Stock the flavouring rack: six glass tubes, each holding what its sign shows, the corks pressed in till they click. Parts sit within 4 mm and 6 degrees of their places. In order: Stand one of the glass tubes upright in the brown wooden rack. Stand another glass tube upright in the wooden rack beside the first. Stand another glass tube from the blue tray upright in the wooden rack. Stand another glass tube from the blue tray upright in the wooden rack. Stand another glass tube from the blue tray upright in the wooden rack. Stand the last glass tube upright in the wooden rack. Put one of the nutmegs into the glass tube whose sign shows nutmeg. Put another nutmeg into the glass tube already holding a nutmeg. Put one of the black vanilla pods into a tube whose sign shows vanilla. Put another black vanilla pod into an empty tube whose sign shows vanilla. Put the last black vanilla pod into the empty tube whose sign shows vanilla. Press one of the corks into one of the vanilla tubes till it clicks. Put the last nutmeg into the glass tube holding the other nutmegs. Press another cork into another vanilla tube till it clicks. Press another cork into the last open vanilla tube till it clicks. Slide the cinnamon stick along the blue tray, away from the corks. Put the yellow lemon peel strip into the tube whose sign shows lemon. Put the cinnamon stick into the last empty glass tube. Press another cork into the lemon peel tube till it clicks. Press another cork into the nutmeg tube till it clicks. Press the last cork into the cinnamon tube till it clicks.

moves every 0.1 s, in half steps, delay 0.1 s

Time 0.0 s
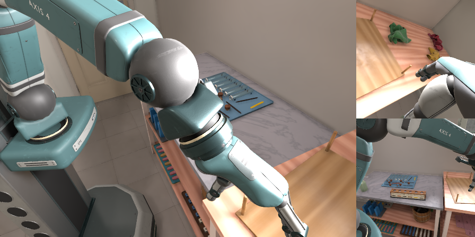C538 R520579293500600499583500444096t515488623i521606624m504606625e425502356

hold
R505500509500498500500
R515500523500496500500
R526500542500492500500
R538500562500486500500
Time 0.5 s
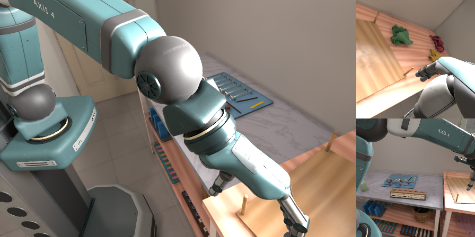C538 R523579297500600499584500446096t515488623i521606624m504606625e426502357

R545498579500484500500
R548498588500482500500
R545500595500482500500
R542502598500482500500
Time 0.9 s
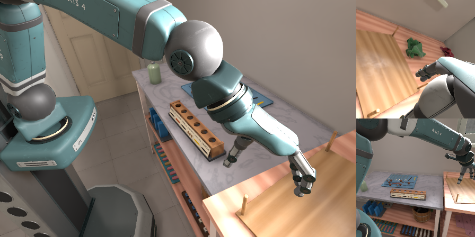C538 R532579314500600499590500457096t515488623i521606624m504606625e428502361

R540500599500482500500
R536500600502482499500
R533500603502482499500
R529500604500482500500
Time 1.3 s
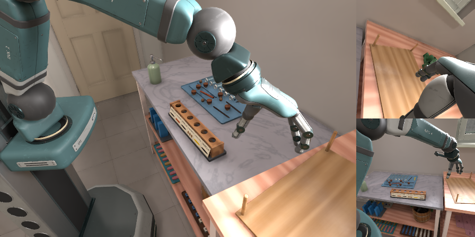C538 R540579335500600499595500470096t515488623i521606624m504606625e431502366

R525498603500482500500
R521500604500482500500
R517500605502482499500
R513500606502482499500
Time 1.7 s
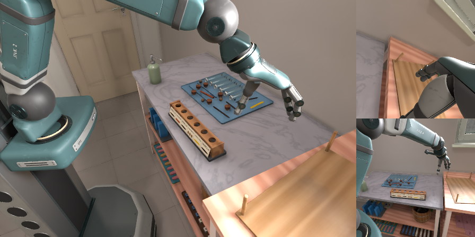C538 R545579357500600499599500484096t515488623i521606624m504606625e432502372

R509500607500482500500
R505500609500480500500
R501500608500482500500
R498500606502482499500
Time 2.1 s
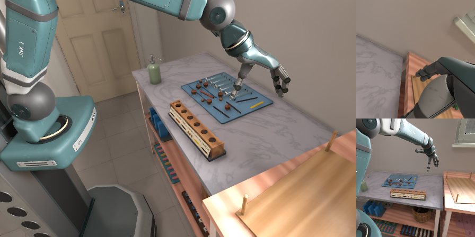C538 R547579380500600499600500499096t515488623i521606624m504606625e433502378

R495500607502482499500
R490500607500482500500
R487500601500482500500
R485498594500484500500
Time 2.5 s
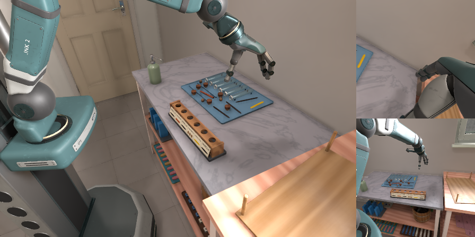C538 R545579403500600500599500513096t515488623i521606624m504606625e433502384

R486500577502488499500
R488500553502492499500
R492500531500494500500
hold
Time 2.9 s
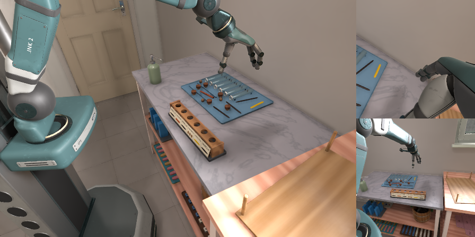C538 R542579417500600500598500521096t515488623i521606624m504606625e432502389

R499500504
hold
hold
B500500498
B500500493
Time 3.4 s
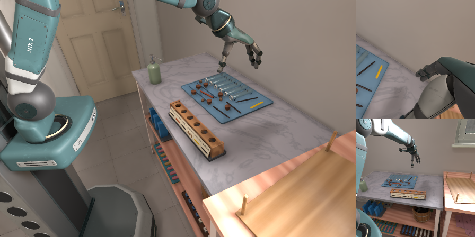C538 R542579418500600500598500522096t515488623i521606624m504606625e432502389

B500500485
B500500476
B500500469
R501500498 B500500463
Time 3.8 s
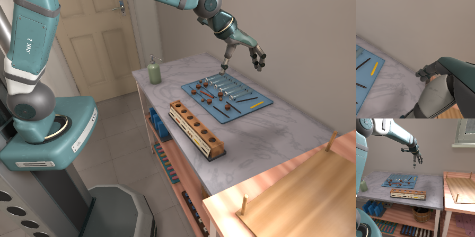C538 R544579410500600500598500518096t515488623i521606624m504606625e432502387

B500500456
B500500449
B500500444
B500500439
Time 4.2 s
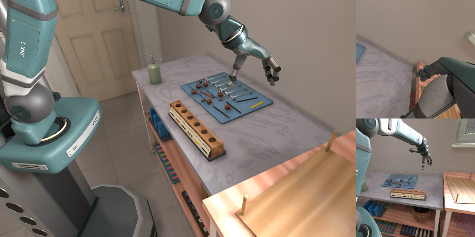C538 R546579388500600500600500504096t515488623i521606624m504606625e433502379

R499500498 B500500434
B500500430
B500500426
B500500423
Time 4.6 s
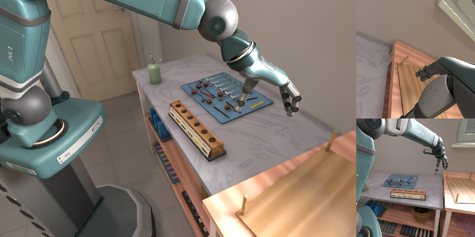C538 R544579354500600500599500484096t515488623i521606624m504606625e431502368

B500500421
B500500419
B500500417
B500500417
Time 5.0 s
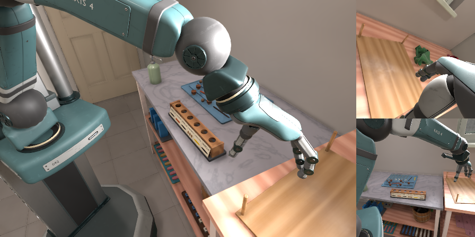C538 R533579314500600500592500461096t515488623i521606624m504606625e427502355

B500500418
B500500419
B500500421
B500500424
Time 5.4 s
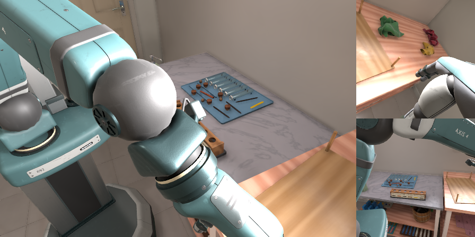C538 R511579277500600500579500439096t515488623i521606624m504606625e419502343

B500500427
B500500431
B500500435
B500500440
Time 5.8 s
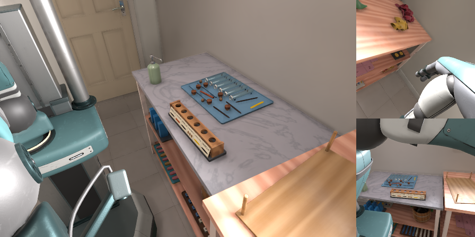C538 R484579249500600500564500423096t515488623i521606624m504606625e409502334

B500500446
B500500452
B500500458
R500498500 B500500464
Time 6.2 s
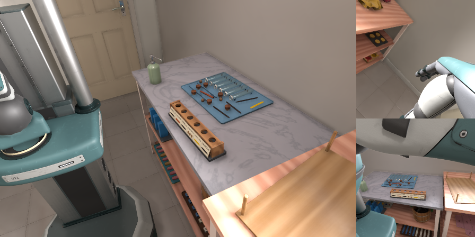C538 R461579232500600500550500413096t515488623i521606624m504606625e401502329

B500500471
R501500502 B500500479
B500500487
R502500501 B500500494
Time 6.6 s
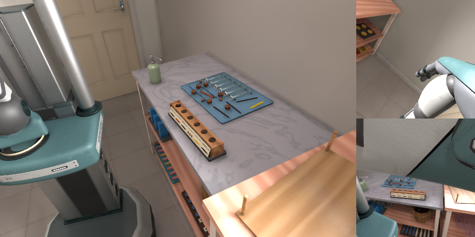C538 R447579225500600500541500409096t515488623i521606624m504606625e396502327

B497500499
B490500501
B480500501
B472500500
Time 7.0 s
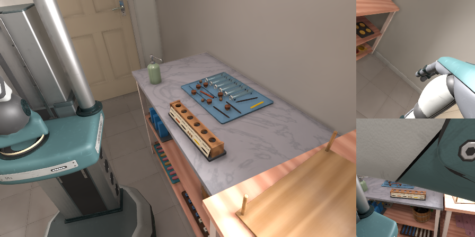C538 R445579226500600500541500409096t515488623i521606624m504606625e396502329

B464500500
B457500501
B450500501
B444500500
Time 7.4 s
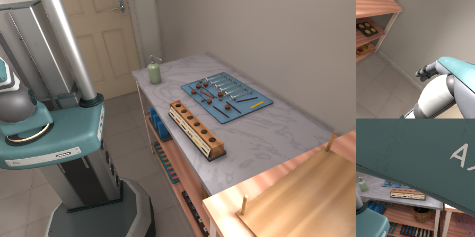C538 R442579241500600500541500409096t515488623i521606624m504606625e393502344

B439500500
B436500501
B434500501
B432500500
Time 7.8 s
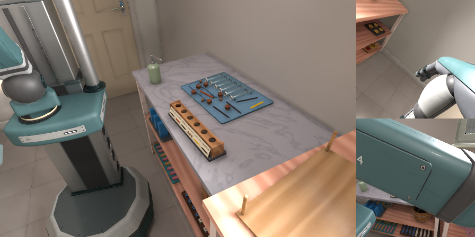C538 R437579267500600500541500409096t515488623i521606624m504606625e388502370

B430500500
B431500501
B433500501
B436500501
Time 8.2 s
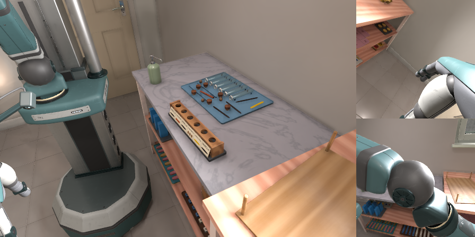C538 R431579298500600500541500409096t515488623i521606624m504606625e382502400

B440500500
B445500500
B451500500
B457500501
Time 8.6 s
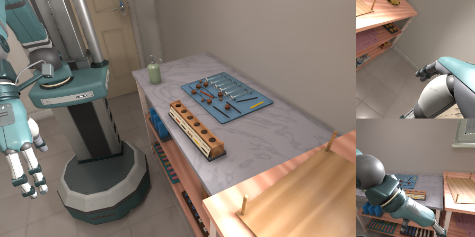C538 R426579324500600500541500409096t515488623i521606624m504606625e376502426

B465500501
B473500500
B481500500
B489500500
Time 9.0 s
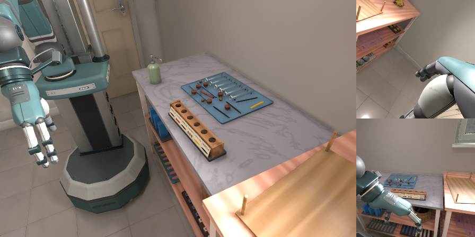C538 R423579340500600500541500409096t515488623i521606624m504606625e373502442

B497500501
B500500506
B501500513
B500500521
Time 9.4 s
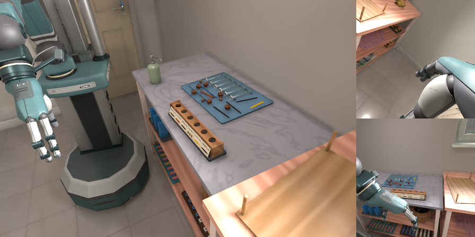C538 R424579343500600500542500409096t515488623i521606624m504606625e373502445

B500500528
R500500500 B500500535
B500500541
R502500501 B500500547
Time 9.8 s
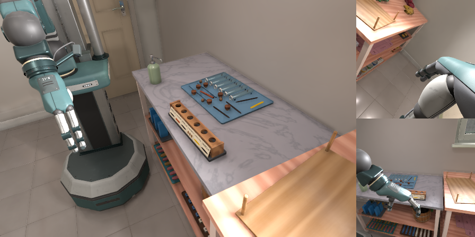C538 R436579349500600500549500413096t515488623i521606624m504606625e377502446

B500500553
B500500559
B500500563
B500500568
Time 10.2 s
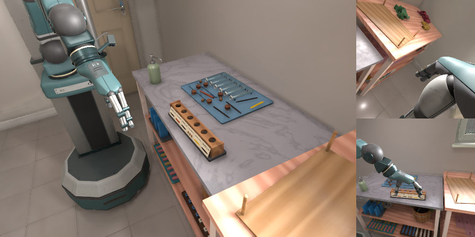C538 R459579365500600500562500422096t515488623i521606624m504606625e385502451

R500500500500500500500 B500500572
B500500575
B500500578
B500500580
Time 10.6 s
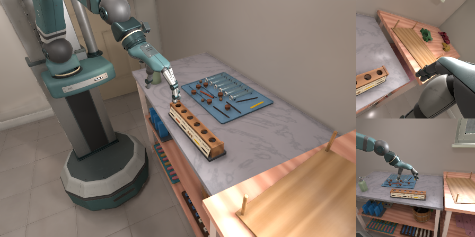C538 R485579391500600500578500437096t515488623i521606624m504606625e394502459

R501498502 B500500582
B500500583
B500500583
R500500500 B500500582
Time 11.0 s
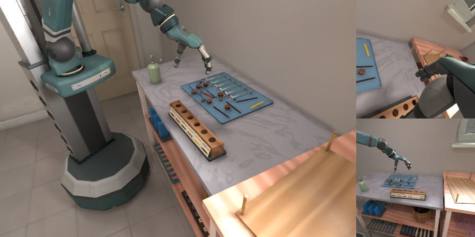C538 R508579428500600500591500459096t515488623i521606624m504606625e403502471

B500500581
B500500580
B500500577
B500500574
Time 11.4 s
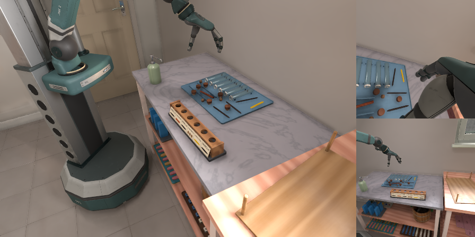C538 R520579468500600500598500483096t515488623i521606624m504606625e408502484

B500500571
B500500567
B500500562
B500500557
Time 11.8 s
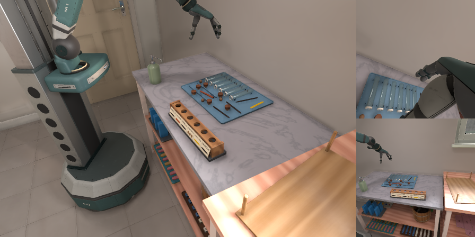C538 R523579506500600500600500504096t515488623i521606624m504606625e409502497

R499500498 B500500551
B500500545
B500500538
B500500532
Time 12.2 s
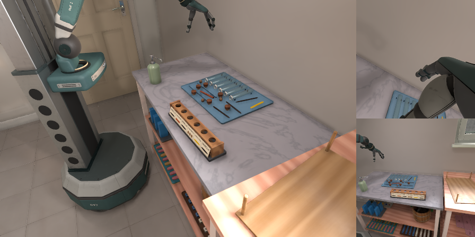C538 R519579532500600500598500520096t515488623i521606624m504606625e408502506

R500500500 B500500525
B500500518
R501500498 B500500511
hold
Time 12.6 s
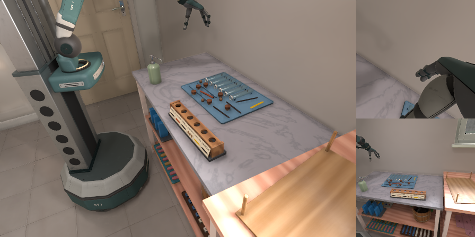C538 R516579546500600500596500528096t515488623i521606624m504606625e408502510

hold
B500500500
Rm500498500
Ri498500500m500481499
Ri496500500m500456485
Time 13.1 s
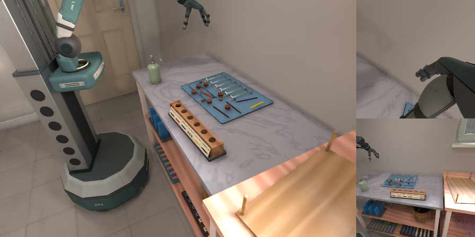C538 R515579547500600500596500529096t515488623i521606624m504606625e408502511

Ri495500500m501445462
Rm502460457
Ri498500500m502483469
Rm501496487
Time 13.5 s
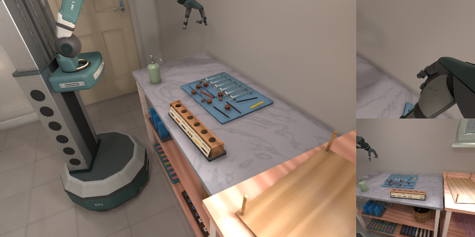C538 R515579547500600500596500529073t515488623i516605624m505548591e408502511

Rm500499494
Rt500501500i500499500m500500496
R505504495502504499500t500512501i500489501
R515510486504508501500t500514501i500487501
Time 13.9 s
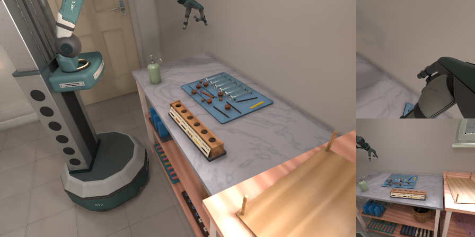C538 R515579547500600500596500529071t515488623i516605624m506544576e408502511

R526520474507516502500t500514501i500485501m500500499
R537528461511524501500t500513500i500486500
R544536450515528500500t500513500i500487500
R548538443515530500500t500513500i500488500
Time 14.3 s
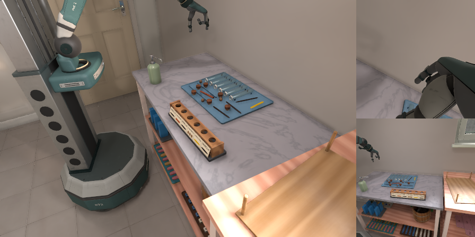C538 R521583542500600506598499517045t515505625i516586625m506544574e412504510

R549538439515532500500t500511500i500488500
R547540437516532500500t500509500i500490500
R546540435516532498500t500509500i500495500
R545542431516532498500t500499500
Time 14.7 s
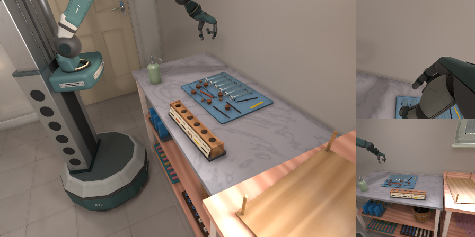C538 R531592530502599517600499493023t515519624i516571625m506544574e420509507

R545540429516532498500t501507498i501489498m500500499
R542540428516532498500t500501500i499499500m500500501
R540540427516532498500t500510498i500493498m500500499
R539542425516532498500t499498501i499503501m500500501
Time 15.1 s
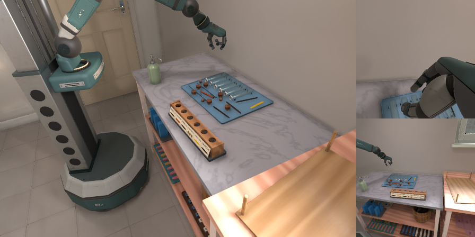C538 R541600516508596528595501469014t516525624i516564625m506544574e428516502

R537540423516532498500t500499501i500503501
R534540422515532496500
R534542420517532495500
R531542419517532495500
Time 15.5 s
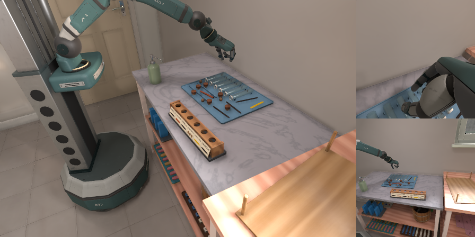C538 R550609500518591537585505447015t515525625i516567626m506544575e435524496

R531542417515532496500
R528542415515532494500i499500500
R524540416515530494500
R520536422515528494500
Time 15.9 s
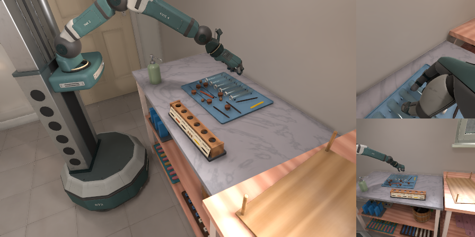C538 R558619483530585543570510429015t515525625i516568626m506544575e441534489

R515530436511522495500
R510522454507516496500
R505512474506510498500
R501502487502504499500
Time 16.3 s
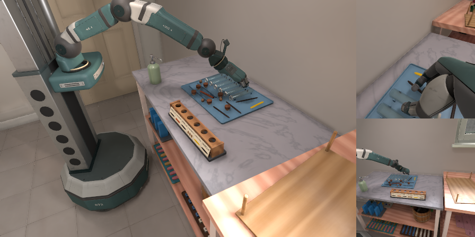C538 R562625469541580544557515420015t515525625i515568626m506544575e444541483

R499500496
hold
hold
R496508499498498501500
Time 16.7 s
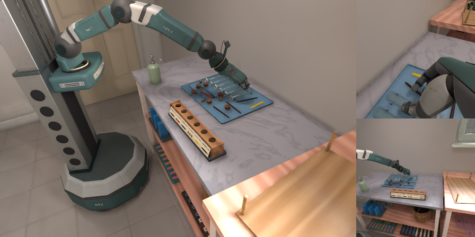C538 R562625468542580544556516419015t515525625i515568626m506544575e444542483

R489520499
R487534497496498501500
R489542499
R494542500498498501500
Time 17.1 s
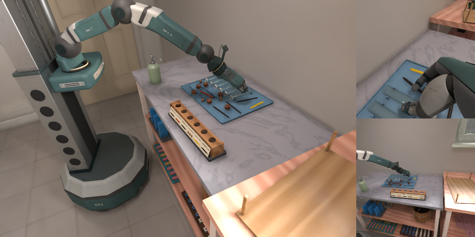C538 R560631467540581543557515419015t515525625i515568626m506544575e444543482

R498534501
R500522500
hold
hold
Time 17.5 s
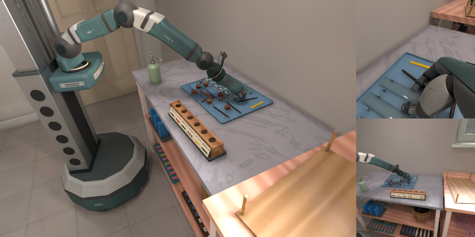C538 R559637467540581543558514420015t515525625i515567626m506544575e446546482

Rt500506500i500494500
hold
Rt500506500i501494500
Rt500504499i501495499m500500499
Rt501511496i502489496m500500497
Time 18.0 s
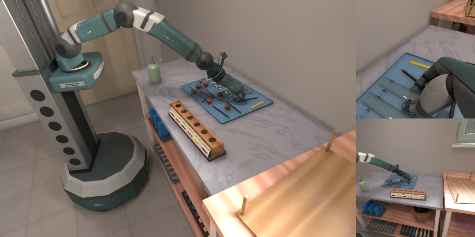C538 R559637467540581543558514420010t515529625i515564626m506544575e446546482

Rt501514495i502486495
R500500500t500509497i501492497m500500497
Rt500508498m500500497
R500496500m500500497
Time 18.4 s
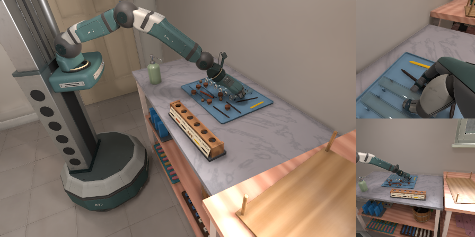C538 R559637467540581543558514420008t516530624i516563625m506544571e446547482

R500480500i501491498m500500497
R500460500
R496436493496496501500m500500497
R490420486488490503500
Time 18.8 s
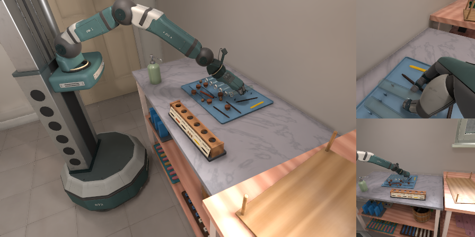C538 R559631467540581543558514420008t515530624i515563626m506544568e445544482

R484412473482484503500i501490497m500500497
R482418464476480505500i501491497m500500497
R479438456472478506500
R478456452472478506500m500501498
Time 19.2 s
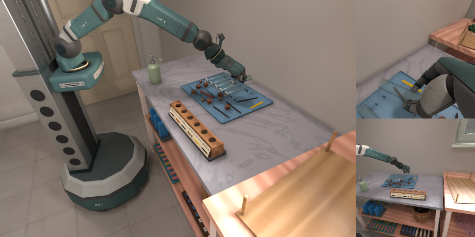C538 R555614460533588534568504426008t515530624i515563625m507544564e439533481

R478468450472478506500
R477476448471478506500
R475482449471478508500
R473486449473478508500
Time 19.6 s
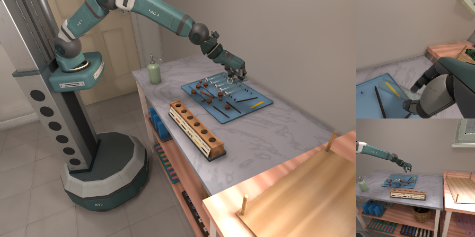C538 R550607448524595519579492440009t515530624i515563625m507545563e435528478

R473486449473478508500
R473488449471478508500
R473492449471478508500
R473492449471480508500
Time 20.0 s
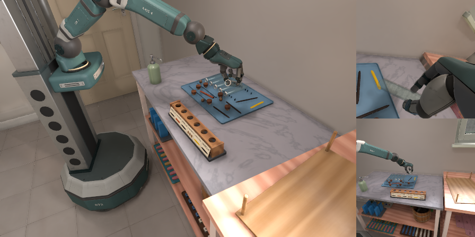C538 R544605437516599501589486456009t515530624i515563625m507545563e432525475

R474492451473480508500
R474494451471480508500
R471496450471480508500
R471498450471480506500
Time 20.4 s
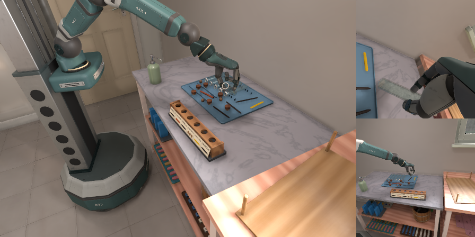C538 R538604425512598482595484474009t515530624i515563625m507545563e429523472

R471498450471480506500
R474500451471482508500
R473502449469482509500
R473506449469482509500
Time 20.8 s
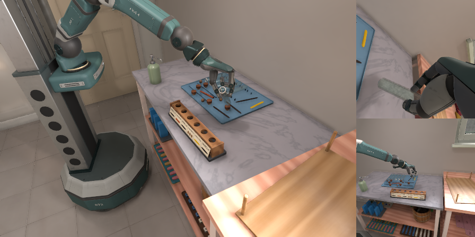C538 R532603413511592462599485492009t515530624i515563625m507545563e426522469

R473504449469482509500
R472504452469484509500
R473504454469484507500
R474504453467484509500
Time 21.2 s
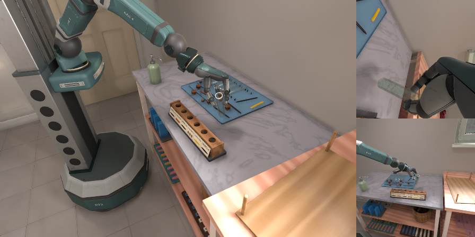C538 R526604402512581443599491509009t515530624i515563625m507545563e424521466

R474504453467484509500
R474504453469486509500
R476504457471488508500
R477504463473490508500
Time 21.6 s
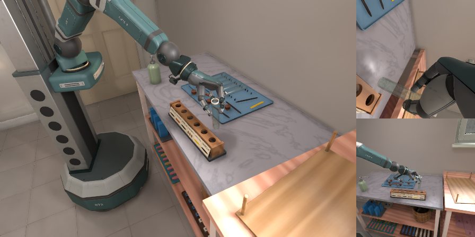C538 R521604391515566426598501521009t515530624i515563625m507545563e422521463

R484502471479492506500
R491500482487496504500
R493502491
R497502497498500501500
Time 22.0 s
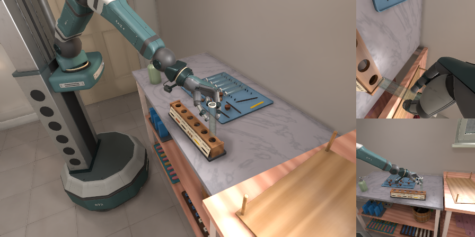C538 R518604386517556419596508526009t515530624i515563625m507545563e421522461

R499500498
hold
R500502500
R501514502501500502500
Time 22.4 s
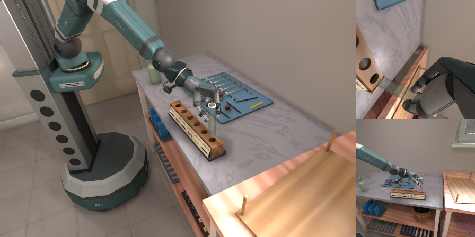C538 R518604386517556419596508526009t515530624i515563625m507545563e421522461

R501524502
R500526500501500502500
R500522500
R500512500
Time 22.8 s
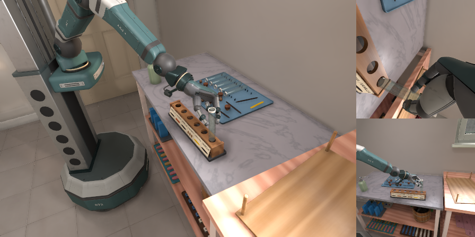C538 R518609386516557419596510526009t515530624i515563625m507545563e423524460

hold
hold
R500510500
R500520500
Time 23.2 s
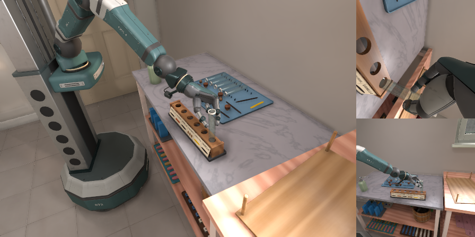C538 R518610386516557419596510526009t515530624i515563625m507545563e423524460

R500530500
R500536500
R500532500
R500522500
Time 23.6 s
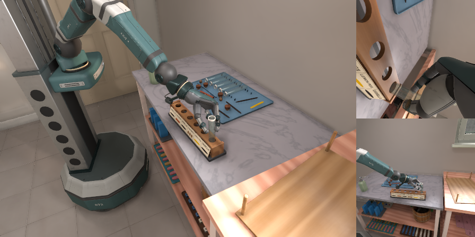C538 R518617386516557419596510526009t515530624i515563625m507545563e425528458

R499512502
hold
hold
hold
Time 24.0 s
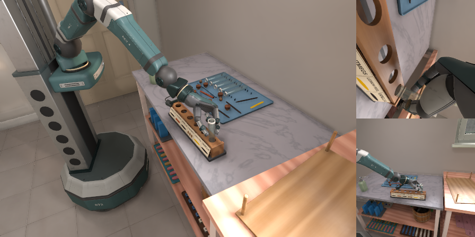C538 R518620386516557419596510526009t515530624i515563625m507545563e426529458

Rt501504499i501496499
Rt501500500i500500501
Rt500498500i500502500
Rt500496500i500503500
Ri500503499
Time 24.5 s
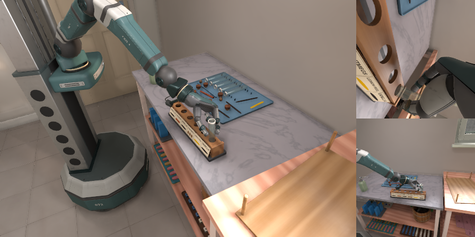C538 R518620386516557419596510526012t516528624i515565626m507545563e426529458

Rt500498500m500500501
Rm500499505
Ri500501500m500499506
Rm500500506
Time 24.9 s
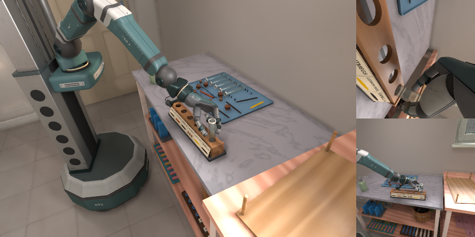C538 R518620386516557419596510526015t515526624i515568625m507544566e426529458

Rt500499500m500501504
R498498509500498500500m500501503
R494496524
R494494545504498499500m500500502
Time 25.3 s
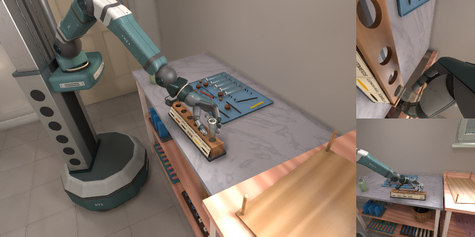C538 R518619387517557419596510527016t515525624i515568625m507545571e426529458

R498494561511500495500
R511494561518504491500
R526496549526510489500m500499501
R534500540532514487500
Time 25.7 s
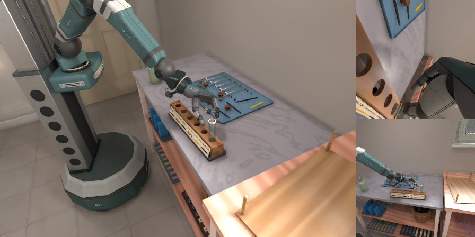C538 R519618400519564425597502526016t515525624i515568625m507545572e425524463

R536502540534516486500m500499501
R535502542532516489500m500500501
R535500542532516489500
R535500542532516487500
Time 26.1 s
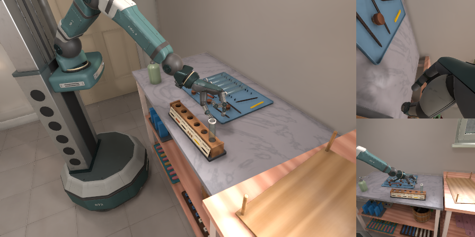C538 R526619409517579441598488513016t515525624i515568625m507544574e427525466

R533502543532516489500
R533502543532516489500
R531502545532518489500
R529502544533518491500
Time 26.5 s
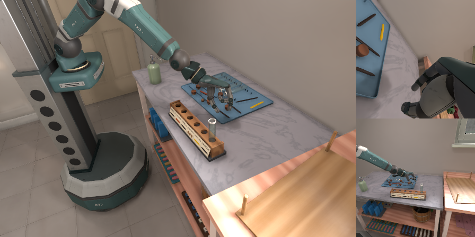C538 R533620419518590460598478496016t515525624i515568625m507544574e430527468

R529502544531518491500
R529502546531518491500
R527504546531518491500
R527504546531518491500
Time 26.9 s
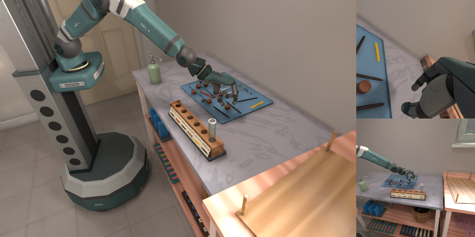C538 R540621429520596480594476476016t515525624i515568625m507544574e433529471

R526502547531520493500
R526502549531520493500
R524504549531520493500
R524506549531520493500
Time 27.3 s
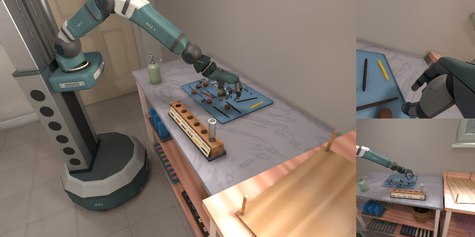C538 R545622440524597500588479457016t515525624i515568625m507544574e435531474

R522504550531520493500
R520504550532520495500
R521504552532520495500
R521506552530520496500
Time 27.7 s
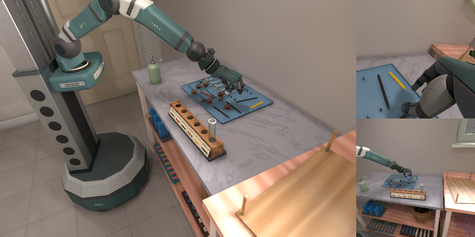C538 R550622452529594519579488440016t515525624i515568625m507544574e438533477

R519506553531522498500
R517504553531522498500
R517506553531522498500
R515506554531522498500
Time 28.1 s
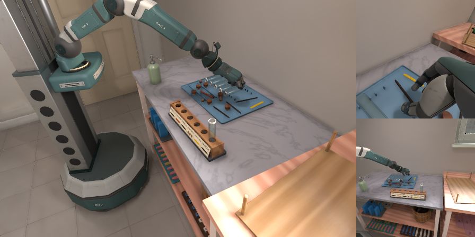C538 R555623464536586535568502426016t515525624i515568625m507544574e440534481

R514506552529520498500
R512504544523516500500
R509502531516512500500
R503502518510506499500
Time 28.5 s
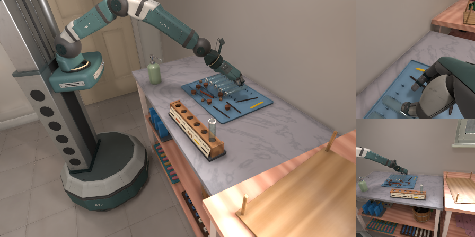C538 R558624475542578546557517419016t515525624i515568625m507544574e442536485

R500502508
R501500502500500500500
hold
hold
R490514501
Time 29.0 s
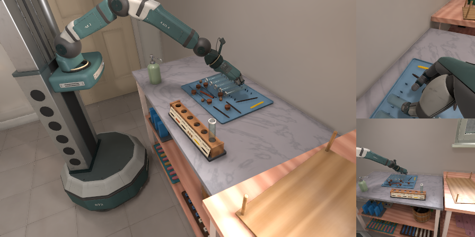C538 R558624476543577547555519419016t515525624i515568625m507544574e442537486

R482528501
R483538499500502500500
R487544499
R494542500
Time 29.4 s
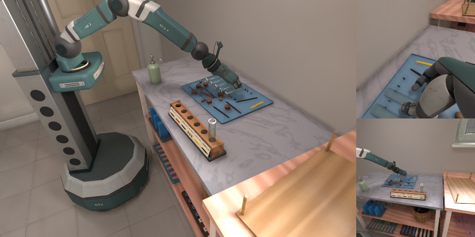C538 R555630476543577547555519419016t515525624i515568625m507544574e442537486

R498534501
R500518500500500500500
hold
hold
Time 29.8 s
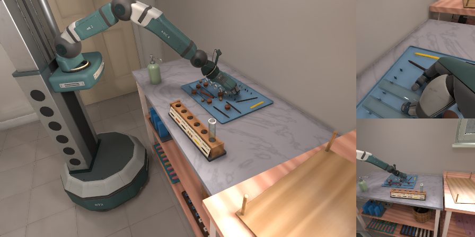C538 R555637476543577547555519419016t515525624i515568625m507544574e444541486

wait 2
Rt500504500i500496500
hold
Rt500504500i500496500
Rt500504500i500496500
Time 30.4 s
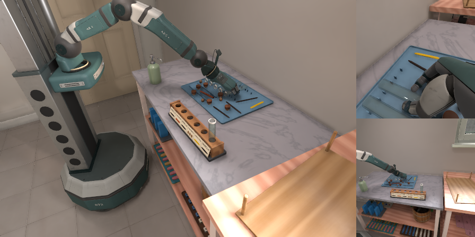C538 R555637476543577547555519419011t516528624i515565625m507544574e444541486

Ri500496500
Rt500502499i500498499
Rt500507498i501492498m500500498
Rt501513496i502487496m500500497
Rt501515495i503485495m500500497
Rt501516495i503485495m500500497
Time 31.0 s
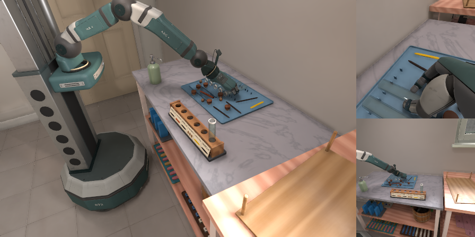C538 R555637476543577547555519419007t516531624i515562625m507544572e444541486

R500490500m500500497
R500474500t501516495i502484494m500500497
R497450497498498501500m500500497
R493424491492494502500t501517495m500500497
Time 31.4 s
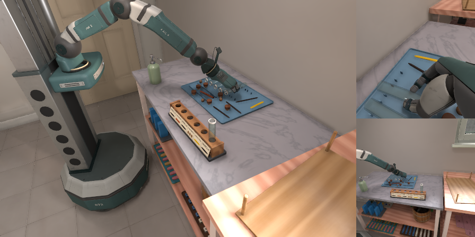C538 R555633476543577547555519419007t515531624i516562625m507544568e443539486

R488412480486488502500t502517495m500500497
R481412470478482504500m500500497
R477426463472478506500
R477446456472476506500m500501498
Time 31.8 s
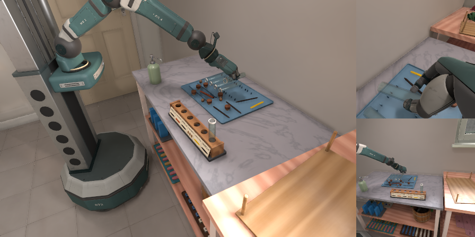C538 R551615471537583541563510423007t515531624i516562625m507544564e437528485

R478464452471476506500
R478472452471476508500
R476478451473478508500
R474482451472478506500
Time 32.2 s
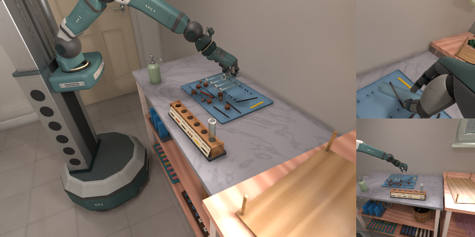C538 R546607460526593527576498435007t515531624i516562625m507545563e432522482

R474488451471478506500
R474488453471476508500
R474490451471478508500
R472492452471478508500
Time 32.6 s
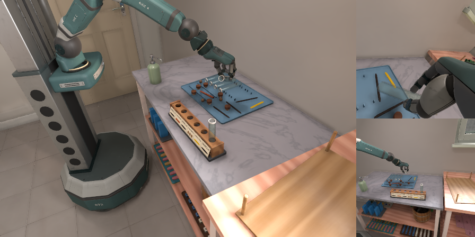C538 R540604448518598510586489451007t515531624i516562625m507545563e428519479

R472494452471478508500
R473494454471478508500
R472496452471478508500
R472496452471480508500
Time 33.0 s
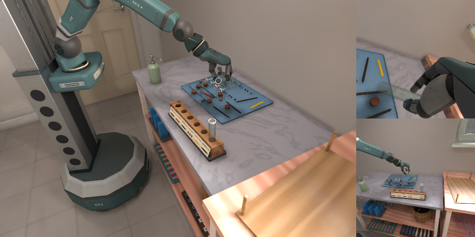C538 R533603437512599491594486469007t515531624i516562625m507545563e425517476

R472498452471480508500
R472502452471480506500
R472504452469480507500
R471504450469480509500
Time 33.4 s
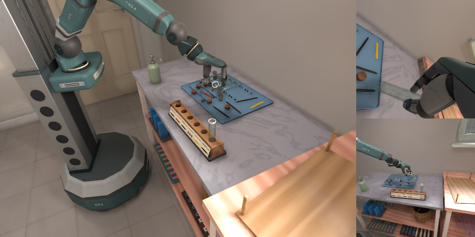C538 R527603426510595470598486488007t515531624i516562625m507545563e422516474

R471504450469480509500
R472504452469482507500
R474502453469482507500
R473504454469482509500
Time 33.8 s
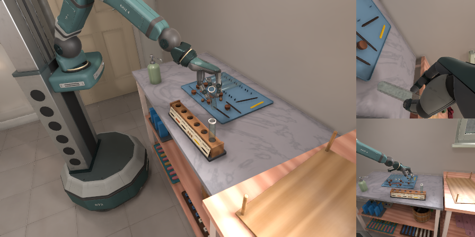C538 R521604415511586450599490506007t515531624i516562625m507545563e420515471

R473504454467484509500t503517495
R473504454467484507500
R473504456469486507500
R476504459471486508500
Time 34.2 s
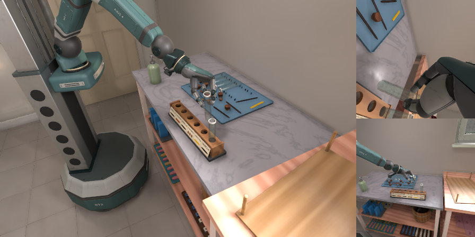C538 R516604404514572432598500520007t516531624i516562625m507545563e418514469

R480502466475488507500
R485502477481492505500
R490500486488496503500
R496500493
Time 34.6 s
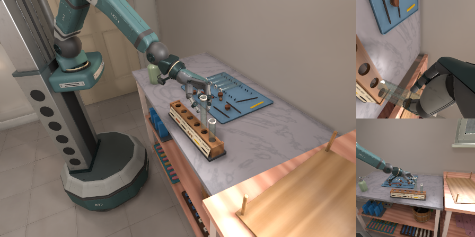C538 R512604397517561422596508527007t516531624i516562625m507545563e417515466

hold
hold
hold
R501512502
R501524502499500498500
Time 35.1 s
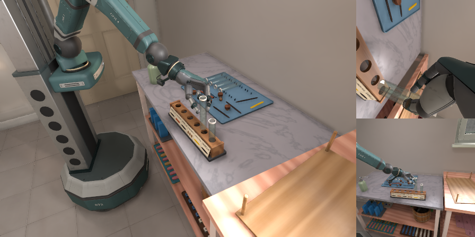C538 R512604397517560422596509527007t516531624i516562625m507545563e417515466

R501528502
R501526502
hold
R500504500
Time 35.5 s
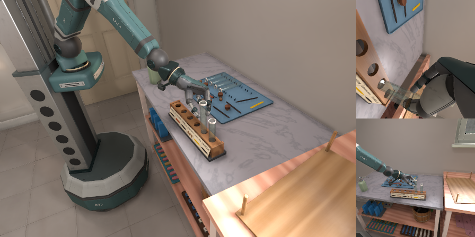C538 R512610397517560422596508527007t516531624i516562625m507545563e419517465

hold
hold
R500510500
R500520500
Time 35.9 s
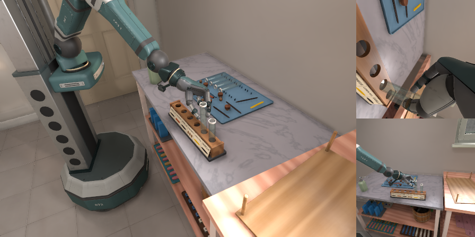C538 R512610397517560422596508527007t516531624i516562625m507545563e419517465

R500530500
R500536500
R500532500
R500524500
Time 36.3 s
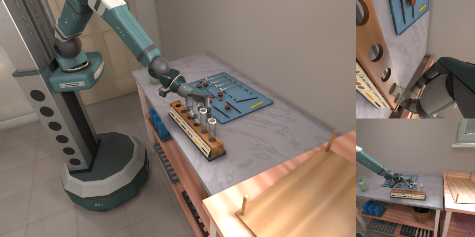C538 R512617397517560422596508527007t516531624i516562625m507545563e421520463

hold
hold
R499500502
hold
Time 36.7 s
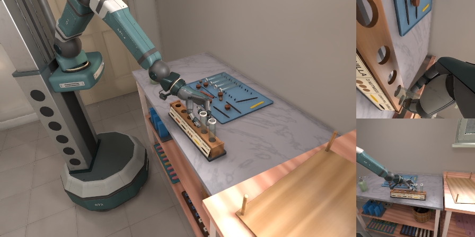C538 R512619397517560422596508527007t516531624i516562625m507545563e423522463

R500500500t502513496i502488496
Rt500504499i500496499
Rt500499500i500501500
Rt500497500i500503500
Rt500496500i500504500
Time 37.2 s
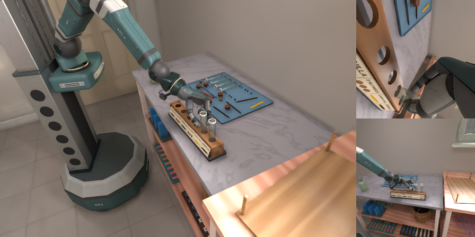C538 R512619397517560422596508527009t516530624i515563625m507545563e423522463

hold
Rt500497500m500499503
Ri500501500m500499507
Ri500501500m500498507
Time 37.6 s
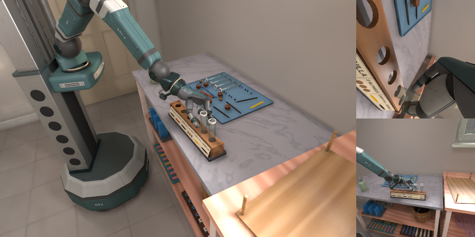C538 R512619397517560422596508527014t516526624i515567625m507545563e423522463

Rt499499500i500501500m499500506
R499500502m499500505
R495498518500498500500m500500502
R491494536502496499500m500500502
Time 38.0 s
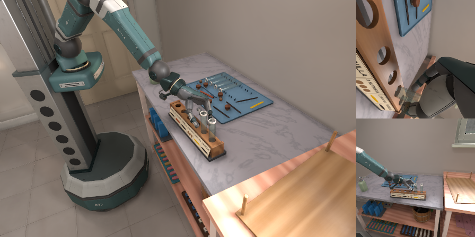C538 R512619397517560422596508527016t515525624i515568625m506543572e423522463

R496492553508498498500
R505492561515502494500
R519496553524508489500
R531500543530514488500m500500501
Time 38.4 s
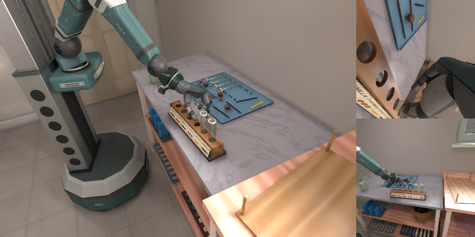C538 R511618408519564425596504528016t515525624i515568625m506543573e421518467

R537502537532516489500
R537500537532516489500
R534500538532516489500
R534500540532516489500
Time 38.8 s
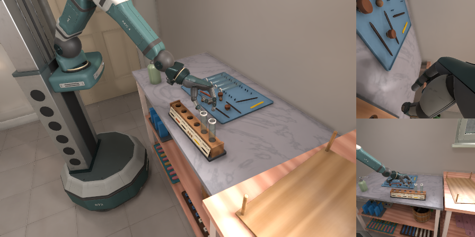C538 R518619417518578440598490517016t515525624i515568625m506543574e423519470

R535500542532518489500
R534502540532518489500
R532502541533518491500
R531502543531518491500
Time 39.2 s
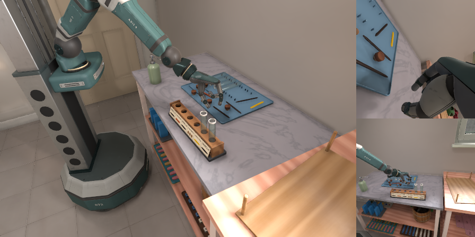C538 R526620426518589459598480500016t515525624i515568625m506543574e426520472

R531502543531518491500
R531504543531518491500
R529502544531520491500
R527502546533520493500
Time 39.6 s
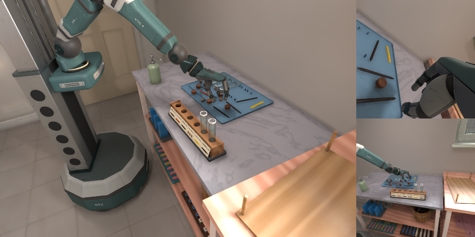C538 R532621436520596479595476481016t515525624i515568625m506543574e429522474

R527502546531520493500
R527504544531520493500
R526504547531520493500
R524504547532520495500
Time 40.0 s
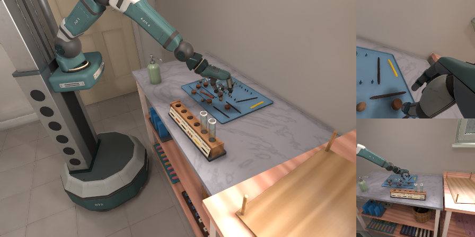C538 R539621447523597500589478461016t515525624i515568625m506543574e432524477

R524504549532520495500
R524506549530520496500
R522506550530520496500
R520504550532522497500
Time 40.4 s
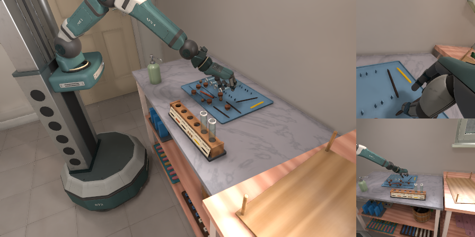C538 R544622458528594519581487443016t515525624i515568625m506543574e435527480

R521504552532522497500
R521504552531522498500
R519506553531522498500
R518506555531522498500
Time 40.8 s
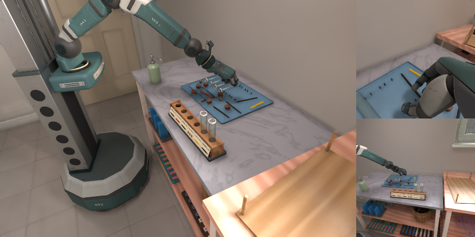C538 R549623470534587536570501429016t515525624i515568625m506543574e437529484

R515506554529520500500
R513506548525518501500
R510504537519514501500
R507502525513510501500
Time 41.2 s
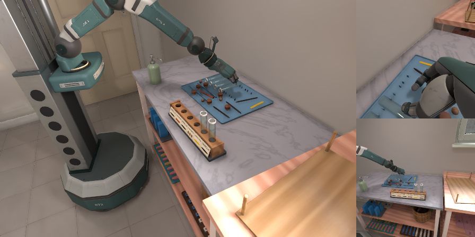C538 R552624482541578548558518421016t515525624i515568625m506543574e439531488

R501500512
R499500504502502499500
hold
hold
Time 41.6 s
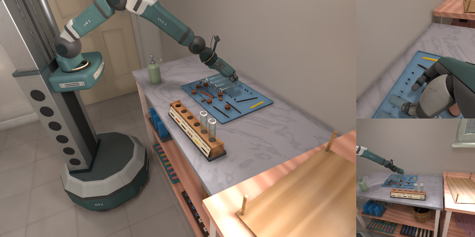C538 R553624485543575551555523419016t515525624i515568625m506543574e440532490

R492512500
R484528500
R484540500
R487546499
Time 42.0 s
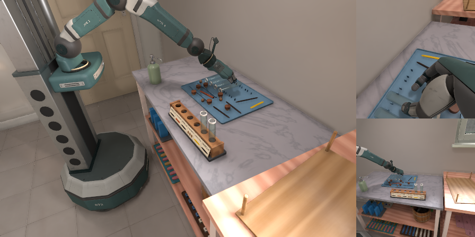C538 R552627485544574551555523419016t515525624i515568625m506543574e440532490

R494542500
R498532501
R500518500
hold
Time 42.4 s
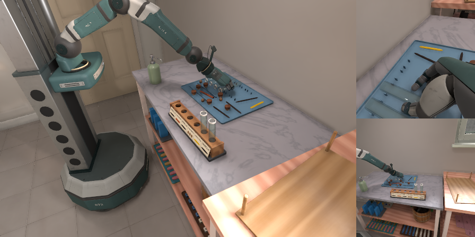C538 R550636486544575551555523419016t515525624i515568625m506543574e442536489

hold
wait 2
Rt500505500i500496500
hold
Ri500496500
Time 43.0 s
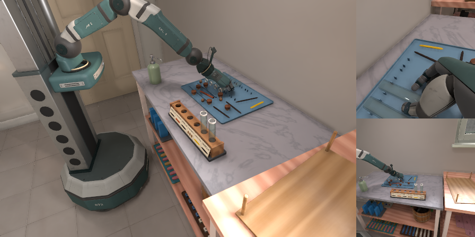C538 R550637485544575550554523419014t515526624i515568625m506543574e442536489

Rt500504500i500496500
Ri500496500
Rt500502499i500497499
Rt501508498i501492498m500500498
Rt501514496i502487496m500500497
Rt501515495i502486495m500500497
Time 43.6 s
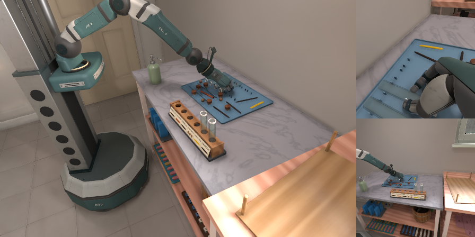C538 R550637485544575550554523419007t515531624i515563625m506543573e442536489

Rt501516495i502484495m500500497
R500496500t501516495m500500497
R498482501i503484495m500500497
R498462501t501517495m500500497
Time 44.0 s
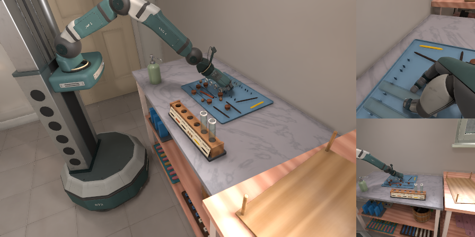C538 R550636485544575550554523419006t516532624i515562625m507543569e442536489

R495436495496496501500i503483494m500500497
R490416486488490501500m500500497
R484410473480484503500m500500497
R480416464474478505500
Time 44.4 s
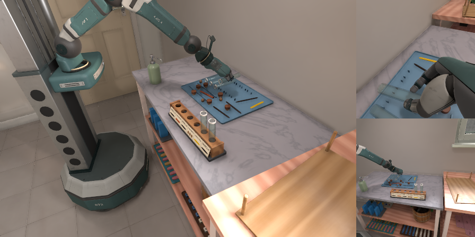C538 R548621483541578548559518421006t514532624i516562625m507544566e437528489

R476436459472476504500t503517494m500501498
R475456455472476504500
R476470453472476506500
R476476453471476506500
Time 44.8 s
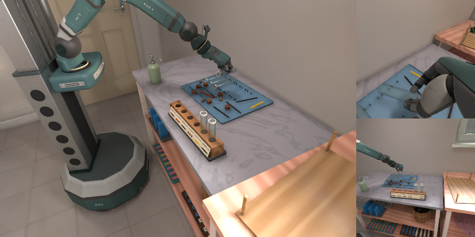C538 R542609473530588536571504430006t515532624i516562625m507545563e430519487

R474482451471476506500
R474486453472478506500
R474488453472478506500
R473490454471476508500
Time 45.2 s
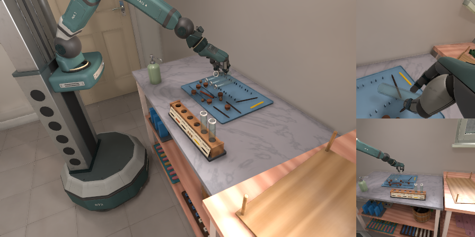C538 R537605462521595521583494444006t515532624i516562625m507545563e425515484

R472492452471476508500
R472494452471476506500
R473494454471478506500
R471494454471478508500
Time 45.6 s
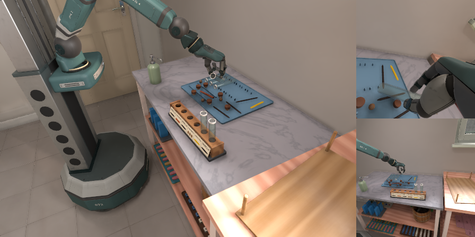C538 R530604451514599502592487462006t515532624i516562625m507545563e422513481

R470496452471478508500
R472498452471478506500
R472500452471478506500
R470502452469478507500
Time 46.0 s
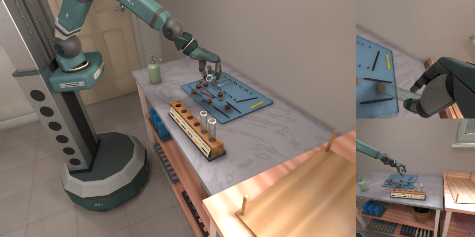C538 R524603440511598482597486482006t515532624i516562625m507545563e419511479

R472502452469478507500
R472504452469480507500
R472504452469480507500
R470504452469482507500
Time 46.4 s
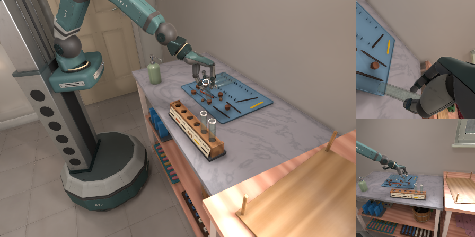C538 R518604429511591460599489501006t515532624i516562625m507545563e416510477

R471504454469482507500
R473504456469482507500
R473504456467482507500
R474504458467484507500
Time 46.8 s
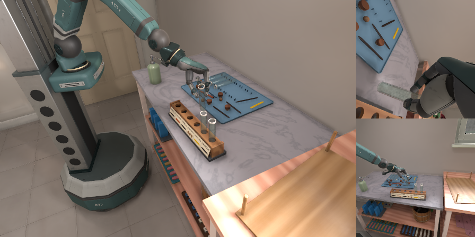C538 R512604418514580441598496517006t515532624i516562625m507545563e414509474

R474504459469486509500
R477502463471486508500
R482502472479490506500
R487502483487494504500
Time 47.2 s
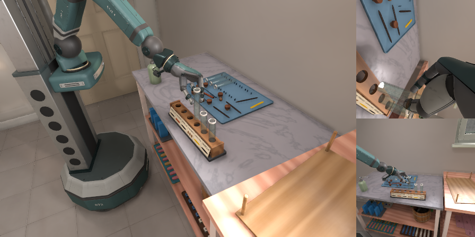C538 R507604410517566426596506528006t515532624i516562625m507545563e413509472

R493502491492498502500
hold
R499500498
hold
R500502500
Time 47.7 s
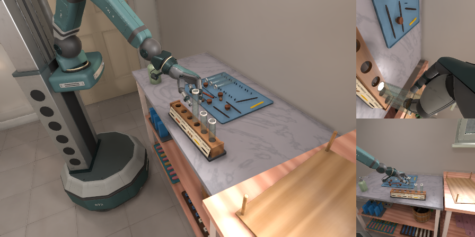C538 R506604408518562424595509530006t515532624i516562625m507545563e412509471

R501510502501502496500
R501520502504504493500
R501526502503504495500
R500526500501502498500
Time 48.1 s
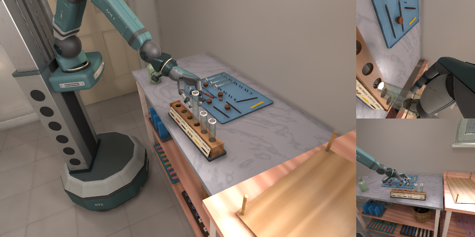C538 R506607408518563425596506528006t515532624i516562625m507545563e413510471

R500518500
hold
hold
hold
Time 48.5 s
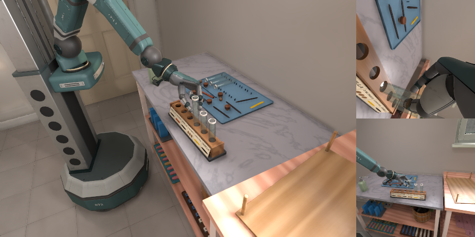C538 R506610408519563425596504527006t515532624i516562625m507545563e415512470

R500508500
R500520500
R500532500
R500538500
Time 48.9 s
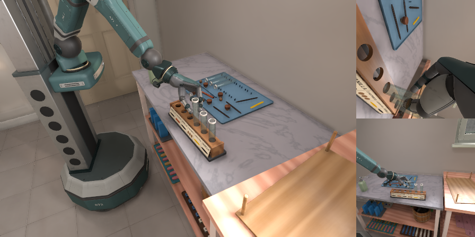C538 R506614408519563425596504527006t515532624i516562625m507545563e416513469

R500532500
R500522500
R498512501
hold
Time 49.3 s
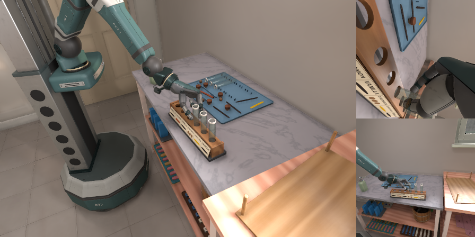C538 R506619408519563425596504527006t515532624i516562625m507545563e419516467

R500502500500500500500
R500502500
Rt503513496i502487495
Rt501504499i501496499
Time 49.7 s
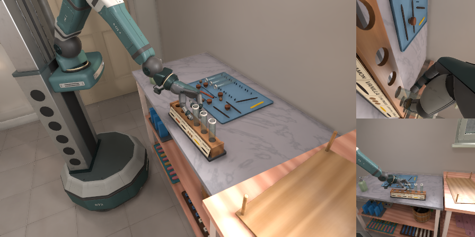C538 R506620408519563425596504527006t515532624i516562625m507545563e419516467

R500500500t500499500i500501500
Rt500497500i500503500
Rt500495500i500504500
Rt500495500i500505500m500500502
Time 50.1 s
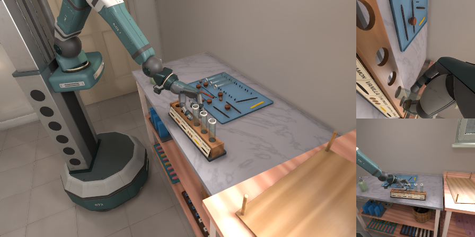C538 R506620408519563425596504527010t515529624i516565625m507545563e419516467

Rm500500506
Ri499501500
Rm500500506
Rm500499505
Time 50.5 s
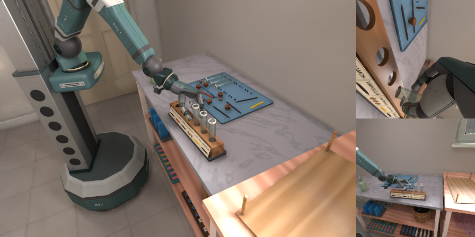C538 R506620408519563425596504527016t515525624i515569625m507544569e419516467

R499500502
R495498518500498500500m499500502
R491494536502496499500m499500502
R496492553507498496500
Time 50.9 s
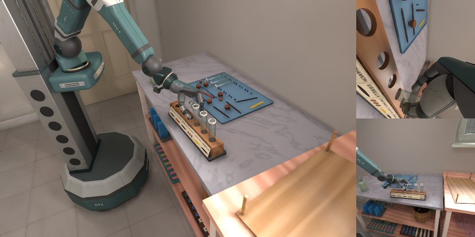C538 R505619411520563425596504528016t515525624i515569625m506543573e419515468

R506492560515500494500m500500501
R521498552523506494500
R533500543530512489500
R538502539534516488500
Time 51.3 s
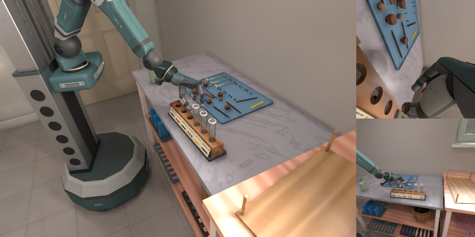C538 R508618423521572434597496526016t515525624i515569625m506543574e418513473

R540500539535516490500
R538500539533516491500
R538502541533516491500
R537502542533516491500
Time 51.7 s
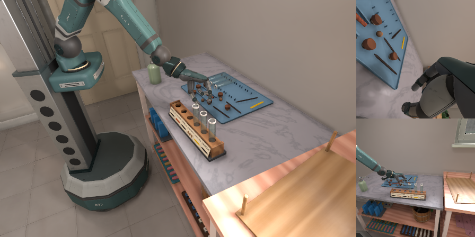C538 R516619431520585451598483511016t515525624i515569625m506543574e421514475

R535502544533516491500
R535502544533518491500
R535502544531518493500
R533504545531518493500
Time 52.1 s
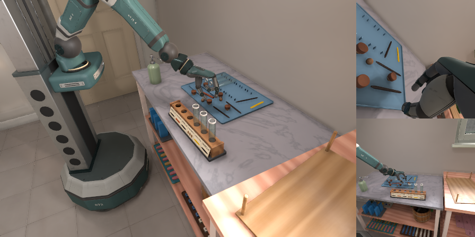C538 R524620441520594471597477492016t515525624i515569625m506543574e424516477

R532504547531518493500
R532502549532518495500
R530504548532520495500
R530504548532520495500
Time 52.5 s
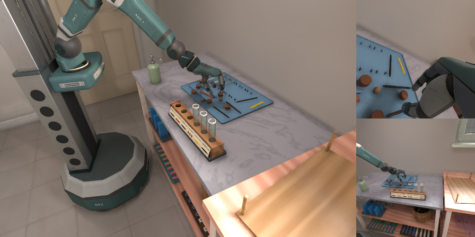C538 R531621452521597492594477473016t515525624i515569625m506543574e427519480

R529504550532520495500
R527504553532520495500
R527502551532520495500
R525506553532520497500
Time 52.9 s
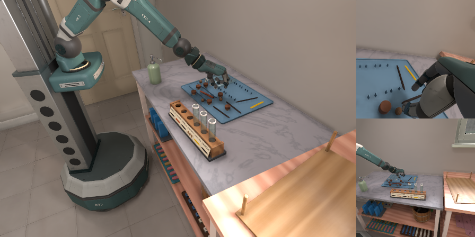C538 R537622464525596513587483454016t515525624i515569625m506543574e431521483

R525506553531520500500
R524506556531520500500
R524504556531522498500
R522506558531522500500
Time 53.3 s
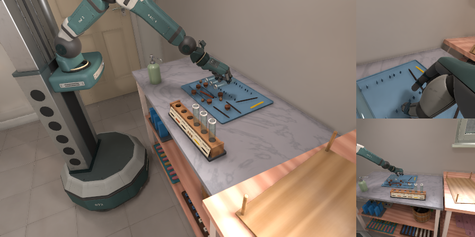C538 R543623477529590531579496438016t515525624i515569625m506543574e434524486

R520506557531522500500
R518506555529520500500
R516504551525518501500
R511504540519514501500
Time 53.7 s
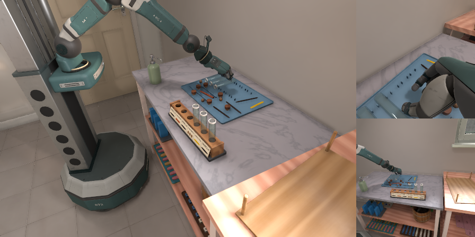C538 R547624489535582546568511428016t515525624i515569625m506543574e437527491

R506502528513510501500
R502500514506504500500
R501500504
hold
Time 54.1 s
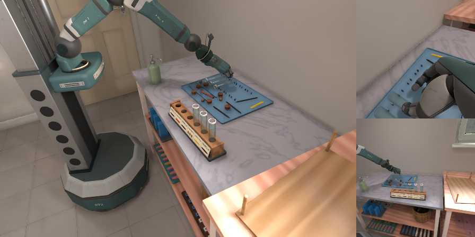C538 R549624495538578550563518425016t515525624i515569625m506543574e438528493

hold
R492514500
R484530500
R484540500500502500500
R487544499
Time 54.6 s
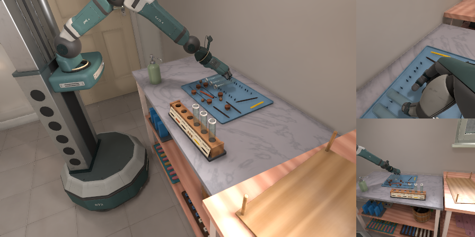C538 R547627495538578550564518425016t515525624i515569625m506543574e438529493

R494540500
R498534499
R500518500500500500500
hold
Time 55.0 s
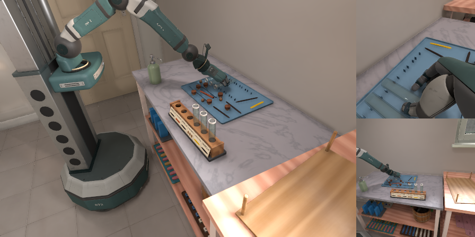C538 R545636495538578550563518425016t515525624i515569625m506543574e440532493

hold
hold
Rt500504500i500494500
hold
Rt500504500i500494500
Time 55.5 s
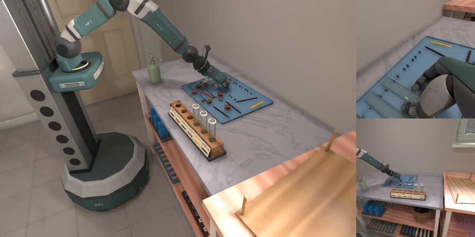C538 R545637495538578550563518425013t515527624i515566626m506543574e441533493

Rt500503500i501494500
Ri501495498
Rt501509498i502490497m500500497
Rt501515495i502485494
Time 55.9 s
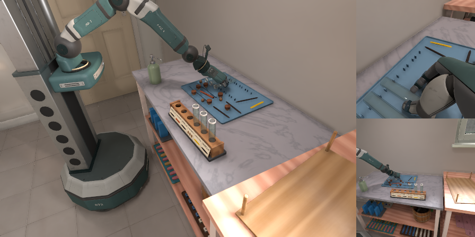C538 R545637494538578550563518425010t515528624i515562626m506543574e441533493

Rt501516495i502485495m500500497
Rt501516495i502483494m500500497
Rt501516495i503483494m500500497
R500490500t501517495i503482494m500500497
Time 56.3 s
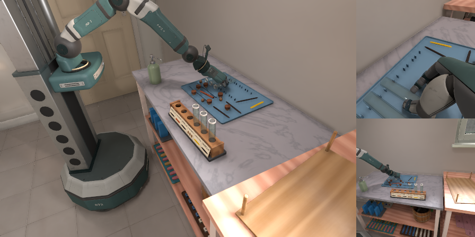C538 R545637494538578550563518425008t515530624i515561625m506544570e441533493

R500472500m500500497
R497448497498498501500i503483494m500500497
R492422492492492500500m500500497
R484410481484486502500
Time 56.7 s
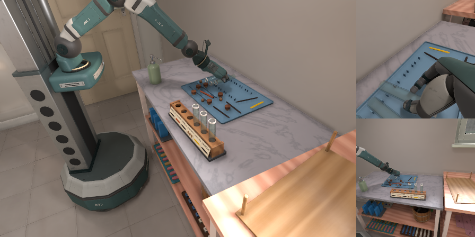C538 R545629494537578550564517425007t514530624i516561625m506544566e438529493

R479412470478480504500t503518495m500500497
R475428463474478503500
R474446458472476504500
R475462455470476504500m500501499
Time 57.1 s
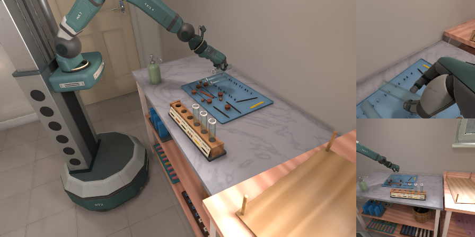C538 R540611486529587540574506433007t514530624i516561625m506544563e429518491

R474474453470476504500
R474480451470476504500
R474486453470476504500
R473488454471476506500
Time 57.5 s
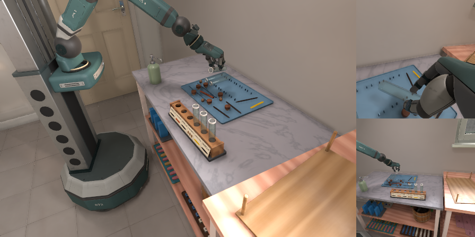C538 R534606475520595523585495448008t514530624i516561625m506545563e424513488

R473490454471476506500
R470492452471476506500
R471492454471478506500t504518494
R471494454472478506500
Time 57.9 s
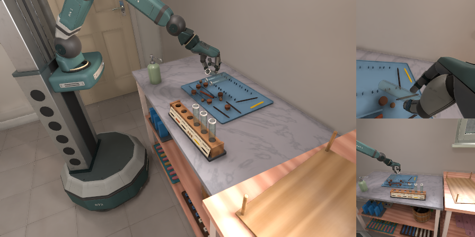C538 R527604464513599504594489467008t514530624i516561625m506545563e420510486

R471494454471478506500
R471496454471476506500
R471498454470476504500
R471500454470478504500
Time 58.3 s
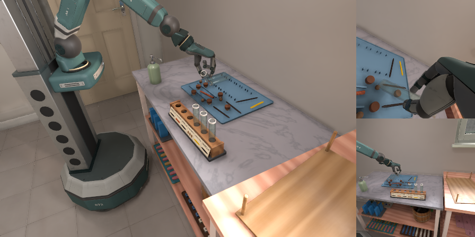C538 R521603454510598484598487487008t515530624i516561625m506545563e416507484

R470502452471478506500
R472502452469478507500
R472502452468480505500
R470504452468480505500
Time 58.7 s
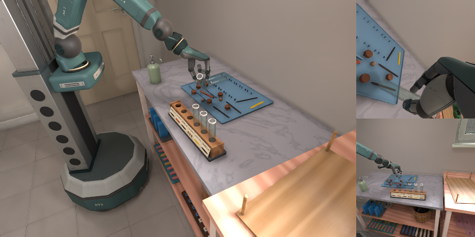C538 R514604443511592463599490506008t515530624i516561625m506545563e413506482

R471506454468480505500
R471506456468482505500
R471504456468482505500
R473502456467482507500
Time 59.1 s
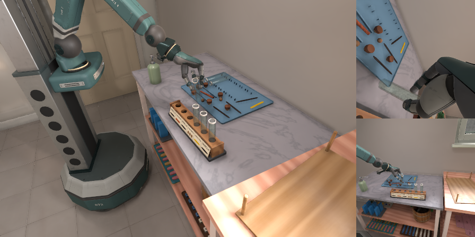C538 R508604432515581444597497523008t515530624i516561625m506545563e410505480

R474504458467482507500
R474504459467484507500
R473504462469486507500
R479502469474488505500
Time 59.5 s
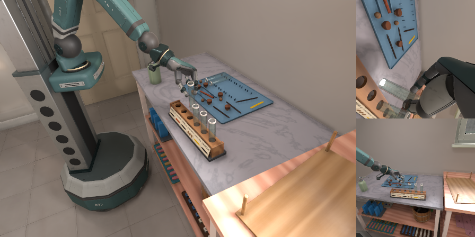C538 R503604423520566428593509535008t516530624i516561625m506545563e409505478

R485502477480492503500
R490502486488496503500
hold
hold
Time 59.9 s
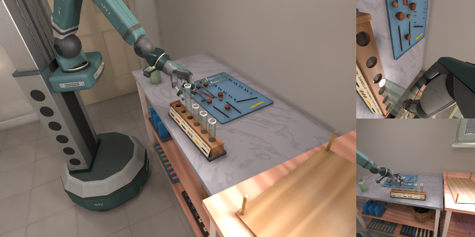C538 R500605419523557421591516539008t516530624i516561625m506545563e408505476

hold
R502512501501502498500
R505524503
R502526501501502498500
R501522502
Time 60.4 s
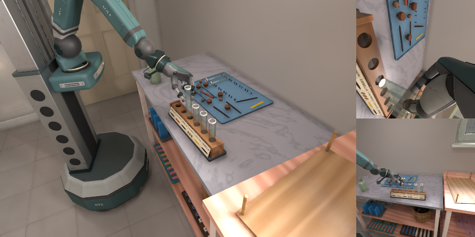C538 R501607419523558422591515538008t516530624i516561625m506545563e410506476

R500512500500500500500
R500506500
hold
hold
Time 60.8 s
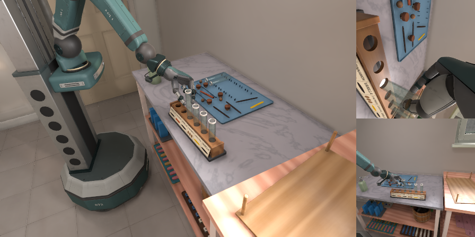C538 R501610419523558422591514538008t516530624i516561625m506545563e412507475

R500508500
R500520500
R500532500
R500536500
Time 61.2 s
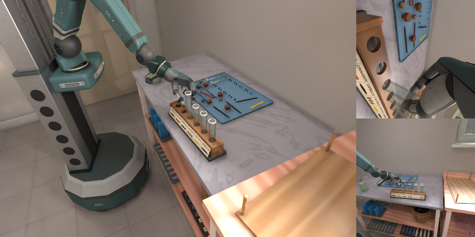C538 R501613419523558422591514538008t516530624i516561625m506545563e413508474

R500532500
R500522500
R501512502
hold
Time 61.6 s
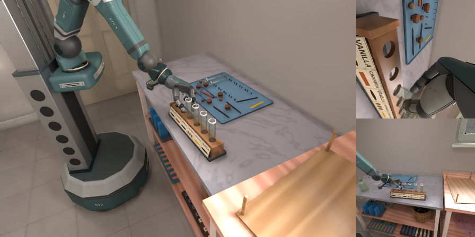C538 R501619419523558422591514538008t516530624i516561625m506545563e416512472

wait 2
Rt503513496i502488496
Rt501505499i501496499
Rt500499500i500501500
Rt500497500i500503500
R500500500t500495500i499504500
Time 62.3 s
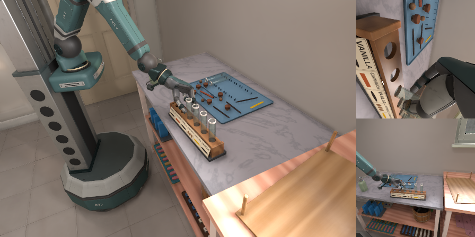C538 R501620419523558422591514538009t515529624i516563626m506545563e417512472

Rt500495500i499506500m500499505
Rt500498500i499504500m500499506
Ri500502500m500499505
hold
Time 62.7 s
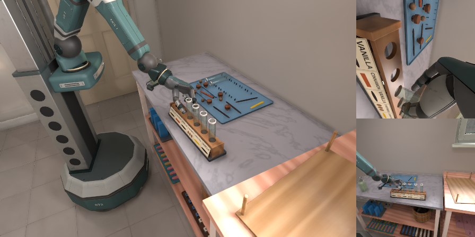C538 R501620419523558422591514538017t515524624i515568626m506544567e417512472

Rm500500502
R499500502m500500502
R494498514500498500500m500500502
R490494530500496500500m500500502
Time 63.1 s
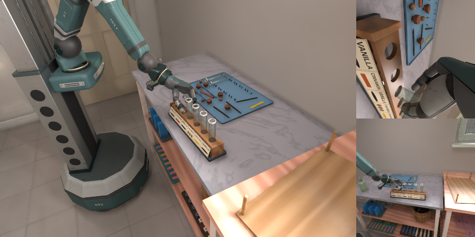C538 R500620419524558422591514538016t515525624i515569626m506543570e417512472

R491492548506498498500m500500502
R495492557513500496500m500500502
R511496549523508492500m500500502
R529500536528514490500m500500502
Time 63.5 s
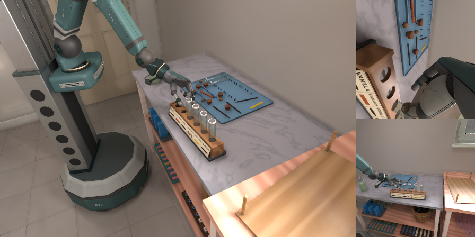C538 R499618430525563426591509540016t515525624i515569626m506543572e414508476

R538502531531516491500
R536500533531516491500m500501501
R535500536531516491500
R534500534531516491500
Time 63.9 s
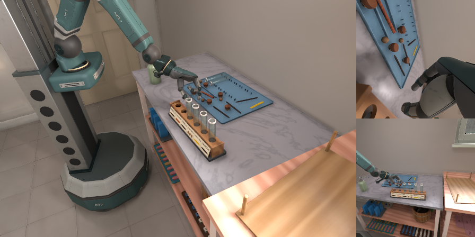C538 R506619437522577440596495529016t515525624i515569626m507543574e416509478

R534500534531518491500
R533502536531518493500
R533502536531518493500
R533500536531518493500
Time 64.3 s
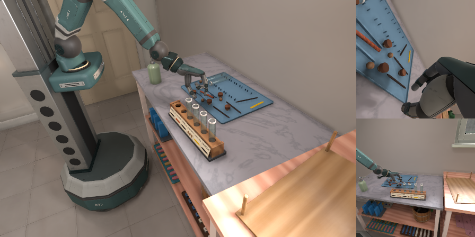C538 R514620445520588457598484513016t515525624i515569626m507544574e419511480

R532502539529518494500
R530502539529518494500
R532502539529518494500
R530502539530518496500
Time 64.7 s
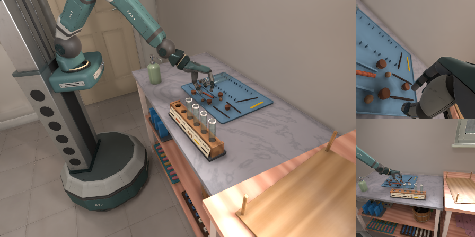C538 R520620454520595476598479495016t515525624i515569626m507544574e422513482

R528502540530518496500
R528504542530520496500
R526504542530520496500
R526502542530520496500
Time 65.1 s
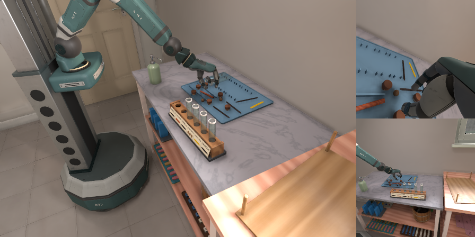C538 R527621464520598496595479476016t515525624i515569626m507544574e425515484

R524504543530520496500
R525504545531520498500
R526504547531520498500
R523504545529520498500
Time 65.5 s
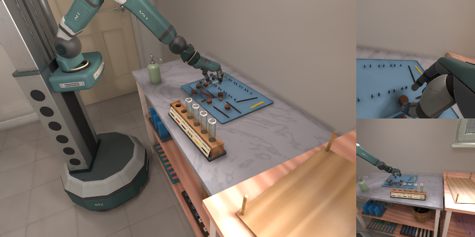C538 R532622474523596515589485457016t515525624i515569626m507544574e428518487

R522504548529520498500
R522504548529520500500
R522506550529520500500
R522506550529522500500
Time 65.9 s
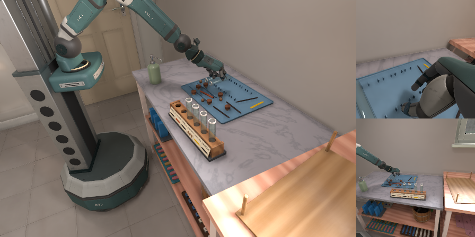C538 R538623485527591533581496442016t515525624i515569626m507544574e431520490

R518504551529522500500
R516504551529522500500
R516506550527520501500
R515504546523518502500
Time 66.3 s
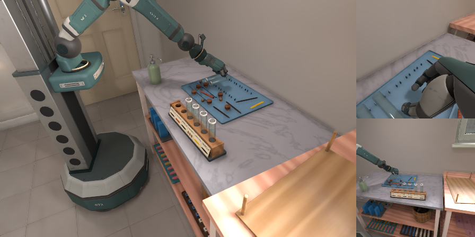C538 R542624497533582547571511430016t515525624i515569626m507544574e434523494

R510504535518514503500
R506502523513508501500
R503500512506504500500
hold
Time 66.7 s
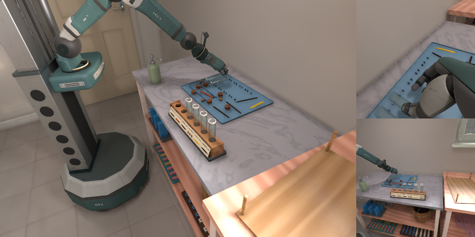C538 R544624504537576554564521426016t515525624i515569626m507544574e435525497

hold
R490514501
R481528499502502499500
R483540499
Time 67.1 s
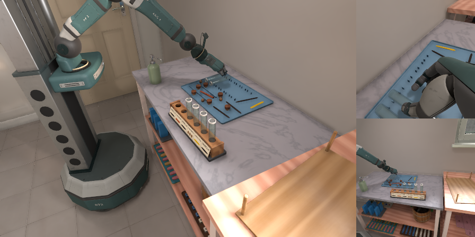C538 R543626504537576554564522426016t515525624i515569626m507544574e436525497

R489546499
R496542499
R498532499
R498518499
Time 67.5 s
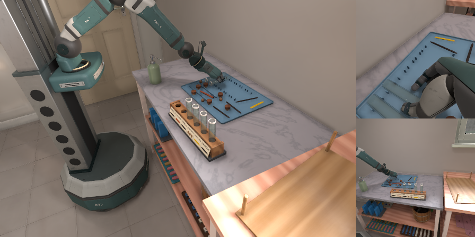C538 R541635504537575554563522426016t515525624i515569626m507544574e438528497

hold
R500500500
hold
Rt500505500i500494500
hold
Ri500494500
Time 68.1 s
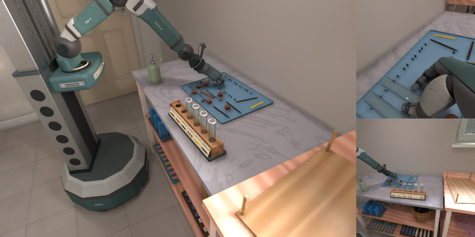C538 R540637504538575554563522426015t515526624i515568626m507544574e439530497

Rt500504500i500494500
Rt501505499i501493498
Rt501510497i502489496m500500497
Rt501513496i502487495
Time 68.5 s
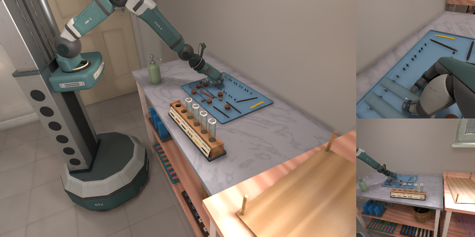C538 R540637504538575554563522426009t515529625i515563626m507544574e439530497

Rm500500497
R500496500t500514496i502486496m500500497
R500482500m500500497
R498462501t501514496i503485495m500500497
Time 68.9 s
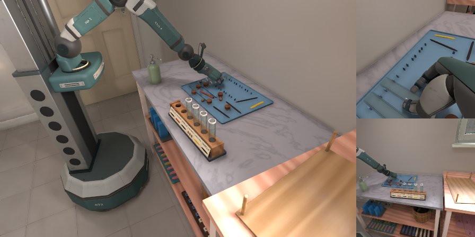C538 R541637503538575554563522426008t515530624i515562625m507544570e439530497

R495438497496496499500t501515496m500500497
R489420491490490501500t502516495i503484494m500500497
R482412480482484503500m500500497
R475416472476480503500m500500497
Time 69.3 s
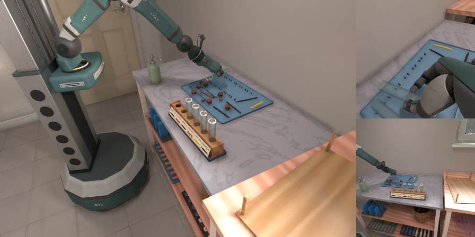C538 R539624502536577552566519427007t514530624i517561625m507544566e433522496

R473434464473478501500t503517495i502483494
R476454459471476502500m500501498
R476470457472476504500
R475476455472478504500
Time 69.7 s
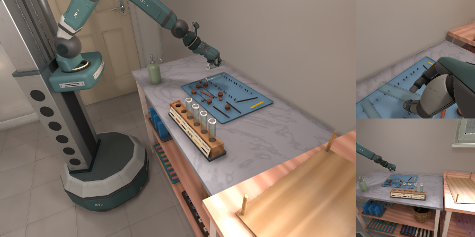C538 R533610494527587541577506436007t514530624i517561625m507545563e424512494

R473482456471478502500
R473486456471476502500t504518495
R476490457472476504500
R474492458472478504500
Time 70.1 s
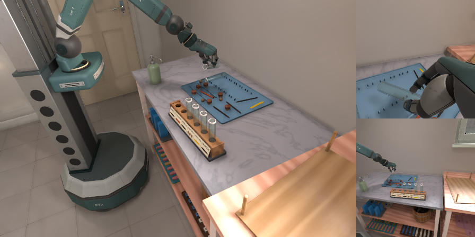C538 R527606484520595525587495451008t514531624i517561625m507545563e419508491

R474492458472478504500
R471494456472478506500
R472494458472478506500
R472496458472478504500
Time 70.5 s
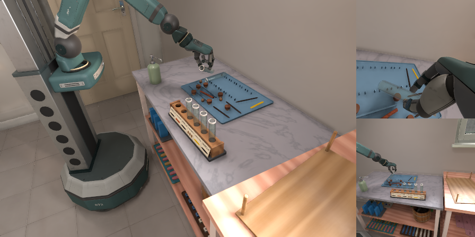C538 R521605474514599507594489468007t515531624i517561626m507545563e415506489

R472496458472478504500
R472496458470478504500
R471498456470478504500
R472500458470478504500
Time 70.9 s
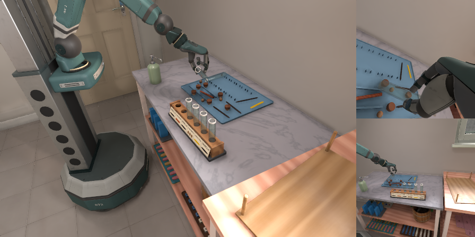C538 R515604464512599488598487488007t515531624i517561626m507545563e411504487

R473500456470480504500
R471502456470480504500
R473502456470480504500
R474502458470480504500
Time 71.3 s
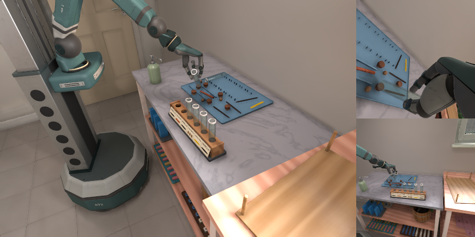C538 R509604454513594468599489507007t515531624i517561626m507545563e408502486

R472504458470482504500t504517494
R472504458470482504500
R474504459468482505500
R474502459468482505500
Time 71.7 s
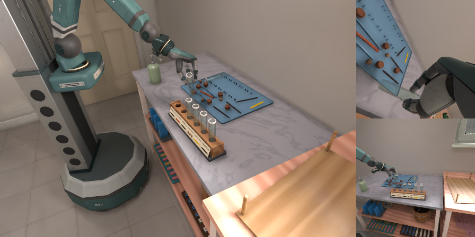C538 R503604444516585449597496523007t516531624i517562626m507545563e405501484

R475502461468482505500
R475504461468484505500
R476504465471486506500
R477504469472486506500
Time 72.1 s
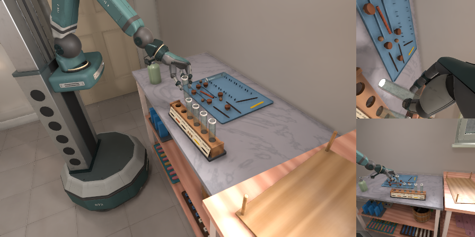C538 R498604435522571433593506536007t517531624i517562626m507545563e404501482

R483502476478490504500
R489502482487494504500
hold
R497500497498500501500
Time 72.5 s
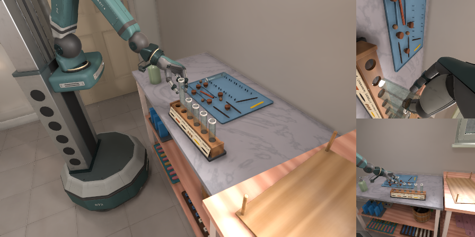C538 R495604430525560424589515542007t517531624i517562626m507545563e403501481

hold
hold
R502512499499500498500
R504522501
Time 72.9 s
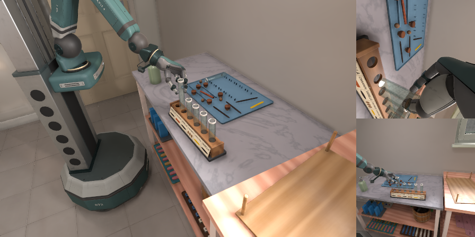C538 R494604429525559424589516542007t517531624i517562626m507545563e403501481

R502526501
R501522502
R500512500
R500506500
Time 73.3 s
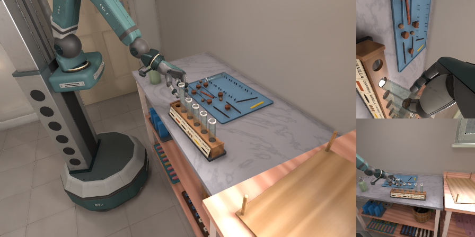C538 R495609429526559423589515542007t517531624i517562626m507545563e406503480

hold
hold
R500508500
R500520500
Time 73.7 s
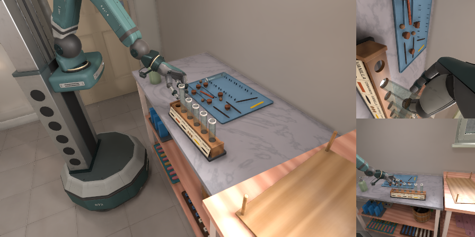C538 R495610429526559423589515542007t517531624i517562626m507545563e407503479

R500530500
R500536500
R500532500
R500524500
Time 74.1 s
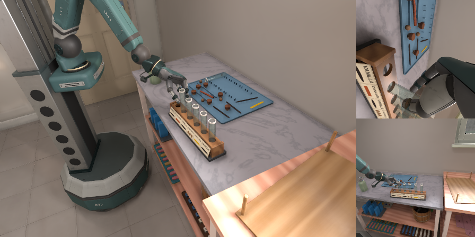C538 R495616429526559423589515542007t517531624i517562626m507545563e411506477

hold
hold
R500502500
hold
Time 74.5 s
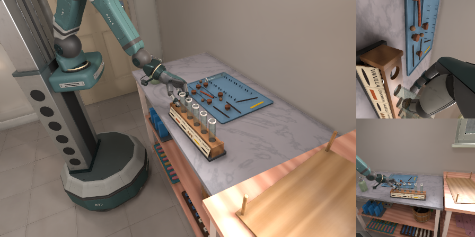C538 R495619429526559423589515542007t517531624i517562626m507545563e413507476

Rt501513496i501487495
R500500500t500504499i500495499
Rt500499500i500501500
Rt501497500i501503500
Rt501495500i501505500
Rt500495500i500506500m500499505
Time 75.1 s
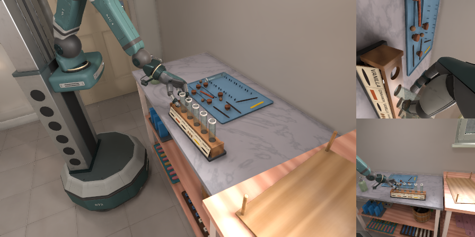C538 R495619429526559423589515542012t517528624i517564626m507545563e413507476

Rt499498500i499504500m500498507
Rm500498507
Rt499500500i499500500m499500506
Rm499500505
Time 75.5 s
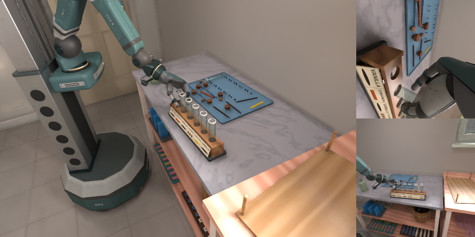C538 R495619429526559423589515542016t516525624i516569626m507543570e413507476

R499500502t499500500m500500502
R492498517502498499500m500500502
R488494532
R488492547505498496500
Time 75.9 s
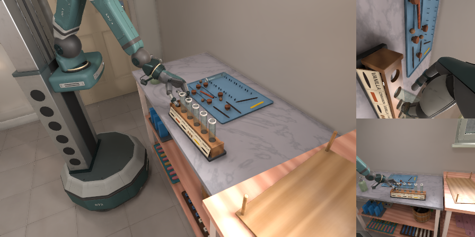C538 R494619432527559424589515543016t515525624i516569626m506543574e412507477

R494494554513500494500
R510496545521508492500
R528498534528512490500
R535502528531516491500
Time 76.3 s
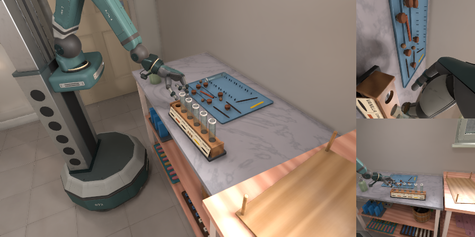C538 R494618442528567431591505541016t515525624i516569626m506543574e410505481

R535502530531516491500
R533500530530516489500
R533500530530516489500
R534502532531518491500
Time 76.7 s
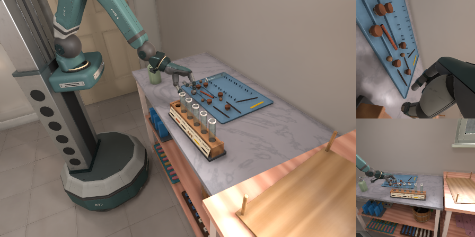C538 R502619448525579445595490529016t515525624i516569626m506543574e413506482

R534502532531518491500
R532502533531518491500
R530502533531516491500
R530500533531516493500
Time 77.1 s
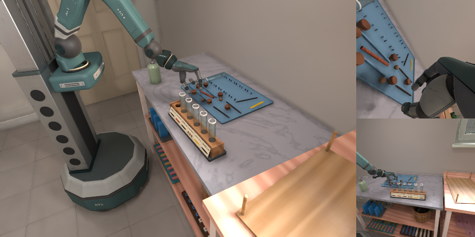C538 R509620456524589462597479512016t515525624i516569626m506543574e416508484

R529502536531518493500
R529502536531518493500
R529504536531518493500
R529502536529516494500
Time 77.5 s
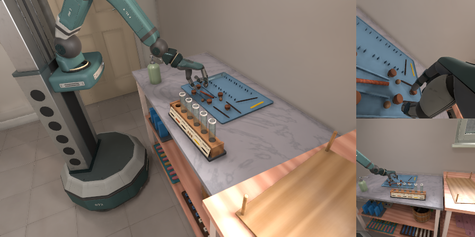C538 R515620464525595481596474493016t515525624i516569626m506543574e419509485

R527504536529516494500
R527504538531518493500
R528504540532518495500
R525502539532518495500
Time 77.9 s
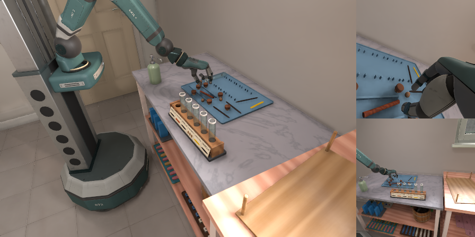C538 R521621473528596500593473474016t515525624i516569626m506543574e422512487

R523504539530518496500
R524504541530518496500
R524506541531518498500
R523504544532518497500
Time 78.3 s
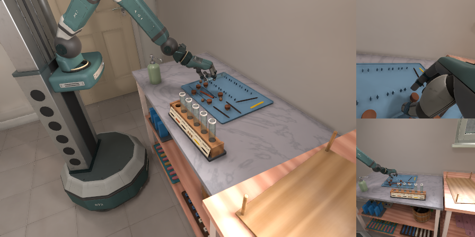C538 R527622482532593519587479456016t515525624i516569626m506543574e425514490

R523504544532518497500
R521504544531518498500
R521506546531518498500
R519506547531518498500
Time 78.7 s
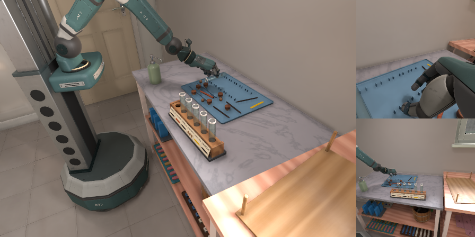C538 R532623492537586536580491441016t515525624i516569626m506543574e428517493

R517506547531518500500
R517506547531518500500
R518506549531518500500
R515506548529516500500
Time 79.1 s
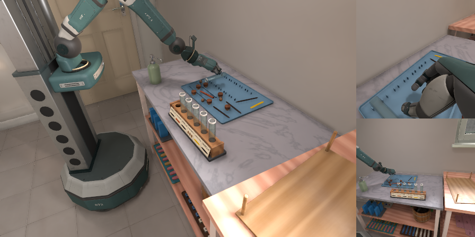C538 R536624503543575550571506430016t515525624i516569626m506543574e431520496

R514504542525514501500
R509502531519512501500
R506504523513508501500
R503502512506504500500
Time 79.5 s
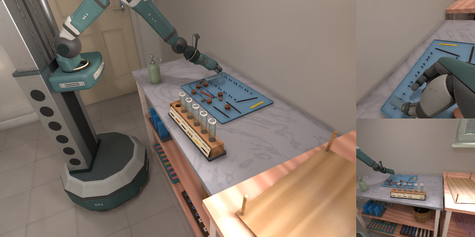C538 R539624512548566558564520426016t515525624i516569626m506543574e433522500

hold
hold
R492512500
R484528500
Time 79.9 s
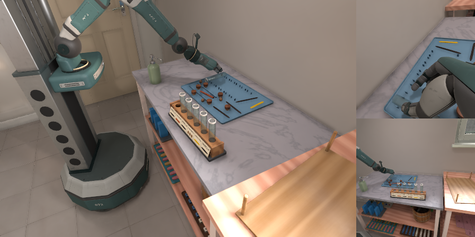C538 R539625513548565559563521425016t515525624i516569626m506543574e434523500

R484540500
R487546499
R494542500
R498532499
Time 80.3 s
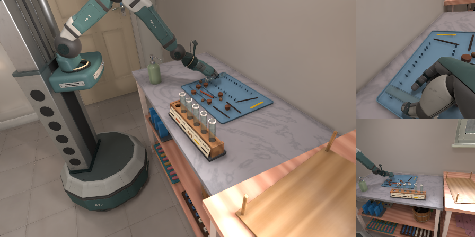C538 R536634513548565559563521425016t515525624i516569626m506543574e436526500

R500518500
R500506500
hold
hold
Rt500504500i500494499
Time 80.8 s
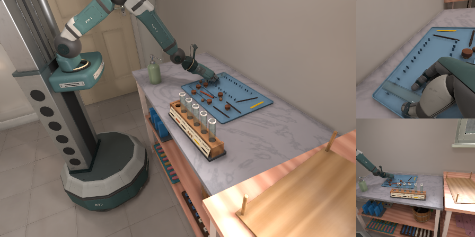C538 R536637513548565559563521425016t515525624i516569626m506543574e438529500

hold
Rt500504500i500495500
Rt500504500i500496500
Rt500502500i500499500
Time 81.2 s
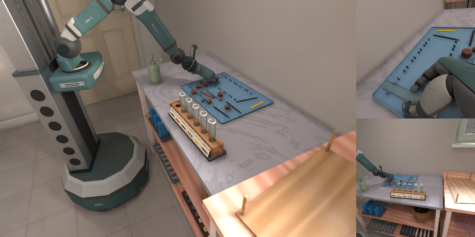C538 R536637513548565559563521425010t515528624i516564626m506543574e438529500

Rt501507498i501493498m500500498
Rt501512496i502489496m500500497
Ri502488496m500500497
Rt500513497i501487496m500500497
Ri501487496m500500497
R500496500t500513496m500500497
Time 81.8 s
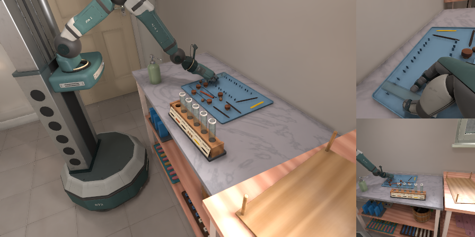C538 R536637513548565559563521425007t516530624i516562625m506543571e438529500

R500482500t500514496i502487496m500500497
R498464501t501514496m500500497
R495438497496496501500i502486496m500500497
R490420493490492501500i502486495m500500497
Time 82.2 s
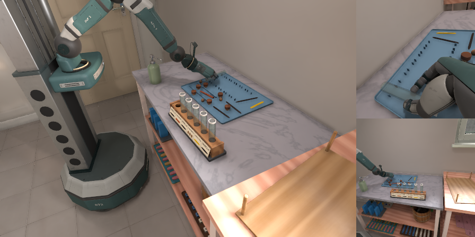C538 R536633512548565559563521425007t514531624i515562625m506543567e436526500

R481412483482486503500t503515495i503484494
R475416476474482505500m500501498
R474432472471480506500t503517495
R474452468470478504500t502517495m500501499
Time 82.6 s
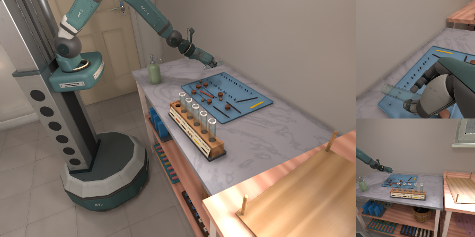C538 R532615509542573554570513429007t515531624i516562625m506544564e425514499

R476468465470480504500
R477476463471480506500
R475482463471478506500
R475486461471478506500
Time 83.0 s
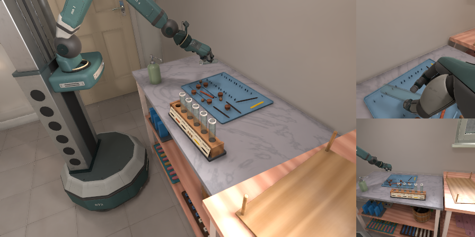C538 R526608500531586541580500440007t515531624i516562625m506545563e418507496

R475488461472478506500
R475492463472480506500
R475492463472478506500
R475494463473478508500
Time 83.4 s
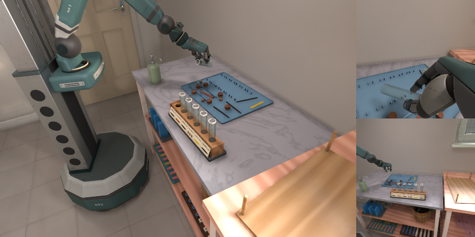C538 R520605492522594526589492455007t515531624i516562625m506545563e413504494

R475494461473478508500
R475494461472478506500
R472496460472478506500
R474494459472478506500
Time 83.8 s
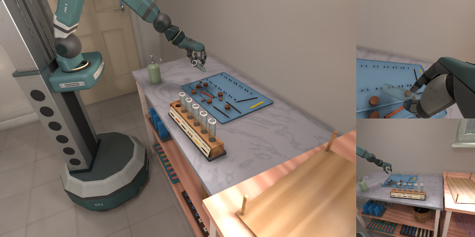C538 R514604483514599508595489473007t515531624i516562625m506545563e409502492

R474496459472476506500
R472498458471476506500
R474498458472478506500
R473498456472478506500
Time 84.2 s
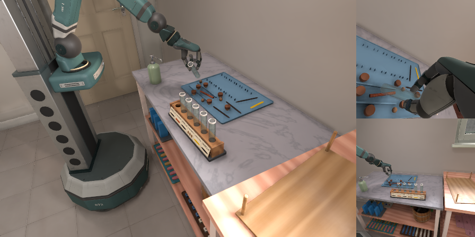C538 R508604473511599489599489493007t515531624i516562625m506545563e405500491

R473500454472478506500
R473500454472478506500
R473502454471478506500t504517495
R474502453470480504500
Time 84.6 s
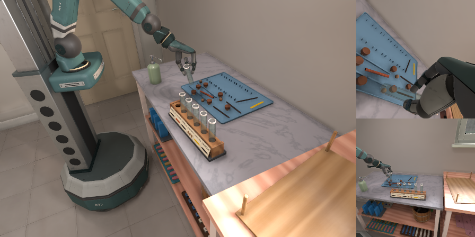C538 R502603463510595470599493511007t515531624i516562625m506545563e402499489

R473502454470480504500
R473502454471480506500
R471504454471480506500
R471504454471482506500
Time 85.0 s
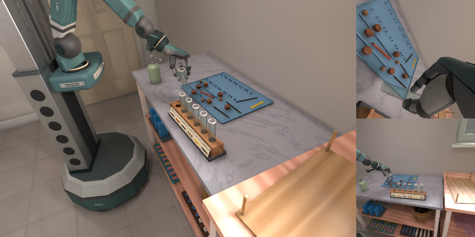C538 R496604452513586451596501528007t516531624i516562625m506545563e400498488

R471504456472482506500
R474504459474484505500
R481504470480488503500
R488502480488494503500
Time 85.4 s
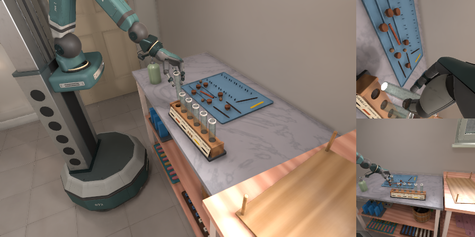C538 R490604443518575436591512539007t516531624i516562625m506545563e398497486

R493500490494498502500
R496500495
hold
Rt501517495
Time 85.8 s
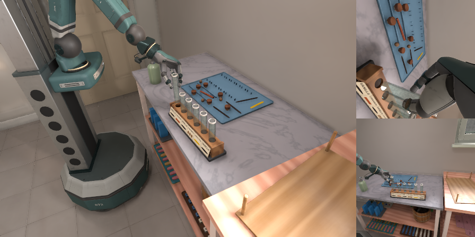C538 R489604440519571432590515541007t516531624i516562625m506545563e397497486

R500502500
R502512501498498501500
R502524501
R501530502499498502500
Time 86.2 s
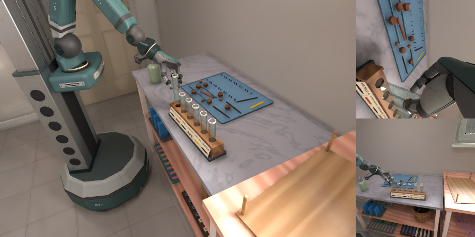C538 R489605440519571432590516541007t516531624i516562625m506545563e398498485

R501526502
R501514502
R500504500
hold
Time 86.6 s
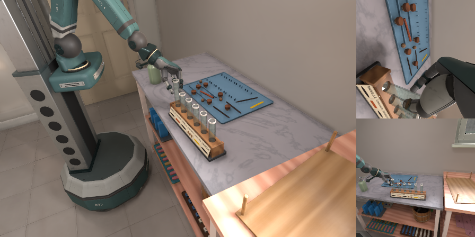C538 R489611440519570432589517542007t516531624i516562625m506545563e402499484

hold
R500510500
R500520500
R500532500
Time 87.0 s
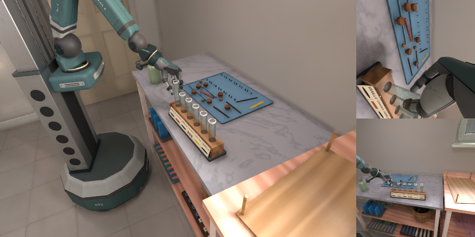C538 R489612440519570432589517542007t516531624i516562625m506545563e402500484

R500538500
R500532500
R500522500
R498510501
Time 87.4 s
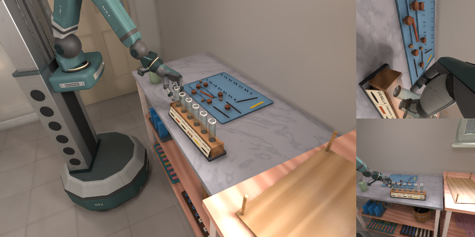C538 R489619440519570432589517542007t516531624i516562625m506545563e407503481

hold
R500502500
hold
Rt502513496i501488496
R500502500500500500500t501504499i501496499
R500500500t500499500i500501500
Rt500497500i500503500
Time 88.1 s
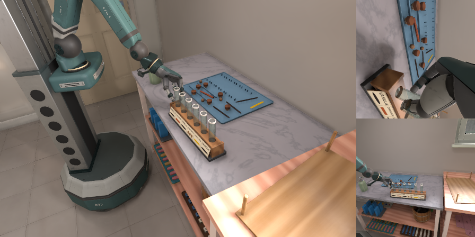C538 R489620440520570432589516542009t515530624i516563625m506545563e408503481

R499500502t500496500i500504500
R492498517500498500500
R486494533502496499500i500501500m500499502
R489494551506498498500i500501500m500499506
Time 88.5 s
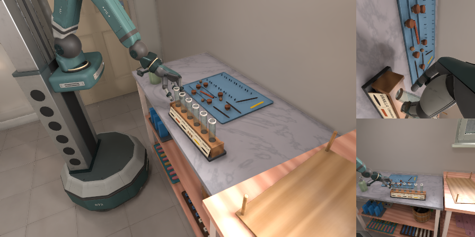C538 R488619443520570432589516543014t515526624i516567625m506545563e408503482

R499496563514500498500m500498507
R517500560524508497500i500502500m500499507
R533504553530516496500m500500505
R541506549532518495500i499501500
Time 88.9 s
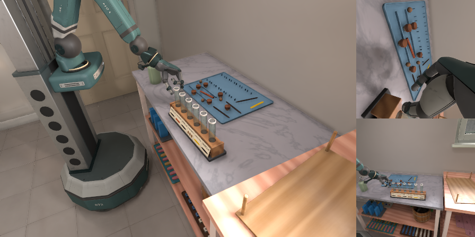C538 R489619455520578441590509542014t515526624i516568625m506542571e406501486

R539506551532520497500
R538506554532520497500m500501501
R538506556532520497500
R537508558531520498500
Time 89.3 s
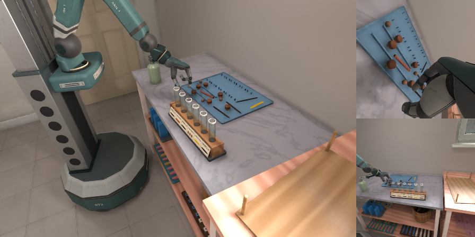C538 R498621467514590459596498528015t515526624i515569625m507543573e410503488

R533506559531520498500m500500501
R531508560531522500500
R531506560531522500500
R530508562530522502500
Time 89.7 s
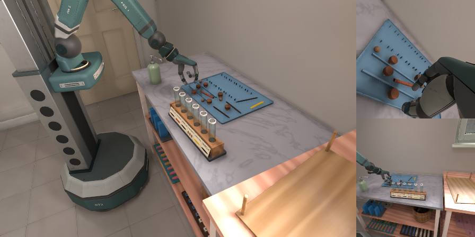C538 R505623480509598480599493511015t515526624i515569625m507543574e415506491

R528508563530522502500
R527508565530522502500
R523508566530522502500
R520508563528522503500
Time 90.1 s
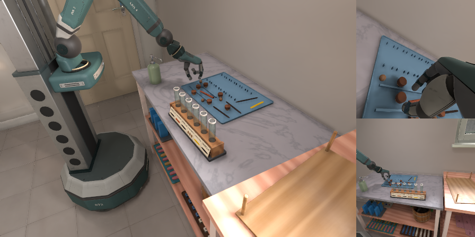C538 R511625494506600501600495492015t515526624i515569625m507543574e419508495

R518508557526520503500
R515506546519516503500
R507506531513510503500
R502502516
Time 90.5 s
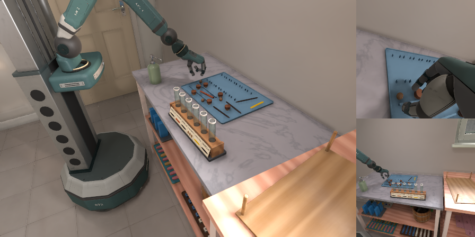C538 R514627506504598517598500478015t515526624i515569625m507543574e422511499

hold
R501498502
R501498502500500500500
R502502499t500502500i500497500
R506510498t501505499i501496499m500500499
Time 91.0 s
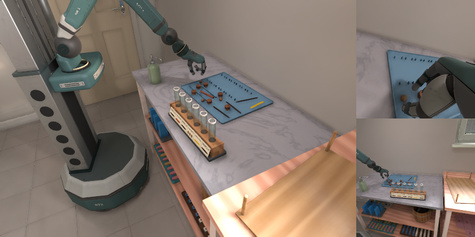C538 R514626507504598519597500477015t515526624i515569625m507543574e423511499

R512522499t500501500i500498500m499500500
R515534500t501506499i501495499m500500499
R515540500t500499501i500500501m500500501
R508536500t500504499i500497499m500500499
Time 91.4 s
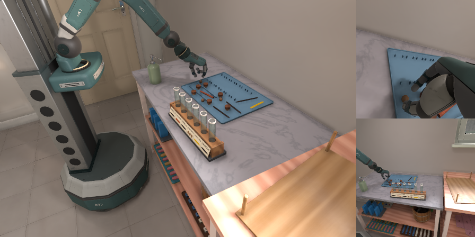C538 R516631507504598519597500477010t515529624i516565625m506543574e426515499

R504526501t500497501i499502501m500500501
R500512500
hold
R499500498
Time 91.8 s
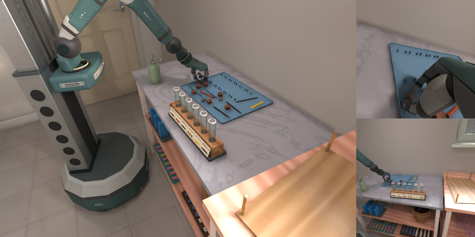C538 R518637507504598519597500477011t515529624i515566625m506543574e430518500

Rt500499500
Rt500507500i501494500
hold
Ri501494500
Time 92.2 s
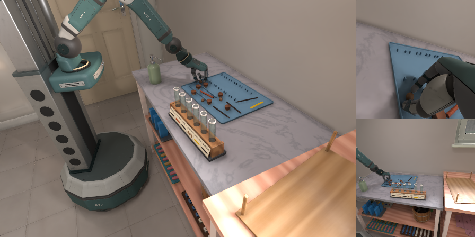C538 R518637507504598518597500477008t515531625i516564626m506543574e430518499

Rt500506500i500494500
Rt500502499i500498499
Rt500505498i500495498m500500499
Rt500509497i501491497m500500497
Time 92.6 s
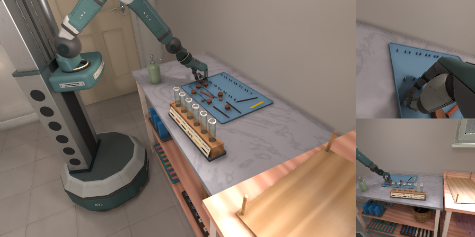C538 R518637507504598518597500477003t515534625i516560626m506543574e430518499

Rt501511496i502489496
Ri502490497m500500497
Rt501511497i502490497m500500497
Rm500500497
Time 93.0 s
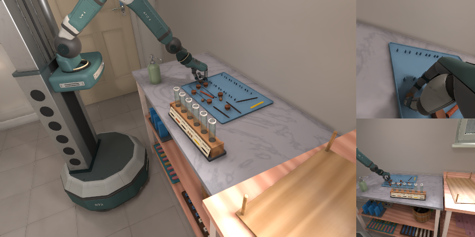C538 R518637507504598518597500477001t515535624i516559625m507543571e430518499

Rm500500497
R500498500
R500482500m500500497
R501464496500502500500
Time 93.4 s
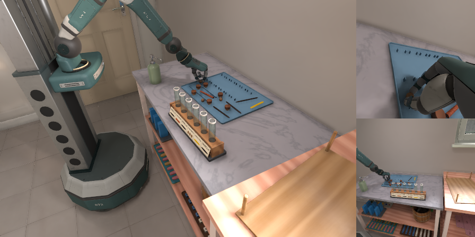C538 R518636507504598518597500477001t515536624i516559626m507544568e430518499

R505448474500506500500m500500497
R510442447500510500500
R511450422500514500500m500501498
R511464404500518500500
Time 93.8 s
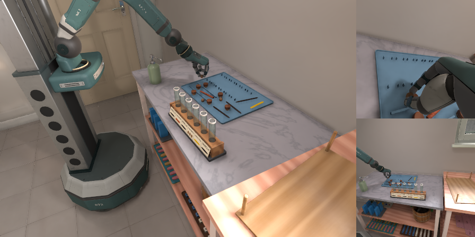C538 R519625499505598518596500472001t515536624i516559626m507544564e425513497

R508470394500520500500
R505470391500520500500
R501470392500518500500
R497470391500518500500
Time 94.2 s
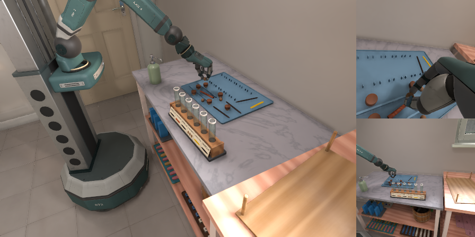C538 R521618477508598518591500458001t515536624i516559626m507545564e422512489

R492470390500518500500
R488470391500518500500
R483472393500518500500
R481472393500518500500
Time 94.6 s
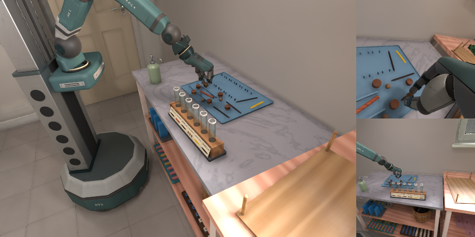C538 R519612454510598516584500445001t515536624i516559626m507545564e420511482

R477472394500518500500
R472472394500518500500
R469472395500518500500
R465472398500518500500
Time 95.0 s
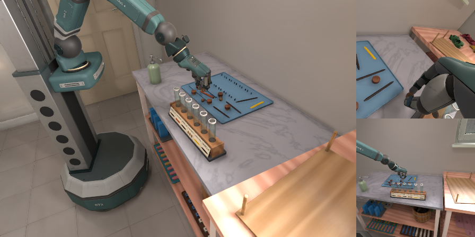C538 R514605431512598515575500434001t515536624i516559626m507545564e416510475

R463472404500518500500
R463476413498516501500
R471482433498512501500
R479488456500508500500
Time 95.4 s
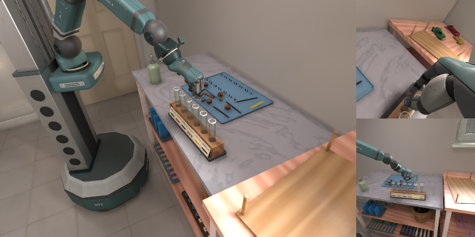C538 R507600411514598513566500425001t515536624i516559626m507545564e412510469

R488494478
hold
R499500498498500501500
hold
R499502498
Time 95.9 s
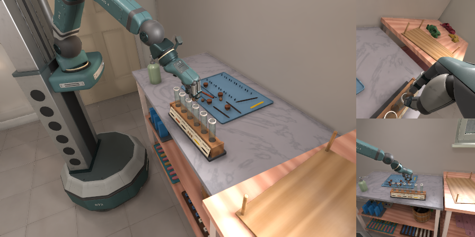C538 R505599407515598513564500423001t515536624i516559626m507545564e411510467

R499510498
R499520496
R496528495
R496532495499502498500
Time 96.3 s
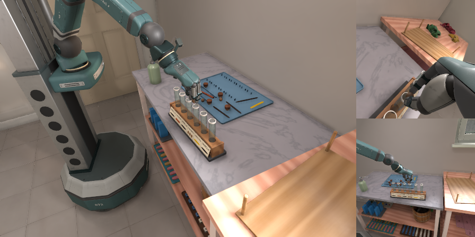C538 R505601407514598512564500423001t515536624i516559626m507545564e412511466

R499528496
R498530499
R499530498
hold
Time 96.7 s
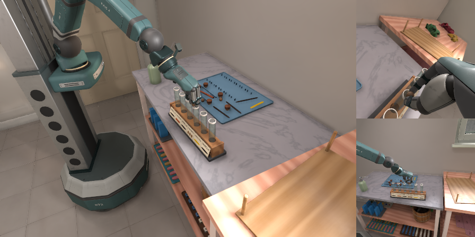C538 R505604406516598511564498423001t516536624i516560626m507545564e413512465

hold
hold
hold
hold
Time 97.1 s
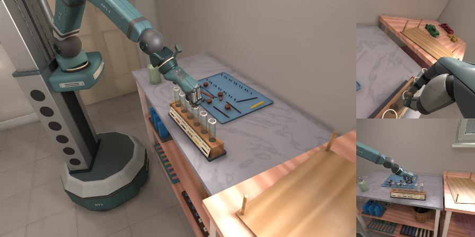C538 R505604405517598511564497423002t516535625i517558625m507545564e413512465

hold
hold
hold
hold
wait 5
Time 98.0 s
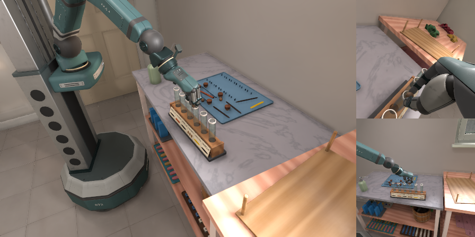C538 R505604405517598511564497423002t516535625i517558625m507545564e413512465

hold
hold
hold
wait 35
R499510504
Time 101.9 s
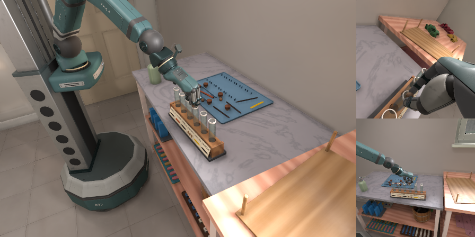C538 R505604405517598511564497423002t516534625i517558625m507545564e413512465

R499498504
R507490502
R513484501
R510488499501498502500
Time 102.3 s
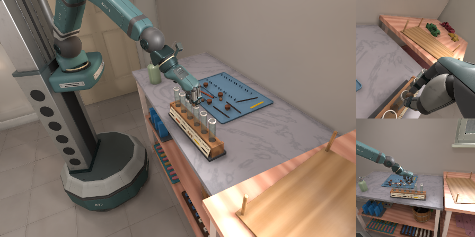C538 R506603406516598512564499423002t516535625i516559625m507545564e413512465

hold
hold
hold
hold
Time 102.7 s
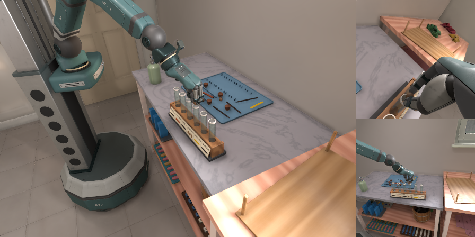C538 R506602406515598512564500423002t516535625i516559625m507545564e413512465

hold
hold
hold
R500510500
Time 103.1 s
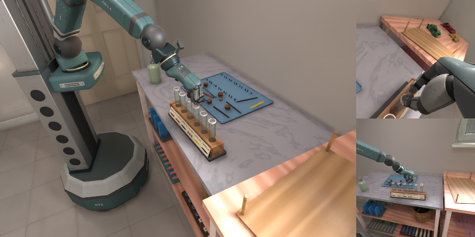C538 R506602406515598512564500423002t516535625i516559625m507545564e413512465

R500516500
R500512500
hold
hold
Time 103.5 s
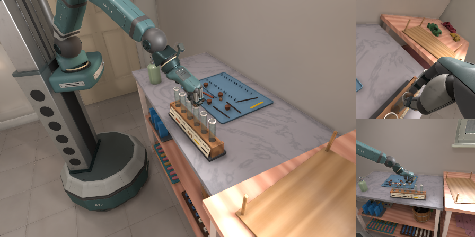C538 R506604406515598512564500423002t516535625i516559625m507545564e414513465

Rt501508497i501492497m500500499
Rt500503499i500497499
Rt500499500i500501500m500500501
Rt500497500i500503500m500500501
Rt500495500i500505500
Rt500493500i499507500m500501503
Rt500495500i499505500m500501504
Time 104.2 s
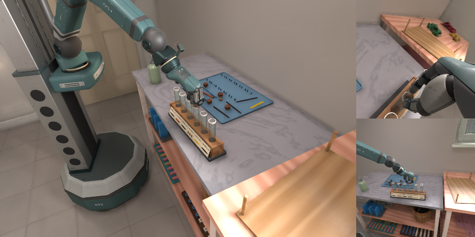C538 R506604406515598512564500423007t515531625i516562625m507545564e414513465

Rt500498500i499502500m500500505
Rm500498506
hold
R500498500m499499504
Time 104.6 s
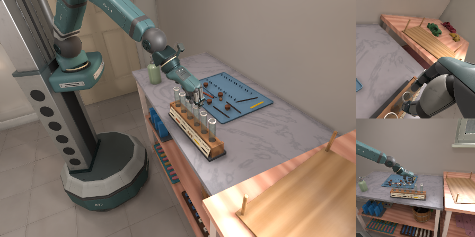C538 R506604406515598512564500423014t515527625i515567625m507544570e414513465

R502484501
R506474507500498500500m500500502
R520488526497488503500
R536510546491478507500
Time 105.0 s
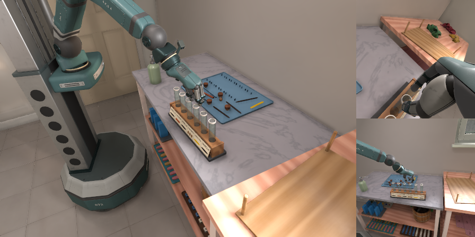C538 R507601406515598512565500424013t515527625i515567625m506543573e413512466

R546528560490472507500
R550534567490468507500
R549538571490468507500
R548540574489468505500
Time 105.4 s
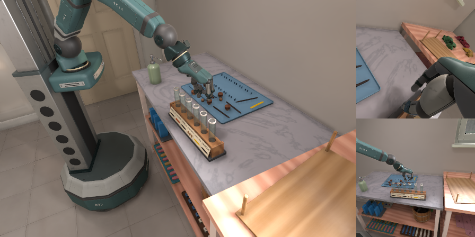C538 R516605418507599507579499439013t515527625i515567625m507543574e419515469

R544540575489468505500
R542538576489468505500
R540540578489468505500
R539538580488468503500
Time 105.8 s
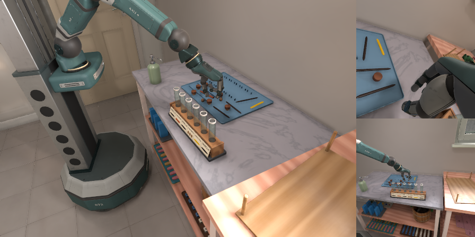C538 R525614433502600499592498460013t515527625i515567625m507543574e426519473

R537538581488468503500
R535538580488470503500
R531536574490472503500
R523532568490474503500
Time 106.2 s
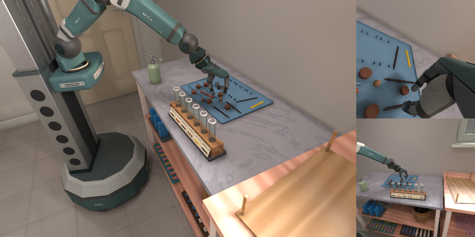C538 R533623450500600490599499483013t515527625i515567625m507543574e432525478

R517524553492480502500
R512516536496488501500
R505508519498494501500
R502502506
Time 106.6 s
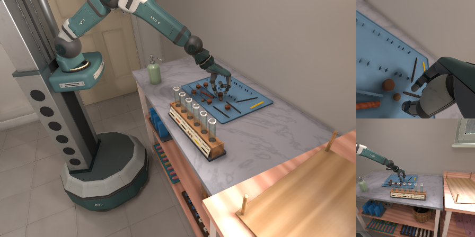C538 R537628461500599484600500498013t515527625i515567625m507543574e436528483

hold
hold
R499510502
R498522501
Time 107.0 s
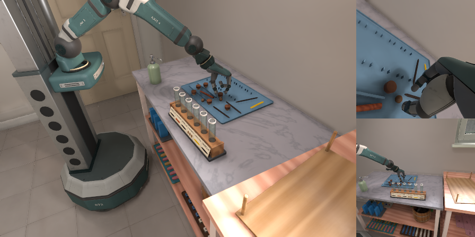C538 R537628462500599484600500499013t515527625i515567625m507543574e436528483

R500530500
R500532500
R500528500
R500522500
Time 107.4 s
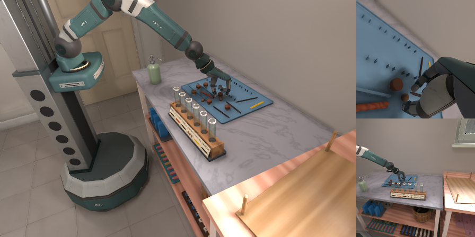C538 R537634462500599484600500499013t515527625i515567625m507543574e438531483

R500512500
hold
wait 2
Rt500506500i500495500
hold
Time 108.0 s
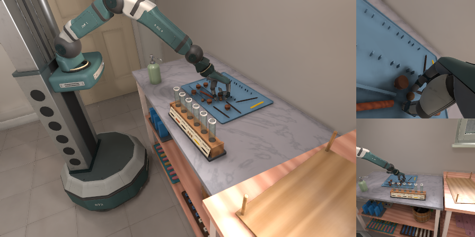C538 R537637462500599484600500499013t515527625i515567625m507543574e439533482

Rt500506500i501495500
Rt500506500i501494500
Rt500506500
Rt500503499i500497499
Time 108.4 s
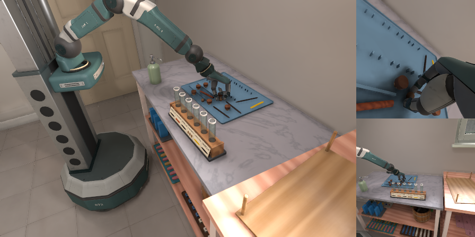C538 R537637462500599484600500499004t515533625i516561626m507543574e439533482

Rt501507497i501494497m500500498
Rt501511496i501490496m500500497
Rm500500497
Ri501490497m500500497
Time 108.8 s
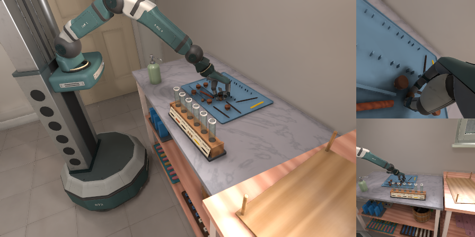C538 R537637462500599484600500499002t516535624i516560625m507543572e439533482

Rm500500497
Rm500500497
R500492500m500500497
R500476500
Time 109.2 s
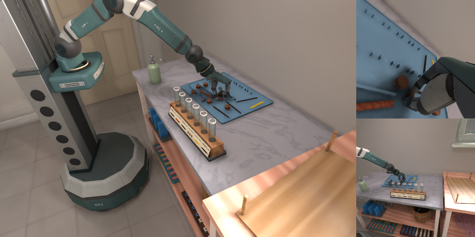C538 R537637462500599484600500499002t516535625i516560625m507544568e439533482

R496456495500502500500m500500497
R491438484500504500500
R482430466500506500500m500500497
R473432447500510500500
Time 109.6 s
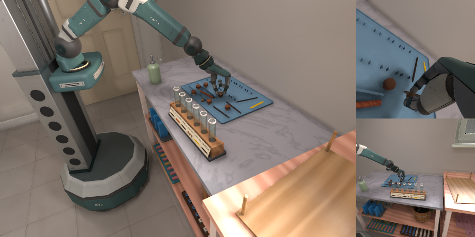C538 R536627460500599484600500497002t516535624i516560625m507544565e436528482

R466436437500512500500
R462440430500512500500m500501499
R458448424500514500500
R457454421501514502500
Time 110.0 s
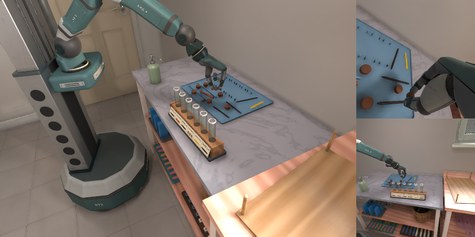C538 R528613446499599484599499488002t516535624i516560625m507544563e428519479

R457460419501514502500
R454464417500516500500
R452468416500516500500
R449472415500516500500
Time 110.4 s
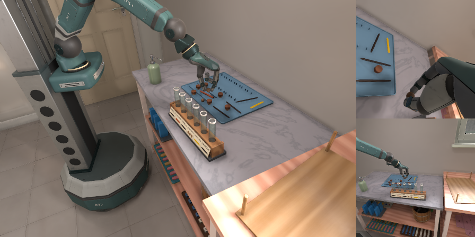C538 R519604428497599485597500476003t516535624i516560625m507545563e420514474

R450478418500516500500
R454484424500514500500
R459490437501512502500
R471494454500508500500
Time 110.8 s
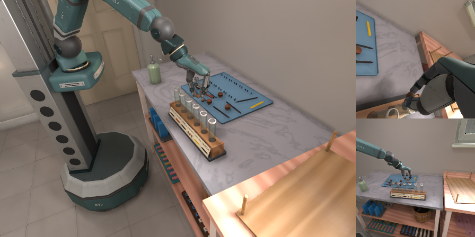C538 R508600412495599485594500465003t516535624i516560625m507545563e415512469

R482496474498504501500
hold
hold
R499500498
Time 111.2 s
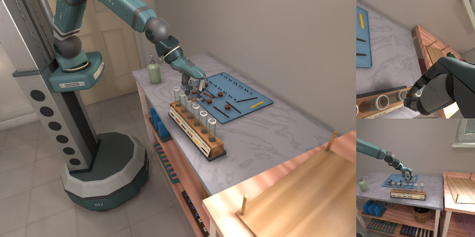C538 R505599407494599485593500463003t516535624i516560625m507545563e413511467

hold
hold
R506508498
R512516497502502499500
R510522497
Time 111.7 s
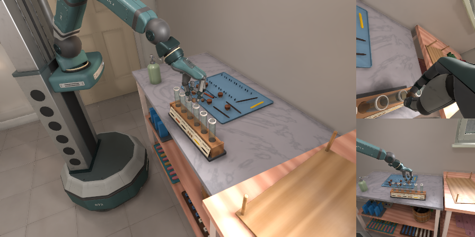C538 R506600407494599485593500462003t516535624i516560625m507545563e414512467

R504520499
R502512501
hold
hold
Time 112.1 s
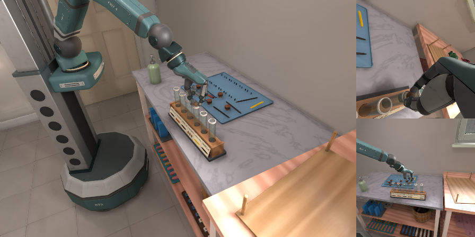C538 R507604407494599486592500462003t516535624i516560625m507545563e416514466

hold
Rt500505499i501495499
Rt500501500i500499500
Rt500498500i500502500
Rt500496500i500504500
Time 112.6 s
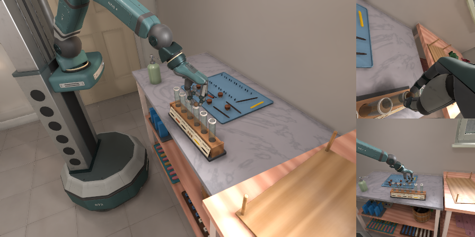C538 R507604407494599486592500462004t515534625i515561626m507545563e416514466

Rt500493500i500506500m500500502
Ri500504500m500499505
Rt500497500m500499504
Rm499499507
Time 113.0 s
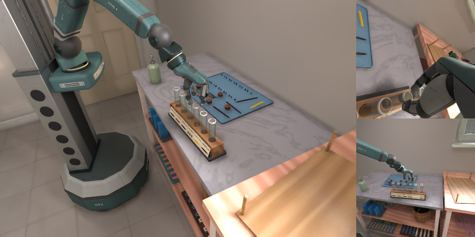C538 R507604407494599486592500462013t515527625i515567626m507544566e416514466

Rm500498504
Rm500499504
R500492500m500500502
R500482500
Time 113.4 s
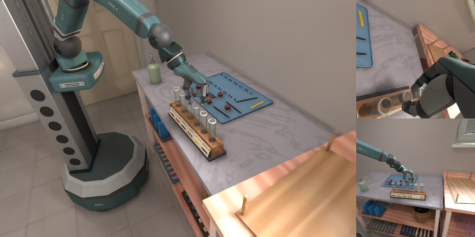C538 R507604407494599486592500462012t515527625i516567626m507542572e416514466

R500474500m500501502
R500472500
R500478500
hold
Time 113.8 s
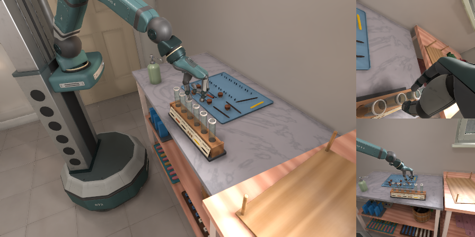C538 R507598407494599486592500462013t515527625i516567626m507543574e414512467

hold
hold
Rt500499500i500501500
Rt500491501i499511502
Rt500477502i499522502
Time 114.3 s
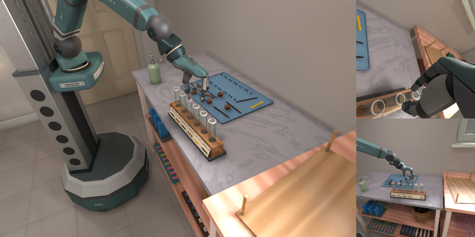C538 R507598407494599486592500462014t515527625i516568626m507543574e414512467

Rt500468500i500532499
Rt500471497i501526497
Rt500482496i501516496
hold
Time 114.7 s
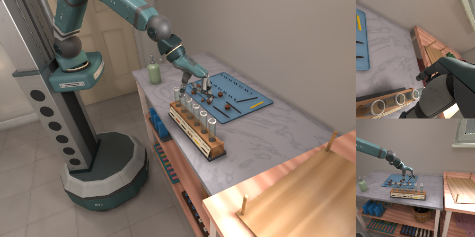C538 R507598407494599486592500462064t515493625i515601625m507543574e414512467

hold
hold
hold
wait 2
R511502509500498500500t500512502i500488502
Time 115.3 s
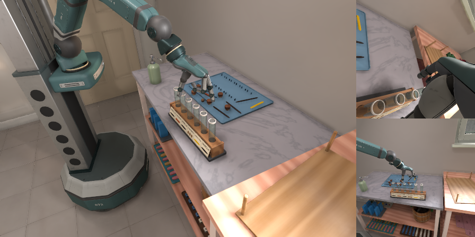C538 R507598407494599486592500462071t515488623i515606624m507543574e414512467

R525506522500494500500t500516500i499482498
R542514538500490500500t500515497i500484496
R554522551500488500500t500511491i500486485
R561534562502488499500t501512484i501489485
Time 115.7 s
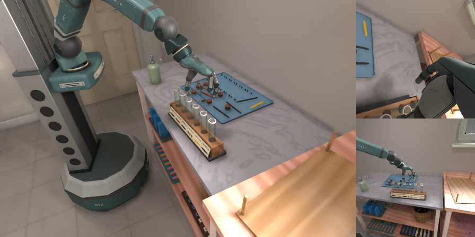C538 R514600413495599486594500467045t515505622i515586621m507543574e417514468

R562542566501488498500t501511486i501490489
R558550567499488498500t501512491i502490496
R556554567500488500500t501510497i502489500
R554558566500488500500t501512499i501495500
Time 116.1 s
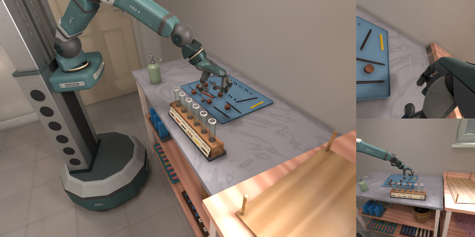C538 R527610427496599486597500476023t517520607i517571608m507543574e425520471

R551560565499488498500i500495500
R549562565501490498500t499497499i500498499
R549562563502490499500t500501498i501491497m500500498
R545558558500490500500t500499500i500498500m499500500
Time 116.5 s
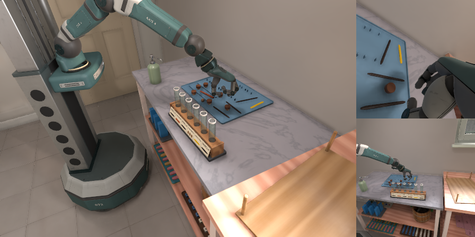C538 R538623440498599486599500484013t517526606i518565607m507543574e435530474

R540552553499490498500t501502501
R528538542t500503501
R518524526500496500500t501504498i501496498m500500499
R510510514500498500500t500502500i500501500m500500501
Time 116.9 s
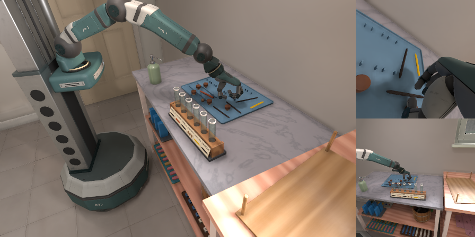C538 R546633450499599486600500490009t517529607i518563608m506543574e441539477

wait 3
R500500500
hold
hold
R500516500
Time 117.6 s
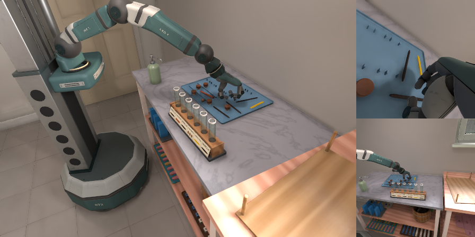C538 R546634451499599486600500491009t517530607i518564608m506543575e442541478

R500532500
R500538500
R500534500
R500518500
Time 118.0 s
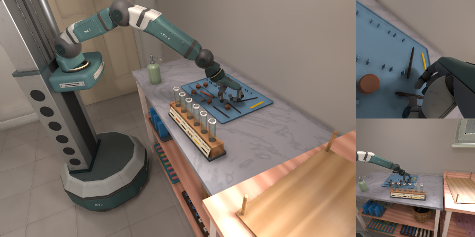C538 R546640451499599487600500491009t517530607i518564608m506543575e444544477

hold
hold
R500502500
R500504500
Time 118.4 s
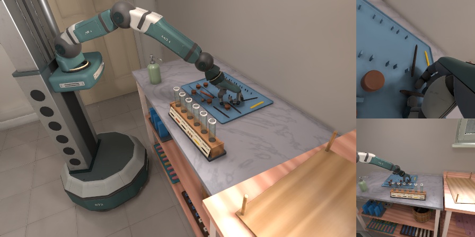C538 R546642451499599486600500491009t517530607i518564608m506543575e444546477

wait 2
Rt500504500i500496501
hold
Rt500504500i500496501
Ri500495500
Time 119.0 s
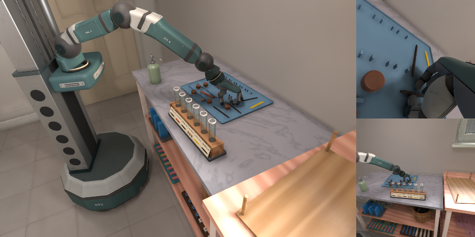C538 R546642451499599486600500491005t518533607i518562608m506543575e444546477

Rt500502500i501495500
Rt500497500i501495500
Ri500495500
Ri500495500
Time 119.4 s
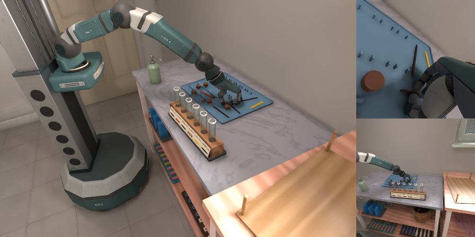C538 R547642451499599486600500491000t517534607i519556608m506543574e444546477

Rt500500499i500498500
Rt500503499i500499499m500501499
Rt500505498i500498498m500500497
Ri500498499m500500497
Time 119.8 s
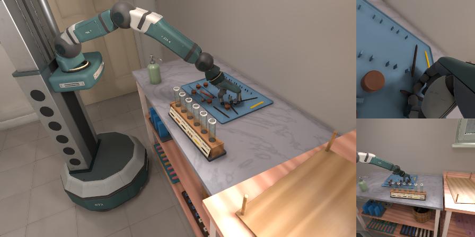C538 R546642451499599486600500491000t517533606i519553607m506543574e444546477

Rm500500497
Ri500498500m500500497
Rt501503499i501497499m500500497
Rm500500497
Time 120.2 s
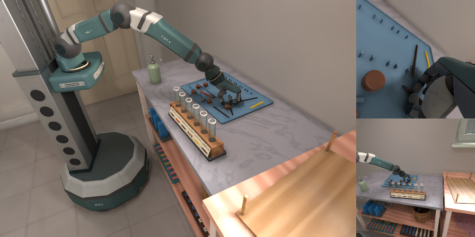C538 R546642451499599486600500491000t517535606i519553607m506543570e444546477

Rm500500497
hold
Rt500503499i500497499m500501498
hold
hold
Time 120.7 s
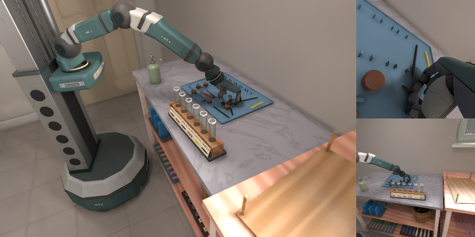C538 R546642451499599486600500491000t518535606i520553607m506544566e444546477

R500488500
R499468498
R498442494501504498500t500502499i500498499
R494424487502508493500m500500501
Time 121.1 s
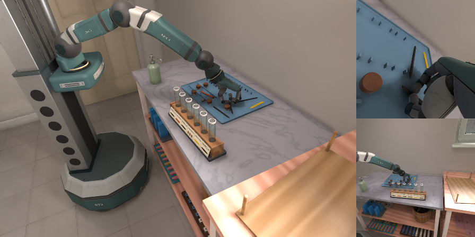C538 R546639451499599486600500491000t518535606i519552607m506544565e443544478

R491414475507516488500
R486414464510524485500m500500502
R485428461514528482500
R485446461513528480500
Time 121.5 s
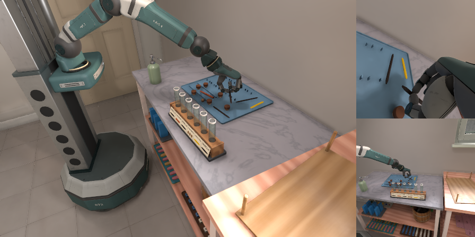C538 R545622447506599491598492479000t517535606i519552607m506544566e437532477

R485458461513526480500
R483464461513526480500
R483468463514526477500
R483472463514526477500
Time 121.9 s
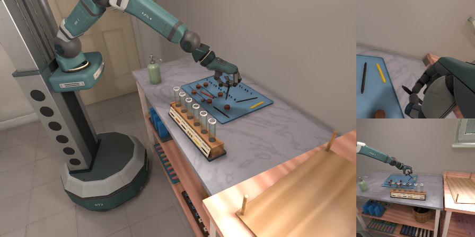C538 R542611439521598499589481458000t517535606i519552607m506544567e431524475

R483474463514524477500
R483476461514524477500
R481478462516524475500
R482478464516522475500
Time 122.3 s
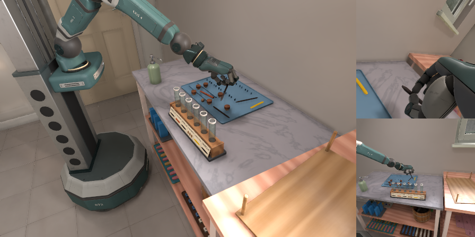C538 R539605431538592504575472440000t517535606i519552607m506544567e426520473

R482478464516522475500
R482478464516522475500
R481480462516520475500
R480480460516520475500
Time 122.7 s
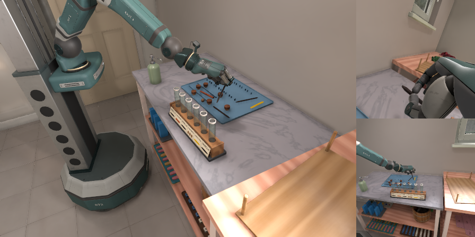C538 R536599423556582507557468425000t517535606i519552607m506544567e423517471

R480478460518520474500
R479480460517520472500
R478482458515518473500
R477482455518518474500
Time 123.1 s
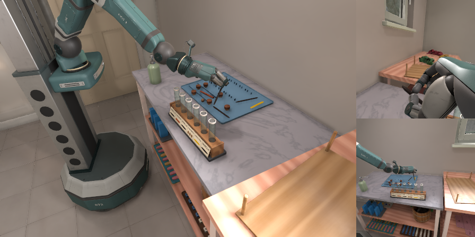C538 R532594415573568508538469413000t517535606i519552607m506544567e420516468

R478482452520518474500
R478484450517518472500
R477488448517516472500
R477488446519516472500
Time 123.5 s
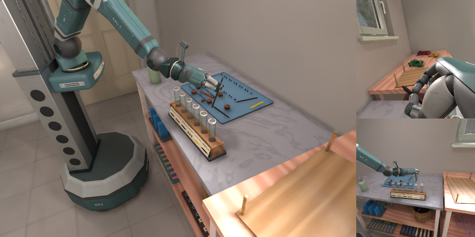C538 R528590404586551505520476405000t517535606i519552607m506544567e419517465

R477490446519516472500
R476494442519516472500
R478496444518514474500
R479498448514512477500t501501500m500500501
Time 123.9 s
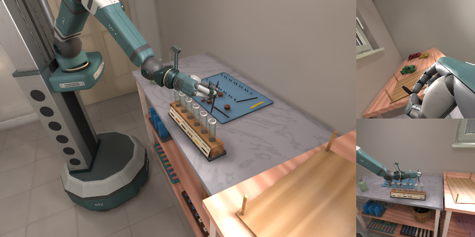C538 R523587393595531500505488401000t517535606i519552607m506544567e418519460

R483498461512508482500
R487498475509506487500
R492500488
R498500494499502498500t500503499
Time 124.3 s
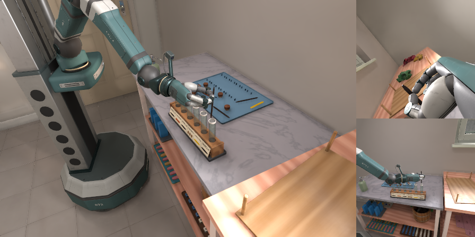C538 R520586384598518496497497400000t518535607i519552607m506544568e418522456

R499500498
hold
hold
R500504500505500495500
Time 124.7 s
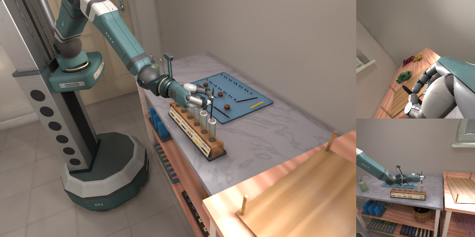C538 R520586383598517496496497400000t518535607i519552607m506544568e418522456

R501512502508502492500
R501526502507500494500
R501542502
R500558500499500498500
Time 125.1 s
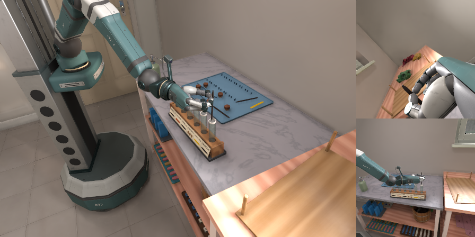C538 R520589383599513496496501400000t518535607i519552607m506544568e419524455

R500566500
R500556500
R500542500
R500522500
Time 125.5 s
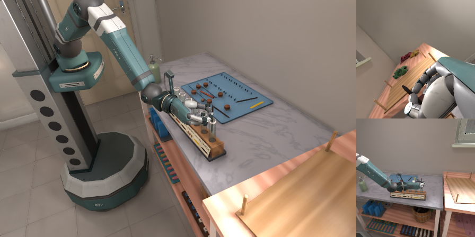C538 R520602383599512496496501400000t518535607i519552607m506544568e424532452

hold
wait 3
Rt500501499
Rt501500500i500499500
Rt500498500i500502500
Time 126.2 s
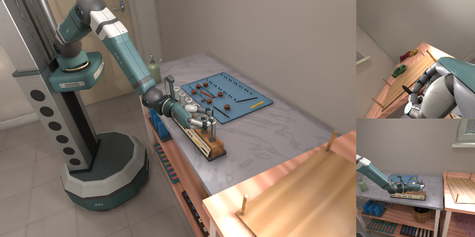C538 R520604383599512496496501400000t518535607i519552607m506544568e425534451

Rt500496500i499505500
Rt499492501i498512500m500500502
Rt500496500m500499503
Rm500499504
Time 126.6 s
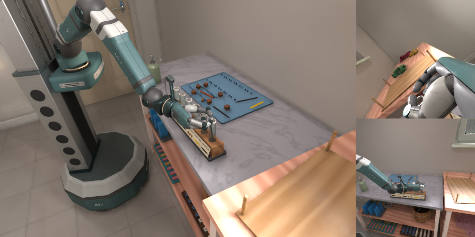C538 R520604383599512496496501400005t518531607i518558607m506544569e425534451

hold
Rm500500502
Rm500500502
R500490500
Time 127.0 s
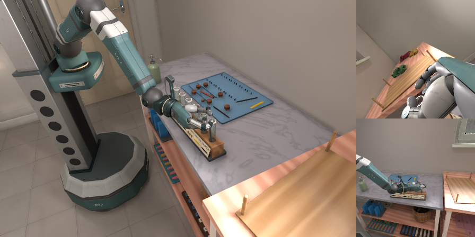C538 R520604383599512496496501400010t518529607i518564607m506543573e425534451

R501472502501500502500t499500500
R503448510496498507500
R511426524490494515500
R515428533484492525500
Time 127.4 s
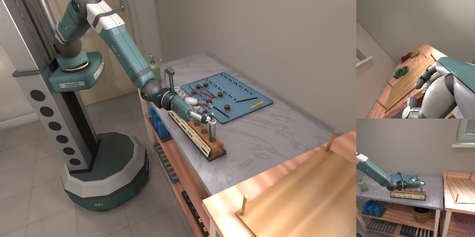C538 R520596385599516497497499400009t517529607i518565607m506543574e423530453

R516452535481490528500
R515478533481488530500
R517494533479488531500
R517502533479488531500
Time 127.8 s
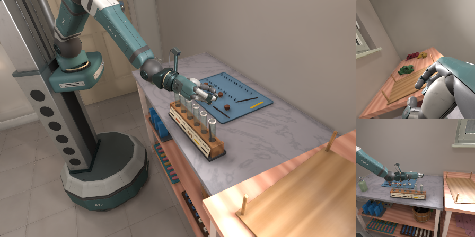C538 R523588392593537500506485401009t517529607i518565607m506543574e418520460

R515510531481486530500
R514512529481486528500
R514516529479486529500
R514520529479484529500
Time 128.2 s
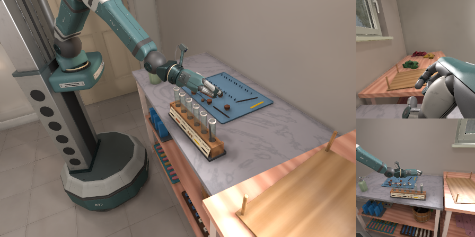C538 R526591399582557502521473406009t517529607i518565607m506543574e418518463

R514520529481484528500
R515522531481484528500
R515524531481482528500
R512524530480482526500
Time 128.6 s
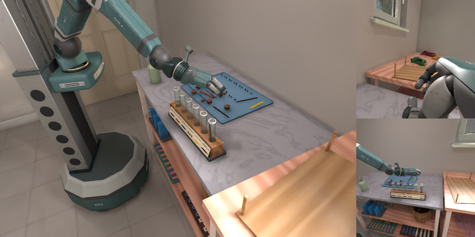C538 R529597405568573502540465415009t517529607i518565607m506543574e420518465

R513526532482480526500
R513528532482480526500
R513532532482480526500
R513534532482478526500
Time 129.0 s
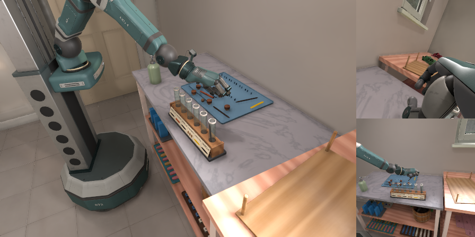C538 R531603412552586499558464427009t517529607i518565607m506543574e422519466

R515536531482478526500
R513538532485478527500
R513538532484476525500
R513540532484476525500
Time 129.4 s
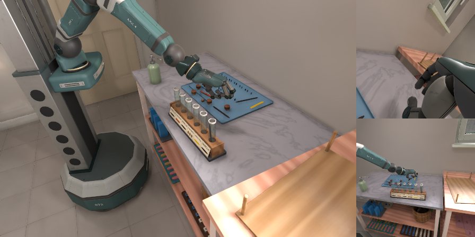C538 R533612418534594495577469444009t517529607i518565607m506543574e426522468

R513540532486476525500
R513542532486476525500
R511540532486474523500
R511540532486474523500
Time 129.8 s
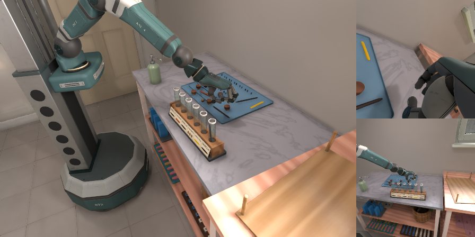C538 R535621425517598488590479463009t517529607i518565607m506543574e430527469

R511542532487474522500
R510540528487474522500
R510538528489474520500
R509532525490478517500
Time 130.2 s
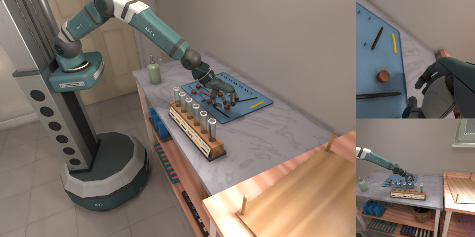C538 R537630431504598481598493484009t517529607i518565607m506543574e435533470

R505522517493484512500
R503512510497492505500
R502504506
R501502502500500500500
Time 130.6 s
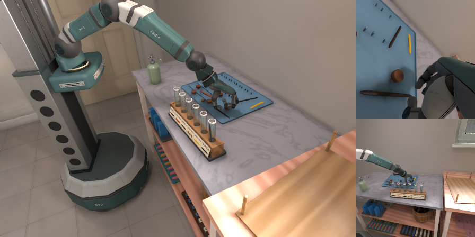C538 R537634434499597477600500493009t517529607i518565607m506543574e438537471

hold
hold
R500516500
R500532500
R500538500
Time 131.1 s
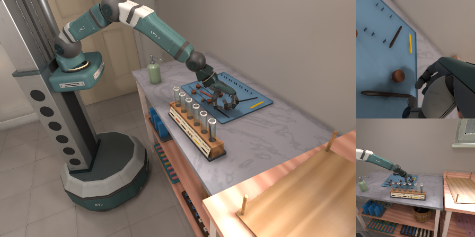C538 R537636434499597477600500493009t517529607i518565607m506543574e439538471

R500532500
R500518500
hold
hold
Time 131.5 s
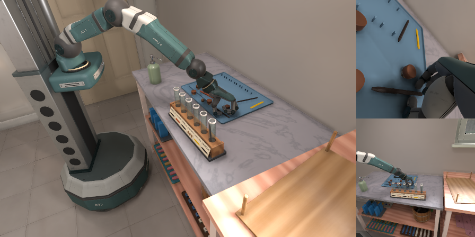C538 R538642434499597477600500493009t517529607i518564607m506543574e440542470

R500502500t500505500i500496501
hold
Ri500495501
Ri501495500
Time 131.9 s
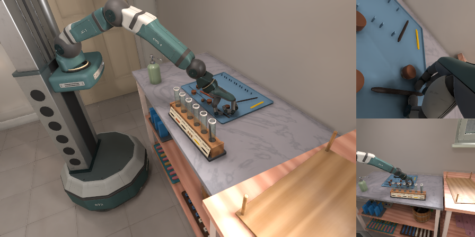C538 R538642434499597477600499493004t517533607i518561608m506543574e440542470

Ri501495500
Rt500497500i500495500
Ri500496501
Ri500496500
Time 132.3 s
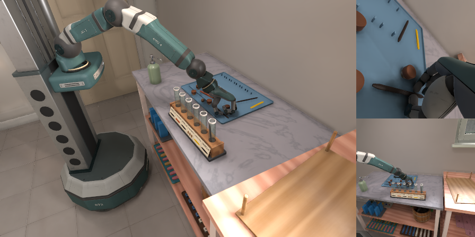C538 R538642434499597477600499493001t517533607i519555608m506543574e440542470

Rt501501500i500499500
Rt501504499i501498499m500501499
Rt501505498m500500497
Ri500497498m500500497
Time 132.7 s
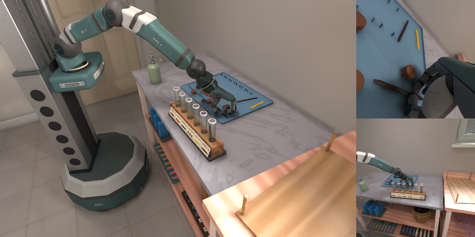C538 R538642434499597477600499493000t518534606i519553607m506543573e440542470

Rt500503499i500497499m500500497
Rm500500497
Rt500503499m500500497
Rm500500497
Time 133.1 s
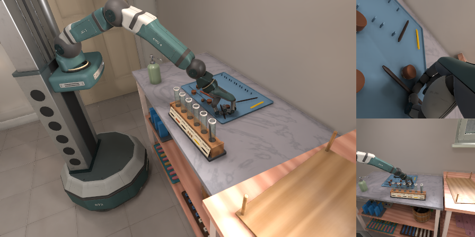C538 R538642434499597477600499493000t518535606i519552607m506543569e440542470

Rm500500497
hold
Rm500501498
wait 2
R500486500
R498468501498498501500
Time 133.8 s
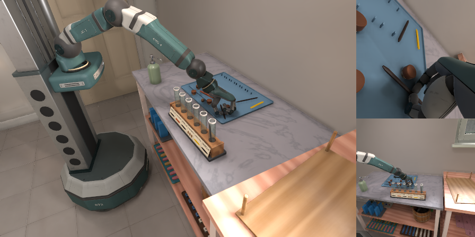C538 R538642434499597477600499493000t518535606i519552607m507544565e440542470

R494440502496496499500t500502499i500499499
R488420503493494498500m500500501
R476408505488490493500m500500502
R464408506481484491500i500498500
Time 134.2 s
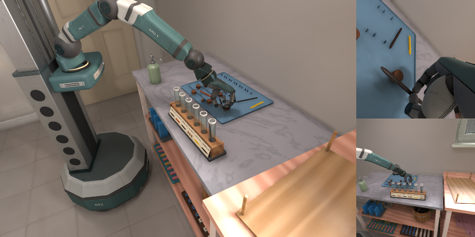C538 R536630434501596474600498496000t518535606i519552607m507544565e436534472

R456420506475480490500m500500502
R452434505472480489500
R449444504472482487500t500503499
R449452502470482488500t500504499i501497498
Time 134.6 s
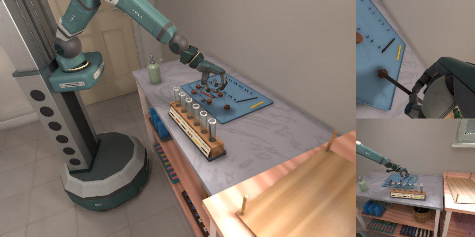C538 R528612435513590458599491511000t518535606i519552608m507544567e424517476

R449456502468482490500m500500499
R451460503468484490500t500504498i501496497m500500498
R451462503468486490500t500504498i500496498
R451462501466486491500
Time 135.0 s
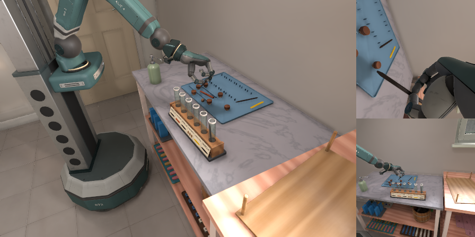C538 R517602435528575440595486527000t518535607i519552608m507544567e413506480

R451464501466488491500m500500499
R453468503466490491500i501496498
R455470504466490491500
R457472504464492491500
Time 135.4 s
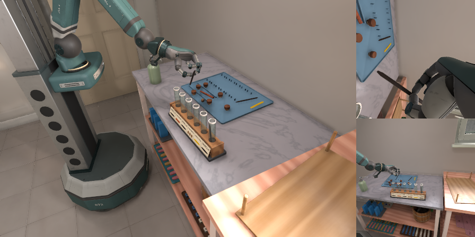C538 R507593436539555427591488540000t517535607i519552608m507544565e404501484

R461478502464492491500
R466484503464494491500
R468490503464494491500
R469492502464496491500t500503499i500497499m500500501
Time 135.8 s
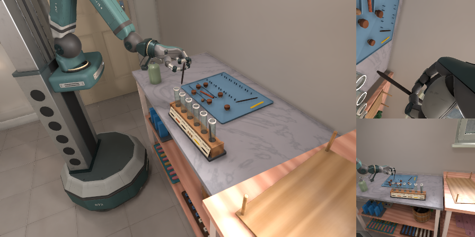C538 R498587437547531418588493548000t517535607i519552608m507544565e400498485

R474496503464498491500m500500502
R478498502469498492500
R484500500476500494500m500500502
R490498501484500496500
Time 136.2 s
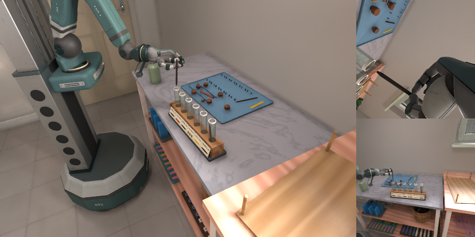C538 R493584438551506414586501551000t517535607i519552608m507544566e402500484

R494500500
R498500499498500499500
hold
hold
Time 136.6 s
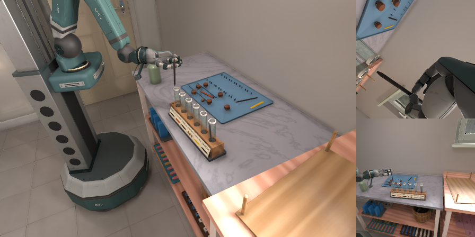C538 R491584438551498414586503551000t517535607i519552608m507544568e404501483

R500502500505500496500
R501506502509500493500
R501512502514500492500
R500516500516500491500
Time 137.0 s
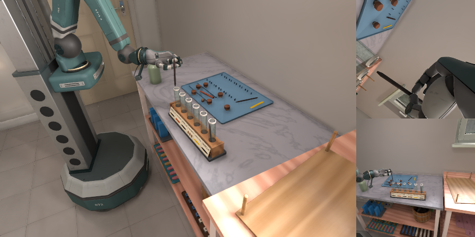C538 R491585438551500414586499551000t517535607i519552608m507544568e405501483

R500526500510500493500
R500540500
R500556500
R500564500
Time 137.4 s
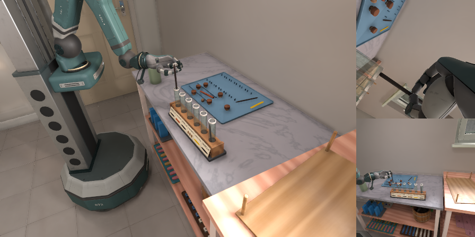C538 R491591438551504414586491550000t517535607i519552608m507544568e410505480

R500556500
R500540500
R500520500
hold
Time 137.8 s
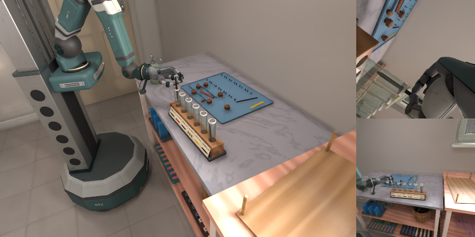C538 R491602438551504414586491550000t517535607i519552608m507544568e420513476

hold
hold
Rt500502499i500499499
Rt501500500i500499500
Rt500498500i500502500
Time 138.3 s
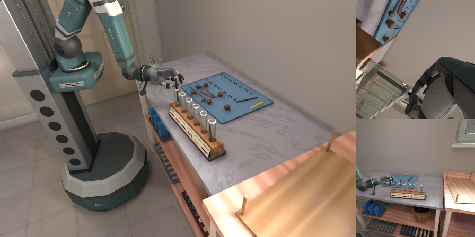C538 R491603438551504414586491550000t517535607i519552608m507544568e421513476

Rt500495501i499505500
Rt499490500i498513500m500500502
Rt500494501i499512500
Rt500498499i499507499m500500502
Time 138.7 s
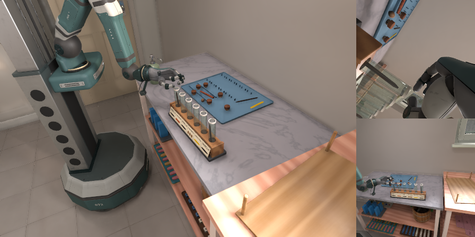C538 R491603438551504414586491550009t517528607i518561609m507544569e421513476

Rm500499504
Rm500499504
hold
R500490500m499500502
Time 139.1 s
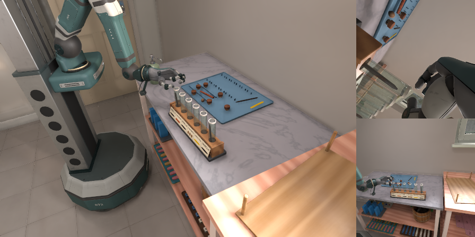C538 R491603438551504414586491550011t517528607i517565608m507543573e421513476

R500474500
R508450500508500500500
R523428500521498500500
R531426500529498500500
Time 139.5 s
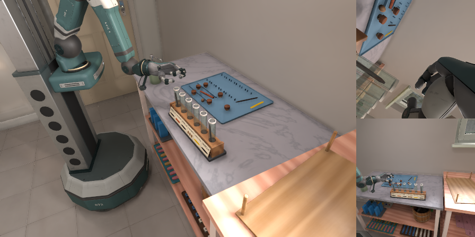C538 R493596438551508414586489550011t517528607i517565608m506543574e416509478

R535446501534500501500
R540472501536500502500
R540488501538502502500
R538498502538502502500
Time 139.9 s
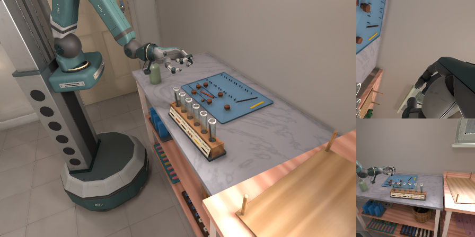C538 R501586438551530419586477545011t517528607i517565608m506543574e404500484

R538508504536504502500
R538512504536504502500
R538516504536506502500
R538516504536506502500
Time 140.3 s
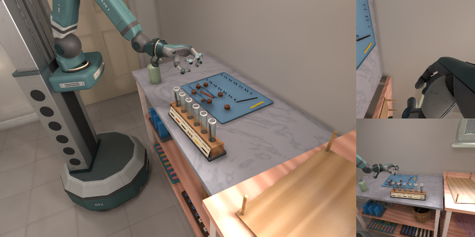C538 R509589438548553430588467535011t517528607i517565608m506543574e405501484

R539518506536508502500
R539520506536508502500
R541522505536510502500
R541524505535510505500
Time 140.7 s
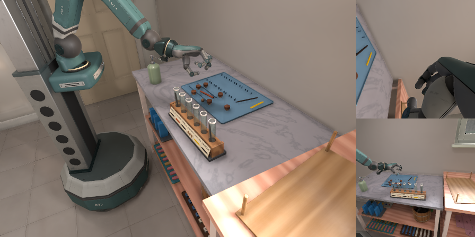C538 R517594440542571444590461519011t517528607i517565608m506543574e409503483

R541526507535510505500
R544526509534512503500
R544530509534514503500
R544532510534514503500
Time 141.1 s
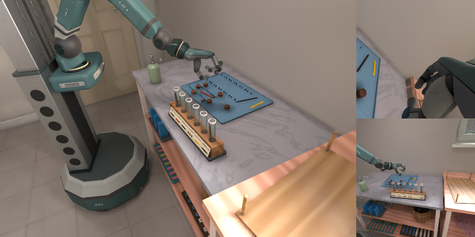C538 R527601442535585462592462501011t517528607i517565608m506543574e416508481

R547536512534514503500
R547538512532514504500
R547540512532516504500
R549540513532516504500
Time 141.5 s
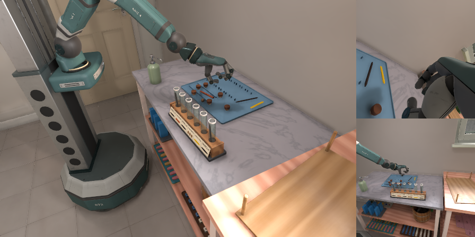C538 R537609445529594481593467481011t517528607i517565608m506543574e425516479

R550542515532518504500
R550542515530518504500
R548542516530518504500
R548542516530520504500
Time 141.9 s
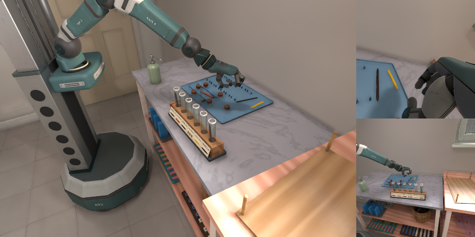C538 R547619449524597501590478461011t517528607i517565608m506543574e434527478

R550544515530522504500
R548544516528520505500
R544540517524520506500
R537532515520516505500
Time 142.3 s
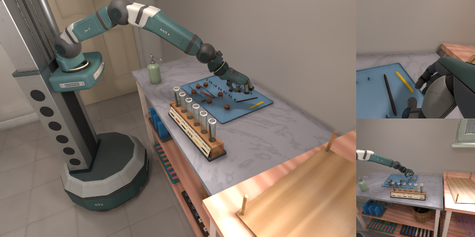C538 R558628453522596519583492444011t517528607i517565608m506543574e443542477

R527524509513512503500
R516514504508508500500
R505504503
hold
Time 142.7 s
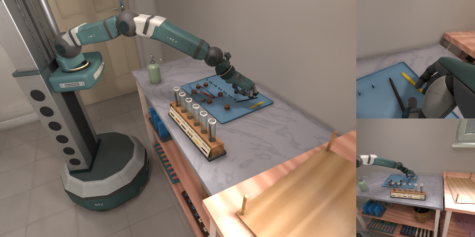C538 R563633455522594526578500437011t517528607i517565608m506543574e447554477

R500498500500500500500
hold
hold
R502510506
R503522512500498500500
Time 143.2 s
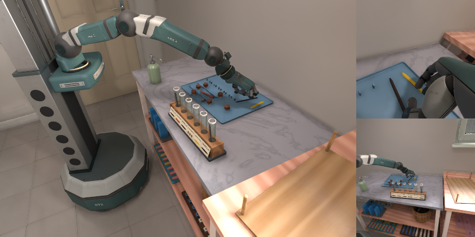C538 R563633455522594526578500437011t517528607i517565608m506543574e447554478

R504534515
R504538515500498500500
R503534510
R501526504
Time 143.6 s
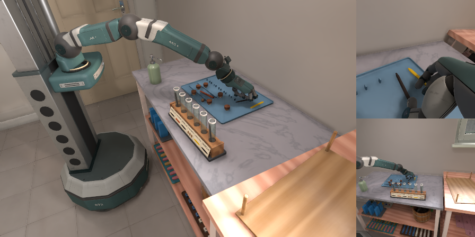C538 R564639458521594527579500438011t517528607i517565608m506543574e448558479

R500512500
hold
hold
Rt500505500i500495500
hold
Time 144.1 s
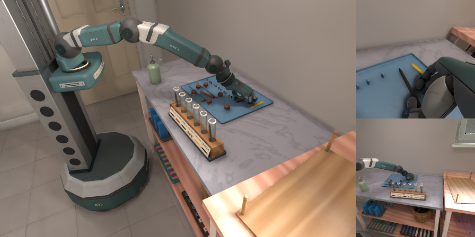C538 R564642459521594527579500438011t517528606i517565608m506543574e449561479

Ri501495500
Ri501495500
Ri501495500
Rt500502500i500495500
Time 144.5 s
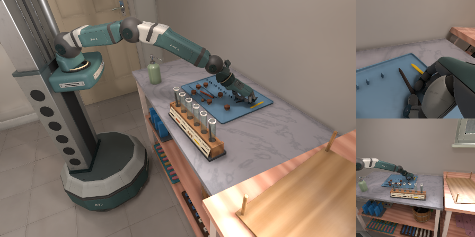C538 R564642459521594527579500438003t518533606i518560608m506543574e449560479

Rt500503500i500495500
Rt500503500i500495500
Rt500499500i500499500
Rt500501499i500499499m500501499
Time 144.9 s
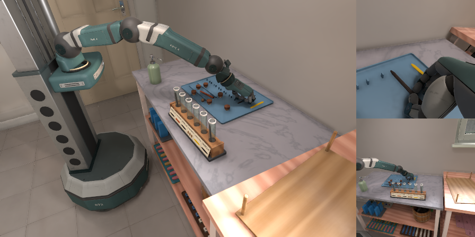C538 R564642458521594527579500438000t518535606i519555608m506543574e449560479

Rt500502498i500498498m501500497
Rt500503499i501497499
Rm500500497
Rm500500497
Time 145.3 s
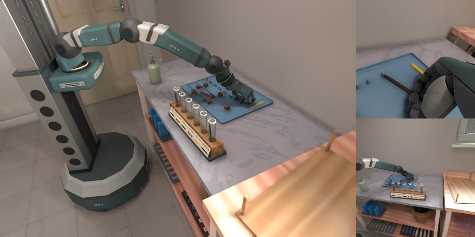C538 R564643458521594527579500438000t518536605i519553607m507543572e449561479

Rt500501500i500499500m500500497
Rm500500497
hold
Rt500502499i500498499m500501500
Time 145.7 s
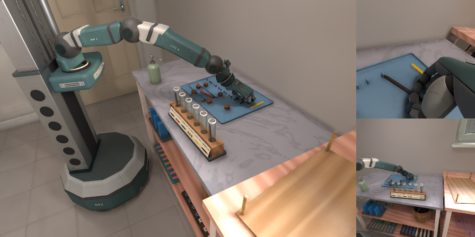C538 R564643458521594527579500438000t518536606i519553608m507543568e449561479

hold
R500500500
R502486499
R500468500
R496440499496496499500
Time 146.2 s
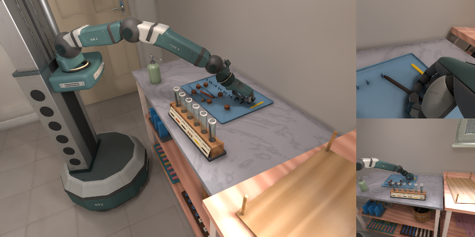C538 R564642458521594527579500438000t518536606i519553607m507544568e449560479

R488420495492492500500
R476410490485486500500
R467412484479480500500
R458426476473478499500
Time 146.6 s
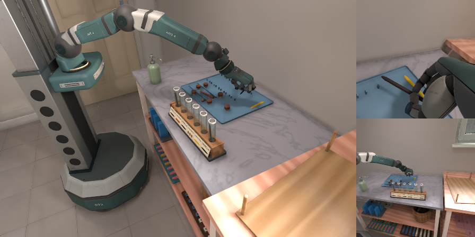C538 R561626457520595522582496443000t518536606i519553607m507544568e445547479

R454446469471476500500
R451460466471478500500
R451468466471478500500
R452472468469478500500
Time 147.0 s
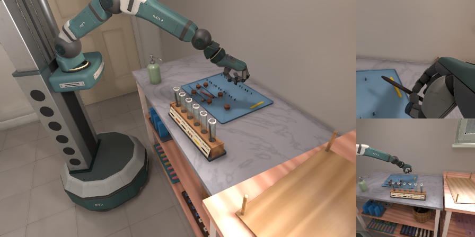C538 R551613450519598504591484460000t518536606i519553607m507544568e436530478

R452476468469480500500
R450478468469480500500
R450480468467480501500
R450480468467482501500
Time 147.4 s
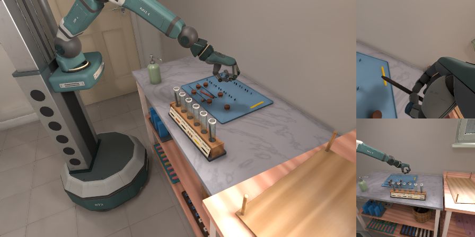C538 R540607442520597484595477480000t518536606i519553607m507544568e428520478

R452480470467482501500
R453480472467484501500
R453480472468484503500
R455480473466484503500
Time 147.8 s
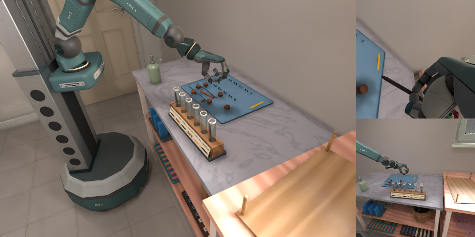C538 R530603435524590463597474500000t518536606i519553607m507544568e421513478

R455480473466486503500
R457480471465486501500
R461480471465488501500
R463480473465488501500
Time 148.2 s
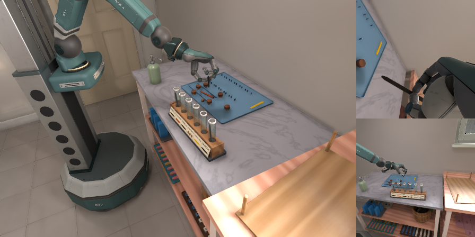C538 R520598429528577443596478517000t518536606i519553607m507544568e414507478

R461482473465490501500
R464484475465490501500
R466486476464490504500
R466490476464492504500
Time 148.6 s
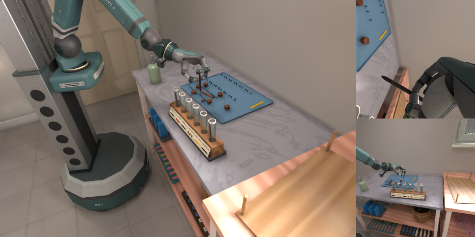C538 R512593423533560427594485531000t518536606i519553607m507544568e409504478

R467490478463492502500
R471490479465494501500
R474492480468496503500
R479496485476498503500
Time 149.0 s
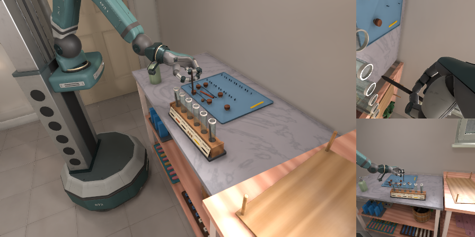C538 R506589418537538415592497539000t518536606i519553607m507544568e406503478

R487498491484498500500
R493498496
R497500497498500501500
hold
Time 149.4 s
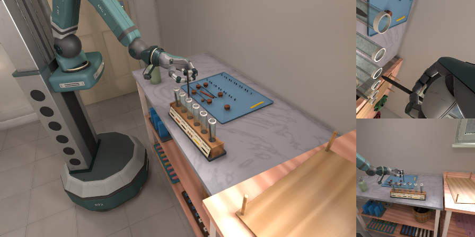C538 R503588416538527412592503540000t518536606i519553607m507544568e406503477

hold
R500506500504502499500
R498514501505502496500
R498526501503502497500
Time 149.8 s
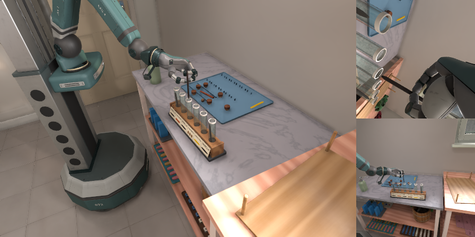C538 R502589416537528412592502540000t518536606i519553607m507544568e406503477

R500538500
R500550500
R500554500
R500546500
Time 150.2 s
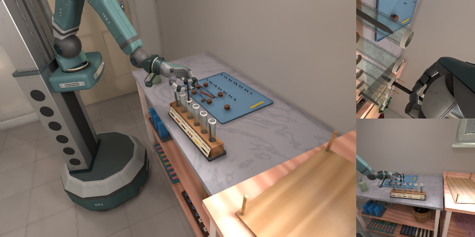C538 R502598416537529412592501539000t518536606i519553607m507544568e411507474

R500532500
R501516502
R501506502
hold
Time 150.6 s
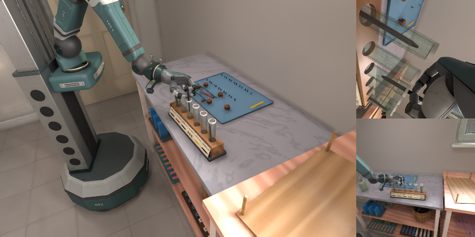C538 R502604416537529412592500539000t518536606i519553607m507544568e415511472

hold
Ri500499500
Rt500501500
Rt500499500i500501500
Rt500496501i500503500
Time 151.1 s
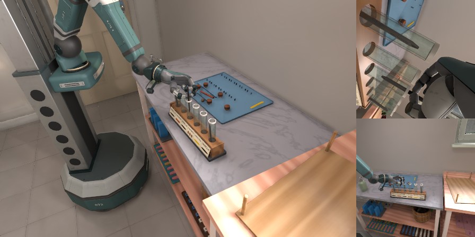C538 R502604416537529412592501539000t518536606i519553608m507544568e415511472

Rt500494501i499506500
Ri499509500m500500502
Rt500498500
Rm500500502
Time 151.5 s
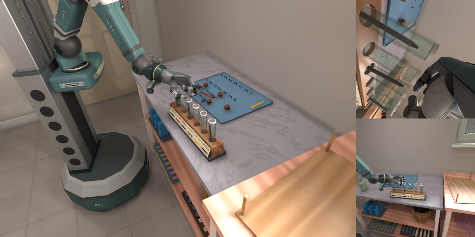C538 R502604416537529412592501539005t518531607i518559607m507544568e415511472

Rm500499504
hold
R500498500m500500503
R500488500
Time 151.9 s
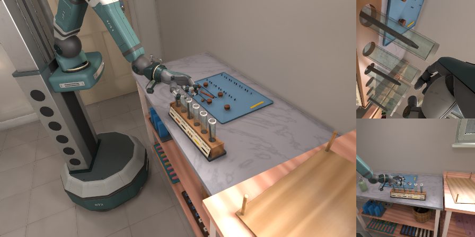C538 R502604416537529412592500539007t518531607i518563607m507543573e415511472

R500478500
R500476500
R500478500
R500486500
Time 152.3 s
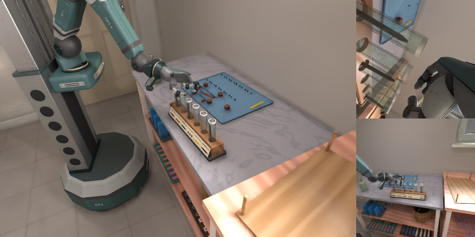C538 R502601416537529412592501539007t518531607i518563608m507544574e413509473

hold
hold
hold
Rt500499501i499502502
Rt501493509i498510511
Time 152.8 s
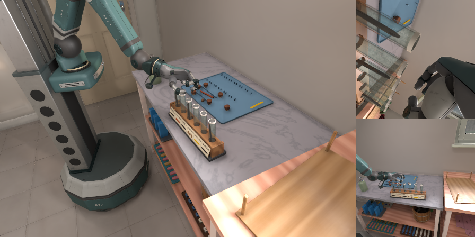C538 R502599416537529412592501539007t518531607i518563608m507544574e412508474

Rt501478517i497525517
Rt499465515i498534513
Rt498467507i500527505
Rt498479500
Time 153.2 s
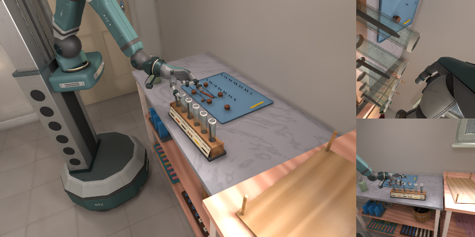C538 R502599416537529412592501539052t518503625i515595626m507544574e412508474

Rt498490498i500507498
hold
hold
Ri500502499
hold
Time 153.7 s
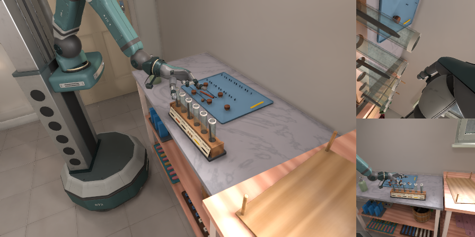C538 R502599416537529412592501539071t515488623i515603624m507544574e412508474

hold
hold
R504500507506500500500t500517501i500489500
R508498514515500502500
R513496523524502504500t500515501i500490500
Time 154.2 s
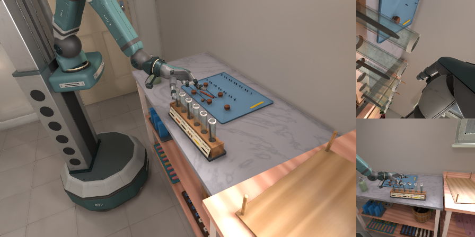C538 R503599416537531412592500539065t515491624i515599626m507544574e412508474

R519498530530502504500t500513500i500490499
R523500537534504503500t500514500i500488500
R526502541537504504500t500513500i500488500
R527504544537506506500t500511500i500488500
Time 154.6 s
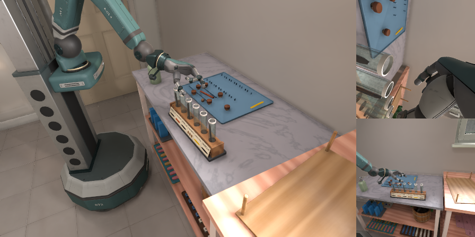C538 R506599423535550420593494537036t515512624i515583625m507544574e410505477

R527508544537506506500t500501500i500496500
R527516546535508507500t501512498i502487498m500500498
R527524544535510507500t500502500i500497500m499500500
R527534544535512507500t500499500i499500500
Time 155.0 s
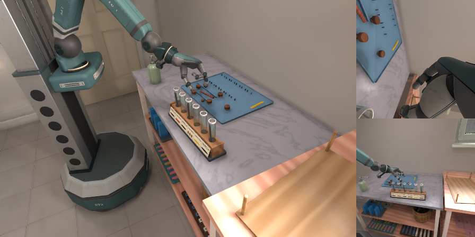C538 R512602432528571436595489529021t515521624i516571625m507544573e411505480

R527540544534512509500t500508498i500491498m500500499
R527544544534514509500t500500501i500501500m500500501
R524546543534516509500t500499501
R524548543532516510500
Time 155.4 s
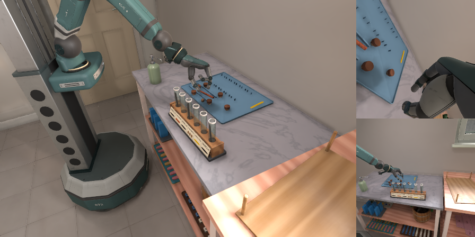C538 R517612442517587455598489517012t515528623i516565624m506544573e417509480

R525548545530516510500
R523544544528518511500
R520540540525516510500
R515532531519514507500
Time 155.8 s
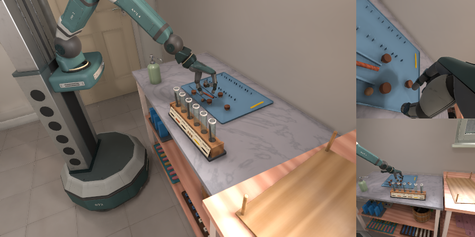C538 R522622452505597475600496502018t515524625i516570625m506544574e425516481

R510522520512508505500
R505510511505504503500
hold
hold
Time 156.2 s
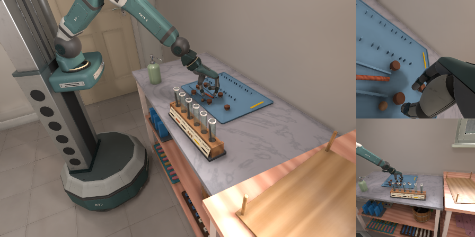C538 R524628457499599484600500494018t515524625i516570625m506544574e429520482

hold
R500516500
R500534500
R500540500
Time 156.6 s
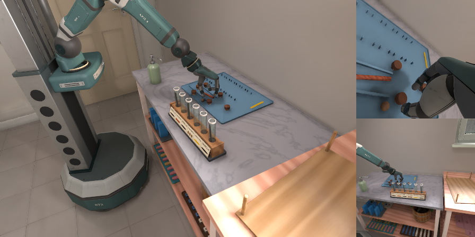C538 R524630458499599484600500494018t515524625i516570625m506544574e430520481

R500532500
R500518500
R500506500
hold
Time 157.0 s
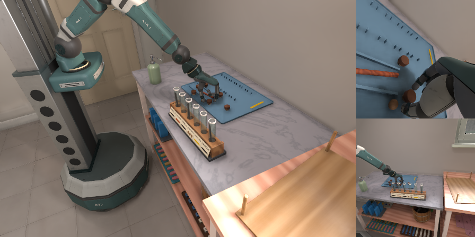C538 R524636458499599484600500494018t515524625i516570625m506544574e432524481

hold
Rt500506500i500497500
hold
Rt500506500i500496500
Rt500505500i500496500
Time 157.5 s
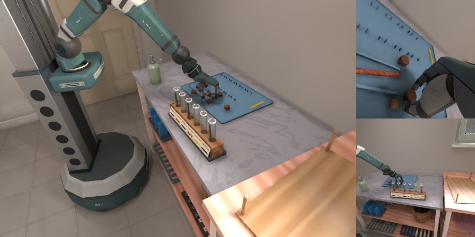C538 R524636458499599484600500494012t515528625i516568625m506544574e432524481

Rt500504500
Rt500501499i499500500
Rt501512496i501489497m500500498
Rt502523491i503477492m500500497
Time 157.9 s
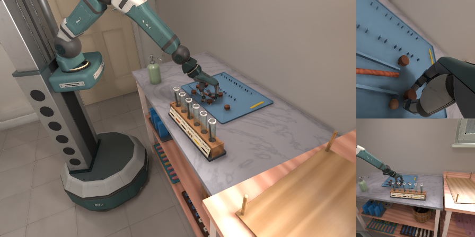C538 R524636458499599484600500495009t515531624i515567625m506544574e432524481

Rt503530487i505470487m500500497
Rm500500497
R500498500i505470487m500500497
R500482500m500500497
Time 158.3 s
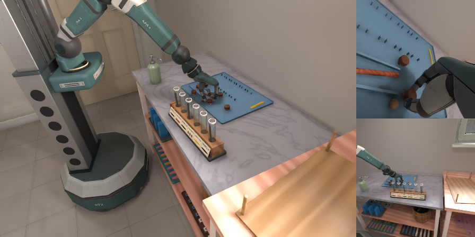C538 R524636458499599484600500495006t515533624i516565625m506544570e432524481

R501462496m500500497
R499440482500504500500
R499426465500506500500t506529488m500500497
R497424443500510500500
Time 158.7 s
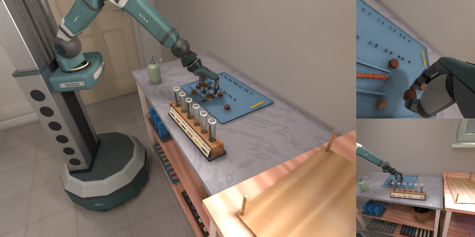C538 R524626455499599484600500493006t513533624i518565625m506544567e429520481

R493432423500514500500m500500497
R494440410500514500500
R496448404500514500500
R495456400500516500500t507529487m500501499
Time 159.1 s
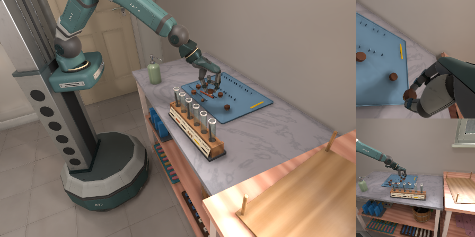C538 R523611438497599484599500483006t514533624i518565625m506544564e424516477

R494464396500516500500
R491468394500516500500
R491470394500516500500
R489474395498514501500
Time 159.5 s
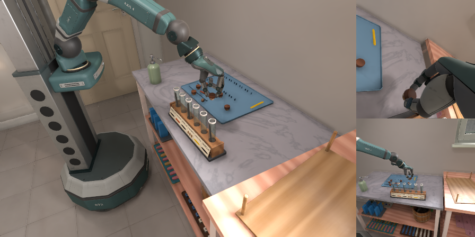C538 R521603416495599485596500471006t515533624i518565625m506545563e423519469

R487478394498514501500
R484482399499514498500
R482486407499514498500
R485490430500510500500t507529487
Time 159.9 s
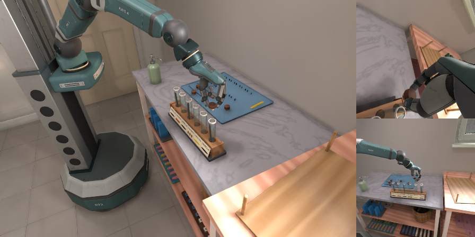C538 R519599394494599486592500460006t515533624i518565625m506545563e424525460

R490496455500506500500
R494498477
hold
hold
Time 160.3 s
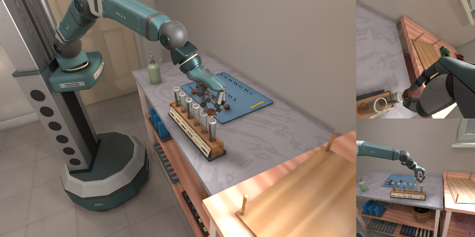C538 R517598385493599486590500457007t517533624i518565625m506545563e424530455

hold
R505512495498498501500
R510522491496496501500
R508526492
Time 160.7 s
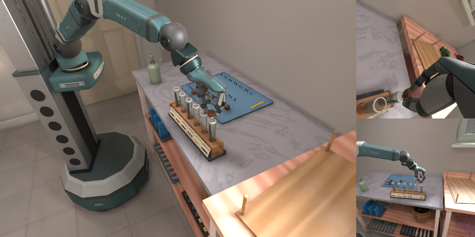C538 R517599384493599485591500458007t518533624i518565625m506545563e424530454

R503524497
R500524500
R498534501
R498544501
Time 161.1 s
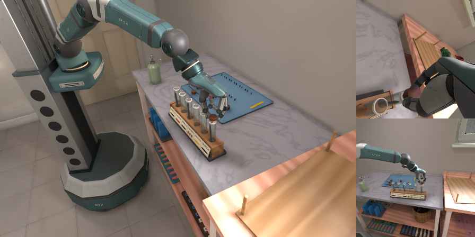C538 R518602384494598483591498458007t518533624i517565625m506545563e426533453

R498552501t501530487i503471488
R498546501
R500554500
R499554498
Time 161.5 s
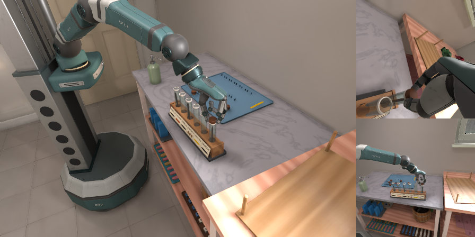C538 R518605384495598483591498458007t515533624i515564625m506545563e426534453

hold
hold
hold
hold
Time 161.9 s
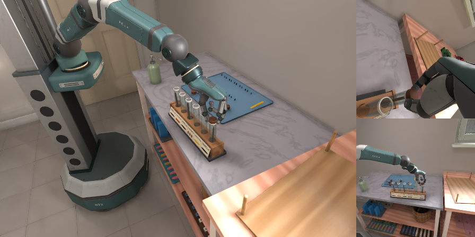C538 R519605384495598483591497458007t514533623i515564625m506545563e426534453

hold
hold
R499542498
R499532498
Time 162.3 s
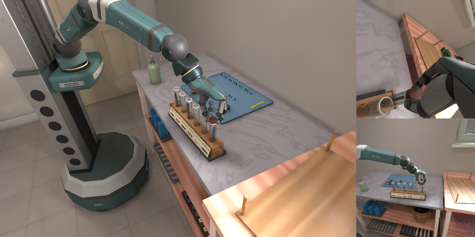C538 R518605384495598483591497458007t514533623i515564625m506545563e426534453

R499518498
R499504498
R499496498
R498490501
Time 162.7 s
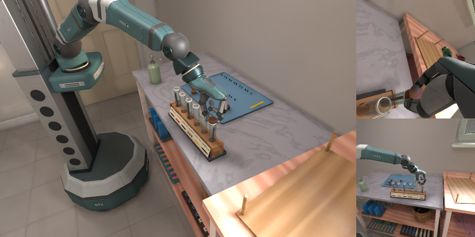C538 R518604384493598484591499458007t514533624i515564625m506545563e426534453

R498488501
hold
hold
hold
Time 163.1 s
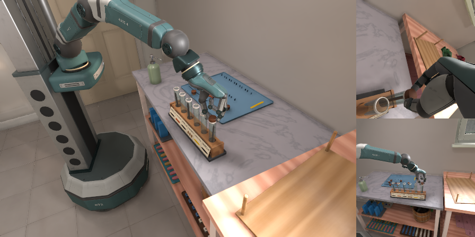C538 R518603384493598484591500458007t515533624i515565625m506545563e425533453

R500510500t501516495i502485495
R500516500t500499500i500499500
R500512500t500498500i500502500
Rt500497500i500504500
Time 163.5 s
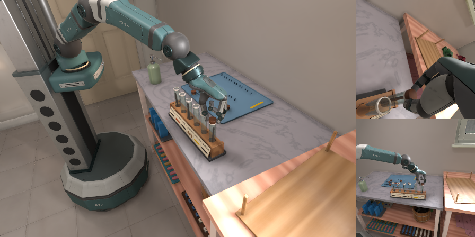C538 R518604384493598484591500458009t514531624i515566625m506545563e426533453

Rt500493500i500506500m500500502
R500500500t501492500i500506500m500500506
R501484502t501494500i500502500
R502472508502502499500t501498500i500499500m500500506
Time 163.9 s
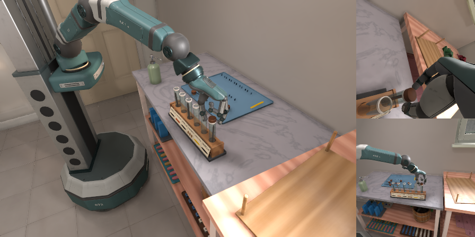C538 R518605384493598484591500458019t515524624i515572625m506545567e426533453

R506482538505504495500m500499505
R511502568508506492500m500500502
R510518587512508490500m500500502
R509530593514510490500m500500502
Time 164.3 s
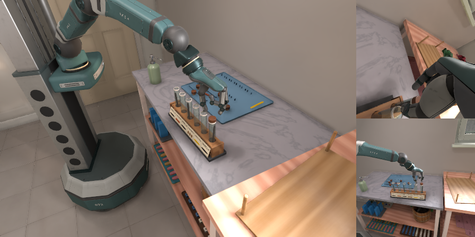C538 R520602394497599489589498455020t515523624i515571625m506544572e425528457

R506534596516510489500
R504534596516510489500
R502534597516510489500m500500501
R498536596516510489500
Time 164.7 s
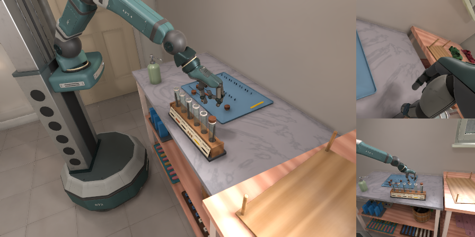C538 R521610415505600500585496448019t515523624i515571625m506544573e423521465

R494536597516510489500
R492536598518510489500
R489538596518510491500
R486536593518510491500
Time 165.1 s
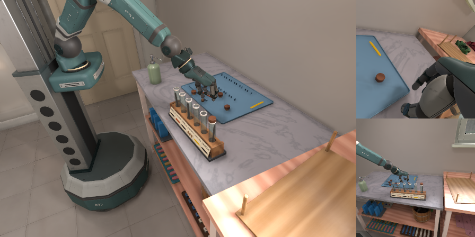C538 R520618437514598511580496441019t515523624i515571625m506544574e422516473

R483536588518510491500
R483532580517508493500
R486524560512506497500
R490516540508504498500
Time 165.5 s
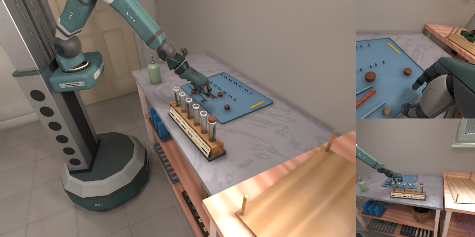C538 R516625455521595522576499435019t515523624i515571625m506544574e423514479

R495508520
R500502508502500499500
hold
hold
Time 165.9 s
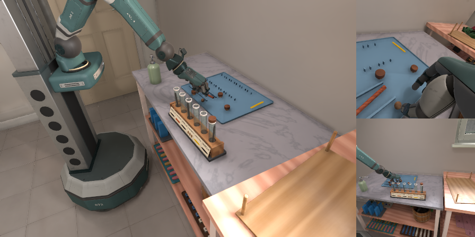C538 R515627459522594525575500434019t515523624i515571625m506544574e423514481

Rt500504500i500496500
hold
Ri500496500
Rt500506499i501494499m500500499
Rt500501500i500499500m500500501
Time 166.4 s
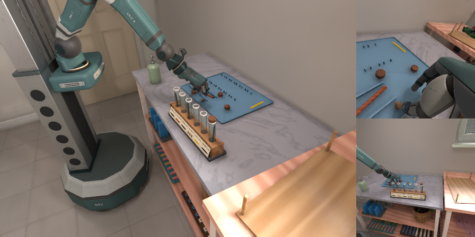C538 R515627459522594525575500434014t516526624i515567625m506544574e423514481

Rt500505499i500494499m500500499
R500502500t499497501i499502501m500500501
R502512506t500504499i500496499m500500499
R503524512500498500500t500497501i500503501m500500501
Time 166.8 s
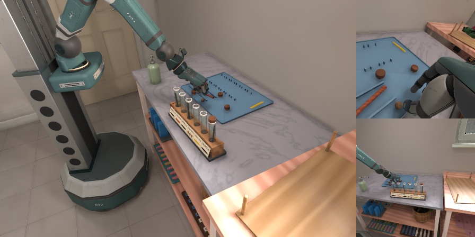C538 R515627459522594525575500434010t515529624i515564625m506543574e423514481

R506534515500496500500
R506540513
R502538508t500499500
R501528502
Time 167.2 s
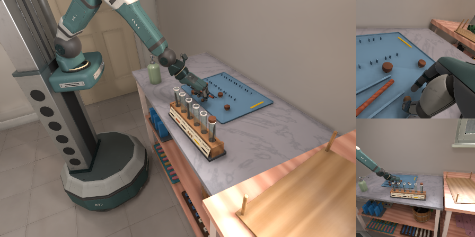C538 R516635462521594525576500436012t515527624i516566626m506543574e427518481

R500514500
hold
hold
Rt500505500i500494499
hold
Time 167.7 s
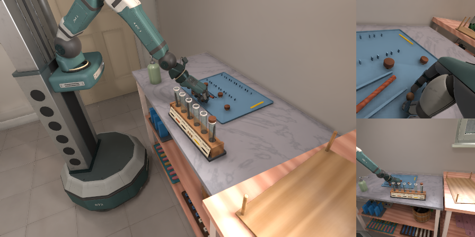C538 R516638462521594525576500435012t515528624i516566626m506543574e429520480

Ri500494500
Rt500504500i500496500
Ri500498500
Rt500502499i500497499m500500499
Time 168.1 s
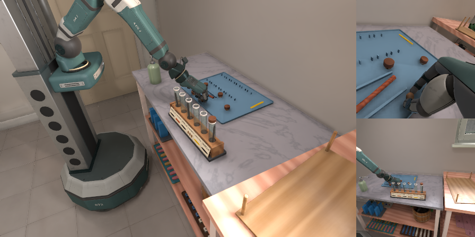C538 R516637462521594525576500435005t515532624i516560626m506543574e429520480

Rt500505498i501494498m500500497
Rt501509497i502490497
Rm500500497
Rt500510497m500500497
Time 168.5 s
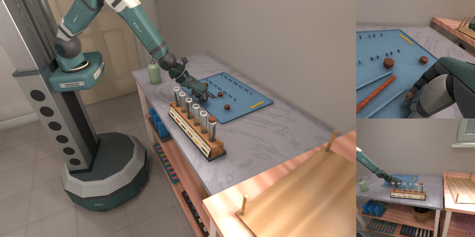C538 R516638462521594525576500435003t515533624i516558625m506544572e429520480

Rt501510497i501491497m500500497
Rm500500497
R500498500m500500497
R500484500
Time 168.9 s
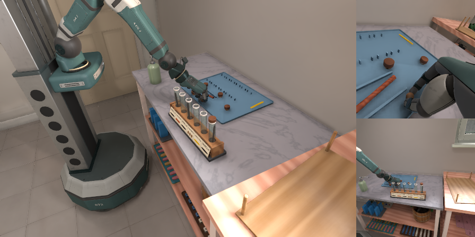C538 R516637462521594525576500435003t515533624i516558625m507544568e429520480

R499466498m500500497
R498444486500502500500
R496428470500506500500m500500497
R490424451500510500500
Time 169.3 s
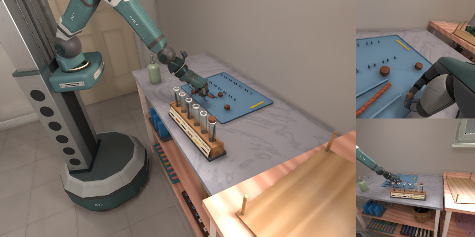C538 R516628460522594525576500434003t515533624i516558625m507544565e425516481

R488428433500512500500
R486434421500514500500m500501499
R483440417500514500500
R480448412500516500500
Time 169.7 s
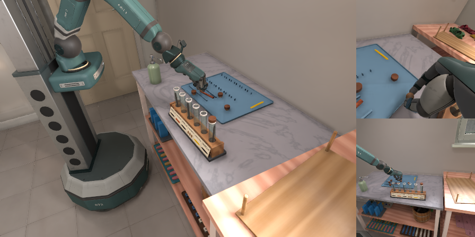C538 R514613445524594523569500427003t515533624i516558625m507545563e417509478

R481454408500516500500
R479462404500516500500
R477468403498516501500
R478474406500516500500
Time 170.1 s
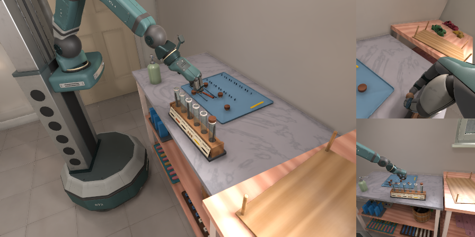C538 R510603425527594520559500419003t515533624i516558625m507545563e412508474

R481480416500514500500
R484488436500510500500
R488494458500506500500
R494498477
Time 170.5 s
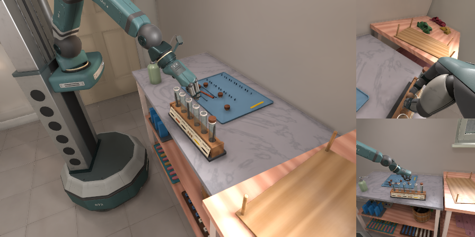C538 R506600409528594517551500414003t515533624i516558625m507545563e410509468

hold
hold
R498500501500500500500
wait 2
R503508495
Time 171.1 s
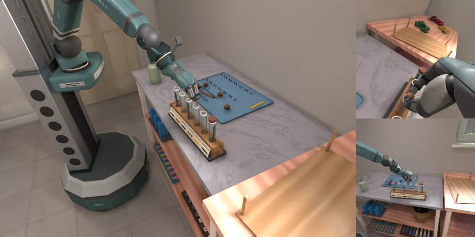C538 R505599407528594517551500414003t515533624i516558625m507545563e410509467

R506518490
R506522490
R503520495499500498500
R499512498
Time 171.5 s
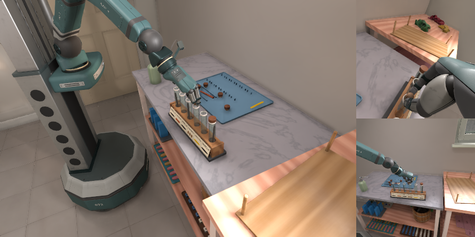C538 R506603406528595517551500414003t515533624i516558625m507545563e412511466

hold
hold
hold
Rt501505499i500495499
Rt500501500i500499500
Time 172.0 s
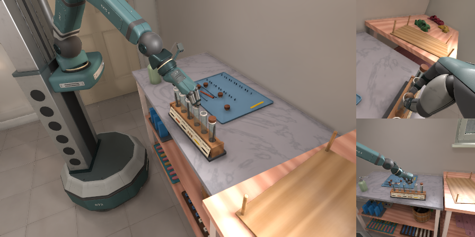C538 R506604406529594516550499414003t515533624i516558625m507545563e412512465

Rt500498500i500502500
Rt500496500i500504500
Rt500490500i500511500m500500502
Rm500500504
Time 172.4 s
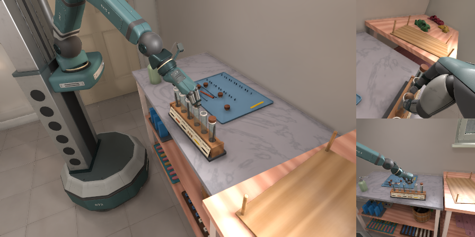C538 R506604406529594516550499414008t515530624i516562626m507545563e412512465

Rt500495500m500499504
Rm500498508
Rm500499507
hold
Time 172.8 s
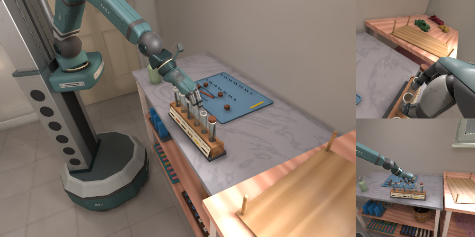C538 R506604406529594516550499414019t515523624i516571626m507543570e412512465

Rm499501502
hold
R502490501m500500501
R504474505
R515478523500496500500
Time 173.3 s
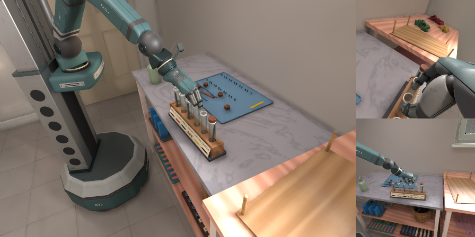C538 R507603406529594516550499414019t515523624i516571626m506544574e412511466

R535500552500488500500
R550524575501484502500
R553536585500484500500
R550538590499484498500
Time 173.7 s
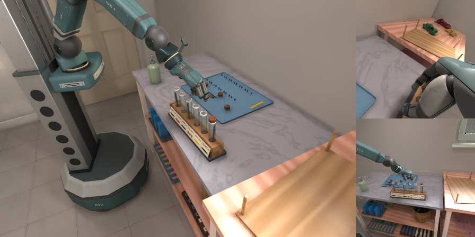C538 R513603416527595518557500418019t515523624i516571626m506543574e415512469

R549540592500482500500
R547540595500482500500
R541540596500482500500
R538538597500482500500
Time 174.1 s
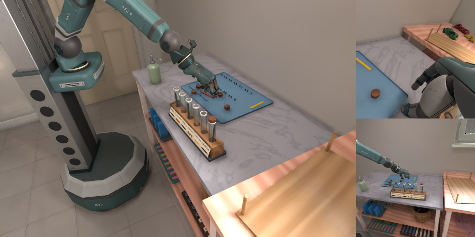C538 R523612436524595522567500426019t515523624i516571626m506543574e422515474

R536540600502484499500
R534538599502484499500
R526536592500484500500
R521528577500486500500
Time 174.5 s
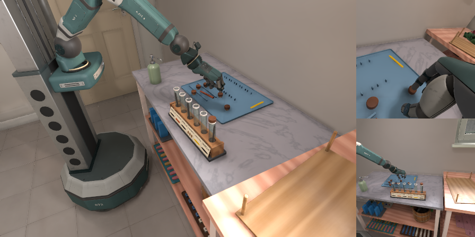C538 R531621457521595525576500435019t515523624i516571626m506543574e428519480

R514522556500490500500
R508512535
hold
hold
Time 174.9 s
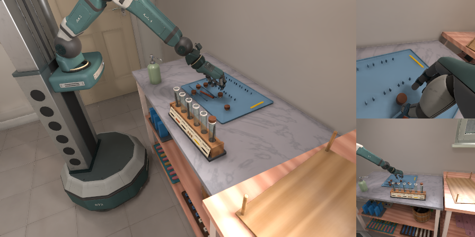C538 R534626469519595526581500441019t515523624i516571626m506543574e432522484

R501500502500500500500
hold
hold
R506510500
R514522498
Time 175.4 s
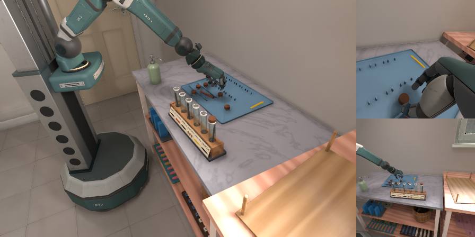C538 R534626470519594527581500442019t515523624i516571626m506543574e432522484

R516534500
R515538500
R508534500
R504526499
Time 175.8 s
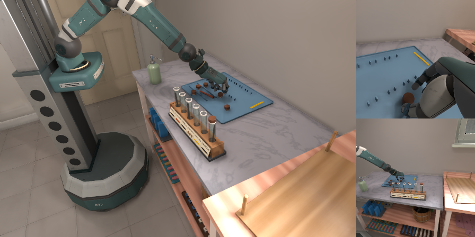C538 R538633470519594527581500442019t515523624i516571626m506543574e436527484

R500514500
hold
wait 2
Rt500504501i499494500
hold
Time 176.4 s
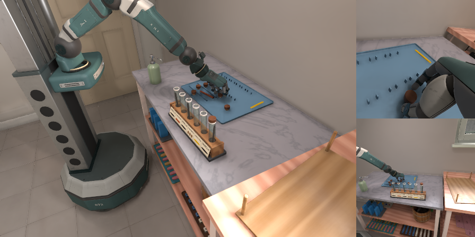C538 R538636470519594527581500442019t515523624i516571626m506543574e437530483

Rt500505500i500494500
Rt500506500i501493500
Rt500506500i501493500
Rt501505498i501493498
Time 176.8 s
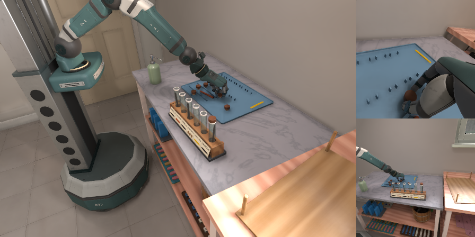C538 R538636470519594527581500442011t515528625i515564626m507543574e437530483

Rt502518494i503482493m500500498
Rt503529488i505472487m500500497
Rt503532486i505470485m500500497
Rt504533486i506469485m500500497
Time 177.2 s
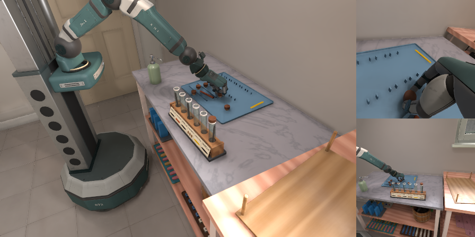C538 R538636470519594527581500442008t515529624i516561625m507544572e437530483

R500492500t504532487m500500497
R500478500m500500497
R496456495m500500497
R487438485500502500500
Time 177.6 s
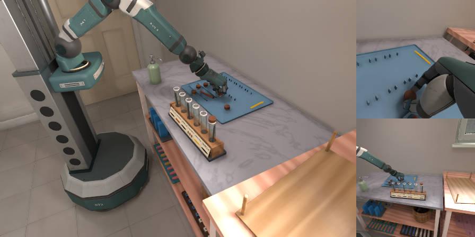C538 R538634470519594527581500442008t515530624i515561625m507544569e436528484

R477430471500506500500m500500497
R466430453500510500500
R457436441500512500500m500500497
R451444435500512500500
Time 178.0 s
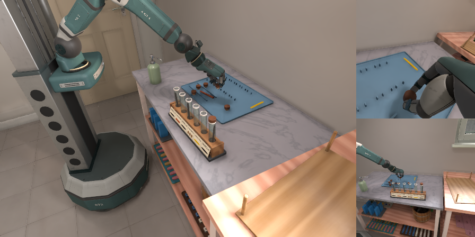C538 R533619463521594526579500438008t515530624i515561625m507544565e429519482

R447454430500514500500
R446460426501514502500m500501499
R444464424501516502500
R441466423500516500500
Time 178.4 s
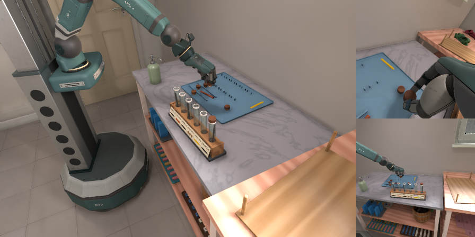C538 R522608448523594524572500430008t515530624i515561625m507544563e418511479

R441470423500516500500
R443472421500516500500
R445476422501516502500
R449482427501516502500
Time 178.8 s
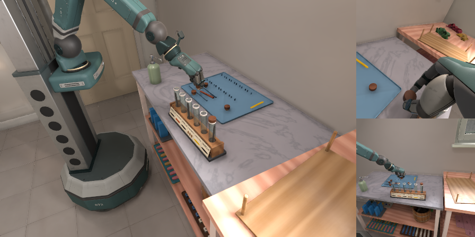C538 R510601432527594520562499422008t515530624i515561625m507545563e410505476

R459486441500512500500
R469490457498508501500
R482494474
R492498488500502500500
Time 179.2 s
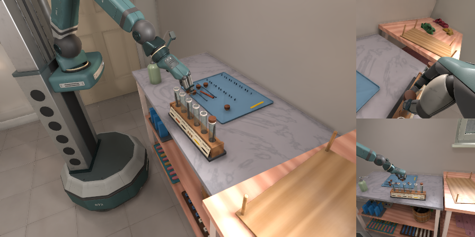C538 R501598419528594518554500416008t515530624i515561625m507545563e405504474

hold
hold
hold
R502512493
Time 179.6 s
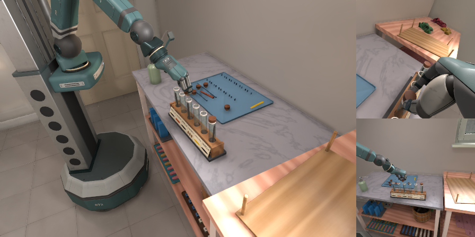C538 R500598418528594517554500416008t515530624i515561625m507545563e404504473

R505524488498500501500
R506530490
R501528496
R500528500
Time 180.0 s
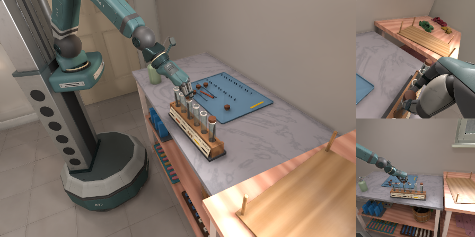C538 R501603416528595517554499416008t515530624i515561625m507545563e407506471

R500528500
R498534501500500500500
R498542501
R498542501
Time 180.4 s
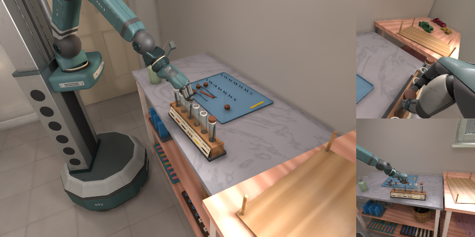C538 R501605416530594516554497416008t517530624i515561625m507545563e408507470

hold
R496540501
hold
R496538501
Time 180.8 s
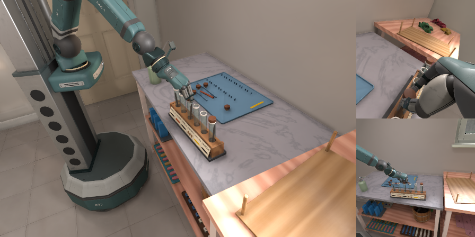C538 R501605416530594515553497416008t520530624i516561625m507545563e408507470

R496526501
R498510501
R498498501
R498488501
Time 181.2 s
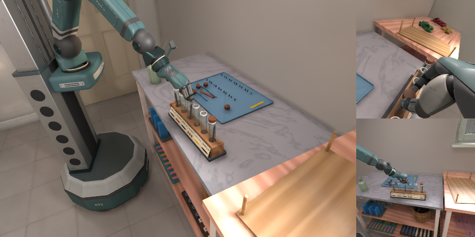C538 R501605416529594516554498416008t520529624i516561625m507545563e408507471

R498488501
R499492498
hold
hold
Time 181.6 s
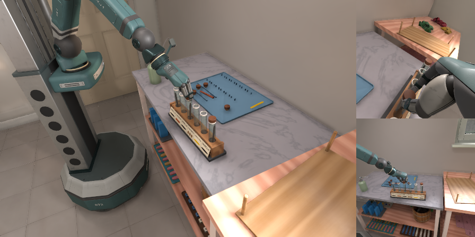C538 R500603416528595516554499416008t518529624i515561625m507545563e407506471

R501508502t501525491i504477490
R501516502t500509498i501492498
R500512500t500499500i500501500
Rt500497500i500503500
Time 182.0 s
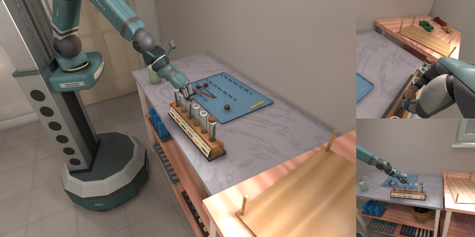C538 R501605416528594516554499416010t518529625i515562625m507545563e408506471

Rt500495500i500505500
R500500500t498494500i500508500m500498503
R502482501m500497505
R510470506498496501500t498499500m499499509
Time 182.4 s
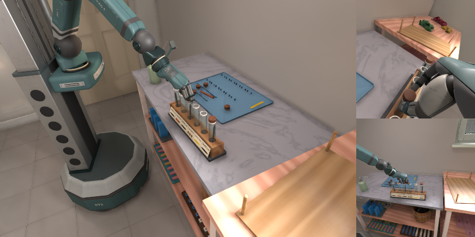C538 R500605416528595517554499416018t517523625i515569625m507544565e408506471

R533490516495486505500t498501500i500501500
R558520529491474511500m500501505
R573540538489468511500
R574546544489468511500m500501502
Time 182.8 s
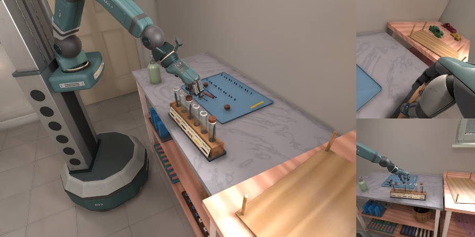C538 R509605420521597515565498424019t515523625i515571625m506543573e411508471

R576550547488468510500
R576550549486466510500
R575550554486466510500
R572550557488466510500
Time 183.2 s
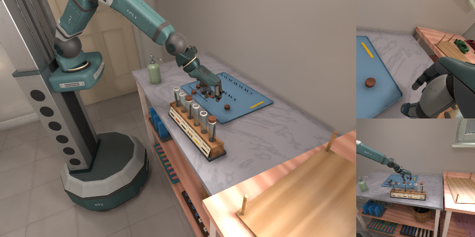C538 R525616430509599510582498443019t515523625i515571625m506544574e424519471

R567546556488468508500
R560542552489472505500
R545532541491478505500
R529520529495486504500
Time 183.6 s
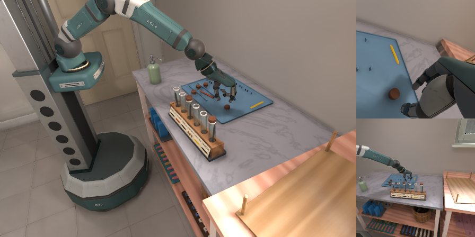C538 R539626441501600502593500464019t515523625i515571625m506544574e435531473

R514510515498494501500
hold
R501500502
hold
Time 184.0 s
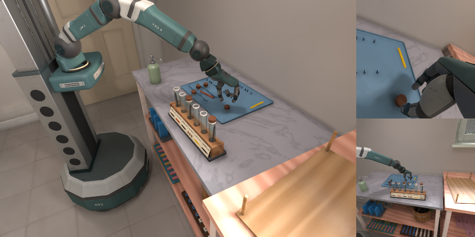C538 R542627444500600500595500468019t515523625i515571625m506544574e438535474

R500502500
R500518500
R498534501500498500500
R500538500
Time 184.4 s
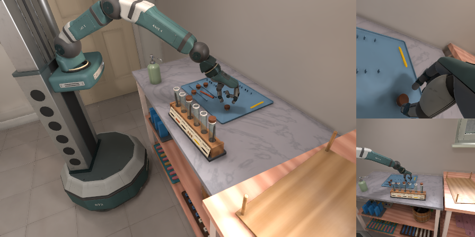C538 R541630444500600500595500468019t515523625i515571625m506544574e439536474

R500532500500500500500
R500520500
hold
hold
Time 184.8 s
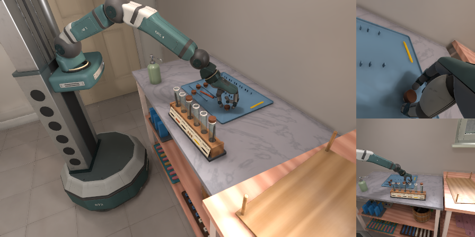C538 R542636444500600500595500468019t515523625i515571625m506544574e440539474

hold
Rt500506500i500495500
hold
Rt500506500i500495500
Rt500505500i500495500
Rt500505500i500495500
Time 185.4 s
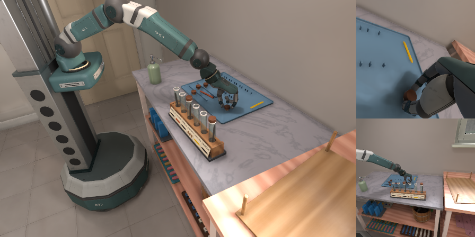C538 R542636444500600500595500468012t515529625i516567625m506544574e440540474

Rt500505498i500495498
Rt501517494i502483494m500500498
Rt503528488i505473488m500500497
Rt503531487i505471487m500500497
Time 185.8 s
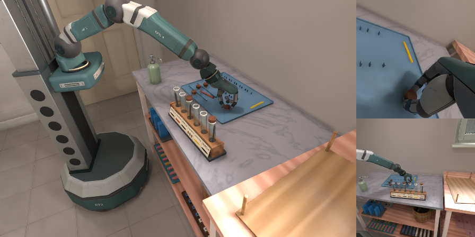C538 R542636444500600500595500468008t515531624i515564625m506544573e440539474

Ri506470487m500500497
R500492500m500500497
R500476500m500500497
R492454500t504530487m500500497
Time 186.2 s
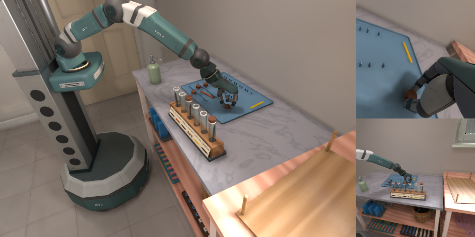C538 R542635444500600500595500468007t515532624i515564625m506544569e440539474

R481434499
R464424498500502500500m500500497
R447422496500504500500
R431428497500504500500m500500497
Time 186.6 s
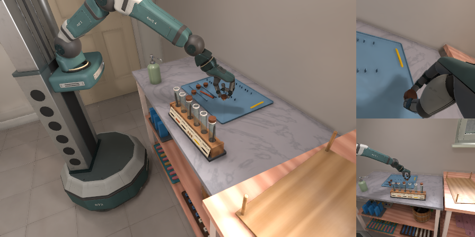C538 R536620443501600500594499467007t515532624i515564625m506544566e435529475

R422436495500504500500
R415444493501506502500
R410452492501508502500
R406458491501508502500
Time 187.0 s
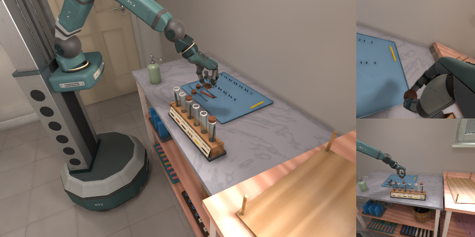C538 R518607442501600500593499463007t515532624i515564625m506544564e420513478

R404464489501508502500
R406472489501508502500
R412478489501510502500
R426486489501508502500
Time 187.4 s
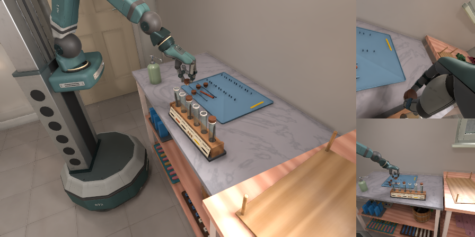C538 R498599440501600499590499457007t515532624i515564625m506544564e404501481

R447494490501506502500
R469500494501504502500
hold
R497500497
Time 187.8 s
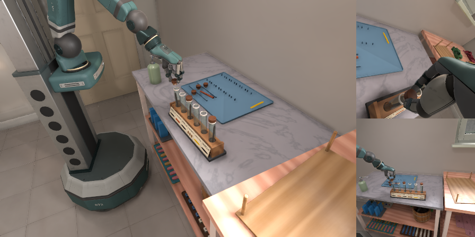C538 R488598439501600500588499453007t515532624i515564625m506544564e396497484

R499500498501500502500
hold
hold
R507512496
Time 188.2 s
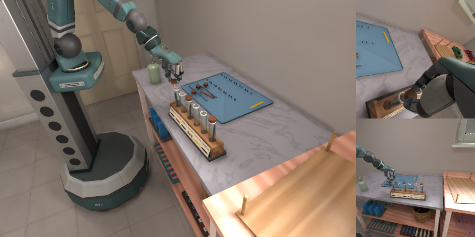C538 R488598439500600500588500453007t515532624i515564625m506544564e395497484

R513522494
R511526495
R504526499
R500526500
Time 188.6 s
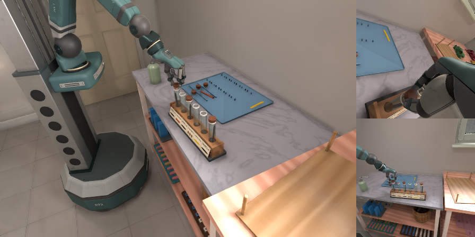C538 R490603438500600500588500453007t515532624i515564625m506544564e399499482

R500528500
R498530501
R498536501
R498536501
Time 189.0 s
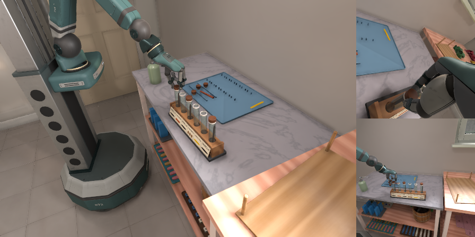C538 R490605438501600499588499453007t515532624i515564625m506544564e401499481

R498536501
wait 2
R498522501
R498508501
R498498501
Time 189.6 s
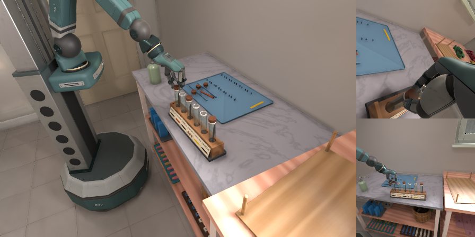C538 R490605438501600500588499453007t515532624i515564625m506544564e401500481

R498488501
R498488501
R500492500
hold
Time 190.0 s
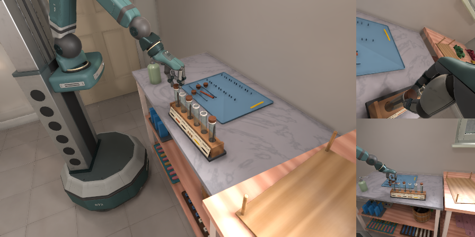C538 R490603438500600500588500453007t515532624i515563625m506544564e399499482

hold
R500508500t502523491i504477491m500501499
R500516500t500508498i501492498m500500499
R500512500t500499500i500501500m500499500
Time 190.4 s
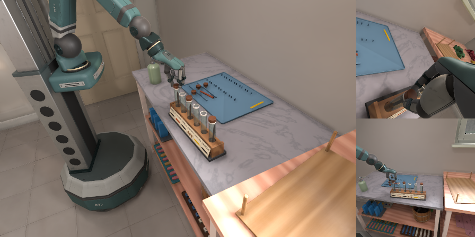C538 R490603438500600500588500453007t515532624i515564625m506545563e400499481

Rt500497500i500503500m500499501
Rt500495500i500505500m500500501
R500500500t500492500i500506500m500500505
R500484500t500494500i500504500m500500506
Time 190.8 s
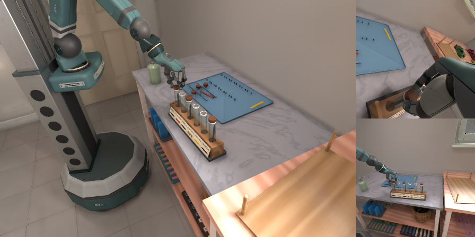C538 R490605438500600500588500453012t515528624i515567625m507544564e400499481

R503472503498498501500t500497500i500501500m500499507
R514482515494488500500m500500506
R526500526488478501500m500500502
R534518532484472500500m500500502
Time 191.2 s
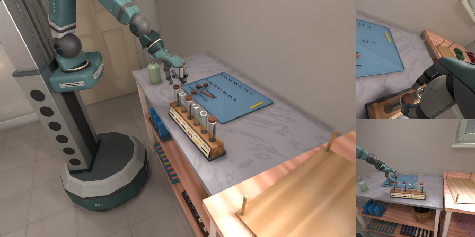C538 R491601439500600498590499457019t515523624i515571625m507543571e399499482

R535528536484470500500m500500502
R534530538484470500500
R534530538481470499500
R534532540481470499500
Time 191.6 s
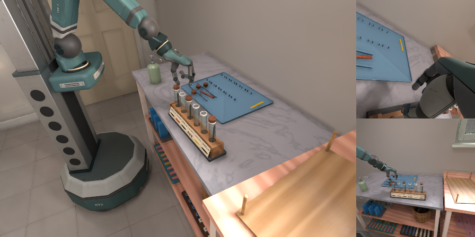C538 R498606446501599486598496478019t515523624i515571625m507543574e404501483

R533534543481470499500
R533532543481470499500
R531532545481470499500
R531532545481470497500
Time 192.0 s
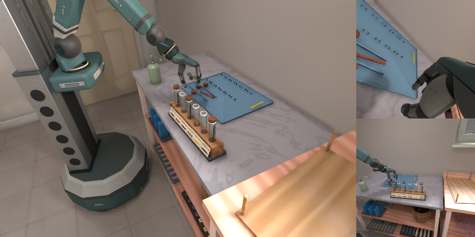C538 R506613454506596472600494502019t515523624i515571625m507543574e411504484

R529532546481472497500
R529532546481472497500
R528534548481472497500
R528534548481472497500
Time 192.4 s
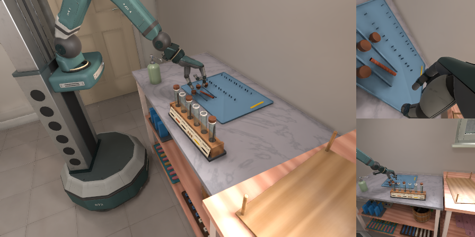C538 R512620463515590460597495526019t515523624i515571625m507543574e418509487

R528532548480472495500
R524530547480474495500
R521528544482476497500
R515520533487482497500
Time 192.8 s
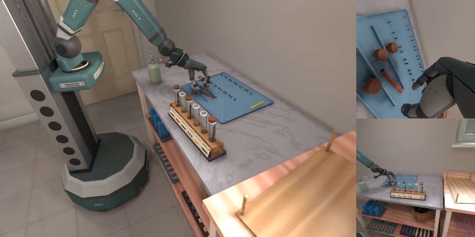C538 R519627473527583452589498546019t515523624i515571625m507543574e425514490

R510514522491488498500
hold
R501502504
hold
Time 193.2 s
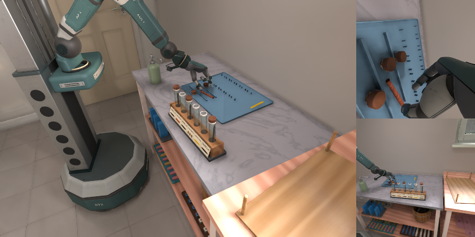C538 R521630478533579449584500555019t515523624i515571625m507543574e428516492

hold
R498518501
R498534501
R500538500
R500532500
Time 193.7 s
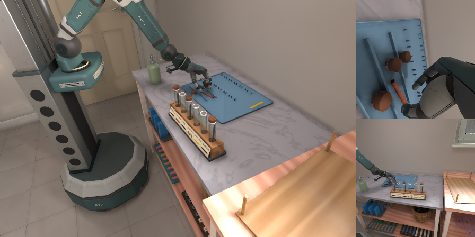C538 R521634478533579449584500555019t515523624i515571625m507543574e430518492

R498518501
hold
Rt502504500i501496500m500500499
Rt503508499i502492499m500500497
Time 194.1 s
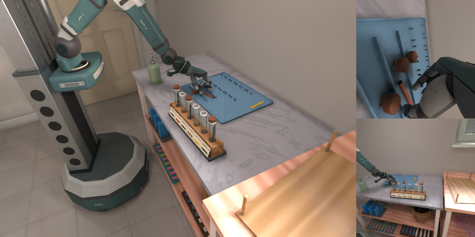C538 R521637478534579449584499555019t513523624i514571625m507543574e432520492

R500510500t503514497i503486497
R498502501t504523493i504476492m500500497
R496494499t503525491i505471489m500500497
R499488498t502519493i503481492m500500497
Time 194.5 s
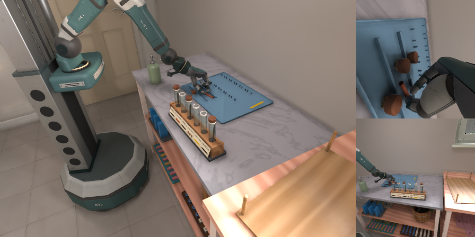C538 R521637478533579449584500555000t517541620i517553620m507543570e432521492

Rt502516494i503486494m500500497
Rt499491504i498510505m499500505
Rt500503500i500498501m499500504
Rt499490504i499509504m500501506
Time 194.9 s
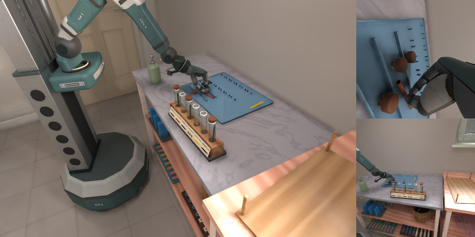C538 R521636478533579449584500555000t516540622i516555623m506543571e431520492

Rm500500502
Rt499492502i499507502m500500502
hold
hold
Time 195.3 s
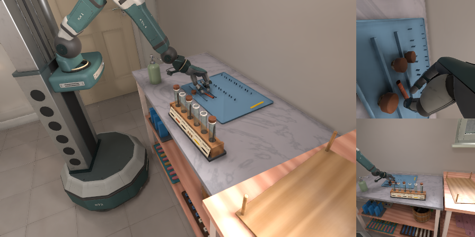C538 R521636478533579449584500555005t515533624i516561626m506543574e431520492

R500510500
R500516500
R500512500
R500504500
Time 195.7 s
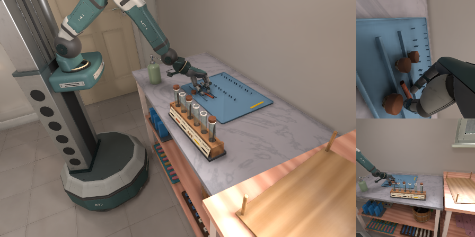C538 R521638478533579449584500555005t515532624i516562626m506543575e432521492

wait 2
Rt500504500i500495500
hold
R499502498t500504500i500494500
Rt500504501i501494500
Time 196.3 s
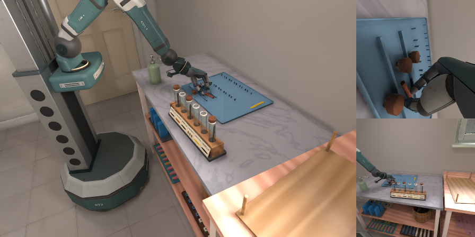C538 R521638478533579449584500555001t515535624i516559626m506543575e432521492

Rt500503500i501493499
Rt501501500i501496499
Rt501505498i501493497m500500498
Rm500500497
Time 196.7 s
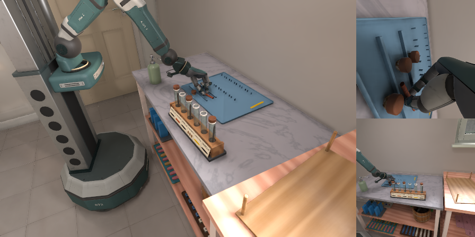C538 R521638478533579449584500555000t515536625i516556626m506543575e432521491

Rt501507498i501493498m500500497
R500502500m500500497
R504502493502502501500m500500497
R509502481505508503500i501493498m500500497
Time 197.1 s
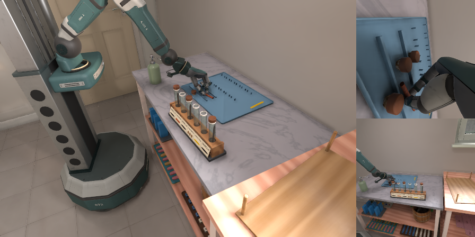C538 R521638478533579449584500554000t515537624i516555626m506543571e432521491

R515502471507512504500
R518502466510514506500m500500497
R517500464510514506500
R516500467509514504500
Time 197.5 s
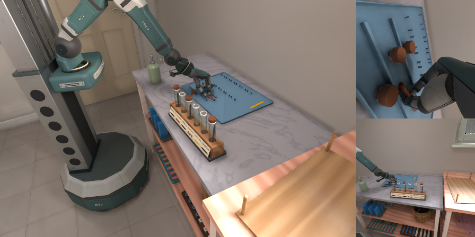C538 R524638473527583451588500548000t515537624i516555626m506543568e433522489

R515502471511516503500
R512502476513516503500
R509500479511514503500
R507500481511514503500
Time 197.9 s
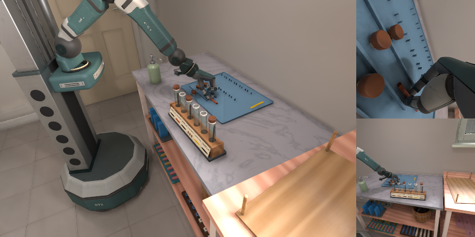C538 R526638466520587455593499538000t515537624i516554626m506544566e434524486

R508502483513516503500
R506502484513516503500t502505498i501495498m500501500
R506500484511514503500t502506498i501494498
R506500486511514503500
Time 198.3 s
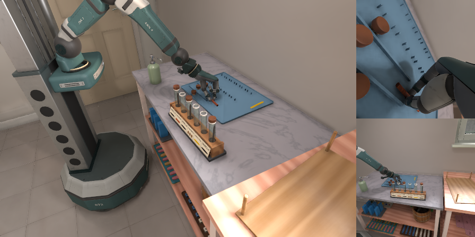C538 R528638463513592462596498527000t515537624i516554626m506544566e434525484

R508502485511514501500
R506502484511516501500t501505499i501496499
R506500484511516503500m500500501
R506500484511516503500i501495499
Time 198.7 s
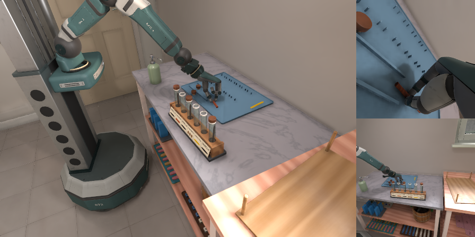C538 R529638460508595469599497516000t515537624i516555626m506544566e435527483

R506502484511516501500t501506498i501494498
R506502484511514501500
R506502484511514503500
R505502482511516503500m500500499
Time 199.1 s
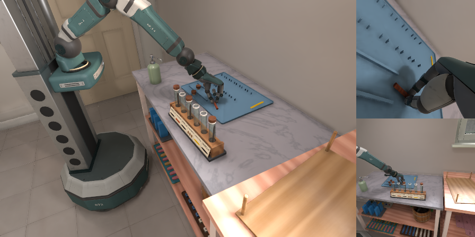C538 R530637457503597477600498504000t515538624i517554626m506544567e436528481

R506500484511514501500
R504500486508512500500
R502502491504508501500
R501502496502504501500t501505499
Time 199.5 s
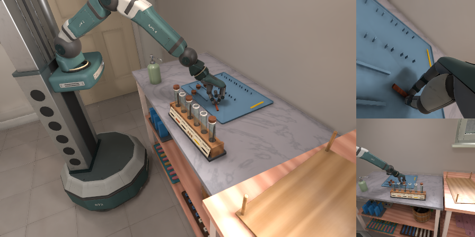C538 R531637454499599484600500493000t515538624i517554626m506544566e436530479

hold
hold
hold
Rt501503499i500497499
Rt500499500i500499500
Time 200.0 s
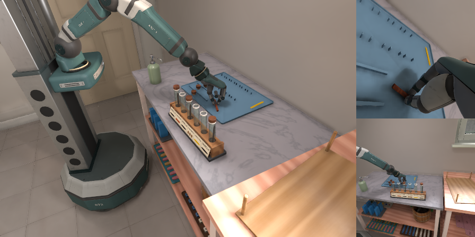C538 R531637453498599485600500491000t515538624i517554626m506544566e436530479

Rt500498500i500502500
R500500500t500496500i500504500
R500486500t500491500i499511499m500500502
R504470499501502498500t500490500i499511499m500499505
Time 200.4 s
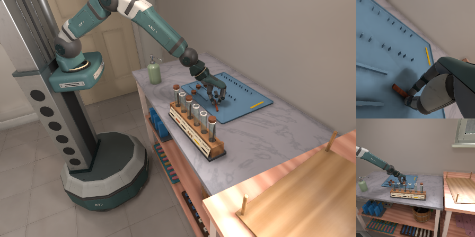C538 R531637453498599485600500491000t515536624i517556626m506544566e436530479

R516468498507510494500t500496500i499506500
R529478494512520490500m500500505
R537490492517524487500m500500502
R539492491519526486500m500500502
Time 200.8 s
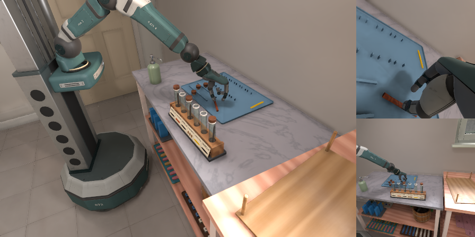C538 R535632453501600491599497484011t515529624i516565625m506543571e436529479

R539492491519526486500m500500502
R539492491519526486500
R539492491520526484500
R539494491520526484500
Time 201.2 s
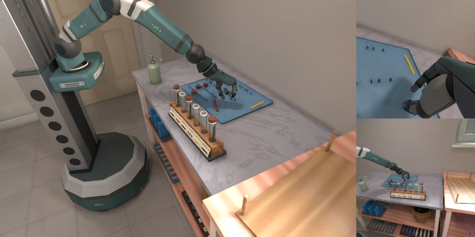C538 R544630452511599504593491463010t515529624i515565626m506543574e438534478

R539494491521526486500
R539494491521526486500
R540494493520524484500
R540494493520524484500
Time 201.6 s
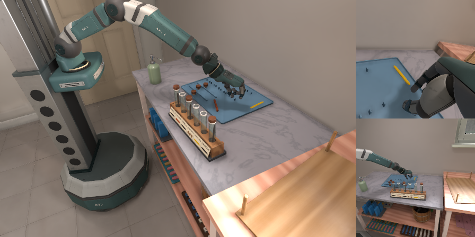C538 R553629450524596517582490444010t515529624i515565626m506544574e441539476

R540496493522524483500
R540496493522524483500
R540494493523522485500
R540494493523522485500
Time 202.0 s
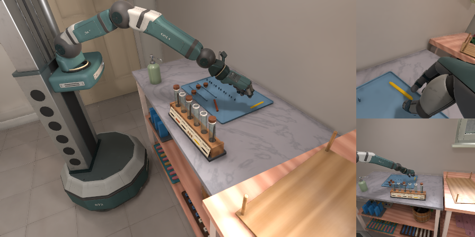C538 R562627449539588527570491429010t515529624i515565626m506544574e444546476

R538496494523520485500
R534498495521518486500
R524498495516514489500
R516496498510508491500
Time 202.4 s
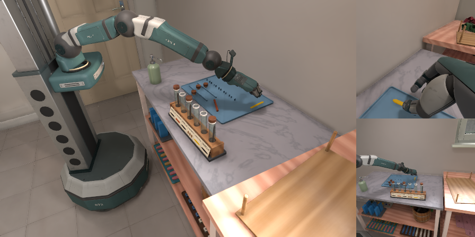C538 R571626449552578534557498418010t515529624i515565626m506544574e447555475

R508498498
hold
R499500498500500500500
hold
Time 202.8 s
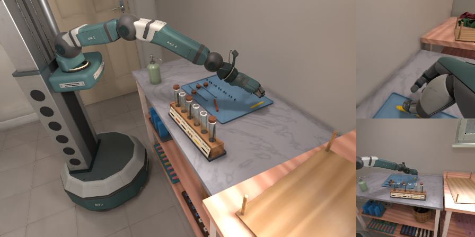C538 R574625448556575536554500416010t515529624i515565626m506544574e447557475

R500502500i500499500
R500514500t500505499i500495499m500500499
R500530500t500501500i500499500m499500500
R500544500t500506499i500494499m500500499
R502550499t500498500i500501500m500500501
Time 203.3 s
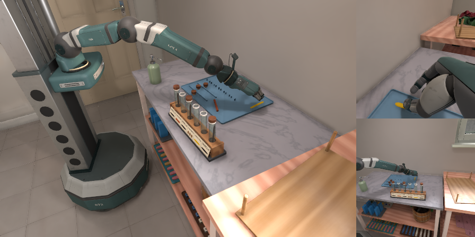C538 R574630448556575536554500416006t515532624i516562625m506543574e448559475

R500544500t500503499i500496499m500500499
R500530500t500498501i500502501m500500501
R500514500
R500506500
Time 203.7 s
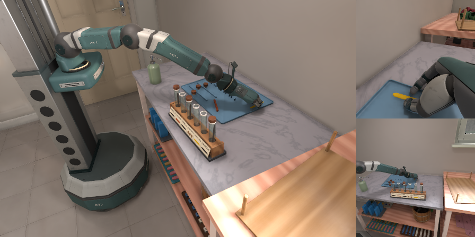C538 R574638448556575536554500416005t515532624i516561625m506543574e449566475

hold
Rt499499500
Rt499505500i500494500
hold
R500504500i501493500
Rt499505500i501493499
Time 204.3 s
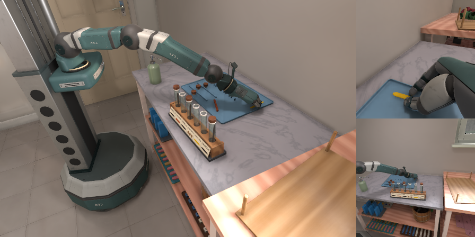C538 R574638448556575536554500416000t516536625i516557626m506543575e449566475

Rt499505500
Rt499505500
Rt499502499
Rt499506498i501494499m500500498
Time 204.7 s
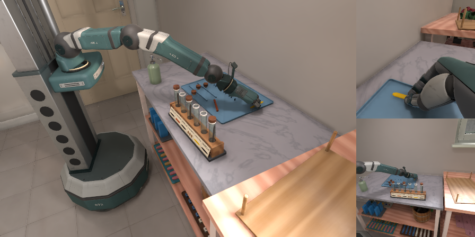C538 R574638448556575536554500416000t517539625i517552625m506543575e449566475

Rm500500497
R496502499497498503500t499506498i501494498m500500497
R492500500494494508500m500500497
R488500501491490511500m500500497
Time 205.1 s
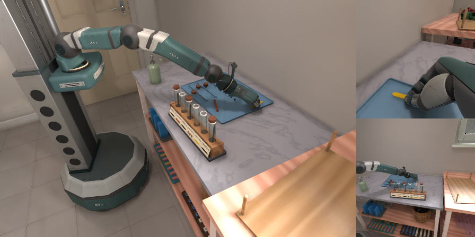C538 R573638448555576535555499416000t517540624i517551625m506544572e449566475

R488500503488490510500m500500497
R487500504488488510500m500500497
R487500504489488511500m500500497
R488500503491488511500
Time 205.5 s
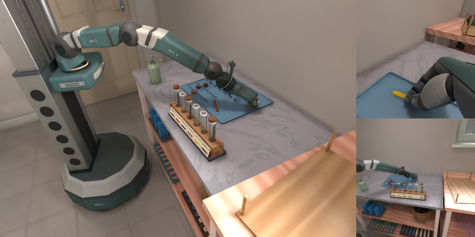C538 R570638449546583533562497421000t517540624i517551625m506544568e448563475

R488500503491488511500
R487500504491488511500
R487500504491488511500
R488500503491488511500
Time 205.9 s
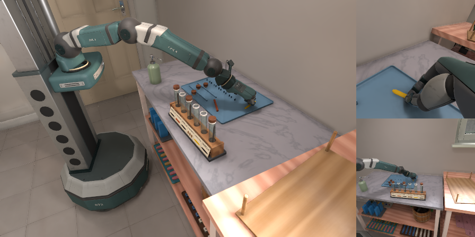C538 R567638449536588530568496427000t517541624i517551625m506544566e448560475

R488500503491486511500t499504499i501496499
R487500506491486511500i501495499m500500501
R487500506490486509500
R488500503490486509500t499505499i501493498
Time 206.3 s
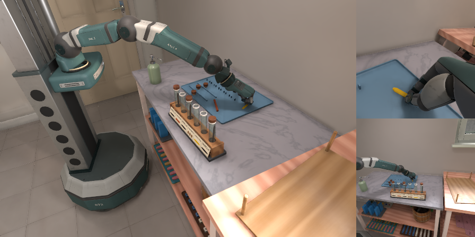C538 R564638450526593526576497435000t516540624i517551626m506544567e448558475

R488500503491488511500t499506498
R488500503493488510500i500495498
R488500503493486510500t499506498
R489500505492488508500i500495499
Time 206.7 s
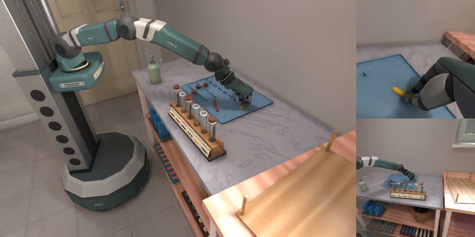C538 R561638451516596521582499442000t516540625i517551625m506544567e447557476

R491500505493490506500m500500501
hold
hold
Rt500505499i501496499
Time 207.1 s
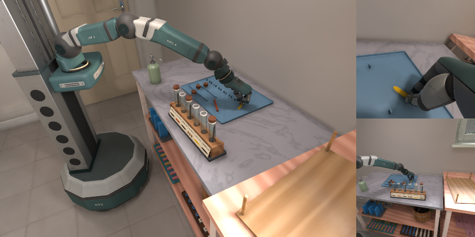C538 R559638451512598518585500447000t516540625i517551625m506544568e447556476

Rm500500501
Rt500505499
Rt500501499i500501500m500500502
R500500500501500502500t500495499i499508500m500500504
Rt500491500i498513501m500500505
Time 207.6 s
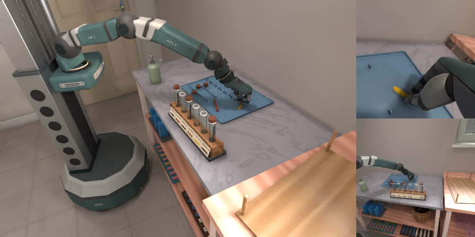C538 R559638451511598518585500447000t516539625i517551626m506544570e447556476

Rt500491500i498516501
R500490500i499508499
R500478500i499504499
R500474500i500500499
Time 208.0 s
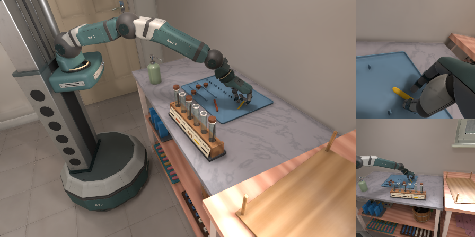C538 R559636451511598518585500447009t515530625i515564626m506544574e447556476

R500478500
R500486500i500499500
hold
hold
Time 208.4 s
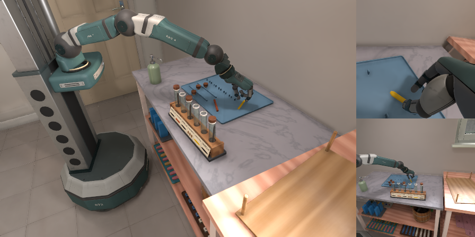C538 R559632451511598518585500447009t516530625i515564625m506544574e446553476

hold
hold
hold
hold
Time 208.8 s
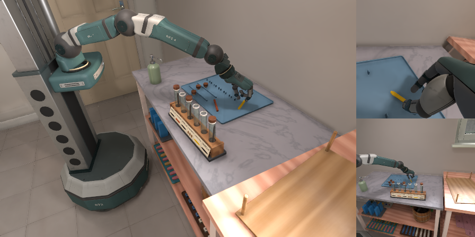C538 R559632451511598518585500447009t516530625i515564625m506544574e446553476

hold
Rt499496501i499505502
Rt499485502i499518502
Rt499470501i499528501
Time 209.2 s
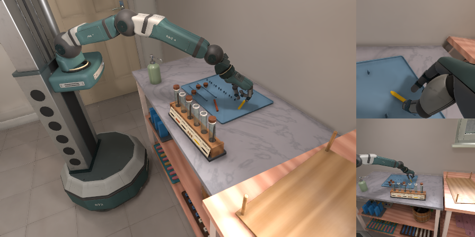C538 R559632451511598518585500447013t515527625i515567627m506544574e446553476

Rt500466498i500534497
Rt501473496i501524496
hold
hold
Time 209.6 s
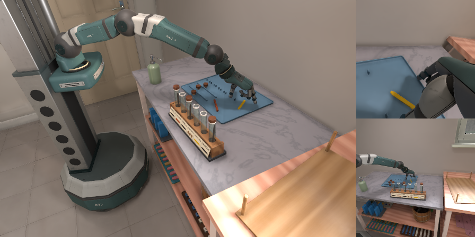C538 R559632451511598518585500447066t515492624i515603625m506544574e446553476

hold
hold
hold
hold
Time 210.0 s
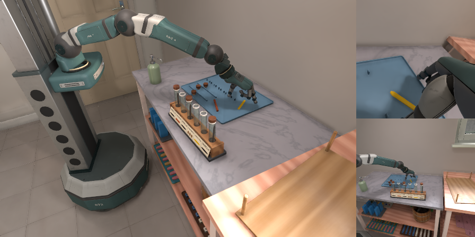C538 R559632451511598518585500447070t515488623i515603625m506544574e446553476

hold
R495506489500502500500t500508502i500495501
R488510478499504498500t500516501i500487501
R485512477499506498500t500517497
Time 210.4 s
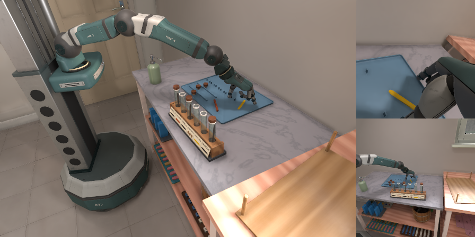C538 R558633449511598518585500447064t515492624i515598626m506544574e446553476

R486510479t500512494i500494498
R492506486500504500500t500511487i500493489
Rt500510486i500489482
R500500500500500500500t501511489i501490485
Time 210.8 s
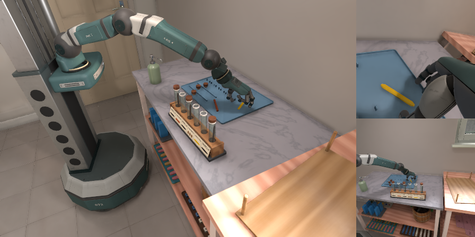C538 R556635446513597518583500444037t516512615i515584620m506544574e445552474

Rt501512494i501491492
Rt501511498i501490498
Rt501509499i502488499
Rt500500499i501497498m500500499
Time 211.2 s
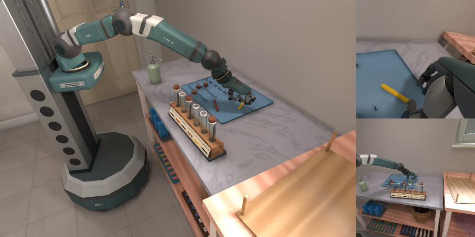C538 R556635446513598518583500444017t517525607i517570608m506544574e445552474

Rt500496500i501496500m500500501
Rt500501500i500497500m500500501
Rt500503498i501490497m500500498
Rt500502500i500499500m500500499
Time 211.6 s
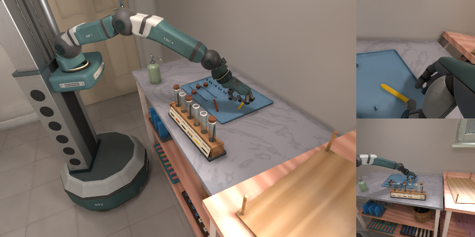C538 R556635446513598518583500444013t517526606i518564607m506544575e445552474

Rt500503500i500498500
Rt501508498i501495498m500500498
Rt500501500i500500501m500500501
Rt500499501i499504502
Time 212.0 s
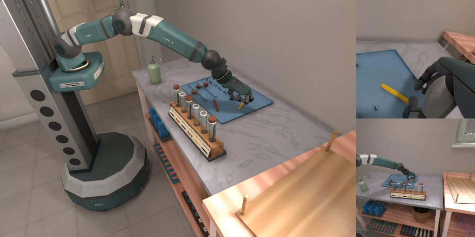C538 R556635446513598518583500444004t517532605i519559605m506543572e445552474

hold
hold
Ri500501500
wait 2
R500516500
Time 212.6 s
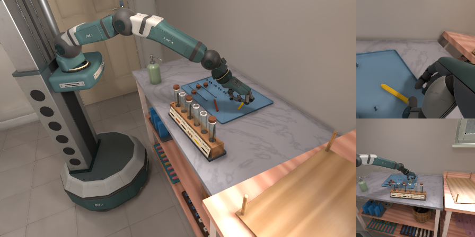C538 R556635446513598518583500444009t517530606i518564608m506543574e445552474

R500532500
R500538500
R500532500
R500520500
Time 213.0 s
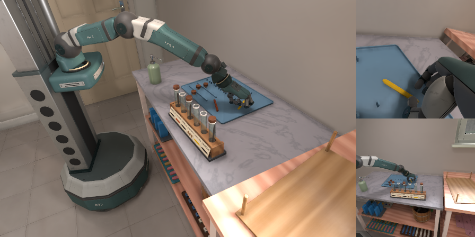C538 R556640446512598518583500444009t517530606i518564608m506543574e446555474

hold
hold
Rt500505500i500495500
hold
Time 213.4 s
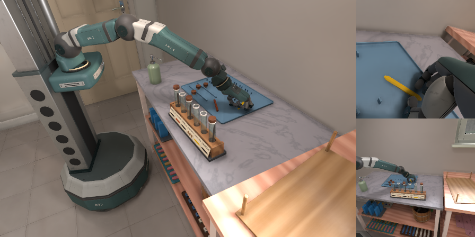C538 R556643446513598518583500444009t517530606i518564608m506543574e447557473

Ri500495500
Ri500495500
Ri500495500
Rt500497500i500495500
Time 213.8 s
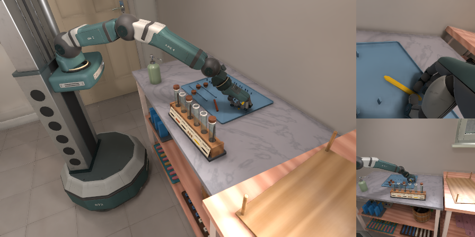C538 R556643446513598518583500444001t517535606i518558608m506543574e447557473

Ri500495500
Rt500499500i500499500
Rt500503500i500499499m500500499
Rt501505499i501498498m500500497
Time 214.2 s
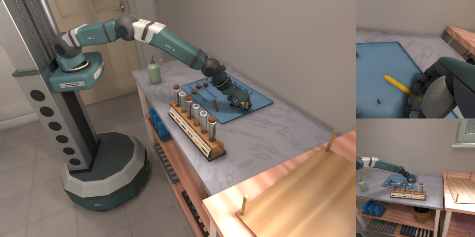C538 R556643446513598518583500444001t517533606i519553608m506543574e447557473

hold
R500502500m500500497
Ri500497499m500500497
Rt500503499m500500497
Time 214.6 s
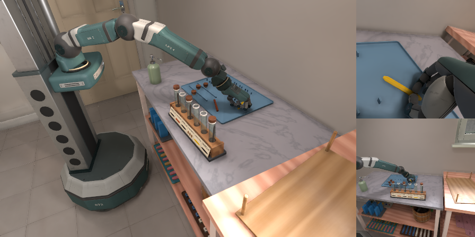C538 R556643446513598518583500444000t518535606i520554607m506544571e447556473

Rm500500497
hold
Rm500500497
hold
hold
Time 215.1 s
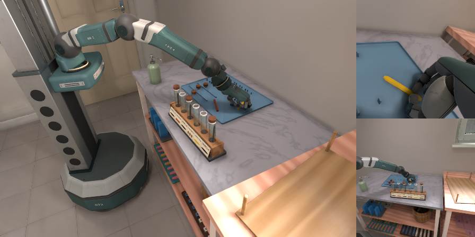C538 R556643446513598518583500444000t517535606i519554608m507544567e447556473

R500488500
R500470500
R497444497498496501500t500502499i500498499m500501500
R492426494494494500500m500501501
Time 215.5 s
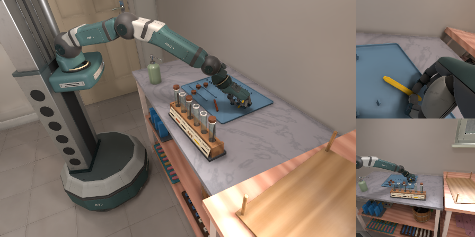C538 R556640446513597518583500444000t517534607i519554607m507544565e446554474

R487412485487488497500m500500502
R479410477481484497500
R472420468477480498500m500500502
R468436461473478499500
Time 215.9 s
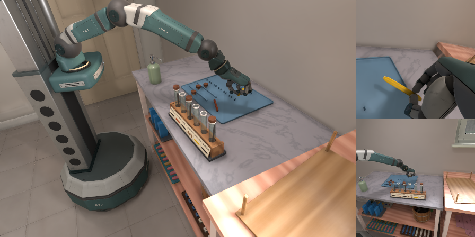C538 R553622442513599510587493452000t517534607i519554607m507544567e441541474

R468450459470478498500
R466460460470480498500
R464466460470482498500
R466468460470482498500
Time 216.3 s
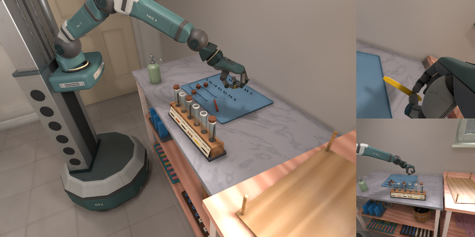C538 R546610433515598490594483469000t517534607i519554607m507544568e434529473

R466472460469482500500
R464474460469482502500
R465476462467484501500
R465476462467484501500
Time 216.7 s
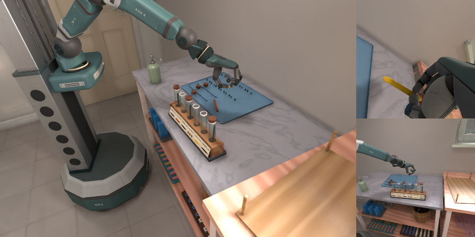C538 R538603424518594470597478487000t517534607i519554607m507544568e428522472

R465478462468486503500
R465478464468486503500
R465480464467488501500
R466482466467488501500
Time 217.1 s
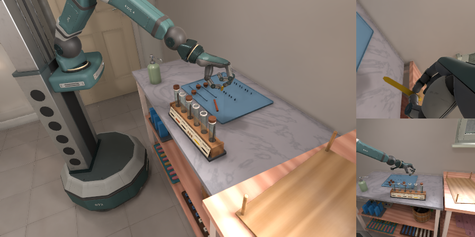C538 R531598415522583449597477504000t517534607i519554607m507544568e422516471

R468486465466488503500
R469488465466490503500
R472490468466490503500
R473490470466492503500
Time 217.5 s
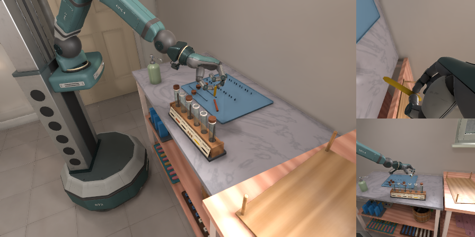C538 R524594407526568432597482518000t517534607i519554607m507544568e418513471

R473490470465492501500
R475492472465494501500t501502498i500499500
R478492473464494504500
R478494475464494504500
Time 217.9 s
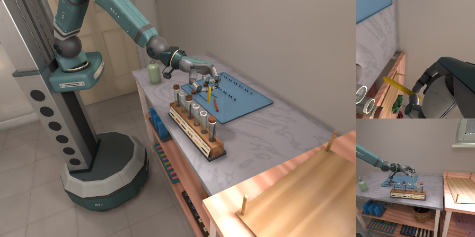C538 R519591400530548418595489528000t517535606i519554608m507544568e415512470

R481494476468496503500
R484496480470498504500
R487496485478498502500
R491498490485500500500
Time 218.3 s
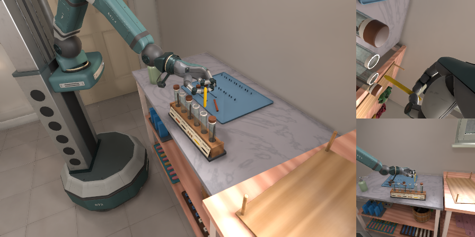C538 R515588395532527409594500533000t518535606i519555608m507544568e415512468

R494498493492500500500
hold
hold
hold
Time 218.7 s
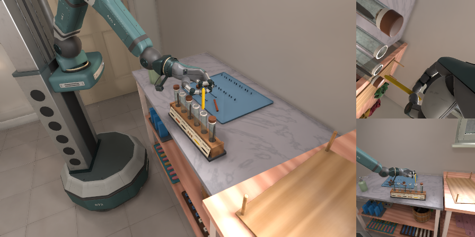C538 R514588394532520408594503534000t518535606i519555608m507544568e415513467

R502516499501500498500
R502534501
R502548501501500498500
R500552500
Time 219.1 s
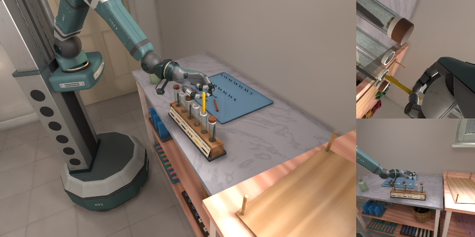C538 R514593394532521408594502533000t518535606i519555608m507544568e417515466

R500550500
R500540500t499501500i500497498
R500522500
hold
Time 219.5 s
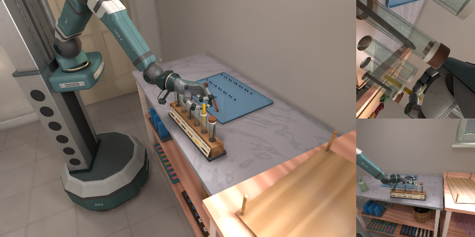C538 R514602394532521408594501533000t518535606i519554608m507544568e421520463

hold
hold
Ri500499499
Rt500500499i500500501
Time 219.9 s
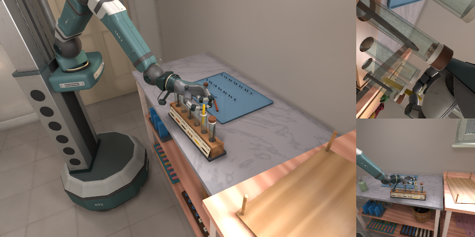C538 R514603394532521408594501533000t517535606i519554608m507544568e422521463

Rt500498500i500502500
Rt500495501i499505500
Rt500493500i499510499m500500502
Rt500497500m500499503
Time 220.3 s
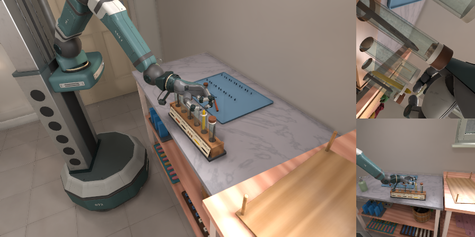C538 R514603394532521408594501533005t517531607i518557608m507544568e422521463

Rm500499504
Rm500500504
hold
hold
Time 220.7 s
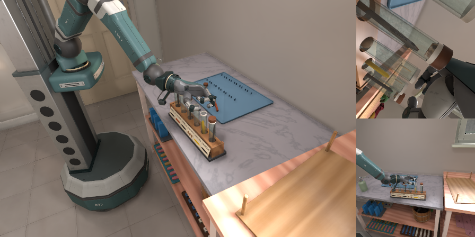C538 R514603394532521408594501533010t517529606i518564607m507543573e422521463

R500490500
R501472502
R500450508508500500500m500500501
R503428518521502500500
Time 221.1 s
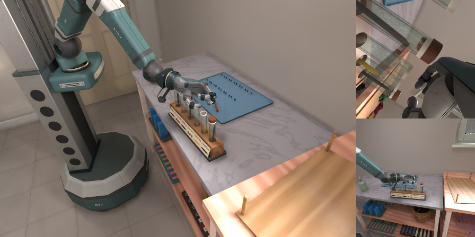C538 R514599394532522408594501533010t517529606i518565607m507544574e421519464

R507430525531502500500
R509454531535504501500
R512482534538504502500
R514502536538506502500
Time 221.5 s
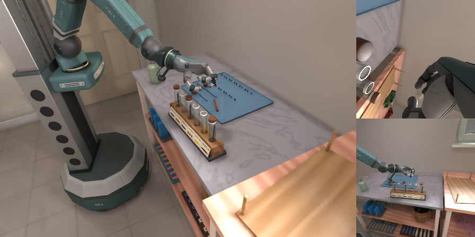C538 R515587400530542415595493531010t517529606i518565607m507544574e413510470

R514516536537508500500
R515526537538508502500
R515532539536510502500
R516536541536510502500
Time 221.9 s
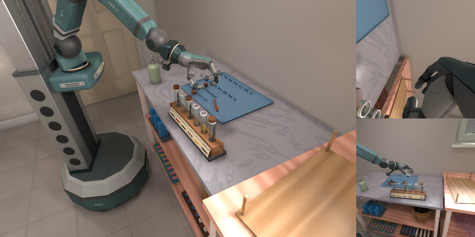C538 R518592409525566429597487522010t517529606i518565607m507544574e413509472

R516544543536512502500
R519550545537512504500
R519556547535514505500
R520560548534514503500
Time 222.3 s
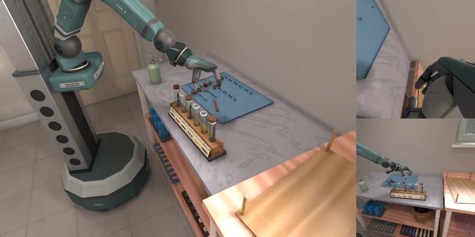C538 R521603418517583447598485509010t517529606i518565607m507544574e417512473

R521562552535516505500
R523564552535516505500
R523564554533518505500
R524564556531518506500
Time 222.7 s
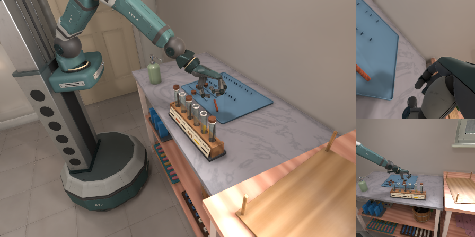C538 R525618430509595469599489493010t517529606i518565607m507544574e425518473

R524562556531518506500
R521560552529520507500
R516550543522516506500
R513534532516510504500
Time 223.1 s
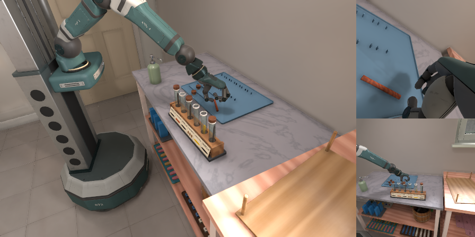C538 R530631442501600490597497477010t517529606i518565607m507544574e433527474

R508520521509506502500
hold
hold
R500500500500500500500
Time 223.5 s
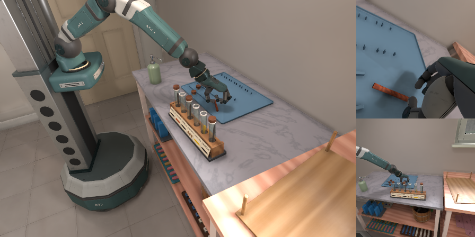C538 R531635446499600496596500473010t517529606i518565607m507544574e435530475

hold
R498508501
R498524501
R500536500
R502536499
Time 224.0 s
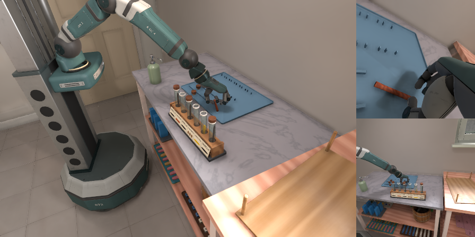C538 R531637446499600496596500473010t517529606i518565607m507544574e436532475

R499526498
hold
hold
R500502500t500505500i500496501
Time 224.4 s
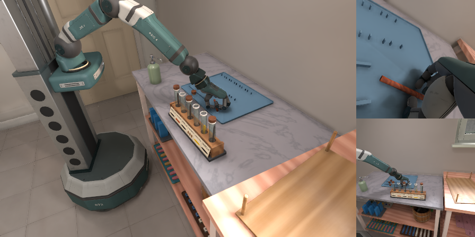C538 R531643446499600496596500473010t517529606i518564607m507544574e438535474

hold
Ri500496501
Ri500495500
Rt500501500
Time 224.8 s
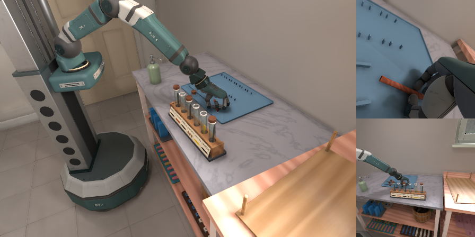C538 R531642446499600496596500473003t517534606i518560608m507544574e438535474

Rt500502500i500495500
Rt500499500i500500501
Rt500500499i500499499m500500499
Rt501502498i501498498m500500497
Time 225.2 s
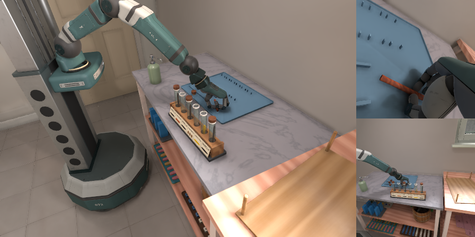C538 R531642446499600496596500473001t517534607i518557608m507544574e438535474

hold
Ri500497500m500500497
Ri500497500m500500497
Rm500500497
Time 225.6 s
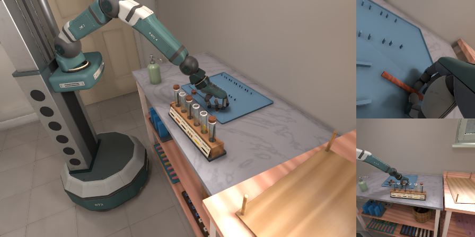C538 R531643446499600496596500473000t518535605i519556607m507544571e438535474

Rt500503499m500500497
Rm500500497
Ri501497499m500500497
Rm500500497
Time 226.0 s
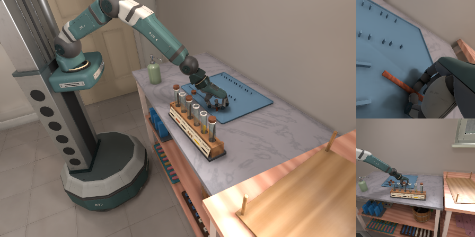C538 R531643446499600496596500473000t518535606i519556607m507544567e438535474

R498500501m500501498
R498486501i500497499
R500468500
R498442499498498499500
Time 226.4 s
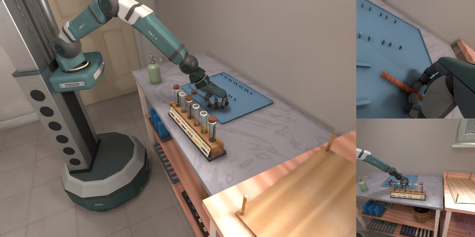C538 R531641446499600496596500473000t518535606i519555607m507545564e437534474

R491422496493494498500
R481408491486488496500
R470408488479482493500
R464420483475480492500
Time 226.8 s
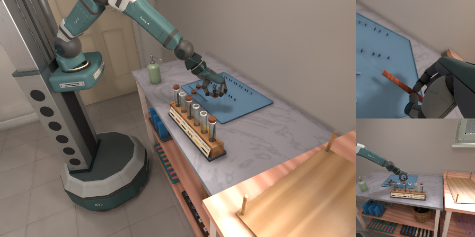C538 R528623444503599488598495480000t518535606i519555607m507545564e431524476

R461434480471478492500
R461446478469480492500
R459452478469480492500
R461456480469482492500
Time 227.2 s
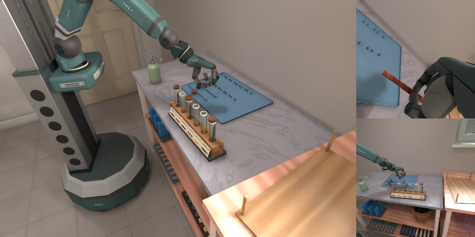C538 R520609439513594468599486498000t518535606i519555607m507545564e419511479

R461460480469484494500
R461462478467484495500
R461464480465484495500
R464468481465486495500
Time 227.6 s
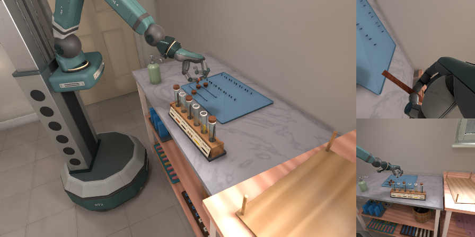C538 R512599434523582448597482515000t518535606i519555607m507545564e410504481

R466472482465488495500
R469476484465488495500
R469478484463488496500
R473484485463490496500
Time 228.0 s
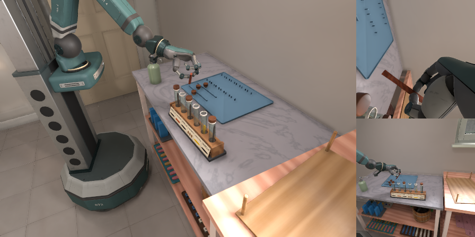C538 R505593431532565431594484529000t518535606i519555607m507545564e403500482

R476490488465492495500
R478492489463492496500
R481492491463492496500
R485496492463494496500
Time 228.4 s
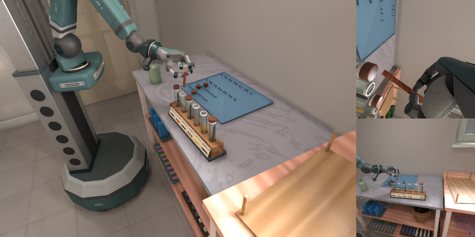C538 R500589428540542418591490540000t518535606i519555607m507545564e401499482

R488498493463494496500
R490500494466496497500
R493500496468496496500
R495498495474498497500
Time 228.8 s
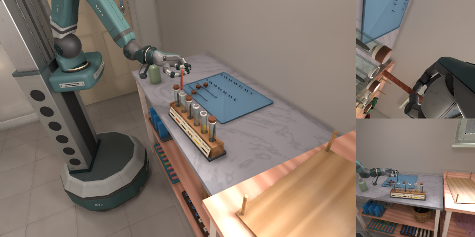C538 R497588426544518412589499545000t518535606i519555607m507545564e404501481

R495500497483498499500t499503500i501496498
hold
hold
R500500500500500500500
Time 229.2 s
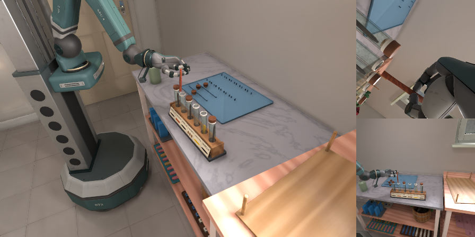C538 R497587426545508411589503545000t518536606i519555607m507545564e406503479

hold
hold
R500504500501500496500
R500506500504500491500
R500510500504500486500
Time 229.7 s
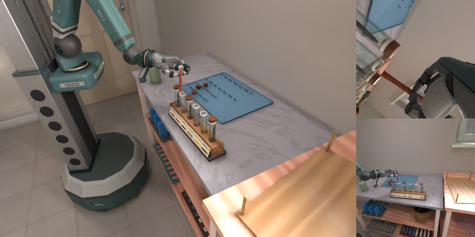C538 R497587426545507411589502545000t518536606i519555607m507545564e407503479

R498514501504500486500
R498526501502500491500
R500536500
R500546500
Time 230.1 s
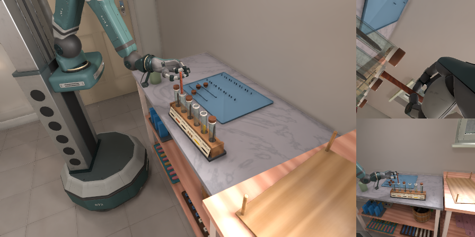C538 R496591426545506411589493545000t517536606i519555607m507545564e412507477

R500552500
R500546500
R500532500
R500516500
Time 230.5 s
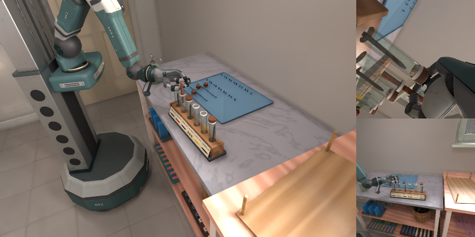C538 R497601426545506411589493545000t517536606i519555607m507545564e419513473

hold
hold
hold
Rt500501499i500498499
Rt501500500i500499500
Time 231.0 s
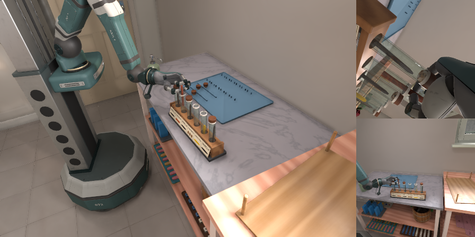C538 R497603426545506411589493545000t517536606i519555607m507545564e421515472

Rt500498500i500502500
Rt500495501i500505500
Rt499493501i499509500m500499502
Rt500496500m500499505
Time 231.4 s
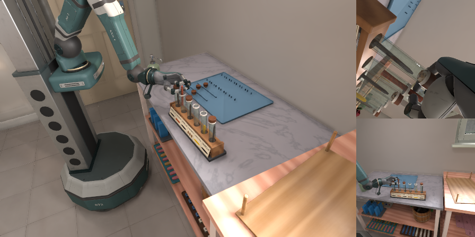C538 R497603426545506411589493545003t518533607i519557608m507545564e421515472

Rm500499507
Rm499500506
Rm499500505
hold
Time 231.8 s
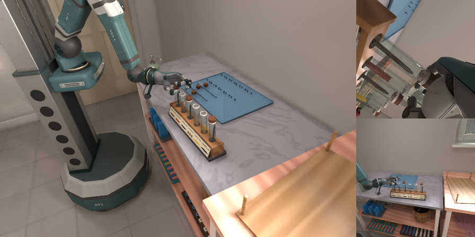C538 R497603426545506411589493545009t518529607i518564608m507544571e421515472

R500494500
R500482500
R498476501
R498476501
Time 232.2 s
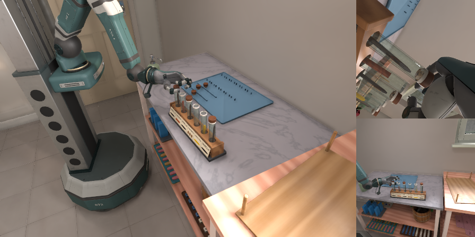C538 R497601426545506411589493545009t518529607i518565608m506543574e419514473

R500482500
R500492500
hold
hold
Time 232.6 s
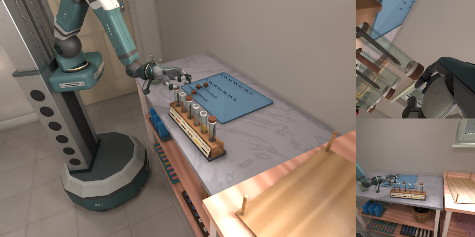C538 R496598426545506411589493545009t518529607i518565608m506543574e417511474

hold
hold
hold
hold
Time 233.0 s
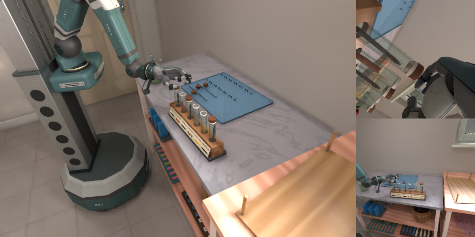C538 R496598426545506411589493545009t518529607i518565608m506543574e417511474

Rt500499502i499502503
Rt500491511i497512513
Rt501479517i497527517
Rt501466514i499535511
Rt500470506i501523503
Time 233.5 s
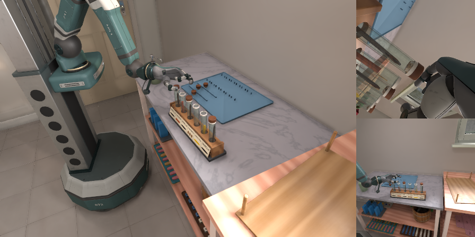C538 R496598426545506411589493545035t518515621i514586625m506544574e417511474

Rt497481500i501512498
Rt497491498i500504499
hold
hold
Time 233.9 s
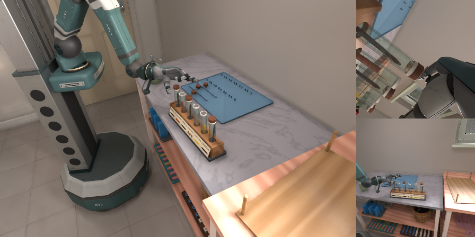C538 R496598426545506411589493545070t516489623i515604624m506544574e417511474

R503496503506500500500t499502501i500498501
R507492510515498502500t500512501i500486501
R511490518524498504500t500512501i500489501
R515488523531498506500t500512501i500488500
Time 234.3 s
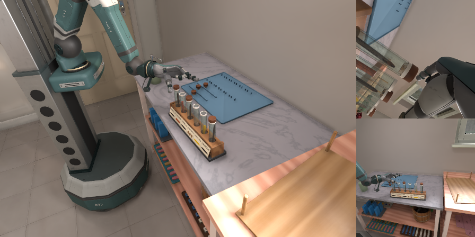C538 R497597428546513412589490545061t515493624i515596626m506544574e415509475

R516486529535498507500t500507499i500488500
R515486533538498508500t500505498i500487500
R516490535538500508500t500509499i500488500
R516494535538502508500t500512500i500488500
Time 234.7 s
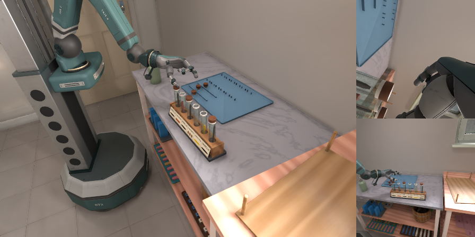C538 R501595434546538420589483542042t516505624i515581625m506544574e408503481

R515498537538502508500t500512500i500495500
R515500537538504508500t500511500i500495500
R515504539536504509500t500501500i500499500
R514510542536506509500t500504499i501490498m500500499
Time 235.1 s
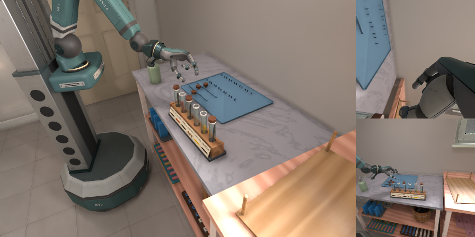C538 R504596442541562433591478535024t515519624i515573625m506544574e403500485

R512514542536508509500t500503500i500498500m500500501
R510516543536510509500m500500501
R508518545536510509500i499500500
R509524547536512509500t500512498i501487497m500500498
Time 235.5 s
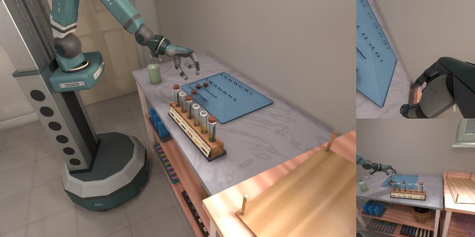C538 R506600452532581450594476522020t516521624i516570625m506543574e403500487

R508528550535512507500t499500500i499500500m501500500
R506532550534514509500t499499500i499504501
R506534552534514509500t500496501m500500501
R507536554534516509500
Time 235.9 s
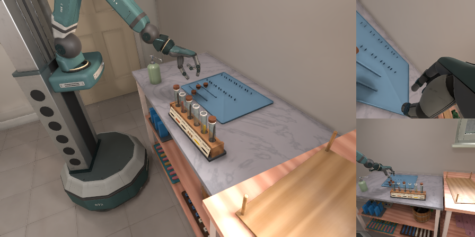C538 R507607463522593471597479507017t515524624i515569625m507543574e406501488

R507538556534516509500
R507538556532518510500i500501500
R508538558532518510500
R510538559530518510500
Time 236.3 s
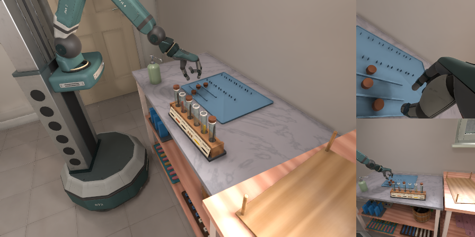C538 R508616476513599493598486489019t515523624i515570625m506543574e411504490

R510538559528518511500
R509536556525518510500
R507528542519514507500
R506518528512510505500
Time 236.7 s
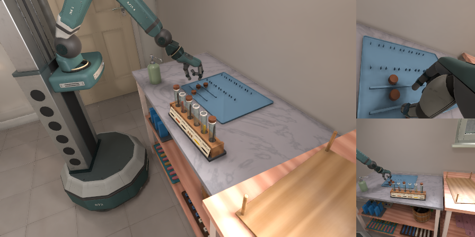C538 R509624489505599511597498474019t515523624i515570625m506543574e418508493

R502508514
R500502506
hold
hold
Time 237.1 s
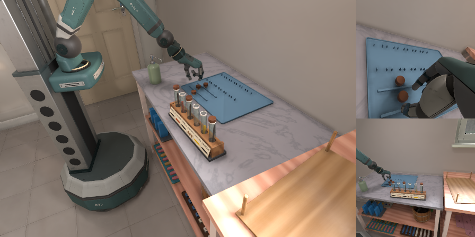C538 R510626492504599515596500471019t515523624i515570625m506543574e420509494

R506510500500500500500
R515522500
R519532501
R515538500
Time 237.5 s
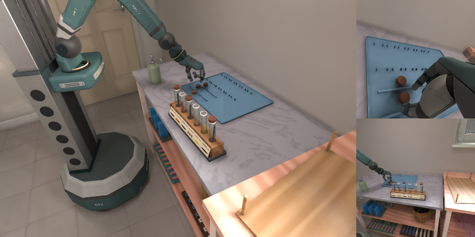C538 R512629492504599515596501471019t515523624i515570625m506543574e422511494

R508536500
R504526499
R500514500
hold
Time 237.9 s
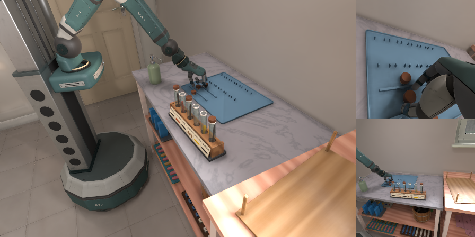C538 R514635492504599515596501471019t515523624i515570625m506543574e427516493

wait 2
Rt500505500i500495500
hold
Rt500505500i500495500
Rt500504500i500494500
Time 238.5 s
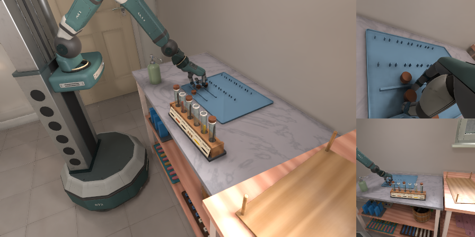C538 R514636492504599515596500471014t515526624i515567626m506543574e428516493

Rt500504500
Rt500501500i500498500
Rt501512497i502488496m500500498
Rt502524491i504476490m500500497
Rt503532487i506470486m500500497
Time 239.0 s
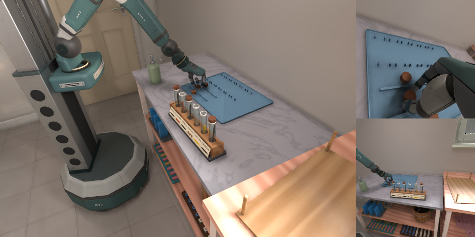C538 R514636492504599515596500471009t516529625i515563625m506543573e427516493

Rt503531487m500500497
Rt503531487i506470486m500500497
Rm500500497
R500490500m500500497
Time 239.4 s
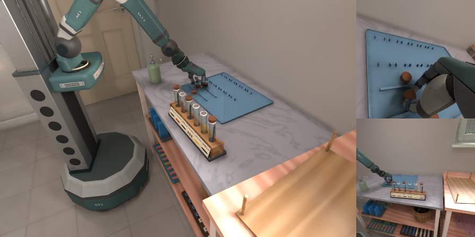C538 R514636492504599515596500471007t516531624i515562625m506544569e428516493

R500474500
R500454492500502500500m500500497
R502432477500504500500
R502424454500508500500m500500497
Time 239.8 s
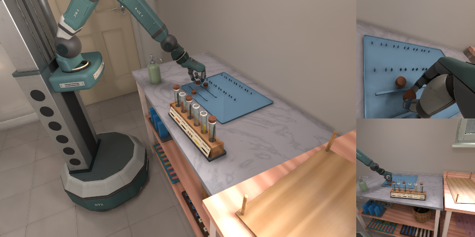C538 R514628490504599515595500470007t516531624i515562625m507544566e424513493

R503430431500514500500
R505442415500516500500
R505452405500518500500m500501499
R501460398500518500500
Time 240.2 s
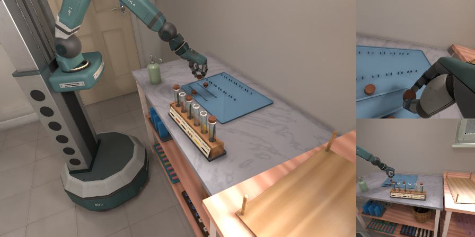C538 R515614475506599515592500460007t516531624i515562625m507544564e417507489

R500468396500518500500
R498472395498518501500
R495472393498518501500
R495474393498518501500
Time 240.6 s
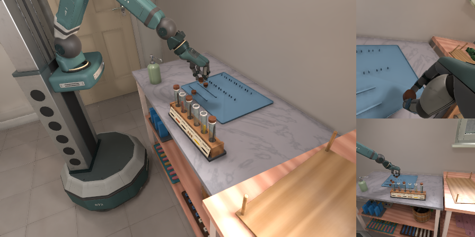C538 R515607453508599514585500448008t516531624i515562625m507545563e415507483

R493476394499518498500
R493478392499518498500
R493478392500516500500
R493482392500516500500
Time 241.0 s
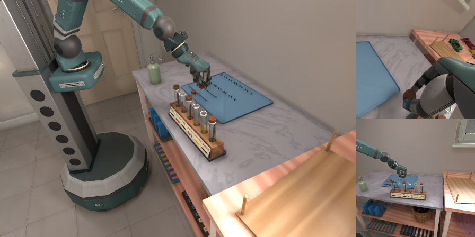C538 R514601430510599512577500437008t516531624i515562625m507545563e414509475

R490486391500516500500
R489490395500516500500
R491492401500514500500
R490496418498512499500
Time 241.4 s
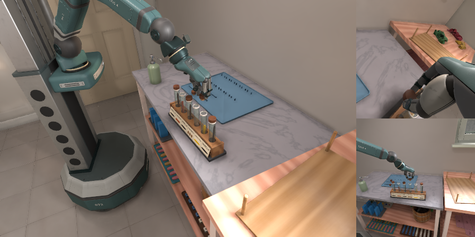C538 R513598407511599512569501428008t516531624i515562625m507545563e416514466

R490498443498508499500
R495498466500504500500
R498498484500502500500
hold
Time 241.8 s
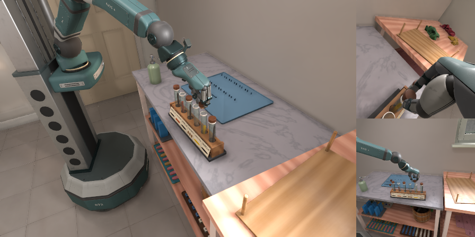C538 R511598396512599511565501424008t516531624i515562625m507545563e417518461

R498500501
hold
R501508498
R506518492498500501500
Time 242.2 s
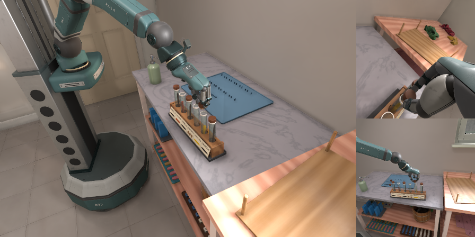C538 R511598396512599510565500424008t516531624i515562625m507545563e417518461

R506526492
R503528495
R500530500
R500530500
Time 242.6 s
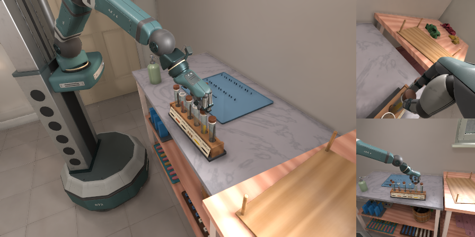C538 R512604395512599510565500424008t516531624i515562625m507545563e419521459

R500534500500500500500
R500544500
R499548502
hold
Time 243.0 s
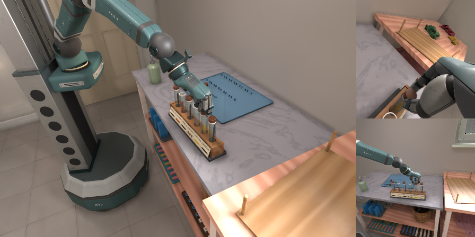C538 R512605394514599509565497424007t517531624i515562625m507545563e419522458

R498546501
hold
hold
R498530501
R498514501
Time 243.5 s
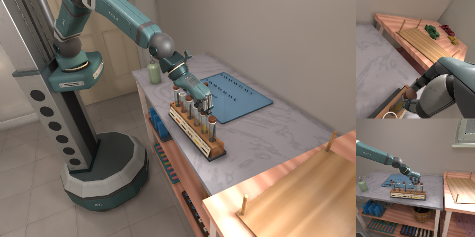C538 R512605394514599509565497424008t517531624i515562625m507545563e419522458

R500500500
R500488500
R500488500
hold
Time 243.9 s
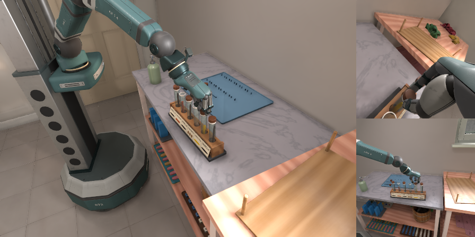C538 R512604395512599510565500424008t516530624i515562625m507545563e419521459

hold
hold
R500508500t502516495i503484495
R500514500t500499500i500499500
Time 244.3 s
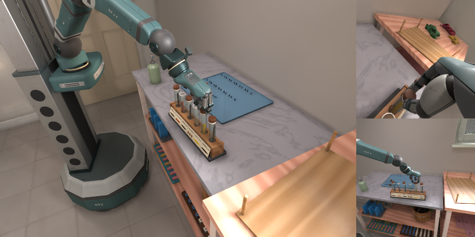C538 R512603395512599510565499424008t516530624i515562625m507545563e419521459

R500512500t500498500i500502500
Rt500496500i500504500
Rt500494500i500507500m500500502
R501500502t500494500i500507500m500499505
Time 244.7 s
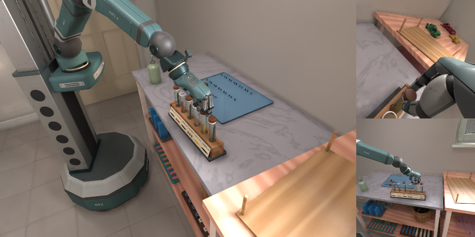C538 R512605395512599510565500424013t516527624i515566625m507545563e419521459

R501482504500498500500t499497500i499504500m500500506
R505470509498496501500i500501500m500500506
R517480539497488503500m500500506
R528498571495480504500m500499504
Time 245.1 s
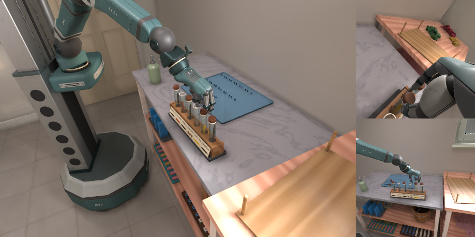C538 R513601396512599509567499426020t515523624i515571625m507544570e418520460

R533514588493476504500m500500502
R533524597493472506500m500500501
R532528601493472506500
R531528603493472504500
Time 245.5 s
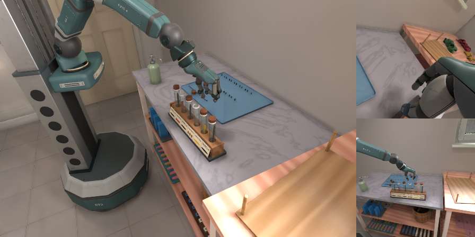C538 R520605416506600506581499441020t515523624i515571625m507544573e421518466

R525528605493472504500
R523528606493472504500
R519528607493472504500
R515528606492470502500
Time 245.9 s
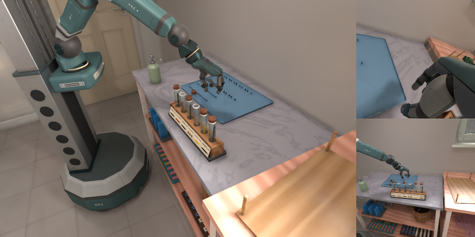C538 R525611438502600501591498460020t515523624i515571625m507544574e424517474

R511528607492470502500
R507530608492470502500
R503530607492470502500
R501530608492470502500
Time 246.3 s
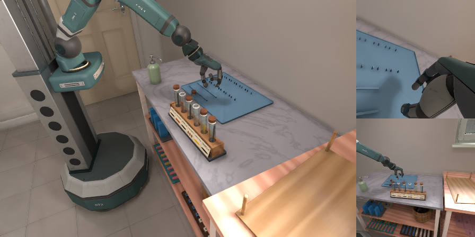C538 R526617461501600494598498482020t515523624i515571625m507544574e426516482

R497530607492470502500
R492530606492470502500
R489528601492472502500
R488524591492474500500
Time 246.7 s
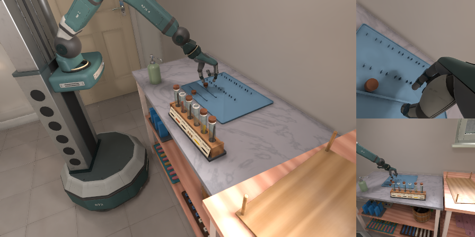C538 R525624483501599488600499505020t515523624i515571625m507544574e428516491

R488518570494480500500
R493512548496488501500
R497506526498494501500
R498502509500498500500
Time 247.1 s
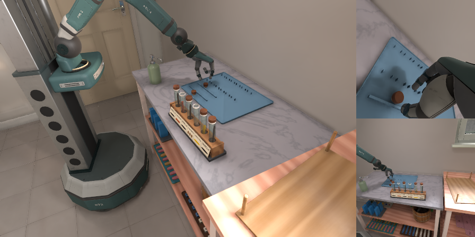C538 R523627496503599484598500518020t515523624i515571625m507544574e428516496

hold
hold
R501518502
R500536500
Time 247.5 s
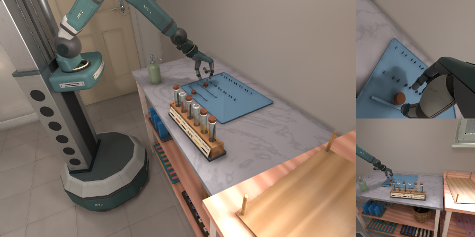C538 R523628496503599484598500518020t515523624i515571625m507544574e428516497

R502540499
R500534500
R500518500
R500506500
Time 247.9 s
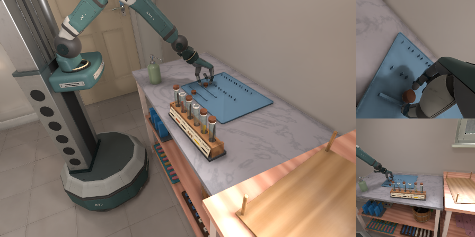C538 R523636496503599484598500518020t515523624i515571625m507544574e432520497

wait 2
Rt500504500i500495500
hold
Rt500504500i500495500
Rt500504500i500495500
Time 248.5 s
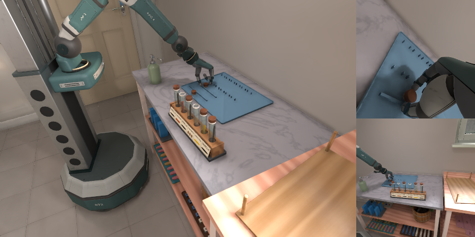C538 R523636496503599484598500518015t515525624i515567626m507544574e432521497

Ri500495500
Rt500504500i500495500
Rt501505499i501493498
Rt502517494i503482493m500500498
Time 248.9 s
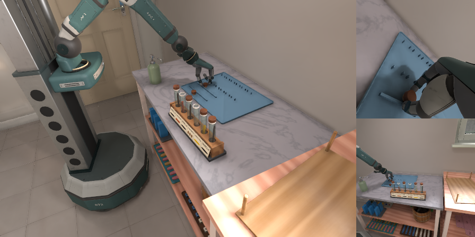C538 R523636496503599484598500518011t515528624i515564626m507544574e432521497

Rt503528489i505472487m500500497
Rt503531487i505472486m500500497
Rt503531487i505471486m500500497
Rm500500497
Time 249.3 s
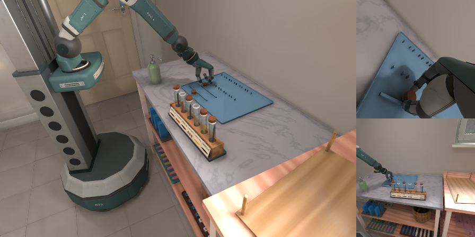C538 R523636496503599484598500518008t516529624i516561625m507544571e432521497

R500490500t503528489i504474488m500500497
R500474500t502520494i503480493m500500497
R500456492500502500500t501514496i501487496m500500497
R497438476501504502500m500500497
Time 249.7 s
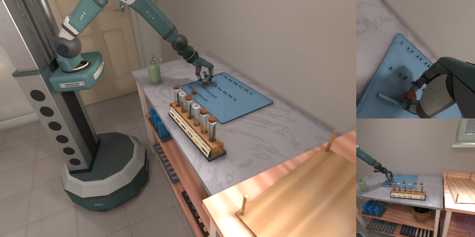C538 R523633496503599484598500518008t515529624i517562625m507544567e431519497

R496428455500508500500m500500497
R492432434500512500500
R490438420500516500500m500501498
R488442412500516500500
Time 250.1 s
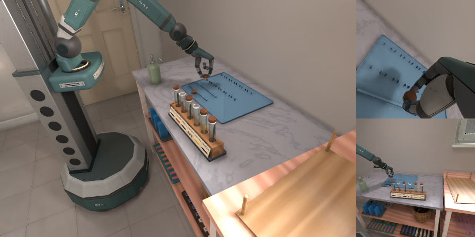C538 R522619487502599484599500513009t515529624i515562625m507544564e424512494

R485450409500516500500
R486458404500518500500t502516496i503485495
R485462400500518500500
R484466399500518500500t502518495i503483494
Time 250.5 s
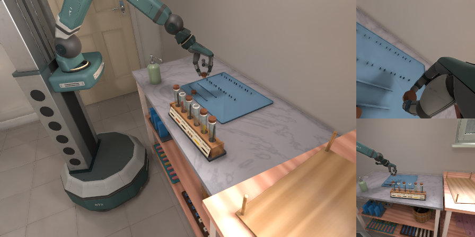C538 R519608468500599484600500499009t515529624i515562625m507545563e418508488

R482470399501518502500t502521493i503480492
R482474397501518502500t502523492i503477491
R482476397498518501500t503526490i504474489
R482478397498516501500t504529488i505472487
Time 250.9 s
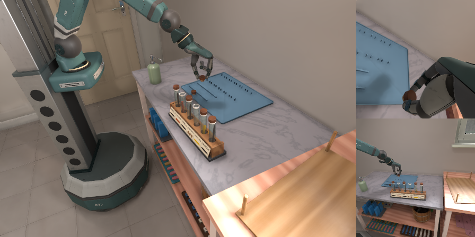C538 R516601446497599485599500485009t515529624i516562625m507545563e415507481

R477482396498518501500t504531487i506471486
R475488397500518500500
R473494402500516500500i506470486
R470502409498516499500
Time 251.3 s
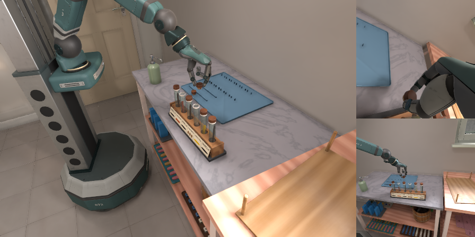C538 R511597425495599485596501472008t515530624i515562625m507545562e414509474

R473504426498512499500
R479504448500508500500
R487504468500506500500t503527489i505473488
Rt502520493i504480492
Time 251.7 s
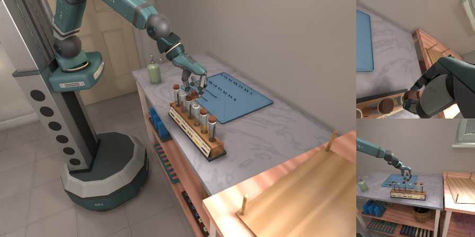C538 R506598409494599485593500463008t515530624i515562625m507545562e413511468

Rt501513496i502486495m500501499
hold
hold
R507512496500502500500m500500501
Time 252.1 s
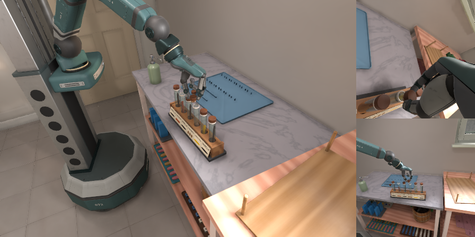C538 R505598407494599485593500462010t515529624i515562625m507546562e413511468

R514524492502502499500
R511530495502502501500
R504528499
R500528500
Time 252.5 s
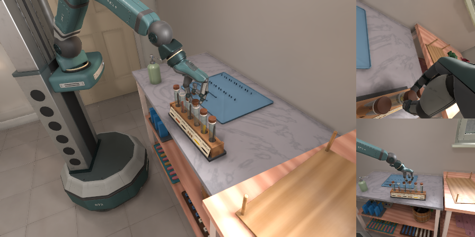C538 R507602406494599487592501461010t515529624i515562625m507546562e416514466

R500530500
R498534501500500500500t502516495i503485495
R499542502t502519494i503481493
R499542502t503522493i504478492
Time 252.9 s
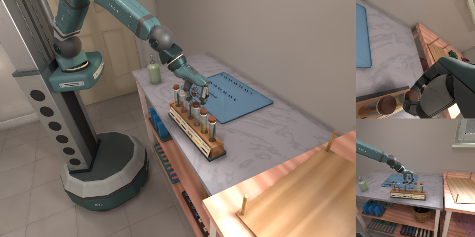C538 R508605406495599486592499461010t515529624i515562625m507546563e417515465

Rt503524492i504476490
R498540501t504527490i505473488
Rt505530489i505470487
R496538501
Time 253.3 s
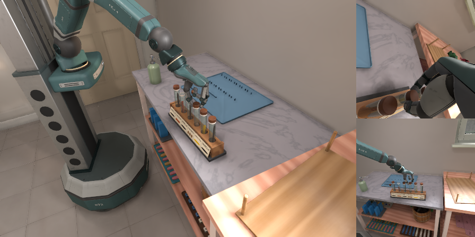C538 R508606406496599486592498461009t513529623i516562624m507546563e417515465

R499526502
R499512502
R498500501
R498490501
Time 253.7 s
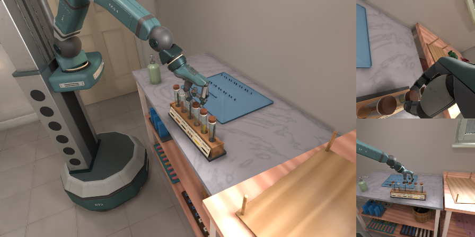C538 R508605406495599486592499461009t513529624i516561625m507546563e417515465

R501488502
Rt503524491i503477490
Rt503517495i502484494m500500499
Rt502514496i502487495
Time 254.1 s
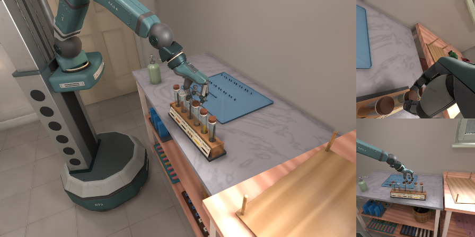C538 R507603406494599487592500461009t514529624i516561625m507546563e416514466

R500502500t502511498i502490497
R500508500t500504499i500496499m500500501
R499514498t500499500i500501500m500500501
R498510501t500498500i500503500
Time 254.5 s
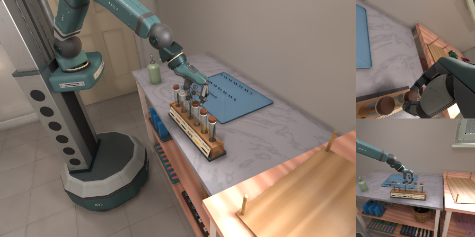C538 R507604406494599487592500461011t514528624i516562625m507546562e416514466

R498506501t500496500i500504500
R500504500t500494500i499507500m500499505
R500498500t501496500m499499506
R501482502t501499500m499500506
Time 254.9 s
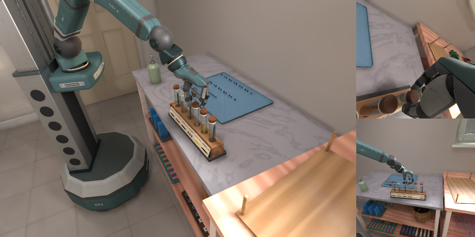C538 R507606406494599487592501461017t514524624i515567625m507545564e416515465

R500464506i500501500m500500503
R498450530502500499500m500500502
R497448557505500496500m500500502
R496466582507500494500m500500502
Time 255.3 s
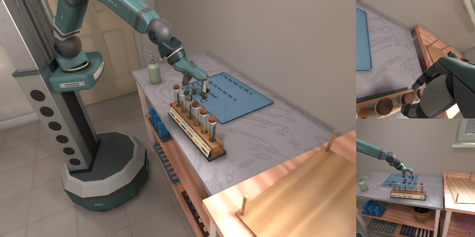C538 R507599409494599487592500461020t515523624i515571625m506545570e414512468

R496492597509502493500m500500502
R497514601512504492500m500500502
R497528602514504492500m500500502
R495538601514506492500
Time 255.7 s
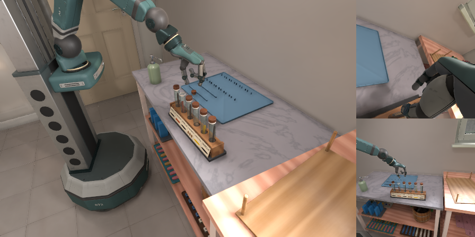C538 R506596429500600494592498460020t515523624i515571625m506544572e409505477

R493546595516508491500m500500501
R496554590518510491500m500499501
R498560588520512490500
R498562588520512490500
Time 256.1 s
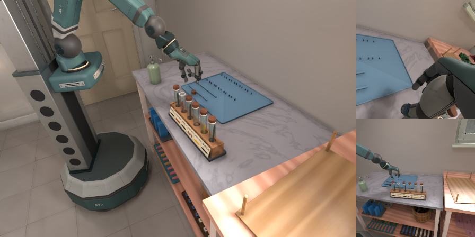C538 R505606450507600506589497454020t515523624i515571625m506544573e408503482

R497562586520512490500
R497560580520512490500
R497554571519510493500
R497540555515508496500
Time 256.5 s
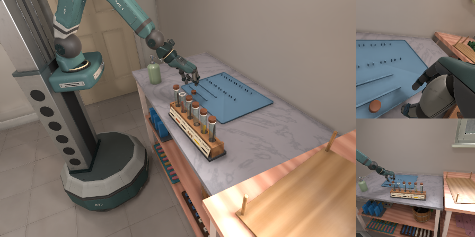C538 R505619468515597520584498446019t515523624i515571625m507543574e413505486

R496528538510506497500
R499514519
R500504506502500499500
hold
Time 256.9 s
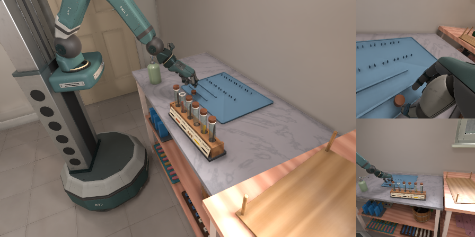C538 R504625477519595527581500442019t515523624i515571625m507543574e416507488

hold
R505510505
R511520509500498500500
R515532508
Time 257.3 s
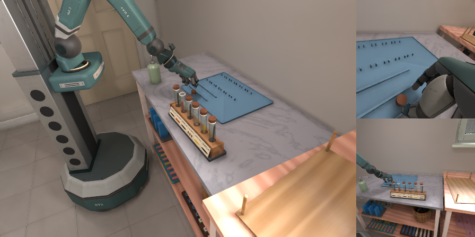C538 R505627478519594527582500442019t515523624i515571625m507543574e417508488

R515538508500498500500
R508534506
R501526502
hold
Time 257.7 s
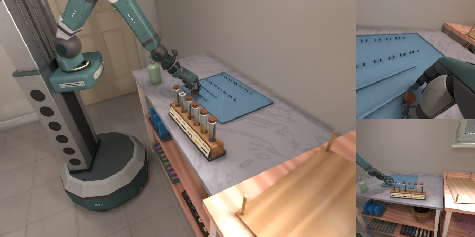C538 R507634479518594527582501443019t515523624i515571625m507543574e423512488

R500504500
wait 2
Rt500505500i500495500
hold
Rt500505500i500495500
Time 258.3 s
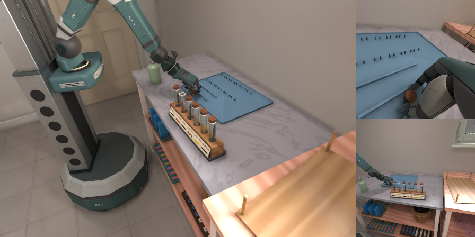C538 R507635479518594527582500443018t515524624i515570625m507543574e424513487

Rt500504500i500495500
Rt500504500i500495500
Rt500501500i500497500
Rt501510497i502489496m500500499
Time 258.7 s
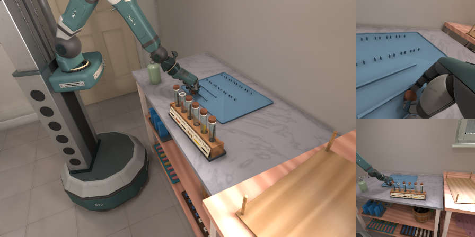C538 R507635479518594527582500443010t515529624i515564626m507543574e424513487

Rt502522492i504478491m500500497
Rt504531487i506471486
Ri505472487m500500497
R500496500t503530487i505471487m500500497
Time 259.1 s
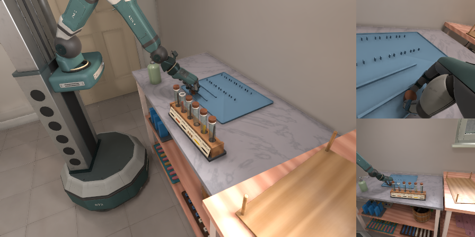C538 R507635479518594527582500443007t515530624i515562625m507543571e424513487

R500484500m500500497
R499466498i505471487m500500497
R499444488500502500500
R495430474500504500500t505529488i504470486m500500497
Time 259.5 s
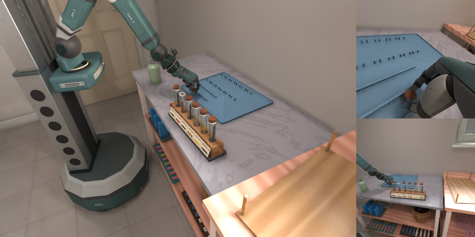C538 R507632479518594527582500443006t514532623i517563625m507543568e422511488

R490424457500508500500
R488424441500512500500t506529488m500500497
R485430430500514500500
R482436422500516500500
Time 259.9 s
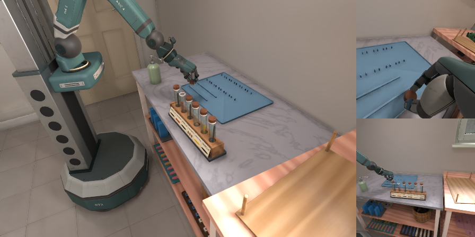C538 R505616470520594526579500438007t514531624i516563625m507544565e411504487

R483444416500518500500m500501499
R482452412500518500500
R479458408500518500500
R476466407498518501500
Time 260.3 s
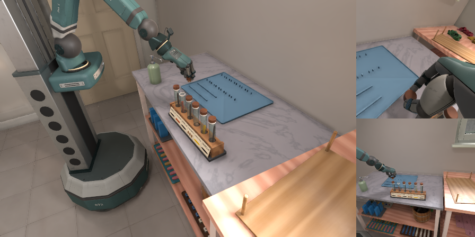C538 R502603453524594523570500428007t515531624i516563625m507544563e403500484

R471476411498518501500
R469488419500516500500
R475496439500512500500
R482500459500508500500
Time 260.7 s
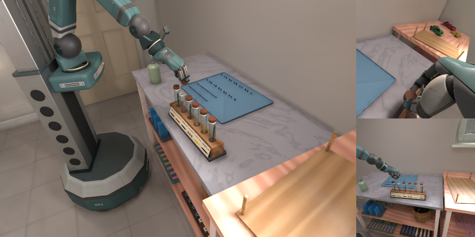C538 R496597434527594520560500420007t515531624i516563625m507544563e399499480

R490500480
R495500491
R497500497498500501500
hold
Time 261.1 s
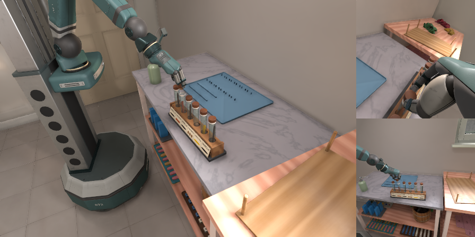C538 R494597429527594519557500418007t515531624i516563625m507544563e399499479

R500502500
R503512495
R506524490500502500500
R504528493t506529488
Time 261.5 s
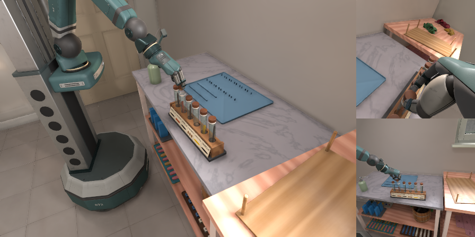C538 R494599428527595518557500418007t515531624i516563625m507544563e399500478

R501526498
R500526500
R500528500
R498530501
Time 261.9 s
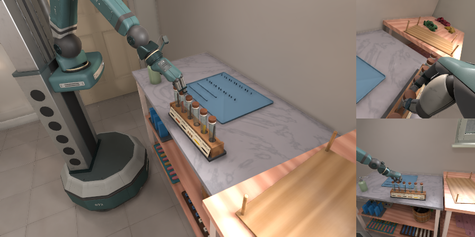C538 R495604427528594518556500417007t517531624i516563625m507544563e403502476

R498538501
R498538501t501529488
hold
hold
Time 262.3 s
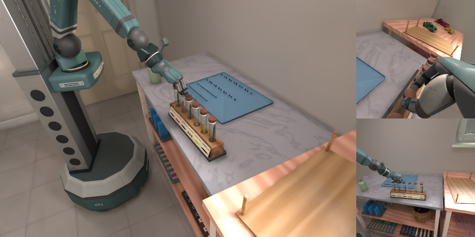C538 R495605427529594517556498417007t519531624i517562625m507544563e404502476

hold
R496522501
R496508501
R498498501
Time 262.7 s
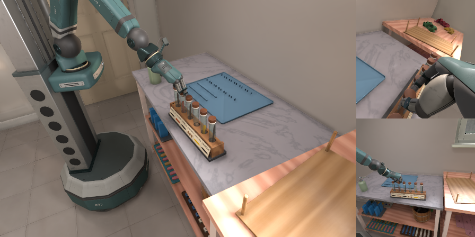C538 R495605427529594518556498417007t519531624i517562625m507544563e403502476

R498488501
R500488500
hold
hold
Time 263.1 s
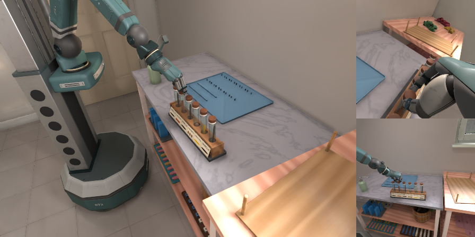C538 R494603427527594518556500417008t517531624i516562625m507544563e402501477

hold
hold
Rt503530487
hold
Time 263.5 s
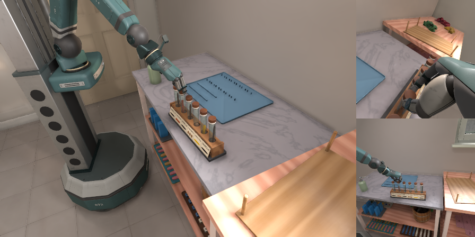C538 R495603427527594518556500417008t517531624i516562625m507544563e402501477

Rt503526490i504475489
R501506502t501511497i501489497
R501514502t500499500i501501500
R500514500t500497500i501503500
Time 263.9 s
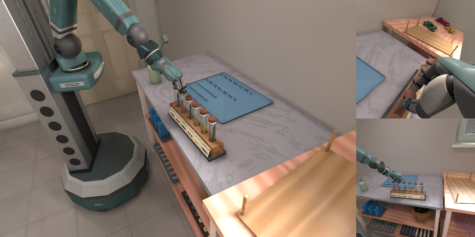C538 R495603427527594518556500417008t517530624i515562625m507544563e402501476

Rt500496500i501504500
Rt498491500i500509500m500499504
R500500500i499509500m500500506
R498484501t498495500i499505500m500500506
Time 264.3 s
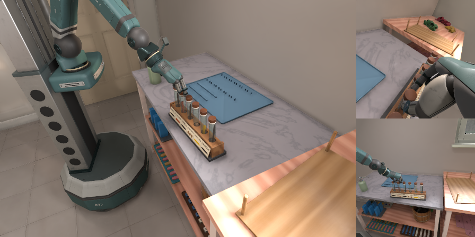C538 R495605427527594518556500417016t517525624i516568625m507544564e403502476

R497468503m499500506
R486446508m499499505
R473428516m500500504
R462420521
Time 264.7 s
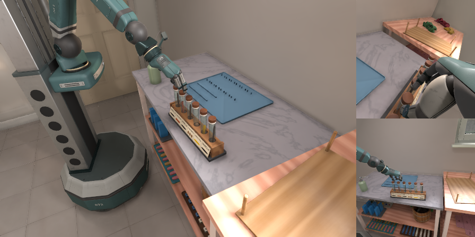C538 R493598428527594518556500417023t515520624i515573625m506543572e399499479

R459424524
R466440520
R478460512
R490480507
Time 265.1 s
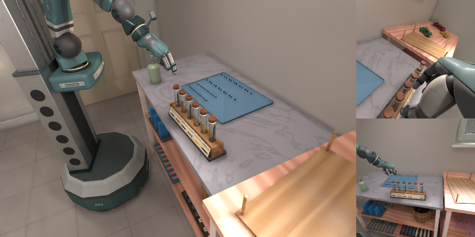C538 R485582432528594518556499417024t515520624i515573625m506544574e386494487

hold
hold
hold
hold
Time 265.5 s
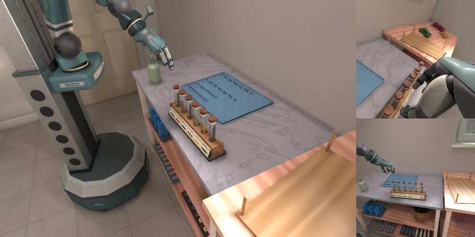C538 R483580433527594518556500417024t515520624i515573625m506544574e383493488

hold
hold
hold
hold
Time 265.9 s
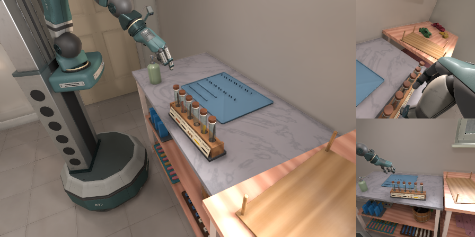C538 R484580433527594518556500417024t515520624i515573625m506544574e383493488

hold
hold
hold
hold
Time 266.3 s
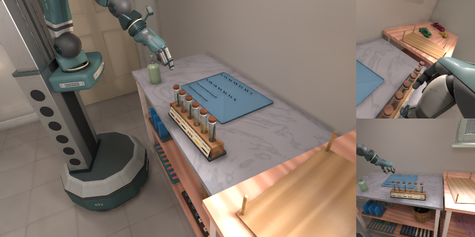C538 R484580433527594518556500417024t515520624i515573625m506544574e383493488

done
